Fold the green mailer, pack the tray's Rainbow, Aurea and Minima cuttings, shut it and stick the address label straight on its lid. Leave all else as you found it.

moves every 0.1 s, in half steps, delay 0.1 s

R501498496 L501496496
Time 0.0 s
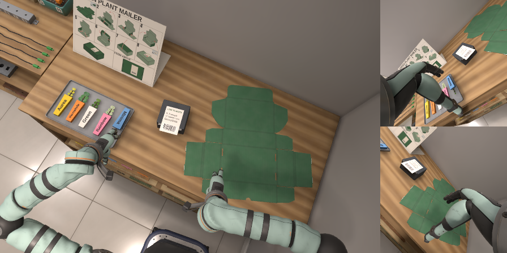C571 R535744280500600500532500595081t513490603i518589604m503590605e598690233 L451742311500600500468500405080t513510603i518411604m503411605e385726251

B502503499
B506512497
R500498502 B511523494
B516534490
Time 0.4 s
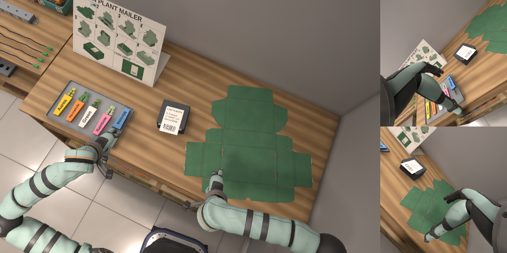C571 R534744281500600500533500594081t513490603i518589604m503590605e596690234 L450741313499600500467500406080t513510603i518411604m503411605e384726254

B521543488
B524550486
B526554485
B528555484
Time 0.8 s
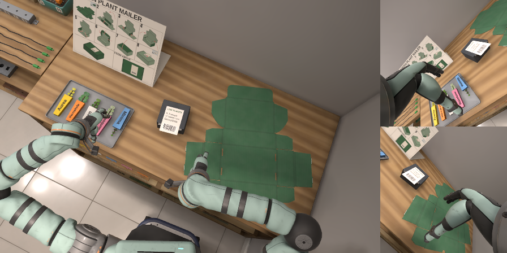C571 R521744297500600500537500593081t513490603i518589604m503590605e584690245 L438742332500600500463500407080t513510603i518411604m503411605e372725272

B527553485
R505496495 B525550486
B521544488
B517536490
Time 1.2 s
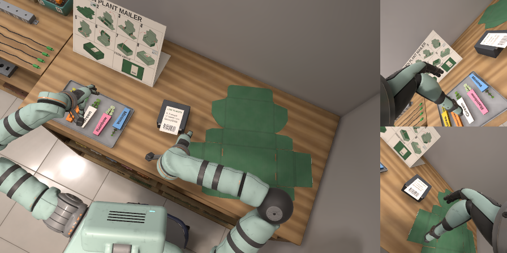C571 R508744315500600499541500591081t513490603i518589604m503590605e568690260 L427742354500600500459500409080t513510603i518411604m503411605e358725297

B513526493
B507515496
hold
hold
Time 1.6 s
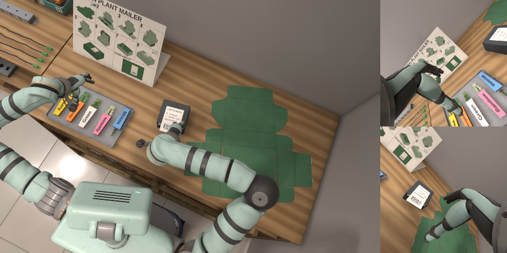C571 R503744323500600499543500590081t513490603i518589604m503590605e561690267 L422742363500600500457500410080t513510603i518411604m503411605e351725310

hold
hold
hold
hold
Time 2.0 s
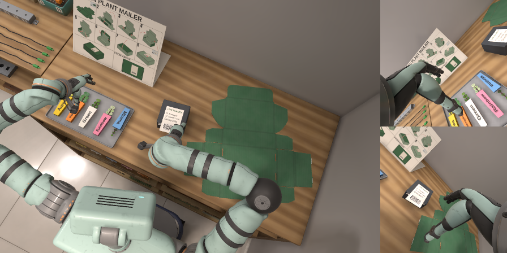C571 R504744322500600500543500591081t513490603i518589604m503590605e560690268 L423742362500600500457500410080t513510603i518411604m503411605e351725310

hold
hold
hold
R501498496500500502500 L501496496
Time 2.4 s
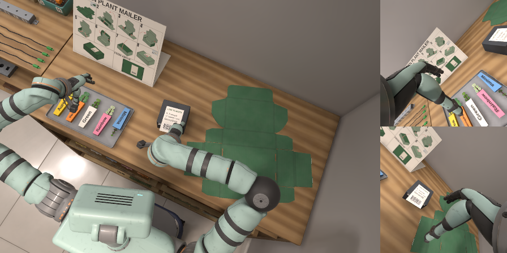C571 R503744322500600500542500591081t513490603i518589604m503590605e560690268 L423742362500600500457500410080t513510603i518411604m503411605e351725310

R496504497496504509500
R490510498490508518500e507514507
R487512495486512528500e511520508
R483514493482518537500e518530510
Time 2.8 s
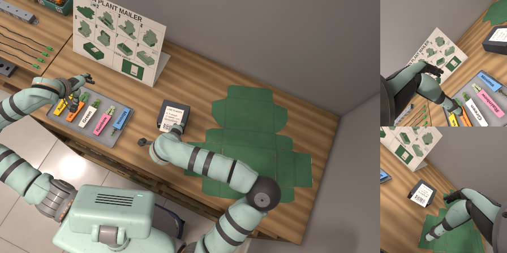C571 R501746322490599495546509588081t513490603i518589604m503590605e561691269 L423742362500600500457500410080t513510603i518411604m503411605e351726310

R477514491477524546500e522536511
R473512495470530557500e527542509
R468506498464536566500e531550508
R467494504459544575500e533560509
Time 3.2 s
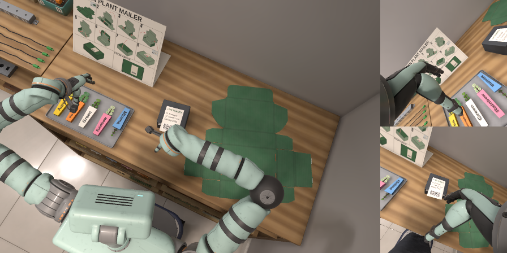C571 R494749321450585483552545573081t513490603i518589604m503590605e566699270 L423742362500600500457500410080t513510603i518411604m503411605e351725310

R471480513453552582500e535570507
R481464525446558589500e538576502
R498450542436566595500e540582496
R522440562427572602500e542586486
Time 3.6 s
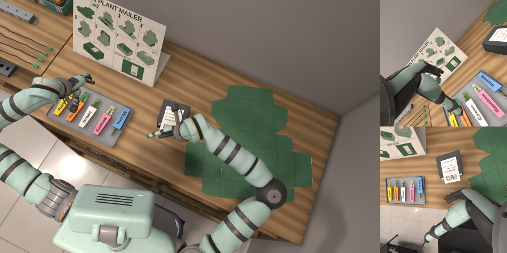C571 R487741326405530492527592527081t513490603i518589604m503590605e574713271 L423742362500600500457500410080t513510603i518411604m503411605e351726310

R557438581420574606500e538590481
R599444599413578611500e538594471
R642464608406578616500e536596464
R688492611402576623500e531596455
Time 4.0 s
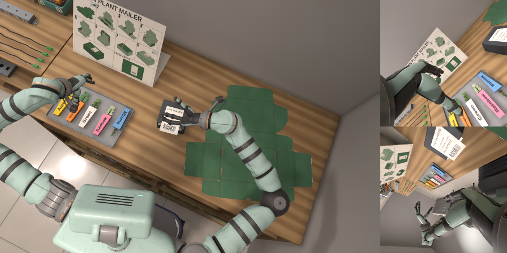C571 R508726351430462561436571470081t513490603i518589604m503590605e584736265 L423742362500600500457500410080t513510603i518411604m503411605e351726310

R728528603403576630500e527594448
R761564581408576635500e523588443
R778588559419580633500
R769582543436586618500
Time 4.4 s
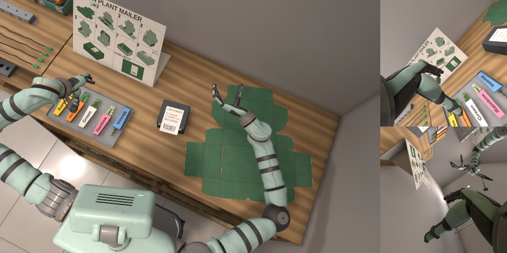C571 R559737370502485599402478499081t513490603i518589604m503590605e589750256 L423742362500600500457500410080t513510603i518411604m503411605e351726310

R727560527451586590500
R680548507456578567500
R645552490458568559500e489510516
R617560476456560558500e486514522
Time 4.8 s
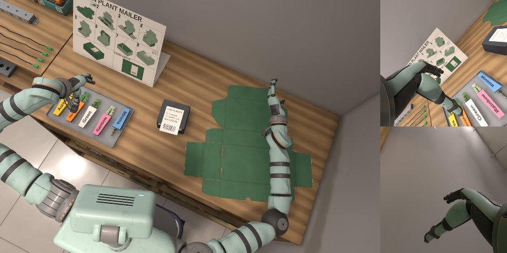C571 R608753373551539577452438562081t513490603i518589604m503590605e589756252 L423742362500600500457500410080t513510603i518411604m503411605e351726310

R589570463454550558500e486512522
R564572454457542555500e488506520
R538568451459534553500e488502518
R516564448460526549500e490500520
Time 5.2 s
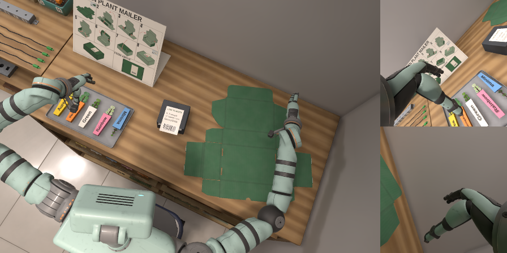C571 R626771363544580539505454589081t513490603i518589604m503590605e587758255 L423742362500600500457500410080t513510603i518411604m503411605e351726310

R502556449462520546500e490500518
R496546450466514540500e491498516
R491538453469510535500e493498515
R492528456474510529500e494498511
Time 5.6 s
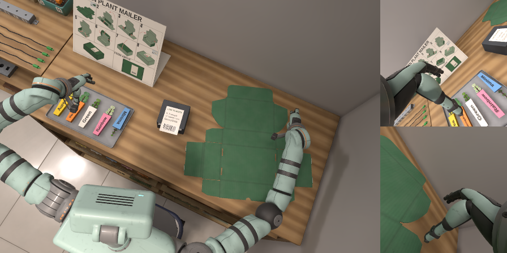C571 R625784352517598511528484595081t513490603i518589604m503590605e586759257 L423742362500600500457500410080t513510603i518411604m503411605e351726310

R494520460479508524500e494498509
R494514466482506519500e495496507
R495510475487504512500e496498507
R497504483493502507500
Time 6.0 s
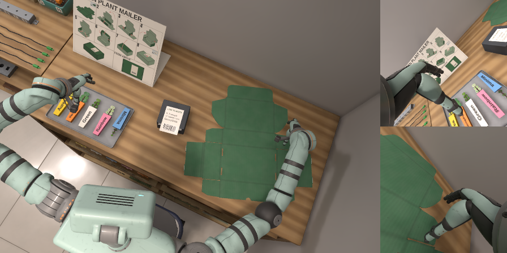C571 R623789343500600496534504594081t513490603i518589604m503590605e585759258 L423742362500600500457500410080t513510603i518411604m503411605e351726310

hold
hold
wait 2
R499496496
R497494495500500502500
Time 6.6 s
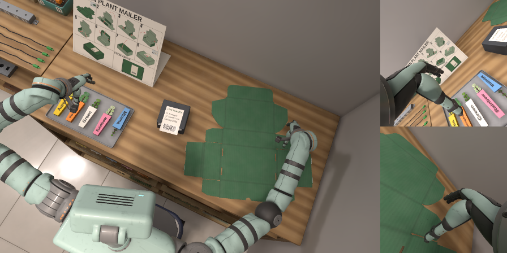C571 R623790342498600494534507594081t513490603i518589604m503590605e585759258 L423742362500600500457500410080t513510603i518411604m503411605e351726310

hold
R499496496500500500500
hold
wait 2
L498498502498498498500
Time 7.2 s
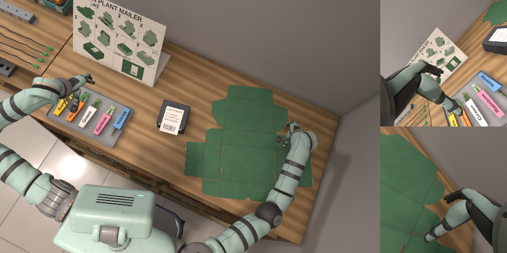C571 R623789342497600493534507594081t513490603i518589604m503590605e585759258 L423742362500600500457500410080t513510603i518411604m503411605e351726310

L493502513498496491500e500520508
L493506527497492485500e501540516
R498496500 L493514544492488478500e509556528
L501528557487486471500e519570536
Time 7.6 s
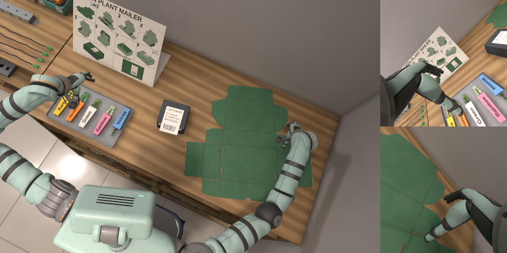C571 R623789342497600493534507594081t513490603i518589604m503590605e585758258 L422743367509600497462501408080t513510603i518411604m503411605e352734314

L517544569484486468500e533584549
L543556572480488469500e557592564
L580570571475492471500e583594576
L624578561474498476500e612586581
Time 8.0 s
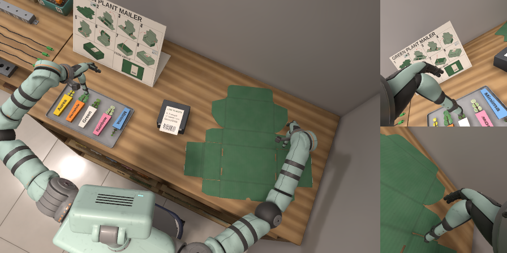C571 R623789342498600493534507594081t513490603i518589604m503590605e585759258 L427752380529595486470495405080t513510603i518411604m503410605e359748323

L667580541474506487500e641572581
L705572516476514495500e667548574
L729556484485518505500e684524559
L738538453495520515500e692500540
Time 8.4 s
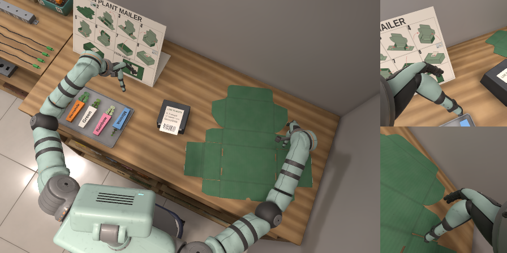C571 R623789342498600493534507594081t513490603i518589604m503590605e586759258 L469772389536585462462476411080t513510603i518411604m503410605e399763343

L730524430506520522500e692480518
L709510411515520525500e682466495
L681498399523518527500
L651492399527516526500
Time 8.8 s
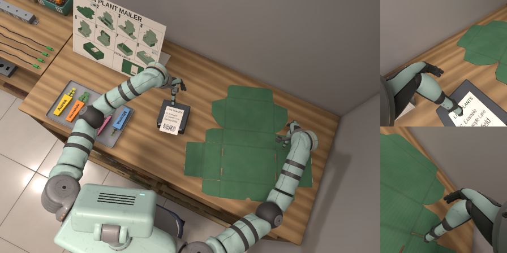C571 R623790342497600493534507594081t513490603i518589604m503590605e586759258 L513777375517590460454471416080t513510603i518411604m503410605e431758344

L620488408531514520500
L589486422529512516500
L563486439526510511500
L539490459519506508500
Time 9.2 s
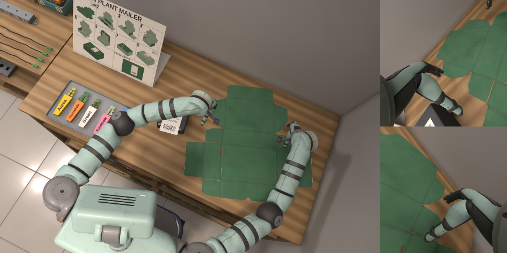C571 R623790342497600493534507594081t513490603i518589604m503590605e586759258 L540776356497598479449480416080t513510603i518411604m503410605e457749334

L516494479509502504500
hold
hold
hold
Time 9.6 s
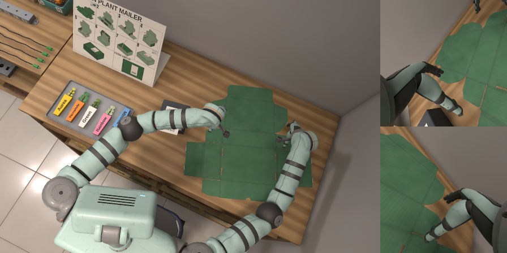C571 R623790342497600493534507594081t513490603i518589604m503590605e586759258 L546775351492599488447486416080t513510603i518411604m503410605e464746330

L496496497
L495496495
L493494495
hold
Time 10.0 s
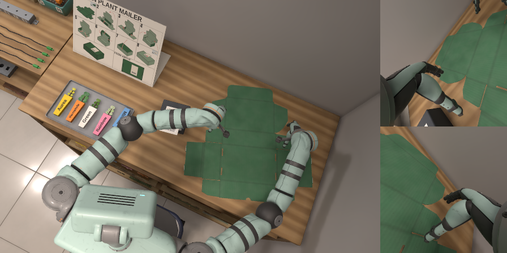C571 R623790342497600493534507594081t513490603i518589604m503590605e586759258 L545775350492599488447486416080t513510603i518411604m503410605e463746330

hold
hold
Rm500497500
Ri498500500m500480498
Ri496500500m500457484
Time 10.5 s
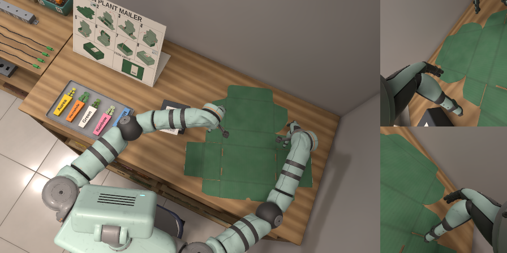C571 R623790342497600493534507594081t513490603i518589604m503588605e586759258 L545775350492599488447486416080t513510603i518411604m503410605e463746331

Ri496500500m501453463
Ri497500500m502470463
Rm501489476
hold
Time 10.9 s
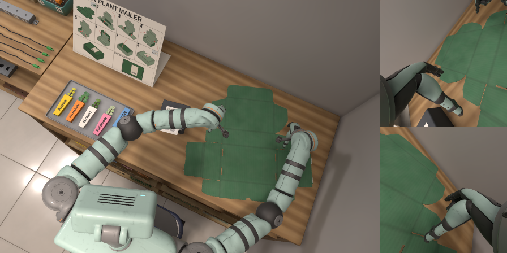C571 R623790342497600493534507594062t513490603i514589604m505539573e586759258 L545775350492599488447486416080t513510603i518411604m503410605e463746331

Rm500499495
Rt500501500i500499500 Lt500499500i500501500m500502500
R496502497t500507501i500493501 L496508499t500493501i500507501m500507500
R496510499498500500500t500510499i500489496 L496526499t500489501i500512501m500512500
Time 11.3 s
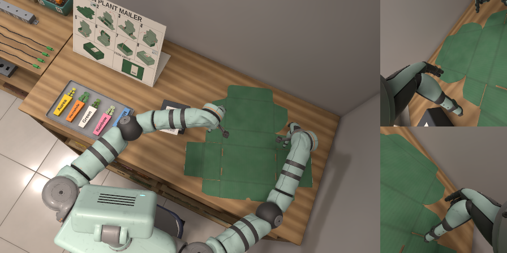C571 R623790342497600493534507594060t513490603i513588604m505537563e586759258 L545775350492599488447486416080t513510603i518411604m503411605e463746331

R498514502t500512494i500485489 L496534499t500485501i500514501m500512500
R498514502498500502500t500513490i500489491 L496534501t500488500i500511500m500512500
R496514499496500501500t500513497i500494501m500500499 L496536499t500494500i500503500m500502500
R496512499t500499498i500500497m501500500 L496534499t500499500m500501500
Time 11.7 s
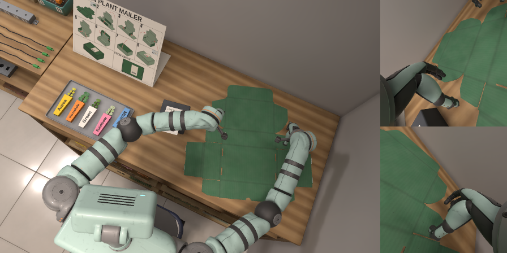C571 R623794342496600491534509593035t513506597i513571596m505537562e584759260 L545783351492599488447486416055t513494605i518428606m504426605e462752330

R496514497498500500500t500500496i500500497 L496534499t500497500i500501500m500501500
R496514499498500500500t500505498i500494498m500500499 L496534499t500487499i500508499m500505499
R496514499498500502500t500497499i500502499m500500501 L496536499t500498500i500503500m500503500
R496514499496500501500t500499498i500501499 L498536500t500502500m500502500
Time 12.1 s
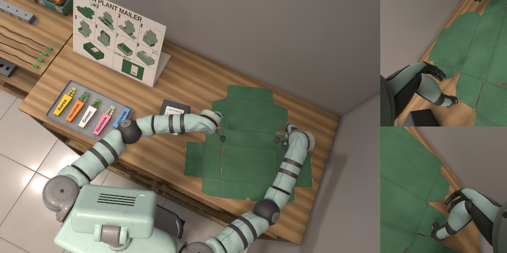C571 R623797342496599490534511593032t513509595i513569595m506537562e584760261 L545791351492599488447486416049t513490605i518429605m504427605e462755330

R498512500t500504499i500496498m500500499 L496534499
R496512499498500500500t500498499i500501499m499500500 L496532499i500499500
R496506499t500499500i500500499m499500500 L496520499
Rt500504500i500496499m500500499 L496506499
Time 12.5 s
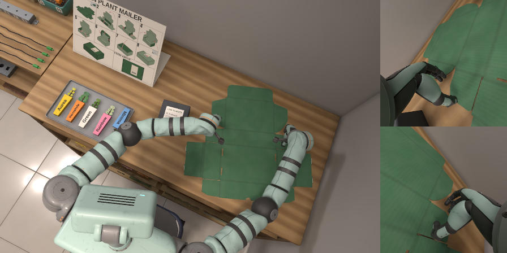C571 R623801343495599487534514593029t513510595i513567594m505537562e582760263 L545799351492599488447486416049t513492605i518430606m504429605e461759329

R496496497t500500497i500502499m501500500
Rt500502500i500498500
Rt500498497i500504499m500500501
Rt500498499i500503500
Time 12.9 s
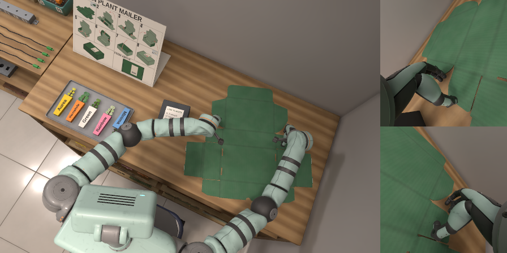C571 R624802343495599487534514593029t513510594i513568593m506536562e582760263 L545800351492599488447486416050t513492605i518430605m504429605e461760329

R495494497
Ri500501500
hold
R495496497
hold
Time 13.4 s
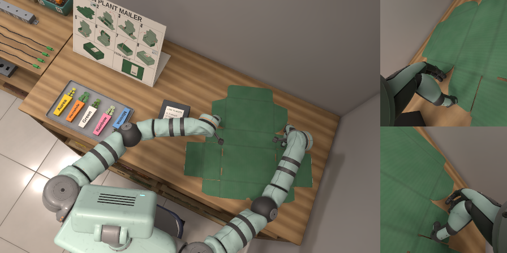C571 R623802343495599487534514593033t513508592i513570593m505537562e582760263 L545800351492599488447486416050t513492605i518430605m504429605e461760329

hold
L496498497
R496500497 L496504497e500496500
R496506497 L496508499
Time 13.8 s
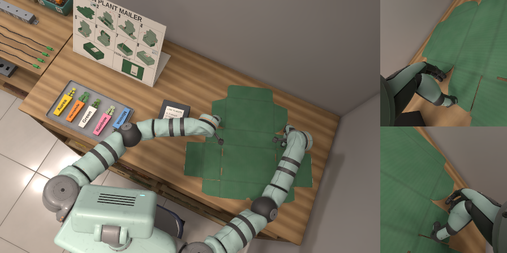C571 R623802343495599487534514593033t513508592i513570592m505537562e582760263 L545801351492599488447486416050t513492605i518430605m504429605e461760329

R496508497 L496506499
R496506497 L496508497
R495506497 L496508497
R496494497 L496496497
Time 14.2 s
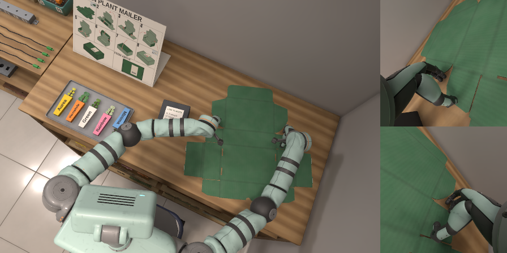C571 R623804343496599487534514593033t513508592i513570592m505537562e582761263 L545802351493599489447487416050t513492605i518430605m504429605e461760329

R498490500
hold
hold
hold
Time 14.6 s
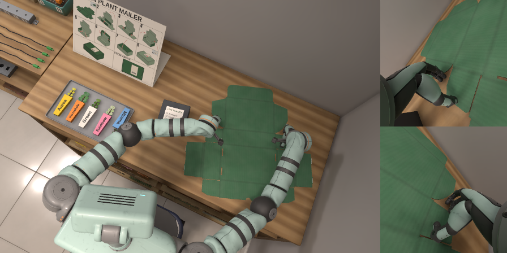C571 R623804343495599487534514593033t513508592i513570592m505537562e582761263 L545802351492599488447486416050t513492605i518430605m504429605e461760329

hold
R491502496 L500496498
R487506495 L505496497
R483504493 L509498494
R479498492 L512498490
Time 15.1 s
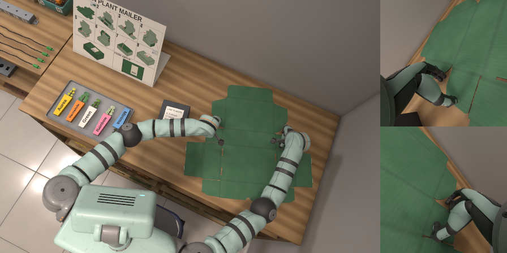C571 R622805343496599487534514593033t513508592i513570592m505537562e582762262 L546802351492599488447486416050t513492605i518430605m504429605e462759328

R477496493 L516498489
R476496489 L513498488500500498500
R471496474500502502500 L495498485500504498500
R463496458500508502500 L475498483500508500500
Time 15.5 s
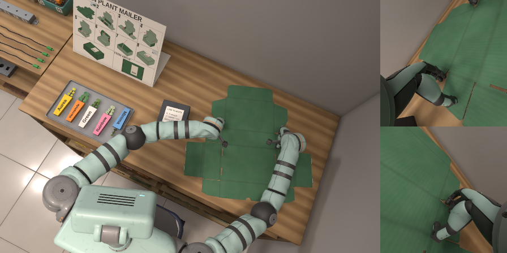C571 R618805341496599487534513593033t513508592i513570592m505537562e583766258 L550802349493599488447486416050t513492605i517430605m504429605e465758326

R463496452500510500500 L467496481500510500500
R465496450500510500500 L467496481500510500500
R469496451500510502500 L473498482498508500500
R471498453500508502500 L476498485498508502500
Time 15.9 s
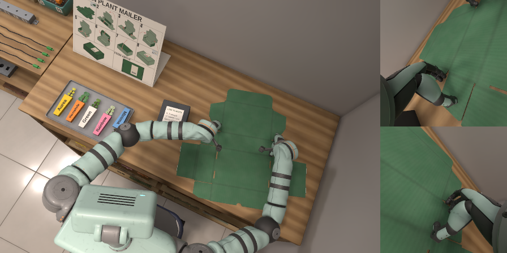C571 R609805330495599488541513590033t513508592i513571592m505537562e588772242 L543802345492599489441487420050t513492605i518429605m504429605e457763330

R474498458500508502500 L480496488500510502500
R478496459498510502500 L484498489500510500500
R479496461498510502500 L488498489500510500500
R481498464500510502500 L489496492500510500500
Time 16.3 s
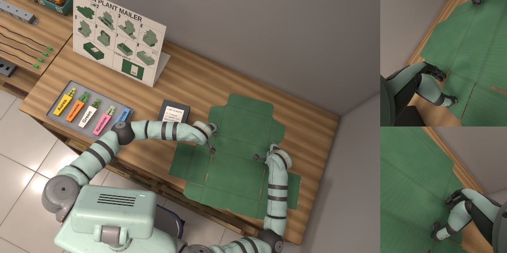C571 R604805321494599488548513587033t513508592i513571592m505537562e589773232 L540802342491599490435487425050t513492605i518429605m504429605e454765332

R485498464500510500500 L493496495498510500500
R488498467498510500500 L499498496498510500500
R494498470498510502500 L504498499500510500500
R497496475500508502500 L506496501500508500500
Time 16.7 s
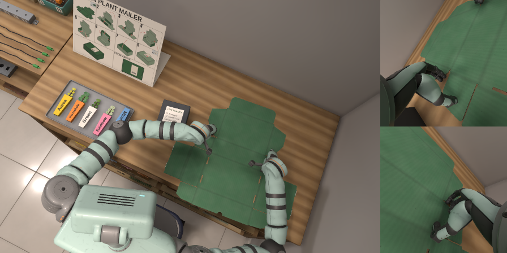C571 R601805314493599489554513583033t513508592i513571592m505537562e591772225 L540802341491599490430486430050t513492605i518430605m504429605e453765332

R499496485 L504496501500504500500
L500498498500502500500
Li500499500
R496498499
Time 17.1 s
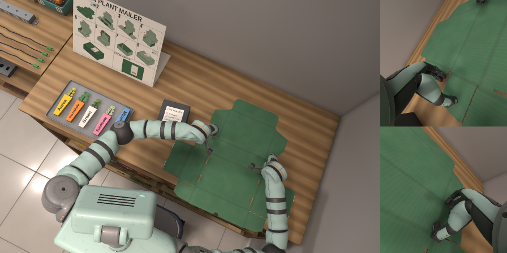C571 R602805311492599489556514581033t513508592i513571592m505537562e591772224 L541802342490599490427486433049t513492605i518430605m504429605e453765332

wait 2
L498498502
hold
Li500498500
Ri500499501
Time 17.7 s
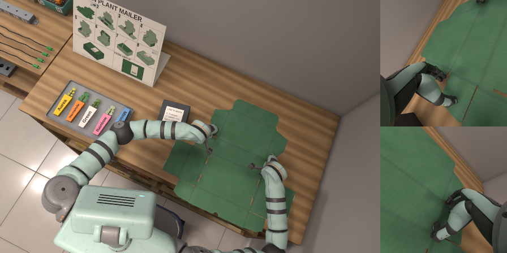C571 R601805311492599489556513581033t513508592i513571593m505537562e591772224 L541802342490599490427486433049t513492605i518430605m504429605e453765332

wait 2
R499466516500492500500t500505498i500499500 L495472475502496498500t500505500i500491500m500495500
R495440536500482500500t500504499i501495499m500500499 L492452447505492497500t500511500i500484499m500489500
R476452560500472498500t500510499i501489498m500500498 L491464425505490495500t500513500i500488500m500487500
R455478583502466498500t500501500i500499499m500500501 L492486409507490493500
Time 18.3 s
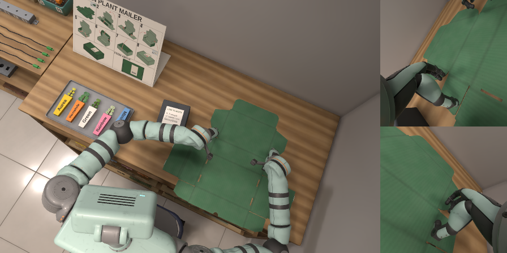C571 R600797319494599488545513588025t513513591i513566592m505537561e591769232 L540796332493600493431490429071t513501605i518416605m504420605e454764332

R445490591502464498500t500502499i500498499m500500501 L491498402507490493500
R443494593504464499500t500498499i500502500 L491504400507490493500
R443496591504464499500 L493518411507490493500e523514476
R441498590504468499500 L494528425505492495500
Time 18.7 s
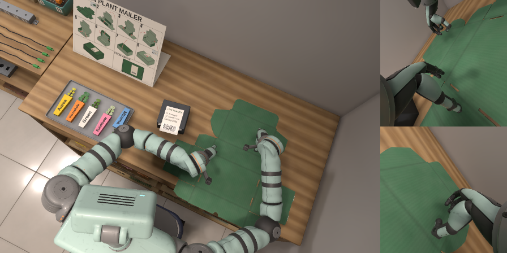C571 R590797338496599488523512597024t513514590i513565591m505537562e587770247 L538798314499600498435498424078t513506605i518415605m504416605e457767329

R434504585504476499500 L494518456
R427508579502484498500 L497504485
R420514574
R417518569
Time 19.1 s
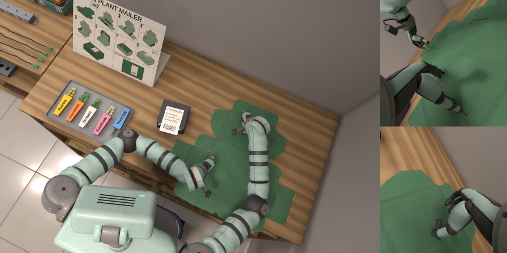C571 R573799359499599488506512599025t513513590i513565592m505537562e574768269 L538801306500600500437500422078t513506605i518415606m504416605e459769326

R418518565
R423516560
R450508537
hold
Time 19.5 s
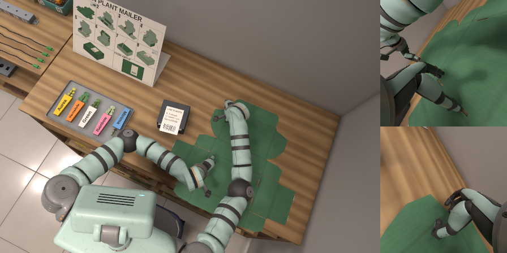C571 R559803371499599489506511599025t513513590i513565592m505537562e564766279 L538801306500600500437500422078t513506605i518415606m504416605e459769326

hold
hold
hold
hold
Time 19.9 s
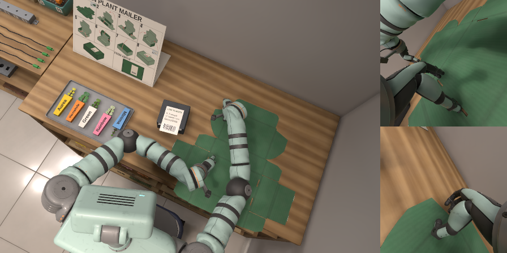C571 R559803371499599489507511599025t513513590i513565592m505537562e562766280 L538801306500600500437500422078t513506605i518415606m504416605e459769326

R498498500
hold
hold
hold
R498502498 L496506497
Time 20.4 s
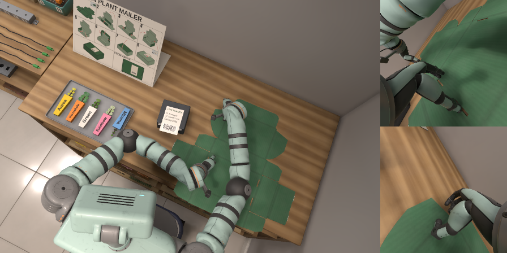C571 R559803372499599489507511599025t513513590i513565592m505537562e562766280 L538801306500600500437500422078t513506605i518415606m504416605e459769326

R498508498 L496516499
R498510500 L498518500
R498510498 L498520500
R499506494 L498520500
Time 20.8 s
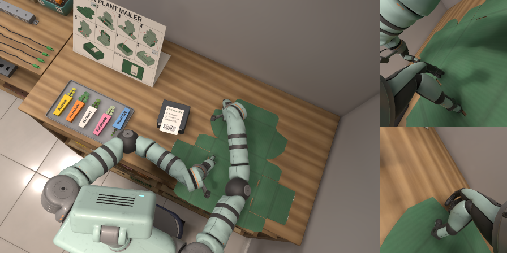C571 R559805372499599489507511599025t513513590i513565592m505537562e561767280 L538803306501600501437501422078t513506604i518415606m504416604e459770325

R500502488 Lm500500502
R499500484 Li500501500
R499498484
R500500488
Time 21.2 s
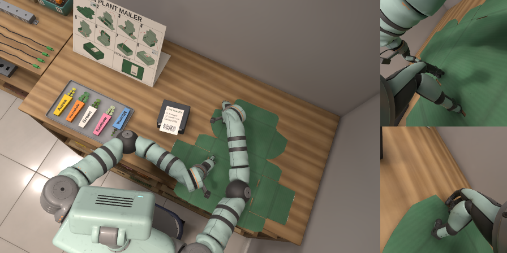C571 R559806369499599490507510599027t513513590i513569592m505537562e563769278 L538803306501600501437501422078t513506604i518415606m504416604e459770325

R501500494i501493499 Lm500499503
R501494496i501491499
R500486498i501490499 Lt500498501
R500474500i501489498 Lm499498503
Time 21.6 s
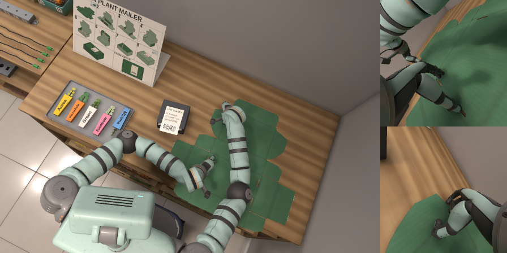C571 R558805368499599490507510599028t513513590i513572592m505537562e564769277 L538803306501600502437502422078t513507604i518416605m504416604e459770325

R498460498498500500500i501488498
R497444493494500501500i501488497
R496432487492500500500i502488497
R494434480492500500500i502487497 Lm500497502
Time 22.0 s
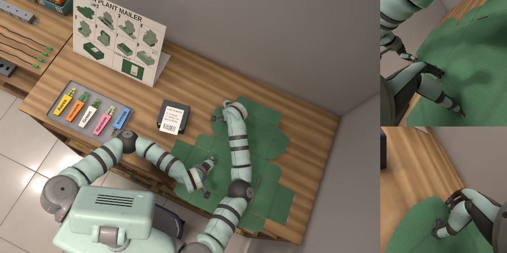C571 R558797368499599488507512599027t513513590i513570592m505537562e564765279 L538803306502600502437503422077t513506605i518416605m503416605e459770325

R491440476490500500500
R489450473490500500500i502487497 Lt500498500
R489460473489498502500i502486497
R494478480 Lt500497500m499496502
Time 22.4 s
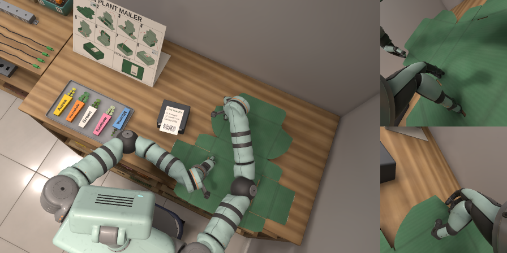C571 R556784364499598482507518598027t513513590i513568591m505537562e566759280 L538803306502600502437503422078t513506604i518416605m504416605e459770325

R500494492496500499500 L498522500
R503502496
Lm499497501
Ri500496500
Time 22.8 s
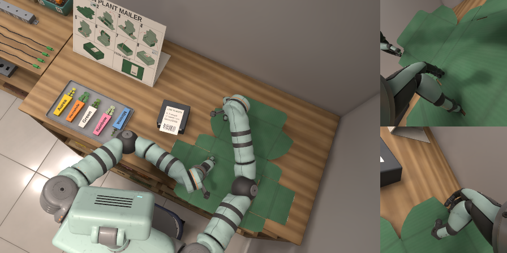C571 R555781362499598479507521598023t513513590i514560589m505537562e566758281 L538803306502600502437503422077t513506604i518416605m504415606e459770325

Ri500497501
R505514503502500500500i500498501
R513538517506500501500i500499501 Lt501498501
R517554528508500500500
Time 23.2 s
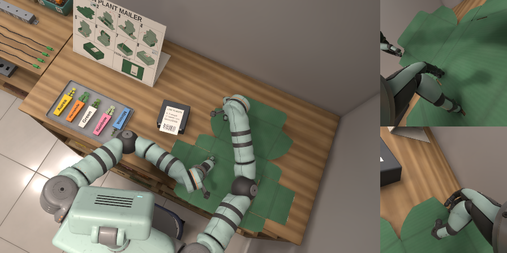C571 R555782363499598480506520598023t513513590i514561591m505537562e566758281 L538803306502600502437503422078t513506604i518416605m504415605e459770325

R518558534510500500500i499504501 Lt501498501
R514564531i499505500 L480510508494500501500
R506570524i499505500 L449486518491500496500
R497552514500500498500 L421476527487500491500
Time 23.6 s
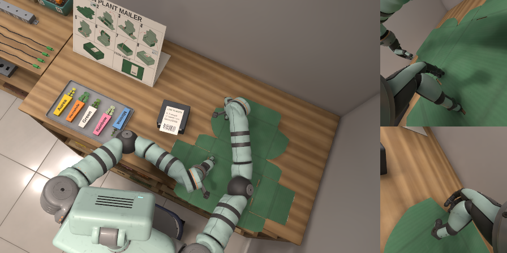C571 R559795369498599485506516599024t513513590i514563591m505537562e562762282 L537803306502600501437502422077t515504605i518416605m504413606e457771326

R493520505 L400480529484500487500t499498500i500502500m500499499
L395496528485500485500t499494501i500505501m501501499
L403514526487500485500t499502500i500499500m501503499
L431524519492500490500
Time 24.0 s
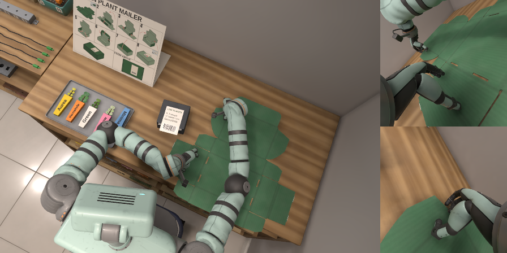C571 R559803372499599484506516599025t513513590i513565591m505537562e560764282 L518800313512599491437501422074t513502605i518418606m503412606e435775336

L470524508t500505499
L494522501498498502500
Lm498504501
hold
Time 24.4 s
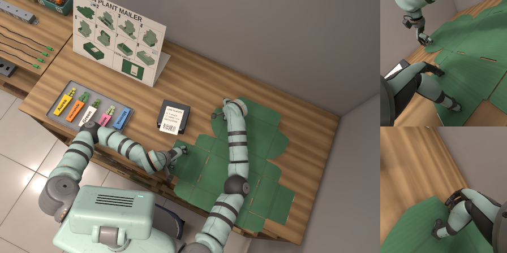C571 R559802371499599485507515599025t513513590i513565591m505537562e560764282 L509803316518598488437502422078t513505605i518416606m507413604e422779336

Lm497504502
Lm496505503
Lm495505503
R498496498
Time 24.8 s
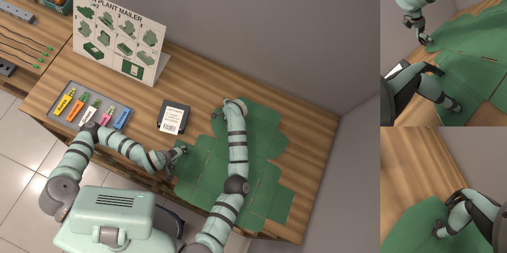C571 R559803371499599485506515599025t513513590i513565591m505537562e560764282 L509803316518598488437502422079t513506605i518416606m507413604e422779336

R498496491496500501500 Lt499500500m494506503
R495498485490500500500 L498520498495500503500
R493496482488500500500 Lm494507503
R493490482487500502500 Lm493507503
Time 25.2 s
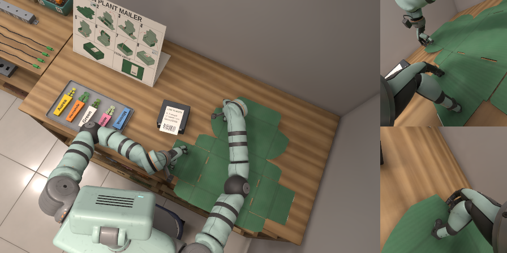C571 R559802369499598481506519598026t513513590i513567591m505537562e560764282 L509803316518598489437503423079t513506605i518416606m506414605e422779336

R490458480485500501500 L496520499m493507502
R487424473485500501500 Lm493507502
R484410466487500502500i501496499 Lm493508502
R483408462490500500500i501494499 Lt500499500m492508502
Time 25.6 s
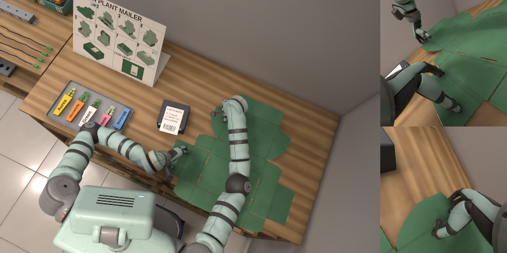C571 R557793364498596472506528596027t513513590i513569592m505536562e561760283 L510803316518598489436504423079t512507604i518416606m506414605e422779336

R478414455492500500500i501493499
R476420448i501491498
R473426442496500501500i501490498 Lm492509502
R470432435i502488497
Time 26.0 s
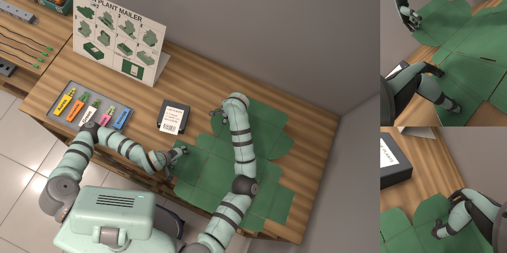C571 R552772353498595468507533594027t513513590i512571593m505535561e568753280 L510803316518598489436504423079t512507604i518416606m504414605e422779336

R467442428 Lt501498500
R463450421i502487496m500503503
R463462417i501491496 Lm492510502
R462470415495500503500 Lt502497501
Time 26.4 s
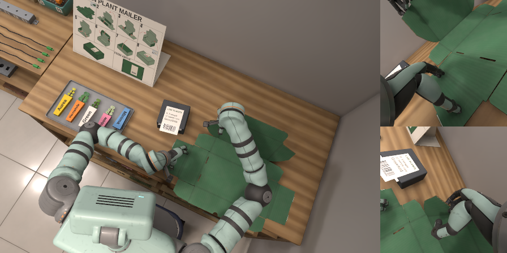C571 R544761336499595467507533594024t513513590i514563591m505537562e579745272 L510803316519598489436504423079t512507604i518416606m504414605e422779336

R460482413491500502500i500496499e531466465
R460492413489500502500i500499500m500499500
R460502415487500504500i500500501 Lm493511502
R460512416485500503500i499501501m500499499e517480475 Lt503497501
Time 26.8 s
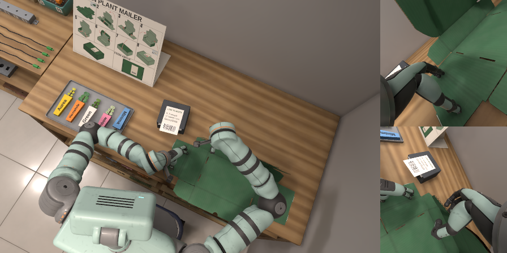C571 R537758319499593464507536593023t513513590i514560589m505538563e584739266 L510803316518598489436504424079t512507604i518416606m503414605e422779336

R459524418483500503500i499502501
R461536421481500502500i499503501 Lt503496501m493512502
R462544425481500502500i499503501
R463552429481502504500i499503501e503524495 Lt503496501
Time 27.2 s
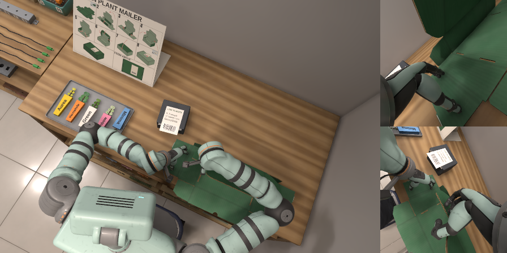C571 R528763300498589455506545589024t513513590i514562590m505537562e587736260 L510803316518598489436504424079t512507604i518416606m503414605e422779336

R466564434481502504500
R471572443481500502500i500501501 Lm494513502
R479568461i500501501
R488554479496500501500
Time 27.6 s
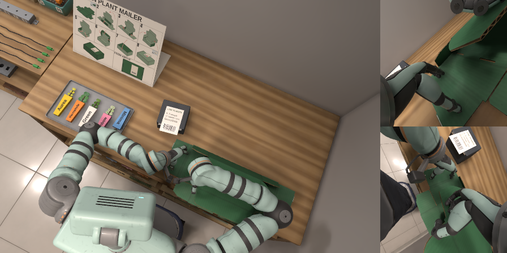C571 R521777284496582443506557582025t513513590i513565591m505537562e588742259 L510803316518598490436504424079t512506604i518416606m503414605e422779336

R493530493e499534496 Lt503496502
R496508499 Lm494513502
hold
Lm494514502
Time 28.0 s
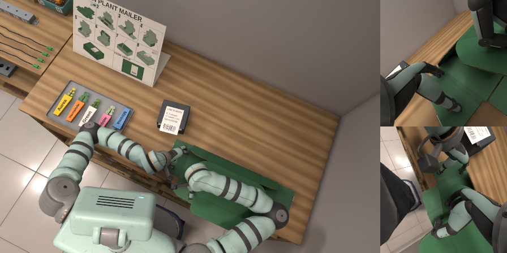C571 R520785281495581442505558581025t513513590i513565592m505537562e587749258 L510803316518598490436504424078t513506605i518416606m503414605e422779336

Lt502496501
Ri499501500
hold
Lt501496501
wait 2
Lm494515502
hold
Ri500501499 Lm495515502
Lt500497501
hold
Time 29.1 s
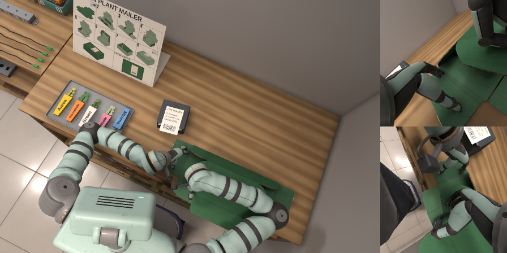C571 R520785281495581442505558581025t513513590i513565591m505537562e587749258 L510803316519598490436504424078t514506605i518416606m503415605e422779336

hold
Lt500497500m495515502
hold
Ri499501501
hold
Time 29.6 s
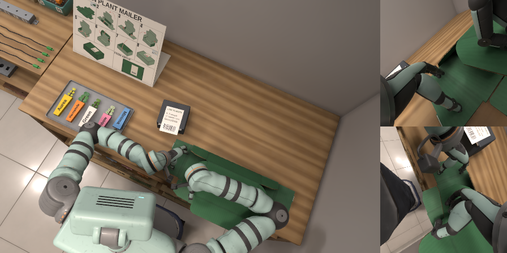C571 R520785281495581442505558581025t513513590i513566591m505537562e587749258 L510803316519598490436504423078t513506604i518416606m503415605e422779336

Lt499496501m495516502
hold
hold
hold
Lm495516501
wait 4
R497500504
Lt498496501
hold
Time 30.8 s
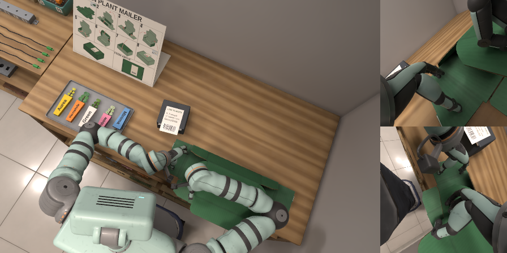C571 R520785282495581442505558581025t513513590i513566591m505537562e587749259 L510803316519598490436504423078t513506604i518416606m503415605e422779336

Ri500500501
hold
R499492506
R504460519500500498500 Lm496516501
R511426535504500499500e500444508
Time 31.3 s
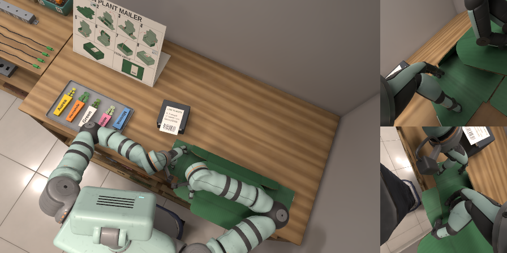C571 R520783282496581442505558581025t513513590i513565592m505537562e587749259 L510803316519598490436504423078t513506605i518416606m503415605e422779336

R518418551508500500500i499500499e499448504
R523422560513500498500i500500499e497460505
R527432569516500499500e497470504
R530444575518500500500e495484507 Lt498496500
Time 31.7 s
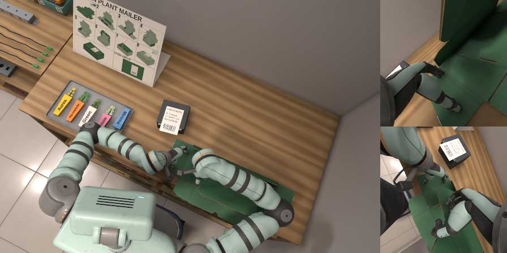C571 R525766294496586449506551586025t513513590i513565591m505537562e587737260 L510803316519598490436504423078t513506605i518416606m503415605e422779336

R533454582519500498500e491500515
R534466584519500498500e488512520
R533476582515500499500e485520524 Lt498495501
R528484573511500498500
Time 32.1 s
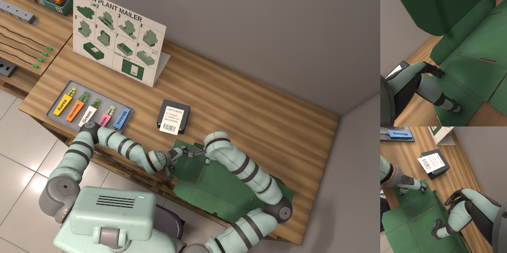C571 R534757312497592460506540592025t513513590i513565591m505537562e585736263 L510803316518598490436504423078t513506604i518416606m503415605e422779336

R515492546509500498500
hold
hold
hold
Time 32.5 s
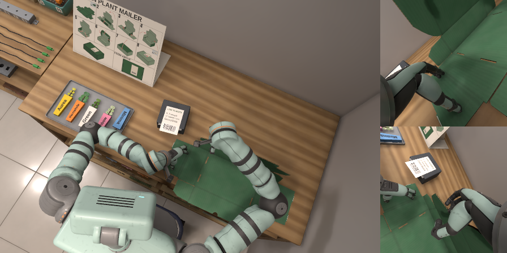C571 R537756320497593464506536593025t513513590i513565591m505537562e583738266 L510803316518598490436504423078t513506604i518416606m503416605e422779336

R498498502 L492520498
R496490501e504478493 L494514499t498495501m495516502
R496480499e505448483 L494502499e496492489
R496468499e502432478 L493486496e493482482
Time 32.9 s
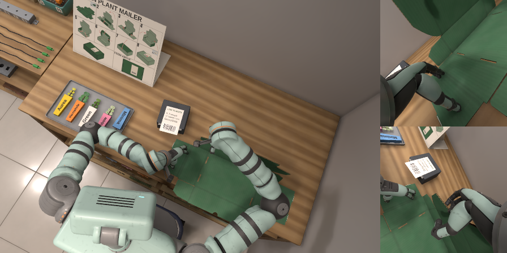C571 R537755320497593464506536593025t513513590i513565591m505537562e584736266 L510802316518598489436503423074t512503605i518416606m502418606e422779336

R495456497e498424477 L493470495495498503500t501502500m497510501e494470480
R497448495e494422478 L496452497t501504500m501495500e495460483
R499446496502500500500e493426482 L498446498m503487499e497456485
R498452498e493436486 L500450498m503487499e496458487
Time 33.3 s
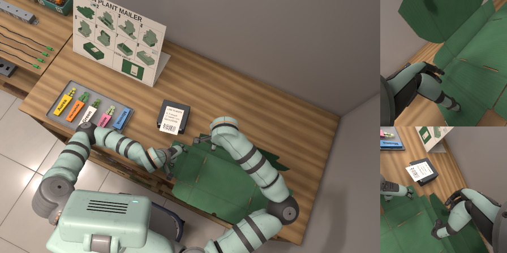C571 R536743320498594465506535593025t513513590i513565591m505537562e583714259 L509793316517598488437501423072t512505605i518416606m500424607e420770332

R500458500e492446490 L500458498t501501500m504492499e496460487
R500460500e491450492 L500460500m503496499e494460489
R498464500e493454493 L498462500e494462489
R498462500e493454495 L498460498e494464489
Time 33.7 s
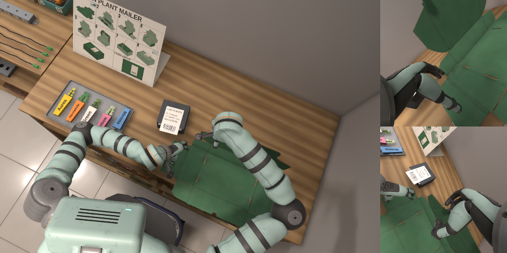C571 R537735320497594465506535593025t513513590i513565591m505537562e582704257 L509785316516598487437500423077t513506605i518416606m503416606e420763330

R498462498e493454495 L498462498e494464489
R498460498e493454495 L498460498e494462489
R498458500e493452496 L498458498e496460489
R498460500e493452496 L498460500e496460489
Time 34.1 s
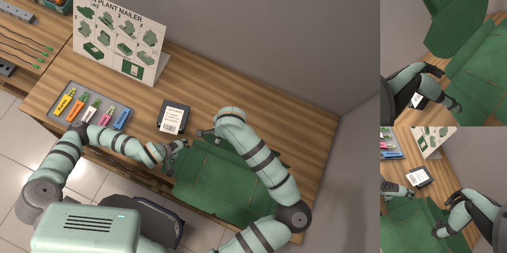C571 R537725320497594465506535593025t513513590i513565591m505537562e580690255 L509775316516598487437500422077t513506605i518416606m504415605e419752327

R498460498e493452496 L498460500e496462491
R498460498e495454497 L498460498e498464491
R498460500e495456497 L498460498e498466491
R500462500500500500500e494456499 L498462500e498466489
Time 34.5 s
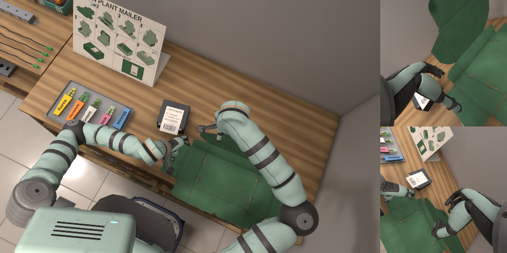C571 R537718320497594465506535593025t513513590i513565591m505537562e579682254 L509767316516598487437500422077t513506605i518416606m504415605e418746325

R500460498e494454499 L498460500e498466489
R498462498e495452497 L498462498e498468489
R498470500e496458499 L498470498e496472487
R498480500e498470500 L498482498e496484487
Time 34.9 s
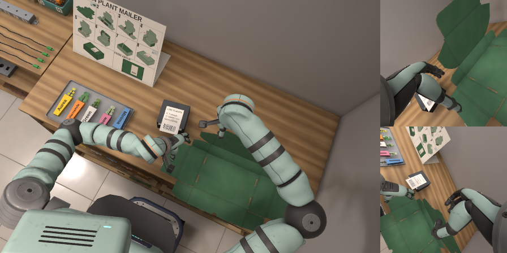C571 R537709321497593465506536593025t513513590i513565591m505537562e578669253 L509759316516598487437500422077t513506605i518416606m504415605e418737322

Re498484500 L498492498e498496489
Le501504496
hold
hold
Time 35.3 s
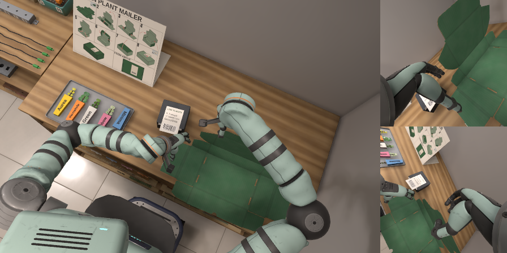C571 R537709321497593465506536593025t513513590i513565591m505537562e578667253 L509758316516598487437500422077t513506605i518416606m504415605e417736321

hold
hold
Rt501499503i500503504m500500503
Rt503493510i501510511m499504519
Rt500485513i502518513m498524537
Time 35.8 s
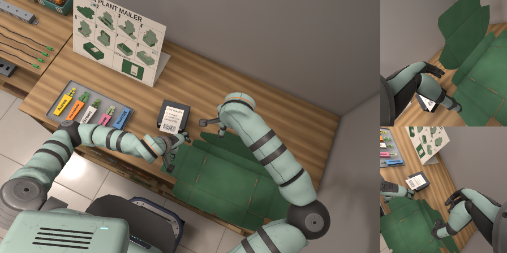C571 R537709321497594465506535593026t513513591i513566592m505537563e578667253 L509758316516598487437500422077t513506605i518416606m504415605e417737321

Rt500479509i503519507m498544537
Rt500483504i504511502m499544523
Rt500491501i503505500m500528508
Rt498497499m500516500
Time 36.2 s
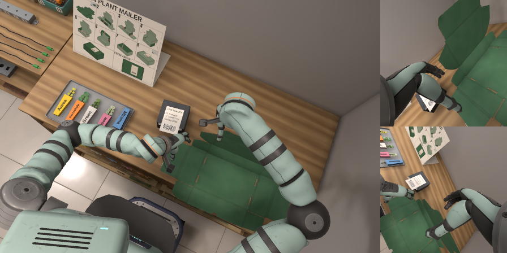C571 R537709321497593465506535593080t515491604i517588604m503579606e578667253 L509758316516598487437500422077t513506605i518416606m504415605e417737321

hold
hold
Rt500499500e502528509
Re502558519
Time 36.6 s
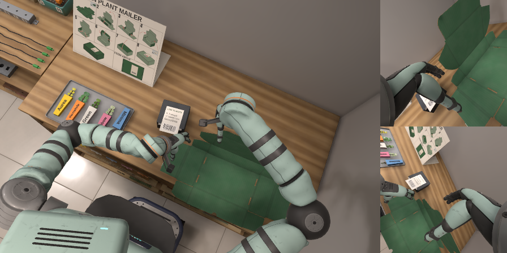C571 R537709321497594465506535593081t513490603i518589604m503589605e578667253 L509758316516598487437500422077t513506605i518416606m504415605e417737321

Re500570522
Re495568524
Re489568524
Re485562524
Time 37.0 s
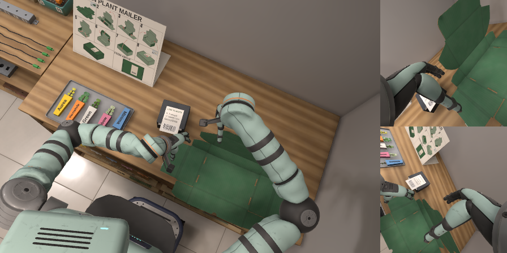C571 R537709321497594465506535593081t513489603i518589604m503589605e578681256 L509758316516598487437500422077t513506605i518416606m504415605e417737321

Re486544518
hold
hold
hold
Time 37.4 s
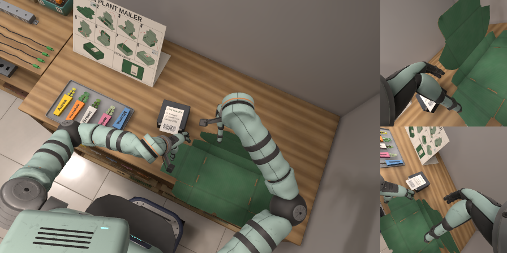C571 R537708321497594465506535593081t513489603i518589604m503589605e576690260 L509758316516598487437500422077t513506605i518416606m504415605e417736321

hold
R512530470506498499500t500503501i500497501m500496500
R526566442513496498500t500509501i500491501m500490500e539574436
R532576431514494501500t500512501i500488500m500487500e536592422
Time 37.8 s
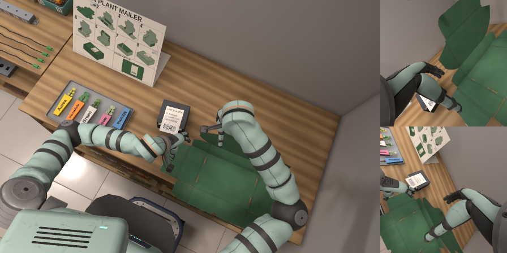C571 R539714317498595468505532595081t513491604i518587605m503587605e578693257 L509758316516598487437500422077t513506605i518416606m504415605e417737321

R534576433514494501500t500512500i500490499m500487500e527594416
R534580440515496499500t499508500i500494500m500497500e514596411
R533584447515496499500t500508500i500496500m500496500e500600408
R531586457515496499500t500503500i500497500e484602405
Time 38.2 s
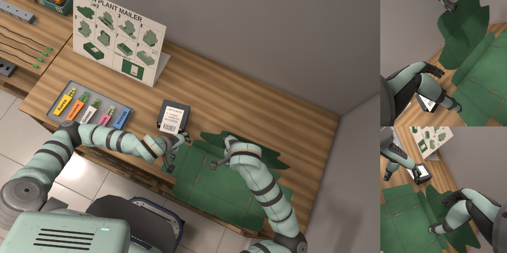C571 R548735302499598481501519598056t513505605i517574605m503575605e584720232 L509758316516598487437500422077t513506605i518416606m504415605e417736321

R532590463515496499500t500507500i500496500e470600406
R533590466515496499500t501517498i500489499m500494499e458592404
R533592466515496499500t500502500i500498500m500499500e448586404 L500504498t500498500i500502500m500502500
R532592462518496500500t500495500i500502500m500499500 L509538496502504502500t500496500i500504500m500505500
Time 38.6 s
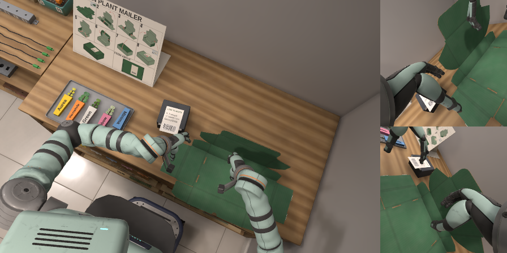C571 R554753295499600491498509600039t513516604i517566605m503570605e578736216 L509758316516598487437500422077t513506605i518416606m504415605e417736321

R529590455522496500500 L520576492503508505500t500496500i500504500
R523580443529498500500 L524590491503508505500t500497500i500504500m500505500
R517574434533500500500 L529592489505510503500t500499500i500499500m499500500
R512568429535500501500e404518379 L540586485507514504500t500493501i500504501m500502500
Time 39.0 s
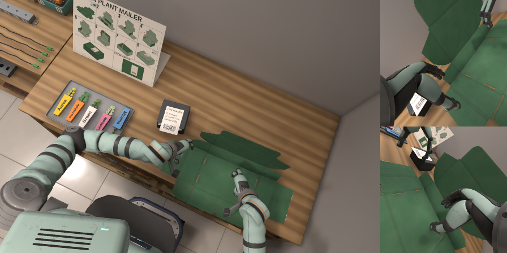C571 R561772285499599511496489599049t513508604i517570605m503571605e562750191 L514775315512599488433499426067t513501605i518421606m504421605e419741317

R509564426536500501500e408502390 L553576482507520505500t500499500i500501500
R507560426538500502500e426482402 L570556477509526506500t500496500i500502500
R502554427538500502500e447468416 L585536472511530506500t500487500i500508500m500505500
R499546424536500501500e448470433 L592526469511532506500t500502499i500499499m500501500
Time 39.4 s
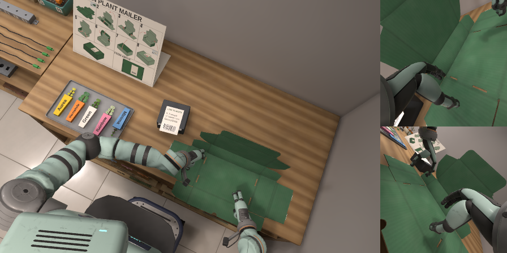C571 R563786269498592538496462592050t513508604i517570605m503571605e543750166 L528791310505600493421500438062t513497605i518423606m504422605e431742313

R496544426534502503500 L592526469511532506500t500498500i500501500m500502500
R491558443528502502500 L590530469507532504500t500507499i500496499m500498500e605450464
R486566467522500500500 L581530471504530501500e602440459
R488544487512500500500 L549514487502518498500e564464466
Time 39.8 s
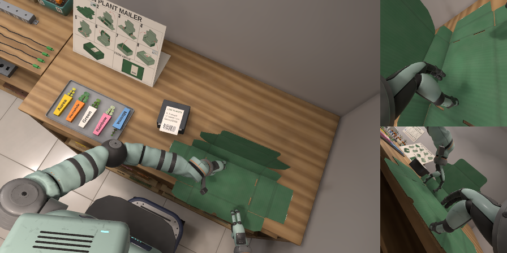C571 R562799255498581558498442581050t513508604i517570605m503571605e526749158 L548799303499600499409499459060t513496605i518424605m504424605e453734305

Li500499500e521488488
hold
R496496501
hold
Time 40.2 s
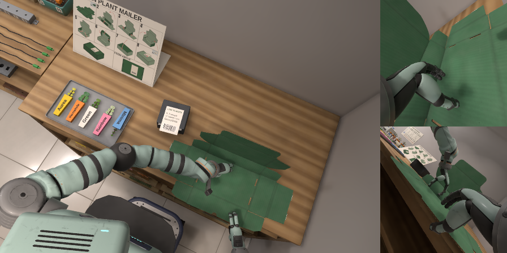C571 R561802255498579561498439579050t513508604i517570605m503571605e520753161 L552800302500600500407500464063t513498604i518422605m504423605e461729301

hold
R498496500
R498496498
L498498500
hold
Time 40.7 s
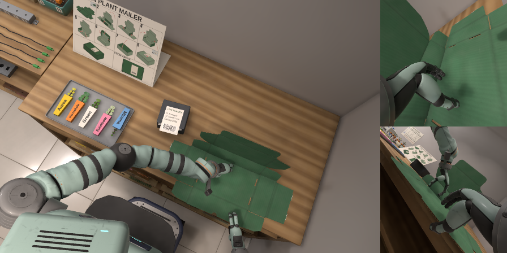C571 R561802254498579561498439579050t513508604i517570605m503571605e520753161 L552800302500600500407500464063t513498604i518422605m504423605e461729301

R498496502
hold
R498498502 L498502500
R499500506502498500500 L498510500
R499500506 L498516500
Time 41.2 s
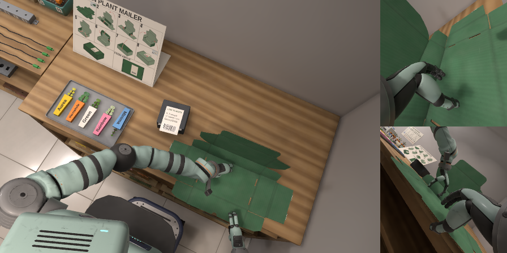C571 R561802255498579561497439579050t513508604i517570605m503571605e520753161 L552801302500600500407500464063t513498604i518422605m504423605e461729301

R499498504 L498518500
R498498512 L496512499
R499496526 L496510499
R500490529 L496510501
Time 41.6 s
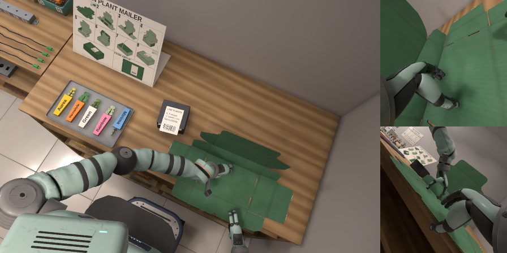C571 R561802258497579562497438579050t513508604i517570605m503571605e522754164 L552803302501600500407501464063t512498604i518422605m503423605e462730298

R501480516 Lt500501500
R505466517494500499500
R512450533484500499500t499504500 Lt500501500
R517444550476498499500 Lm501499501
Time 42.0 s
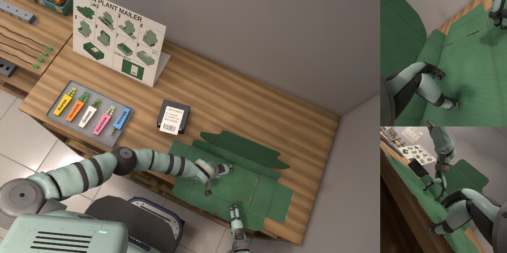C571 R562798262497581558497442581056t514502604i517570605m503571605e525753162 L552803302501600500407500464063t513498604i518422605m503422605e462730298

R518450563472498498500t498510500 Lt500503500
R517462569470500498500t499511500 Lt501503500
R519478571468500498500t499512500 Lt502504500
R523494570466500497500t499512500 Lm501501502
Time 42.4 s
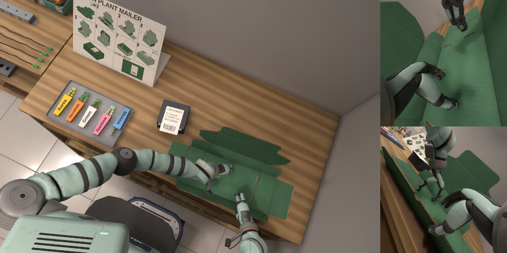C571 R566789273497592539496461592055t513503604i517570605m503571605e551744165 L552803302500600500407500464063t512498604i518422605m503422605e462730299

R525508570466502497500t498512500 Lm501501502
R521512557474502497500t498512500
R511506529486500497500 Lt501503500
R504500509t498509500
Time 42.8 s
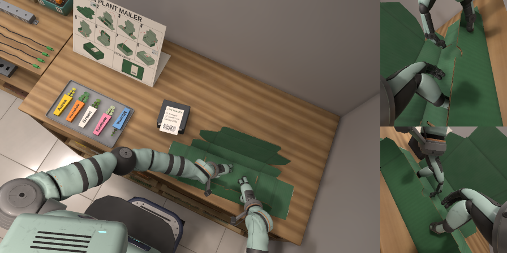C571 R571791285499598517496483598049t513509604i517570605m503571605e561748183 L552803302501600500407501464065t513500604i518422605m503422605e462730299

R502498502500500500500
hold
Rt497506500
Lt501501500
hold
Rt497505499
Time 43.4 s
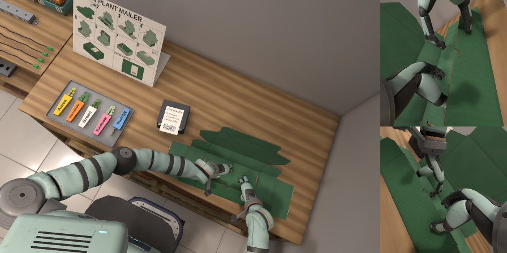C571 R571791285499598517496483598048t513510604i517570605m503571605e561748184 L552803302501600500407501464065t513500605i518422605m503422605e462730299

hold
Rt497504499
Lt501500500
Lm501500501
Rt497504500
hold
Rt496503500
R491496482 Lt500500501m501501501
R478492447 Lt500499500
R484496425499502506500e481478429 Lt500499500
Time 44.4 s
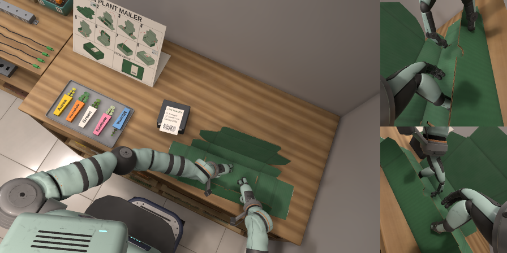C571 R569791282499598517496483598048t511510605i517570605m503571605e560748182 L552803302501600500407501464065t513500605i518422605m504423605e462730299

R507510426497504516500t499501499e494468440 Lt500498500i500502500m500501500
R531518439497508526500t501499500 Lt500493500i500505500m500503500
R550516455498510530500t503497500 Lt500491500i500506500
R558514467498510530500t503497500 Lt500493500i500503500
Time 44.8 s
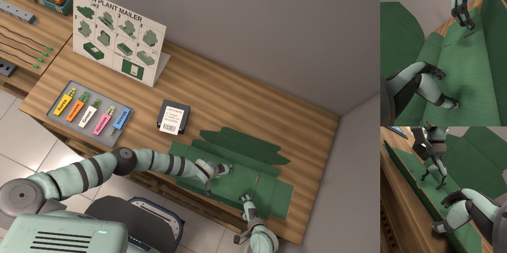C571 R572793267486598517503484599047t510511604i517570605m503571605e559741169 L552803302501600500407501464063t513499604i518425605m503422605e462730298

R561514469498510532500t502497500e515490505 Lt500495501i500501501m500503501
R547508477499510524500e505500507 Lt500496501i500500501m500502501
R518502491e502502502 Lt500497500i500499500
R502498498500500502500 Lt500498500
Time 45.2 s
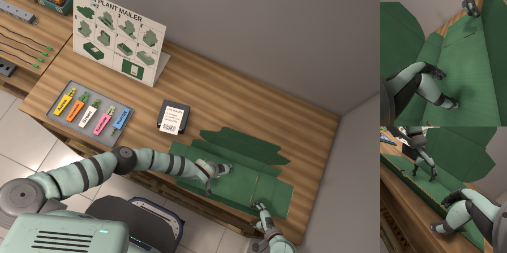C571 R583796260468593518513485598050t513508604i517570605m503571605e563737169 L552803302501600500407501464062t512498605i517425606m503422605e462730299

Lt500497500
R500498502 Lt500498500
Li500499500m501501500
R515500507500498500500 L496512501t500499500i500498500
R542504516500494500500 L496516501
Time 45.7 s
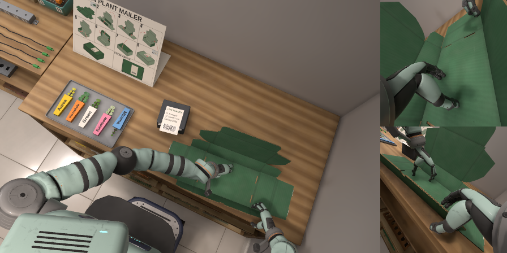C571 R583796260468593518513486598050t513508604i517570605m503571605e563737169 L552803302501600500407501464062t512499604i518425605m503422605e462730299

R551498531500492500500
R537484552
R516474564 L496516501
R499470567 Lm500501501
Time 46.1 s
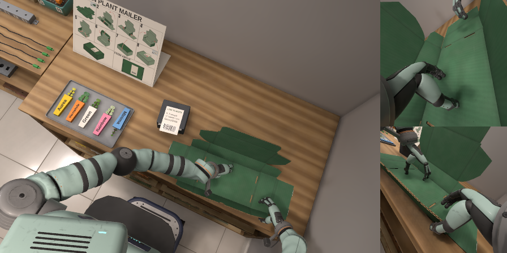C571 R591795267466593517509485599050t513508604i517570605m503571605e569739179 L552803302501600500407501464062t512499604i517425605m503422604e462730299

R480472559t500501500 Lt501499500
R456478546
R440490527498500500500t501503500
R431502509496500501500
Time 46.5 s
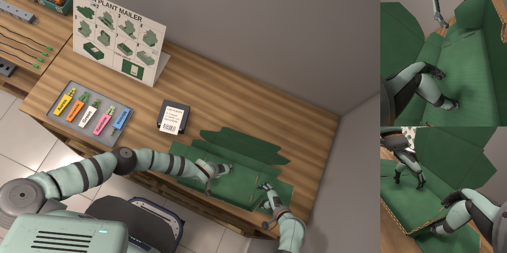C571 R587790279467593517509486599052t511506604i517570605m503571605e572738185 L553803302501600500407501464062t512499604i517426605m503422605e462730299

R436514495491502502500t503504500
R445526489487500502500
R462524488489500502500t503502501
R483512495t502500501
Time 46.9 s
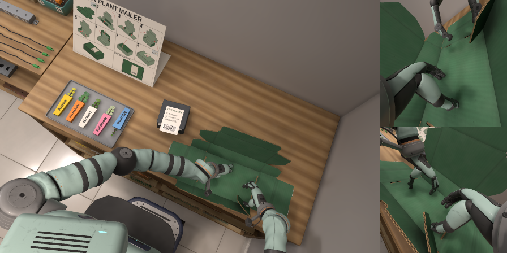C571 R573793279467594511509492599048t512510604i517570605m503571605e571738183 L552803302501600500407501464062t512499604i517425605m503422605e462730299

hold
Rt501498500
hold
Rt500498500
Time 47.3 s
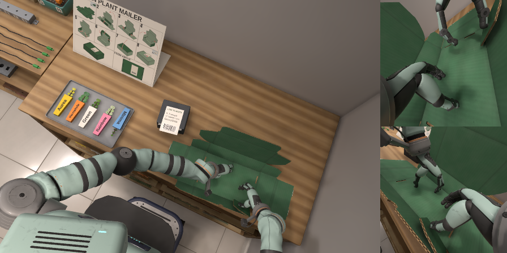C571 R571794278466594509509494599048t514510605i517570605m503571605e570739182 L552803302501600500407501464062t512499604i517425605m503422605e462730298

R510480510t500498500
R526444522502500498500t499497500
R539426530506500499500
R548426536510504500500
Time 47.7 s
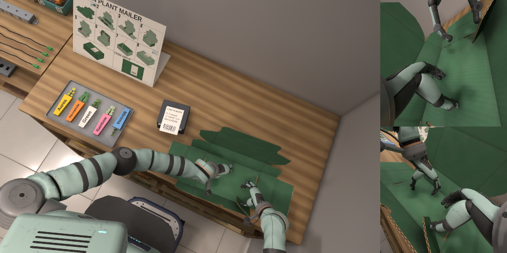C571 R575787281467594510509492599050t514508605i517570605m503571605e575734184 L552803302501600500407501464062t512499604i517425605m503422605e462730298

R562448529507512504500t499500499
R578482509501522506500
R587506495494530509500t500501500
R586516489492532509500
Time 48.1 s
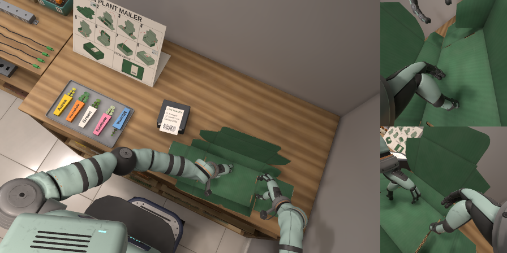C571 R588778285465592517519489598050t513508604i517570605m503571605e577731187 L552803302501600500407501464062t512499604i517425605m503422605e462730298

R585520494490530508500
R584524507488530510500
R575522531488524508500
R559518563487514506500
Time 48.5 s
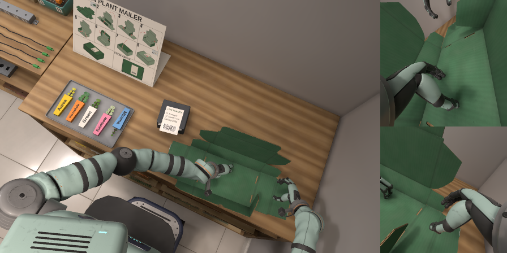C571 R607783284462590519541498591050t513508605i517570605m503571605e580731192 L552803302501600500407501464062t512499604i517425605m503422605e462730299

R535524580487502504500
R511536580489492502500
R486546558492484500500
R466550528496480499500
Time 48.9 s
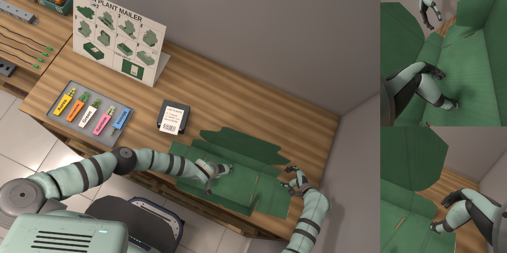C571 R615790300457590511542509590050t513508605i517570605m503571605e579733222 L553803302501600500407501464062t512499604i517426605m503422605e462730299

R468540508498484498500
R485518501498492498500
hold
hold
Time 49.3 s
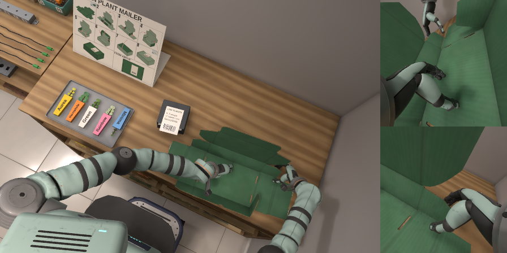C571 R610797302457590506533510594050t513508605i517570605m503571605e577735225 L552803302501600500407501464062t512499604i517426605m503422605e462730299

hold
hold
R500500502
hold
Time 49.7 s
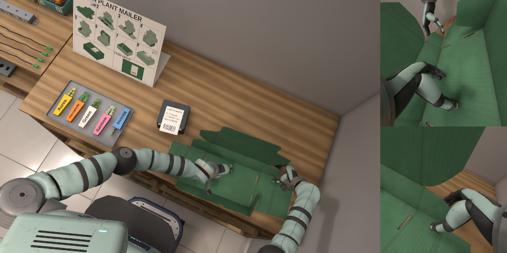C571 R610797302457590505533510594050t513508605i517570605m503571605e577734225 L553803302501600500407501464062t512499604i517426605m503422605e462730299

hold
R488492469504488499500
R476486438509476498500
R463484431513478498500
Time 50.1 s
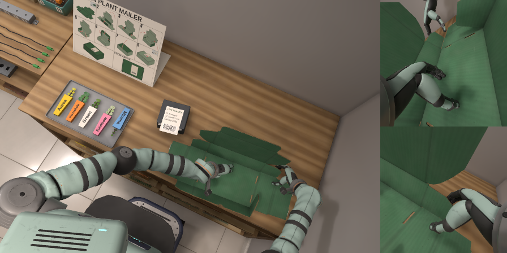C571 R608796297458590505527508596050t513508605i517570605m503571605e578735221 L553803302501600500407501464062t512499604i517426605m503423605e462730299

R448486443515486499500
R433488468519492498500
R423490497523496498500i501498500
R429496527523498498500
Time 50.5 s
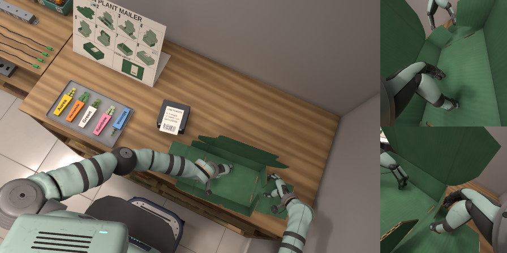C571 R596794288460591513518494598050t513508605i517571605m503571605e576739201 L553803302501600500407501464062t512499604i517426605m503423605e462730299

R440506547523498498500
R460516557521500498500
R477520557517500497500
R489514536511500498500
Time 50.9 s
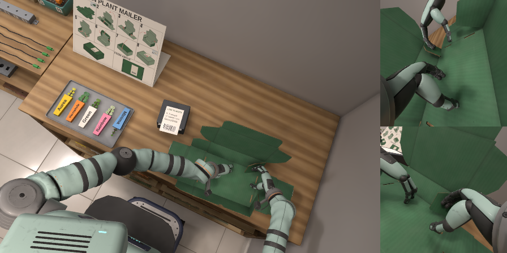C571 R585796299462588527517478596049t513508605i518570605m503570605e569747200 L552803302501600500407501464062t512499604i517425605m503422605e462730299

Ri500501500
Rm501501501
hold
hold
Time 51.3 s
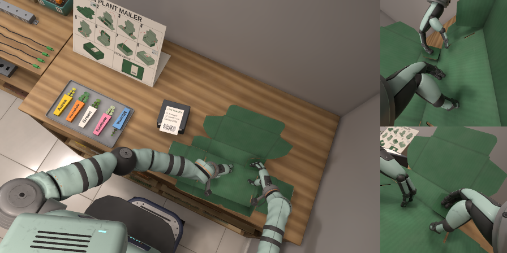C571 R584797302462588530517475595049t513508605i518570605m504570605e566749204 L552803302501600500407501464062t512499604i517425605m503422605e462730298

R500492500
R502460490496496499500m500501500
R504430478493492496500
R506428469494486491500
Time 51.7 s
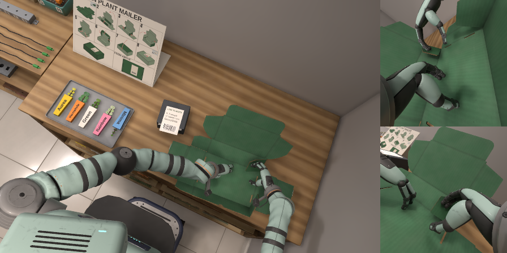C571 R584791300463589528515477596050t513508605i518570605m504571606e568747202 L552803302501600500407501464062t512499604i517425605m503422605e462730298

R507438463497478485500
R509446465498474481500m500499500
R508454469499474484500
R504474480500484490500
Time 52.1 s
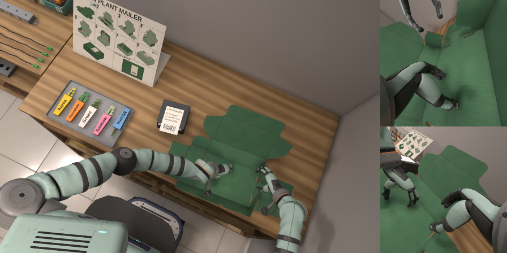C571 R586777291471594519495478597050t513508605i518571605m504571605e576736193 L552803302501600500407501464062t512499604i517425605m503422605e462730298

hold
hold
hold
hold
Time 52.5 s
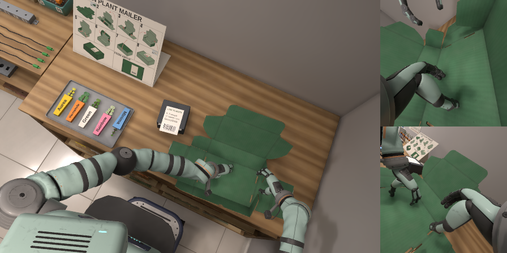C571 R586776290473594519492478597050t513508605i518571605m504570606e576736192 L552803302501600500407501464062t512499604i517425605m503422605e462730299

R499496496508486479500t500501500i500498500m500498500
R498496487519472457500t500504500i500497500
R497498485522468449500t500501500i500499500
R497500485522466449500e473524474
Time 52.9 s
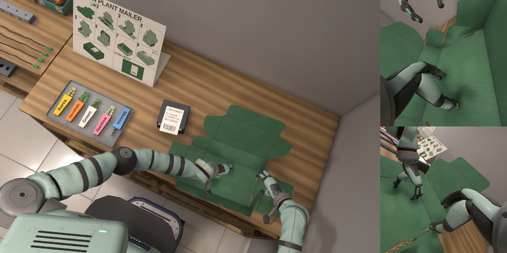C571 R587776288494596527469473591046t513510605i518569605m504569606e574737188 L552803302501600500407501464062t512499604i517425605m503422605e462730299

R497500485524466450500e470524476
R496500487524468452500e471520474
R499500485522468449500e470520476
R501502486522468449500
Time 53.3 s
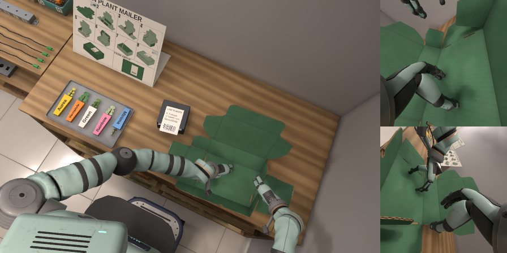C571 R587776285522587545437477574047t513510605i518569605m504569606e567742183 L552803302501600500407501464062t512499604i517425605m503422605e462730298

R499502485522468449500
R499502485522468449500
R501506486522468449500
R504516489524470452500
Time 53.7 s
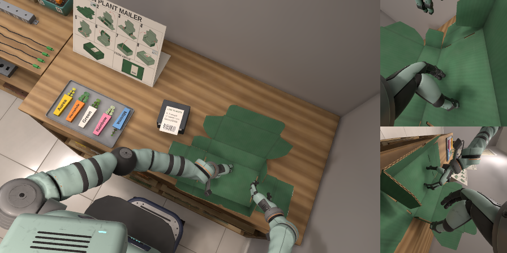C571 R587776282538565566415495553047t513510605i518569605m504569606e559747178 L552803302501600500407501464062t512499604i517425605m503422605e462730298

R506550501525478464500
R507580514527488475500t500502500i500497500m500497500
R506566513526496483500t500504500m500498500
R502534511523502488500t500512499i499493500m500496499
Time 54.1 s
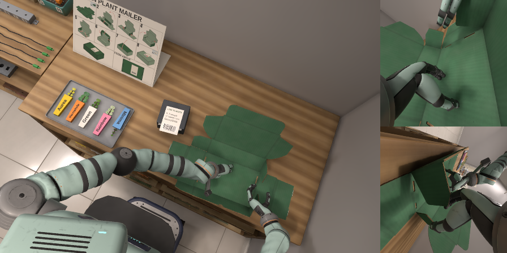C571 R589787283541543580410504544045t513510605i518568605m504567606e550755182 L552803302501600500407501464062t512499604i517425605m503422605e462730298

R503514515513502494500t500504500i500496500m500496500
R507506524t500505499i500496499m500496499
R510504531500500500500t501513497i500490498m500493499
R510504531t500501500i500498500m500498500
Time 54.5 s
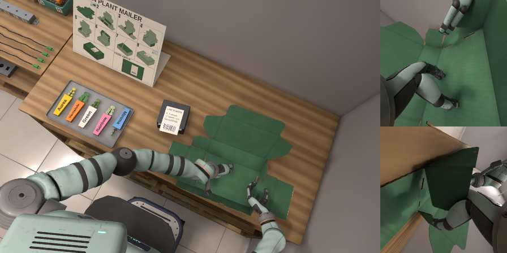C571 R590790287543534583410504544032t513518604i518562605m504563605e545759187 L552803302501600500407501464062t512499604i517425605m503422605e463730298

R511506529t500499501
R511510529t499495502m499500501
R509512526i500501501
R509512524t500502500i500499500m500498500
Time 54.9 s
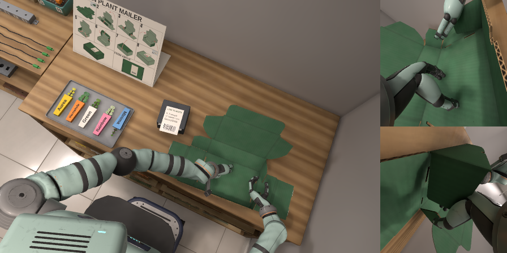C571 R592792293543535583410504544029t513519605i518561605m503560605e548760195 L552803302501600500407501464062t512499604i517425605m503422605e463730298

R505508515t500506500i500496500m500495500
Rt500501500i500495500m500495500
Rm500495500
Ri500496500m500495500
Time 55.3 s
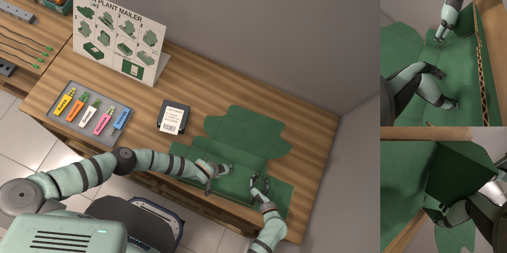C571 R593793295543535583410504544022t513522605i518557605m503556605e549760197 L552803302501600500407501464062t512499604i517425605m503422605e462730298

Ri500495500m500495500
Ri500495500m500495500
Ri500495500m500494500
Ri500495500m500494500
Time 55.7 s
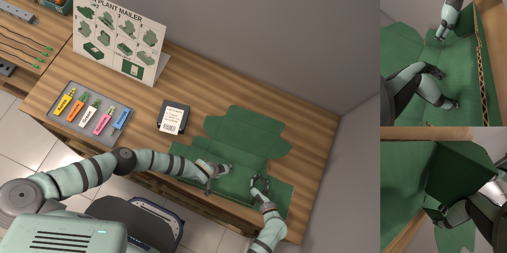C571 R593793295543535583410504544018t513520605i518551605m503550606e549760197 L552803302501600500407501464062t512499604i517425605m503422605e462730298

Ri500495500m500494500
Ri500495500m500495500
Ri500494500
Rt500506499i500497499m500498499
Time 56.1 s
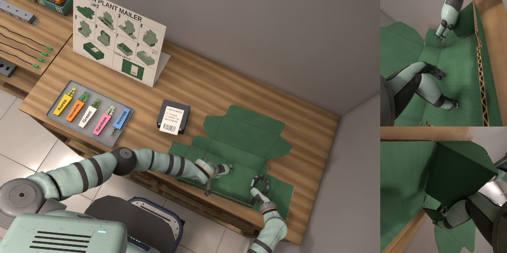C571 R593793295543535583410504544011t513520605i518545606m503543606e549760197 L552803302501600500407501464062t512499604i517425605m503422605e462730298

Rt501518495i499491496m500495497
Rt503528490i498485491m501491495
Rt503528488i499485491m501491495
R502502500500500500500t503525489i498485490
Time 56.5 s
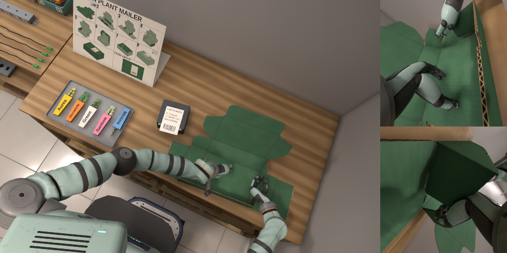C571 R593793295543535583410504544000t513529603i518540604m504539604e549760197 L552803302501600500407501464062t512499604i517425605m503422605e462730298

R500508498487500504500t502525489m500492496
R499516496474500509500
R499522496467500512500i498485492
R500524498467500512500t504526488i498486493
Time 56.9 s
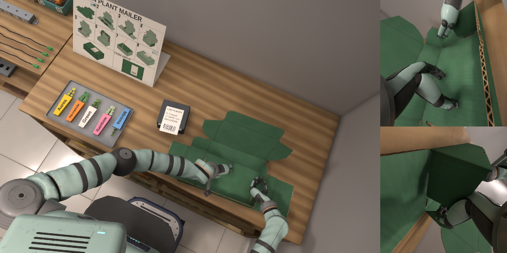C571 R592795294541548578410506544000t512528604i517539603m504539604e552758196 L552803302501600500407501464062t512498604i517424605m503421605e463730298

R502524500465500513500
R502524502467500512500
R503522505478502508500
R505518507489502506500
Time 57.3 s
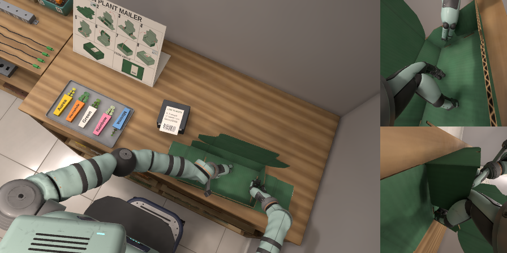C571 R592799292536568564410508542000t512528604i518538604m504540604e560753196 L552803302501600500407501464063t512498604i517424605m503421605e463730298

R506518509493500503500
R506516509494500501500i498488493m501490495
R506514509
hold
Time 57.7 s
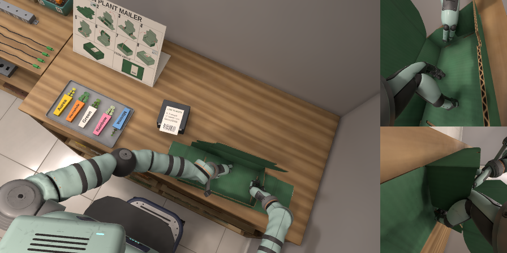C571 R592801291535571561409509541000t513528604i518537603m503540604e562752198 L552803302501600500407501464063t512497604i517423605m503420605e463730298

hold
R505516507498502502500 L493472505498484500500t501498501i501504500m501506501e486488530
R505518505495502503500 L482432507496470497500t501488501i500510500m501509500e472476558
R502516502 L473424505494468491500t501477499i500517499m500511499e454492558
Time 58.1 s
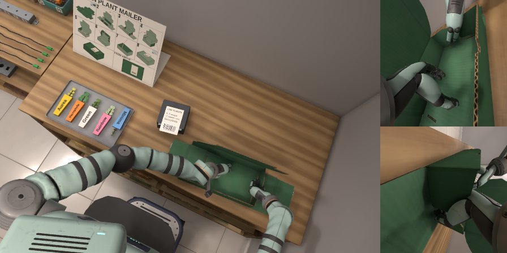C571 R592802291534573559409509541000t513528604i518537603m503540604e563751198 L551798302501600500410501456059t513496604i518425605m504424605e461729301

R500512502500500500500 L461436500491470484500t502470494i499521497m500513498e440514545
L455446499488470479500t500503499i500498500m500501500e436524536
L455452499488470477500t499515501i500489501m500496501
R502510500 L454456497490472478500
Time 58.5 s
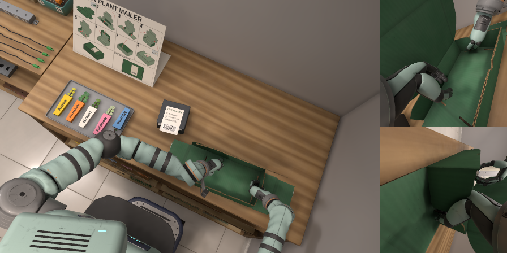C571 R592802291533575557409509541000t513528604i518537603m503540604e563750199 L543785302515599494423508436030t514478603i517438605m504433604e450731312

L450458494490472478500
L438466486490474480500
L425480475491478484500
L421508466494486491500e427542488
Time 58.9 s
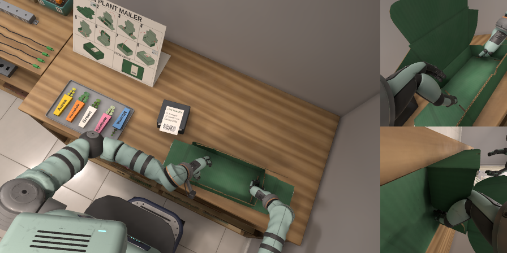C571 R592802291533575557409509541000t513528604i518537603m503540604e563750199 L530776299533594491439514422049t512492604i517429605m504429605e435739314

L425538465e433534487
L453570480e454526485
L484588501500500500500e480516488
L508560530e501496504
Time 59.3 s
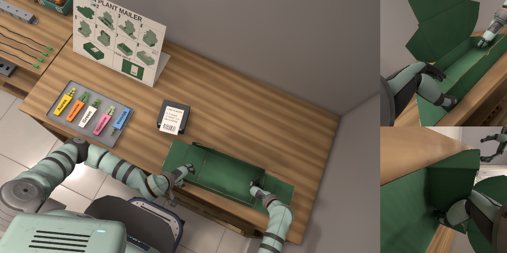C571 R592802291533575557409509541000t513528604i518538603m503540604e563751199 L517788294536593491443514419050t512492605i517429605m504429605e421747311

L526520552e515480517
L540500557e529474520
L548498546e540476512
L558498526e551484500
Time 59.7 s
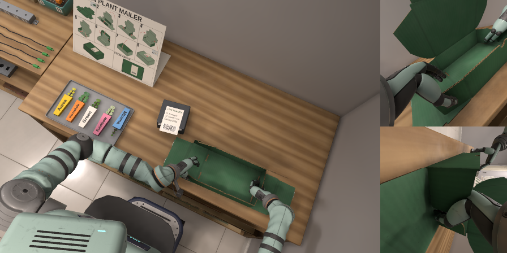C571 R592802291533576557409509541000t513528604i518538603m503539604e564750199 L525793305536593491443514419052t511494604i517429605m504429605e427743313

L566496505e562490486
L565500482498500502500t503497500e562496476
L558502465495500503500e559498469
L544506454493498505500t504497500e549502467
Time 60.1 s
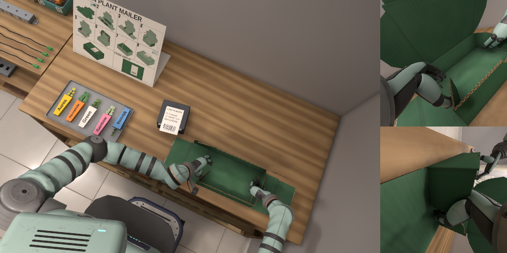C571 R592802291533576557409509541000t513528604i518538603m503539604e564750199 L537794303534593489442512419051t510493604i517429605m504429605e437741310

L530508453491498506500t504499500
L514506470493500505500t504500500
Lt503502501
Lt503503501
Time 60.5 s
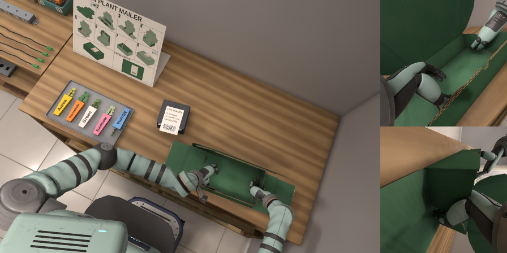C571 R592802291533576557409509541000t513528604i518538603m503540605e564751199 L542795296531594484442506418047t513489604i517429605m504429605e445742305

Lt503504500
Lt502504500
L500492502t502504500
L493458515502500498500t502505500
L486420530505500497500e478480537
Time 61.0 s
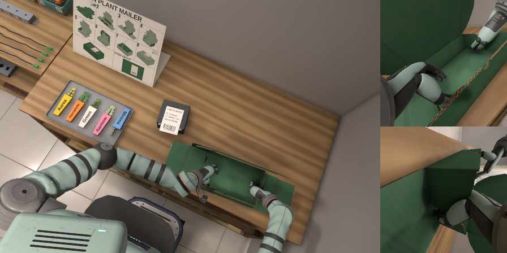C571 R592802291533576557409509541000t513528604i518538603m503540605e564751199 L542795296531594484442505419048t514490605i517429605m504429605e445741305

L484410529513500494500t500503500e478476538
L486416522524504493500t499501500e484480529
L493438515529506496500t498499500e492486519
L498462508533508498500t498498500e502488509
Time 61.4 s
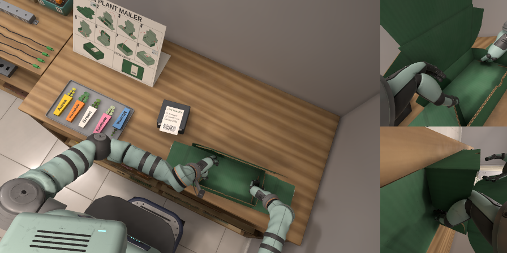C571 R592803291533575557409509541000t513528604i518537603m503540604e564750199 L539775302536593496441519421052t514494605i517429605m504429605e440736313

L501472504537510499500e507488505
L503474505537510499500e507488505
L504478509535510499500e509486508
L508478520533510500500
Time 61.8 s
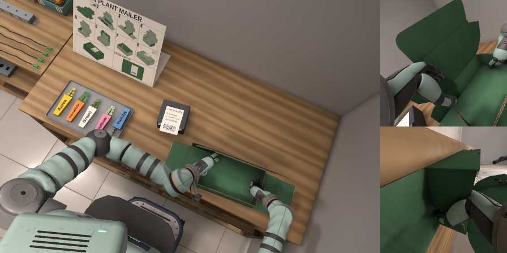C571 R592803291533575557409509541000t513528604i518538603m503540605e563750199 L539770304537591516437538432051t513493605i517429605m504429605e441734314

L519482549524506501500
L530490575515504499500e512460521
L534494584506502499500e514458521
L532496584e515462515
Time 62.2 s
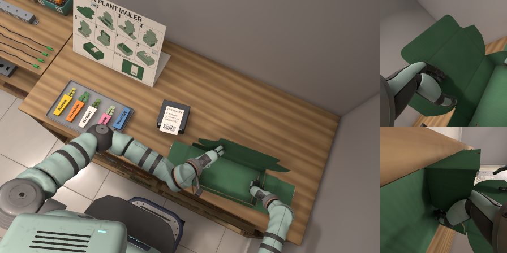C571 R592802291533575557409509541000t513528604i518538603m503540604e563750199 L544766314539587531434550444050t513493605i517429605m504430605e444728318

L531498582e516468509
L525498570498500500500e515474505
L487500514488496500500m499497501e486498509
L446502455478490500500m499496501e455524513
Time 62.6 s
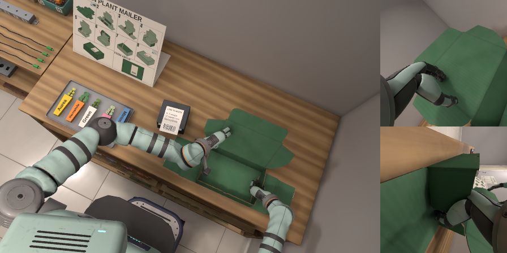C571 R592802291533575557409509541000t512528604i518538603m503539604e563751199 L550766331539587532434550444049t513493605i517429605m504432605e448721320

L426506430473488501500e444540507
L422508431471488500500e441546500
L421514448470488498500e433544499
L422524464467488493500m500501500e425540499
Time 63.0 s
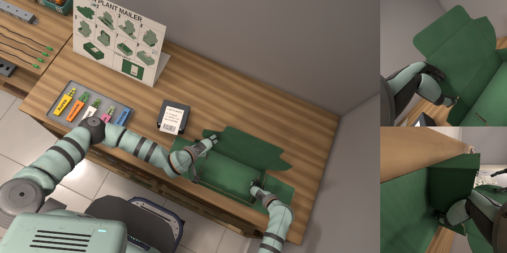C571 R592803291533575557409509541000t513528604i518538603m503539604e563751199 L536767319537591518439538431051t513492605i517429605m503428606e436728322

L426530483465488491500e419532498
L429536500465488491500e418524500
L436542512464490497500e428508504
L450548525464492505500e447494510
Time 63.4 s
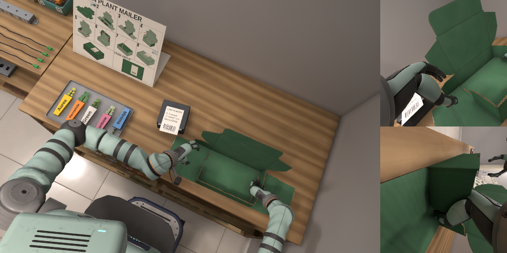C571 R592803291533575557409509541000t513528604i518538603m503539604e564751199 L517775314542591495448519417051t513492605i517429605m503429606e415735322

L476546550469496510500e478472520
L501540576473500515500
L526534585477500514500
L546532574484500509500
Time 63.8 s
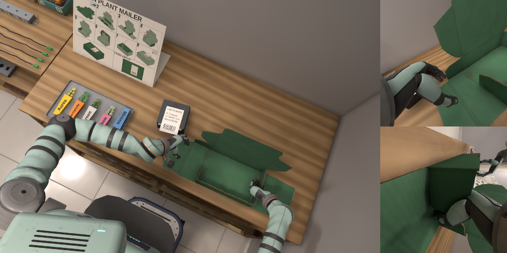C571 R592803291533576556409509541000t513528604i518538603m503539604e564751199 L513784324536591477449498414051t513492605i517429605m503429606e413730326

L553536531
L549540489
L530526482
hold
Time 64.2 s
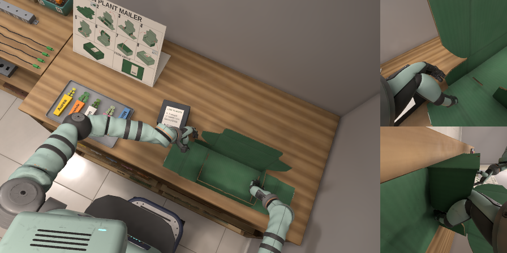C571 R592803291533576556409509541000t513528604i518538603m503539604e563751199 L523793332532590470450489414051t513492605i517429605m503429606e426729324

hold
L500498498
L503500495
L504502468505506497500
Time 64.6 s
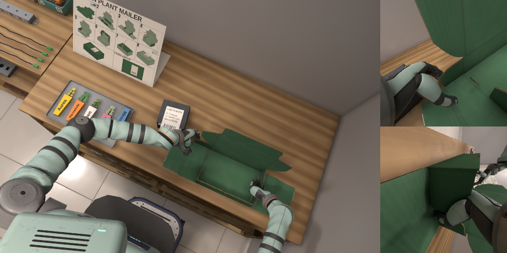C571 R592803291533576556409509541000t513528604i518538603m503539604e563751199 L524794331532590470450490414051t513492605i517429605m503429606e427730323

L507506442509510494500e493522486
L514506431514508493500
L524504431514504491500i501502500
L538504440514502491500
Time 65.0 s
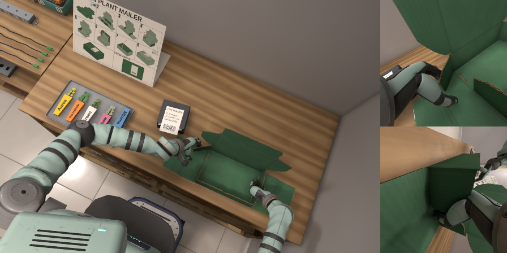C571 R592803291533576556409509541000t513528604i518538603m503539604e563750199 L526795321534591475445497416051t513492605i517428605m503429606e427735320

L552506453516500489500
L563504472519500487500e549520459
L565504491518500489500i501501500
L561504510516500489500
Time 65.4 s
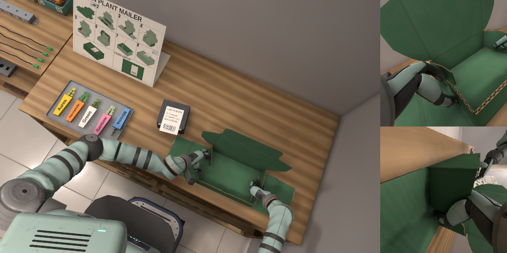C571 R592803291533576557409509541000t513528604i518538603m503539604e563750199 L536797311542590486445512417050t513492605i518430605m503429606e434742311

L551502522514500491500
L529500518i500499500m501500499
L509500508502500498500
L502498502
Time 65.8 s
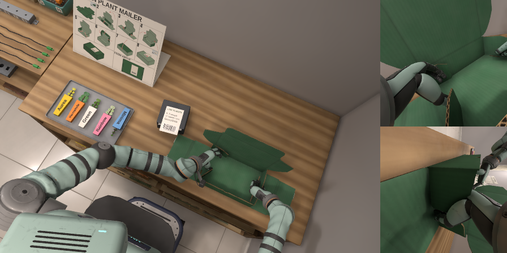C571 R592803291533575557409509541000t513528604i518538603m503539604e564750199 L547798314547588494446523419049t513492605i518430605m503430606e443742305

Lm500498500
hold
L498492502
L491460496499504504500m500498500
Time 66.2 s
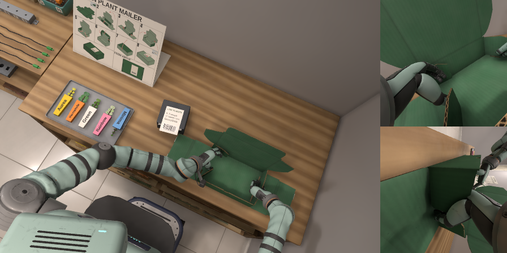C571 R592803291533575557409509542000t513528604i518538603m503538604e563750199 L547797314548588495446524419050t513492605i518430605m504430605e443742305

L484428491498508508500m500498500e479472545
L477424491502514511500e479458555
L474434495507522514500
L476444497511526516500m500500501
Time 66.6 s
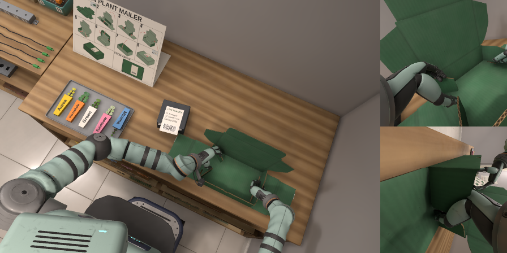C571 R592803291533575557409509541000t513528604i518537603m503538604e564750199 L543784312542591493439522424050t513492605i518430605m503428605e439734316

L480450498511524516500m500501500
L486470497506516509500
L494490499
L500496500500502502500
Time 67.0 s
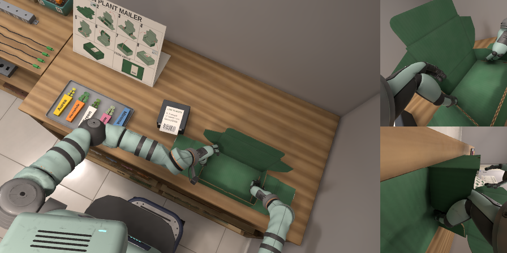C571 R592803291533575556409509542000t513528604i518537603m503538604e564750199 L539776312533594494427521435050t513492605i518430605m503429605e437728321

hold
hold
hold
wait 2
L502498502
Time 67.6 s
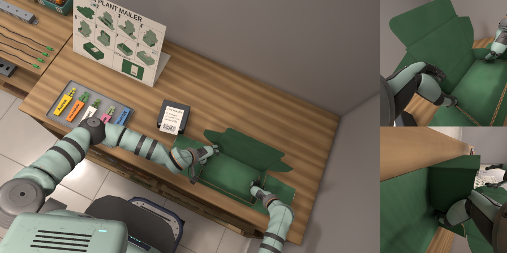C571 R592803291533575556409509542000t513528604i518537603m503538604e564750199 L539776312532594493426521435050t513492605i518430605m503429605e437727322

hold
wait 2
Li499499500m500501500
Lt500504500i498494501m500509498
Lt500511500i497488500m501527483
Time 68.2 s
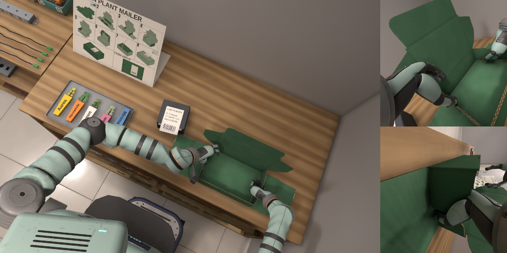C571 R592803291533575556409509542000t513528604i518537603m503538604e564750199 L539776312532594493426521435050t513492605i518429605m503430605e437727322

Lt500516499i496485499m501531467
Lt500514498i496488498m501522463
Li498493498
Lm501502489
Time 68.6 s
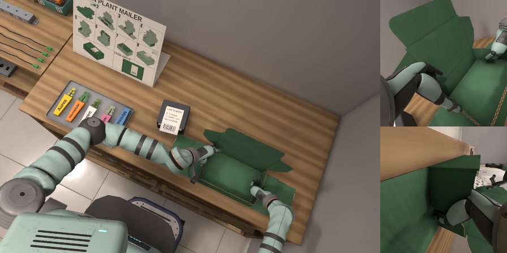C571 R592803291533575556409509542000t513528604i518537603m503538604e564750199 L539776312532594493426521435058t512508604i513412604m505462569e437727322

Lm500501496
Lt500501500
L498500502t500494501i499502500m500500499
L486500507506508501500t500490498i499507498
L471502513511518504500t500486493i499512491
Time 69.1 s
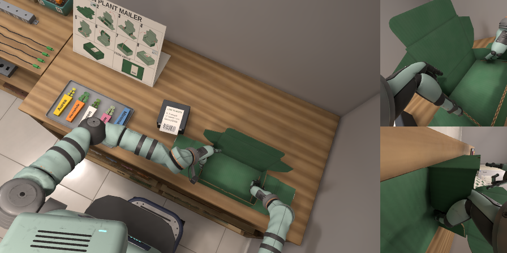C571 R592803291533575556409509542000t513528604i518537603m503538604e564750199 L539776312532594493426521435058t512509603i513415605m505464563e437727322

L464502517513522507500t500487487i500510489
L464502519513522505500t500489489i501509488e470468527
L466504518513522505500t500495497i501503498e473468525
L466504518513524507500t500494500i501506500m500500498
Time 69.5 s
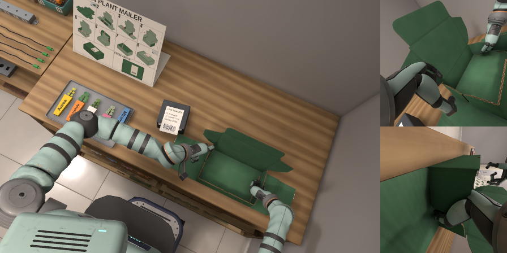C571 R592803291533575556409509542000t513528604i518537603m503538604e563750199 L532777316529596498417524450033t513492593i513429595m505464563e431723327

L464504517511524506500t500498498i500502498m500500499
L462504519511522506500m500500501
L460514518509524506500t500499497m500500501
L457524520507524505500i500502499
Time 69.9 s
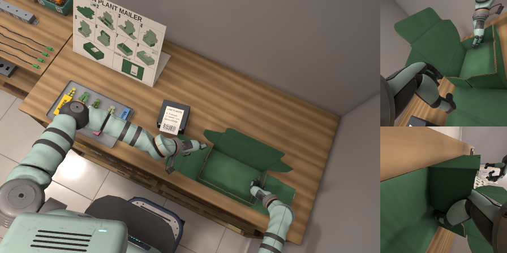C571 R592803291533575556409509542000t513528604i518537603m503538604e564751199 L524778320525597503409525468027t513488591i513433592m505464562e425716331

L453534521505524507500t500493499i501509498m500500498
L449544518500526508500t500500501i500501500m500499500
L451550519498524508500t501501500m500500501
L453554519499522506500t500503500m500500501
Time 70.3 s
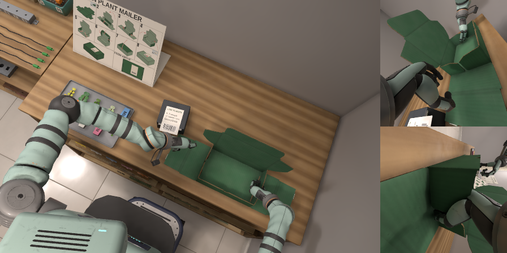C571 R592803291533575556409509542000t513528604i518537603m503538604e564751199 L513786324521598502403521487021t513484590i514438591m505463561e419712334

L465560513499518504500t500501500
L478564508499510504500
L491542502
hold
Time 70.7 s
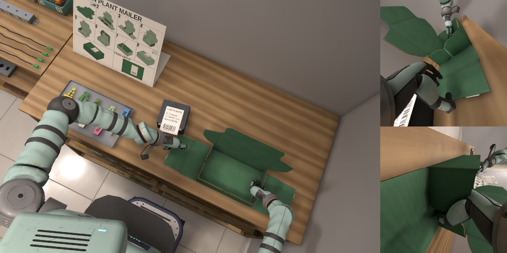C571 R592803291534575556410509542000t513528604i518537603m503538604e564751199 L505801327518598499402518500025t513487591i513434592m505463563e418716332

hold
hold
L502512498
L503526495
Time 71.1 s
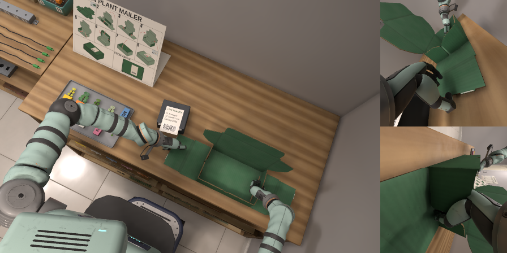C571 R592803291534575556409509542000t513528604i518537603m503538604e564751199 L505803327517598499402517500025t513487591i513434592m505463563e419717332

L503518495
L504504499
L507500497
L509500496
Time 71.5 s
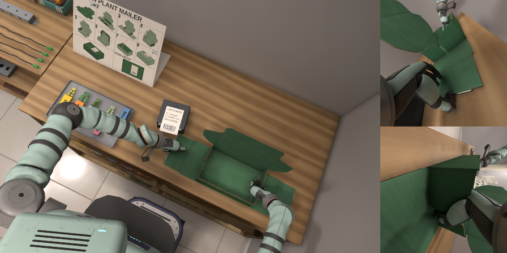C571 R592803291534575556410509542000t513528604i518537603m503538604e564751199 L506805327517598499402517500025t513486590i513434592m505463563e419720331

L509500496
L511502496
hold
hold
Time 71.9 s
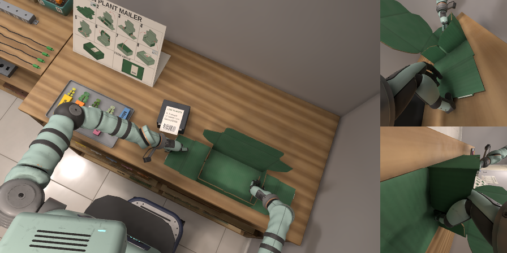C571 R592803291534575556410509542000t513528604i518537603m503538604e564751199 L507805326517599500401517500025t512487590i513434592m505463563e421719331

L502498498t501501501
L502496498
L502492500
L500490500t501500500
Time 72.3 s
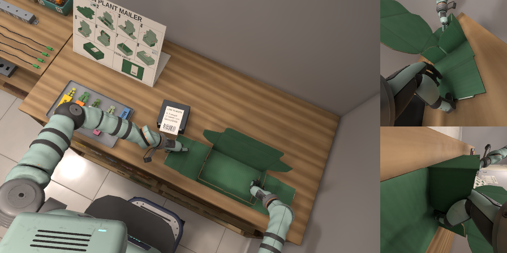C571 R592803291534575556410509542000t513528604i518537603m503538604e564751199 L507805326517599499401517500026t513487591i513434592m505463563e421719331

L500488500
L502484498
L505478497
L509472496
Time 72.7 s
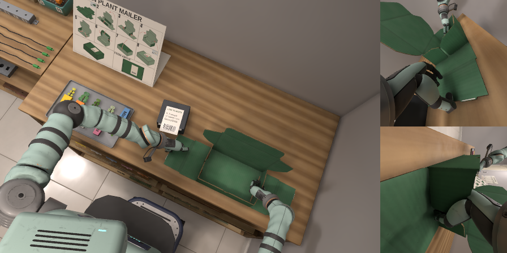C571 R592803291534575556409509542000t513528604i518537603m503538604e564751199 L508802326517598500402517500026t514487591i513434592m505463563e421718332

L513468494
L516468493
L518468491
L520472490
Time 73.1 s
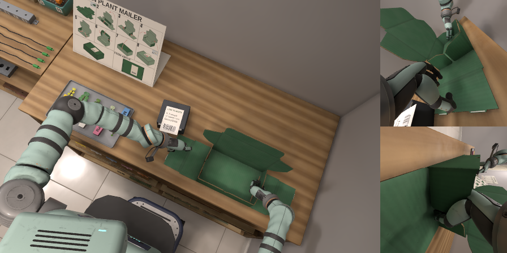C571 R592803291533575556409509542000t513528604i518537603m503538604e564751199 L511795324517598500402517500026t514487591i513434592m505463563e422713333

L525476489
L527480487
L527484489e529486498
L524488491
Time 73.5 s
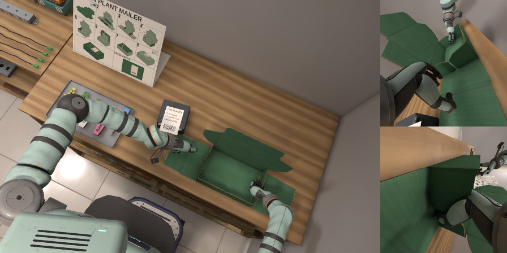C571 R592803291533575556409509542000t513528604i518537603m503538604e564751199 L516791322517598500402517500026t514487591i513434592m505463563e426710333

L516492493
L498496500
L464496515
L440494527
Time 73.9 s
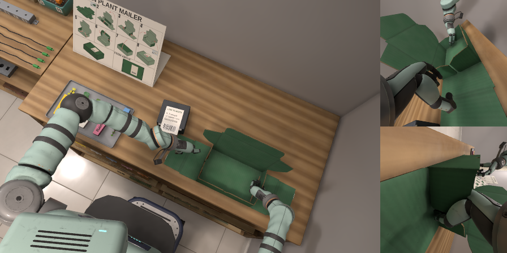C571 R592803291533575556409509542000t513528604i518537603m503538604e563750199 L517790321517598500402517500026t514487591i513434592m505463563e429708333

L455496520
L484498507
hold
hold
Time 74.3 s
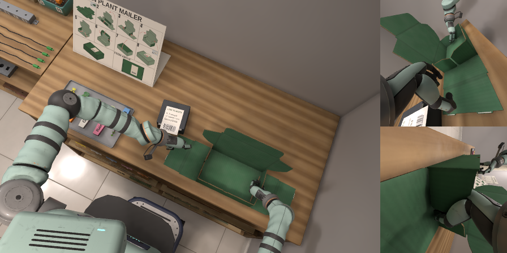C571 R592803291533575556409509541000t513528604i518537603m503538604e563750199 L509789325518598499402518500026t514487591i513434592m505463563e421707335

hold
hold
L482518507
L467540512
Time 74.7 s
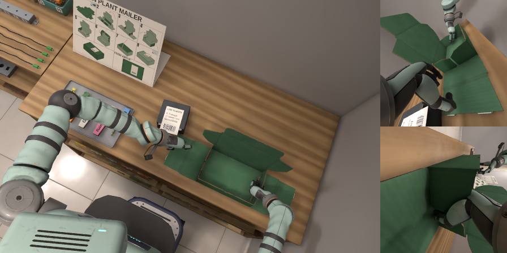C571 R592803291533575556409509541000t513528604i518537603m503538604e563750199 L509790325518598500402518500026t514487591i513434592m505463563e421707335

L474552509
L487554504
L496536501
hold
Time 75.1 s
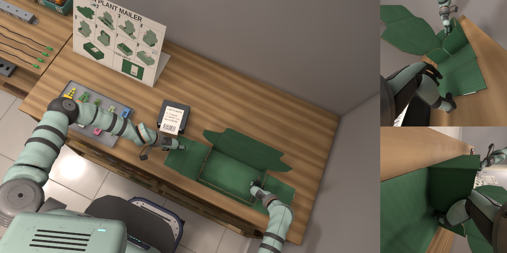C571 R592803291533575556409509541000t513528604i518537603m503538604e563750199 L504801327518598499402518500026t514487591i513434592m505463563e418715333

hold
hold
L504512499
L507524497
L507518497
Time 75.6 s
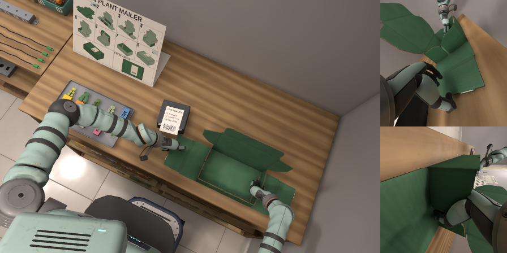C571 R592803291533575556409509541000t513528604i518537603m503538604e563750199 L504804327517598499402517500026t514487591i513434592m505463563e419719331

L507506497
L509500496
L511498494t500499500
L514498493t500498499
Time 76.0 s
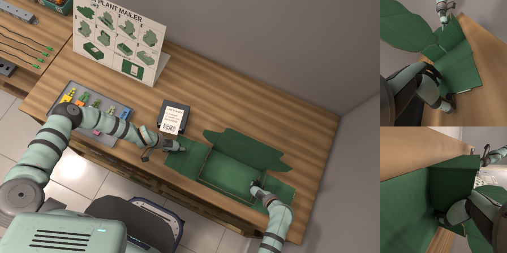C571 R592803291534575556409509541000t513528604i518537603m503538604e564750199 L505806326517598500402517500027t513488591i513434592m505463562e419720331

R500510500 L516500493
hold
Ri498487492m501494496 L509498496t502497499
L509494496t503496499
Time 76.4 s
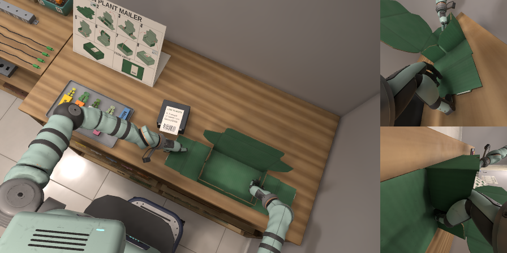C571 R592802292534575557409509541000t514528604i518538603m503538604e563751199 L506806326517599500401517500027t511489591i513434592m505463563e421720331

L509492496
L509490496t504496498
L509488496t504495498
L509486496t504495498
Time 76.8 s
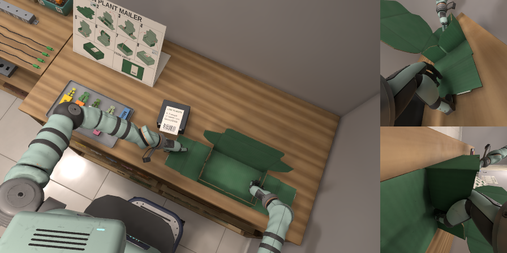C571 R592803292533575556409509541000t514529604i517538603m505538604e563751199 L507805326517598500402517500027t512488591i513434592m505463562e421719331

L509482494t504496498
L512476492t504496498
L516470491
L518468491t501498499
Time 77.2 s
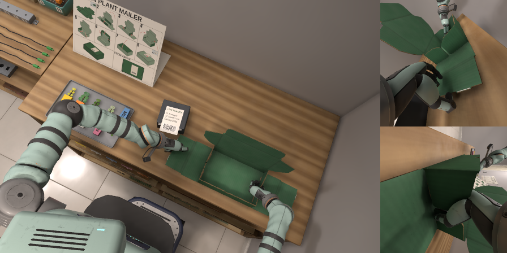C571 R592802292533575557409509541000t514529604i517538603m505538604e563751199 L507801325518598499402518500024t515486590i513434592m505463563e421717332

L516468493t498502501
L518468491
L522472490t498503501
L527474489
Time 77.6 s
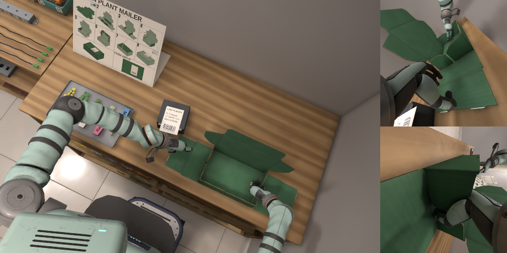C571 R592802292533575557409509541000t514529603i517539603m505538604e563751199 L511795323517598500402517500024t515485590i513434592m505463563e423712333

L527478487
L527484489
L525490489
L516494493
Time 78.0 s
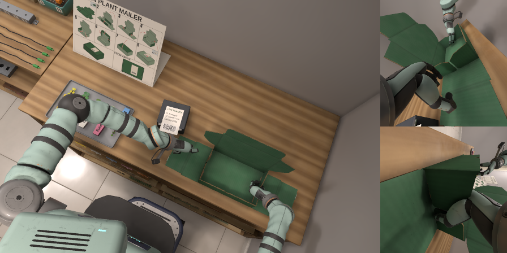C571 R592802292533575557409509541000t514529603i517539603m505538604e563751199 L517790321517598499402517500026t514487590i513434592m505463562e428709333

L498496500
L464494515
L437494528
L453496521
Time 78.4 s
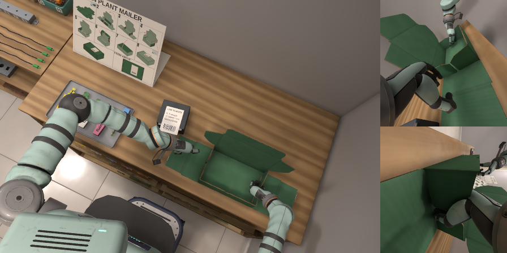C571 R592802292533575557409509541000t514529603i517539603m505538604e563751199 L513789322517598500402517500026t514487590i513434592m505463562e422708335

hold
L500498500
L502498498
hold
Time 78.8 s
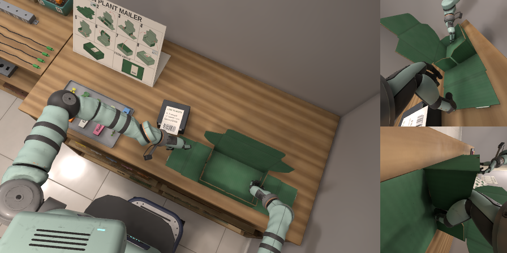C571 R592802292533575557409509541000t514529603i517539603m505538604e563751199 L509789324518598499402518500026t514487590i513434592m505463562e421707335

hold
L487532504500498500500
L476564507
L485570505
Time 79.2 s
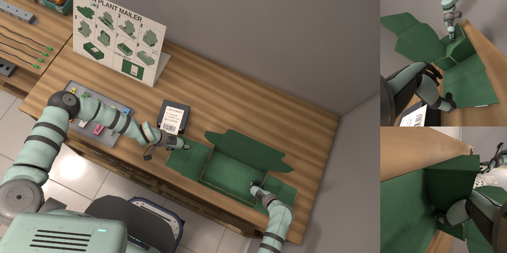C571 R592802292533575557409509541000t514529603i517539603m505538604e563751199 L508792325517598500402517499026t514487590i513434592m505463562e419710334

L498562502
L504538499
L505512497
L507500495
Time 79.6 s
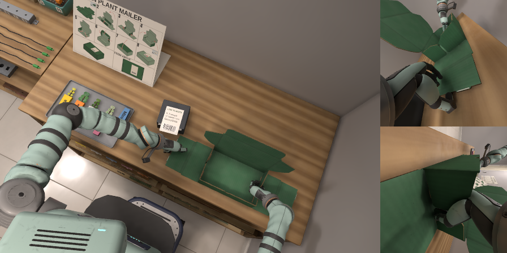C571 R592802292533575557409509541000t514529603i517539603m505538604e563751199 L506806326518598499402518499026t514487590i513434592m505463562e419721330

L507498495
L509498496
L511498496t501499500
hold
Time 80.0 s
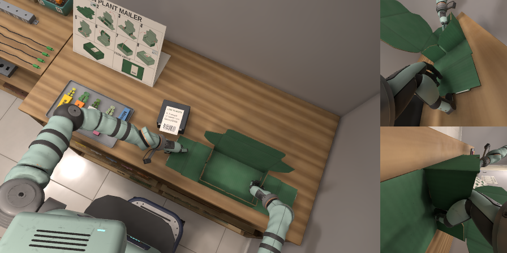C571 R592802292533575557409509541000t514529603i517539603m505538604e563751199 L507806325517598500402517499027t513489591i513434592m505463562e420721330

Lt502497500
L507500495t501496499
hold
Lt502495499
R500512498
R500514498
R500516498 L511500496t503495499
Lt503494498
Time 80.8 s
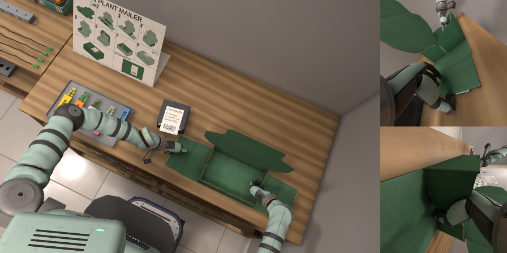C571 R592803292534575557409509541000t514529603i517538603m505538604e563751199 L507806325517599500401517499027t512489591i513434592m505463562e421721330

R502518498 L513500494
L515498495t504494498
L515496495499500496500t504494498
L515494495499500494500
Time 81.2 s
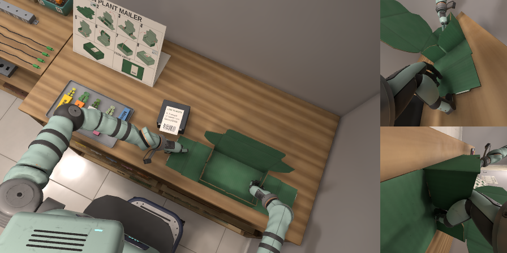C571 R592803292534575557410509542000t514528604i517538603m505538603e563751199 L507806325517599500401517499027t513488591i513434592m505463562e421721330

L513492494499500494500t504493497
R500516498 L511490494500498492500
L511488494500498492500t504494497
L511486494500500490500
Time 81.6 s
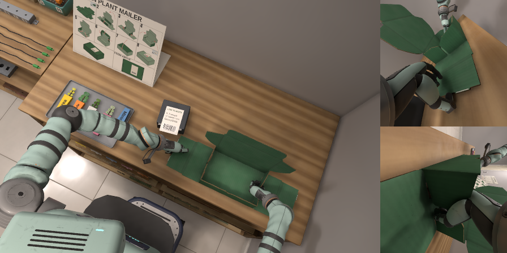C571 R592803292534575557410509542000t514528604i517538603m505537603e563751199 L508805325522598500402522500025t514487591i513434592m505463562e418723329

L511486494500500490500t503495497
L509488496500498492500
L509492496t502498499
L511494496498500498500
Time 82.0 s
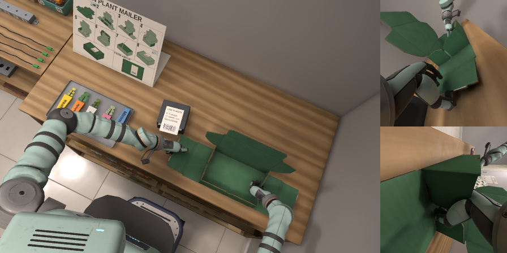C571 R592803292534575557410509542000t514528604i517538603m505537603e563751199 L508802325528596500404528499022t515484589i513434592m505463562e414726328

Lt501500500
L509498496
L509496496500500498500t501500500
L513484494500500490500t501500500
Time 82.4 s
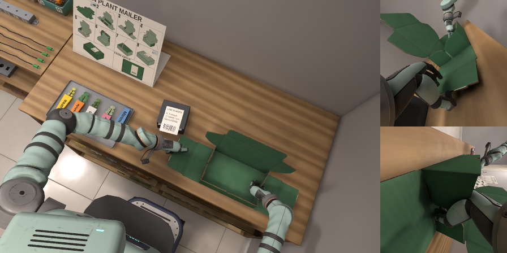C571 R592803292534575557410509542000t514528604i517538603m505537603e563751199 L508802324529596500404529500023t515485589i513434592m505463562e413726328

L516470491500500482500t501500500
L518464491500500480500t502500500
L522464490500498482500
L527466489499498484500
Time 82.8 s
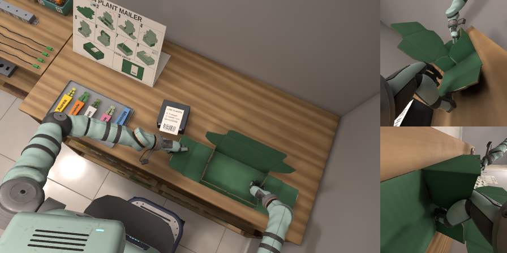C571 R592803292534575557410509542000t514528604i517538603m505537603e563751199 L510796324539592500408539500025t514486590i513434592m505463562e409730326

L529470487500500488500
L531476486t503500500
L533478486
L529484487
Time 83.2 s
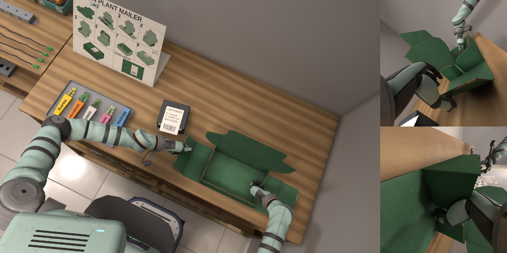C571 R592803292534575557410509542000t514528604i517538603m505537603e563751199 L515790321547588500412547500025t516486590i513434592m505463562e408733324

L525490489
L515494495
R498512498 L502496502
L471496515t499500500
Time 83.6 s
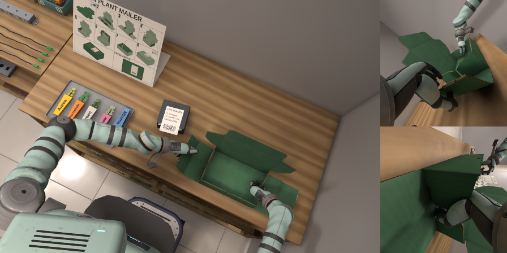C571 R592803292534575557410509542000t514528604i517538603m505537603e563751199 L520788319547588500412547500025t517487590i513434592m505463562e412733324

R498510498 L444494524
L458494518
hold
Lt498500501
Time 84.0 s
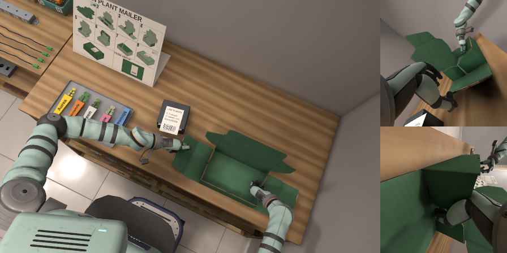C571 R592803292534575557409509542000t514528604i517538603m505537603e563751199 L512787323547588500412547500025t516487590i513434592m505463562e404730326

hold
Lt498500500
hold
Lt499500500i500499501
Lt500504507i500494508m500499510
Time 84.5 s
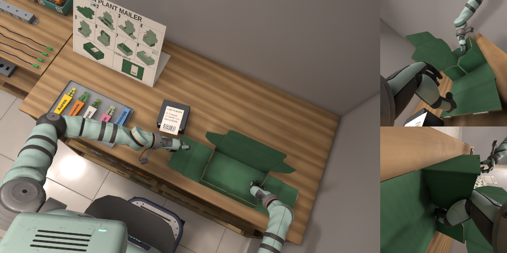C571 R592803292534575557409509542000t514528604i517538603m505537603e563751199 L512787323547588500412547499025t514487590i513434592m505463562e404730326

Lt500511513i502486513m499492527
Lt500519512i502483511m498468540
Lt501518506i504487505m499450531
Lt500513501m500456515
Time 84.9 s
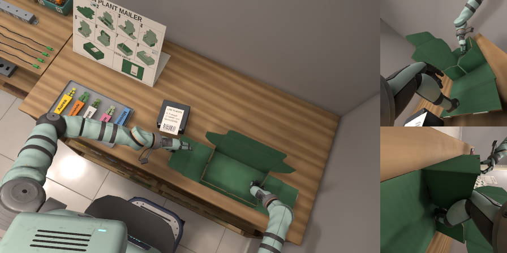C571 R592803292534575557409509542000t514528604i517538603m505537603e563751199 L512787323547588500412547499066t514504604i515415605m503436603e404730326

Lt499506499i503496499m500476502
Lm500491499
hold
Lt499498500i500501500m500501500
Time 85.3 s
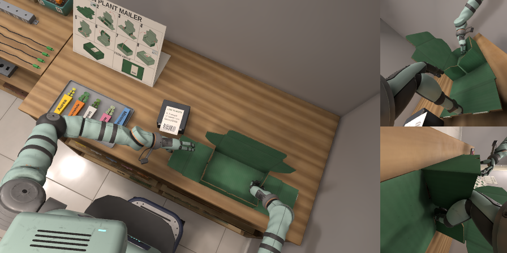C571 R592803292534575557409509542000t514528604i517538603m505537603e563751199 L512787323547588500412547499080t513510603i518413605m504411605e404730326

L493500503500496498500t499490501i500506500m500507500
L480504506501492496500t500485501i500511500m500512500
L476506507501490494500t500485501m500512500
L480510508502488492500t500495500i500509499m500511500
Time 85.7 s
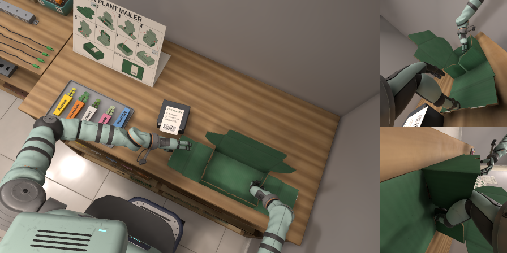C571 R592803292534575557409509542000t514528604i517538603m505537603e563751199 L509788324549587502413549496065t513499605i518422606m504420605e401733324

L485512505500490490500t500495500i500505500m500505500
L489512502500492488500t500498500i500501500m499500500
L494512501502494488500t500492500i500503500m500501500
L494514501502494488500t500499500i500501500m500502500
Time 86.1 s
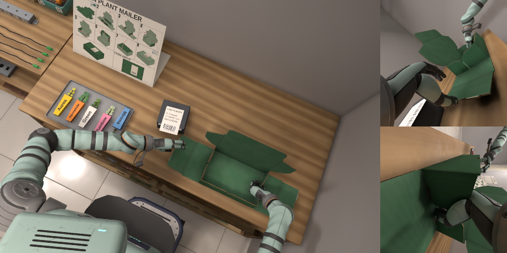C571 R592803292534575557409509542000t514528604i517538603m505537603e563751199 L506791325555583506417555490053t513493605i518428605m503427605e395741316

L494514501502494488500t500496500i500504500
L496512501502494488500t500502500i500500501
L496512501502494488500i500499500
L496514501503494486500i500499500
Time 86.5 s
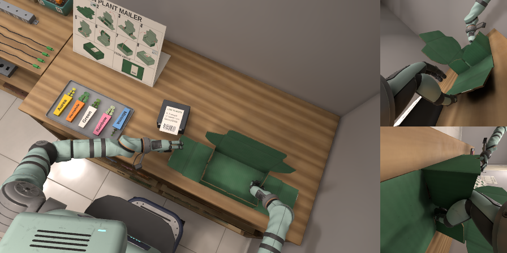C571 R592803292534575557409509542000t514528604i517538603m505537603e563751199 L504794326563577510424564487049t513491605i518430606m503429605e393751305

L498516500502496490500
L500518498
L518510491
L542500482
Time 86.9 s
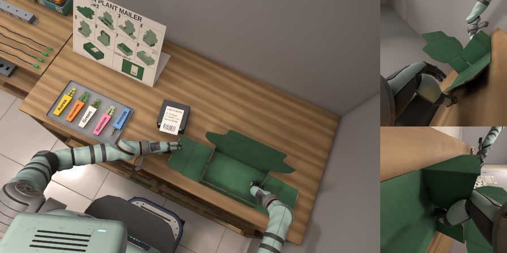C571 R592803292534575557409509542000t514528604i517538603m505537603e563751199 L505798326566574511427567487050t513491605i518429605m503429605e394754300

L549476479
L543448480500504500500
L540430482500508500500
R498510500 L542422482500508500500
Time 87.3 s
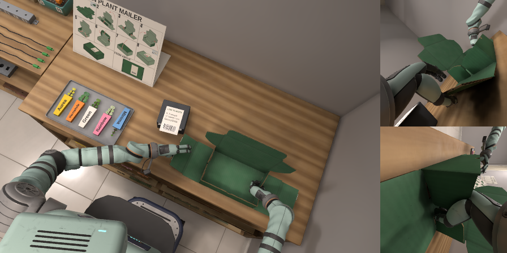C571 R592803292534575557409509542000t514528604i517538603m505537603e563751199 L514790321566574510427567488050t513492605i518429605m503429605e399755301

L549424477500510500500
L558430473500510500500e543462551
L567442471500510500500e559466542
L576454466500512500500
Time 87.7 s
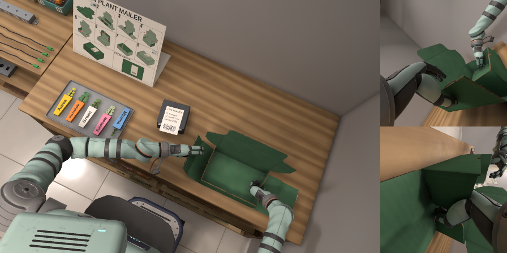C571 R592803292534575557409509542000t514528604i517538603m505537603e563751199 L528773314567574505426567494052t512493605i518429605m503429605e410746313

L581470463500510500500
L585484462498510500500t505496500i500497500m500498500
L545496478498504498500t509494501i500496500m500496500
L473506511500494498500t508494501
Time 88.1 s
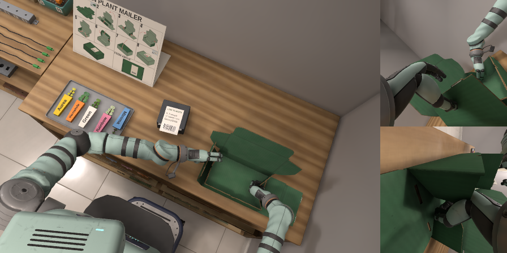C571 R592802292534574558409509542000t515528604i517539604m504535602e563751199 L542769308567575500425567499057t510497604i518428605m503428605e422742316

L420506531500490498500
L405508538500490498500
L404508540500490500500
R498510498 L408508541500490500500t499500500
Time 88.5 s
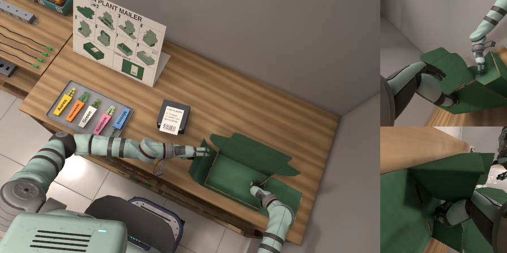C571 R592802292534574558410509542000t516529603i517540604m504536602e563751199 L525771315567574505426567494056t516494605i518426605m503425605e409745314

L409512539500490500500t498502500
L409514537500490500500t497502500
L422534531500490500500
L445564522500490500500
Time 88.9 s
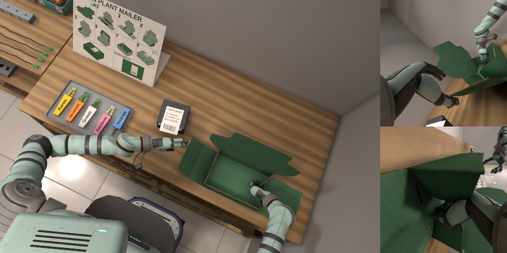C571 R592802292534574558410509542000t516529603i517540604m504536602e563751199 L505774323566574511427567488057t514495605i518426605m503425605e390745311

L471584513500490500500
L493592503500490500500
L524566491500502500500
L562518478500520500500
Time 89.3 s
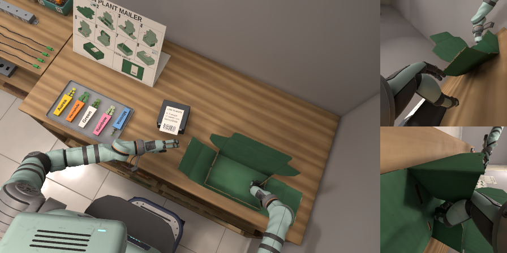C571 R592802292534574558410509542000t516529603i517540604m504536602e563751199 L501793325566574514428567484058t513496605i518426605m503425605e387754299

L578480475500530502500
L576462478500534502500
R498508498 L573456480500536502500
R498506498 L576454478500536502500
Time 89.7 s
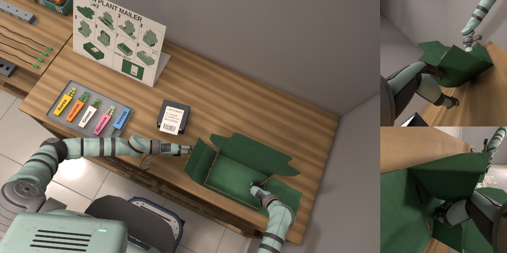C571 R592802292534574558410509542000t516529603i517540604m504536602e563751199 L519787319567574496426567504058t513496605i518426605m503425605e406745314

R498504498 L578462477500534502500
R498500498 L578474477500534500500i500499500e599456526
R501500496 L569488481500534500500e603466506
R503500495 L556504485500534502500i500498500
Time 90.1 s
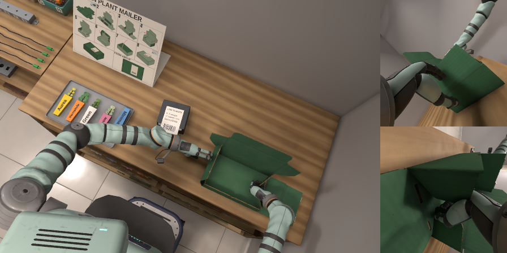C571 R592802292534574558409509542000t516529603i517541604m504536603e563751198 L534782314565574481429567521057t513496605i517427606m503425605e422737320

R507500495 L537512489502524509500i500497500
R509500496 L520514492508510520500
R509500496i498483491m500494497 L513514494513502527500
R509500496 L511516494515500529500
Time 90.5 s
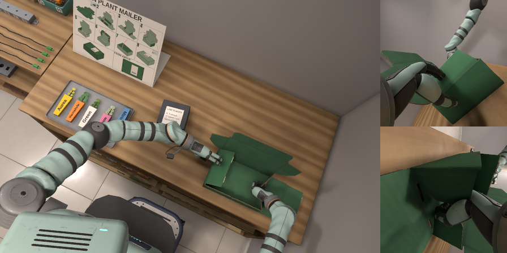C571 R594802291534574558409509541000t516530603i518541604m504537603e564750198 L541785311554580475427559534059t513496605i517424606m503424605e439730319

R509500498t500523489m500493495 L509514496512500523500i500501500
R506502499 L505506497504500511500m500503501
hold
Lm500504501
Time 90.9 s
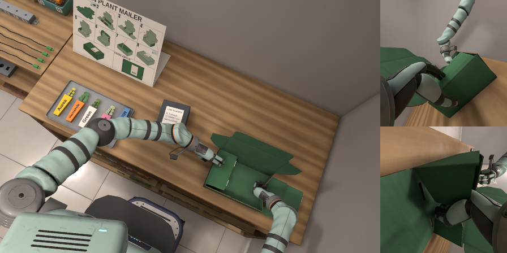C571 R595802290533575557409509541000t516531603i518541605m504538603e564750199 L543788311543588480420548537059t513496605i517424605m503423605e445724320

hold
L500496498m501504500
R500502500504500499500 L502488492497498493500
R500502500507500497500 L503482486493496484500m501504500
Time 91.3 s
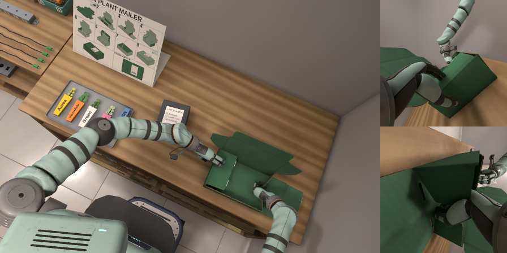C571 R595802290533575557409509541000t516531603i518541605m504538603e564750199 L543787311544588480420548537058t513496605i517425606m503425606e445724320

R500504500509500498500 L509484485493498482500m501502500
R500504498 L515488487494500487500
L514500491
L511512494501500504500m500499500
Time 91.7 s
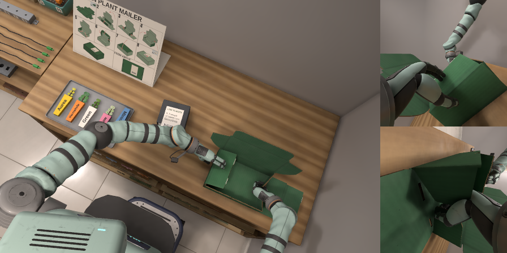C571 R595802291534573559410509542000t516531603i518541605m504538603e564750198 L545785308553581476426558533057t513496605i517425606m504428605e443729318

R502504498507498497500 L512514492507500518500m499498500
L512512492510500522500m499497500
R500504498504500499500 L509506496507498514500
hold
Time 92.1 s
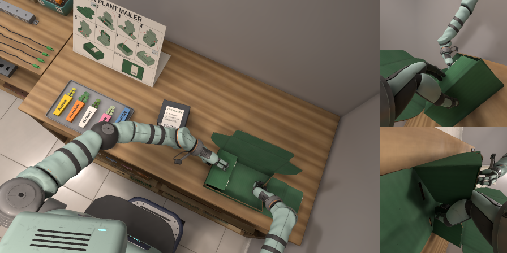C571 R595801291535573559410509542000t516531603i518541605m504538603e564750198 L547787307544588480420548535058t513496605i517425606m504426605e448725317

L500498500
Lm500499500
Rt500522490i498482490m500491495 L500502500501502504500t500498500i500503500m500504500
R500506498506498499500 L505512497506502513500t500497500i500502500m500502500
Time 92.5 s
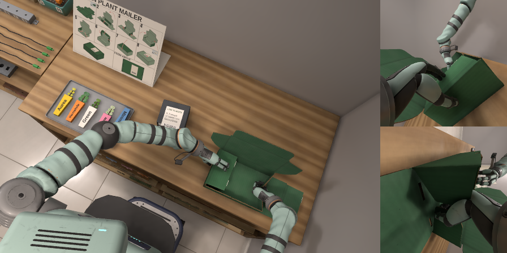C571 R595801291535573559410509542000t516531603i518541605m504538603e564750198 L547788307543588481419547535059t513496605i517425606m504424605e448724317

R501506496509498498500 L509518498508500520500t500489500i500507500m500505500
R503506496509500498500 L504516499507500516500t501482499i500511500m500507500
R503508496509500498500 L500512500504500509500t500490499i500506500m500504500
L498508500t500497500m500504500
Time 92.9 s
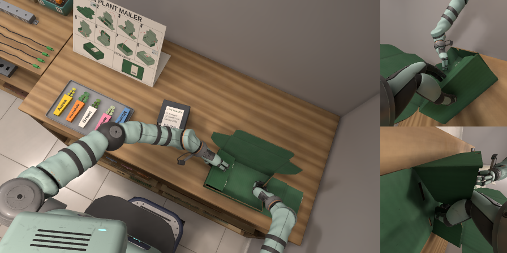C571 R595801291535572560410509542000t516531603i517541605m504538604e563751198 L547791307533593485415536538044t513487605i518431606m504430605e454721315

L496508499502500502500i500503500
L496510499t500497500i500507500m500505500
L496506499t500496499i500506499
Rt500524489i498484491m500494496 L498502500t500496499i500506499m500505500
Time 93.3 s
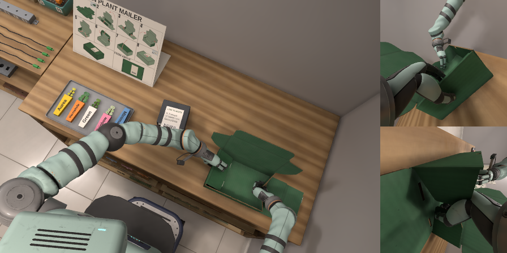C571 R595801291535572560410509542000t516531603i517541605m504538604e563751198 L547793307532594486414534538040t513485605i517432606m503432605e454721315

hold
hold
hold
L500502498510500512500m500503499
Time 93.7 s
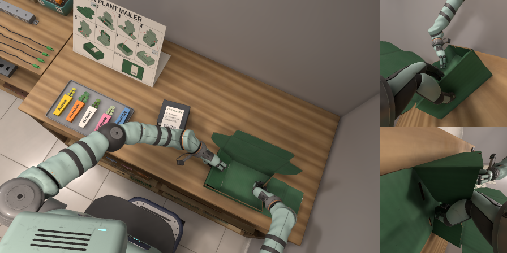C571 R595801291535572560410509542000t516531603i518541605m505538604e563751198 L546794308531594486414534538037t513483604i518434605m503433605e454721315

L500504498520500520500
L500502498515500515500t500497500i500506500m500505499e516476499
Lt500497500m500504500e496508499
Lt500497500e486522499
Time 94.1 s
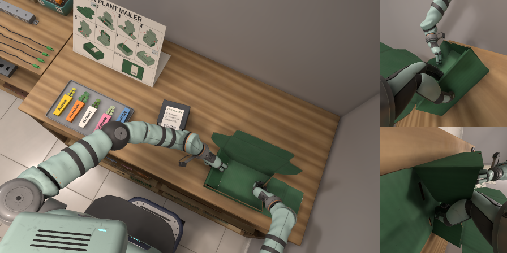C571 R595801291535572560410509542000t516531603i518541605m505538604e563751198 L546795308522597496411522541032t513481604i518436605m503436605e458716315

Lt500496500i500505500m500503500e484526499
L500498498m500504500e484528497
Lt500496499e483532495
Lt501494499i500506499m500504499e483534493
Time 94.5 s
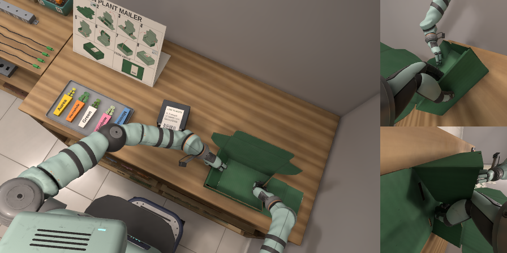C571 R595801291535572560410509542000t516531603i518541605m505538604e563751198 L546794308522598495411522541029t513480604i518438605m503438605e455721314

Lt501492498i500507499m500505499e484536489
Lt501491498e485538483
Le488540479
L500500498504500503500t501489498i500507498m500504499e494530480
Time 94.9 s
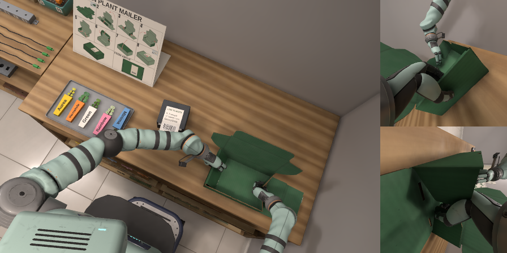C571 R595801291535572560410509542000t516531603i518541605m505538604e563751198 L546795308522598495411522541026t513479604i518440605m503440605e451729312

L500504498514498513500e507502493
L501506496522496521500m500504499
L503506495528496522500t501493498i500505499
L504506493531496520500t501496499i500503500
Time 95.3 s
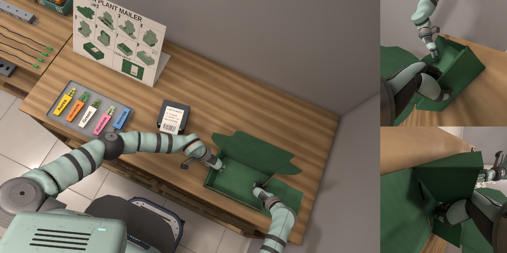C571 R595801291536572560410509542000t516531603i518541605m505538604e563751198 L545796308511599507409507541019t513475603i518444604m503443604e452730310

L504506493531496518500t500499500i500500501m500500501
L503506495527496516500t501494499i500503500m500501500
L500504498516496509500t502484495i499510497m500504499
L498502502505498505500t503482494i499511497
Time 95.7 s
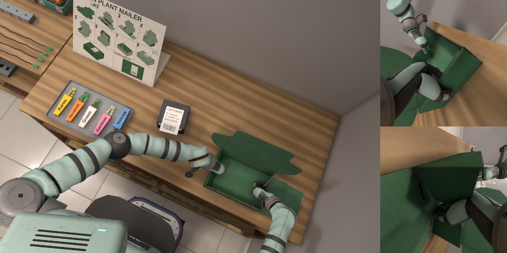C571 R595801291535572560410509542000t516531603i518541605m505538604e563751198 L546796307499596528408488537020t512476604i518444605m503444605e458724309

Lt503480493i499512496m500506498
L496502501498502498500t503480493i500513496m501507498
L493504503494506487500t503479492
L491504504491508476500t503478492i500514496m501508498
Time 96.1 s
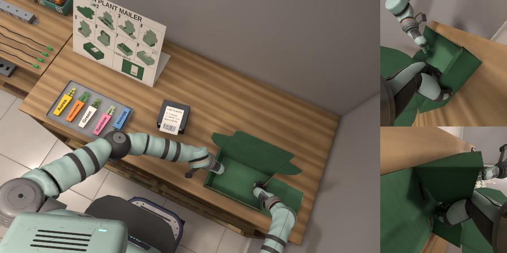C571 R595801291535572560410509542000t516531603i518541605m505538604e563751198 L545796308503596527408493539017t512474603i518444604m504444605e456725311

L489504504487508471500i499515496
L489504504487510471500t503479492i499516495m500509497
L491504504487510473500t504479492i499519494m500510496
L493504505489508475500t504480492i500520493m500511495
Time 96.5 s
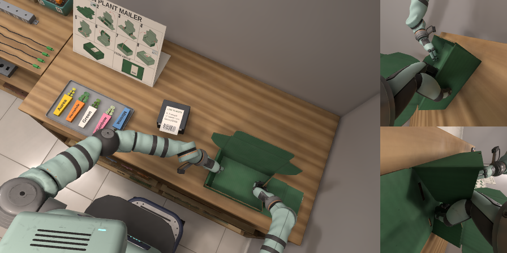C571 R595801291535572560410509542000t516531603i518541605m505538604e563751198 L544797308523596517411514544015t512471602i517443605m504443606e448731313

L495504503495502485500
L498502500503500495500
L501504496514498501500
L503504495524496501500t502485494i499515494m500509497
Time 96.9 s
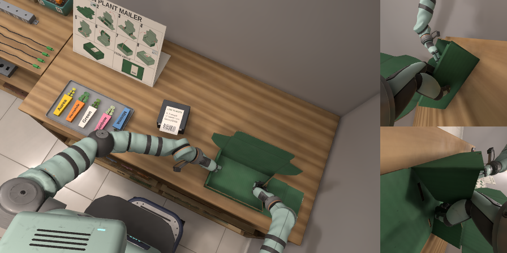C571 R595802291535572560410509542000t516531603i518542605m505538604e563751198 L544797309532593516414522545004t514465601i518449604m504448603e443734313

L501502494529494500500
L501504494528494502500e489536471
L503506496528494502500t503483493
L502506498522494500500
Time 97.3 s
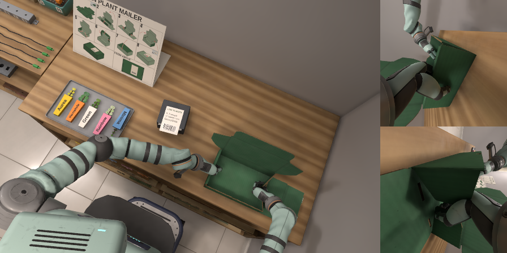C571 R595801291536572560410509542000t516531603i518542605m505538604e563751198 L544797308530587539411511545004t513466602i518450604m503450604e441740309

L502504500512498500500
hold
hold
R499508494511498498500
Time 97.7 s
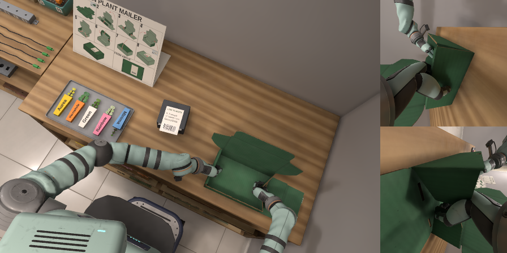C571 R595801291536572560410509542000t516531603i518542605m505538604e563751198 L544797308530585543411509544004t513467602i518450604m503450604e441742307

R500510492513498496500
hold
hold
R500512490512496500500 L503508496497502504500
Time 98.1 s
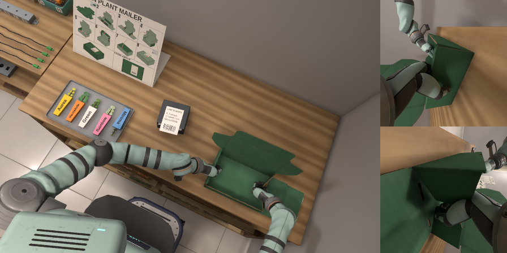C571 R595801291536571561410510543000t516531603i518542605m505538604e562751197 L544797308530585543411509544004t513466602i518450604m503449604e441742307

R500512490515496499500 L503510495495502505500
L501514496495502505500
L501520496
R501512494 L500524498t504481490m501507497
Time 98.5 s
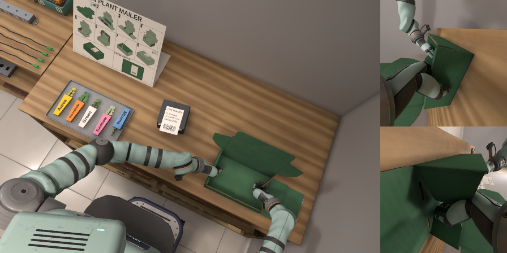C571 R595801290536570562410509542000t516531603i518542605m505538604e562751197 L544798308529587540411509545004t511466602i517450604m503450604e443740308

L500526498e500518482
L502530498e500520478
L502532498e504514480
L502530500
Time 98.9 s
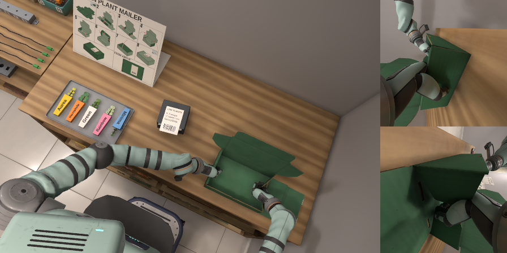C571 R595801290536570562410509542000t516531603i518542605m505538604e562752197 L544800307529587540411509545003t508466601i517451604m504450604e442743305

L502534500
hold
hold
hold
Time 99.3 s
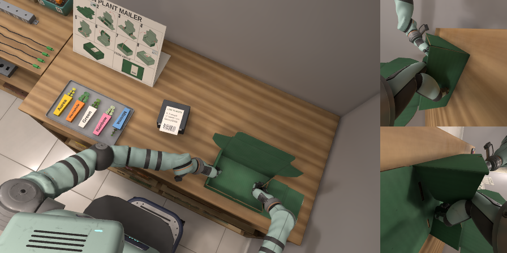C571 R595801290536569562410509542000t516531603i518542605m505538604e562751197 L544800307529587539411509545003t508466601i517451604m504450604e443743304

Lt506486494i500510496m500505498
Lt502495499i500504499m500502500
Lt500501500i500499500m500499500
hold
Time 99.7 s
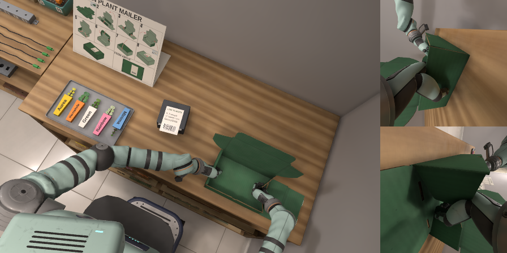C571 R595801290536569563410509542000t517531603i518542605m505538604e562752197 L544801307529588539411509545005t507468601i517451604m504450604e443743304

Lt501500499i500497500m500497500
Li500498500m500498500
Li500499500
Li500501500
Lt502498500
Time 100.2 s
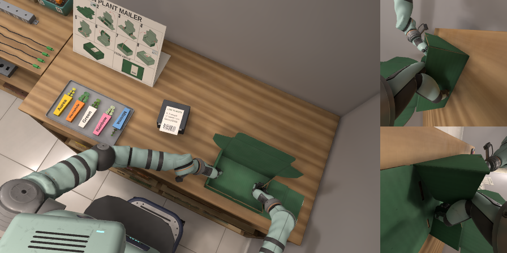C571 R595801290536569563410509542000t517531603i518542605m505538604e562752197 L545801306527588538411508545010t507471601i517449604m504448604e444743304

hold
Lt502497500
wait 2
R507506493508502500500t500512495i498491496m500497498 Lt501497499
R514500491508508502500t500501500i500499500m500499500
R516494489506510501500t500499500i501501500m500501500 Lt502496498
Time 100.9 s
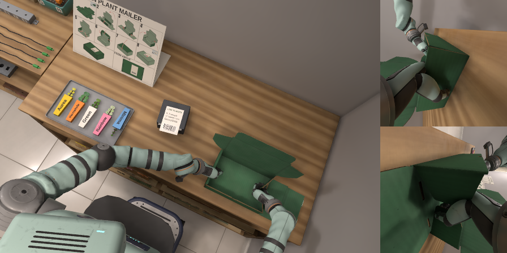C571 R596801289537570561411508544000t517532603i517543605m505539604e562751196 L545801307527588538411508545009t507470602i517450604m504448604e444743304

R517492487506510499500t499498500i501501499m500501499 Lt501499499i500497500m500497500
R518492489t499498500i500502500m500501499 L497514505t504507501i500493501m500494501
R518492491506502499500t499498500i500503500m500502499 L496508501504504499500t506510503i500492501m500494501
R516494491t498491500i500511500m500511500 L496500499502506498500t505511503i500494501m500495501
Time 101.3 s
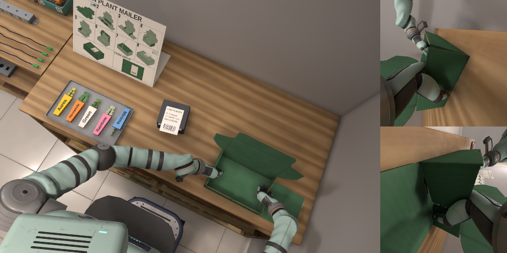C571 R600800286540569560413507550002t517528603i518544605m505541604e561751194 L545801306527588538411508545016t510473602i517445604m504444604e443743305

R513488486t496483500i500515500m500524501 L496488499500504498500t502507502i500496501
R505456474500500500500t495476500i500520500m499523501 L493458493490504498500t500503501
R495424464495500503500t496478500i500518501m499515501 L489428486478506498500e486470542
R491418465481502513500t499491500m499510500 L485422483474506497500e483466544
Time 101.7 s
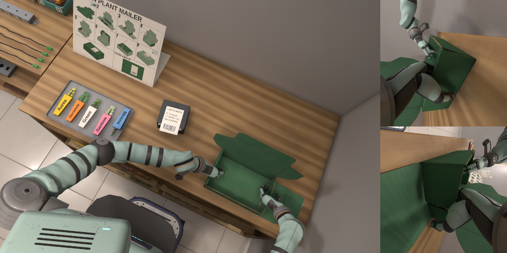C571 R602794282540569560414507550041t513509604i518562605m505564605e563749190 L544795305529590531413511547029t513482604i517440605m504440605e442741308

R493426476468506526500t500502500 L487430483472506497500
R495450495468514538500i499502500 L487446483469508492500
R496472511471520545500 L485460483468508486500
R496480518474524548500 L482464478463508478500
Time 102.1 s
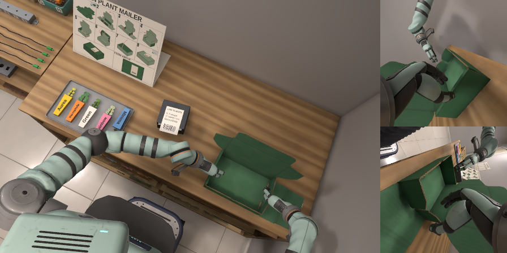C571 R601781278526587541417498556052t512507604i518571606m504571605e573736185 L542782301534593510416526547029t513481604i517440605m504440605e437736315

R495482517475526546500 L481466474462508476500
R493484517475526546500 L485478483474504485500
R493484513477524544500 L491490492491502494500
R496490507487514526500
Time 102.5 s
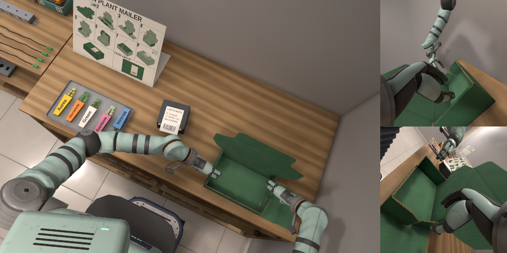C571 R599778282494598519436482575051t512507604i517571606m504571605e581730197 L539776297546588489422546543029t513481605i517440605m504440605e430740315

R498496502496504507500
L498498498
R496496499
hold
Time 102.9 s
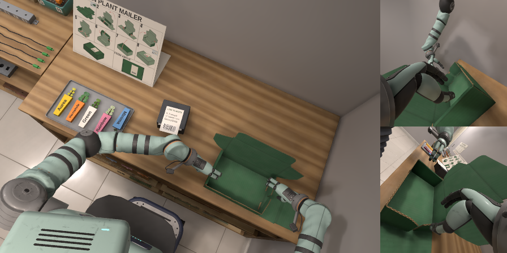C571 R599778282491598517438481576051t512507604i517571606m504571605e581729198 L540776297546588489422546543029t513481605i517440605m504440605e430741314

hold
R496496499 L494498499
R495496497
L496496497
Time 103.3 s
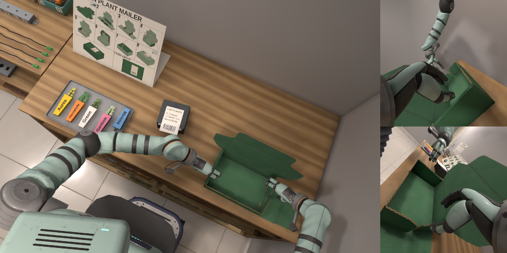C571 R598778282491598517438481576051t512507604i517571606m504571605e581729197 L539776297546588489422546543029t513481605i517440605m504440605e430741315

L496496497
hold
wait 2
L499492496499502496500
L504484491498504489500e504496503
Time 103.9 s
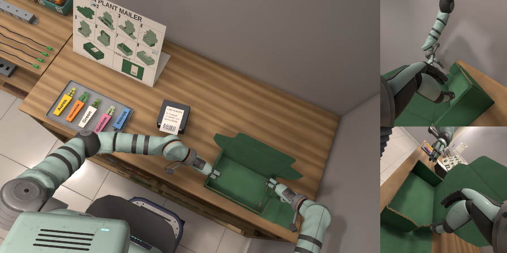C571 R598778282491598517438481576051t512507604i517571606m504571605e581729197 L539776296546588489422546543029t513481605i517440605m504440605e430741315

L509476487499506484500e505492505
L511468486500506480500e504496503
L515458485501504476500e504496503
L517454487502502470500e505494503
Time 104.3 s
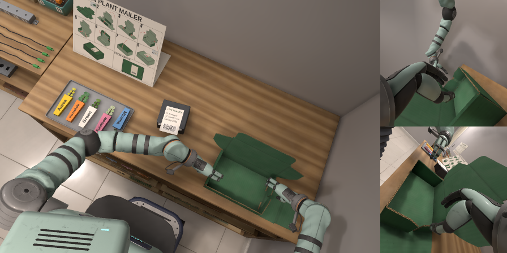C571 R598778282491598517438481576051t512507604i517571606m504571605e581729197 L542771294555582486430555546029t513481605i517440605m504440605e430740315

L518452493502498468500e504494503
L518452502504490470500e504496501
L519458508505486474500e506496501
L517468516508482479500e507494504
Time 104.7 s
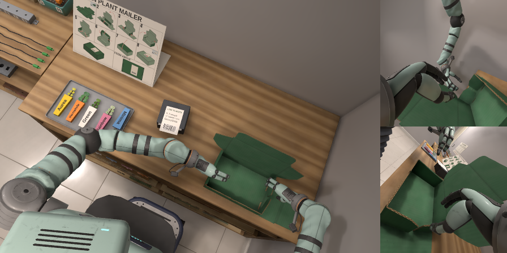C571 R598778282491598517438481576051t512507604i517571606m504571605e581729197 L547761293572568489442568545029t513481605i517440605m504440605e431738317

L514480523511476488500e505494503
L509496526513474498500e505494503
L503508525515478507500e505494503
L496524522515482515500e505494503
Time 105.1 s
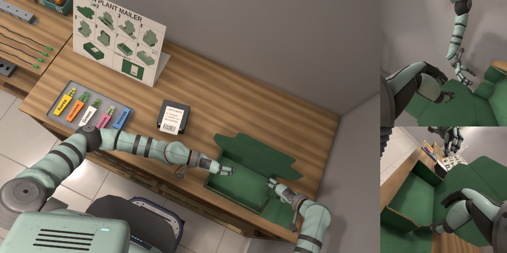C571 R598778282491598517438481576051t512507604i517571606m504571605e581729197 L551757299578562507441570541029t513481605i517440605m504440605e432736318

L489536516518486524500e505492505
L482540509518492530500e505490505
L476542497516498532500e505490505
L473540491514504531500e507490505
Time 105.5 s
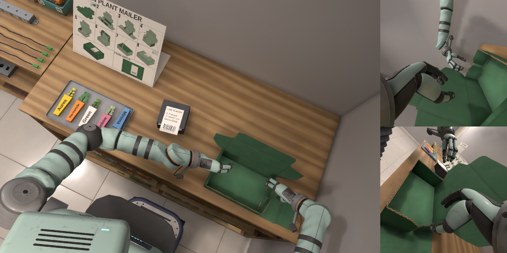C571 R598778282491598517438481576051t512507604i517571606m504571605e581729197 L549765303566572524427553543029t513481605i517440605m504440605e433735319

L472538488510508531500e507490505
L474532485509510526500e505490505
L478522486506510520500e505492503
L482514488503508515500e504494503
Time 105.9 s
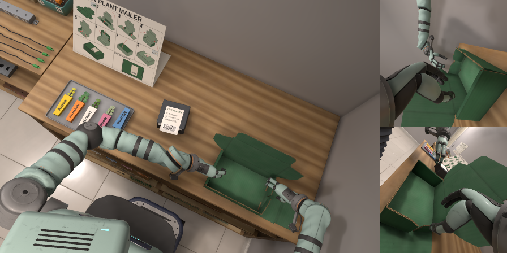C571 R598778282491598517438481576051t512507604i517571606m504571605e581729197 L543775301549583528420530552029t513481605i517440605m504440605e433733320

L487506493502506509500e504494503
Le504496501
hold
hold
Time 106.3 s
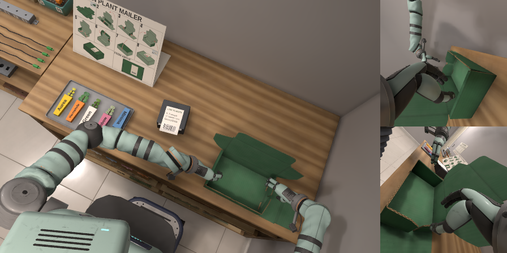C571 R598778282491598517438481576051t512507604i517571606m504571605e581729197 L541777300545585528420524555029t513481605i517440605m504440605e433732320

hold
Rt500500501m499499500
Rt500497501i499505500m499490497
Rt500490501i497511500m500475485
Rt500485499i496515499m501470470
Rt500486498i496512498m502478465
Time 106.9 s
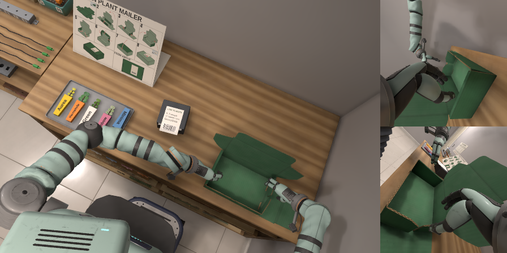C571 R598778282491598517438481576052t512501605i516579606m503553596e581729197 L541777300545585528420524555029t513481605i517440605m504440605e433732320

Ri498507498m501489476
Rm501497490
Rm500499494
hold
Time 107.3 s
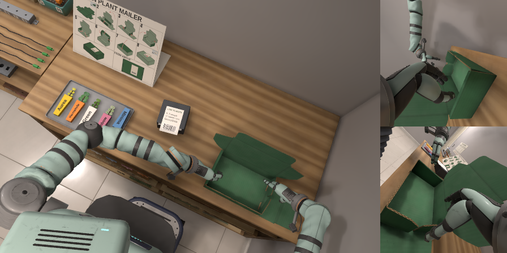C571 R598778282491598517438481576059t512490603i513587604m505537567e581729197 L541777300545585528420524555029t513481605i517440605m504440605e433732320

Rm500500497
hold
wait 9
L502510500510492510500t500499500i500501500m500501500
Rt501507501i500497501 L507522504521486518500
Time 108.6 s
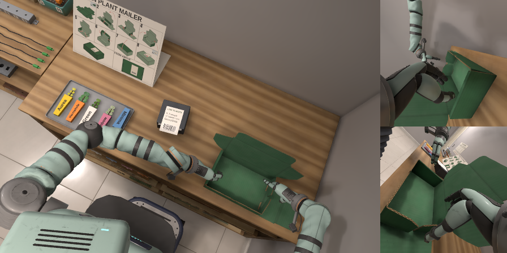C571 R598778282491598517438481576060t512490603i513587604m505537563e581729197 L541777300545585528420524555029t513481605i517440605m504440605e433732320

Rt501510499i500492499 L509524504525482519500
Rt500514493i500488493 L509528506525482519500
Rt500513487i500489488 L511548514523484517500
Rt500510488i500490487 L512566521520486514500
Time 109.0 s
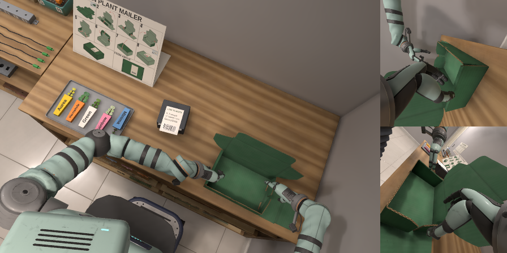C571 R599778282491598517438481576044t513500602i513578604m505537563e581729197 L543783302529584547412504547027t513481605i517441605m504441605e441736313

Rt500506495i500495496 L510570522515490507500
Rt499505499i500495499m500500499 L506562520512494502500
Rt500501499i500500499 L502534513
Rt500502498i500498497 L497508504
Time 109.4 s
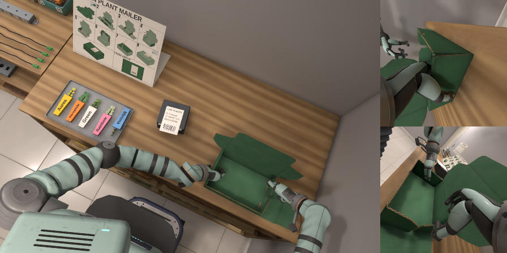C571 R598778282491598517438481576029t513511592i513568594m505537563e581729197 L545798307519579558409492540027t513481605i517441605m504441605e447740304

Ri500499498
Rt500505499i500498499 Lt500497500i500503500m500502500
Rt501509498i501494498m500500498 Lt500495500i500505500m500504500
Rt500502500i500498500m500500501 Li500505500m500504500
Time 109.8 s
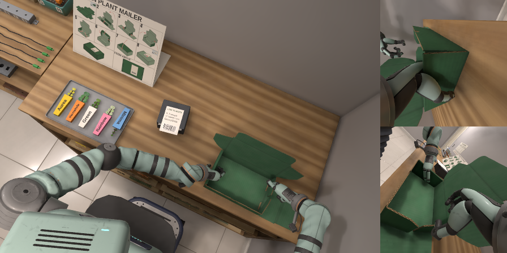C571 R598778282491598517438481576024t513514590i513566591m505537562e581729197 L545800307519579559409492540024t513479605i517442605m504442605e447740304

Rt500497501i500501501m500500501 Lt500496500i500506500m500505500
Rt500495501 Lt500496500i500506500m500505500
Lt500496500i500506500m500505500
Lt500496500i500506500m500505500
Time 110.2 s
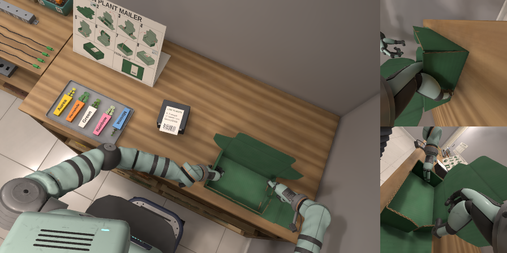C571 R598778282491598517438481576024t513514591i513565591m505537562e581729197 L545800307519579559409492540014t513475605i517448606m504447605e447740304

Lt500501500i500501500m500505500
Lm500505500
L498498500t500495498i500506498m500501499
Lt501482494i499513495m500504497
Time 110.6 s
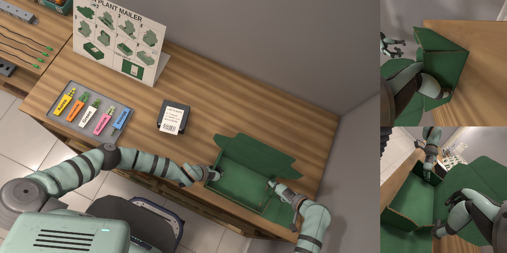C571 R598778282491598517438481576025t514513591i513566592m505537562e581729197 L546800307519579559409492540010t513474605i517451606m504452606e447740304

Lt503473489i499519492m500507496
Lt503473487i499520491m500508496
hold
Li499520490
hold
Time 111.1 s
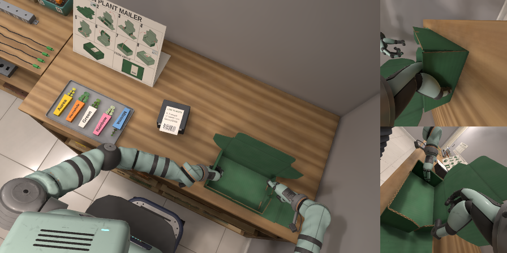C571 R598778282491598517438481576025t514513591i513566592m505537562e581729197 L546800307519579559409492540004t513469604i517454606m503453604e448740304

L494496501
L469496510500502500500
L443498521
L432498525500502500500
L429498527500502500500
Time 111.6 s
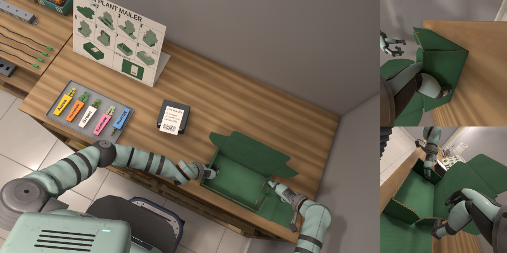C571 R599778282491598517438481576025t514513591i513566592m505537562e581729197 L540800310520579558409492541004t513470604i518454606m503453604e441741308

L431498527500502500500e440494535
L434498526
L434498524500502500500
R496500497 L434498526
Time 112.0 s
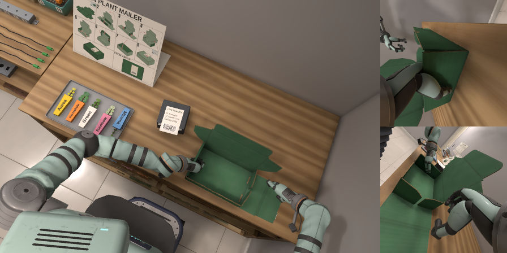C571 R598778282491598517438481576025t514513591i513566592m505537562e581729197 L525800316521579558410493542004t513470604i518454606m503453604e427741315

R484524489498504502500 L431498527502504502500
R474550478495506503500 L436498524
R473560474496506501500 L460502515
R476564477498506502500 L487506506500500500500
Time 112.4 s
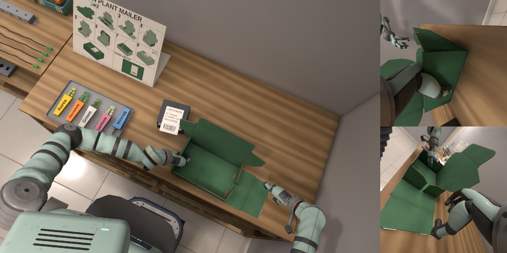C571 R596784280490598516440482578025t514513591i513566592m505537562e579732195 L511800322522579558411492544004t513470604i518454606m503453604e413739320

R485566485498504502500 L496508499
R491564494 L498510500
R494540499
L496510501
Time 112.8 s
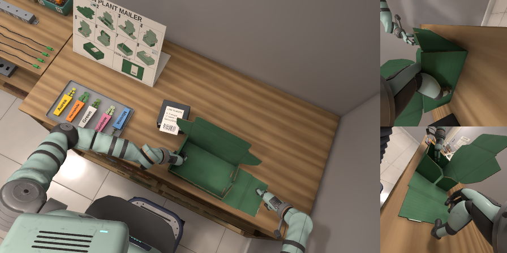C571 R592799276489598515443482580025t514513591i513566592m505537562e574739196 L509800322522579558411492544004t512470604i518454605m503454604e412739320

hold
hold
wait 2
R500496502
R502496502
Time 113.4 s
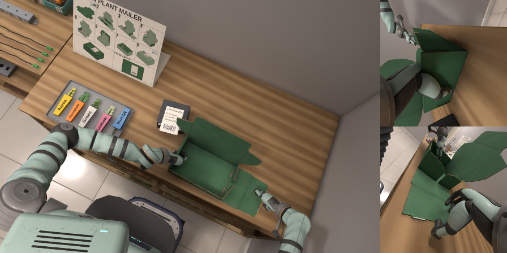C571 R592801276490598514443482580025t514513591i513566592m505537562e574740196 L509800322522579558411493544003t512470604i518454605m503454604e412738320

hold
hold
hold
R500516508500498500500
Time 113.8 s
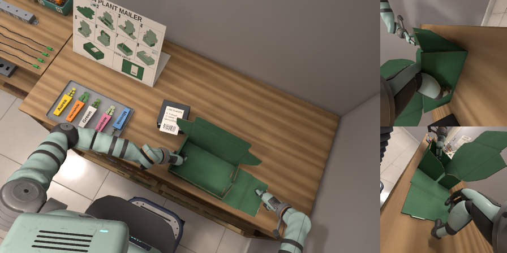C571 R592801276490598514443482580025t514513591i513566592m505537562e574740196 L509800322522579558411493544003t512470604i518454605m503454604e412739320

R503532517500496500500
R500522512
R495506505
R491498502
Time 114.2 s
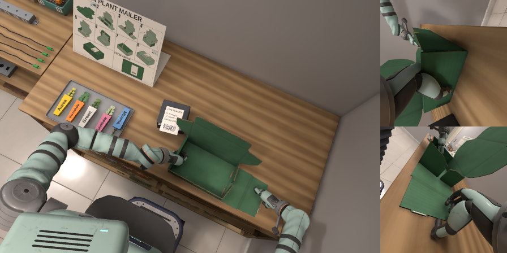C571 R593806279489598514441482579025t514513591i513566592m505537562e573742202 L509800322522579557411493544003t512470604i518454605m503454604e412739320

R489498504
R491498504
R491500504
R489500506t500501500
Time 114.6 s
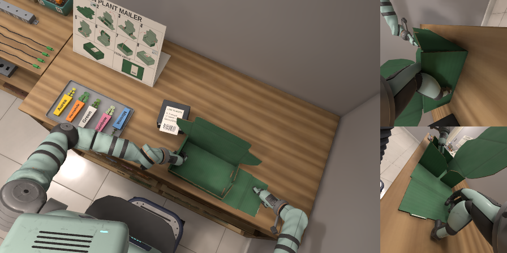C571 R592806279490598514441483579026t513512591i513566592m505537562e573742201 L509800322522579558411492544003t512470604i518454605m503454604e412738320

R486498507
R489496506504500503500
R491494504505500505500t502503499
R493494505505500505500
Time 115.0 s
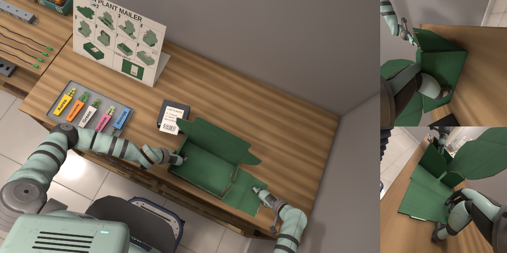C571 R591805279489598515441481579028t511510592i513566592m505537562e572742201 L509800322522579558411492544004t512471604i518455605m503454604e412738320

R493492505507500505500t504505498
R491488502507500505500
R491486502507502505500
R493486505507502505500t504506497
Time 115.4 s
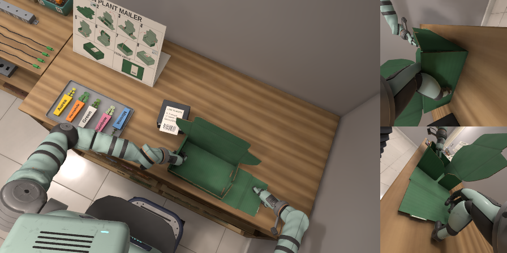C571 R591804279485597520442475577028t512511592i513566592m505537562e572743201 L509800323522579558411492544004t512471604i518455605m503454604e411738320

R493488505507500505500
R491492504t505506497
Rt505505497
R491496506t505505497
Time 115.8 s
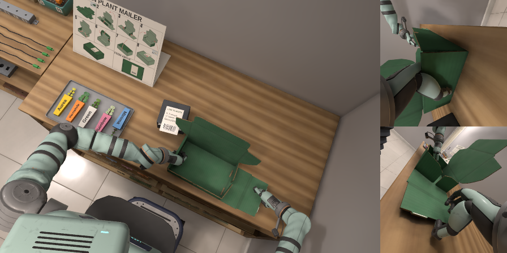C571 R591802279483596523442471576025t513513590i513566592m505537562e572743200 L509800323522579558411492544004t512471604i518456605m503455604e411738320

R491498506
hold
R489496506504502503500
R484484509509502508500t504502499
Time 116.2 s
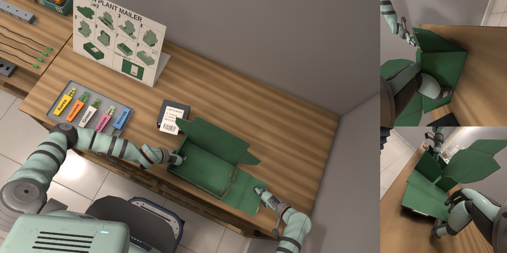C571 R591802279483596523442471576024t514515589i513566592m505537562e572743200 L509800323522579558411492544004t512472604i518456605m503455604e411738320

R478472510514500511500
R475468511518500514500
R475470511516502513500t504502499
R473472513512502511500
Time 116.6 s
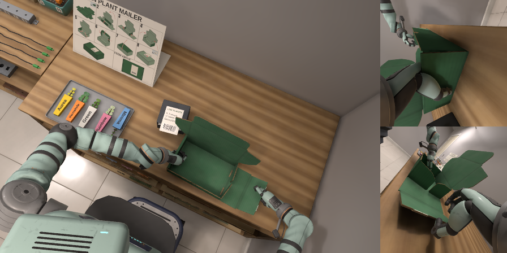C571 R589795280476591533445459573024t514515589i513566592m505537562e571743198 L509800323522579558411492544004t512472604i518456605m503455603e411738320

R471474515509502508500t504501500
R468480516505500505500t504499501
R468484516t503498501
R471490513t503497501
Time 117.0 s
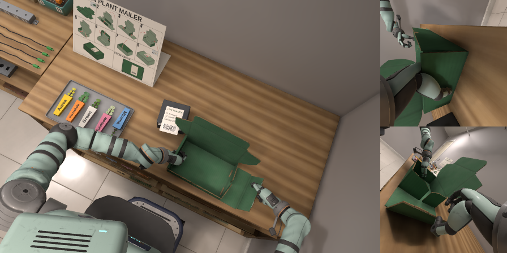C571 R583789284472589537447454571022t516517589i513566592m505537562e570744196 L509800323522579558411492544004t512472604i518456605m503455603e411738320

R475494511t501497501
Rt501496501
R498502498
R530502483t502497501
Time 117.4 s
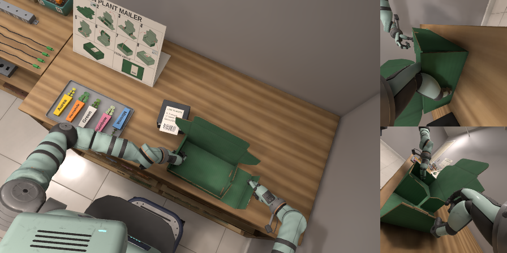C571 R580787285472588537447453571024t515515590i513566592m505537562e570744195 L509800323522579558411493544004t512472604i518456605m503455603e411738320

R555498470t502497501
R541494480t500499501
R514496493t497501500
R502498498
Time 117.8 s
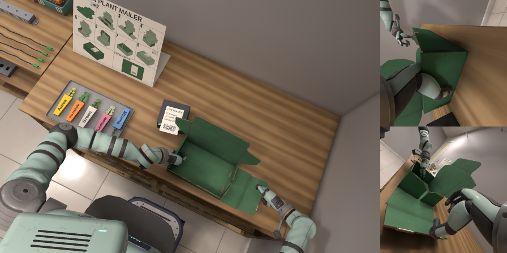C571 R588787281471588538447453571027t517512591i513566592m505537562e571742195 L509800323522579558411492544004t512472604i518456605m503455603e411738320

Rt497501500
hold
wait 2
R502500500
hold
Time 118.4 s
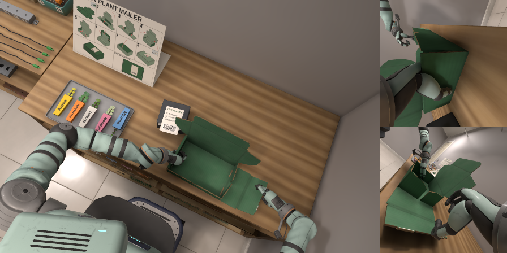C571 R588787281472588538447453571026t513513591i513566592m505537562e571742195 L509800323522579558411493544004t512472604i518456605m503455603e411738320

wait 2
Rt500500501i500501502m500500501
Rt501497506i500506508m500501510
Rt501489512i501514513m499508527
Rt500481512i503518510m498531539
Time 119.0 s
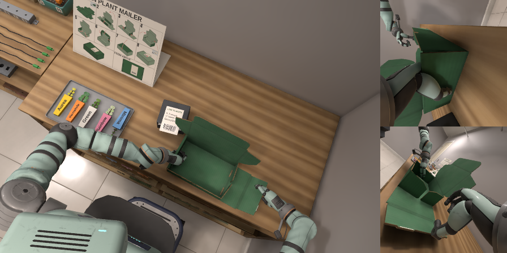C571 R588787281472588538447453571029t514511594i513570597m505536569e571742195 L509800323522579558411493544004t512472604i518456605m503455603e411738320

Rt501482506i504513504m499550531
Rt499487501i504506501m499544515
Ri502504500m500523502
Rm500510499
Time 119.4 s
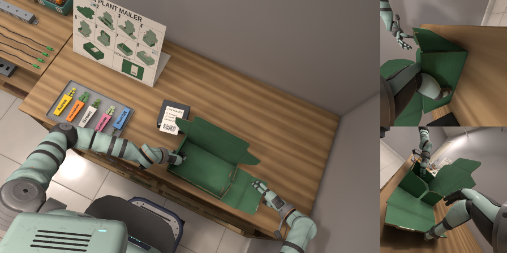C571 R588787281472588538447453571081t514490603i518588605m503586605e571742195 L509800323522579558411493544004t512472604i518456605m503455603e411738320

hold
R502498498502508500500t499507501i500494501m500494500
R507498495507518504500t500512501i500489500m500487500
R512498492509524504500t500515501i500490500m500488500
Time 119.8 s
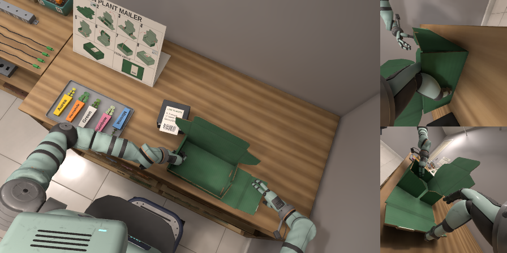C571 R588787281473588540450452572078t513494604i518583606m503585605e571743194 L509800323522579558411493544004t512472604i518456605m503455603e411738320

R512498492509528504500t500512500i500494499m500489500
R511498494511528504500t500505500m500495500
R511498494511526506500t500503500i500496500m500495500
R511498494511526506500
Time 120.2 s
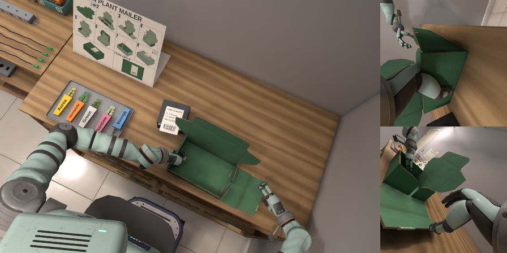C571 R591787280480583552468444577055t513506604i517575606m503573605e565746188 L509800323522579558411493544004t512472604i518456605m503455603e411738320

R511502494513526505500
R509510494517524505500t500504500i501500500
R507518493520520504500t500508500i500497500m500498500
R506526491524516505500t500501500i500499500m500499500
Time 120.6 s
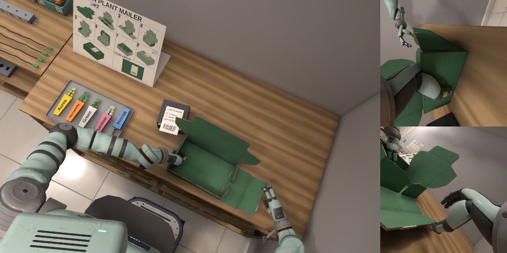C571 R594789278488574566486433573048t513510605i518572606m503570605e555753186 L509800323522579558411493544004t512472604i518456605m503455603e411738320

R505530493526514505500t500498500m500501500
R503530496520510504500m500501500
R498524500
R484510507e482512511
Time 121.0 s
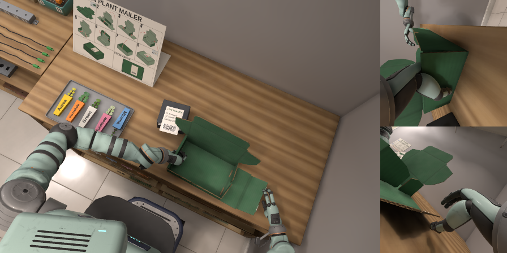C571 R595795277491564576493423564049t513509605i518571606m503571605e549758190 L509800323522579558411493544004t512472604i518456605m503455603e411738320

R466496518500498500500t500499500
R456474524498490500500
R457444522494480499500
R461430521492472498500
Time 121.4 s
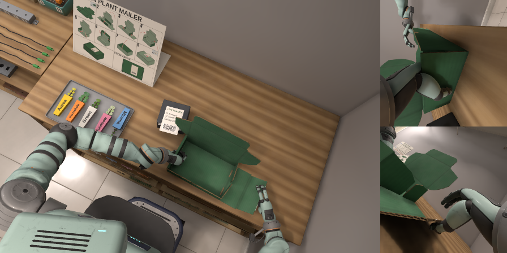C571 R587791281487565575489424564050t512508605i518571606m503571605e545760191 L509800323522579558411493544004t512472604i518456605m503455603e411738320

R459430522493468496500
R454434526493466496500
R446440528490466498500
R437450530493468496500t501502500
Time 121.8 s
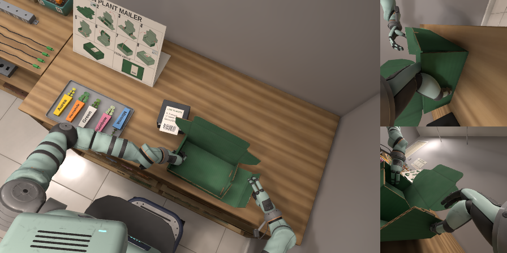C571 R577777286472571565471429565052t512506605i518571606m503571605e554755187 L509800323522579558411493544004t512472604i518456605m503455603e411738320

R430460535495470497500
R425470540496476499500t502503500
R420482541498484500500t502504500
R455494520500496500500t502499500i500504500m500505500
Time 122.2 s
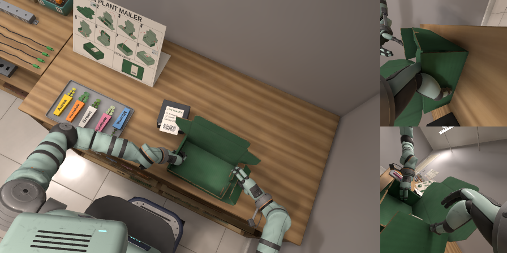C571 R558769296461575554456433560051t512507604i518571606m503571605e560752193 L509800323522579558411493544004t512472604i518456605m503455603e411738320

R522502480502512502500t501497500
R569506452502520502500
R583508443500522500500t501496500m500501500
R585510443500522500500
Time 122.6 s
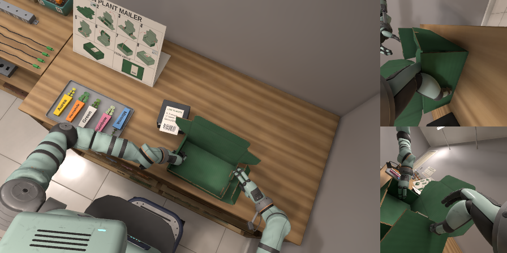C571 R566770290466574558463433564057t512505604i518574606m503575605e558752188 L509800323522579558411493544004t512472604i518456605m503455603e412739320

R582510445500524500500t501498500
R582510447500524500500t501499500
R582514447500524500500t500501500
R571532453500520500500
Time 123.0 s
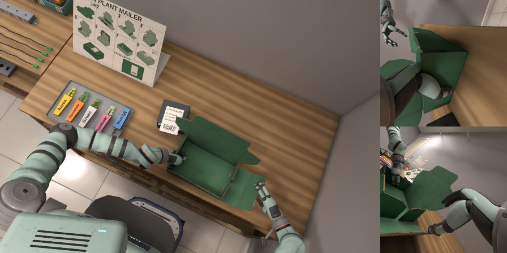C571 R584773277477574563475433569059t513503604i518574606m503575605e557750181 L509800323522579558411493544004t512472604i518456605m503455603e411738320

R552560465500516500500t499501500
R531582480500512498500
R512592490498508498500
R488570508498496500500
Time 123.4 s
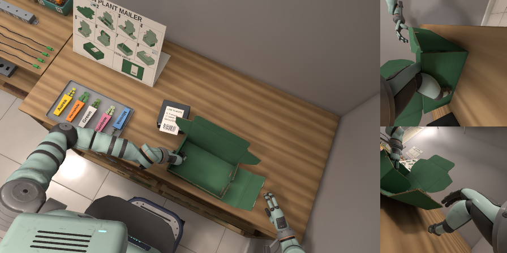C571 R594790271484574566482432571058t513504604i518575606m503575605e553754185 L509800323522579558411493544004t512472604i518456605m503455603e411738320

R458524528498478500500e511502525
R446488538498468500500
R450472535498464500500
R455466534500464500500
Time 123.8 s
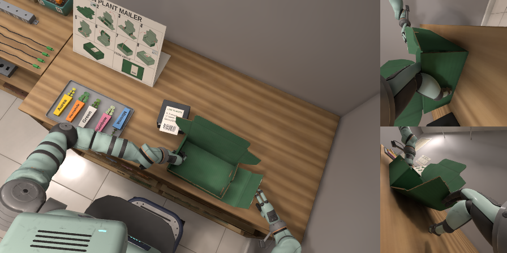C571 R585792277472574561470433567058t513504604i518574606m503575605e555754189 L509800323522579558411493544004t512472604i518456605m503455603e411739320

R456464536500464500500
R454466538500464500500
R449468539500464500500i501502499
R449472539500462500500
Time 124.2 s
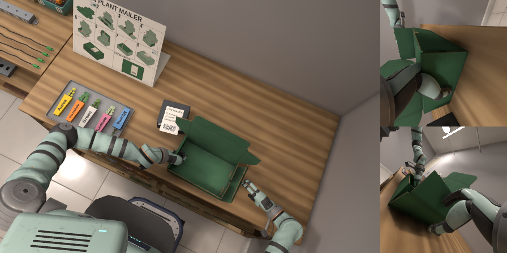C571 R574785285457574552452433556058t513504604i517573606m503575605e561752196 L509800323522579558411492544004t512472604i518456605m503455603e411739320

R447480540500462500500
R451494539500464500500
R460508535500466502500
R473514525495474495500
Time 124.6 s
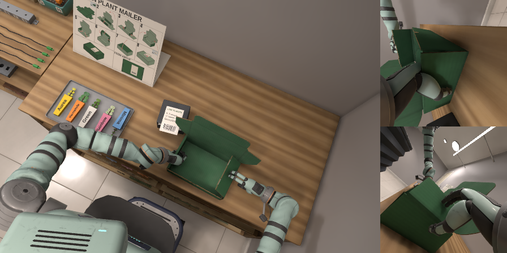C571 R562783294443574536437432539059t513504604i518575605m503575605e566749213 L509800323522579558411493544004t512472604i518456605m503455603e411739320

R483514513489488482500i500500501
R486514507487496473500
R487514506485500471500
R491510504488500477500
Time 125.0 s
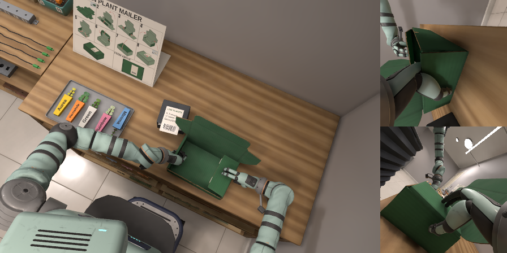C571 R559786296452584526426445540059t513504604i518576605m503575605e567748215 L509800323522579558411493544004t512472604i518456605m503455603e411739320

R496504501
hold
R500500500
Ri499499500
R498506502497500493500t500504500i499496499m500496500
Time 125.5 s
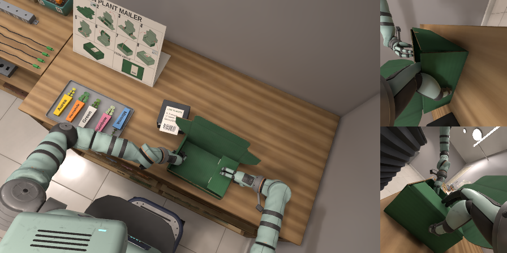C571 R558788296458588523422452541059t513504604i518575606m503575605e567748215 L509800323522579558411493544004t512472604i518456605m503455603e411739320

R493516505491500484500i500496500
R493518503489500482500t500505500i500501500m500500501
R498514500493500486500i500498500m500499500
R502512498496500491500t500506500i500495500m500498500
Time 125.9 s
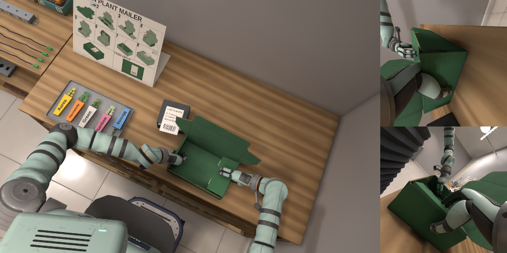C571 R558791297466592518419462544053t513507604i518573605m503573605e567748215 L509800323522579558411493544003t512472604i518456605m503455603e411739320

R504508499
R505506497t500506500i500494500m500496500
R505506497t500505500i500494500m500496500
R505506497t500505500i500494500m500496500
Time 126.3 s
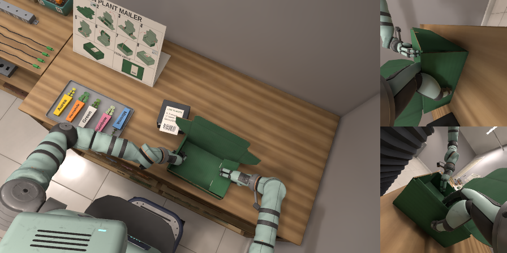C571 R558793296470594516417466544045t513513604i518569605m503571605e567748215 L509800323522579558411493544004t512472604i518456605m503455603e411739320

Rt500505500i500494500m500496500
Ri500495500m500496500
R500498500t500505499i500495500m500496500
Rt501506499i500494499
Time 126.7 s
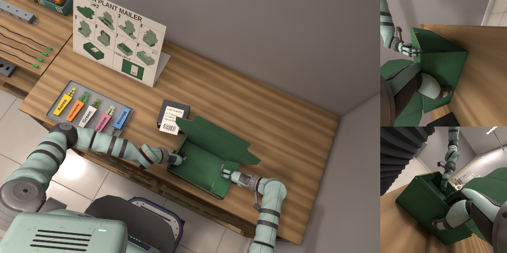C571 R559794296470594516417466544038t513516605i518566605m503566605e567748215 L509800323522579558411493544004t512472604i518456605m503455603e411739320

hold
R500502500498502487500t500506499i500494499m500497499
R498504498497502473500
R498506498496502467500
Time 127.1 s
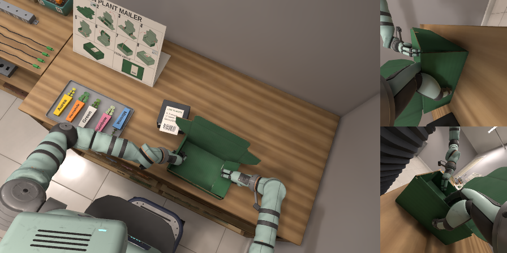C571 R559794296474595516416469545035t513517604i518564605m503565605e567748214 L509800323522579558411493544004t512472604i518456605m503455603e411739320

R500508498497502465500t500505499m500497500
R498506498499502463500t501504499i500495499m500497500
R496506497503504464500t500504500i500495500
R496506497505506466500m500498500
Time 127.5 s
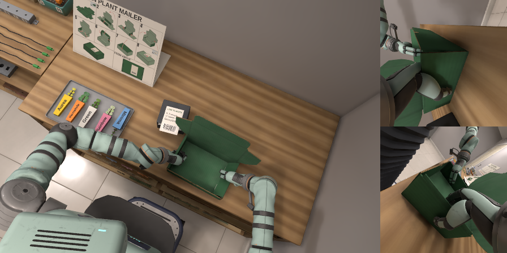C571 R559796296504599514412497547026t513522603i518560604m503561605e568748209 L509800323522579558411493544003t512472604i518456605m503455603e411739320

R498506498505506466500t500505500i500495500m500498500
R501506496502502478500t501507499i500493499m500497500
R502504498502500492500t501508498i500492499m500496500
R504504499t501510497i499491498m500496499
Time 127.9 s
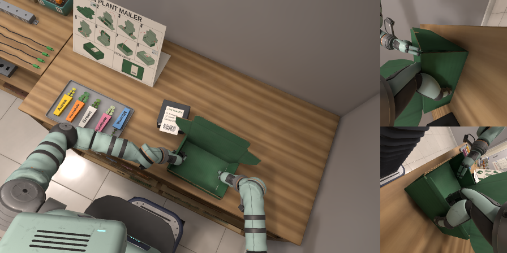C571 R559796295523596516414512550023t512524604i518559605m503559605e567748207 L509800323522579558411493544004t512472604i518456605m503455603e412739320

R505502497t502510497
R507502495504498509500t502511497i499491498m500497499
R511502494510494522500t502511497i500490498m500496499
R511502494513492529500t502512496
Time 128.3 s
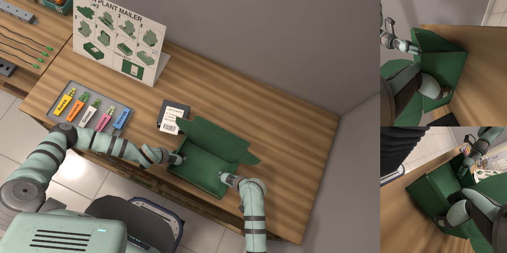C571 R559797295521596519414510550020t512525603i517558605m503558605e567749206 L509800323522579558411493544003t512472604i518456605m503455603e412739320

R511502494515490529500t502512496i500487496m500494498
R511502494515490527500t502512496i499485496m500493498
R511502494515492527500i499484496
R509502496510496520500t502511497i499483495m501492498
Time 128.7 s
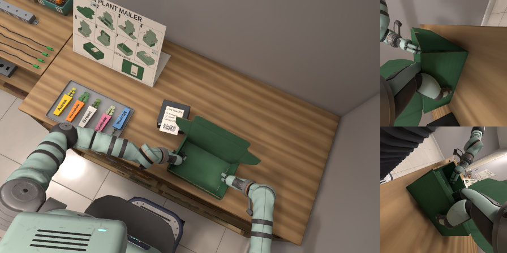C571 R561797294497595531411483542015t512530602i517558605m503557605e565750205 L509800323522579558411493544003t512472604i518456605m503455603e412739320

Rm501491497
R502500498507502495500t503511497i500482494
R500502498513504484500
R498504498516506479500t503513495i499481493m500491496
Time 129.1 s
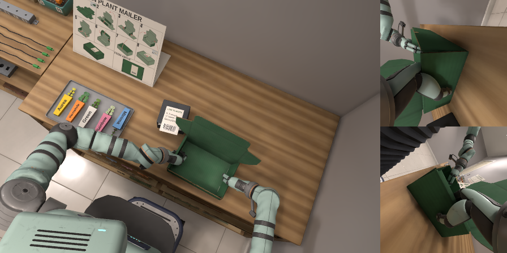C571 R561797294493593536411478541013t513531602i518557606m504557605e565750204 L509800323522579558411493544003t512472604i518456605m503455603e412739320

R498504498517506477500
R498504498519506477500t503515494i499481492m500491496
R500506498518506479500
R500506500518506479500t503517493i500481493
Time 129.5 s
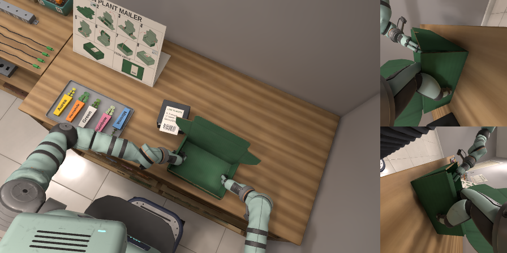C571 R561797294511587547410488542011t512531602i517556605m503555605e559753197 L509800323522579558411493544003t512472604i518456605m503455603e412739320

R500508500516506479500
R502510500511504484500
R502514500t504519492i499481493m500491497
R502518502
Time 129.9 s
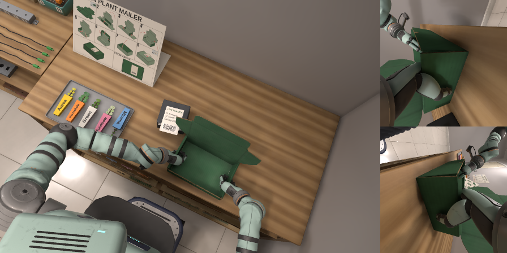C571 R561798294526579556411497545008t512532602i518553604m503553604e553756192 L509800323522579558411493544004t512472604i518456605m503455604e412739320

R504522503
R504524503t504520491i499486495m501495498
R502528502
R504530503
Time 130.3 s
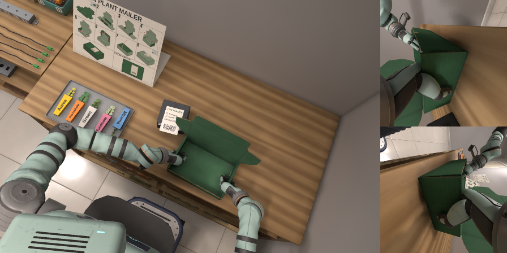C571 R561799294526579556411497546004t511532602i518548603m503549603e552757192 L509800323522579558411493544004t512471604i518456605m503455604e412738320

R504528503
hold
Rt505517493i499490496m500497499
Rt502508497i499496498m500499499
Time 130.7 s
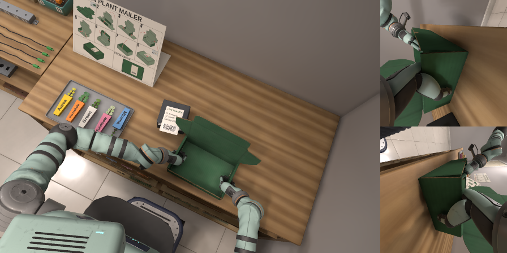C571 R561799294527579555411498546003t509532602i518548604m504549603e553757192 L509800323522579558411493544004t512471604i518456605m503455604e412739320

Rt500499500i500501500m500501500
hold
Rt501499500i501502500m500502500
hold
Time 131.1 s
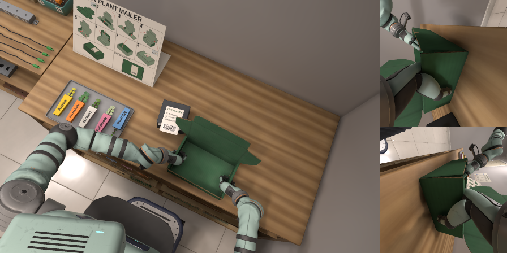C571 R560800294526580554411498546007t508529602i518549604m504549603e553757193 L509800323522579558411493544004t512471604i518456605m503455604e412739320

hold
hold
hold
Rt501502499
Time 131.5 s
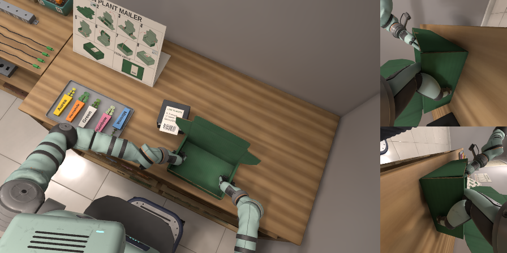C571 R560800294526580554411498546010t509528602i518550603m504551603e553757193 L509800323522579558411493544004t512471604i518456605m503455604e412739320

hold
Rt501503499
hold
hold
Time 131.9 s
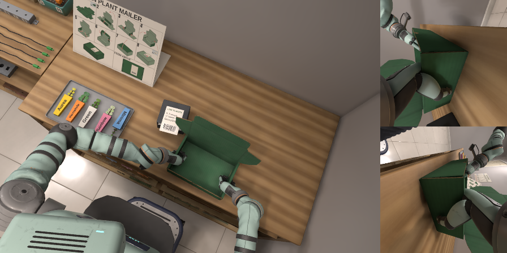C571 R560800294526580554411498546010t509528602i518550603m504551603e553757193 L509800323522579558411493544004t512471604i518456605m503455604e412739320

R506508501t502496501i500506501m500506501
R504496503t504486502i500514502m500513502 L500510500500498500500
R504494503t505477502i500519501m500516502e488506498
R502486498504500501500t502477502i499520501m500517502 L498508500
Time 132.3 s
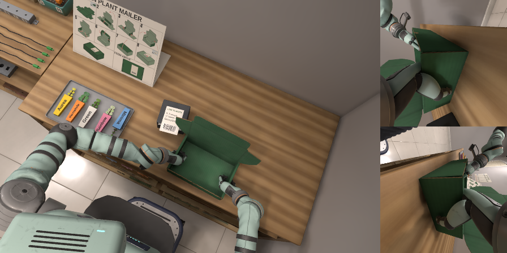C571 R560799294526580554411498546019t511524603i518556605m504557604e553757193 L509801323522579558410493544003t512471604i518456605m503455604e411739320

R493446484496504499500t500480501i499519500m500519501 L496508499500498502500
R487408473489510502500
R497412475493526515500e518480473 L496508499502498500500
R511432484498540530500e494496476
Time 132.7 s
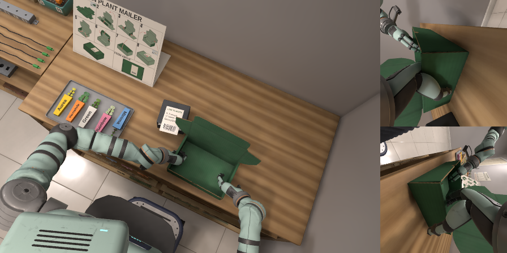C571 R560786290528582549415498552070t512498605i518580605m504580606e556753187 L509800323521579558410493543004t512471604i518455605m503454604e411739319

R522450490503548537500i500501500
R525462495506550540500
R525466497508550540500
R527468497509552538500
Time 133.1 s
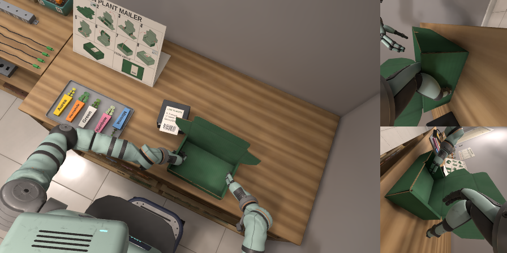C571 R564777288522588543438478575072t512497605i518582605m504581606e553754184 L509800323521579558410493542004t512471604i518455605m503454604e411739319

R527468497507552538500e458522498
R527470497509550538500e456522506
R534474503514546542500e464520509
R545476511520540543500m499501500e472518519
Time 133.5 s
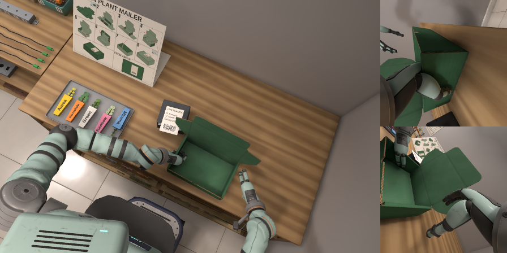C571 R570770287511590542481460590072t512497605i518582605m504581606e545758184 L509800323521579558410493542004t512471604i518455605m503454604e411739319

R557482520526536544500e480516527
R564488525532532545500e487514534
R566490527534530543500e490514541
R567488530534530543500e491514547
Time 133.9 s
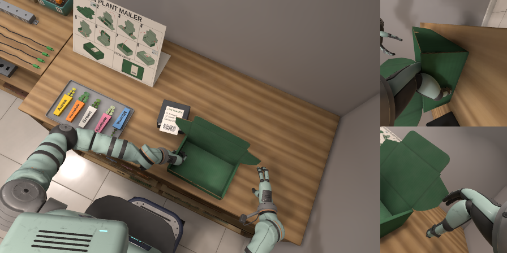C571 R582766291494581558523444580073t512497605i518582605m503582606e541761189 L509800323521579558410493542004t512471603i518455605m503454604e411739319

R567488532536530544500e491512553
R564490535534532543500e488512561
R557496554527540538500e480512578
R540500575516546532500e472510588
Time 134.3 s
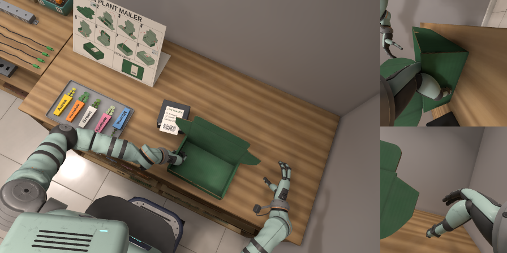C571 R599764300487556582564442550073t512497605i518582605m503582606e539764205 L509800323521579558410493542004t512471603i518455605m503454604e411739319

R494502580506540522500e450510586
R453502572502528513500e428510575
R458498545e445504550
R483494515500506500500e478500520
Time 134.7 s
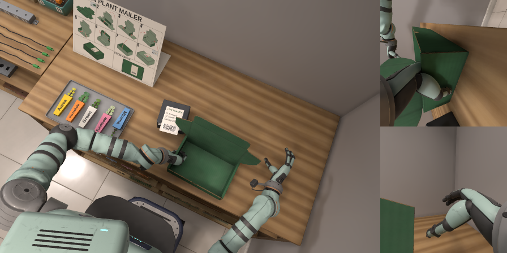C571 R599765315499550587582451530073t512497605i518582605m503582606e530766218 L509800323521579558410493542004t512471603i518455605m503454604e411740319

Re495500503
hold
hold
Re527498477
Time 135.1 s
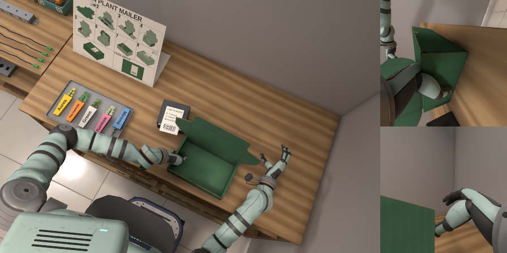C571 R597764317501550587583451527073t512497605i518582605m503582606e527766221 L509800323521579558410493542004t512471603i518455605m503454604e411740319

Re552496455
R500498498e556492454
Re554490462
Re549486467
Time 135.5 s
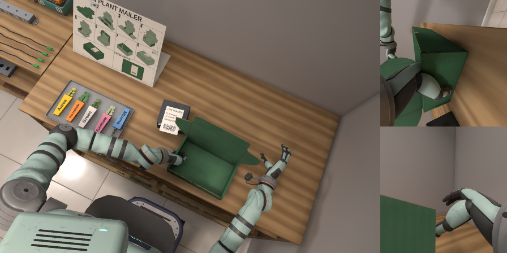C571 R597765317501550587582451527073t512497605i518582605m503582606e536765214 L508800323521579558410493542004t512471603i518455605m503454604e411740319

Re546484472
Re544482474
Re543482478 Lt504474488m501507496
Re543480480
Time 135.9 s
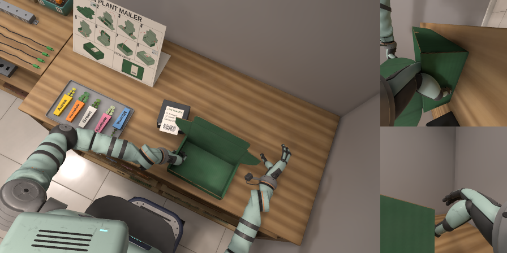C571 R597765317501550587582450528073t512497605i518582605m503582606e546762207 L508800323521579558410493542004t512471603i518455605m503454604e411739319

R496496499e543478480
R489496484e524486472
R478496465500500500500
R472496456500502500500
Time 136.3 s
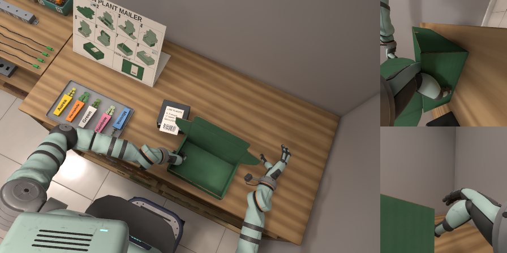C571 R596765315501550587582450528073t512497605i518582605m503582606e553758202 L509800323521579558410493542004t512471603i518455605m503454604e411740319

R470498455500506500500
R470502457500512500500
R467502459500516500500
R460502464500520500500t501498499
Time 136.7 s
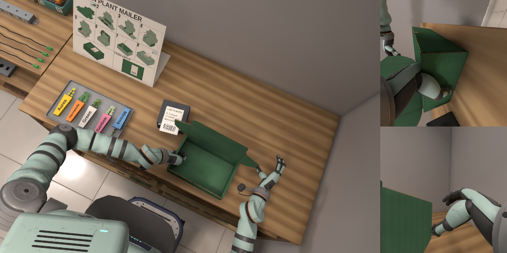C571 R590765304507550586584451522070t511499605i518582605m503582606e540762192 L509800323521579558410493542004t512471603i518455605m503454604e411739319

R455502469500526500500t503496499e398526500
R450498476502526500500e403520507
R445494487502524500500t504493499e416512512
R450492504501512506500t504493499
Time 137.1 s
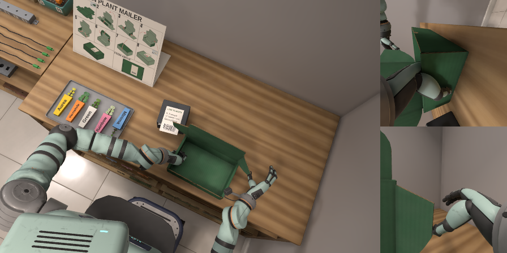C571 R582765298520550584587451509069t511500605i518582605m503582606e525766192 L508800323521579558410493542004t512471603i518455605m503454603e411739319

R456490518504496513500
R474496519502484519500
R493500513500478522500t503496499
R502502511500476522500
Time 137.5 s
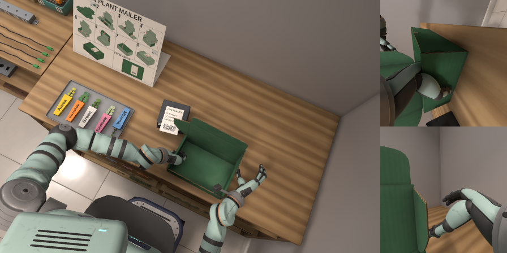C571 R573764300515551585590458509073t512496604i518582605m503582606e522766192 L508800323521579558410493542004t512471603i518455605m503454603e411739319

R504504511498474522500t503497499
R504502511498474522500
R504502509498474522500t503498500
R504504511498474522500t503499500
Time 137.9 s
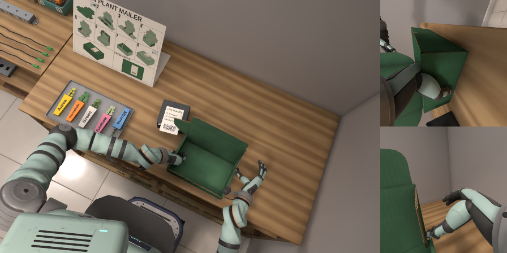C571 R573766302490552585593474527074t513495604i518582605m503582606e540761188 L508800323521579558410493542004t512471603i518455605m503454603e411739319

R502504511498474520500t502499500
R503500505499484514500
R502498500499494506500t502499500
R498496502t501500500
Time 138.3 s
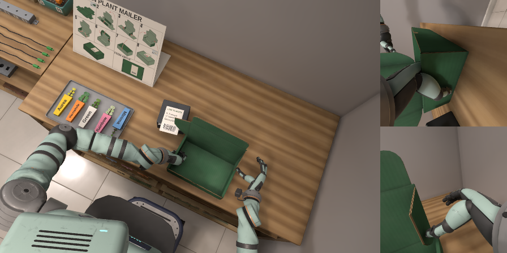C571 R574767304469550581590488542074t514495604i518582605m503582606e556752186 L508800323521579558410493542004t512471604i518455605m503454603e411739319

R496496501
hold
R495498505500496502500
R491500513496486507500
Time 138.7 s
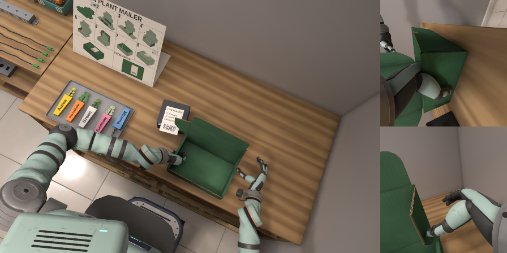C571 R574767304468550580589488543073t513496604i518582605m503582606e557752186 L508800323521579558410493542004t512471603i518455605m503454603e411739319

R488502518493478513500t501500500
R486504520491476515500
R482502521492474511500t501500500
R479498524495470505500
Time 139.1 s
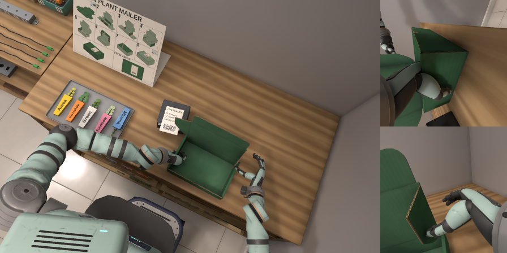C571 R571768307453550573583497556073t513497604i518582605m503582606e569743189 L508800323521579558410493542004t512471604i518455605m503454603e411739319

R479496522498468500500t500504500i500496500m500496500
R478496516500470500500t500508501i500496501m500498500
R482496511500476500500t500516501i500490501m500496500
R487496506498484500500t501526499i500484500m501492499
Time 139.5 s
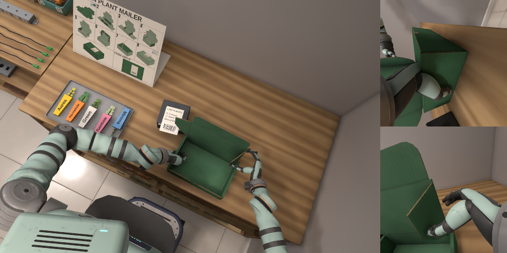C571 R566768312435550557566500575065t512501605i517578606m503580606e585723201 L508800323521579558410493542004t512471604i518455605m503454603e411740319

R489496502498490500500t501523498
R490496500t502525494i500484497m500488498
R490498498500500500500t500491500i500502500m500495501
R493498496500502500500t500483501i500507500m500499501
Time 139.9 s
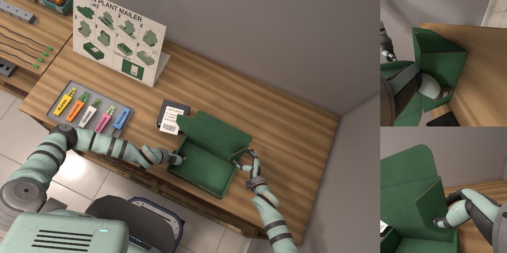C571 R564768312432550553561500579031t513523603i517564605m504571604e587719204 L508800323521579558410493542004t512471604i518455605m503454603e411740319

R492498498500504500500i500507500m500499501
R490496498500506500500t501488500i500501500
R490496498t501500500
R492498500t501511500i500495500
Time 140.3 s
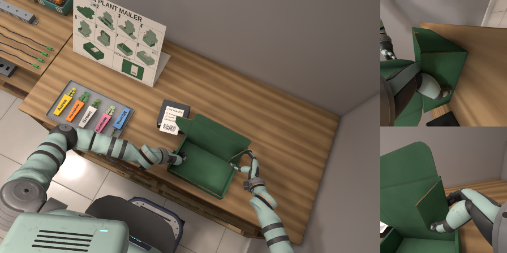C571 R563768311433550555563500577048t512507604i518569605m504568605e585723201 L508800323521579558410493542004t512471604i518455605m503454603e411740319

R492498500t502521498i500491499m500496499
R492498500t503530494i500485497m500492498
R493498503t503528492i500483497m500491498
R495496505t503522492i500484496m500490498
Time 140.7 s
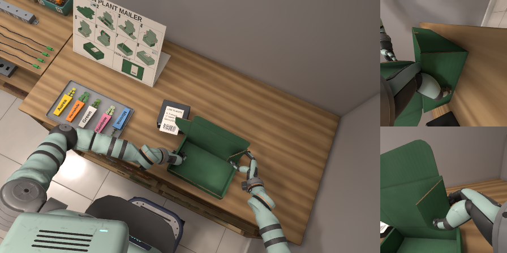C571 R562768311433550555564500577021t513527602i518560604m504562604e584725200 L508800323521579558410493542004t512471604i518455605m503454603e411740319

R495496505i499483495m500488497
R495496507t501509497i499485495m500489497 Lt505473488i498519490m500506497
R496496507t500510497i499487496m500491498
R496498507t501512496m500494499
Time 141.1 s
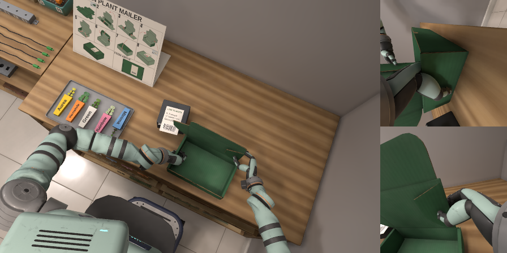C571 R562768313433550555564500577002t514536600i517549602m503552602e584725201 L508800323521579558410493542004t512471604i518455605m503454603e411739319

R495498507t501514494i500489496m500494499
R495498507t501515494i500488496m501493499
R495500507i500487496m501492498
Ri500486495m501491497
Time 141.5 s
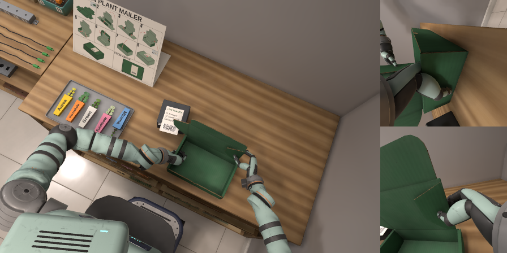C571 R562768314433550555564500577001t513537601i517549603m503551604e584725202 L508800323521579558410493542004t512471604i518455605m503454603e411739319

Rt501516493i500485494
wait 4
Rt501517492m500490496
hold
hold
R496500497t501509496i501491497m500495498
R499502494t500501500i500499500m500499500
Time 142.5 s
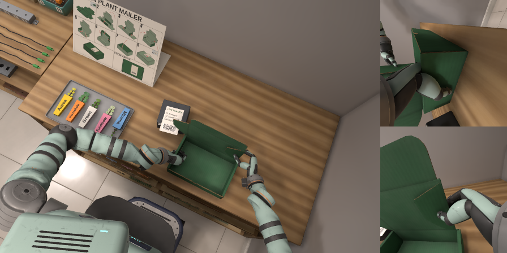C571 R562768314433550555564500577001t513536602i516549604m504551604e584725203 L508800323521579558410492542004t512471604i518455605m503455603e411739319

R499500494t500499500i500501500m500501500
R497498493t500499500i499502500m500501500
R497498493500504500500t500498499i499502499m500502499
R501498494500508500500t500498500i500502500m500502499
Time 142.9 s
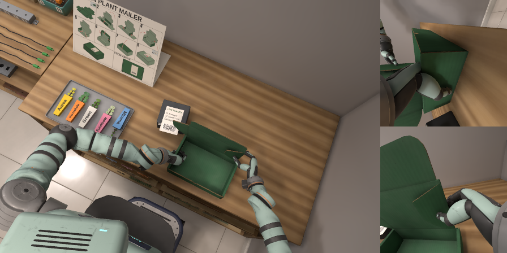C571 R562768313434550556564500577007t513534602i516552604m504554605e584725201 L508800323520579558410492542004t512471604i518455605m503455603e411740319

R504498493500512498500t500488501i500508500m500507499
R508498489500514498500t500479502i501517501m500514500
R513498486500514500500t501470501i502523500m500518500
R517498485500514500500t501470499i502516500m500516500
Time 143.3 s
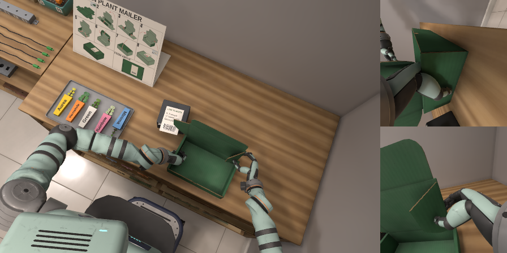C571 R564768311439550561571500570033t512519604i516564605m504565605e580732196 L508800323520579558410492542004t512471604i518455605m503455603e411740319

R531498478500516500500t501476497i501506500m500507500
R542498472500516500500t500492499i500499500e488504467
R543498470500516500500t500506501e492498468
R536498471500514500500t500511502m500499500
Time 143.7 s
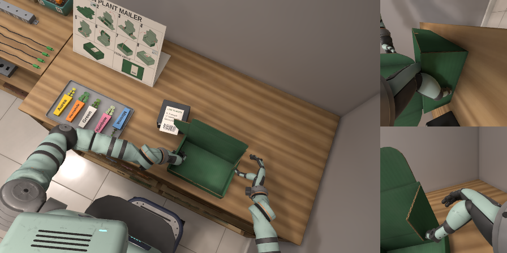C571 R572768305447551568579500562068t513494603i517574605m504575605e576735190 L508800323520579558410492542004t512471604i518455605m503455603e411740319

R520498482502508500500t500508501
hold
Rt500502500 Lt504473487m501505498
hold
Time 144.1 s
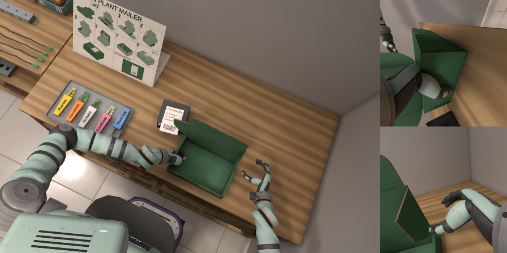C571 R576768302450550571582500558057t513504604i517574605m504574605e575735186 L508800323520579558410492542004t512471604i518455605m503454603e411740319

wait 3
R496496501
hold
hold
R500498500
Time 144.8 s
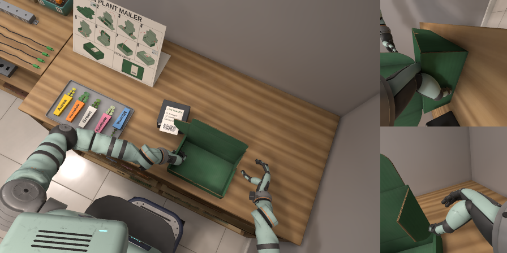C571 R576768302450550571582500558057t513505604i517574605m504574605e574735186 L508800323520579558410492542004t512471604i518455605m503454604e411740319

hold
R499502473498494500500t499506500i500494500m500495500
R500510429496484497500
R490514415489474492500t500506500i500495500m500495500
R473518431477464481500t500503500m500499500
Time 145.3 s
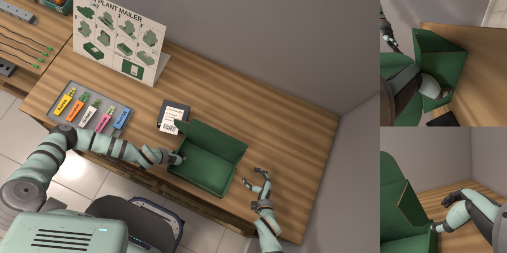C571 R575770292445553565577500564048t512509604i517569605m504570605e577728180 L508800323520579558410492542004t512471604i518455605m503454604e411740319

R459520459469462473500t501509500i500494500m500497500
R452522484464464466500t500501500i500498500m500499500
R447528512461472460500t500507500i500495500m500497500
R445536542460484453500t500497500i500502500m500499500e510538582
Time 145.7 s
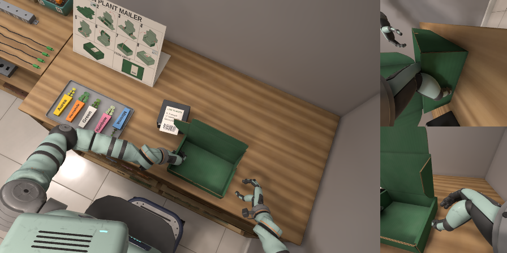C571 R566777284447577535558503582039t513514604i517565605m504568605e586709184 L508800323520579558410492542004t512471604i518455605m503454604e411740319

R454530546471492462500e501554576
R479516524487498481500e496532540
R495510505
R500510498 Lt504472487i498518491m500506497
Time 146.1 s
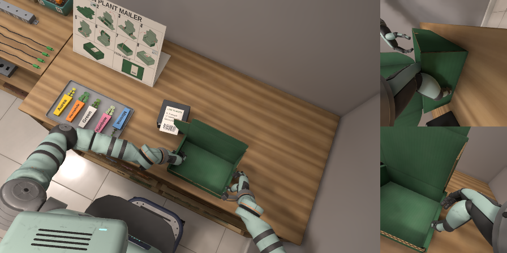C571 R560783291463591518555505584042t513512604i517566605m504567605e587717197 L508800323520579558410492542004t512471604i518455605m503454604e411740319

R500514498
R500516500
R500518498
R498518498498500500500t498500500i500502501
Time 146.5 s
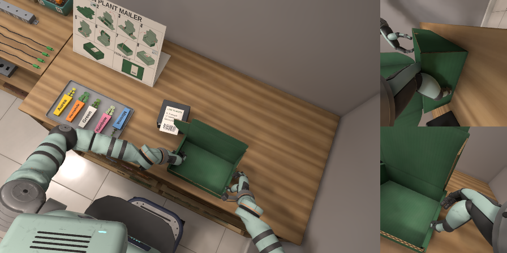C571 R560785291463591519554504584042t515511604i518566605m504567605e586719198 L508800323520578559409492542004t512471604i518455605m503454604e411739319

hold
Rt496500500i499502501
Rt495500501i499503501
L498504500497504495500t502485495i499509496m501503499
Rt494500501 L496496499491510484500t500501500i500501500m500501500
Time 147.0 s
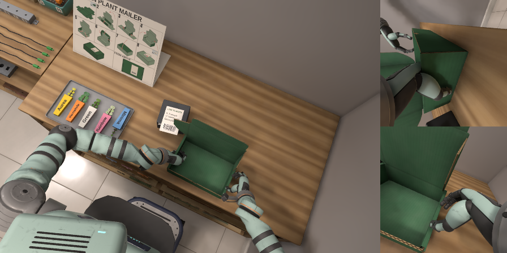C571 R560785291464591519555504584042t515512604i518566605m504567605e586719197 L508800323521579558410493542004t512471604i518455605m503454604e411739319

L494490499491510484500i500499500m500499500
Rt493500500i498504501 L496492499496506491500t500501500i500498500m500498500
L498494500t500501499i500498499m500498499
Rt493500499i498505500 L500494502t500502499i500498499m500497499
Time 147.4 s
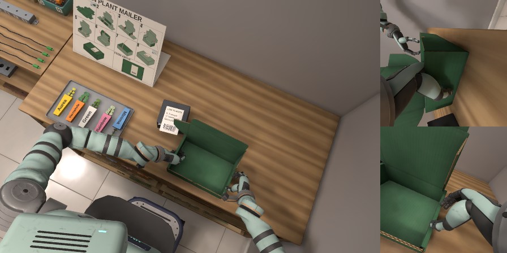C571 R560785291463591519554505584042t515512605i518565606m504567605e587718198 L508799322530579553412503547008t512474604i519453605m503452604e407738320

Rt493500499 L497468493497498504500t500507500i500489500m500491500
Rt492499499i499505500 L488422477494492511500t500513501i499482500m500486501
L481410474488478510500i499483500m500487501
L477432483480458500500i499492500
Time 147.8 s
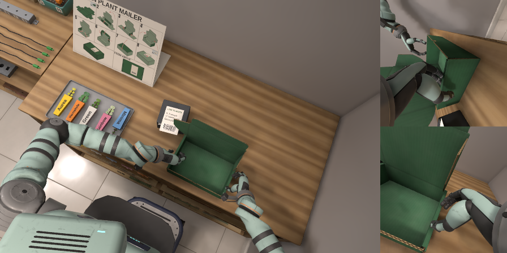C571 R560785291464591519555504584042t514512604i517566605m504567605e586719197 L505788319524582552409500542029t512482604i518439605m503441605e406735323

Ri500506501 L477456493477444491500t501502500e478538469
Rt491499500 L477472502476440487500m501498500
L477480504476438487500i500501500
L477482504476438487500
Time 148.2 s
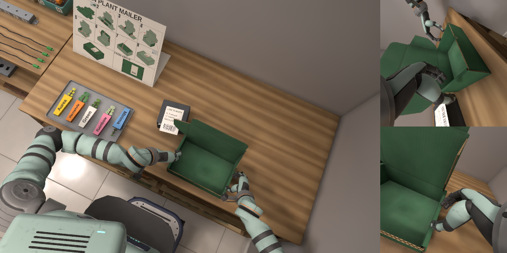C571 R560785291464591519555504584042t514512605i517566605m504567605e586719197 L499779317510590543401510502038t513486604i518435605m503435605e401740318

Ri500506500 L476482506476436485500
Rt490498499 L476482506478436487500
L475482505478438487500
L475484505476438485500e517544434
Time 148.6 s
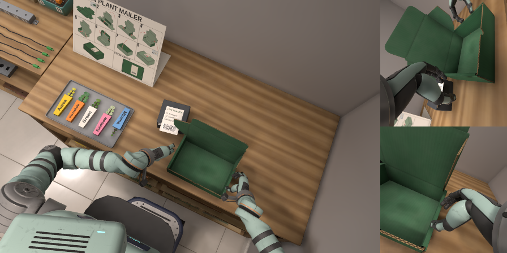C571 R560785291464591519555505584042t514512605i517567605m504567605e586719197 L493776317502596528413516454038t513486604i518435605m504435605e400752304

Rt489498499 L474484507476436487500
Rt489497499 L474484507478438487500
R500518500i500506500 L465490513482436486500
Rt489497499 L450500527488434487500e511522435
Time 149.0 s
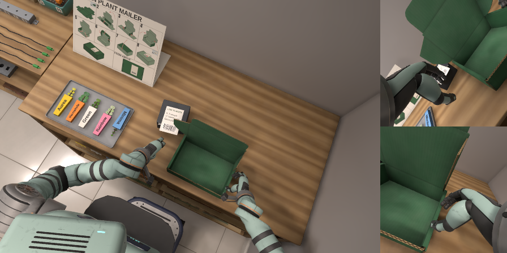C571 R560785291464591519555505583042t514512604i517567605m504567605e586719197 L485772319505599510451511413038t513486604i518435605m504435605e405764284

L436510536494434489500e489510463
Rt488497499i501507501 L426514544498432487500e480508469
L423518550500432488500e487510461
L423520548500432490500e490506467
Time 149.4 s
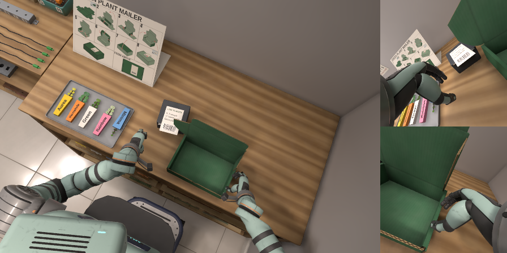C571 R560785291464591519555505583042t514512604i517567605m504567605e587719198 L471775326509599510494510401038t513486604i518435605m504435605e402765278

Rt488497499 L423518548500432490500e489502482
L423518550502432488500e491500492
L423520550502432488500e502504488
Rt494498500 L423518550500434488500e520506482
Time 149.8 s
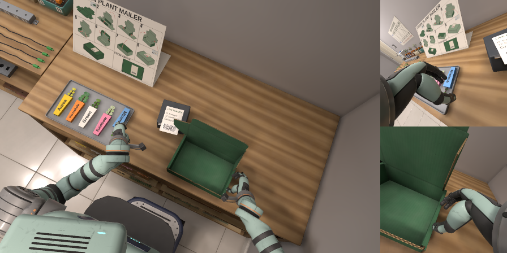C571 R560785291464591519555504584043t508511604i518567605m504567605e586719197 L452779338513598516550508414038t513486604i518435605m504435605e400766273

Rt495498500 L421518548500434490500e532506484
Rt496498500 L421518548500432490500e536502493
Rt497498500 L421528548500440490500e522500504
Rt498498500i499507500 L419546547501456494500e489498512
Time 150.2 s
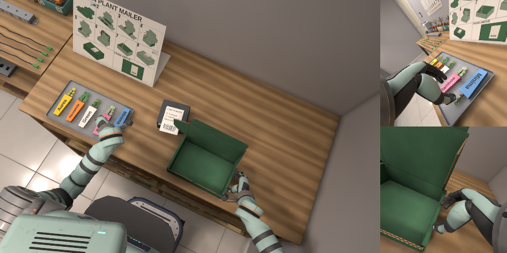C571 R560785291464591519555504584043t508511604i518567605m504567605e587719197 L436783348513597521582502443038t513486604i518435605m504435605e406767271

Rt499498500 L435544538501474496500
L470520518
Rt500499500 L495504505
Rt501499501 L502500502500498502500
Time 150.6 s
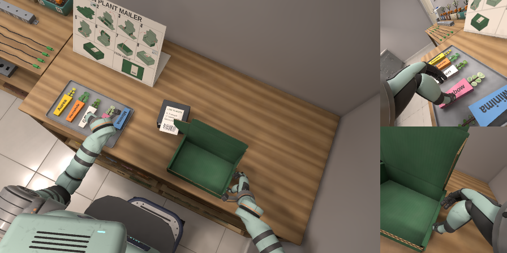C571 R560785291464591519554504584044t509511604i518567605m504567605e587718197 L426790354512596523590499457038t513486604i518435605m504435605e403766273

Rt502499501
Rt502499501i499506500
Rt502499501
Rt502503500i499500500
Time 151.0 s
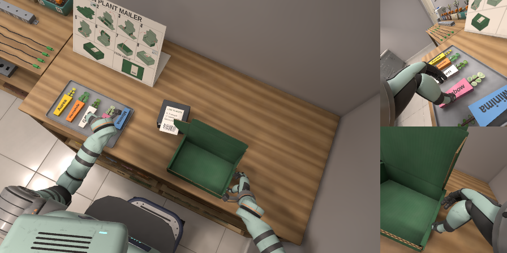C571 R561785290463591518554505584045t511510605i518570605m504567605e587718198 L426790354511597524591500458038t513486604i518435605m504435605e404766273

Rt502508499i500495500m500498500 L501502506
Rt503512499i500491500m500497500 L502502509
Rt503513499m500497500
Rt502512499
Rt502510499i499492499
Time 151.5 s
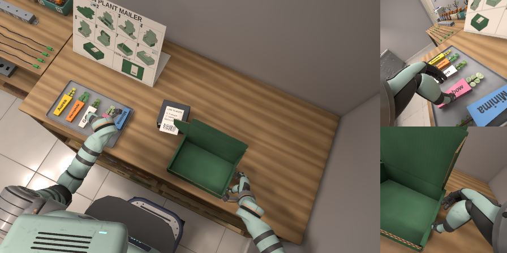C571 R561785290464591519554505584043t511511604i518569605m504564605e587718197 L427790354511597524591500458038t513486604i518435605m504435605e404766273

Rt502508499i499494499m500501500
Rt501505500i499495500m500502500 L498514502
Rt501504500i500497500 L498542502
Rt501503500 L498554502
Rt501503500i500498500m500501500 L498546502e479496502
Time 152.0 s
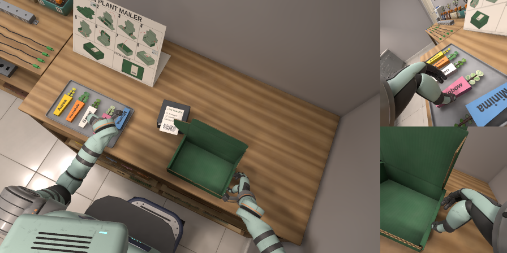C571 R561785290463591518554505584043t511511604i518568605m504565605e587718197 L426795354511597523591500458038t513486604i518435605m504435605e403766273

Rt501502500 L500530502e483496503
Ri500499500 L497514504e494500501
hold
Lm500500501
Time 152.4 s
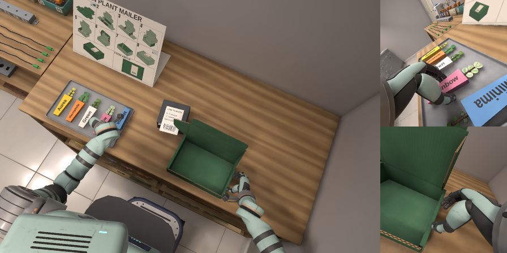C571 R561785291464591518554505584043t512511604i518567605m504566605e587718197 L426802354511597524591500458038t513486604i518435605m504435605e400766273

Lt500495500i500505500m500504501
hold
Li500505500m500505500
Lt500496500i500505500m500505500
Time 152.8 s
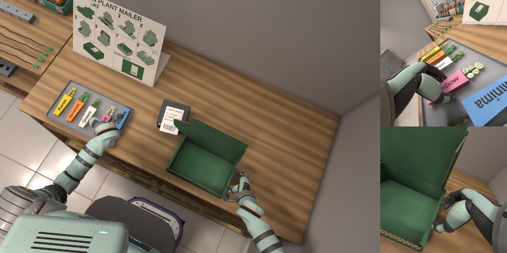C571 R561785290463591518554505584043t512511604i518567605m504566605e587718198 L426802354511597524591500458031t513482604i518439605m504438605e400766273

Lt500501500i500499500m500505500
Li500499500m500505500
Lt500496499i500503499m500500499
Lt500490498i500506499m500500499
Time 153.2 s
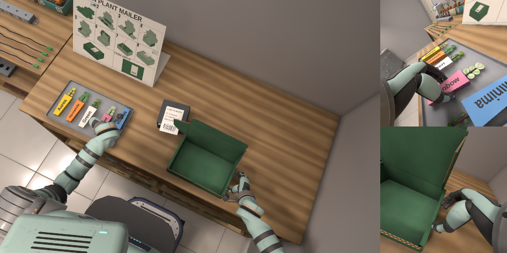C571 R561785290463591518554505584043t512511604i518567605m504566605e587718198 L426802354511597524591500458030t513484605i518439605m504442606e400766273

Lt501486498i500508499m500501499
Lt501489498m500503499
hold
hold
L500454502
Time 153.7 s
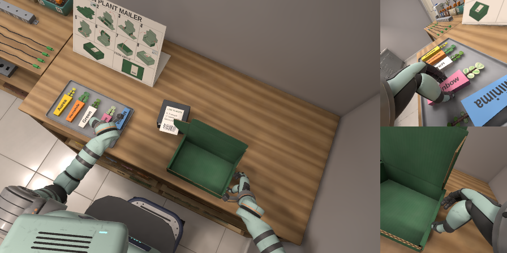C571 R561785290463591518554505584043t512511604i518567605m504566605e587718198 L426802354511597524591500458027t513481604i518441605m504441605e400766273

L506410499500504500500
L531414488500514500500e527502497
L560434475500524500500e525500497
L586454466500536500500e524502493
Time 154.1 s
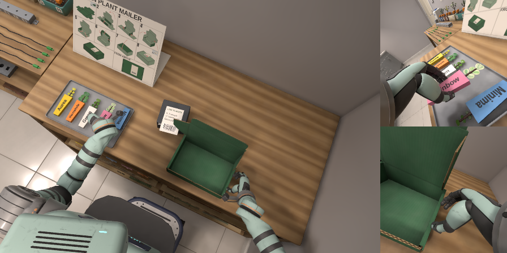C571 R561785291463591518554505584043t512511604i518567605m504566605e587718198 L430788352512596523588500453027t513480604i518441606m504441605e404767272

L602472459500542500500e520502494
L607480456500544500500e519500498
L609480456500546500500e522498502
L609480456498546500500e525496509
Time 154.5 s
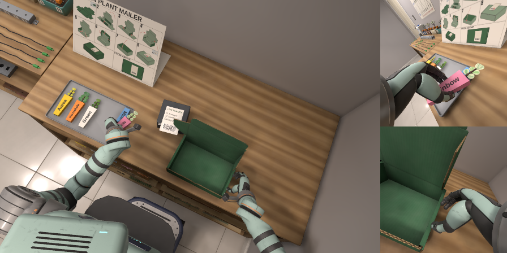C571 R561785291463591518554505584043t512511604i518567605m504566605e587718198 L454780341519596518567501426027t513480604i518441606m504441605e410767271

L609480454498546500500e528496514
L611482457498548498500e531494518
L612484459498548498500e533492527
L612490461498550498500e531488539
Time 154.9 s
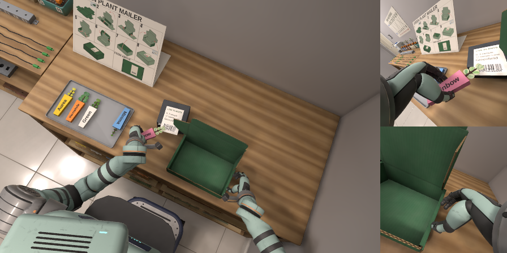C571 R561785291463591518554505584043t512511604i518567605m504566605e587718198 L476776332523597511541501409027t513480604i518441606m504441605e415766274

L615496466498554498500e531484549
L616498470498558500500e534476556
L616500470498558498500e539470561
L616500470498558498500e542464563
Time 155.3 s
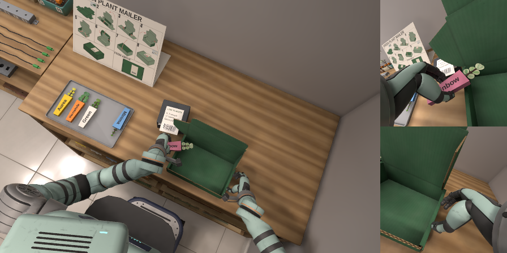C571 R561785291463591518554505584043t512511604i518567605m504566605e587718198 L502775323525597501502501400027t513480604i518441606m504441605e424762283

L614504472498556498500e547460560
L598530481496546497500e541460551
L575560494496536497500
L542584506498520498500
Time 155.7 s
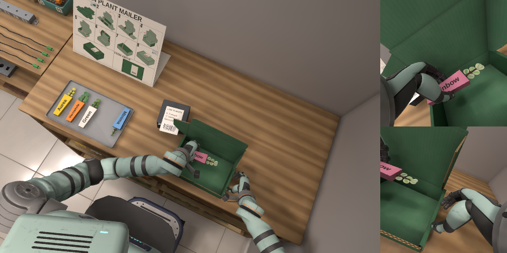C571 R561785291463591518554505584043t512511604i518567605m504566605e587718198 L528781315523597490460500408027t513480604i518441606m504441605e436752297

L514596513
L502584511
L497562505e500500500
L495532503500500498500
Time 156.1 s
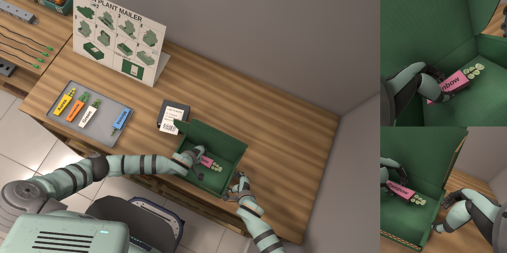C571 R561785291463591518554505584043t512510604i518567605m504566605e587718198 L532798316522597488455499411027t513480604i518441606m504441605e437752297

hold
L498500502
hold
hold
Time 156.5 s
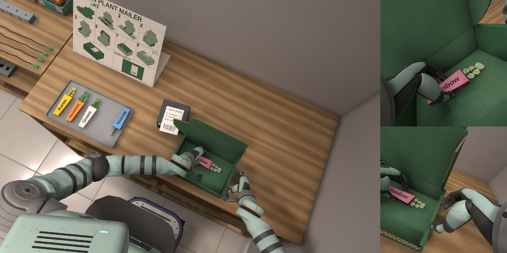C571 R561785291463591518554505584043t512510604i518567605m504566605e587719198 L532802316523597488455500411027t513480604i518441606m504441605e437752297

hold
Li499508498m500503500
L498498500
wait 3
Lt500495499i500504499m500501499
Lt500499500i501500500m501500500
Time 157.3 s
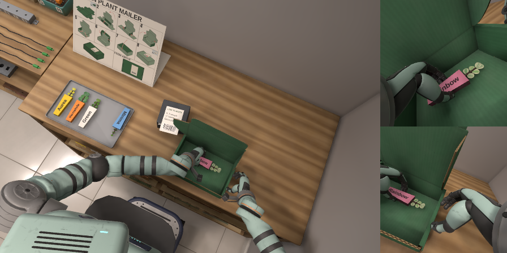C571 R561785291463591518554505584043t512510604i518567605m504566605e587719198 L532802316523597489455500411027t513481604i517441605m504441605e436752297

Lt500501500i500499500m500499500
Lt500501500i500498500m500498500
Lt500502500i499498500m500497500
Lt500503500i500497500m500497500
Lt500504500i500497500m500496500
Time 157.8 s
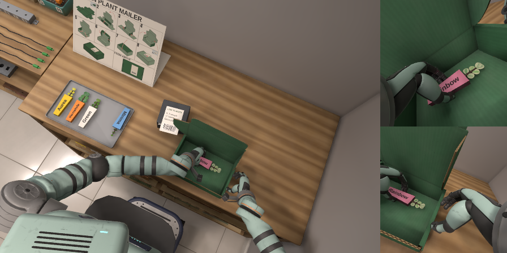C571 R561785291463591518554505584043t512510604i518567605m504566605e587719198 L532802316523597488455500411032t513483604i517438605m504439605e436752297

Lt500502500i500497500m500496500
hold
Lm500499500
hold
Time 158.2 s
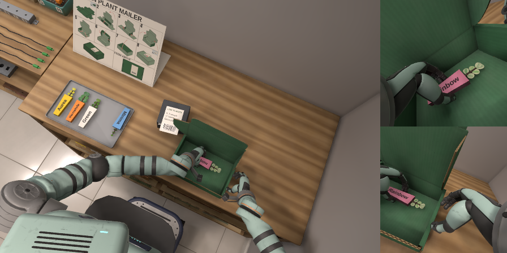C571 R561785291463591518554505584043t512510604i518567605m504566605e587719198 L532802316523597488455500411038t513486604i517435605m504435605e436752297

hold
L496452497
L493406493
L485396493500496500500e491502502
L472402497500490500500t500501500e493504496
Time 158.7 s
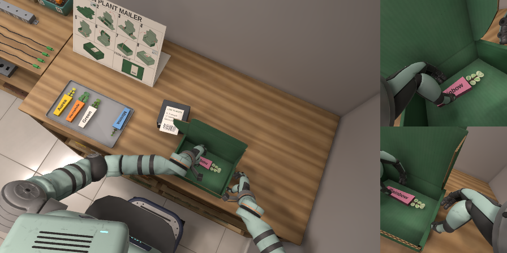C571 R561785291463591518554505584043t512510604i518567605m504566605e587719198 L531789315524596489456500410038t513486604i517435605m504435605e435752297

L444430507500478500500
L415464520500462502500m499500500
L393486528500452502500i501500500
L384496532500448500500e449536447
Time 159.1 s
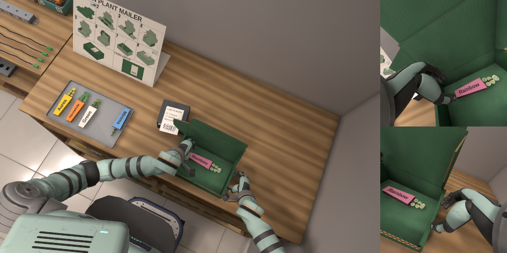C571 R561785291463591518554505584043t512510604i518567605m504566605e587718198 L516776318526596494476500403039t513486604i517435605m504435605e430757293

L381500533500446502500e452530446
L381502533500446502500e460526445
L380504537502450502500e458520453
L383506544502458502500e456514465
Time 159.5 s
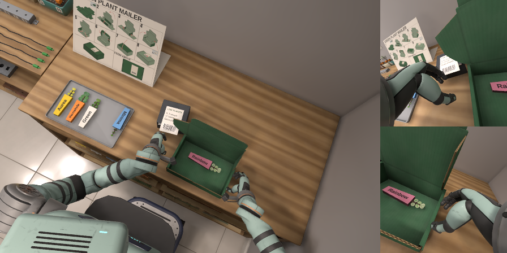C571 R561785291463591518554505584043t512511604i518567605m504566605e587718198 L491776325527596504515499401039t513486604i518435605m503435605e418764281

L384508548500464502500e446506485
L386510551500466502500e436498506
L386508551500468502500
L386508553500470502500
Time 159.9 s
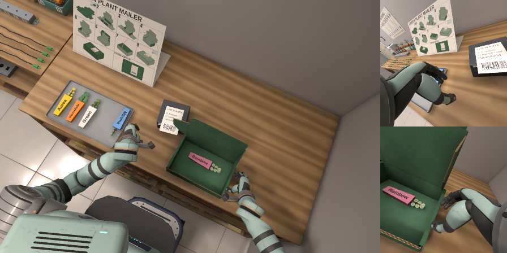C571 R561785291463591518554505584043t512511604i518567605m504566605e587718198 L465778336525596511541499409039t513486604i518435605m503435605e405765278

L388510551500470502500
L388510551500470502500e454494497
L388508551502470502500e453490503
L387508553502470502500e456490504
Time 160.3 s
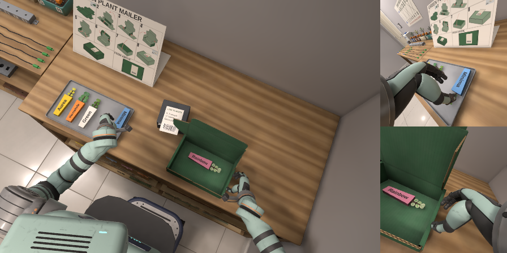C571 R561785291463591518554505584043t512511604i518567605m504566605e587718198 L441780348522596516561499420039t513486604i518435605m503435605e394764276

L387508553500470502500e460488506
L388508551500470500500e464486509
L388508551500470500500e465484511
L388510551500470502500e468484516
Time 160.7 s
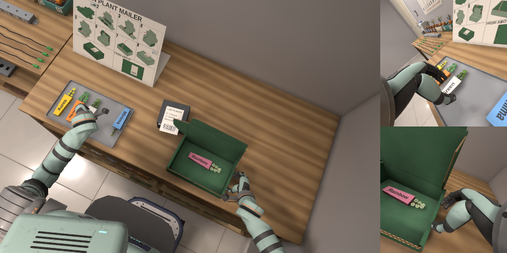C571 R561785291463591518554505584043t512511604i518567605m504566605e587718197 L413782361517596520579499438039t513486604i518435605m503435605e383761278

L388510551502470502500e469482520
L392512552502472502500e469480522
L398528549500478502500e467476524
L412540542500486500500e466476520
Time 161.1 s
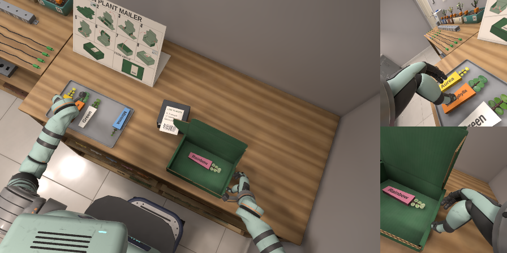C571 R561785291463591518554505584043t512511604i518567605m504566605e587718197 L389786372512597523590500455039t513486604i518435605m503435605e376756284

L446528526
hold
L498500502
hold
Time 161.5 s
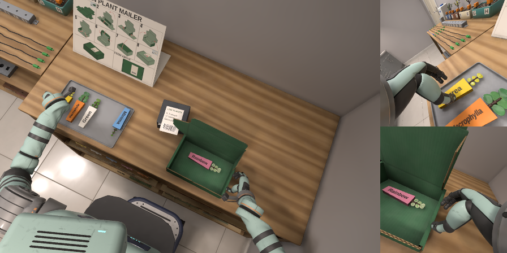C571 R561785291464591518554505584043t512511604i518567605m504566605e587718197 L382790375512596524591499458039t513486604i518435605m503435605e373754285

L502504502
L499528504
L495552503
L498550502
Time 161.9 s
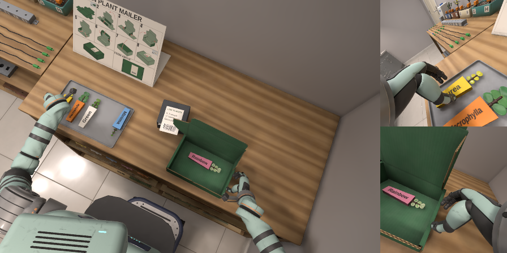C571 R561785291463591518554505584043t512511604i518567605m504566605e587718198 L382796376511596524591500458039t513486604i518435605m503435605e373754285

L500538502
L500520502
hold
hold
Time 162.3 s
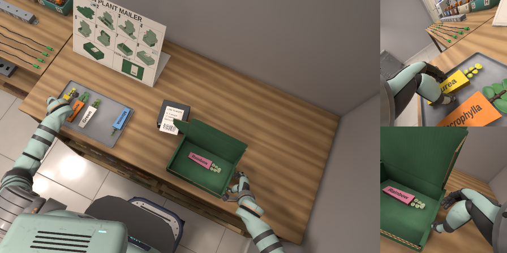C571 R561785291463591518554505584043t512511604i518567605m504566605e587718198 L381802376511596524591500458039t513486604i518435605m503435605e374755285

Lt500495500i500505500m500505500
hold
Lt500495500i500506500m500505500
Lt500496500i500506500m500505500
Lt500501500i500501500m500505500
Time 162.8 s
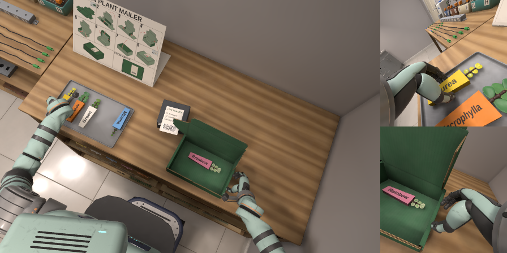C571 R561785291463591518554505584043t512511604i518567605m504566605e587718198 L381802376511596524591500458030t513482605i518440606m503440605e374755285

Lm500505500
Lt500496499i499504499m500500499
Lt501489498i499507498m500500499
Lt501486497i500508498m500501499
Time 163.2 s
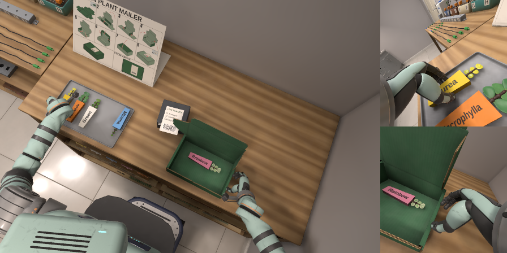C571 R561785291463591518554505584043t512511604i518567605m504566605e587718198 L381802376511596524591500458029t513484605i518441605m503443605e374755285

hold
Lm500503499
Lt501489498i499508498
hold
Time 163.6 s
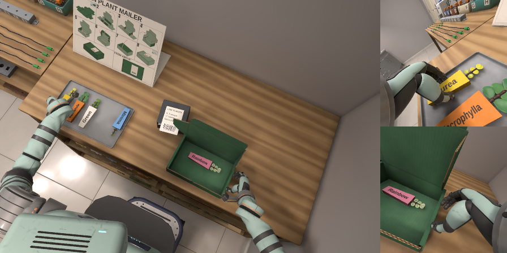C571 R561785291463591518554505584043t512511604i518567605m504566605e587718198 L381802376511596524591500458027t513481604i518442605m503442605e374755285

hold
L502454500e494496501
L509414498e494496501
L531416486500506500500
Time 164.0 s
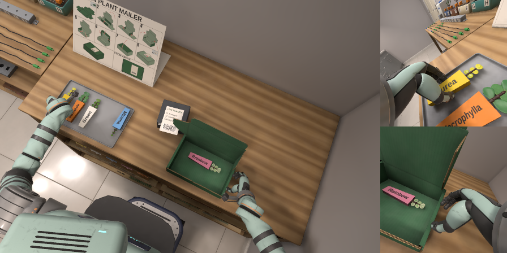C571 R561785291463591518554505584043t512511604i518567605m504566605e587718197 L382797376511596524591500458027t513481604i517442605m503442605e373754285

L560436475500514502500
L584460466500520502500
L600480459498524500500e528520481
L607488454498526500500e530518483
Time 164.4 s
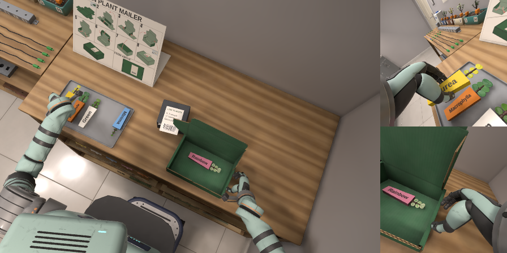C571 R561785291463591518554505584043t512511604i518567605m504566605e587718198 L394783370513596523586501449027t513481604i517442605m503442605e376757282

L609490454498526500500e536520485
L609490454498524500500e539520487
L609488454500524500500e543518488
L609488454500526500500e545516491
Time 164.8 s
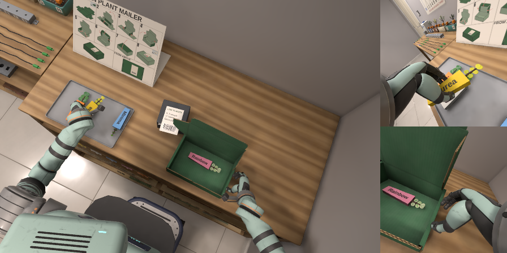C571 R561785291463591518554505584043t512511604i518567605m504566605e587718198 L420781357517597520574501432027t513481604i517442605m503442605e386762278

L609488454498526498500e546514493
L607488454498526498500e550512496
L607490454498526500500e551510498
L607488456498526500500e553506502
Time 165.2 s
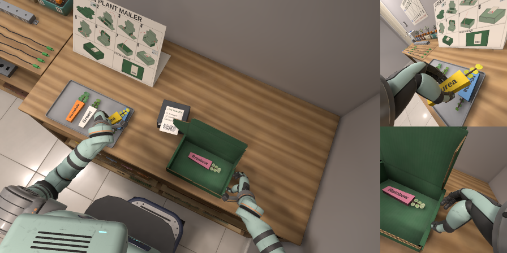C571 R561785291463591518554505584043t512511604i518567605m504566605e587718198 L441778347521596516561500421027t513481604i517442605m503442605e394764276

L607488456498526500500e544500517
L607488454500526498500e545498521
L607490454498526498500e553500512
L607490456498528500500e556496513
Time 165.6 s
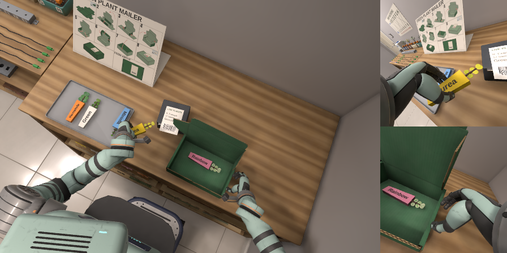C571 R561785291463591518554505584043t513511604i518567605m504566605e587718198 L465776336523597512544501410027t513481604i517442605m503442605e405765279

L607490456498534500500e551492518
L605496456498542498500e539488528
L605500456498550498500e533484541
L604500458498554498500e533478549
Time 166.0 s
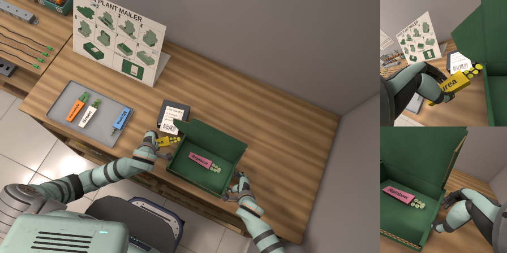C571 R561785291463591518554505584043t513511604i519567605m504566605e587719198 L493775324525597504515501401027t513481604i517442605m503442605e419762285

L606500458498556498500e538470553
L606500458498556498500e544464554
L600506457498554498500e545462550
L578534458498544498500e532472535
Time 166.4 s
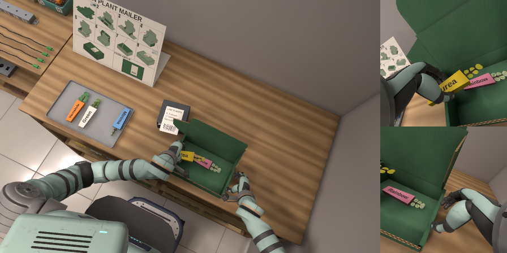C571 R561785291463591518554505584043t513511604i519567605m504566605e587719198 L514775314525597495478501402027t513481604i517442605m503442605e426757294

L552564465498530498500e515484519
L523586478496516497500
L500594490
L493580496498502498500
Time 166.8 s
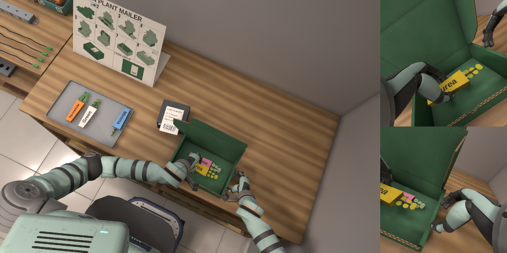C571 R561785291463591518554505584043t513511604i519567605m504566605e587719198 L526791305523597489455500411027t513481604i517442605m503442605e431754297

L494558501
L495532503e500498502
Lt500489498
hold
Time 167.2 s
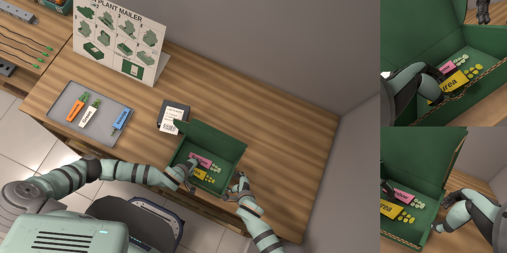C571 R561785291463591518554505584043t513511604i518567605m504566605e587719198 L526802305523597488454500411027t513481604i517442605m503442605e430754297

hold
Lt500495499i500504499m500501500
Lt501500500i500500501m500501500
Lt501501500i500499500m500499500
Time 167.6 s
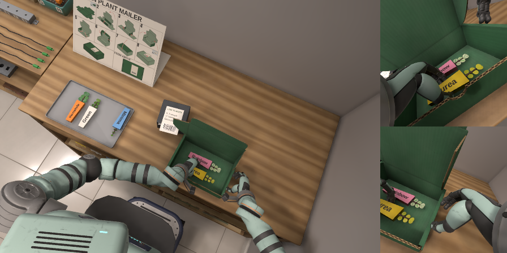C571 R561785291463591518554505584043t513511604i519567605m504566605e587719198 L526802305524596488455500411027t512482604i517442605m503442605e430754297

Lt500501500i500498500m500498500
Lt500502500m500497500
Lt500503500i500497500m500497500
Lt500504500i500497500m500496500
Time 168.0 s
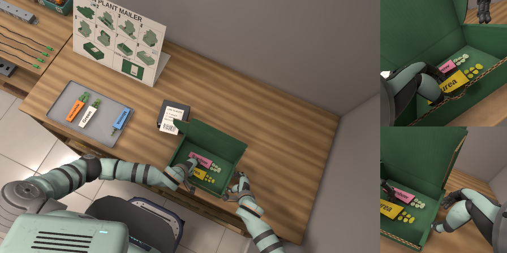C571 R561785291463591518554505584043t513511604i519567605m504566605e587719198 L526802305524596488455500411032t512484604i518440606m503439605e430754297

Lt500502500i500496500
hold
Lm500499500
hold
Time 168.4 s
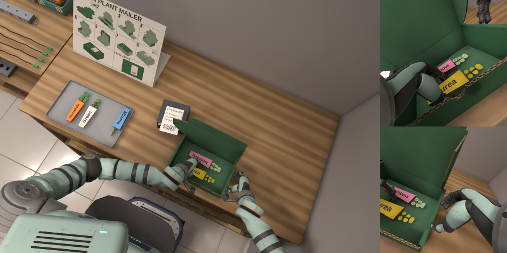C571 R561785291463591518554505584043t513511604i519567605m504566605e586719198 L526802305524596488455500411038t512487604i518435606m503436605e430754297

hold
L503456507
L504412513
L499400516500498500500e508490512
L490406518500492500500m501499500e508492510
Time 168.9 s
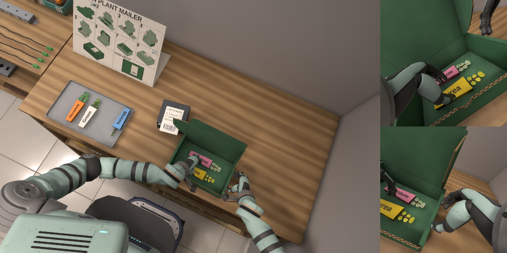C571 R561785291463591519554505584043t513511604i519567605m504566605e586719198 L526792306524596488455500411038t512487604i518435606m503436605e430754298

L464430526500480502500
L434458534500468502500
L410480541500456500500
L397494547502450500500e451534458
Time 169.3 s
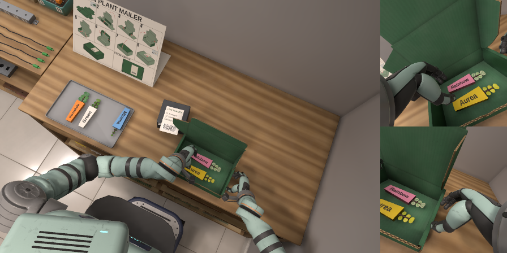C571 R561785291463591519554505584043t513511604i519567605m504566605e587719198 L519777312525596491468500405039t512487604i518435606m504435605e428755297

L393500548502448502500e453530458
L393502548500446502500e460526453
L396504553500444502500e469520453
L399510557502442502500e480516459
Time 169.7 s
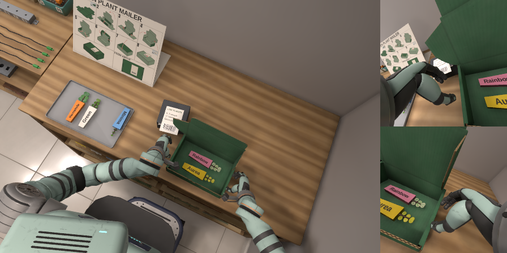C571 R561785291463591518554505584043t513511604i519567605m504566605e587719198 L496776323527596501506500400039t512487604i518435606m504435605e417762287

L406514563502438502500e492512468
L413518570500436502500e506506479
L416520573500436502500e514502489
L416522573502436502500e519500496
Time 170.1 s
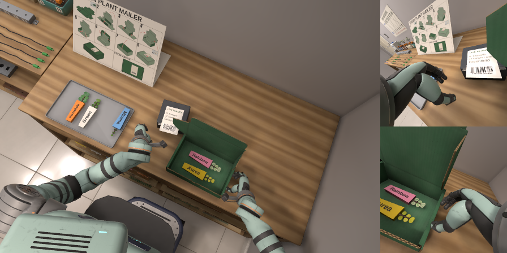C571 R561785291463591519554505584043t513511604i519567605m504566605e587719198 L475779337524596513550499413039t512487604i518435606m504435605e414764281

Rt500503500 L416522573502436502500e523496507
L416524573502440502500e521492516
L418536563502454502500e495492524
L425546550500472502500
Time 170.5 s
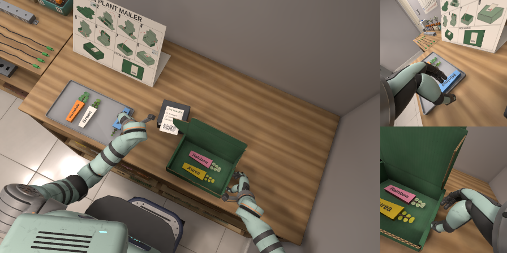C571 R561785291463591519554505584043t513511604i519567605m504566605e587719197 L457784353515596522584499446039t512487604i518435606m504435605e419763282

L451530531500486500500
hold
hold
hold
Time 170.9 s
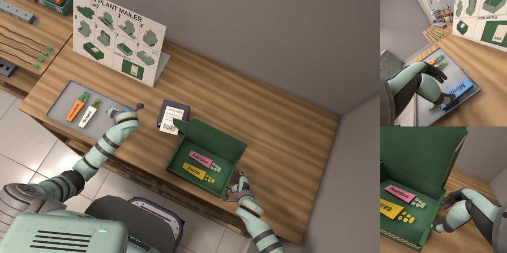C571 R561785291463591519554505584043t513511604i519567605m504566605e587719197 L446790360512597523590499457039t512487604i518435606m504435605e415763285

hold
L498530502
L498556502
L498552500
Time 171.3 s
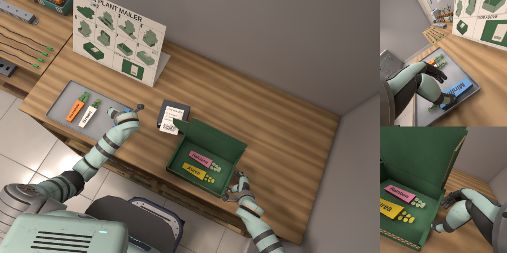C571 R561785291463591519554505584043t513511604i519567605m504566605e586719197 L447793360511597524590500457039t512487604i518435606m504435605e414763285

L498536500500500500500e487500506
L498520502
hold
Lt500496500i500506500m500505500
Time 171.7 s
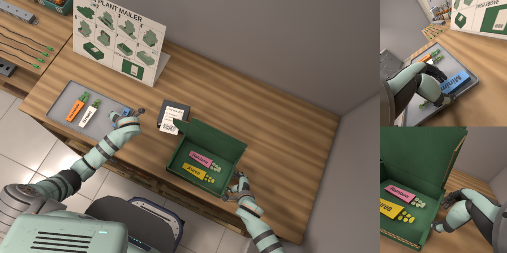C571 R561786290463591519554505584043t513511604i519567605m504566605e586719198 L446801360511596524590500457039t513486604i518435606m504435605e412763286

Rt499501500 L499508504
Li500506500m500505500
Lt499496500i500506500m500505500
Lt499501500i500506500m500505500
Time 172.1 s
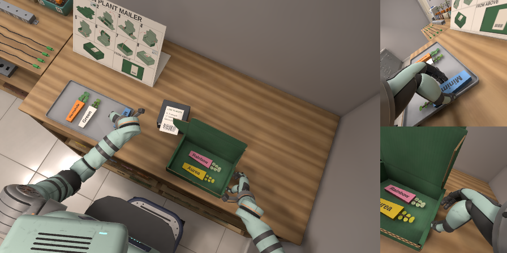C571 R561786290463591519554505584043t514512604i519567605m504566605e586719198 L447801360512596524590499457032t513485604i518441606m504440605e411763286

Li500506499m500505500
Li500501499m500505500
Lt500496500i500503499m499500500
Lt500491500i500505499m500500499
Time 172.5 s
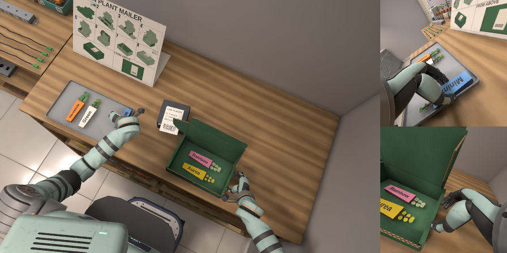C571 R561786290463591519554505584043t514511604i519567605m504566605e586719197 L446801360512596524590499457029t513487604i518445605m504445606e411763286

Lt500488499i500507499m500501499
Li500507498m500502499
Lt500488498i500508498m500503499
Lm500504499
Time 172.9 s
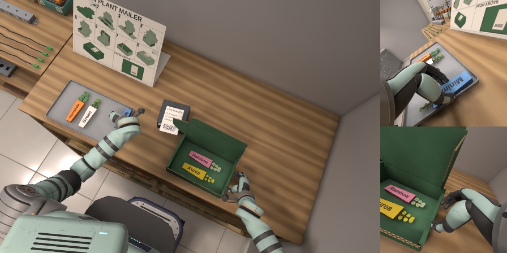C571 R561786290463591519554505584043t514511604i519567605m504566605e586719198 L447801360512596524590499457028t513485604i518446605m504444605e411763286

hold
L497508504m500503499
L497484504
L500440502
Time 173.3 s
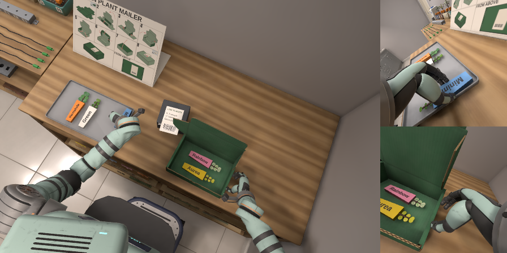C571 R561786290463591519554505584043t514511604i519567605m504566605e586719198 L446800360512596523590499457027t513485604i518446605m504444605e411763286

L511414494502508502500t501489499i499506498
L529422475500520502500t501488498i499507498e514502489
L551442457500532500500e505504485
L571460441500546500500e496506479
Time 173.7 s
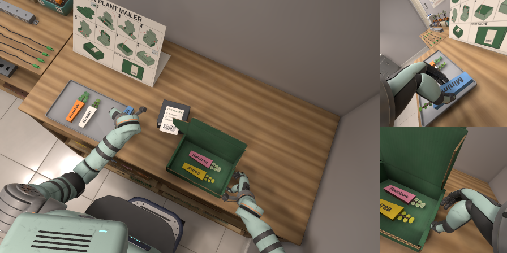C571 R561786291463591519554505584043t513510604i518566604m504566605e586719197 L451784356514596522585500448027t513485604i518446605m504444605e415763284

L583470431500556500500e493506482
L588474428500558500500e494504489
L588474428498558500500e498502498
L590474428498558500500e503498507
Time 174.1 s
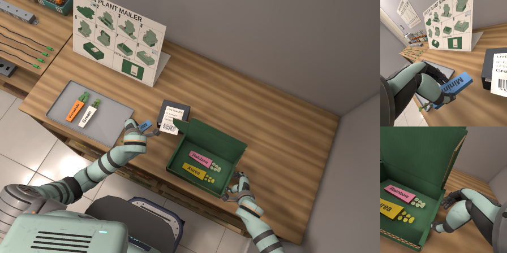C571 R561786291463591519554505584043t513511604i518567605m504566605e586719197 L470778340521596516557501418027t513485604i518446605m504444605e414765280

L592480435498562500500e504494519
L595488443498564500500e505486538
L595494454498564500500e508480555
L596498460498566498500e514474562
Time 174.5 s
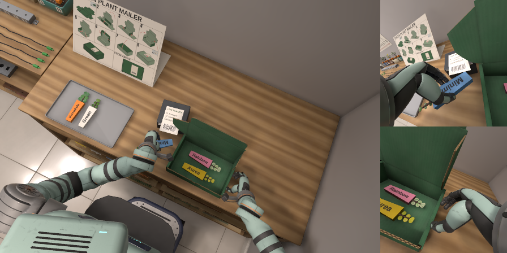C571 R561786291463591519554505584043t514511604i518567605m504566605e586719197 L491775325525597505514501401027t513485604i518446605m503444605e415763284

L598498460496566497500e520468565
L598498460496566497500e529462567
L597498462498566498500e537456562
L597498462498566498500e546452556
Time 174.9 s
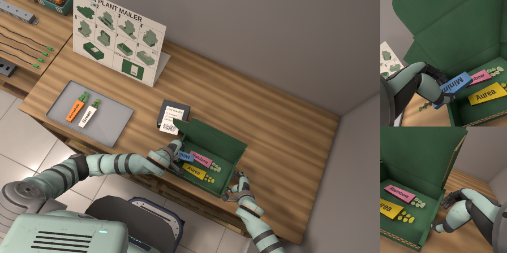C571 R561786291463591519554505584043t514511604i518567605m504566605e586719197 L512775315524597492465500406027t513485604i518446605m503444605e421756298

L595502462498566498500
L593512463498564498500
L573538470498550498500
L536574485498526498500
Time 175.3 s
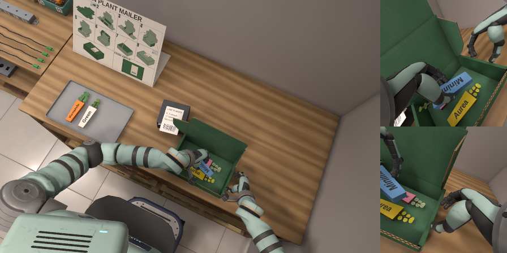C571 R561786291463591519554505584043t514510604i519566605m504566605e586719197 L533778306517597481426500432027t513485604i518446605m503444605e433746308

Ri499500501 L511588496498510498500
L500582500
L498556500
L498524500
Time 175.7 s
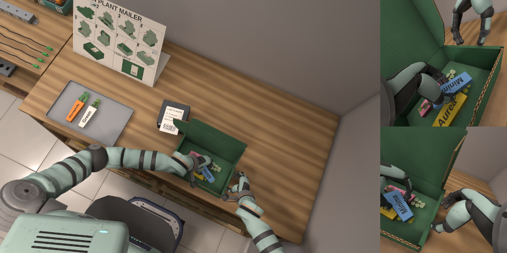C571 R561786291464591519554504584043t514510604i518566605m504566605e586719197 L536797305516597479421500438027t513485604i518446605m503444605e436747304

Lt502490498i500507498
Lt502489498
Lt501488498i499508498
L500498502
hold
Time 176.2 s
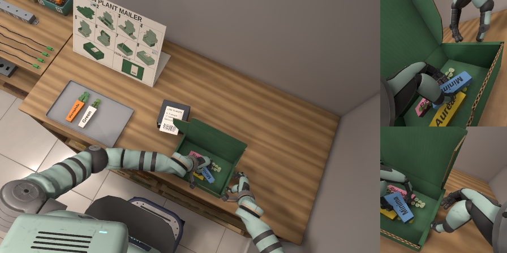C571 R561786291464591519554504584043t514511604i518566605m504566605e586719197 L536797305516597480421500438027t514484604i518446605m504444605e436747304

hold
hold
L500498502
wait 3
Lt500492499i500506498m500502499
Lt500498500i500502500m500501500
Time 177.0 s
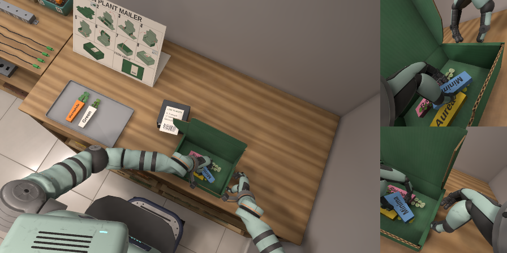C571 R561786291464591519554504584043t514511604i518566605m504566605e586719197 L536797305516597479421500438027t513485604i517446606m503444605e436747304

Lt500501500i500499500m500499500
Lt500501500i500498500m500498500
Lt500501500i500498500m500498500
Lt500502500i500497500m500497500
Lt500504500i500494500m500493500
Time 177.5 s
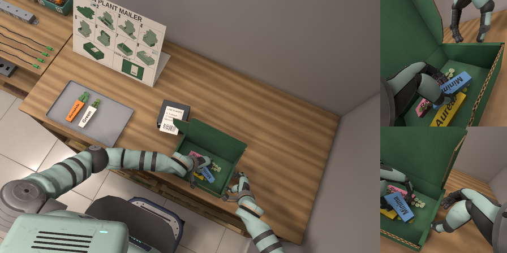C571 R561786291464591519554504584043t514511604i518566605m504566605e586719197 L536797305516597479421500438031t513487604i517443606m503442605e436747304

Lt500503500i500492500
Lt499500500
Lt500497500
hold
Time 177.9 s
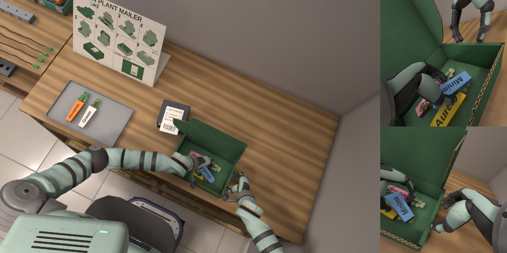C571 R561786291464591519554504584043t514511604i518566605m504566605e586719197 L536797305516597479421500438040t513489604i517435606m503436605e436747304

Lt500498500
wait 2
L498458502
L496416501
L485406505500494498500
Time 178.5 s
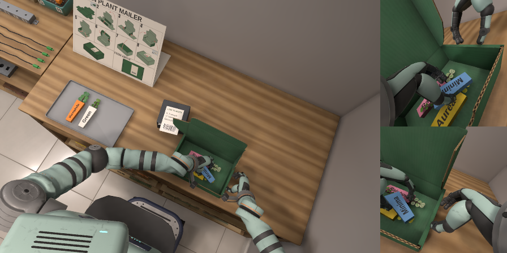C571 R561786291464591519554504584043t514511604i518566605m504566605e586719197 L536793305516596479421500438039t513487604i517435606m503435605e436747304

L469412510501484494500
L440442523502468488500e445522499
L416472530501456484500
L401486535502448480500
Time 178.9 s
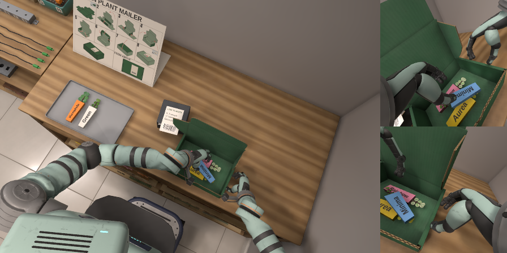C571 R561786291463591519554504584043t514511604i518566605m504566605e586719197 L529776308524596483430505428039t513487604i517435606m503435605e429748306

R494510501 L393490538502442478500
R494504501 L391492537504440478500e413544434
R494498501 L392492542504440478500e421532437
R494490501 L405488557507450473500e421514456
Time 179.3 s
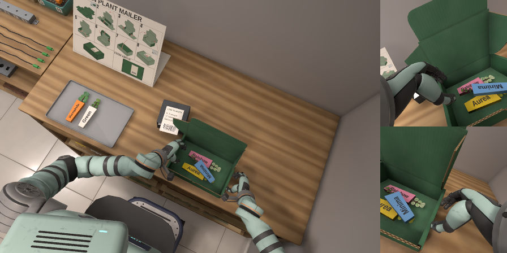C571 R561785291464591519554505584043t513511604i518566605m504566605e586719197 L507773316544590498467514407039t513487604i517435606m503435605e408759295

R494484501 L420484576515462466500e422496480
R493486503t500499501i500501500m500501501 L439480592524476462500e427480508
R491492504 L460480600528488463500e440474523
R493496503m500501500 L479486565519496477500
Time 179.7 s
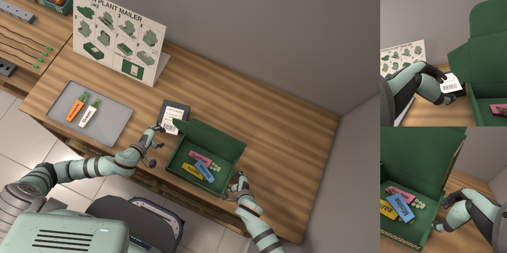C571 R559784291464591518555505584042t513512604i518567605m504567605e587718198 L490769336564573524502529404039t513487604i517435606m503435605e389757293

L492494521
hold
L498496498500500498500
L498496498
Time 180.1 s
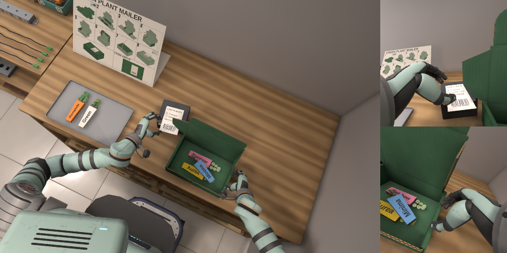C571 R559784292464591518555505584043t513511605i518567605m504567605e587718198 L489768342569567528505534406039t513487604i517435606m503435605e387756293

hold
L496498501
R494496501 L489490533508498489500
R491496502 L485482577519494475500t500501500i500499499m500498500
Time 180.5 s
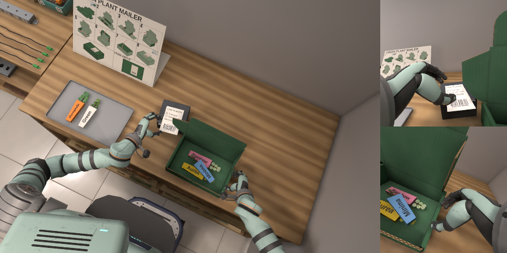C571 R559784292464591518554505584043t513511605i518567605m504568605e587718198 L489768342569566528505534406039t513487604i517435606m503435605e387756293

R493502503 L501482598523488476500t500506500i500493499m500493500e525500517
R496510499 L530488598520482490500t500512500i500488500m500488500e568504528
R500514498 L563494563515482499500t500515500i500485500m500485500e594510519
R503516496 L584496519510486502500e603510504
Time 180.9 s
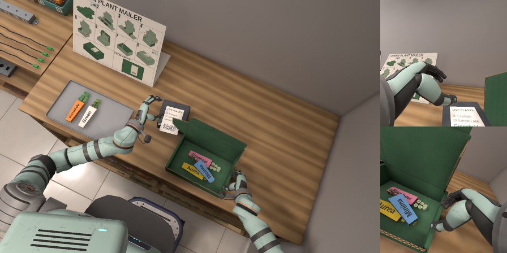C571 R558784292464591518554505584043t513511605i518567605m504568605e586720198 L491765362574552543518546413050t513492604i517429605m503429605e393756297

R503518495 L566496497506492501500
L530496494
R498518498t497502499 Lt500501500
hold
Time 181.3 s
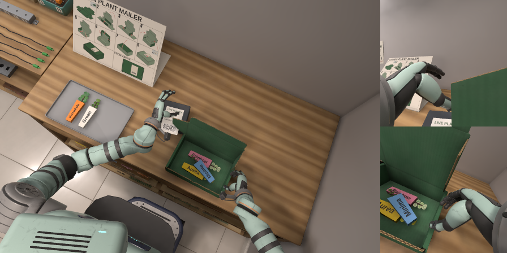C571 R559785292463591519554504584044t515511605i519566605m504568605e586720198 L503764364571550550524550417072t513503604i517418605m503418605e409757297

Ri497502500
Rt496502500
Rt496502500
Rt496502500i497502501 L505498503
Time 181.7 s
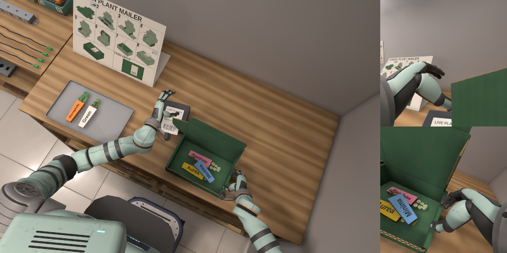C571 R558785292464591519554504584044t514511604i519567605m504568605e586720198 L503764364571550550524550417072t513503604i517418605m503418605e409757297

Rt496502500
Rt495502500i497502501
Rt495503500
hold
L499500496
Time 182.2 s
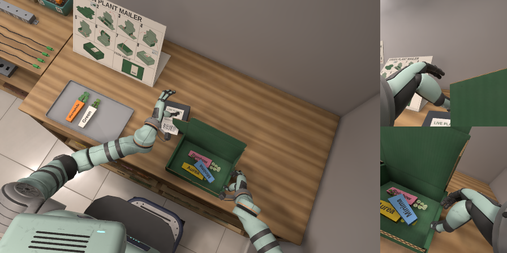C571 R558785292464591520554503584044t513511604i518567605m504568605e586720198 L503764364571549550524550417072t513503604i517418605m503418605e409757298

L492500478
L485498464500498500500
L482500458500494500500
Rt495503500i498503500 L483504454500490500500e492518460
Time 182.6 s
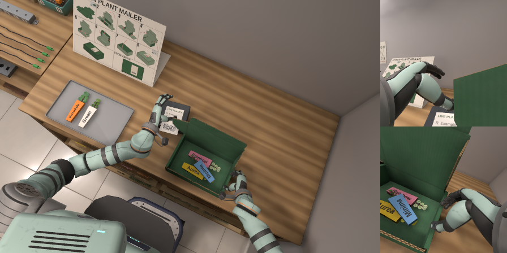C571 R558785292464591520554504584044t513511604i518567605m504568605e586720198 L500764358571550551525550417072t513503604i517418605m503418605e406759294

L487506455500484500500e503520454
Rt495503500 L493506454500480500500e519522445
L502506451500476502500t501502500e533520437
L510502451500474500500t502504500e545516438
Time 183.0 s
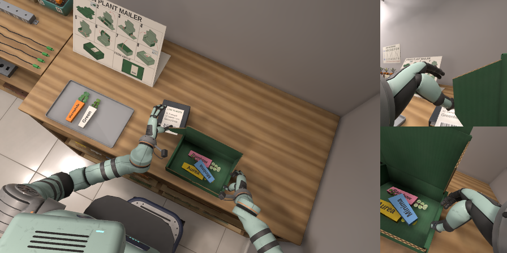C571 R558785292464591519554504584043t513511605i517567605m504568605e586720198 L496765348563550559535550421069t511500605i517418605m503418605e406764283

L520498451500476500500e552510443
Ri498502501m499499500 L529494457498482498500t503505499e552506455
L538494471493494493500
Rm500499500 L540496485488508489500
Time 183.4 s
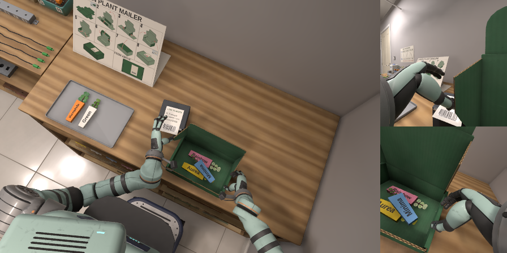C571 R558785292464591519554504584043t513512605i517567605m503567605e586720198 L500765338555550567547548426072t512503605i517418605m503418605e416766271

L526500501484518487500
L512504511482524488500
Ri499502500 L507504514482526488500
L507504514482526488500t502504499
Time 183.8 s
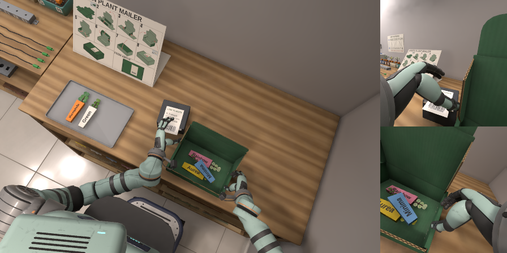C571 R558784292464591519554504584043t512512605i517567606m503567605e586720198 L505765337570552549537533413072t512503604i517418605m503418605e414766274

Rm500501500 L507504514480526490500e466492538
L507506514480526490500e465490542
L507506514482526488500e467488542
Ri500502500 L506504511484522491500e472488539
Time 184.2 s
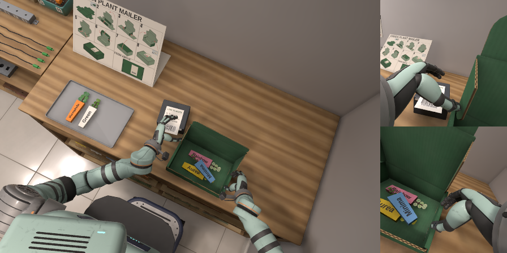C571 R558785292464591519554504584043t512512605i517567605m503567605e586720198 L506766339581551529523519404073t513504604i517418605m503418605e409765280

L503500507491512496500e483492523
Lt502502500
L504498503498500500500
Rt496502500
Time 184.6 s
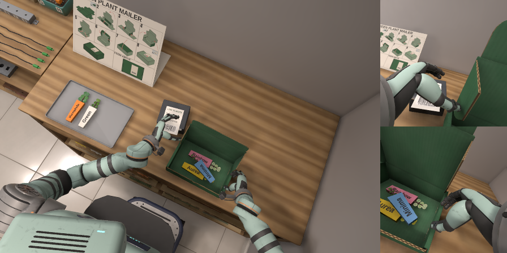C571 R558785292464591519555505584043t512512605i517567605m503568605e586720198 L507767339584550520515512402073t513504604i517418605m503418605e405763285

Lt502501500
L506500499498502500500
L516504493492510498500
L525506489486518497500
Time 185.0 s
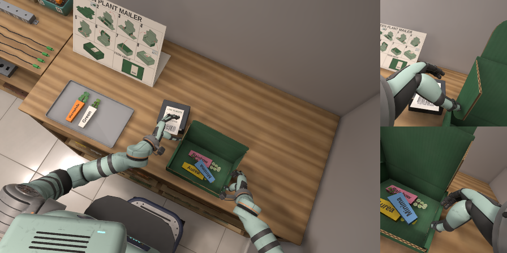C571 R558785292464591519554505584043t513512605i518567605m503568605e586720198 L508767339585550517514510401072t513503604i517418605m503418605e405763286

Ri500501501 L528504493484522499500t502502500
L531504498486526499500
Rt496502499 L533502500492530500500t502501500
L532500502498532502500t500496500i500504500m500504500e494458572
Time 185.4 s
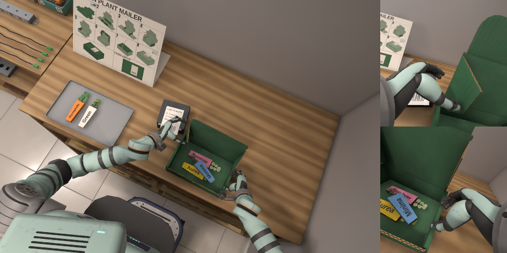C571 R558785292464591519555504584043t513511605i518567605m503568605e586720198 L514768336587550496495500400074t513505604i517418605m503418605e405759294

Rt495502499 L529500500500530500500t500494501i500504501m500502500e495456568
L523500496498526500500t500486501i500509501m500505500e498462553
R500518498 L515498495498518502500t501477500i500515500m500508500
Ri498502501 L511498496500510500500t501478499i500514500m500508500
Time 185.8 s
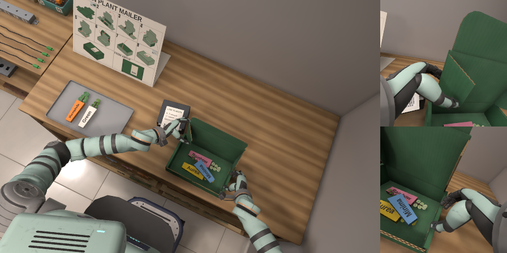C571 R558785292464591520555504584043t513511604i519567605m503568605e586720198 L519768335584550478475500403059t512496605i517425606m503422605e404751308

L507498495t502476496i500516498m500511499
Rt494502500 L505500495t500505499i500499499m500505500
Ri498503500 L505500495t500513499i501495499m500501500
Rt495502500 L503500496500496502500t500514500i501495500m500501501
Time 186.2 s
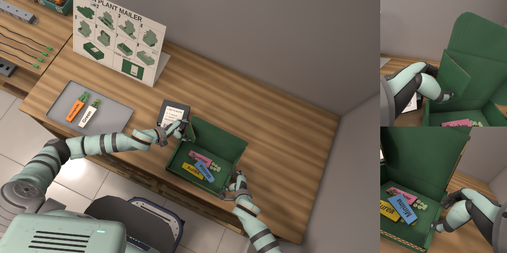C571 R558785292464591520555503584043t513512604i518567606m503568605e586720198 L520768333583549476472500404035t512481604i517435605m503432605e404749309

L505500497500494502500t501509500i500499500
L507498495500496500500t501501500i500504500m500504500
L507498495t501491500i500505500m500502499
L507500495t502478498i500511499m500505499
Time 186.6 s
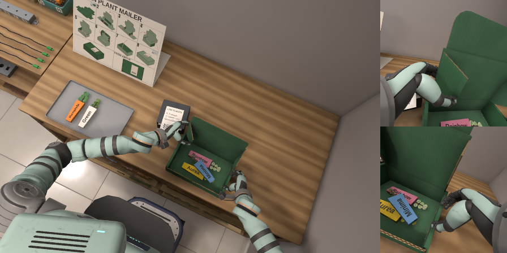C571 R558785292464591519554504584043t512512604i518567606m503568605e586720198 L520768332584550478474500403045t512491604i518434605m503433605e405751307

Ri498503500 L507500495t503469493i499517497m500509498
Lt503473492i499517496m500510497
L506500501t502480493i499519495m500514497
L507500504t501489496i500515495m500512497
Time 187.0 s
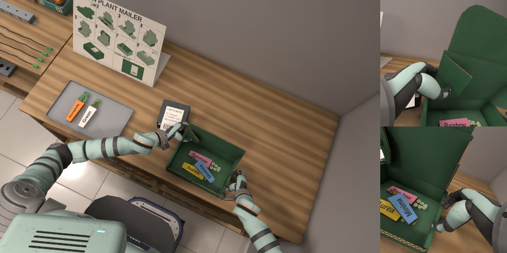C571 R558785292464591519554504584043t512512604i518567605m503568605e586720198 L520768332584550478475500403010t514466600i517446603m503441603e405752306

L509500504t499498501i500509498m500508499
L510500502t500495499i500508498m501506499
Rt496501500 L510500502t500491497i500509497m501506499
Rt497501500 L512500502t501488495i500510496
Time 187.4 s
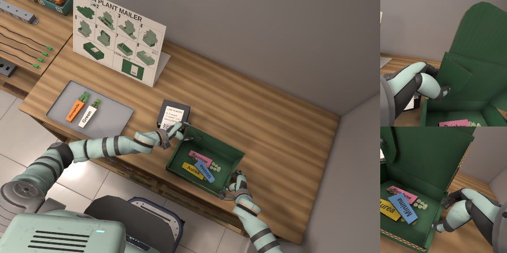C571 R558785292464591519554504584043t511512604i517567605m503568605e586720198 L521768332584550478475500403003t513466601i518452603m504448603e407751307

Rm500499500 L513502505
L513502505t501485494i499513495m500509497
hold
Rt498500500i500502500
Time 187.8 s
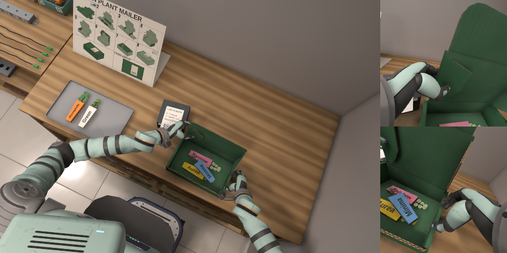C571 R558785292464591519554504584043t512512604i517567605m503567605e586720198 L522768333584550478475500403002t514465601i518452603m504449603e407751307

Lt500485494i499514495m500509497
hold
Rt498500501
Ri500502501
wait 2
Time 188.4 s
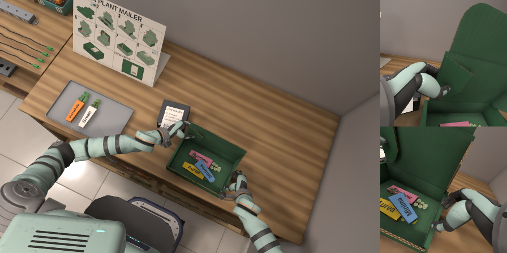C571 R558785292464591518554505584042t512512605i517567605m503567605e586720198 L522768334584550478475500403002t513466602i520453604m504449604e407751307

Rt498500500 L503500495i497512494
L497498493t500493498i498505498m500504499
L499498494t501500500i501500500m500500499
L499498496t501501500i501499500m500499500
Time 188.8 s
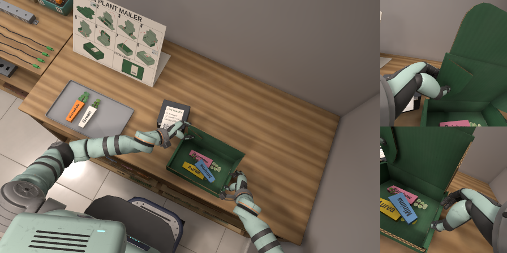C571 R559785292464591519554504584043t513512605i518567605m503567605e586720198 L521768333584550478475500403003t512466602i519453604m504449604e407751307

L496500497500496500500t501502500i501499500m500499500
L494500499500492500500t500502500i500498500m500499500
L492498500500490500500t501503500i501497500m500498499
Rt497500499 L489498502500486500500t501513501i500489500m500491499
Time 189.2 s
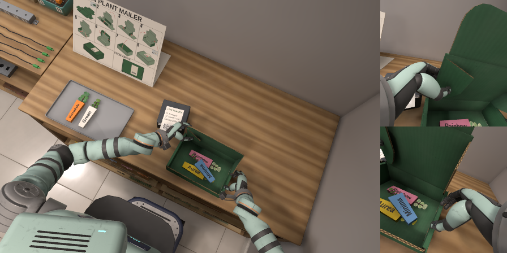C571 R559785292464591519554504584043t513511605i518567605m503567605e586720198 L520768332584550481477500403009t512469602i520449605m504445605e406753305

L483498505500486500500t501523501i499481500m500488499
L476498507500486500500t501531500i498475499m500480499
Ri498504500 L465500513500484500500t501528499i497485500m500481499e478512477
Rt496500500 L453498519500482500500i498495500m500490500e470510478
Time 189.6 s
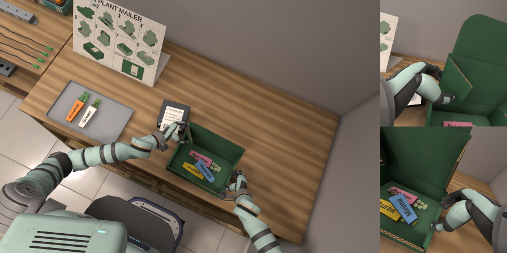C571 R558785292464591520554504584043t514511604i518567605m503567605e586720198 L516768333586550489487500401046t513490604i520431605m504431605e405757299

Rt496500500 L449500518500484500500t500499501m500501501e468510475
L456500516500486500500t499492502m500506501e472508476
Rt496500500i498503501 L476500509t499491501
Rt495500500 Lt500494500
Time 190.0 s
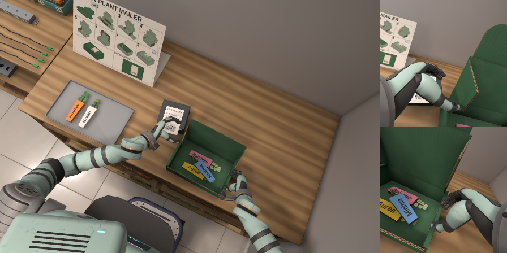C571 R558785292464591519554504584043t513512604i518567605m503567605e586720198 L505767337587550500500500400062t513500604i518425605m504425605e397759294

hold
Lt500499500
hold
hold
L499468504515506517500t500497500i500503500m500501500
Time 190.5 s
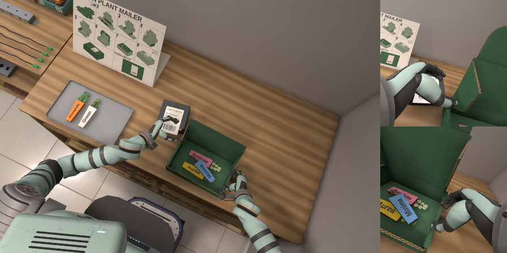C571 R558785292464591520555503584043t513512604i518567605m503567605e586720198 L505767337587550500500500400057t513495604i518425605m504426605e397759294

L497434505531512537500t500492500i500506500m500502500
L497424505537516542500t500497500i500503500m500501500e505458568
Rt495500500 L499426506537516542500t500501500i500500501m500501500e511454569
L501426504537514542500i500498500e522454562
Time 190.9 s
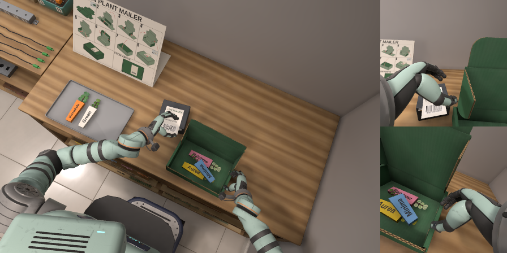C571 R558785292464591520555503584043t513512604i518567606m503567605e586720198 L503755338572569507488522403050t513491604i518429605m504427605e399750307

Ri498503500 L508426500538512542500e536458554
L531428488541506539500
L555430478544498533500
L569432473549492530500
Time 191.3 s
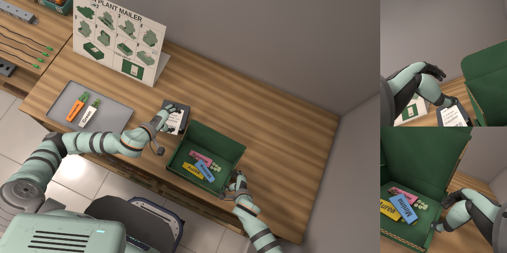C571 R558785292464591520555504584043t513512604i517567605m503567605e586720198 L505741338553582524473542413053t513493604i518428605m504427605e407744314

L576438468547492528500e618474501
L584458466538492522500e611470494
L588484469528494514500e597472485
L575522484513498507500e560482485
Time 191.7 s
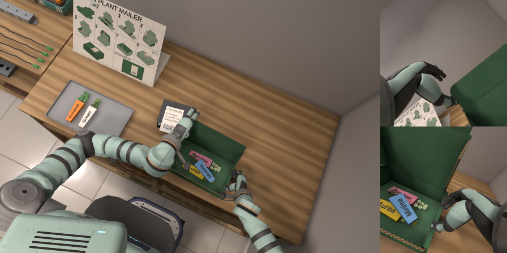C571 R558785292464591519554504584043t513511604i517567605m503567605e586720198 L523728330532576557467565432053t513493604i518428605m504427605e438738313

Rt495500500 L553552502504500501500e526492491
Rt495500501 L528558514502502498500e502500498
L511550516503502496500e491502504
L505548517503502495500
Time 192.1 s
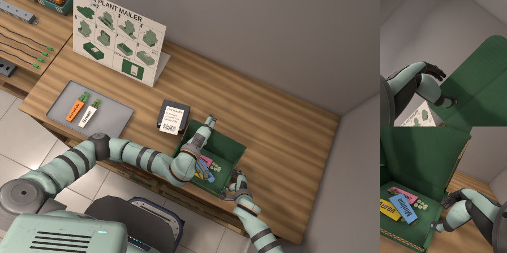C571 R558785292463591519554504584043t513512605i518567605m503567605e586720198 L533737330531573561466568435053t513493604i518428605m504427605e442737312

Rt495499500 L506544513507500495500t500499500i500501500
L501528504514500493500m500502500
L497512493523500488500t500497500m500503500
Rt495499499 L496510491527500487500t500494500i500505501m500501500
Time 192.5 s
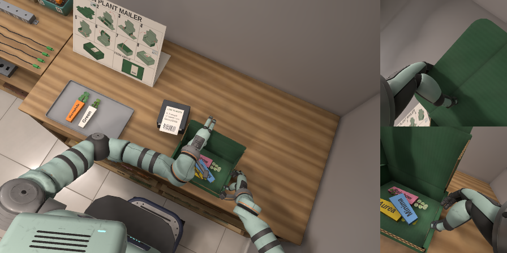C571 R558785292463591518554505584042t513512605i518567605m503567605e586720199 L534745332534567566469574440053t513493604i518428605m504428605e440738312

L495510493527502487500t501485499i499512500m500504499e496504499
Ri499503500 L497510495527502487500t501481498i499515499m500505499
L498512498525500489500t501484498m500504499
Rt495497500i499502501 L500514498525500489500t501494499i500504500m499500500
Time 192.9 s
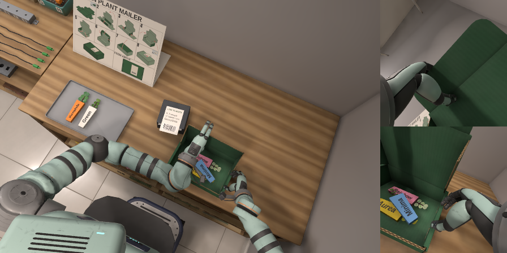C571 R558785292464591519554504584042t513513604i518568605m503567605e586720198 L532745329541548577478588457041t513486604i517433605m504432605e439740311

L500514500525500489500t500505501i500498501m500496501
Ri499502501 L498514502523500488500i500497501
L500514502522500490500t500504500m500498500
Ri499502500 L502514502520498492500t500499500i500503500
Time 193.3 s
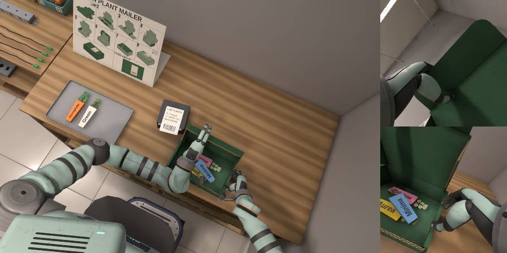C571 R558785292464591520555504584042t513512605i518568606m503567605e586720198 L531745328545528585488596475041t513485604i517432605m504430605e440742308

L501512504516498493500m500501500
Rt495497499 L501508506509500496500t500497500i500505500m500501500
Lt500496499i500505500m500502500
Lt500496499i500505500
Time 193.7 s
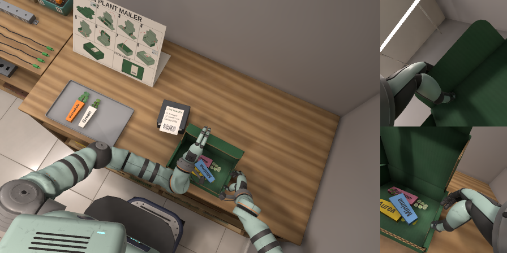C571 R558785292464591519554504584043t513512604i518567605m503567605e586720198 L531746327546518587492598484038t513483604i517433605m504431605e440743306

R502500502500500500500t495497500 L501500504t500496499i500505500
Lt501490498i500512498m500508499
Ri500501500 Lt501489498i500512498m500508499
Rt501501500i501500500 Lt501490498i500511498m500508499
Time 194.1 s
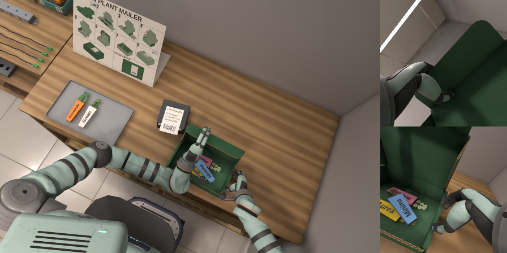C571 R559784292464591520555503584046t509509604i517568606m503567605e586720198 L532746327546518587492598484029t513477603i517437605m504434605e440743306

Ri501500500 Lt500491498i500509499m500507500
Rt502503501 Lt500491497i500509498m500506499
R498504500498500500500t502503501i500499500 L497504504t501489496i500508498m500506499
R498508500t502503501 L496504501t500493498i500504500m500503500
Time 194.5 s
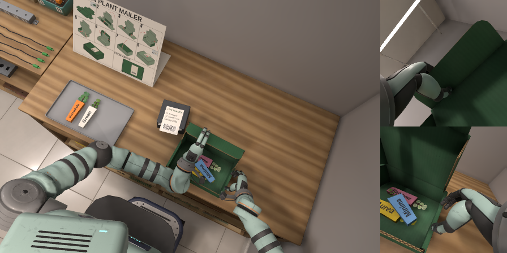C571 R559785292464591520555504584046t510509604i518568606m503567605e586720198 L532746327546518587492598484011t514469602i517448603m504444604e440743306

R496514499498500502500t502503500 L482486476500498502500t500499500i500499501m500499501
R496518497496500501500t502504500 L470462447495498503500t500503501i500496501m500496501
R495520497t503505500 L473434452496500501500t500501500i500496500m500495500
R495520497i498499500 L483416474496500501500t500502500i500496500m500496500e498484520
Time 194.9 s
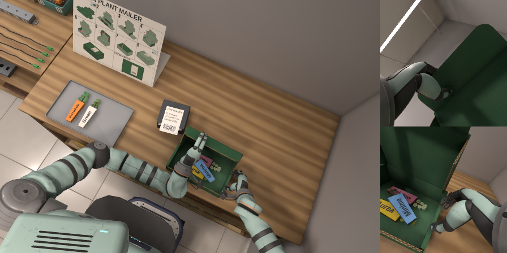C571 R559785292463591519554505584046t512509605i519568605m503567605e586720199 L528741320545521587490598481012t514470602i517448603m504444604e437744307

Rt502505500i497498500 L493408495496498501500t500503500i500496500m500496500e509472526
L501408504498498502500t499510501i500491501m500493500e514470523
Ri497496500 L503440507498500502500t499518502i500485502m500488501e511480514
Ri497496500 Lt499518502i500486502m500489501
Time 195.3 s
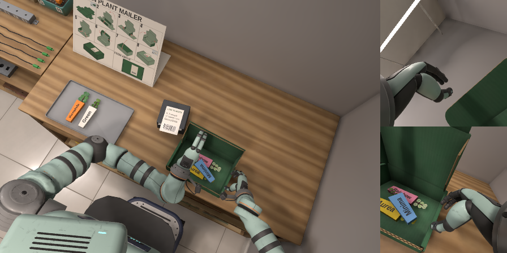C571 R559785292463591519554505584045t512510605i519569605m503567605e586719198 L526722318545524586489597479025t513476603i517440604m503437604e439739312

Rt503505499i496496500 L499496504t500513501
Rt503506499i496495500 Lt500507500i501496500
hold
Rt503506500 Lt500502500
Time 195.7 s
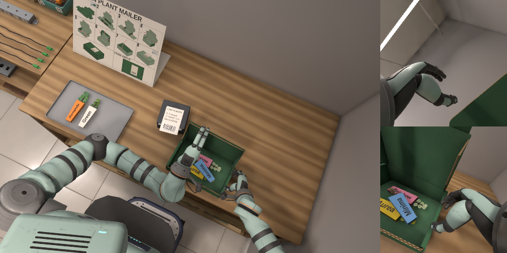C571 R559785292464591519554504584045t512510604i519569605m503567605e586720198 L526721318545524586489597478051t513492604i518429605m503428605e439739312

Ri496494501 Li500499500
L499500504
Rt503506500
R496522497i497494500
hold
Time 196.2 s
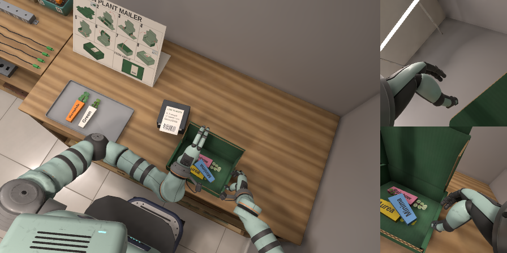C571 R559785292464591520554503584042t513513604i518568606m503567605e586720198 L526721318545524586489597479053t513494604i518428605m503428605e439739312

hold
Rt503503500 L510500522
L518502542
L521502549
Ri497494499 L520502545
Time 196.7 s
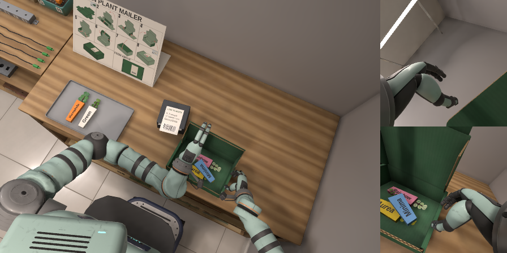C571 R559785292464591520554503584042t513513604i518568606m503567605e586720198 L528722322545524586489597479053t513494604i518428605m503428605e439737313

L511502529
Rt502502500i497494499 L502502509500500500500e503494505
Rt502502501 L497518493e501504496
Ri497493500 L494536487e494518487
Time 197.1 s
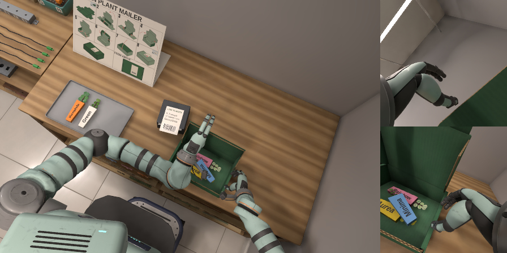C571 R559785292463591519554504584042t513512604i518568605m503567605e586720198 L531722328545524586489597479053t513494604i518428605m503428605e440735315

L491544482e491524482
L490546480t500506500e492526480
L489546482t501509500e492524480
Rt502500500 L491550484t501511500e492524480
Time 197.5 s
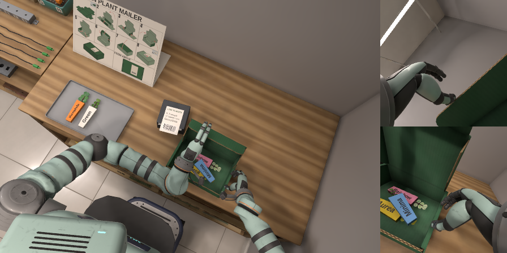C571 R559785292463591519554504584042t513513605i518568605m503567605e586720199 L529731324545524586489597479045t512486604i518428605m503428605e438740311

L489546482496500501500t501512500e492524478
Ri497492500 L488540477491500504500t501512500
Rt502500500 L489532475489500506500t501510499
Rt502500500 L488528477489500506500t501509499
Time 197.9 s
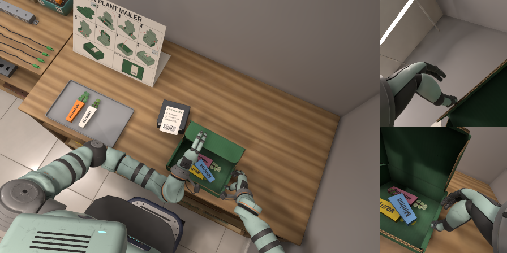C571 R559785292464591519554504584042t513512605i518567605m503567605e586720199 L526740319544527585488596476052t512493605i518428605m503428605e436745307

L490526478484500507500
L492526480482498509500
L494516489489500506500
Rt502499500i497493499 Lt502504500
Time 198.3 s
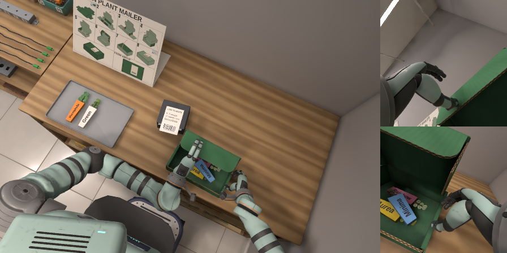C571 R559785292464591520554503584042t513512604i518567606m503567605e586720198 L523746313542539582483592465056t512496604i518428605m503428605e434749302

hold
Lt502502500
Rt502499501 L502502502498498502500
L499510496486498507500t501502500
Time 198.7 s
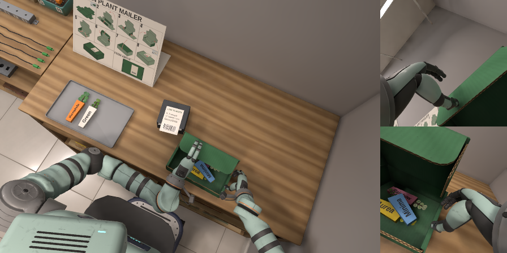C571 R559785292464591519554504584043t513512604i517567605m503567605e586720199 L523747313542541581481591464056t513496604i518428605m503428605e433750302

L494520491473500515500t501502500e496510489
L494524489466500516500t501502500e494512487
L494528489466500516500t501502500e496516481
L494530491466500518500t501501500e494516476
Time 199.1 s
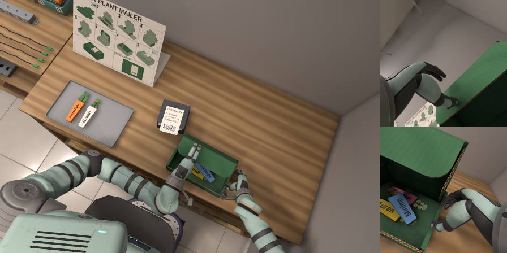C571 R559785292463591519554504584042t513512605i517567605m503567605e586720199 L522752310536561571473580446054t513495604i518428605m503428605e432753299

L496532491466500518500t500501500e496514477
L497534493466500516500e498512477
Ri498493500 L497538493466500516500t499499500e498514477
Rt502498500 L497542495466500518500t499498500i500502500e500512478
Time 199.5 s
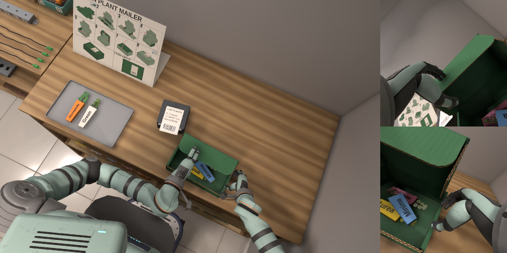C571 R559785292463591519554504584042t513512605i517567605m503567605e586720199 L520759307528579555464562430057t514496604i518426605m503426605e432755295

L498544500466500518500i500504500e502510478
L501540504468500516500e505506485
L502532509475500513500i500501500e507500493
L502530509484500507500
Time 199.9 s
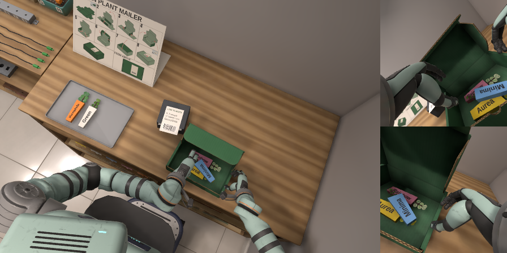C571 R559785292464591519554504584042t513512605i518566605m503567605e586720199 L519769306517593533458538418054t513494604i518428605m503428605e432757290

L503526507491500502500
Ri498495500 L501516504i500499500
hold
hold
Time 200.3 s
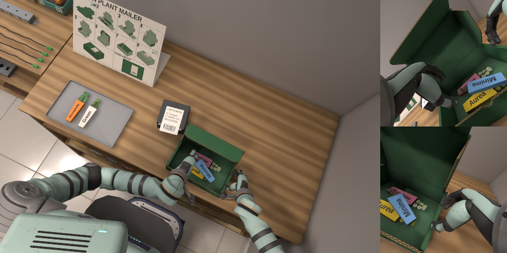C571 R559785292464591519554504584043t513511604i518566605m503567605e586720198 L520775307513596526456529415053t513494604i518428605m503428605e432757290

Ri497495500
Rt501498500
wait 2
Ri497496500 L498498502
hold
Rt501499501 L500498500
hold
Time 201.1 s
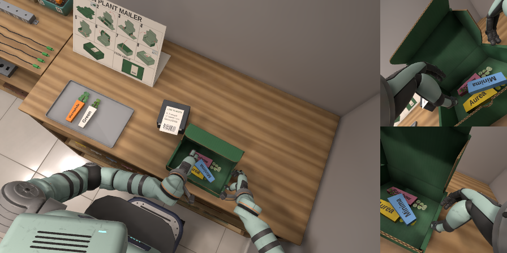C571 R559785292464591520554503584043t513511604i518566605m503567605e586720198 L520775306514596526456529415054t513494604i518427605m503428605e432757290

hold
L496454497504500499500
Rt500498500i498496500 L492408490507502497500e516498493
L492394490507502495500e524486511
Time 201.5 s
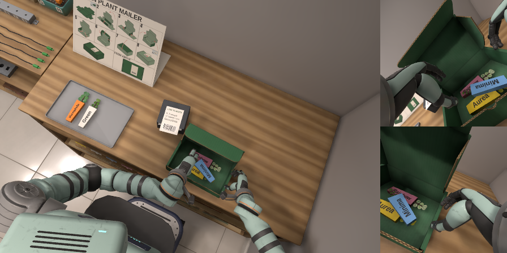C571 R559785292464591519554504584042t513512605i518567605m503567605e586720199 L519768306514595528456531416054t513494604i518427605m503428605e433757289

L495396495509500496500e531474527
L500394502509500498500e540464533
Ri498497500 L506394511507500497500e546456536
L515402529505500497500e546446548
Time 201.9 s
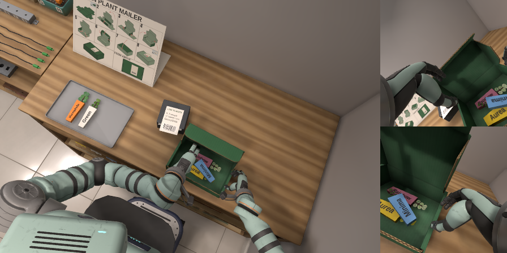C571 R559785292464591519554504584042t513512605i518567605m503567605e586720198 L519741305518592534457538418054t513494604i518427605m503428605e442749296

L523416547504500499500e537434562
L533446568504500499500e521430569
Rt500497500i497497500 L540478584e502432570
L539512581e488446559
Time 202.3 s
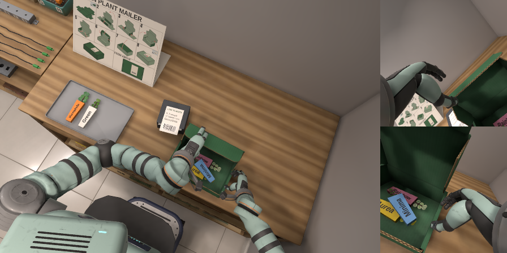C571 R559785292464591519554504584042t513512604i518567605m503567605e586720198 L526730319519591536457541419054t513494604i518427605m503428605e447734310

L530536563e484464542
L511536529
L496524497
L491518482
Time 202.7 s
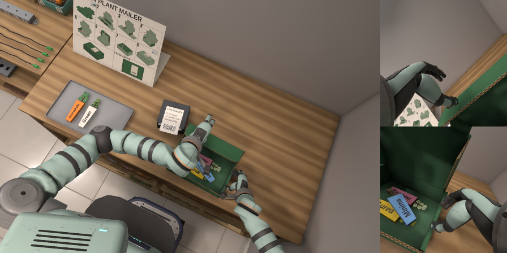C571 R559785293464591519554504584043t513511604i518566605m503567605e586720198 L530736327519591536457541419054t513494604i518427605m503428605e445730315

L490516480
Ri498498500 L485518475
L482520468
Ri498499500 L479524461e490528480
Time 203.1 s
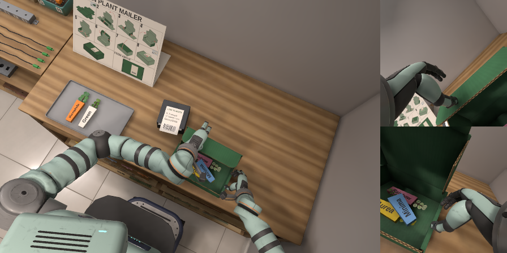C571 R559785292464591519554504584043t513511604i518567605m503567605e586720198 L527740321519591536457541420053t513493604i518427605m503428605e443735313

Rt500498501 L478530457
Ri497499501 L478534459
L479538461
L485542471t500502500
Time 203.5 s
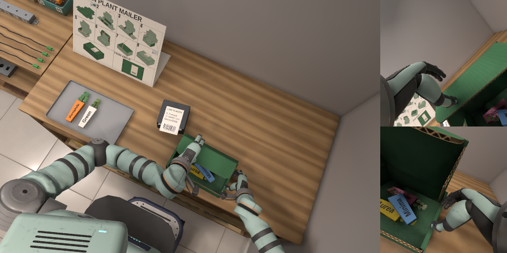C571 R559785292463591519554504584042t513512605i518567605m503567605e586720199 L522747312520591536457541420052t513493604i518427605m503428605e440742308

L489542482e485512493
L494540491e488506500
L497538495e490506500
L498526500t500499500
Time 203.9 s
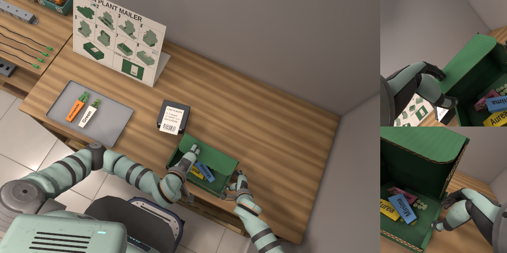C571 R559785292464591519554504584042t513513605i518568606m503567605e586720199 L520756307520591537457542420055t513494604i518426605m503427605e437746305

Rt499496500i498498500 Li500502500
hold
Rt499495500
L503496507495500503500i500503501
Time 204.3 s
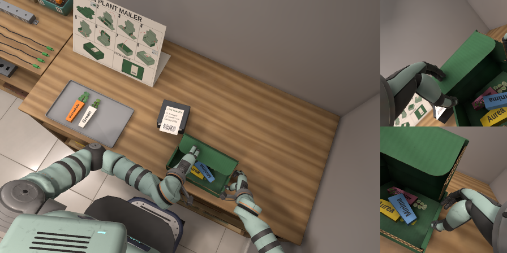C571 R559785292464591519554504584042t513513605i518567605m503567605e586720199 L519757307520591537457542420054t513494604i518426605m503428605e436746305

L506462511486500507500
Ri498498500 L509424516477500512500i500503501e539494479
Ri498498500 L510412520473500515500i500502500e554486476
L511420525471500515500i500499500e560474483
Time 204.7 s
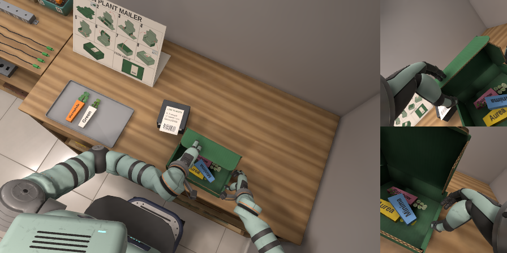C571 R559785292464591519554504584042t513512605i518567605m503567605e586720199 L521747309514596525455529416052t513493604i518429606m503428605e440746303

Rt499495499 L516448534473500515500e553464500
L522472543473500515500e539454518
L525490548471500515500e525444538
Rt500497500 L526502552471500515500e514432554
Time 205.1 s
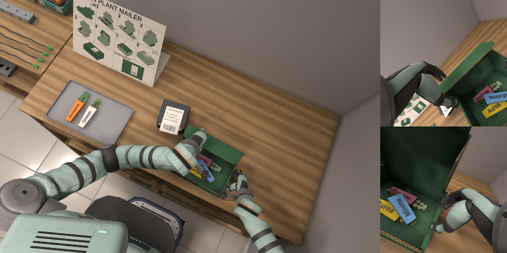C571 R559785292464591520554503584045t512509604i518567605m503567605e586720198 L525737317500600500452500412053t513493604i518428606m503428605e453735305

L526506556471500515500e509426557
Rt500499501 L524504554473500513500e509428547
Rt500500501 L514502533e505456525
L504498513496498499500
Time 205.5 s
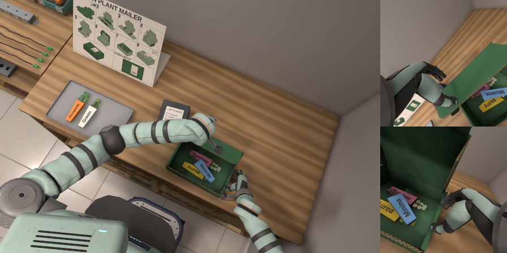C571 R559785292464591520554503584045t512508604i518566605m503567605e586720198 L530739325490598482453479414053t513493604i518428606m503428605e455722313

Rt501501501i497499501
Rt501502500i497500501
L500502502
Rt501502500 L500520502500500502500e493500507
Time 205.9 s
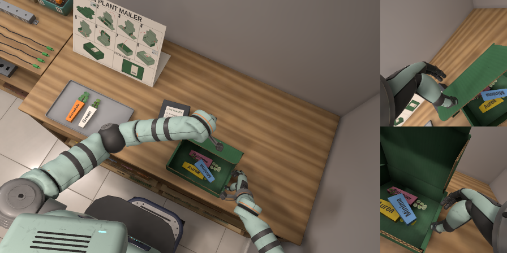C571 R559785292464591519554504584045t512510605i518567605m503567605e586720198 L530738326491598482454479414053t513493604i518428606m503428605e455721314

L498536502498498502500e487498512
L500534502e488500510
Rt501503500 L499526504e490500508
L500524502e493500507
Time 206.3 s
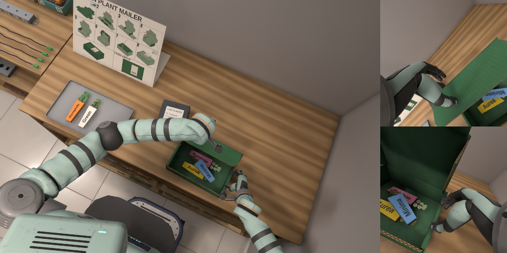C571 R559785292464591520554503584045t512510604i518567605m503567605e586720198 L530745326490598481455478413053t513494604i518428606m503428605e453720316

L498524500498500502500e493502505
L491526484496500501500e489506506
Rt502503500 L484528468496500501500e482506511
Rt502504500 L483522470504500499500e480508508
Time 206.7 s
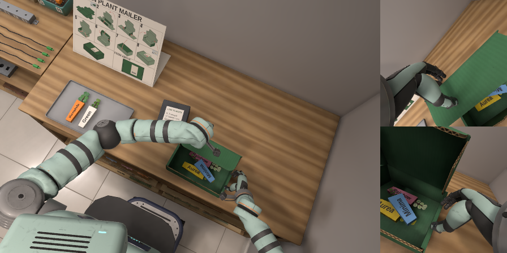C571 R559785292464591520554503584044t512510604i518568606m503567605e586720198 L528751323489597479455476414054t512494604i518428606m503428605e451721317

L486516477513500494500
Ri497498500 L488512479516500491500
L488514479518500489500
Rt502504501 L485524473522500490500
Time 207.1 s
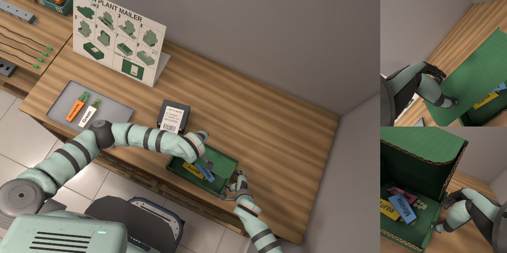C571 R559785292464591520554503584044t512510604i518568605m503567605e586720198 L525754317494599489454487412054t512494604i518428606m503428605e446724318

L484532468522500490500t501498501
Rt502505500i497497500 L490520480514500493500
Rt503505500
hold
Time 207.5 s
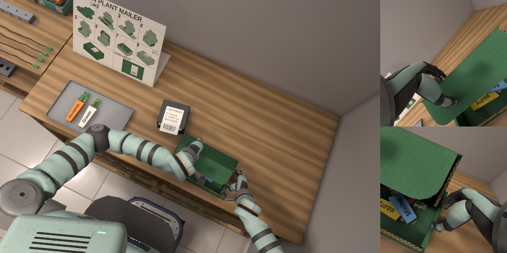C571 R559785292464591519554504584044t512511605i518568605m503567605e586720198 L523759312501600501454502411053t512493605i518428606m503428605e443730317

L501502504
Ri497496500 L500506502502500498500
L493520493511500494500t501499500
L487534481520500490500
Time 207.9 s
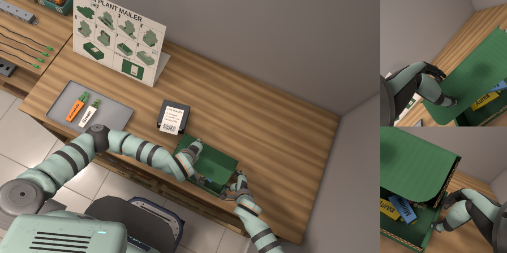C571 R559785292463591519554504584044t512511605i518568605m503567605e586720198 L522760311502600503454504411053t513494605i518428606m503428605e442730317

Ri497495500 L488538479523500488500
L489538482520500490500t500499499
L493538486518500491500
L495534493516500491500e495508497
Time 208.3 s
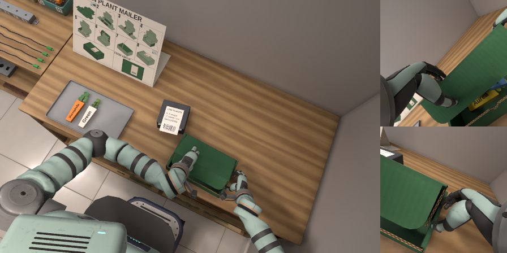C571 R559785292464591519554504584044t512511605i518568605m503567605e586720198 L520768307510598519455521413054t513494604i518428606m503428605e439736314

Rt503505499 L498530500513500494500
Ri498494500 L501526504509500498500
Rt504505499 L503516505
L501506506500500498500t500496501
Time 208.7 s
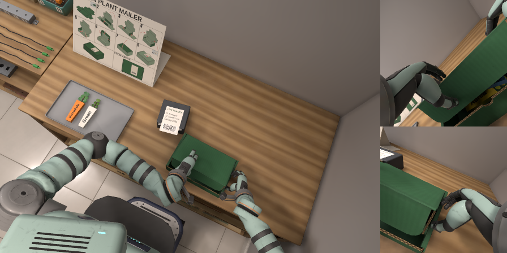C571 R559785292464591519554503584043t513512604i518568605m503567605e586720198 L519774306513595527455530416055t513496604i518428606m503428605e439737313

Ri497494500
Rt502503500 Lt500495501
Ri497493500 L501502504
Rt502502501 L502510502507500497500t500495500
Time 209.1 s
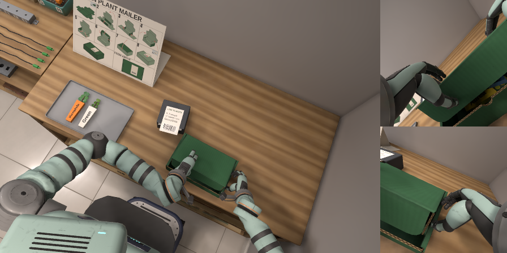C571 R559785292464591520554503584042t514513604i518568605m503567605e586720198 L519774306514595527456530416055t513495605i518428606m503428605e438738313

L500518498511502494500t500495500
Rt501502501 L498520498
L498518500498500500500t501499500i500496499m500496500
R496516497t501501500 L497508495491500504500t501505501i500491499m500491500
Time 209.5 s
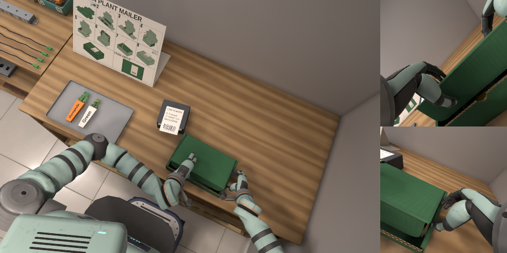C571 R559785292464591519554504584042t513513605i518568605m503567605e586720198 L519778305517594531456535417054t512494604i518427606m503427605e438739312

R496510497 L496502491486500507500t501506500i500491499m500491500
R496504497t501500500 L494506489486500507500t501505501i500493500m500493500
R497494495496502499500t500504500i499494500m500497500 L491510486488500508500t500503500i500496500m500496500e498502498
R496476489498504491500t499505500i501491500m500492500 L489518484491500504500i500499500m500499500
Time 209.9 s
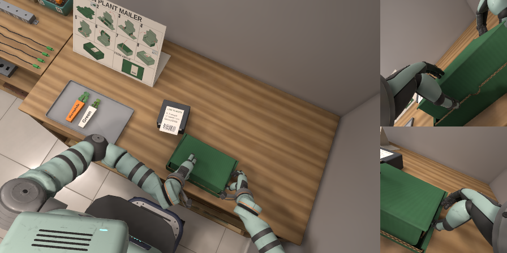C571 R559784292464591518554505584040t514514605i516566606m503567605e586720198 L518780302512597522454525415071t513501605i518417605m503417605e437740311

R497456485501508484500m500495500 L489524484493500503500i500501500m500501500
R493462486503508476500t499505500i501495500m500495500 L490524488i500503501m500504501
R490474490504506470500t499504500m500496500 L493522493i500503501
R491482492504506468500t500510498i500492498m500496499 L496520497i500504501m500505501
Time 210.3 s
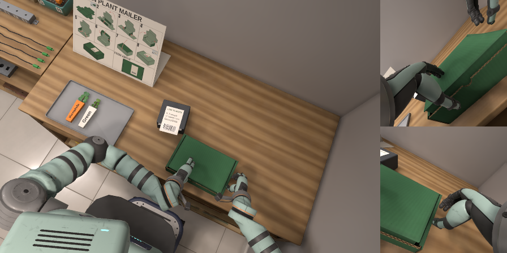C571 R559778290479595521558495581027t513519605i518558606m503560605e586719196 L516785300510598519454521414073t513501605i518416605m503415605e437742310

R491484494506506469500t500502500i500499500m500498500 L496514499m500506500
R491484494506504469500i500501500 L498506500i500502500m500506500
R491484494504504468500
R489484492504506468500i500502500e484534509 Lm500505501
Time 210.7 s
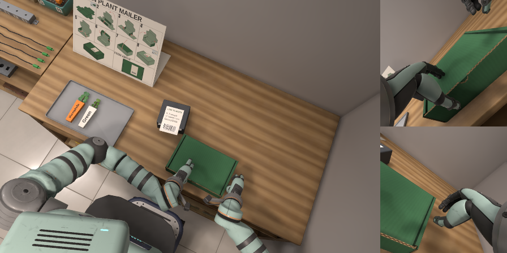C571 R558774288503597525558478578021t513523605i518555605m503557605e583726196 L516788300510598519454521414070t513501605i518420606m503418605e436742309

R489486492504506470500
R495490497504504482500 Lm501506501
hold
hold
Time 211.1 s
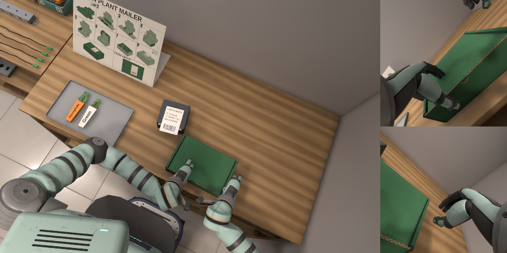C571 R558772287520594527556466575022t513522605i518557605m503557605e580732197 L516787300510598519454521414069t513501605i518420605m503418605e437742309

L484462501i500502500m500505500e487492514
L466428507496502501500t500494500i500508500m500509500e470488527
L444434528491508504500t500490500i500512500m500510500e444478544
L422456546488514510500i500510500m500505500e419464557
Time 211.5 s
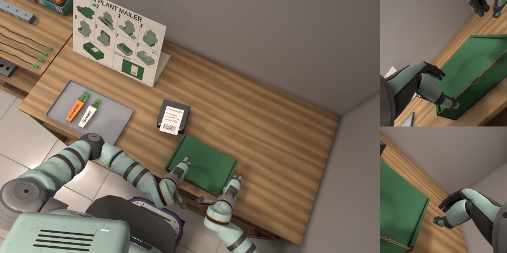C571 R558772287520594527556466576022t513522605i518557605m503557605e580732197 L509777302509598515451518415056t513496605i518427605m504427606e430740315

R494496499 L409470557486516511500t500492500i500504500m500505500e404448562
R487498502500500498500 L406476563486516511500t500498500i500502500m500503500e393436558
R454498517507500493500 L404480561486518511500t500498500e387430547
R416496534514500489500 L401482556486518509500t500502500m500501500e382426532
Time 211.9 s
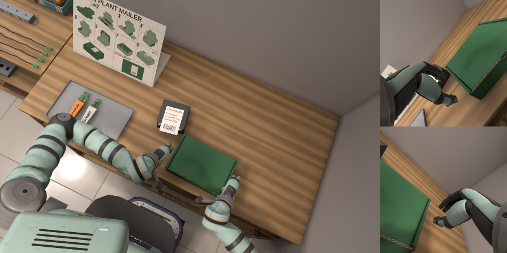C571 R556772288521594528556465575022t513522605i518557605m503557605e579733198 L492773314503600505441506420046t513490605i518432605m504432606e413731326

R398496543517502487500 L397488549488518510500t500495499i500505499m500503499e379428515
R393494544517502487500 L391492544490518510500t500500499i500501500m500501500
R396494542517500487500e416562565 L390494541490518508500t500497500i500502500m500501500
R398496543516500489500e422546566 L392496540490518508500t500501500i500498500m500499500
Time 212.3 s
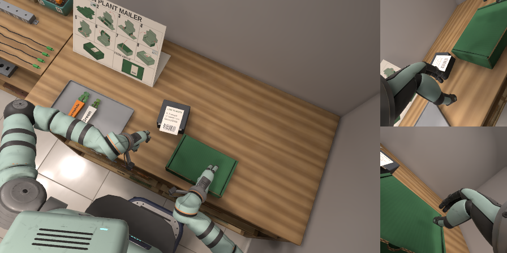C571 R534772299530587539552451570022t513522605i518557605m503557605e563752210 L469771325496600497430495429042t513488604i518435605m504434605e386715329

R399500545518496489500e429530568 L395496538492518509500
R405504548518488489500e444514564 L404496534492516509500
R412510554516476493500e470496567 L441496519495510505500
R419518559513466496500e492482572 L483496505
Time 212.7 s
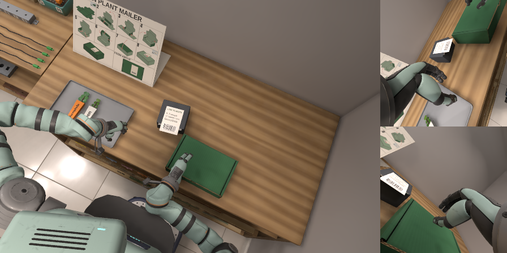C571 R509772313534577554541436565022t513522605i518557605m503557605e546758229 L446771333490599492422487439043t513489605i518433605m504433605e363697321

R428524565511460496500e502472574
R435530569511460496500e502466574
R460546568506470499500e494470562
R486556560502482500500e489478547
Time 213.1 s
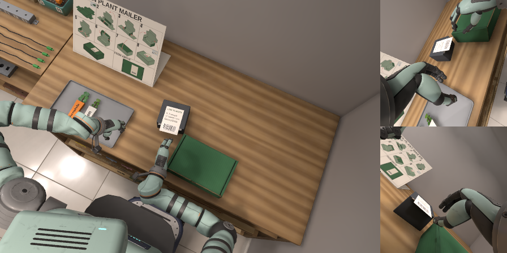C571 R496778327523571566522430568022t513522605i518557605m503557605e545754242 L446771333489599492422486439043t513489605i518433605m504433605e363697321

R499536535e493488527
hold
L501496496
R505498497
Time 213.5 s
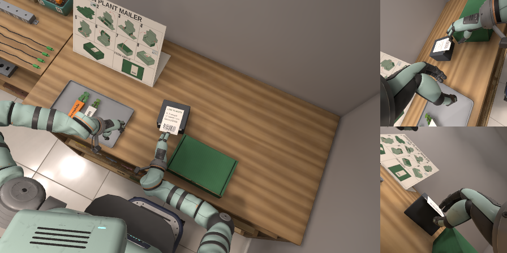C571 R494785334519571568519430569022t513522605i518557605m503557605e543751248 L446771333489599491422486439043t513489605i518433605m504433605e363697321

hold
hold
R502498498 L501498496
R503498496 L501498494
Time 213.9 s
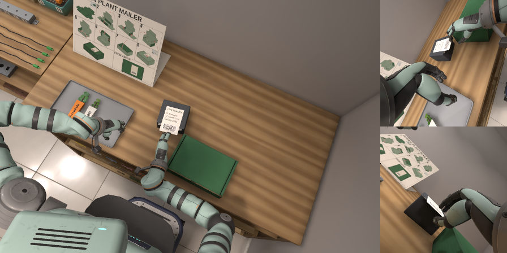C571 R495785334519571568519430569022t513522605i518557605m503557605e543751248 L446771333489599491422486439043t513489605i518433605m504433605e363697321

hold
hold
hold
R506498509504500499500
R510500520506498499500
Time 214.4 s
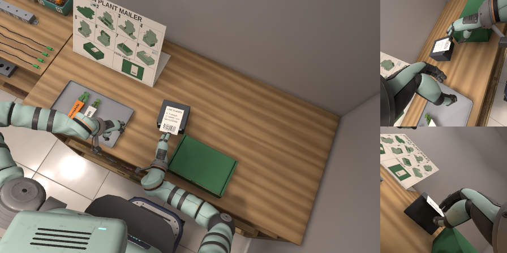C571 R495785333519571568519430569022t513522605i518557605m503557605e543751248 L446771333489599491422486439043t513489605i518433605m504433605e363697321

R508500522
R508500522
R508498522
R506498520t500504500i500498500m500497500
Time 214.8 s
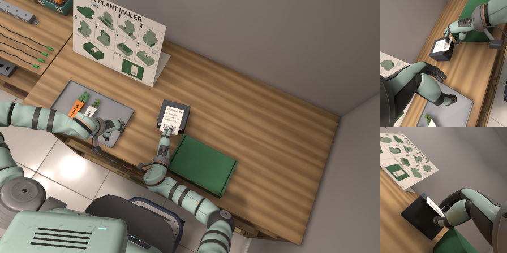C571 R497786339519569570518428567022t513522605i518557605m503557605e543750251 L446771333489599491422486439043t513489605i518433605m504433605e363697321

R506498511t500506500i500496500m500495500
Rt500506500i500496500m500495500
R500494498t500505500i500495500m500495500
R501494496i500495500m500496500
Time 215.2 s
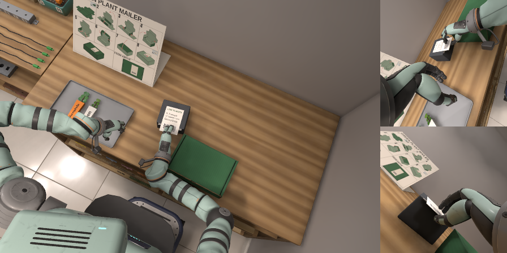C571 R498786342519569570518428567014t513527605i518554605m503553605e542749252 L446771333489599491422486439043t513489605i518433605m504433605e363697321

R501494496t500505498i500497499m500499499
Rt500501500i500498500m500499500
hold
Rt500500501m500498501
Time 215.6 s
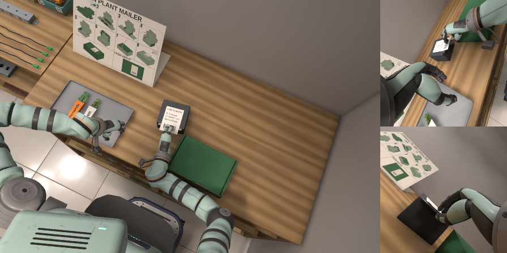C571 R498785342519569569518428567006t513531604i518549605m503550605e542749252 L446771333489599491422486439043t513489605i518433605m504433605e363697321

Rt500504500i500495500m500495500
Rt500506500m500495500
Rt500506500i500495500m500494500
Rt500504498i500498499m500498499
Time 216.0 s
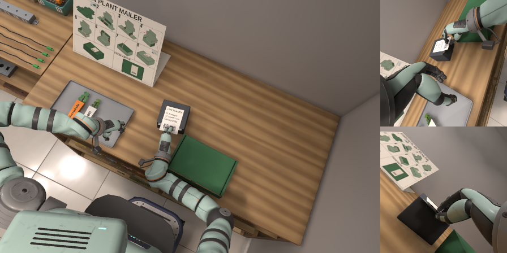C571 R498785342518569570518428567003t513532605i518547606m503547606e542749252 L446771333489599491422486439043t513489605i518433605m504433605e363697321

Rt501511495i500494497m500496497
Rt502517493i499491496m501494496
Rt502517493i499490496
Rt502515494
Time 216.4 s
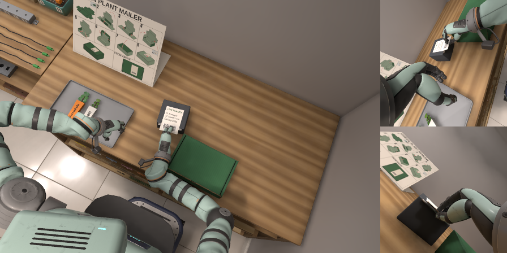C571 R498785342519569570518428567000t513534604i518546605m503547606e542749252 L446771333489599491422486439043t513489605i518433605m504433605e363697321

Rm500493496
hold
hold
R501478494502500500500e507494504
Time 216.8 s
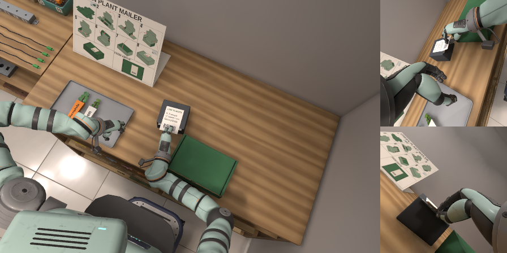C571 R498785342519569570518428567000t513535604i518545605m503547605e542749252 L446771333489599491422486439043t513489605i518433605m504433605e363697321

R500460492506500499500e512492502
R498452489509500498500e512494500
R500450490509500498500e510494500
R500450492509500498500t501511495i499490495m500496498e510494500
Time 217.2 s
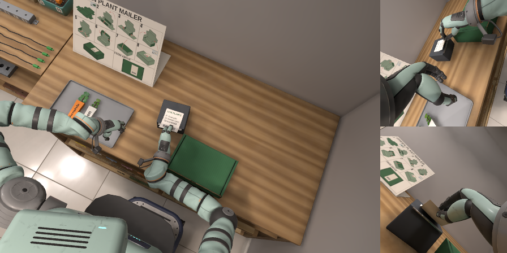C571 R497776341519565573517424563000t513537603i517545605m503545604e545747252 L446771333489599491422486439043t513489605i518433605m504433605e363697321

R500448492509502498500e510494502
R500432492511502498500e511492504
R500420490515500497500e513490505
R500446492
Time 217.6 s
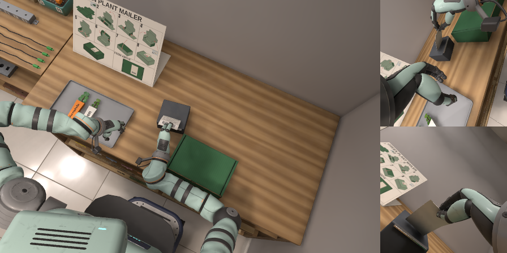C571 R497763340521560577516420558000t513537603i516545605m503545604e547746253 L446771333489599491422486439043t513489605i518433605m504433605e363697321

R501480496504500499500
hold
hold
R521494465504508499500
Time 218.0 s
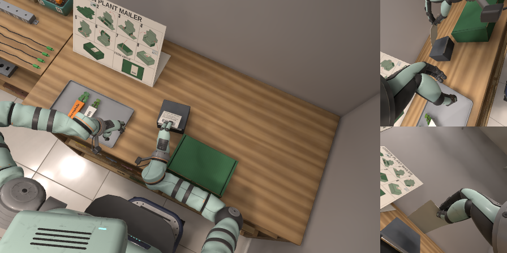C571 R497759339521557579515418555000t513537603i516545605m503545604e548745253 L446771333489599491422486439043t513489605i518433605m504433605e363697321

R540492431509516496500 L506496499502504500500
R549490420511520496500e522526439 L530490504509528498500
R551492420511520496500e522522441 L553486509515552495500
R554496425511518496500e525516438 L562486514518560493500
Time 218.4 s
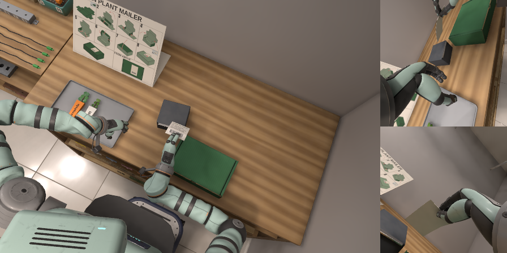C571 R505757325531552579519415548000t513537603i516545605m503545604e552749244 L451770334490599497413490451043t513489605i518433605m504433605e365698322

R559500430509514496500e531508437 L562484516520560494500
R563508437507508493500t500511496m501496499e543496439 L562484516520562492500
R571516443507504493500e552484441 L562486516518562491500
R574520447507500493500e556474442 L562484516520562492500
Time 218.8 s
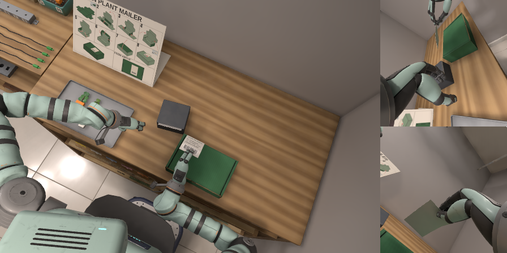C571 R519759311540546580519411542000t513537603i516545605m503545604e560751230 L465767338498599515400499496043t513489605i518433605m504433605e373697328

R570520455505498493500e551468447 L562484514520560494500
R544512472e529478469 L574492507518556493500
R514502489 L586502497515546495500
L596518480509528496500
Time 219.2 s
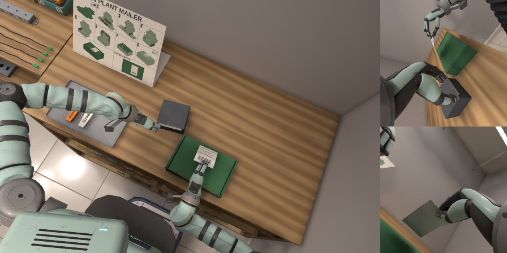C571 R531762303540542581515409539000t513537604i516545605m504545605e570745219 L482766341512596525408502539043t513489605i518433605m504433605e386695334

L603528465
L606532458
L600530459502500500500
L561516471
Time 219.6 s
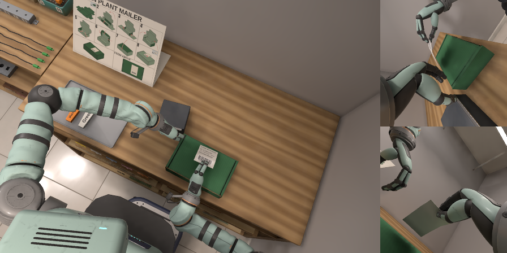C571 R530762303541542581515409539000t513537604i516545605m504545605e569745219 L507773333515595526412501547043t513489605i518433605m504433605e413705336

hold
L496498497
L494498499
hold
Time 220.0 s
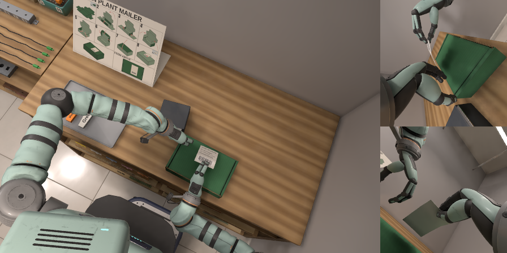C571 R531762303540542581515409539000t513537604i516545605m504545605e570745219 L510774331515595527412501547043t513489605i518433605m504433605e415706336

hold
hold
L498496500
R498496500
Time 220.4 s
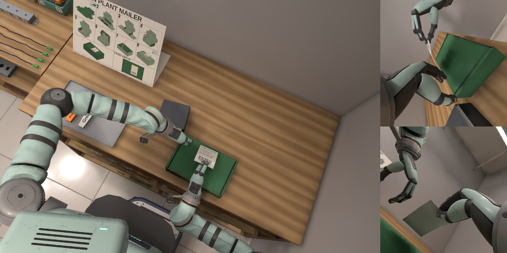C571 R531762303541542581515409539000t513537604i516545605m504545605e570745219 L510774332516595527412501547043t513489605i518433605m504433605e415706336

hold
hold
hold
R496512499498508498500
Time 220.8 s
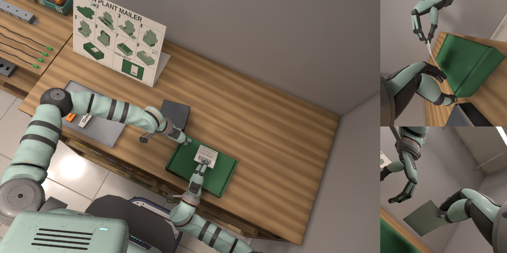C571 R530762303541542581515409539000t513537604i516545605m504545605e569745219 L509774332516595527412501547043t513489605i518433605m504433605e415706336

R494528499499514496500
R495532497499510496500
R495530493
R494528489
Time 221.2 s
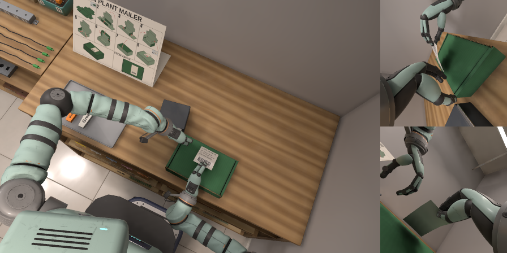C571 R530769303547542578516409539000t513537604i516545605m504545605e564750218 L509774332516595527412501547043t513489605i518433605m504433605e415706336

R491528484
R491528482e489510496
R491526482e491510496
R493528486e487512493
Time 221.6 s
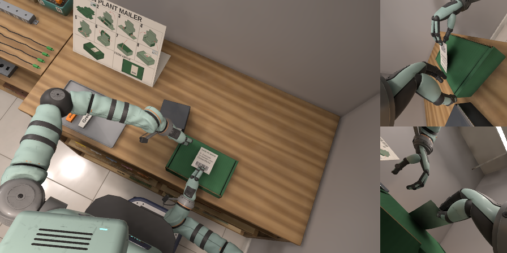C571 R528775300547541578516409539000t513537604i516545605m504545605e562752217 L509774332516595527412501547043t513489605i518433605m504433605e415706336

R493530486e485512493
R492528488e485510495
R496526491e486508497
R497516493 L498498498
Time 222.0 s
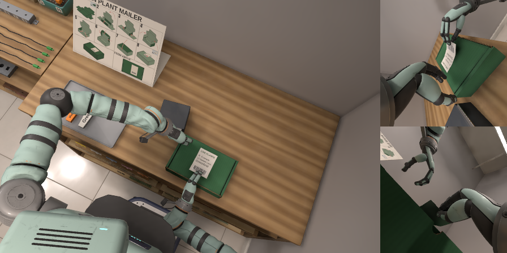C571 R527783298547541578516409539000t513537604i516545605m504545605e558755215 L509774332516595527412501547043t513489605i518433605m504433605e415706336

hold
R498498498
hold
L505498495
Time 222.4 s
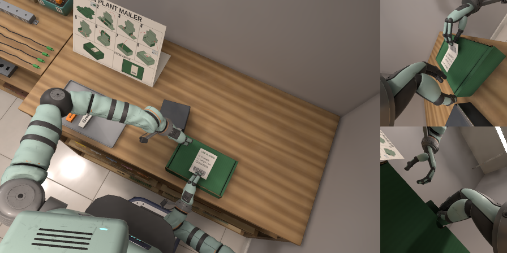C571 R527784297547542578516409539000t513537604i516545605m504545605e558755215 L509774332516595527412501547043t513489605i518433605m504433605e415706336

L537502477
L574506458
L590510449
L592512447
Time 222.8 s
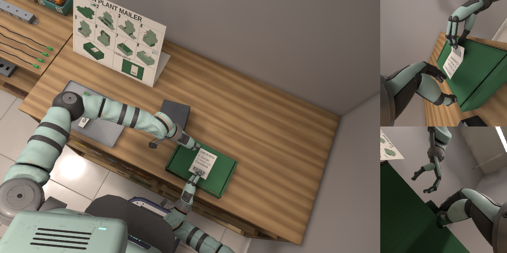C571 R527784297547542578516409539000t513537604i516545605m504545605e558755215 L520775326515595526412501547043t513489605i518433605m504433605e423708334

L581526453
L561538461
Rt500510496m500495497 L533534478
L508524491
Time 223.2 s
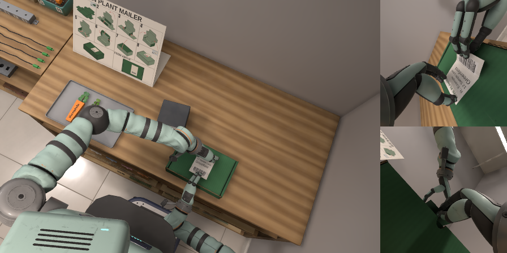C571 R527784297547542578516409539000t513537604i516545604m504545605e558755215 L536783316515595526412501547043t513489605i518433605m504433605e441715326

L496518497
L496518499
Lt500499500i501499501
Lt501499500
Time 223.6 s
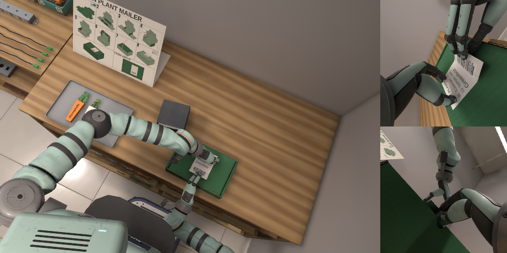C571 R527784297547542578516409539000t512536604i516544604m503545604e558755215 L537785316516595527411502546044t511490604i516434605m504433605e443717324

hold
Lt502498500i502498501
Rt501508497i500493497m500497499
R498494500t500503499i500497499m500499499 Li503497501
R500492502t500499500i500501500m500501500 Lt503497501
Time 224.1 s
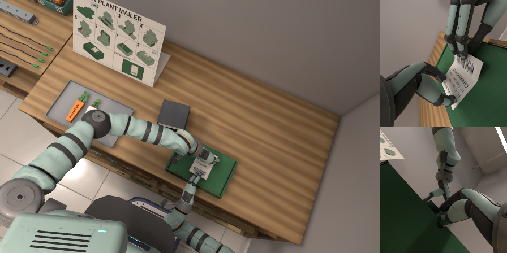C571 R527784297547542578516409539000t512536604i516544604m503545605e558755215 L537785316516595526412502547044t511490604i516434605m504433605e443717324

R500490502t500499500i500502500
R500490502t500498500i500502500m500502500 L498518502i504497501
R500492502500502500500t500499500i500503500m500503500
R500492500t501495499i500506500m500506500 Li504497501
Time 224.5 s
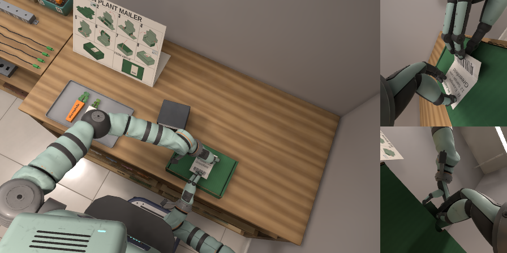C571 R527782298547542578516409539001t511532604i516546604m503546604e558755215 L537784316516595527411502546043t512489605i517434605m504433605e443717324

R494494489t501492500i501506501m500507501
R489494475t502492499i501505501
R484494468 Lt502497500
R482492466i501502500 Li502496500
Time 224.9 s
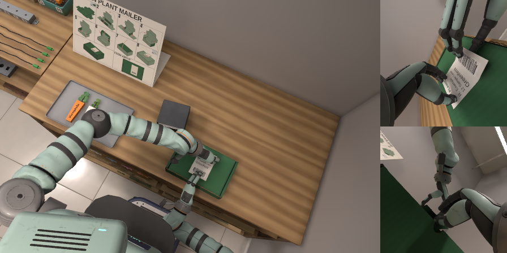C571 R526782295548542577516409539020t512521605i517553605m503553605e558755213 L537784316517595526412503546043t514489605i520433606m504433605e442717325

R485494475
Rt501504499i500501500
Rt500503500 Li500499501
Lt501500500i500500501
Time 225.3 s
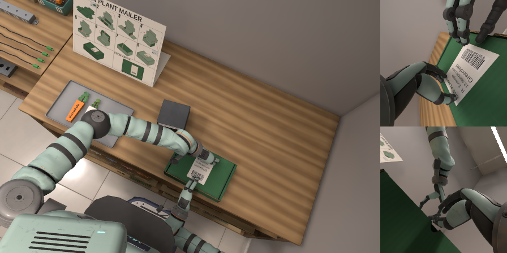C571 R523781291548541577516409539019t513522604i518554605m503554605e557756211 L537784315517595526412503547042t513487605i519431605m504433605e443717324

L499520506
R504498503 Lt502501500
R500498498 Li500501500
R498498491
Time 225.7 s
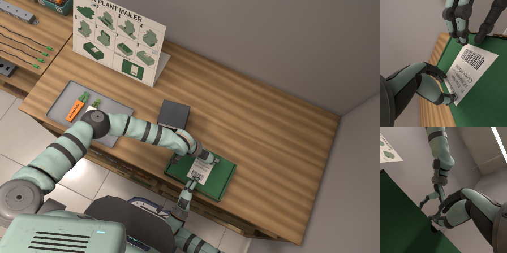C571 R523781291548542577516409539017t513524604i518554605m503554605e557756211 L537784315517595526412503547042t512487604i519431606m504433605e442717324

R494498489 Lt502502500i499501500
R494498487e501500496
R496498491 Li500502501
Lt503502501i500502501
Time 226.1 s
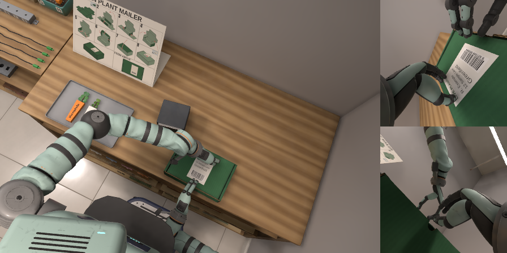C571 R522781288548542577516409539017t513524604i518554605m503554605e557756209 L537784315517595526412503547043t512488604i518432605m504433605e442718324

hold
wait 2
Lt504502500i500502500
R503500507
R504500509
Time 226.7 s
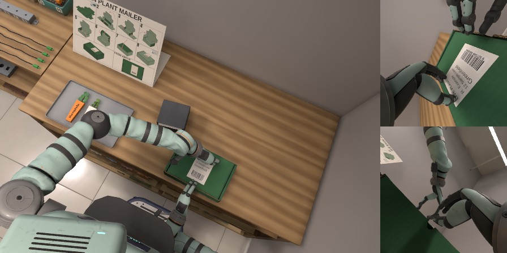C571 R522781287548541577516409539017t513524604i518554605m503554605e557756209 L537784315517595526412503547043t512488605i518432605m504433605e442718324

hold
Lt505502501i500503501
hold
hold
R502494482
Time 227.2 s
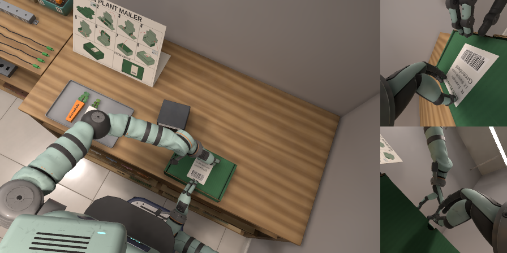C571 R522781288548541577516409539017t513524604i518554605m503554605e557756210 L537784315517595526412503547043t512488605i518433606m504433605e442718324

R502488449497498504500t499499500i500501500m501502500
R522486441493496507500t499493500i500507500m501508500 L496514509t505503500
R554484452490498508500t499488500i500512500m500513500e556454456 L496502509i500503500
R575484462490498510500t500484500i500516500m500514500e565440460 L498488508t505503500
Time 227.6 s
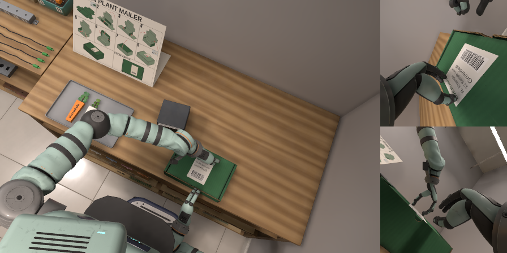C571 R525778277545546577518412543025t513521604i518558605m504558605e561753202 L537784315517595526412502547044t513488605i518431606m504433605e442717325

R580484467488498510500t500482500i500518500m500516500e565430462 L501474506i500503499
R580482467488500508500t500482501i500518500m500518500e558424463 L492474488t498499500i500499499
R576480464490500508500t501484500i500515500m500519500e552418463 L477486461t496498500
R575482462490500510500t500487498i500509499m500514499e547412467 L472496446i500498500
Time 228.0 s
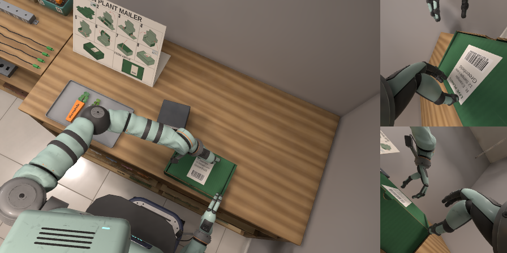C571 R544776270539557572525418551068t512499605i518580606m503579606e575737193 L536781314515595527412501547044t516490605i518435605m504433605e442715326

R576482464488498510500t500493498i500506498e543404470 L472500444
R556486474491500506500i500504499e527430479 L479504461500498500500
R522494490m500501500e509474494 L491512486
L496518497
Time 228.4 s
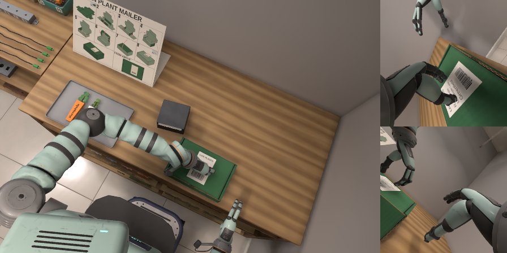C571 R558773263535564568530423557081t513490603i518589604m503590605e584718187 L531782304515595527411501546043t513489605i518433605m504433605e438719326

R498498502 L496522499
L496516499
hold
L498494500
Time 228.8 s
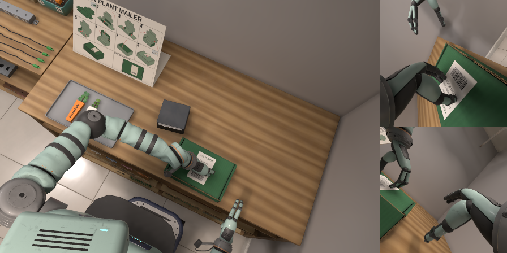C571 R558773263535564568529423557081t512490603i518590604m503590605e584718187 L531785304516595527411502546043t512489605i517433605m504433605e438721325

L498474500
L488466479
L470480445
L470498445
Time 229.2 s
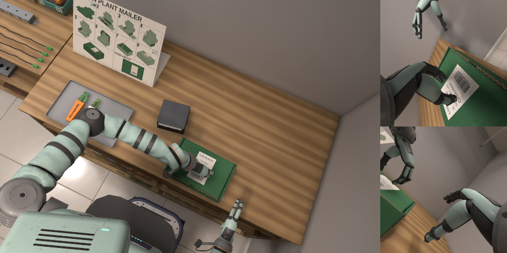C571 R558773263535564568530423557081t512490603i518590604m503590605e584718187 L529780301515595527411501546043t513488605i518433605m504433605e437720326

L483514472
L495522493
L500524500
L498518502
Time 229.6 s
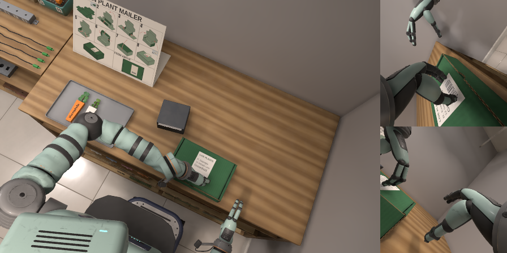C571 R558773263535564568529423557081t512490603i518590604m503590605e584718187 L527784295515595527411501546043t513488605i518433605m504433605e435724324

hold
L496506501
L498506502
Li501499501
hold
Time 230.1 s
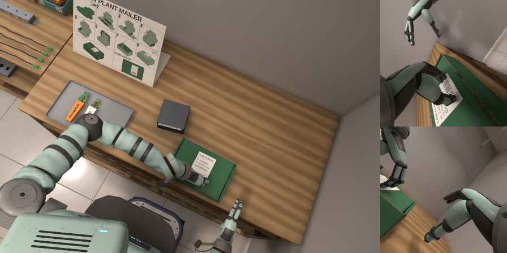C571 R558773263535564568529423557081t512490603i518590604m503590605e584718187 L527785295516595527411502546042t512489605i517434605m504433605e435725324

hold
Li502498500
hold
R496496497 Lt501500499
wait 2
L493468505t501502500i502496501m500498500
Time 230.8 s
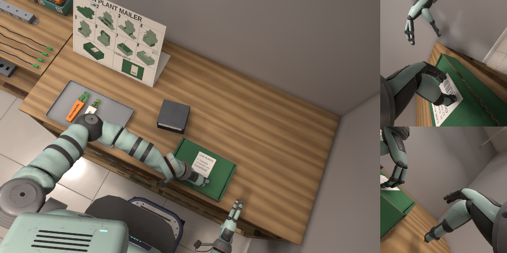C571 R557773262535564568529423557081t512490603i518590604m503590605e584718187 L527785295516595527411502546043t513489604i517434605m504433605e435725324

L486432509t500507501i502489501m500493500
L465432524t500513501i500487500m500487500
R496496497 L441452539t500514501i499485499m500484500
L427468547t500516498m500484500
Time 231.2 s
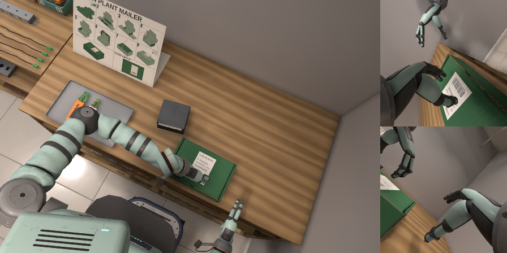C571 R558773263535564568530423557081t512490603i518590604m503590605e584718187 L523775298515595527411501546057t513495605i519424606m504426605e431719329

R494496499 L422478552t500510498i499493499
L422482552i499496499e424456522
L424482552e425454516
L426484553i500499500
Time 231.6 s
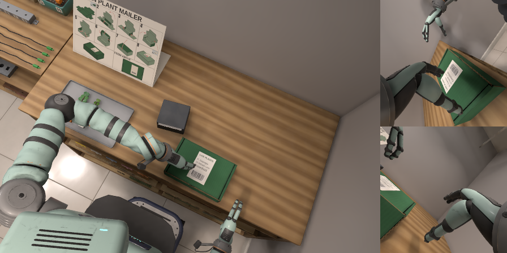C571 R557773263535564568529423557081t512490603i518590604m503590605e584718186 L507770309516595527411502546080t513509603i518412604m504411605e414710335

L424484552
L422482552
L427484549
L455490530
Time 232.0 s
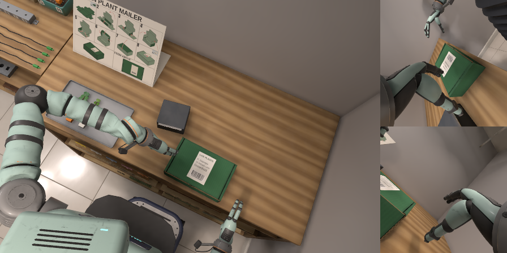C571 R557773263535564568529423557081t512490603i518590604m503590605e584718186 L491766322516595527411502546080t513510603i518411604m504410605e397701336

hold
L498496500
hold
hold
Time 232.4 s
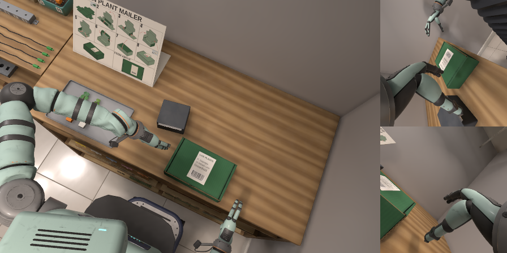C571 R557773263535564568529423557081t512490603i518590604m503590605e584718186 L486765325516595527411502546080t513510603i518411604m504410605e392697335

hold
hold
hold
hold
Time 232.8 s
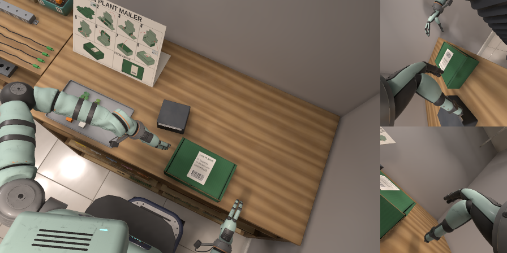C571 R557773263535564568529423557081t512490603i518590604m503590605e584718186 L486765325515595527411501546080t513510603i518411604m504410605e392697335

hold
hold
hold
hold
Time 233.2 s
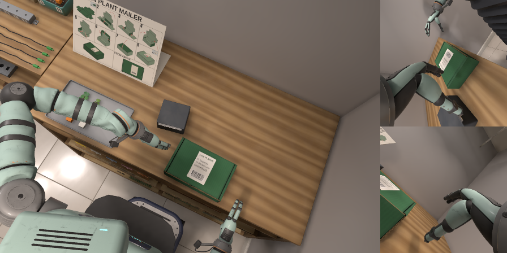C571 R557773263535564568529423557081t512490603i518590604m503590605e584718186 L486765325515595527411501546080t513510603i518411604m504410605e392697335

hold
hold
hold
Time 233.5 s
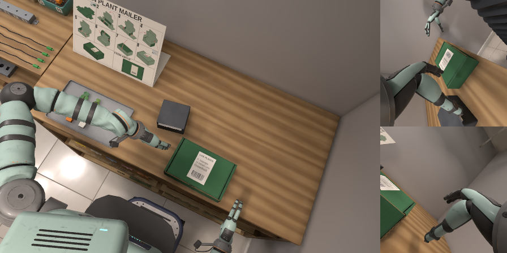C571 R557773263535564568529423557081t512490603i518590604m503590605e584718186 L486765325515595527411501546080t513510603i518411604m504410605e392697335

hold
hold
hold
hold
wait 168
done
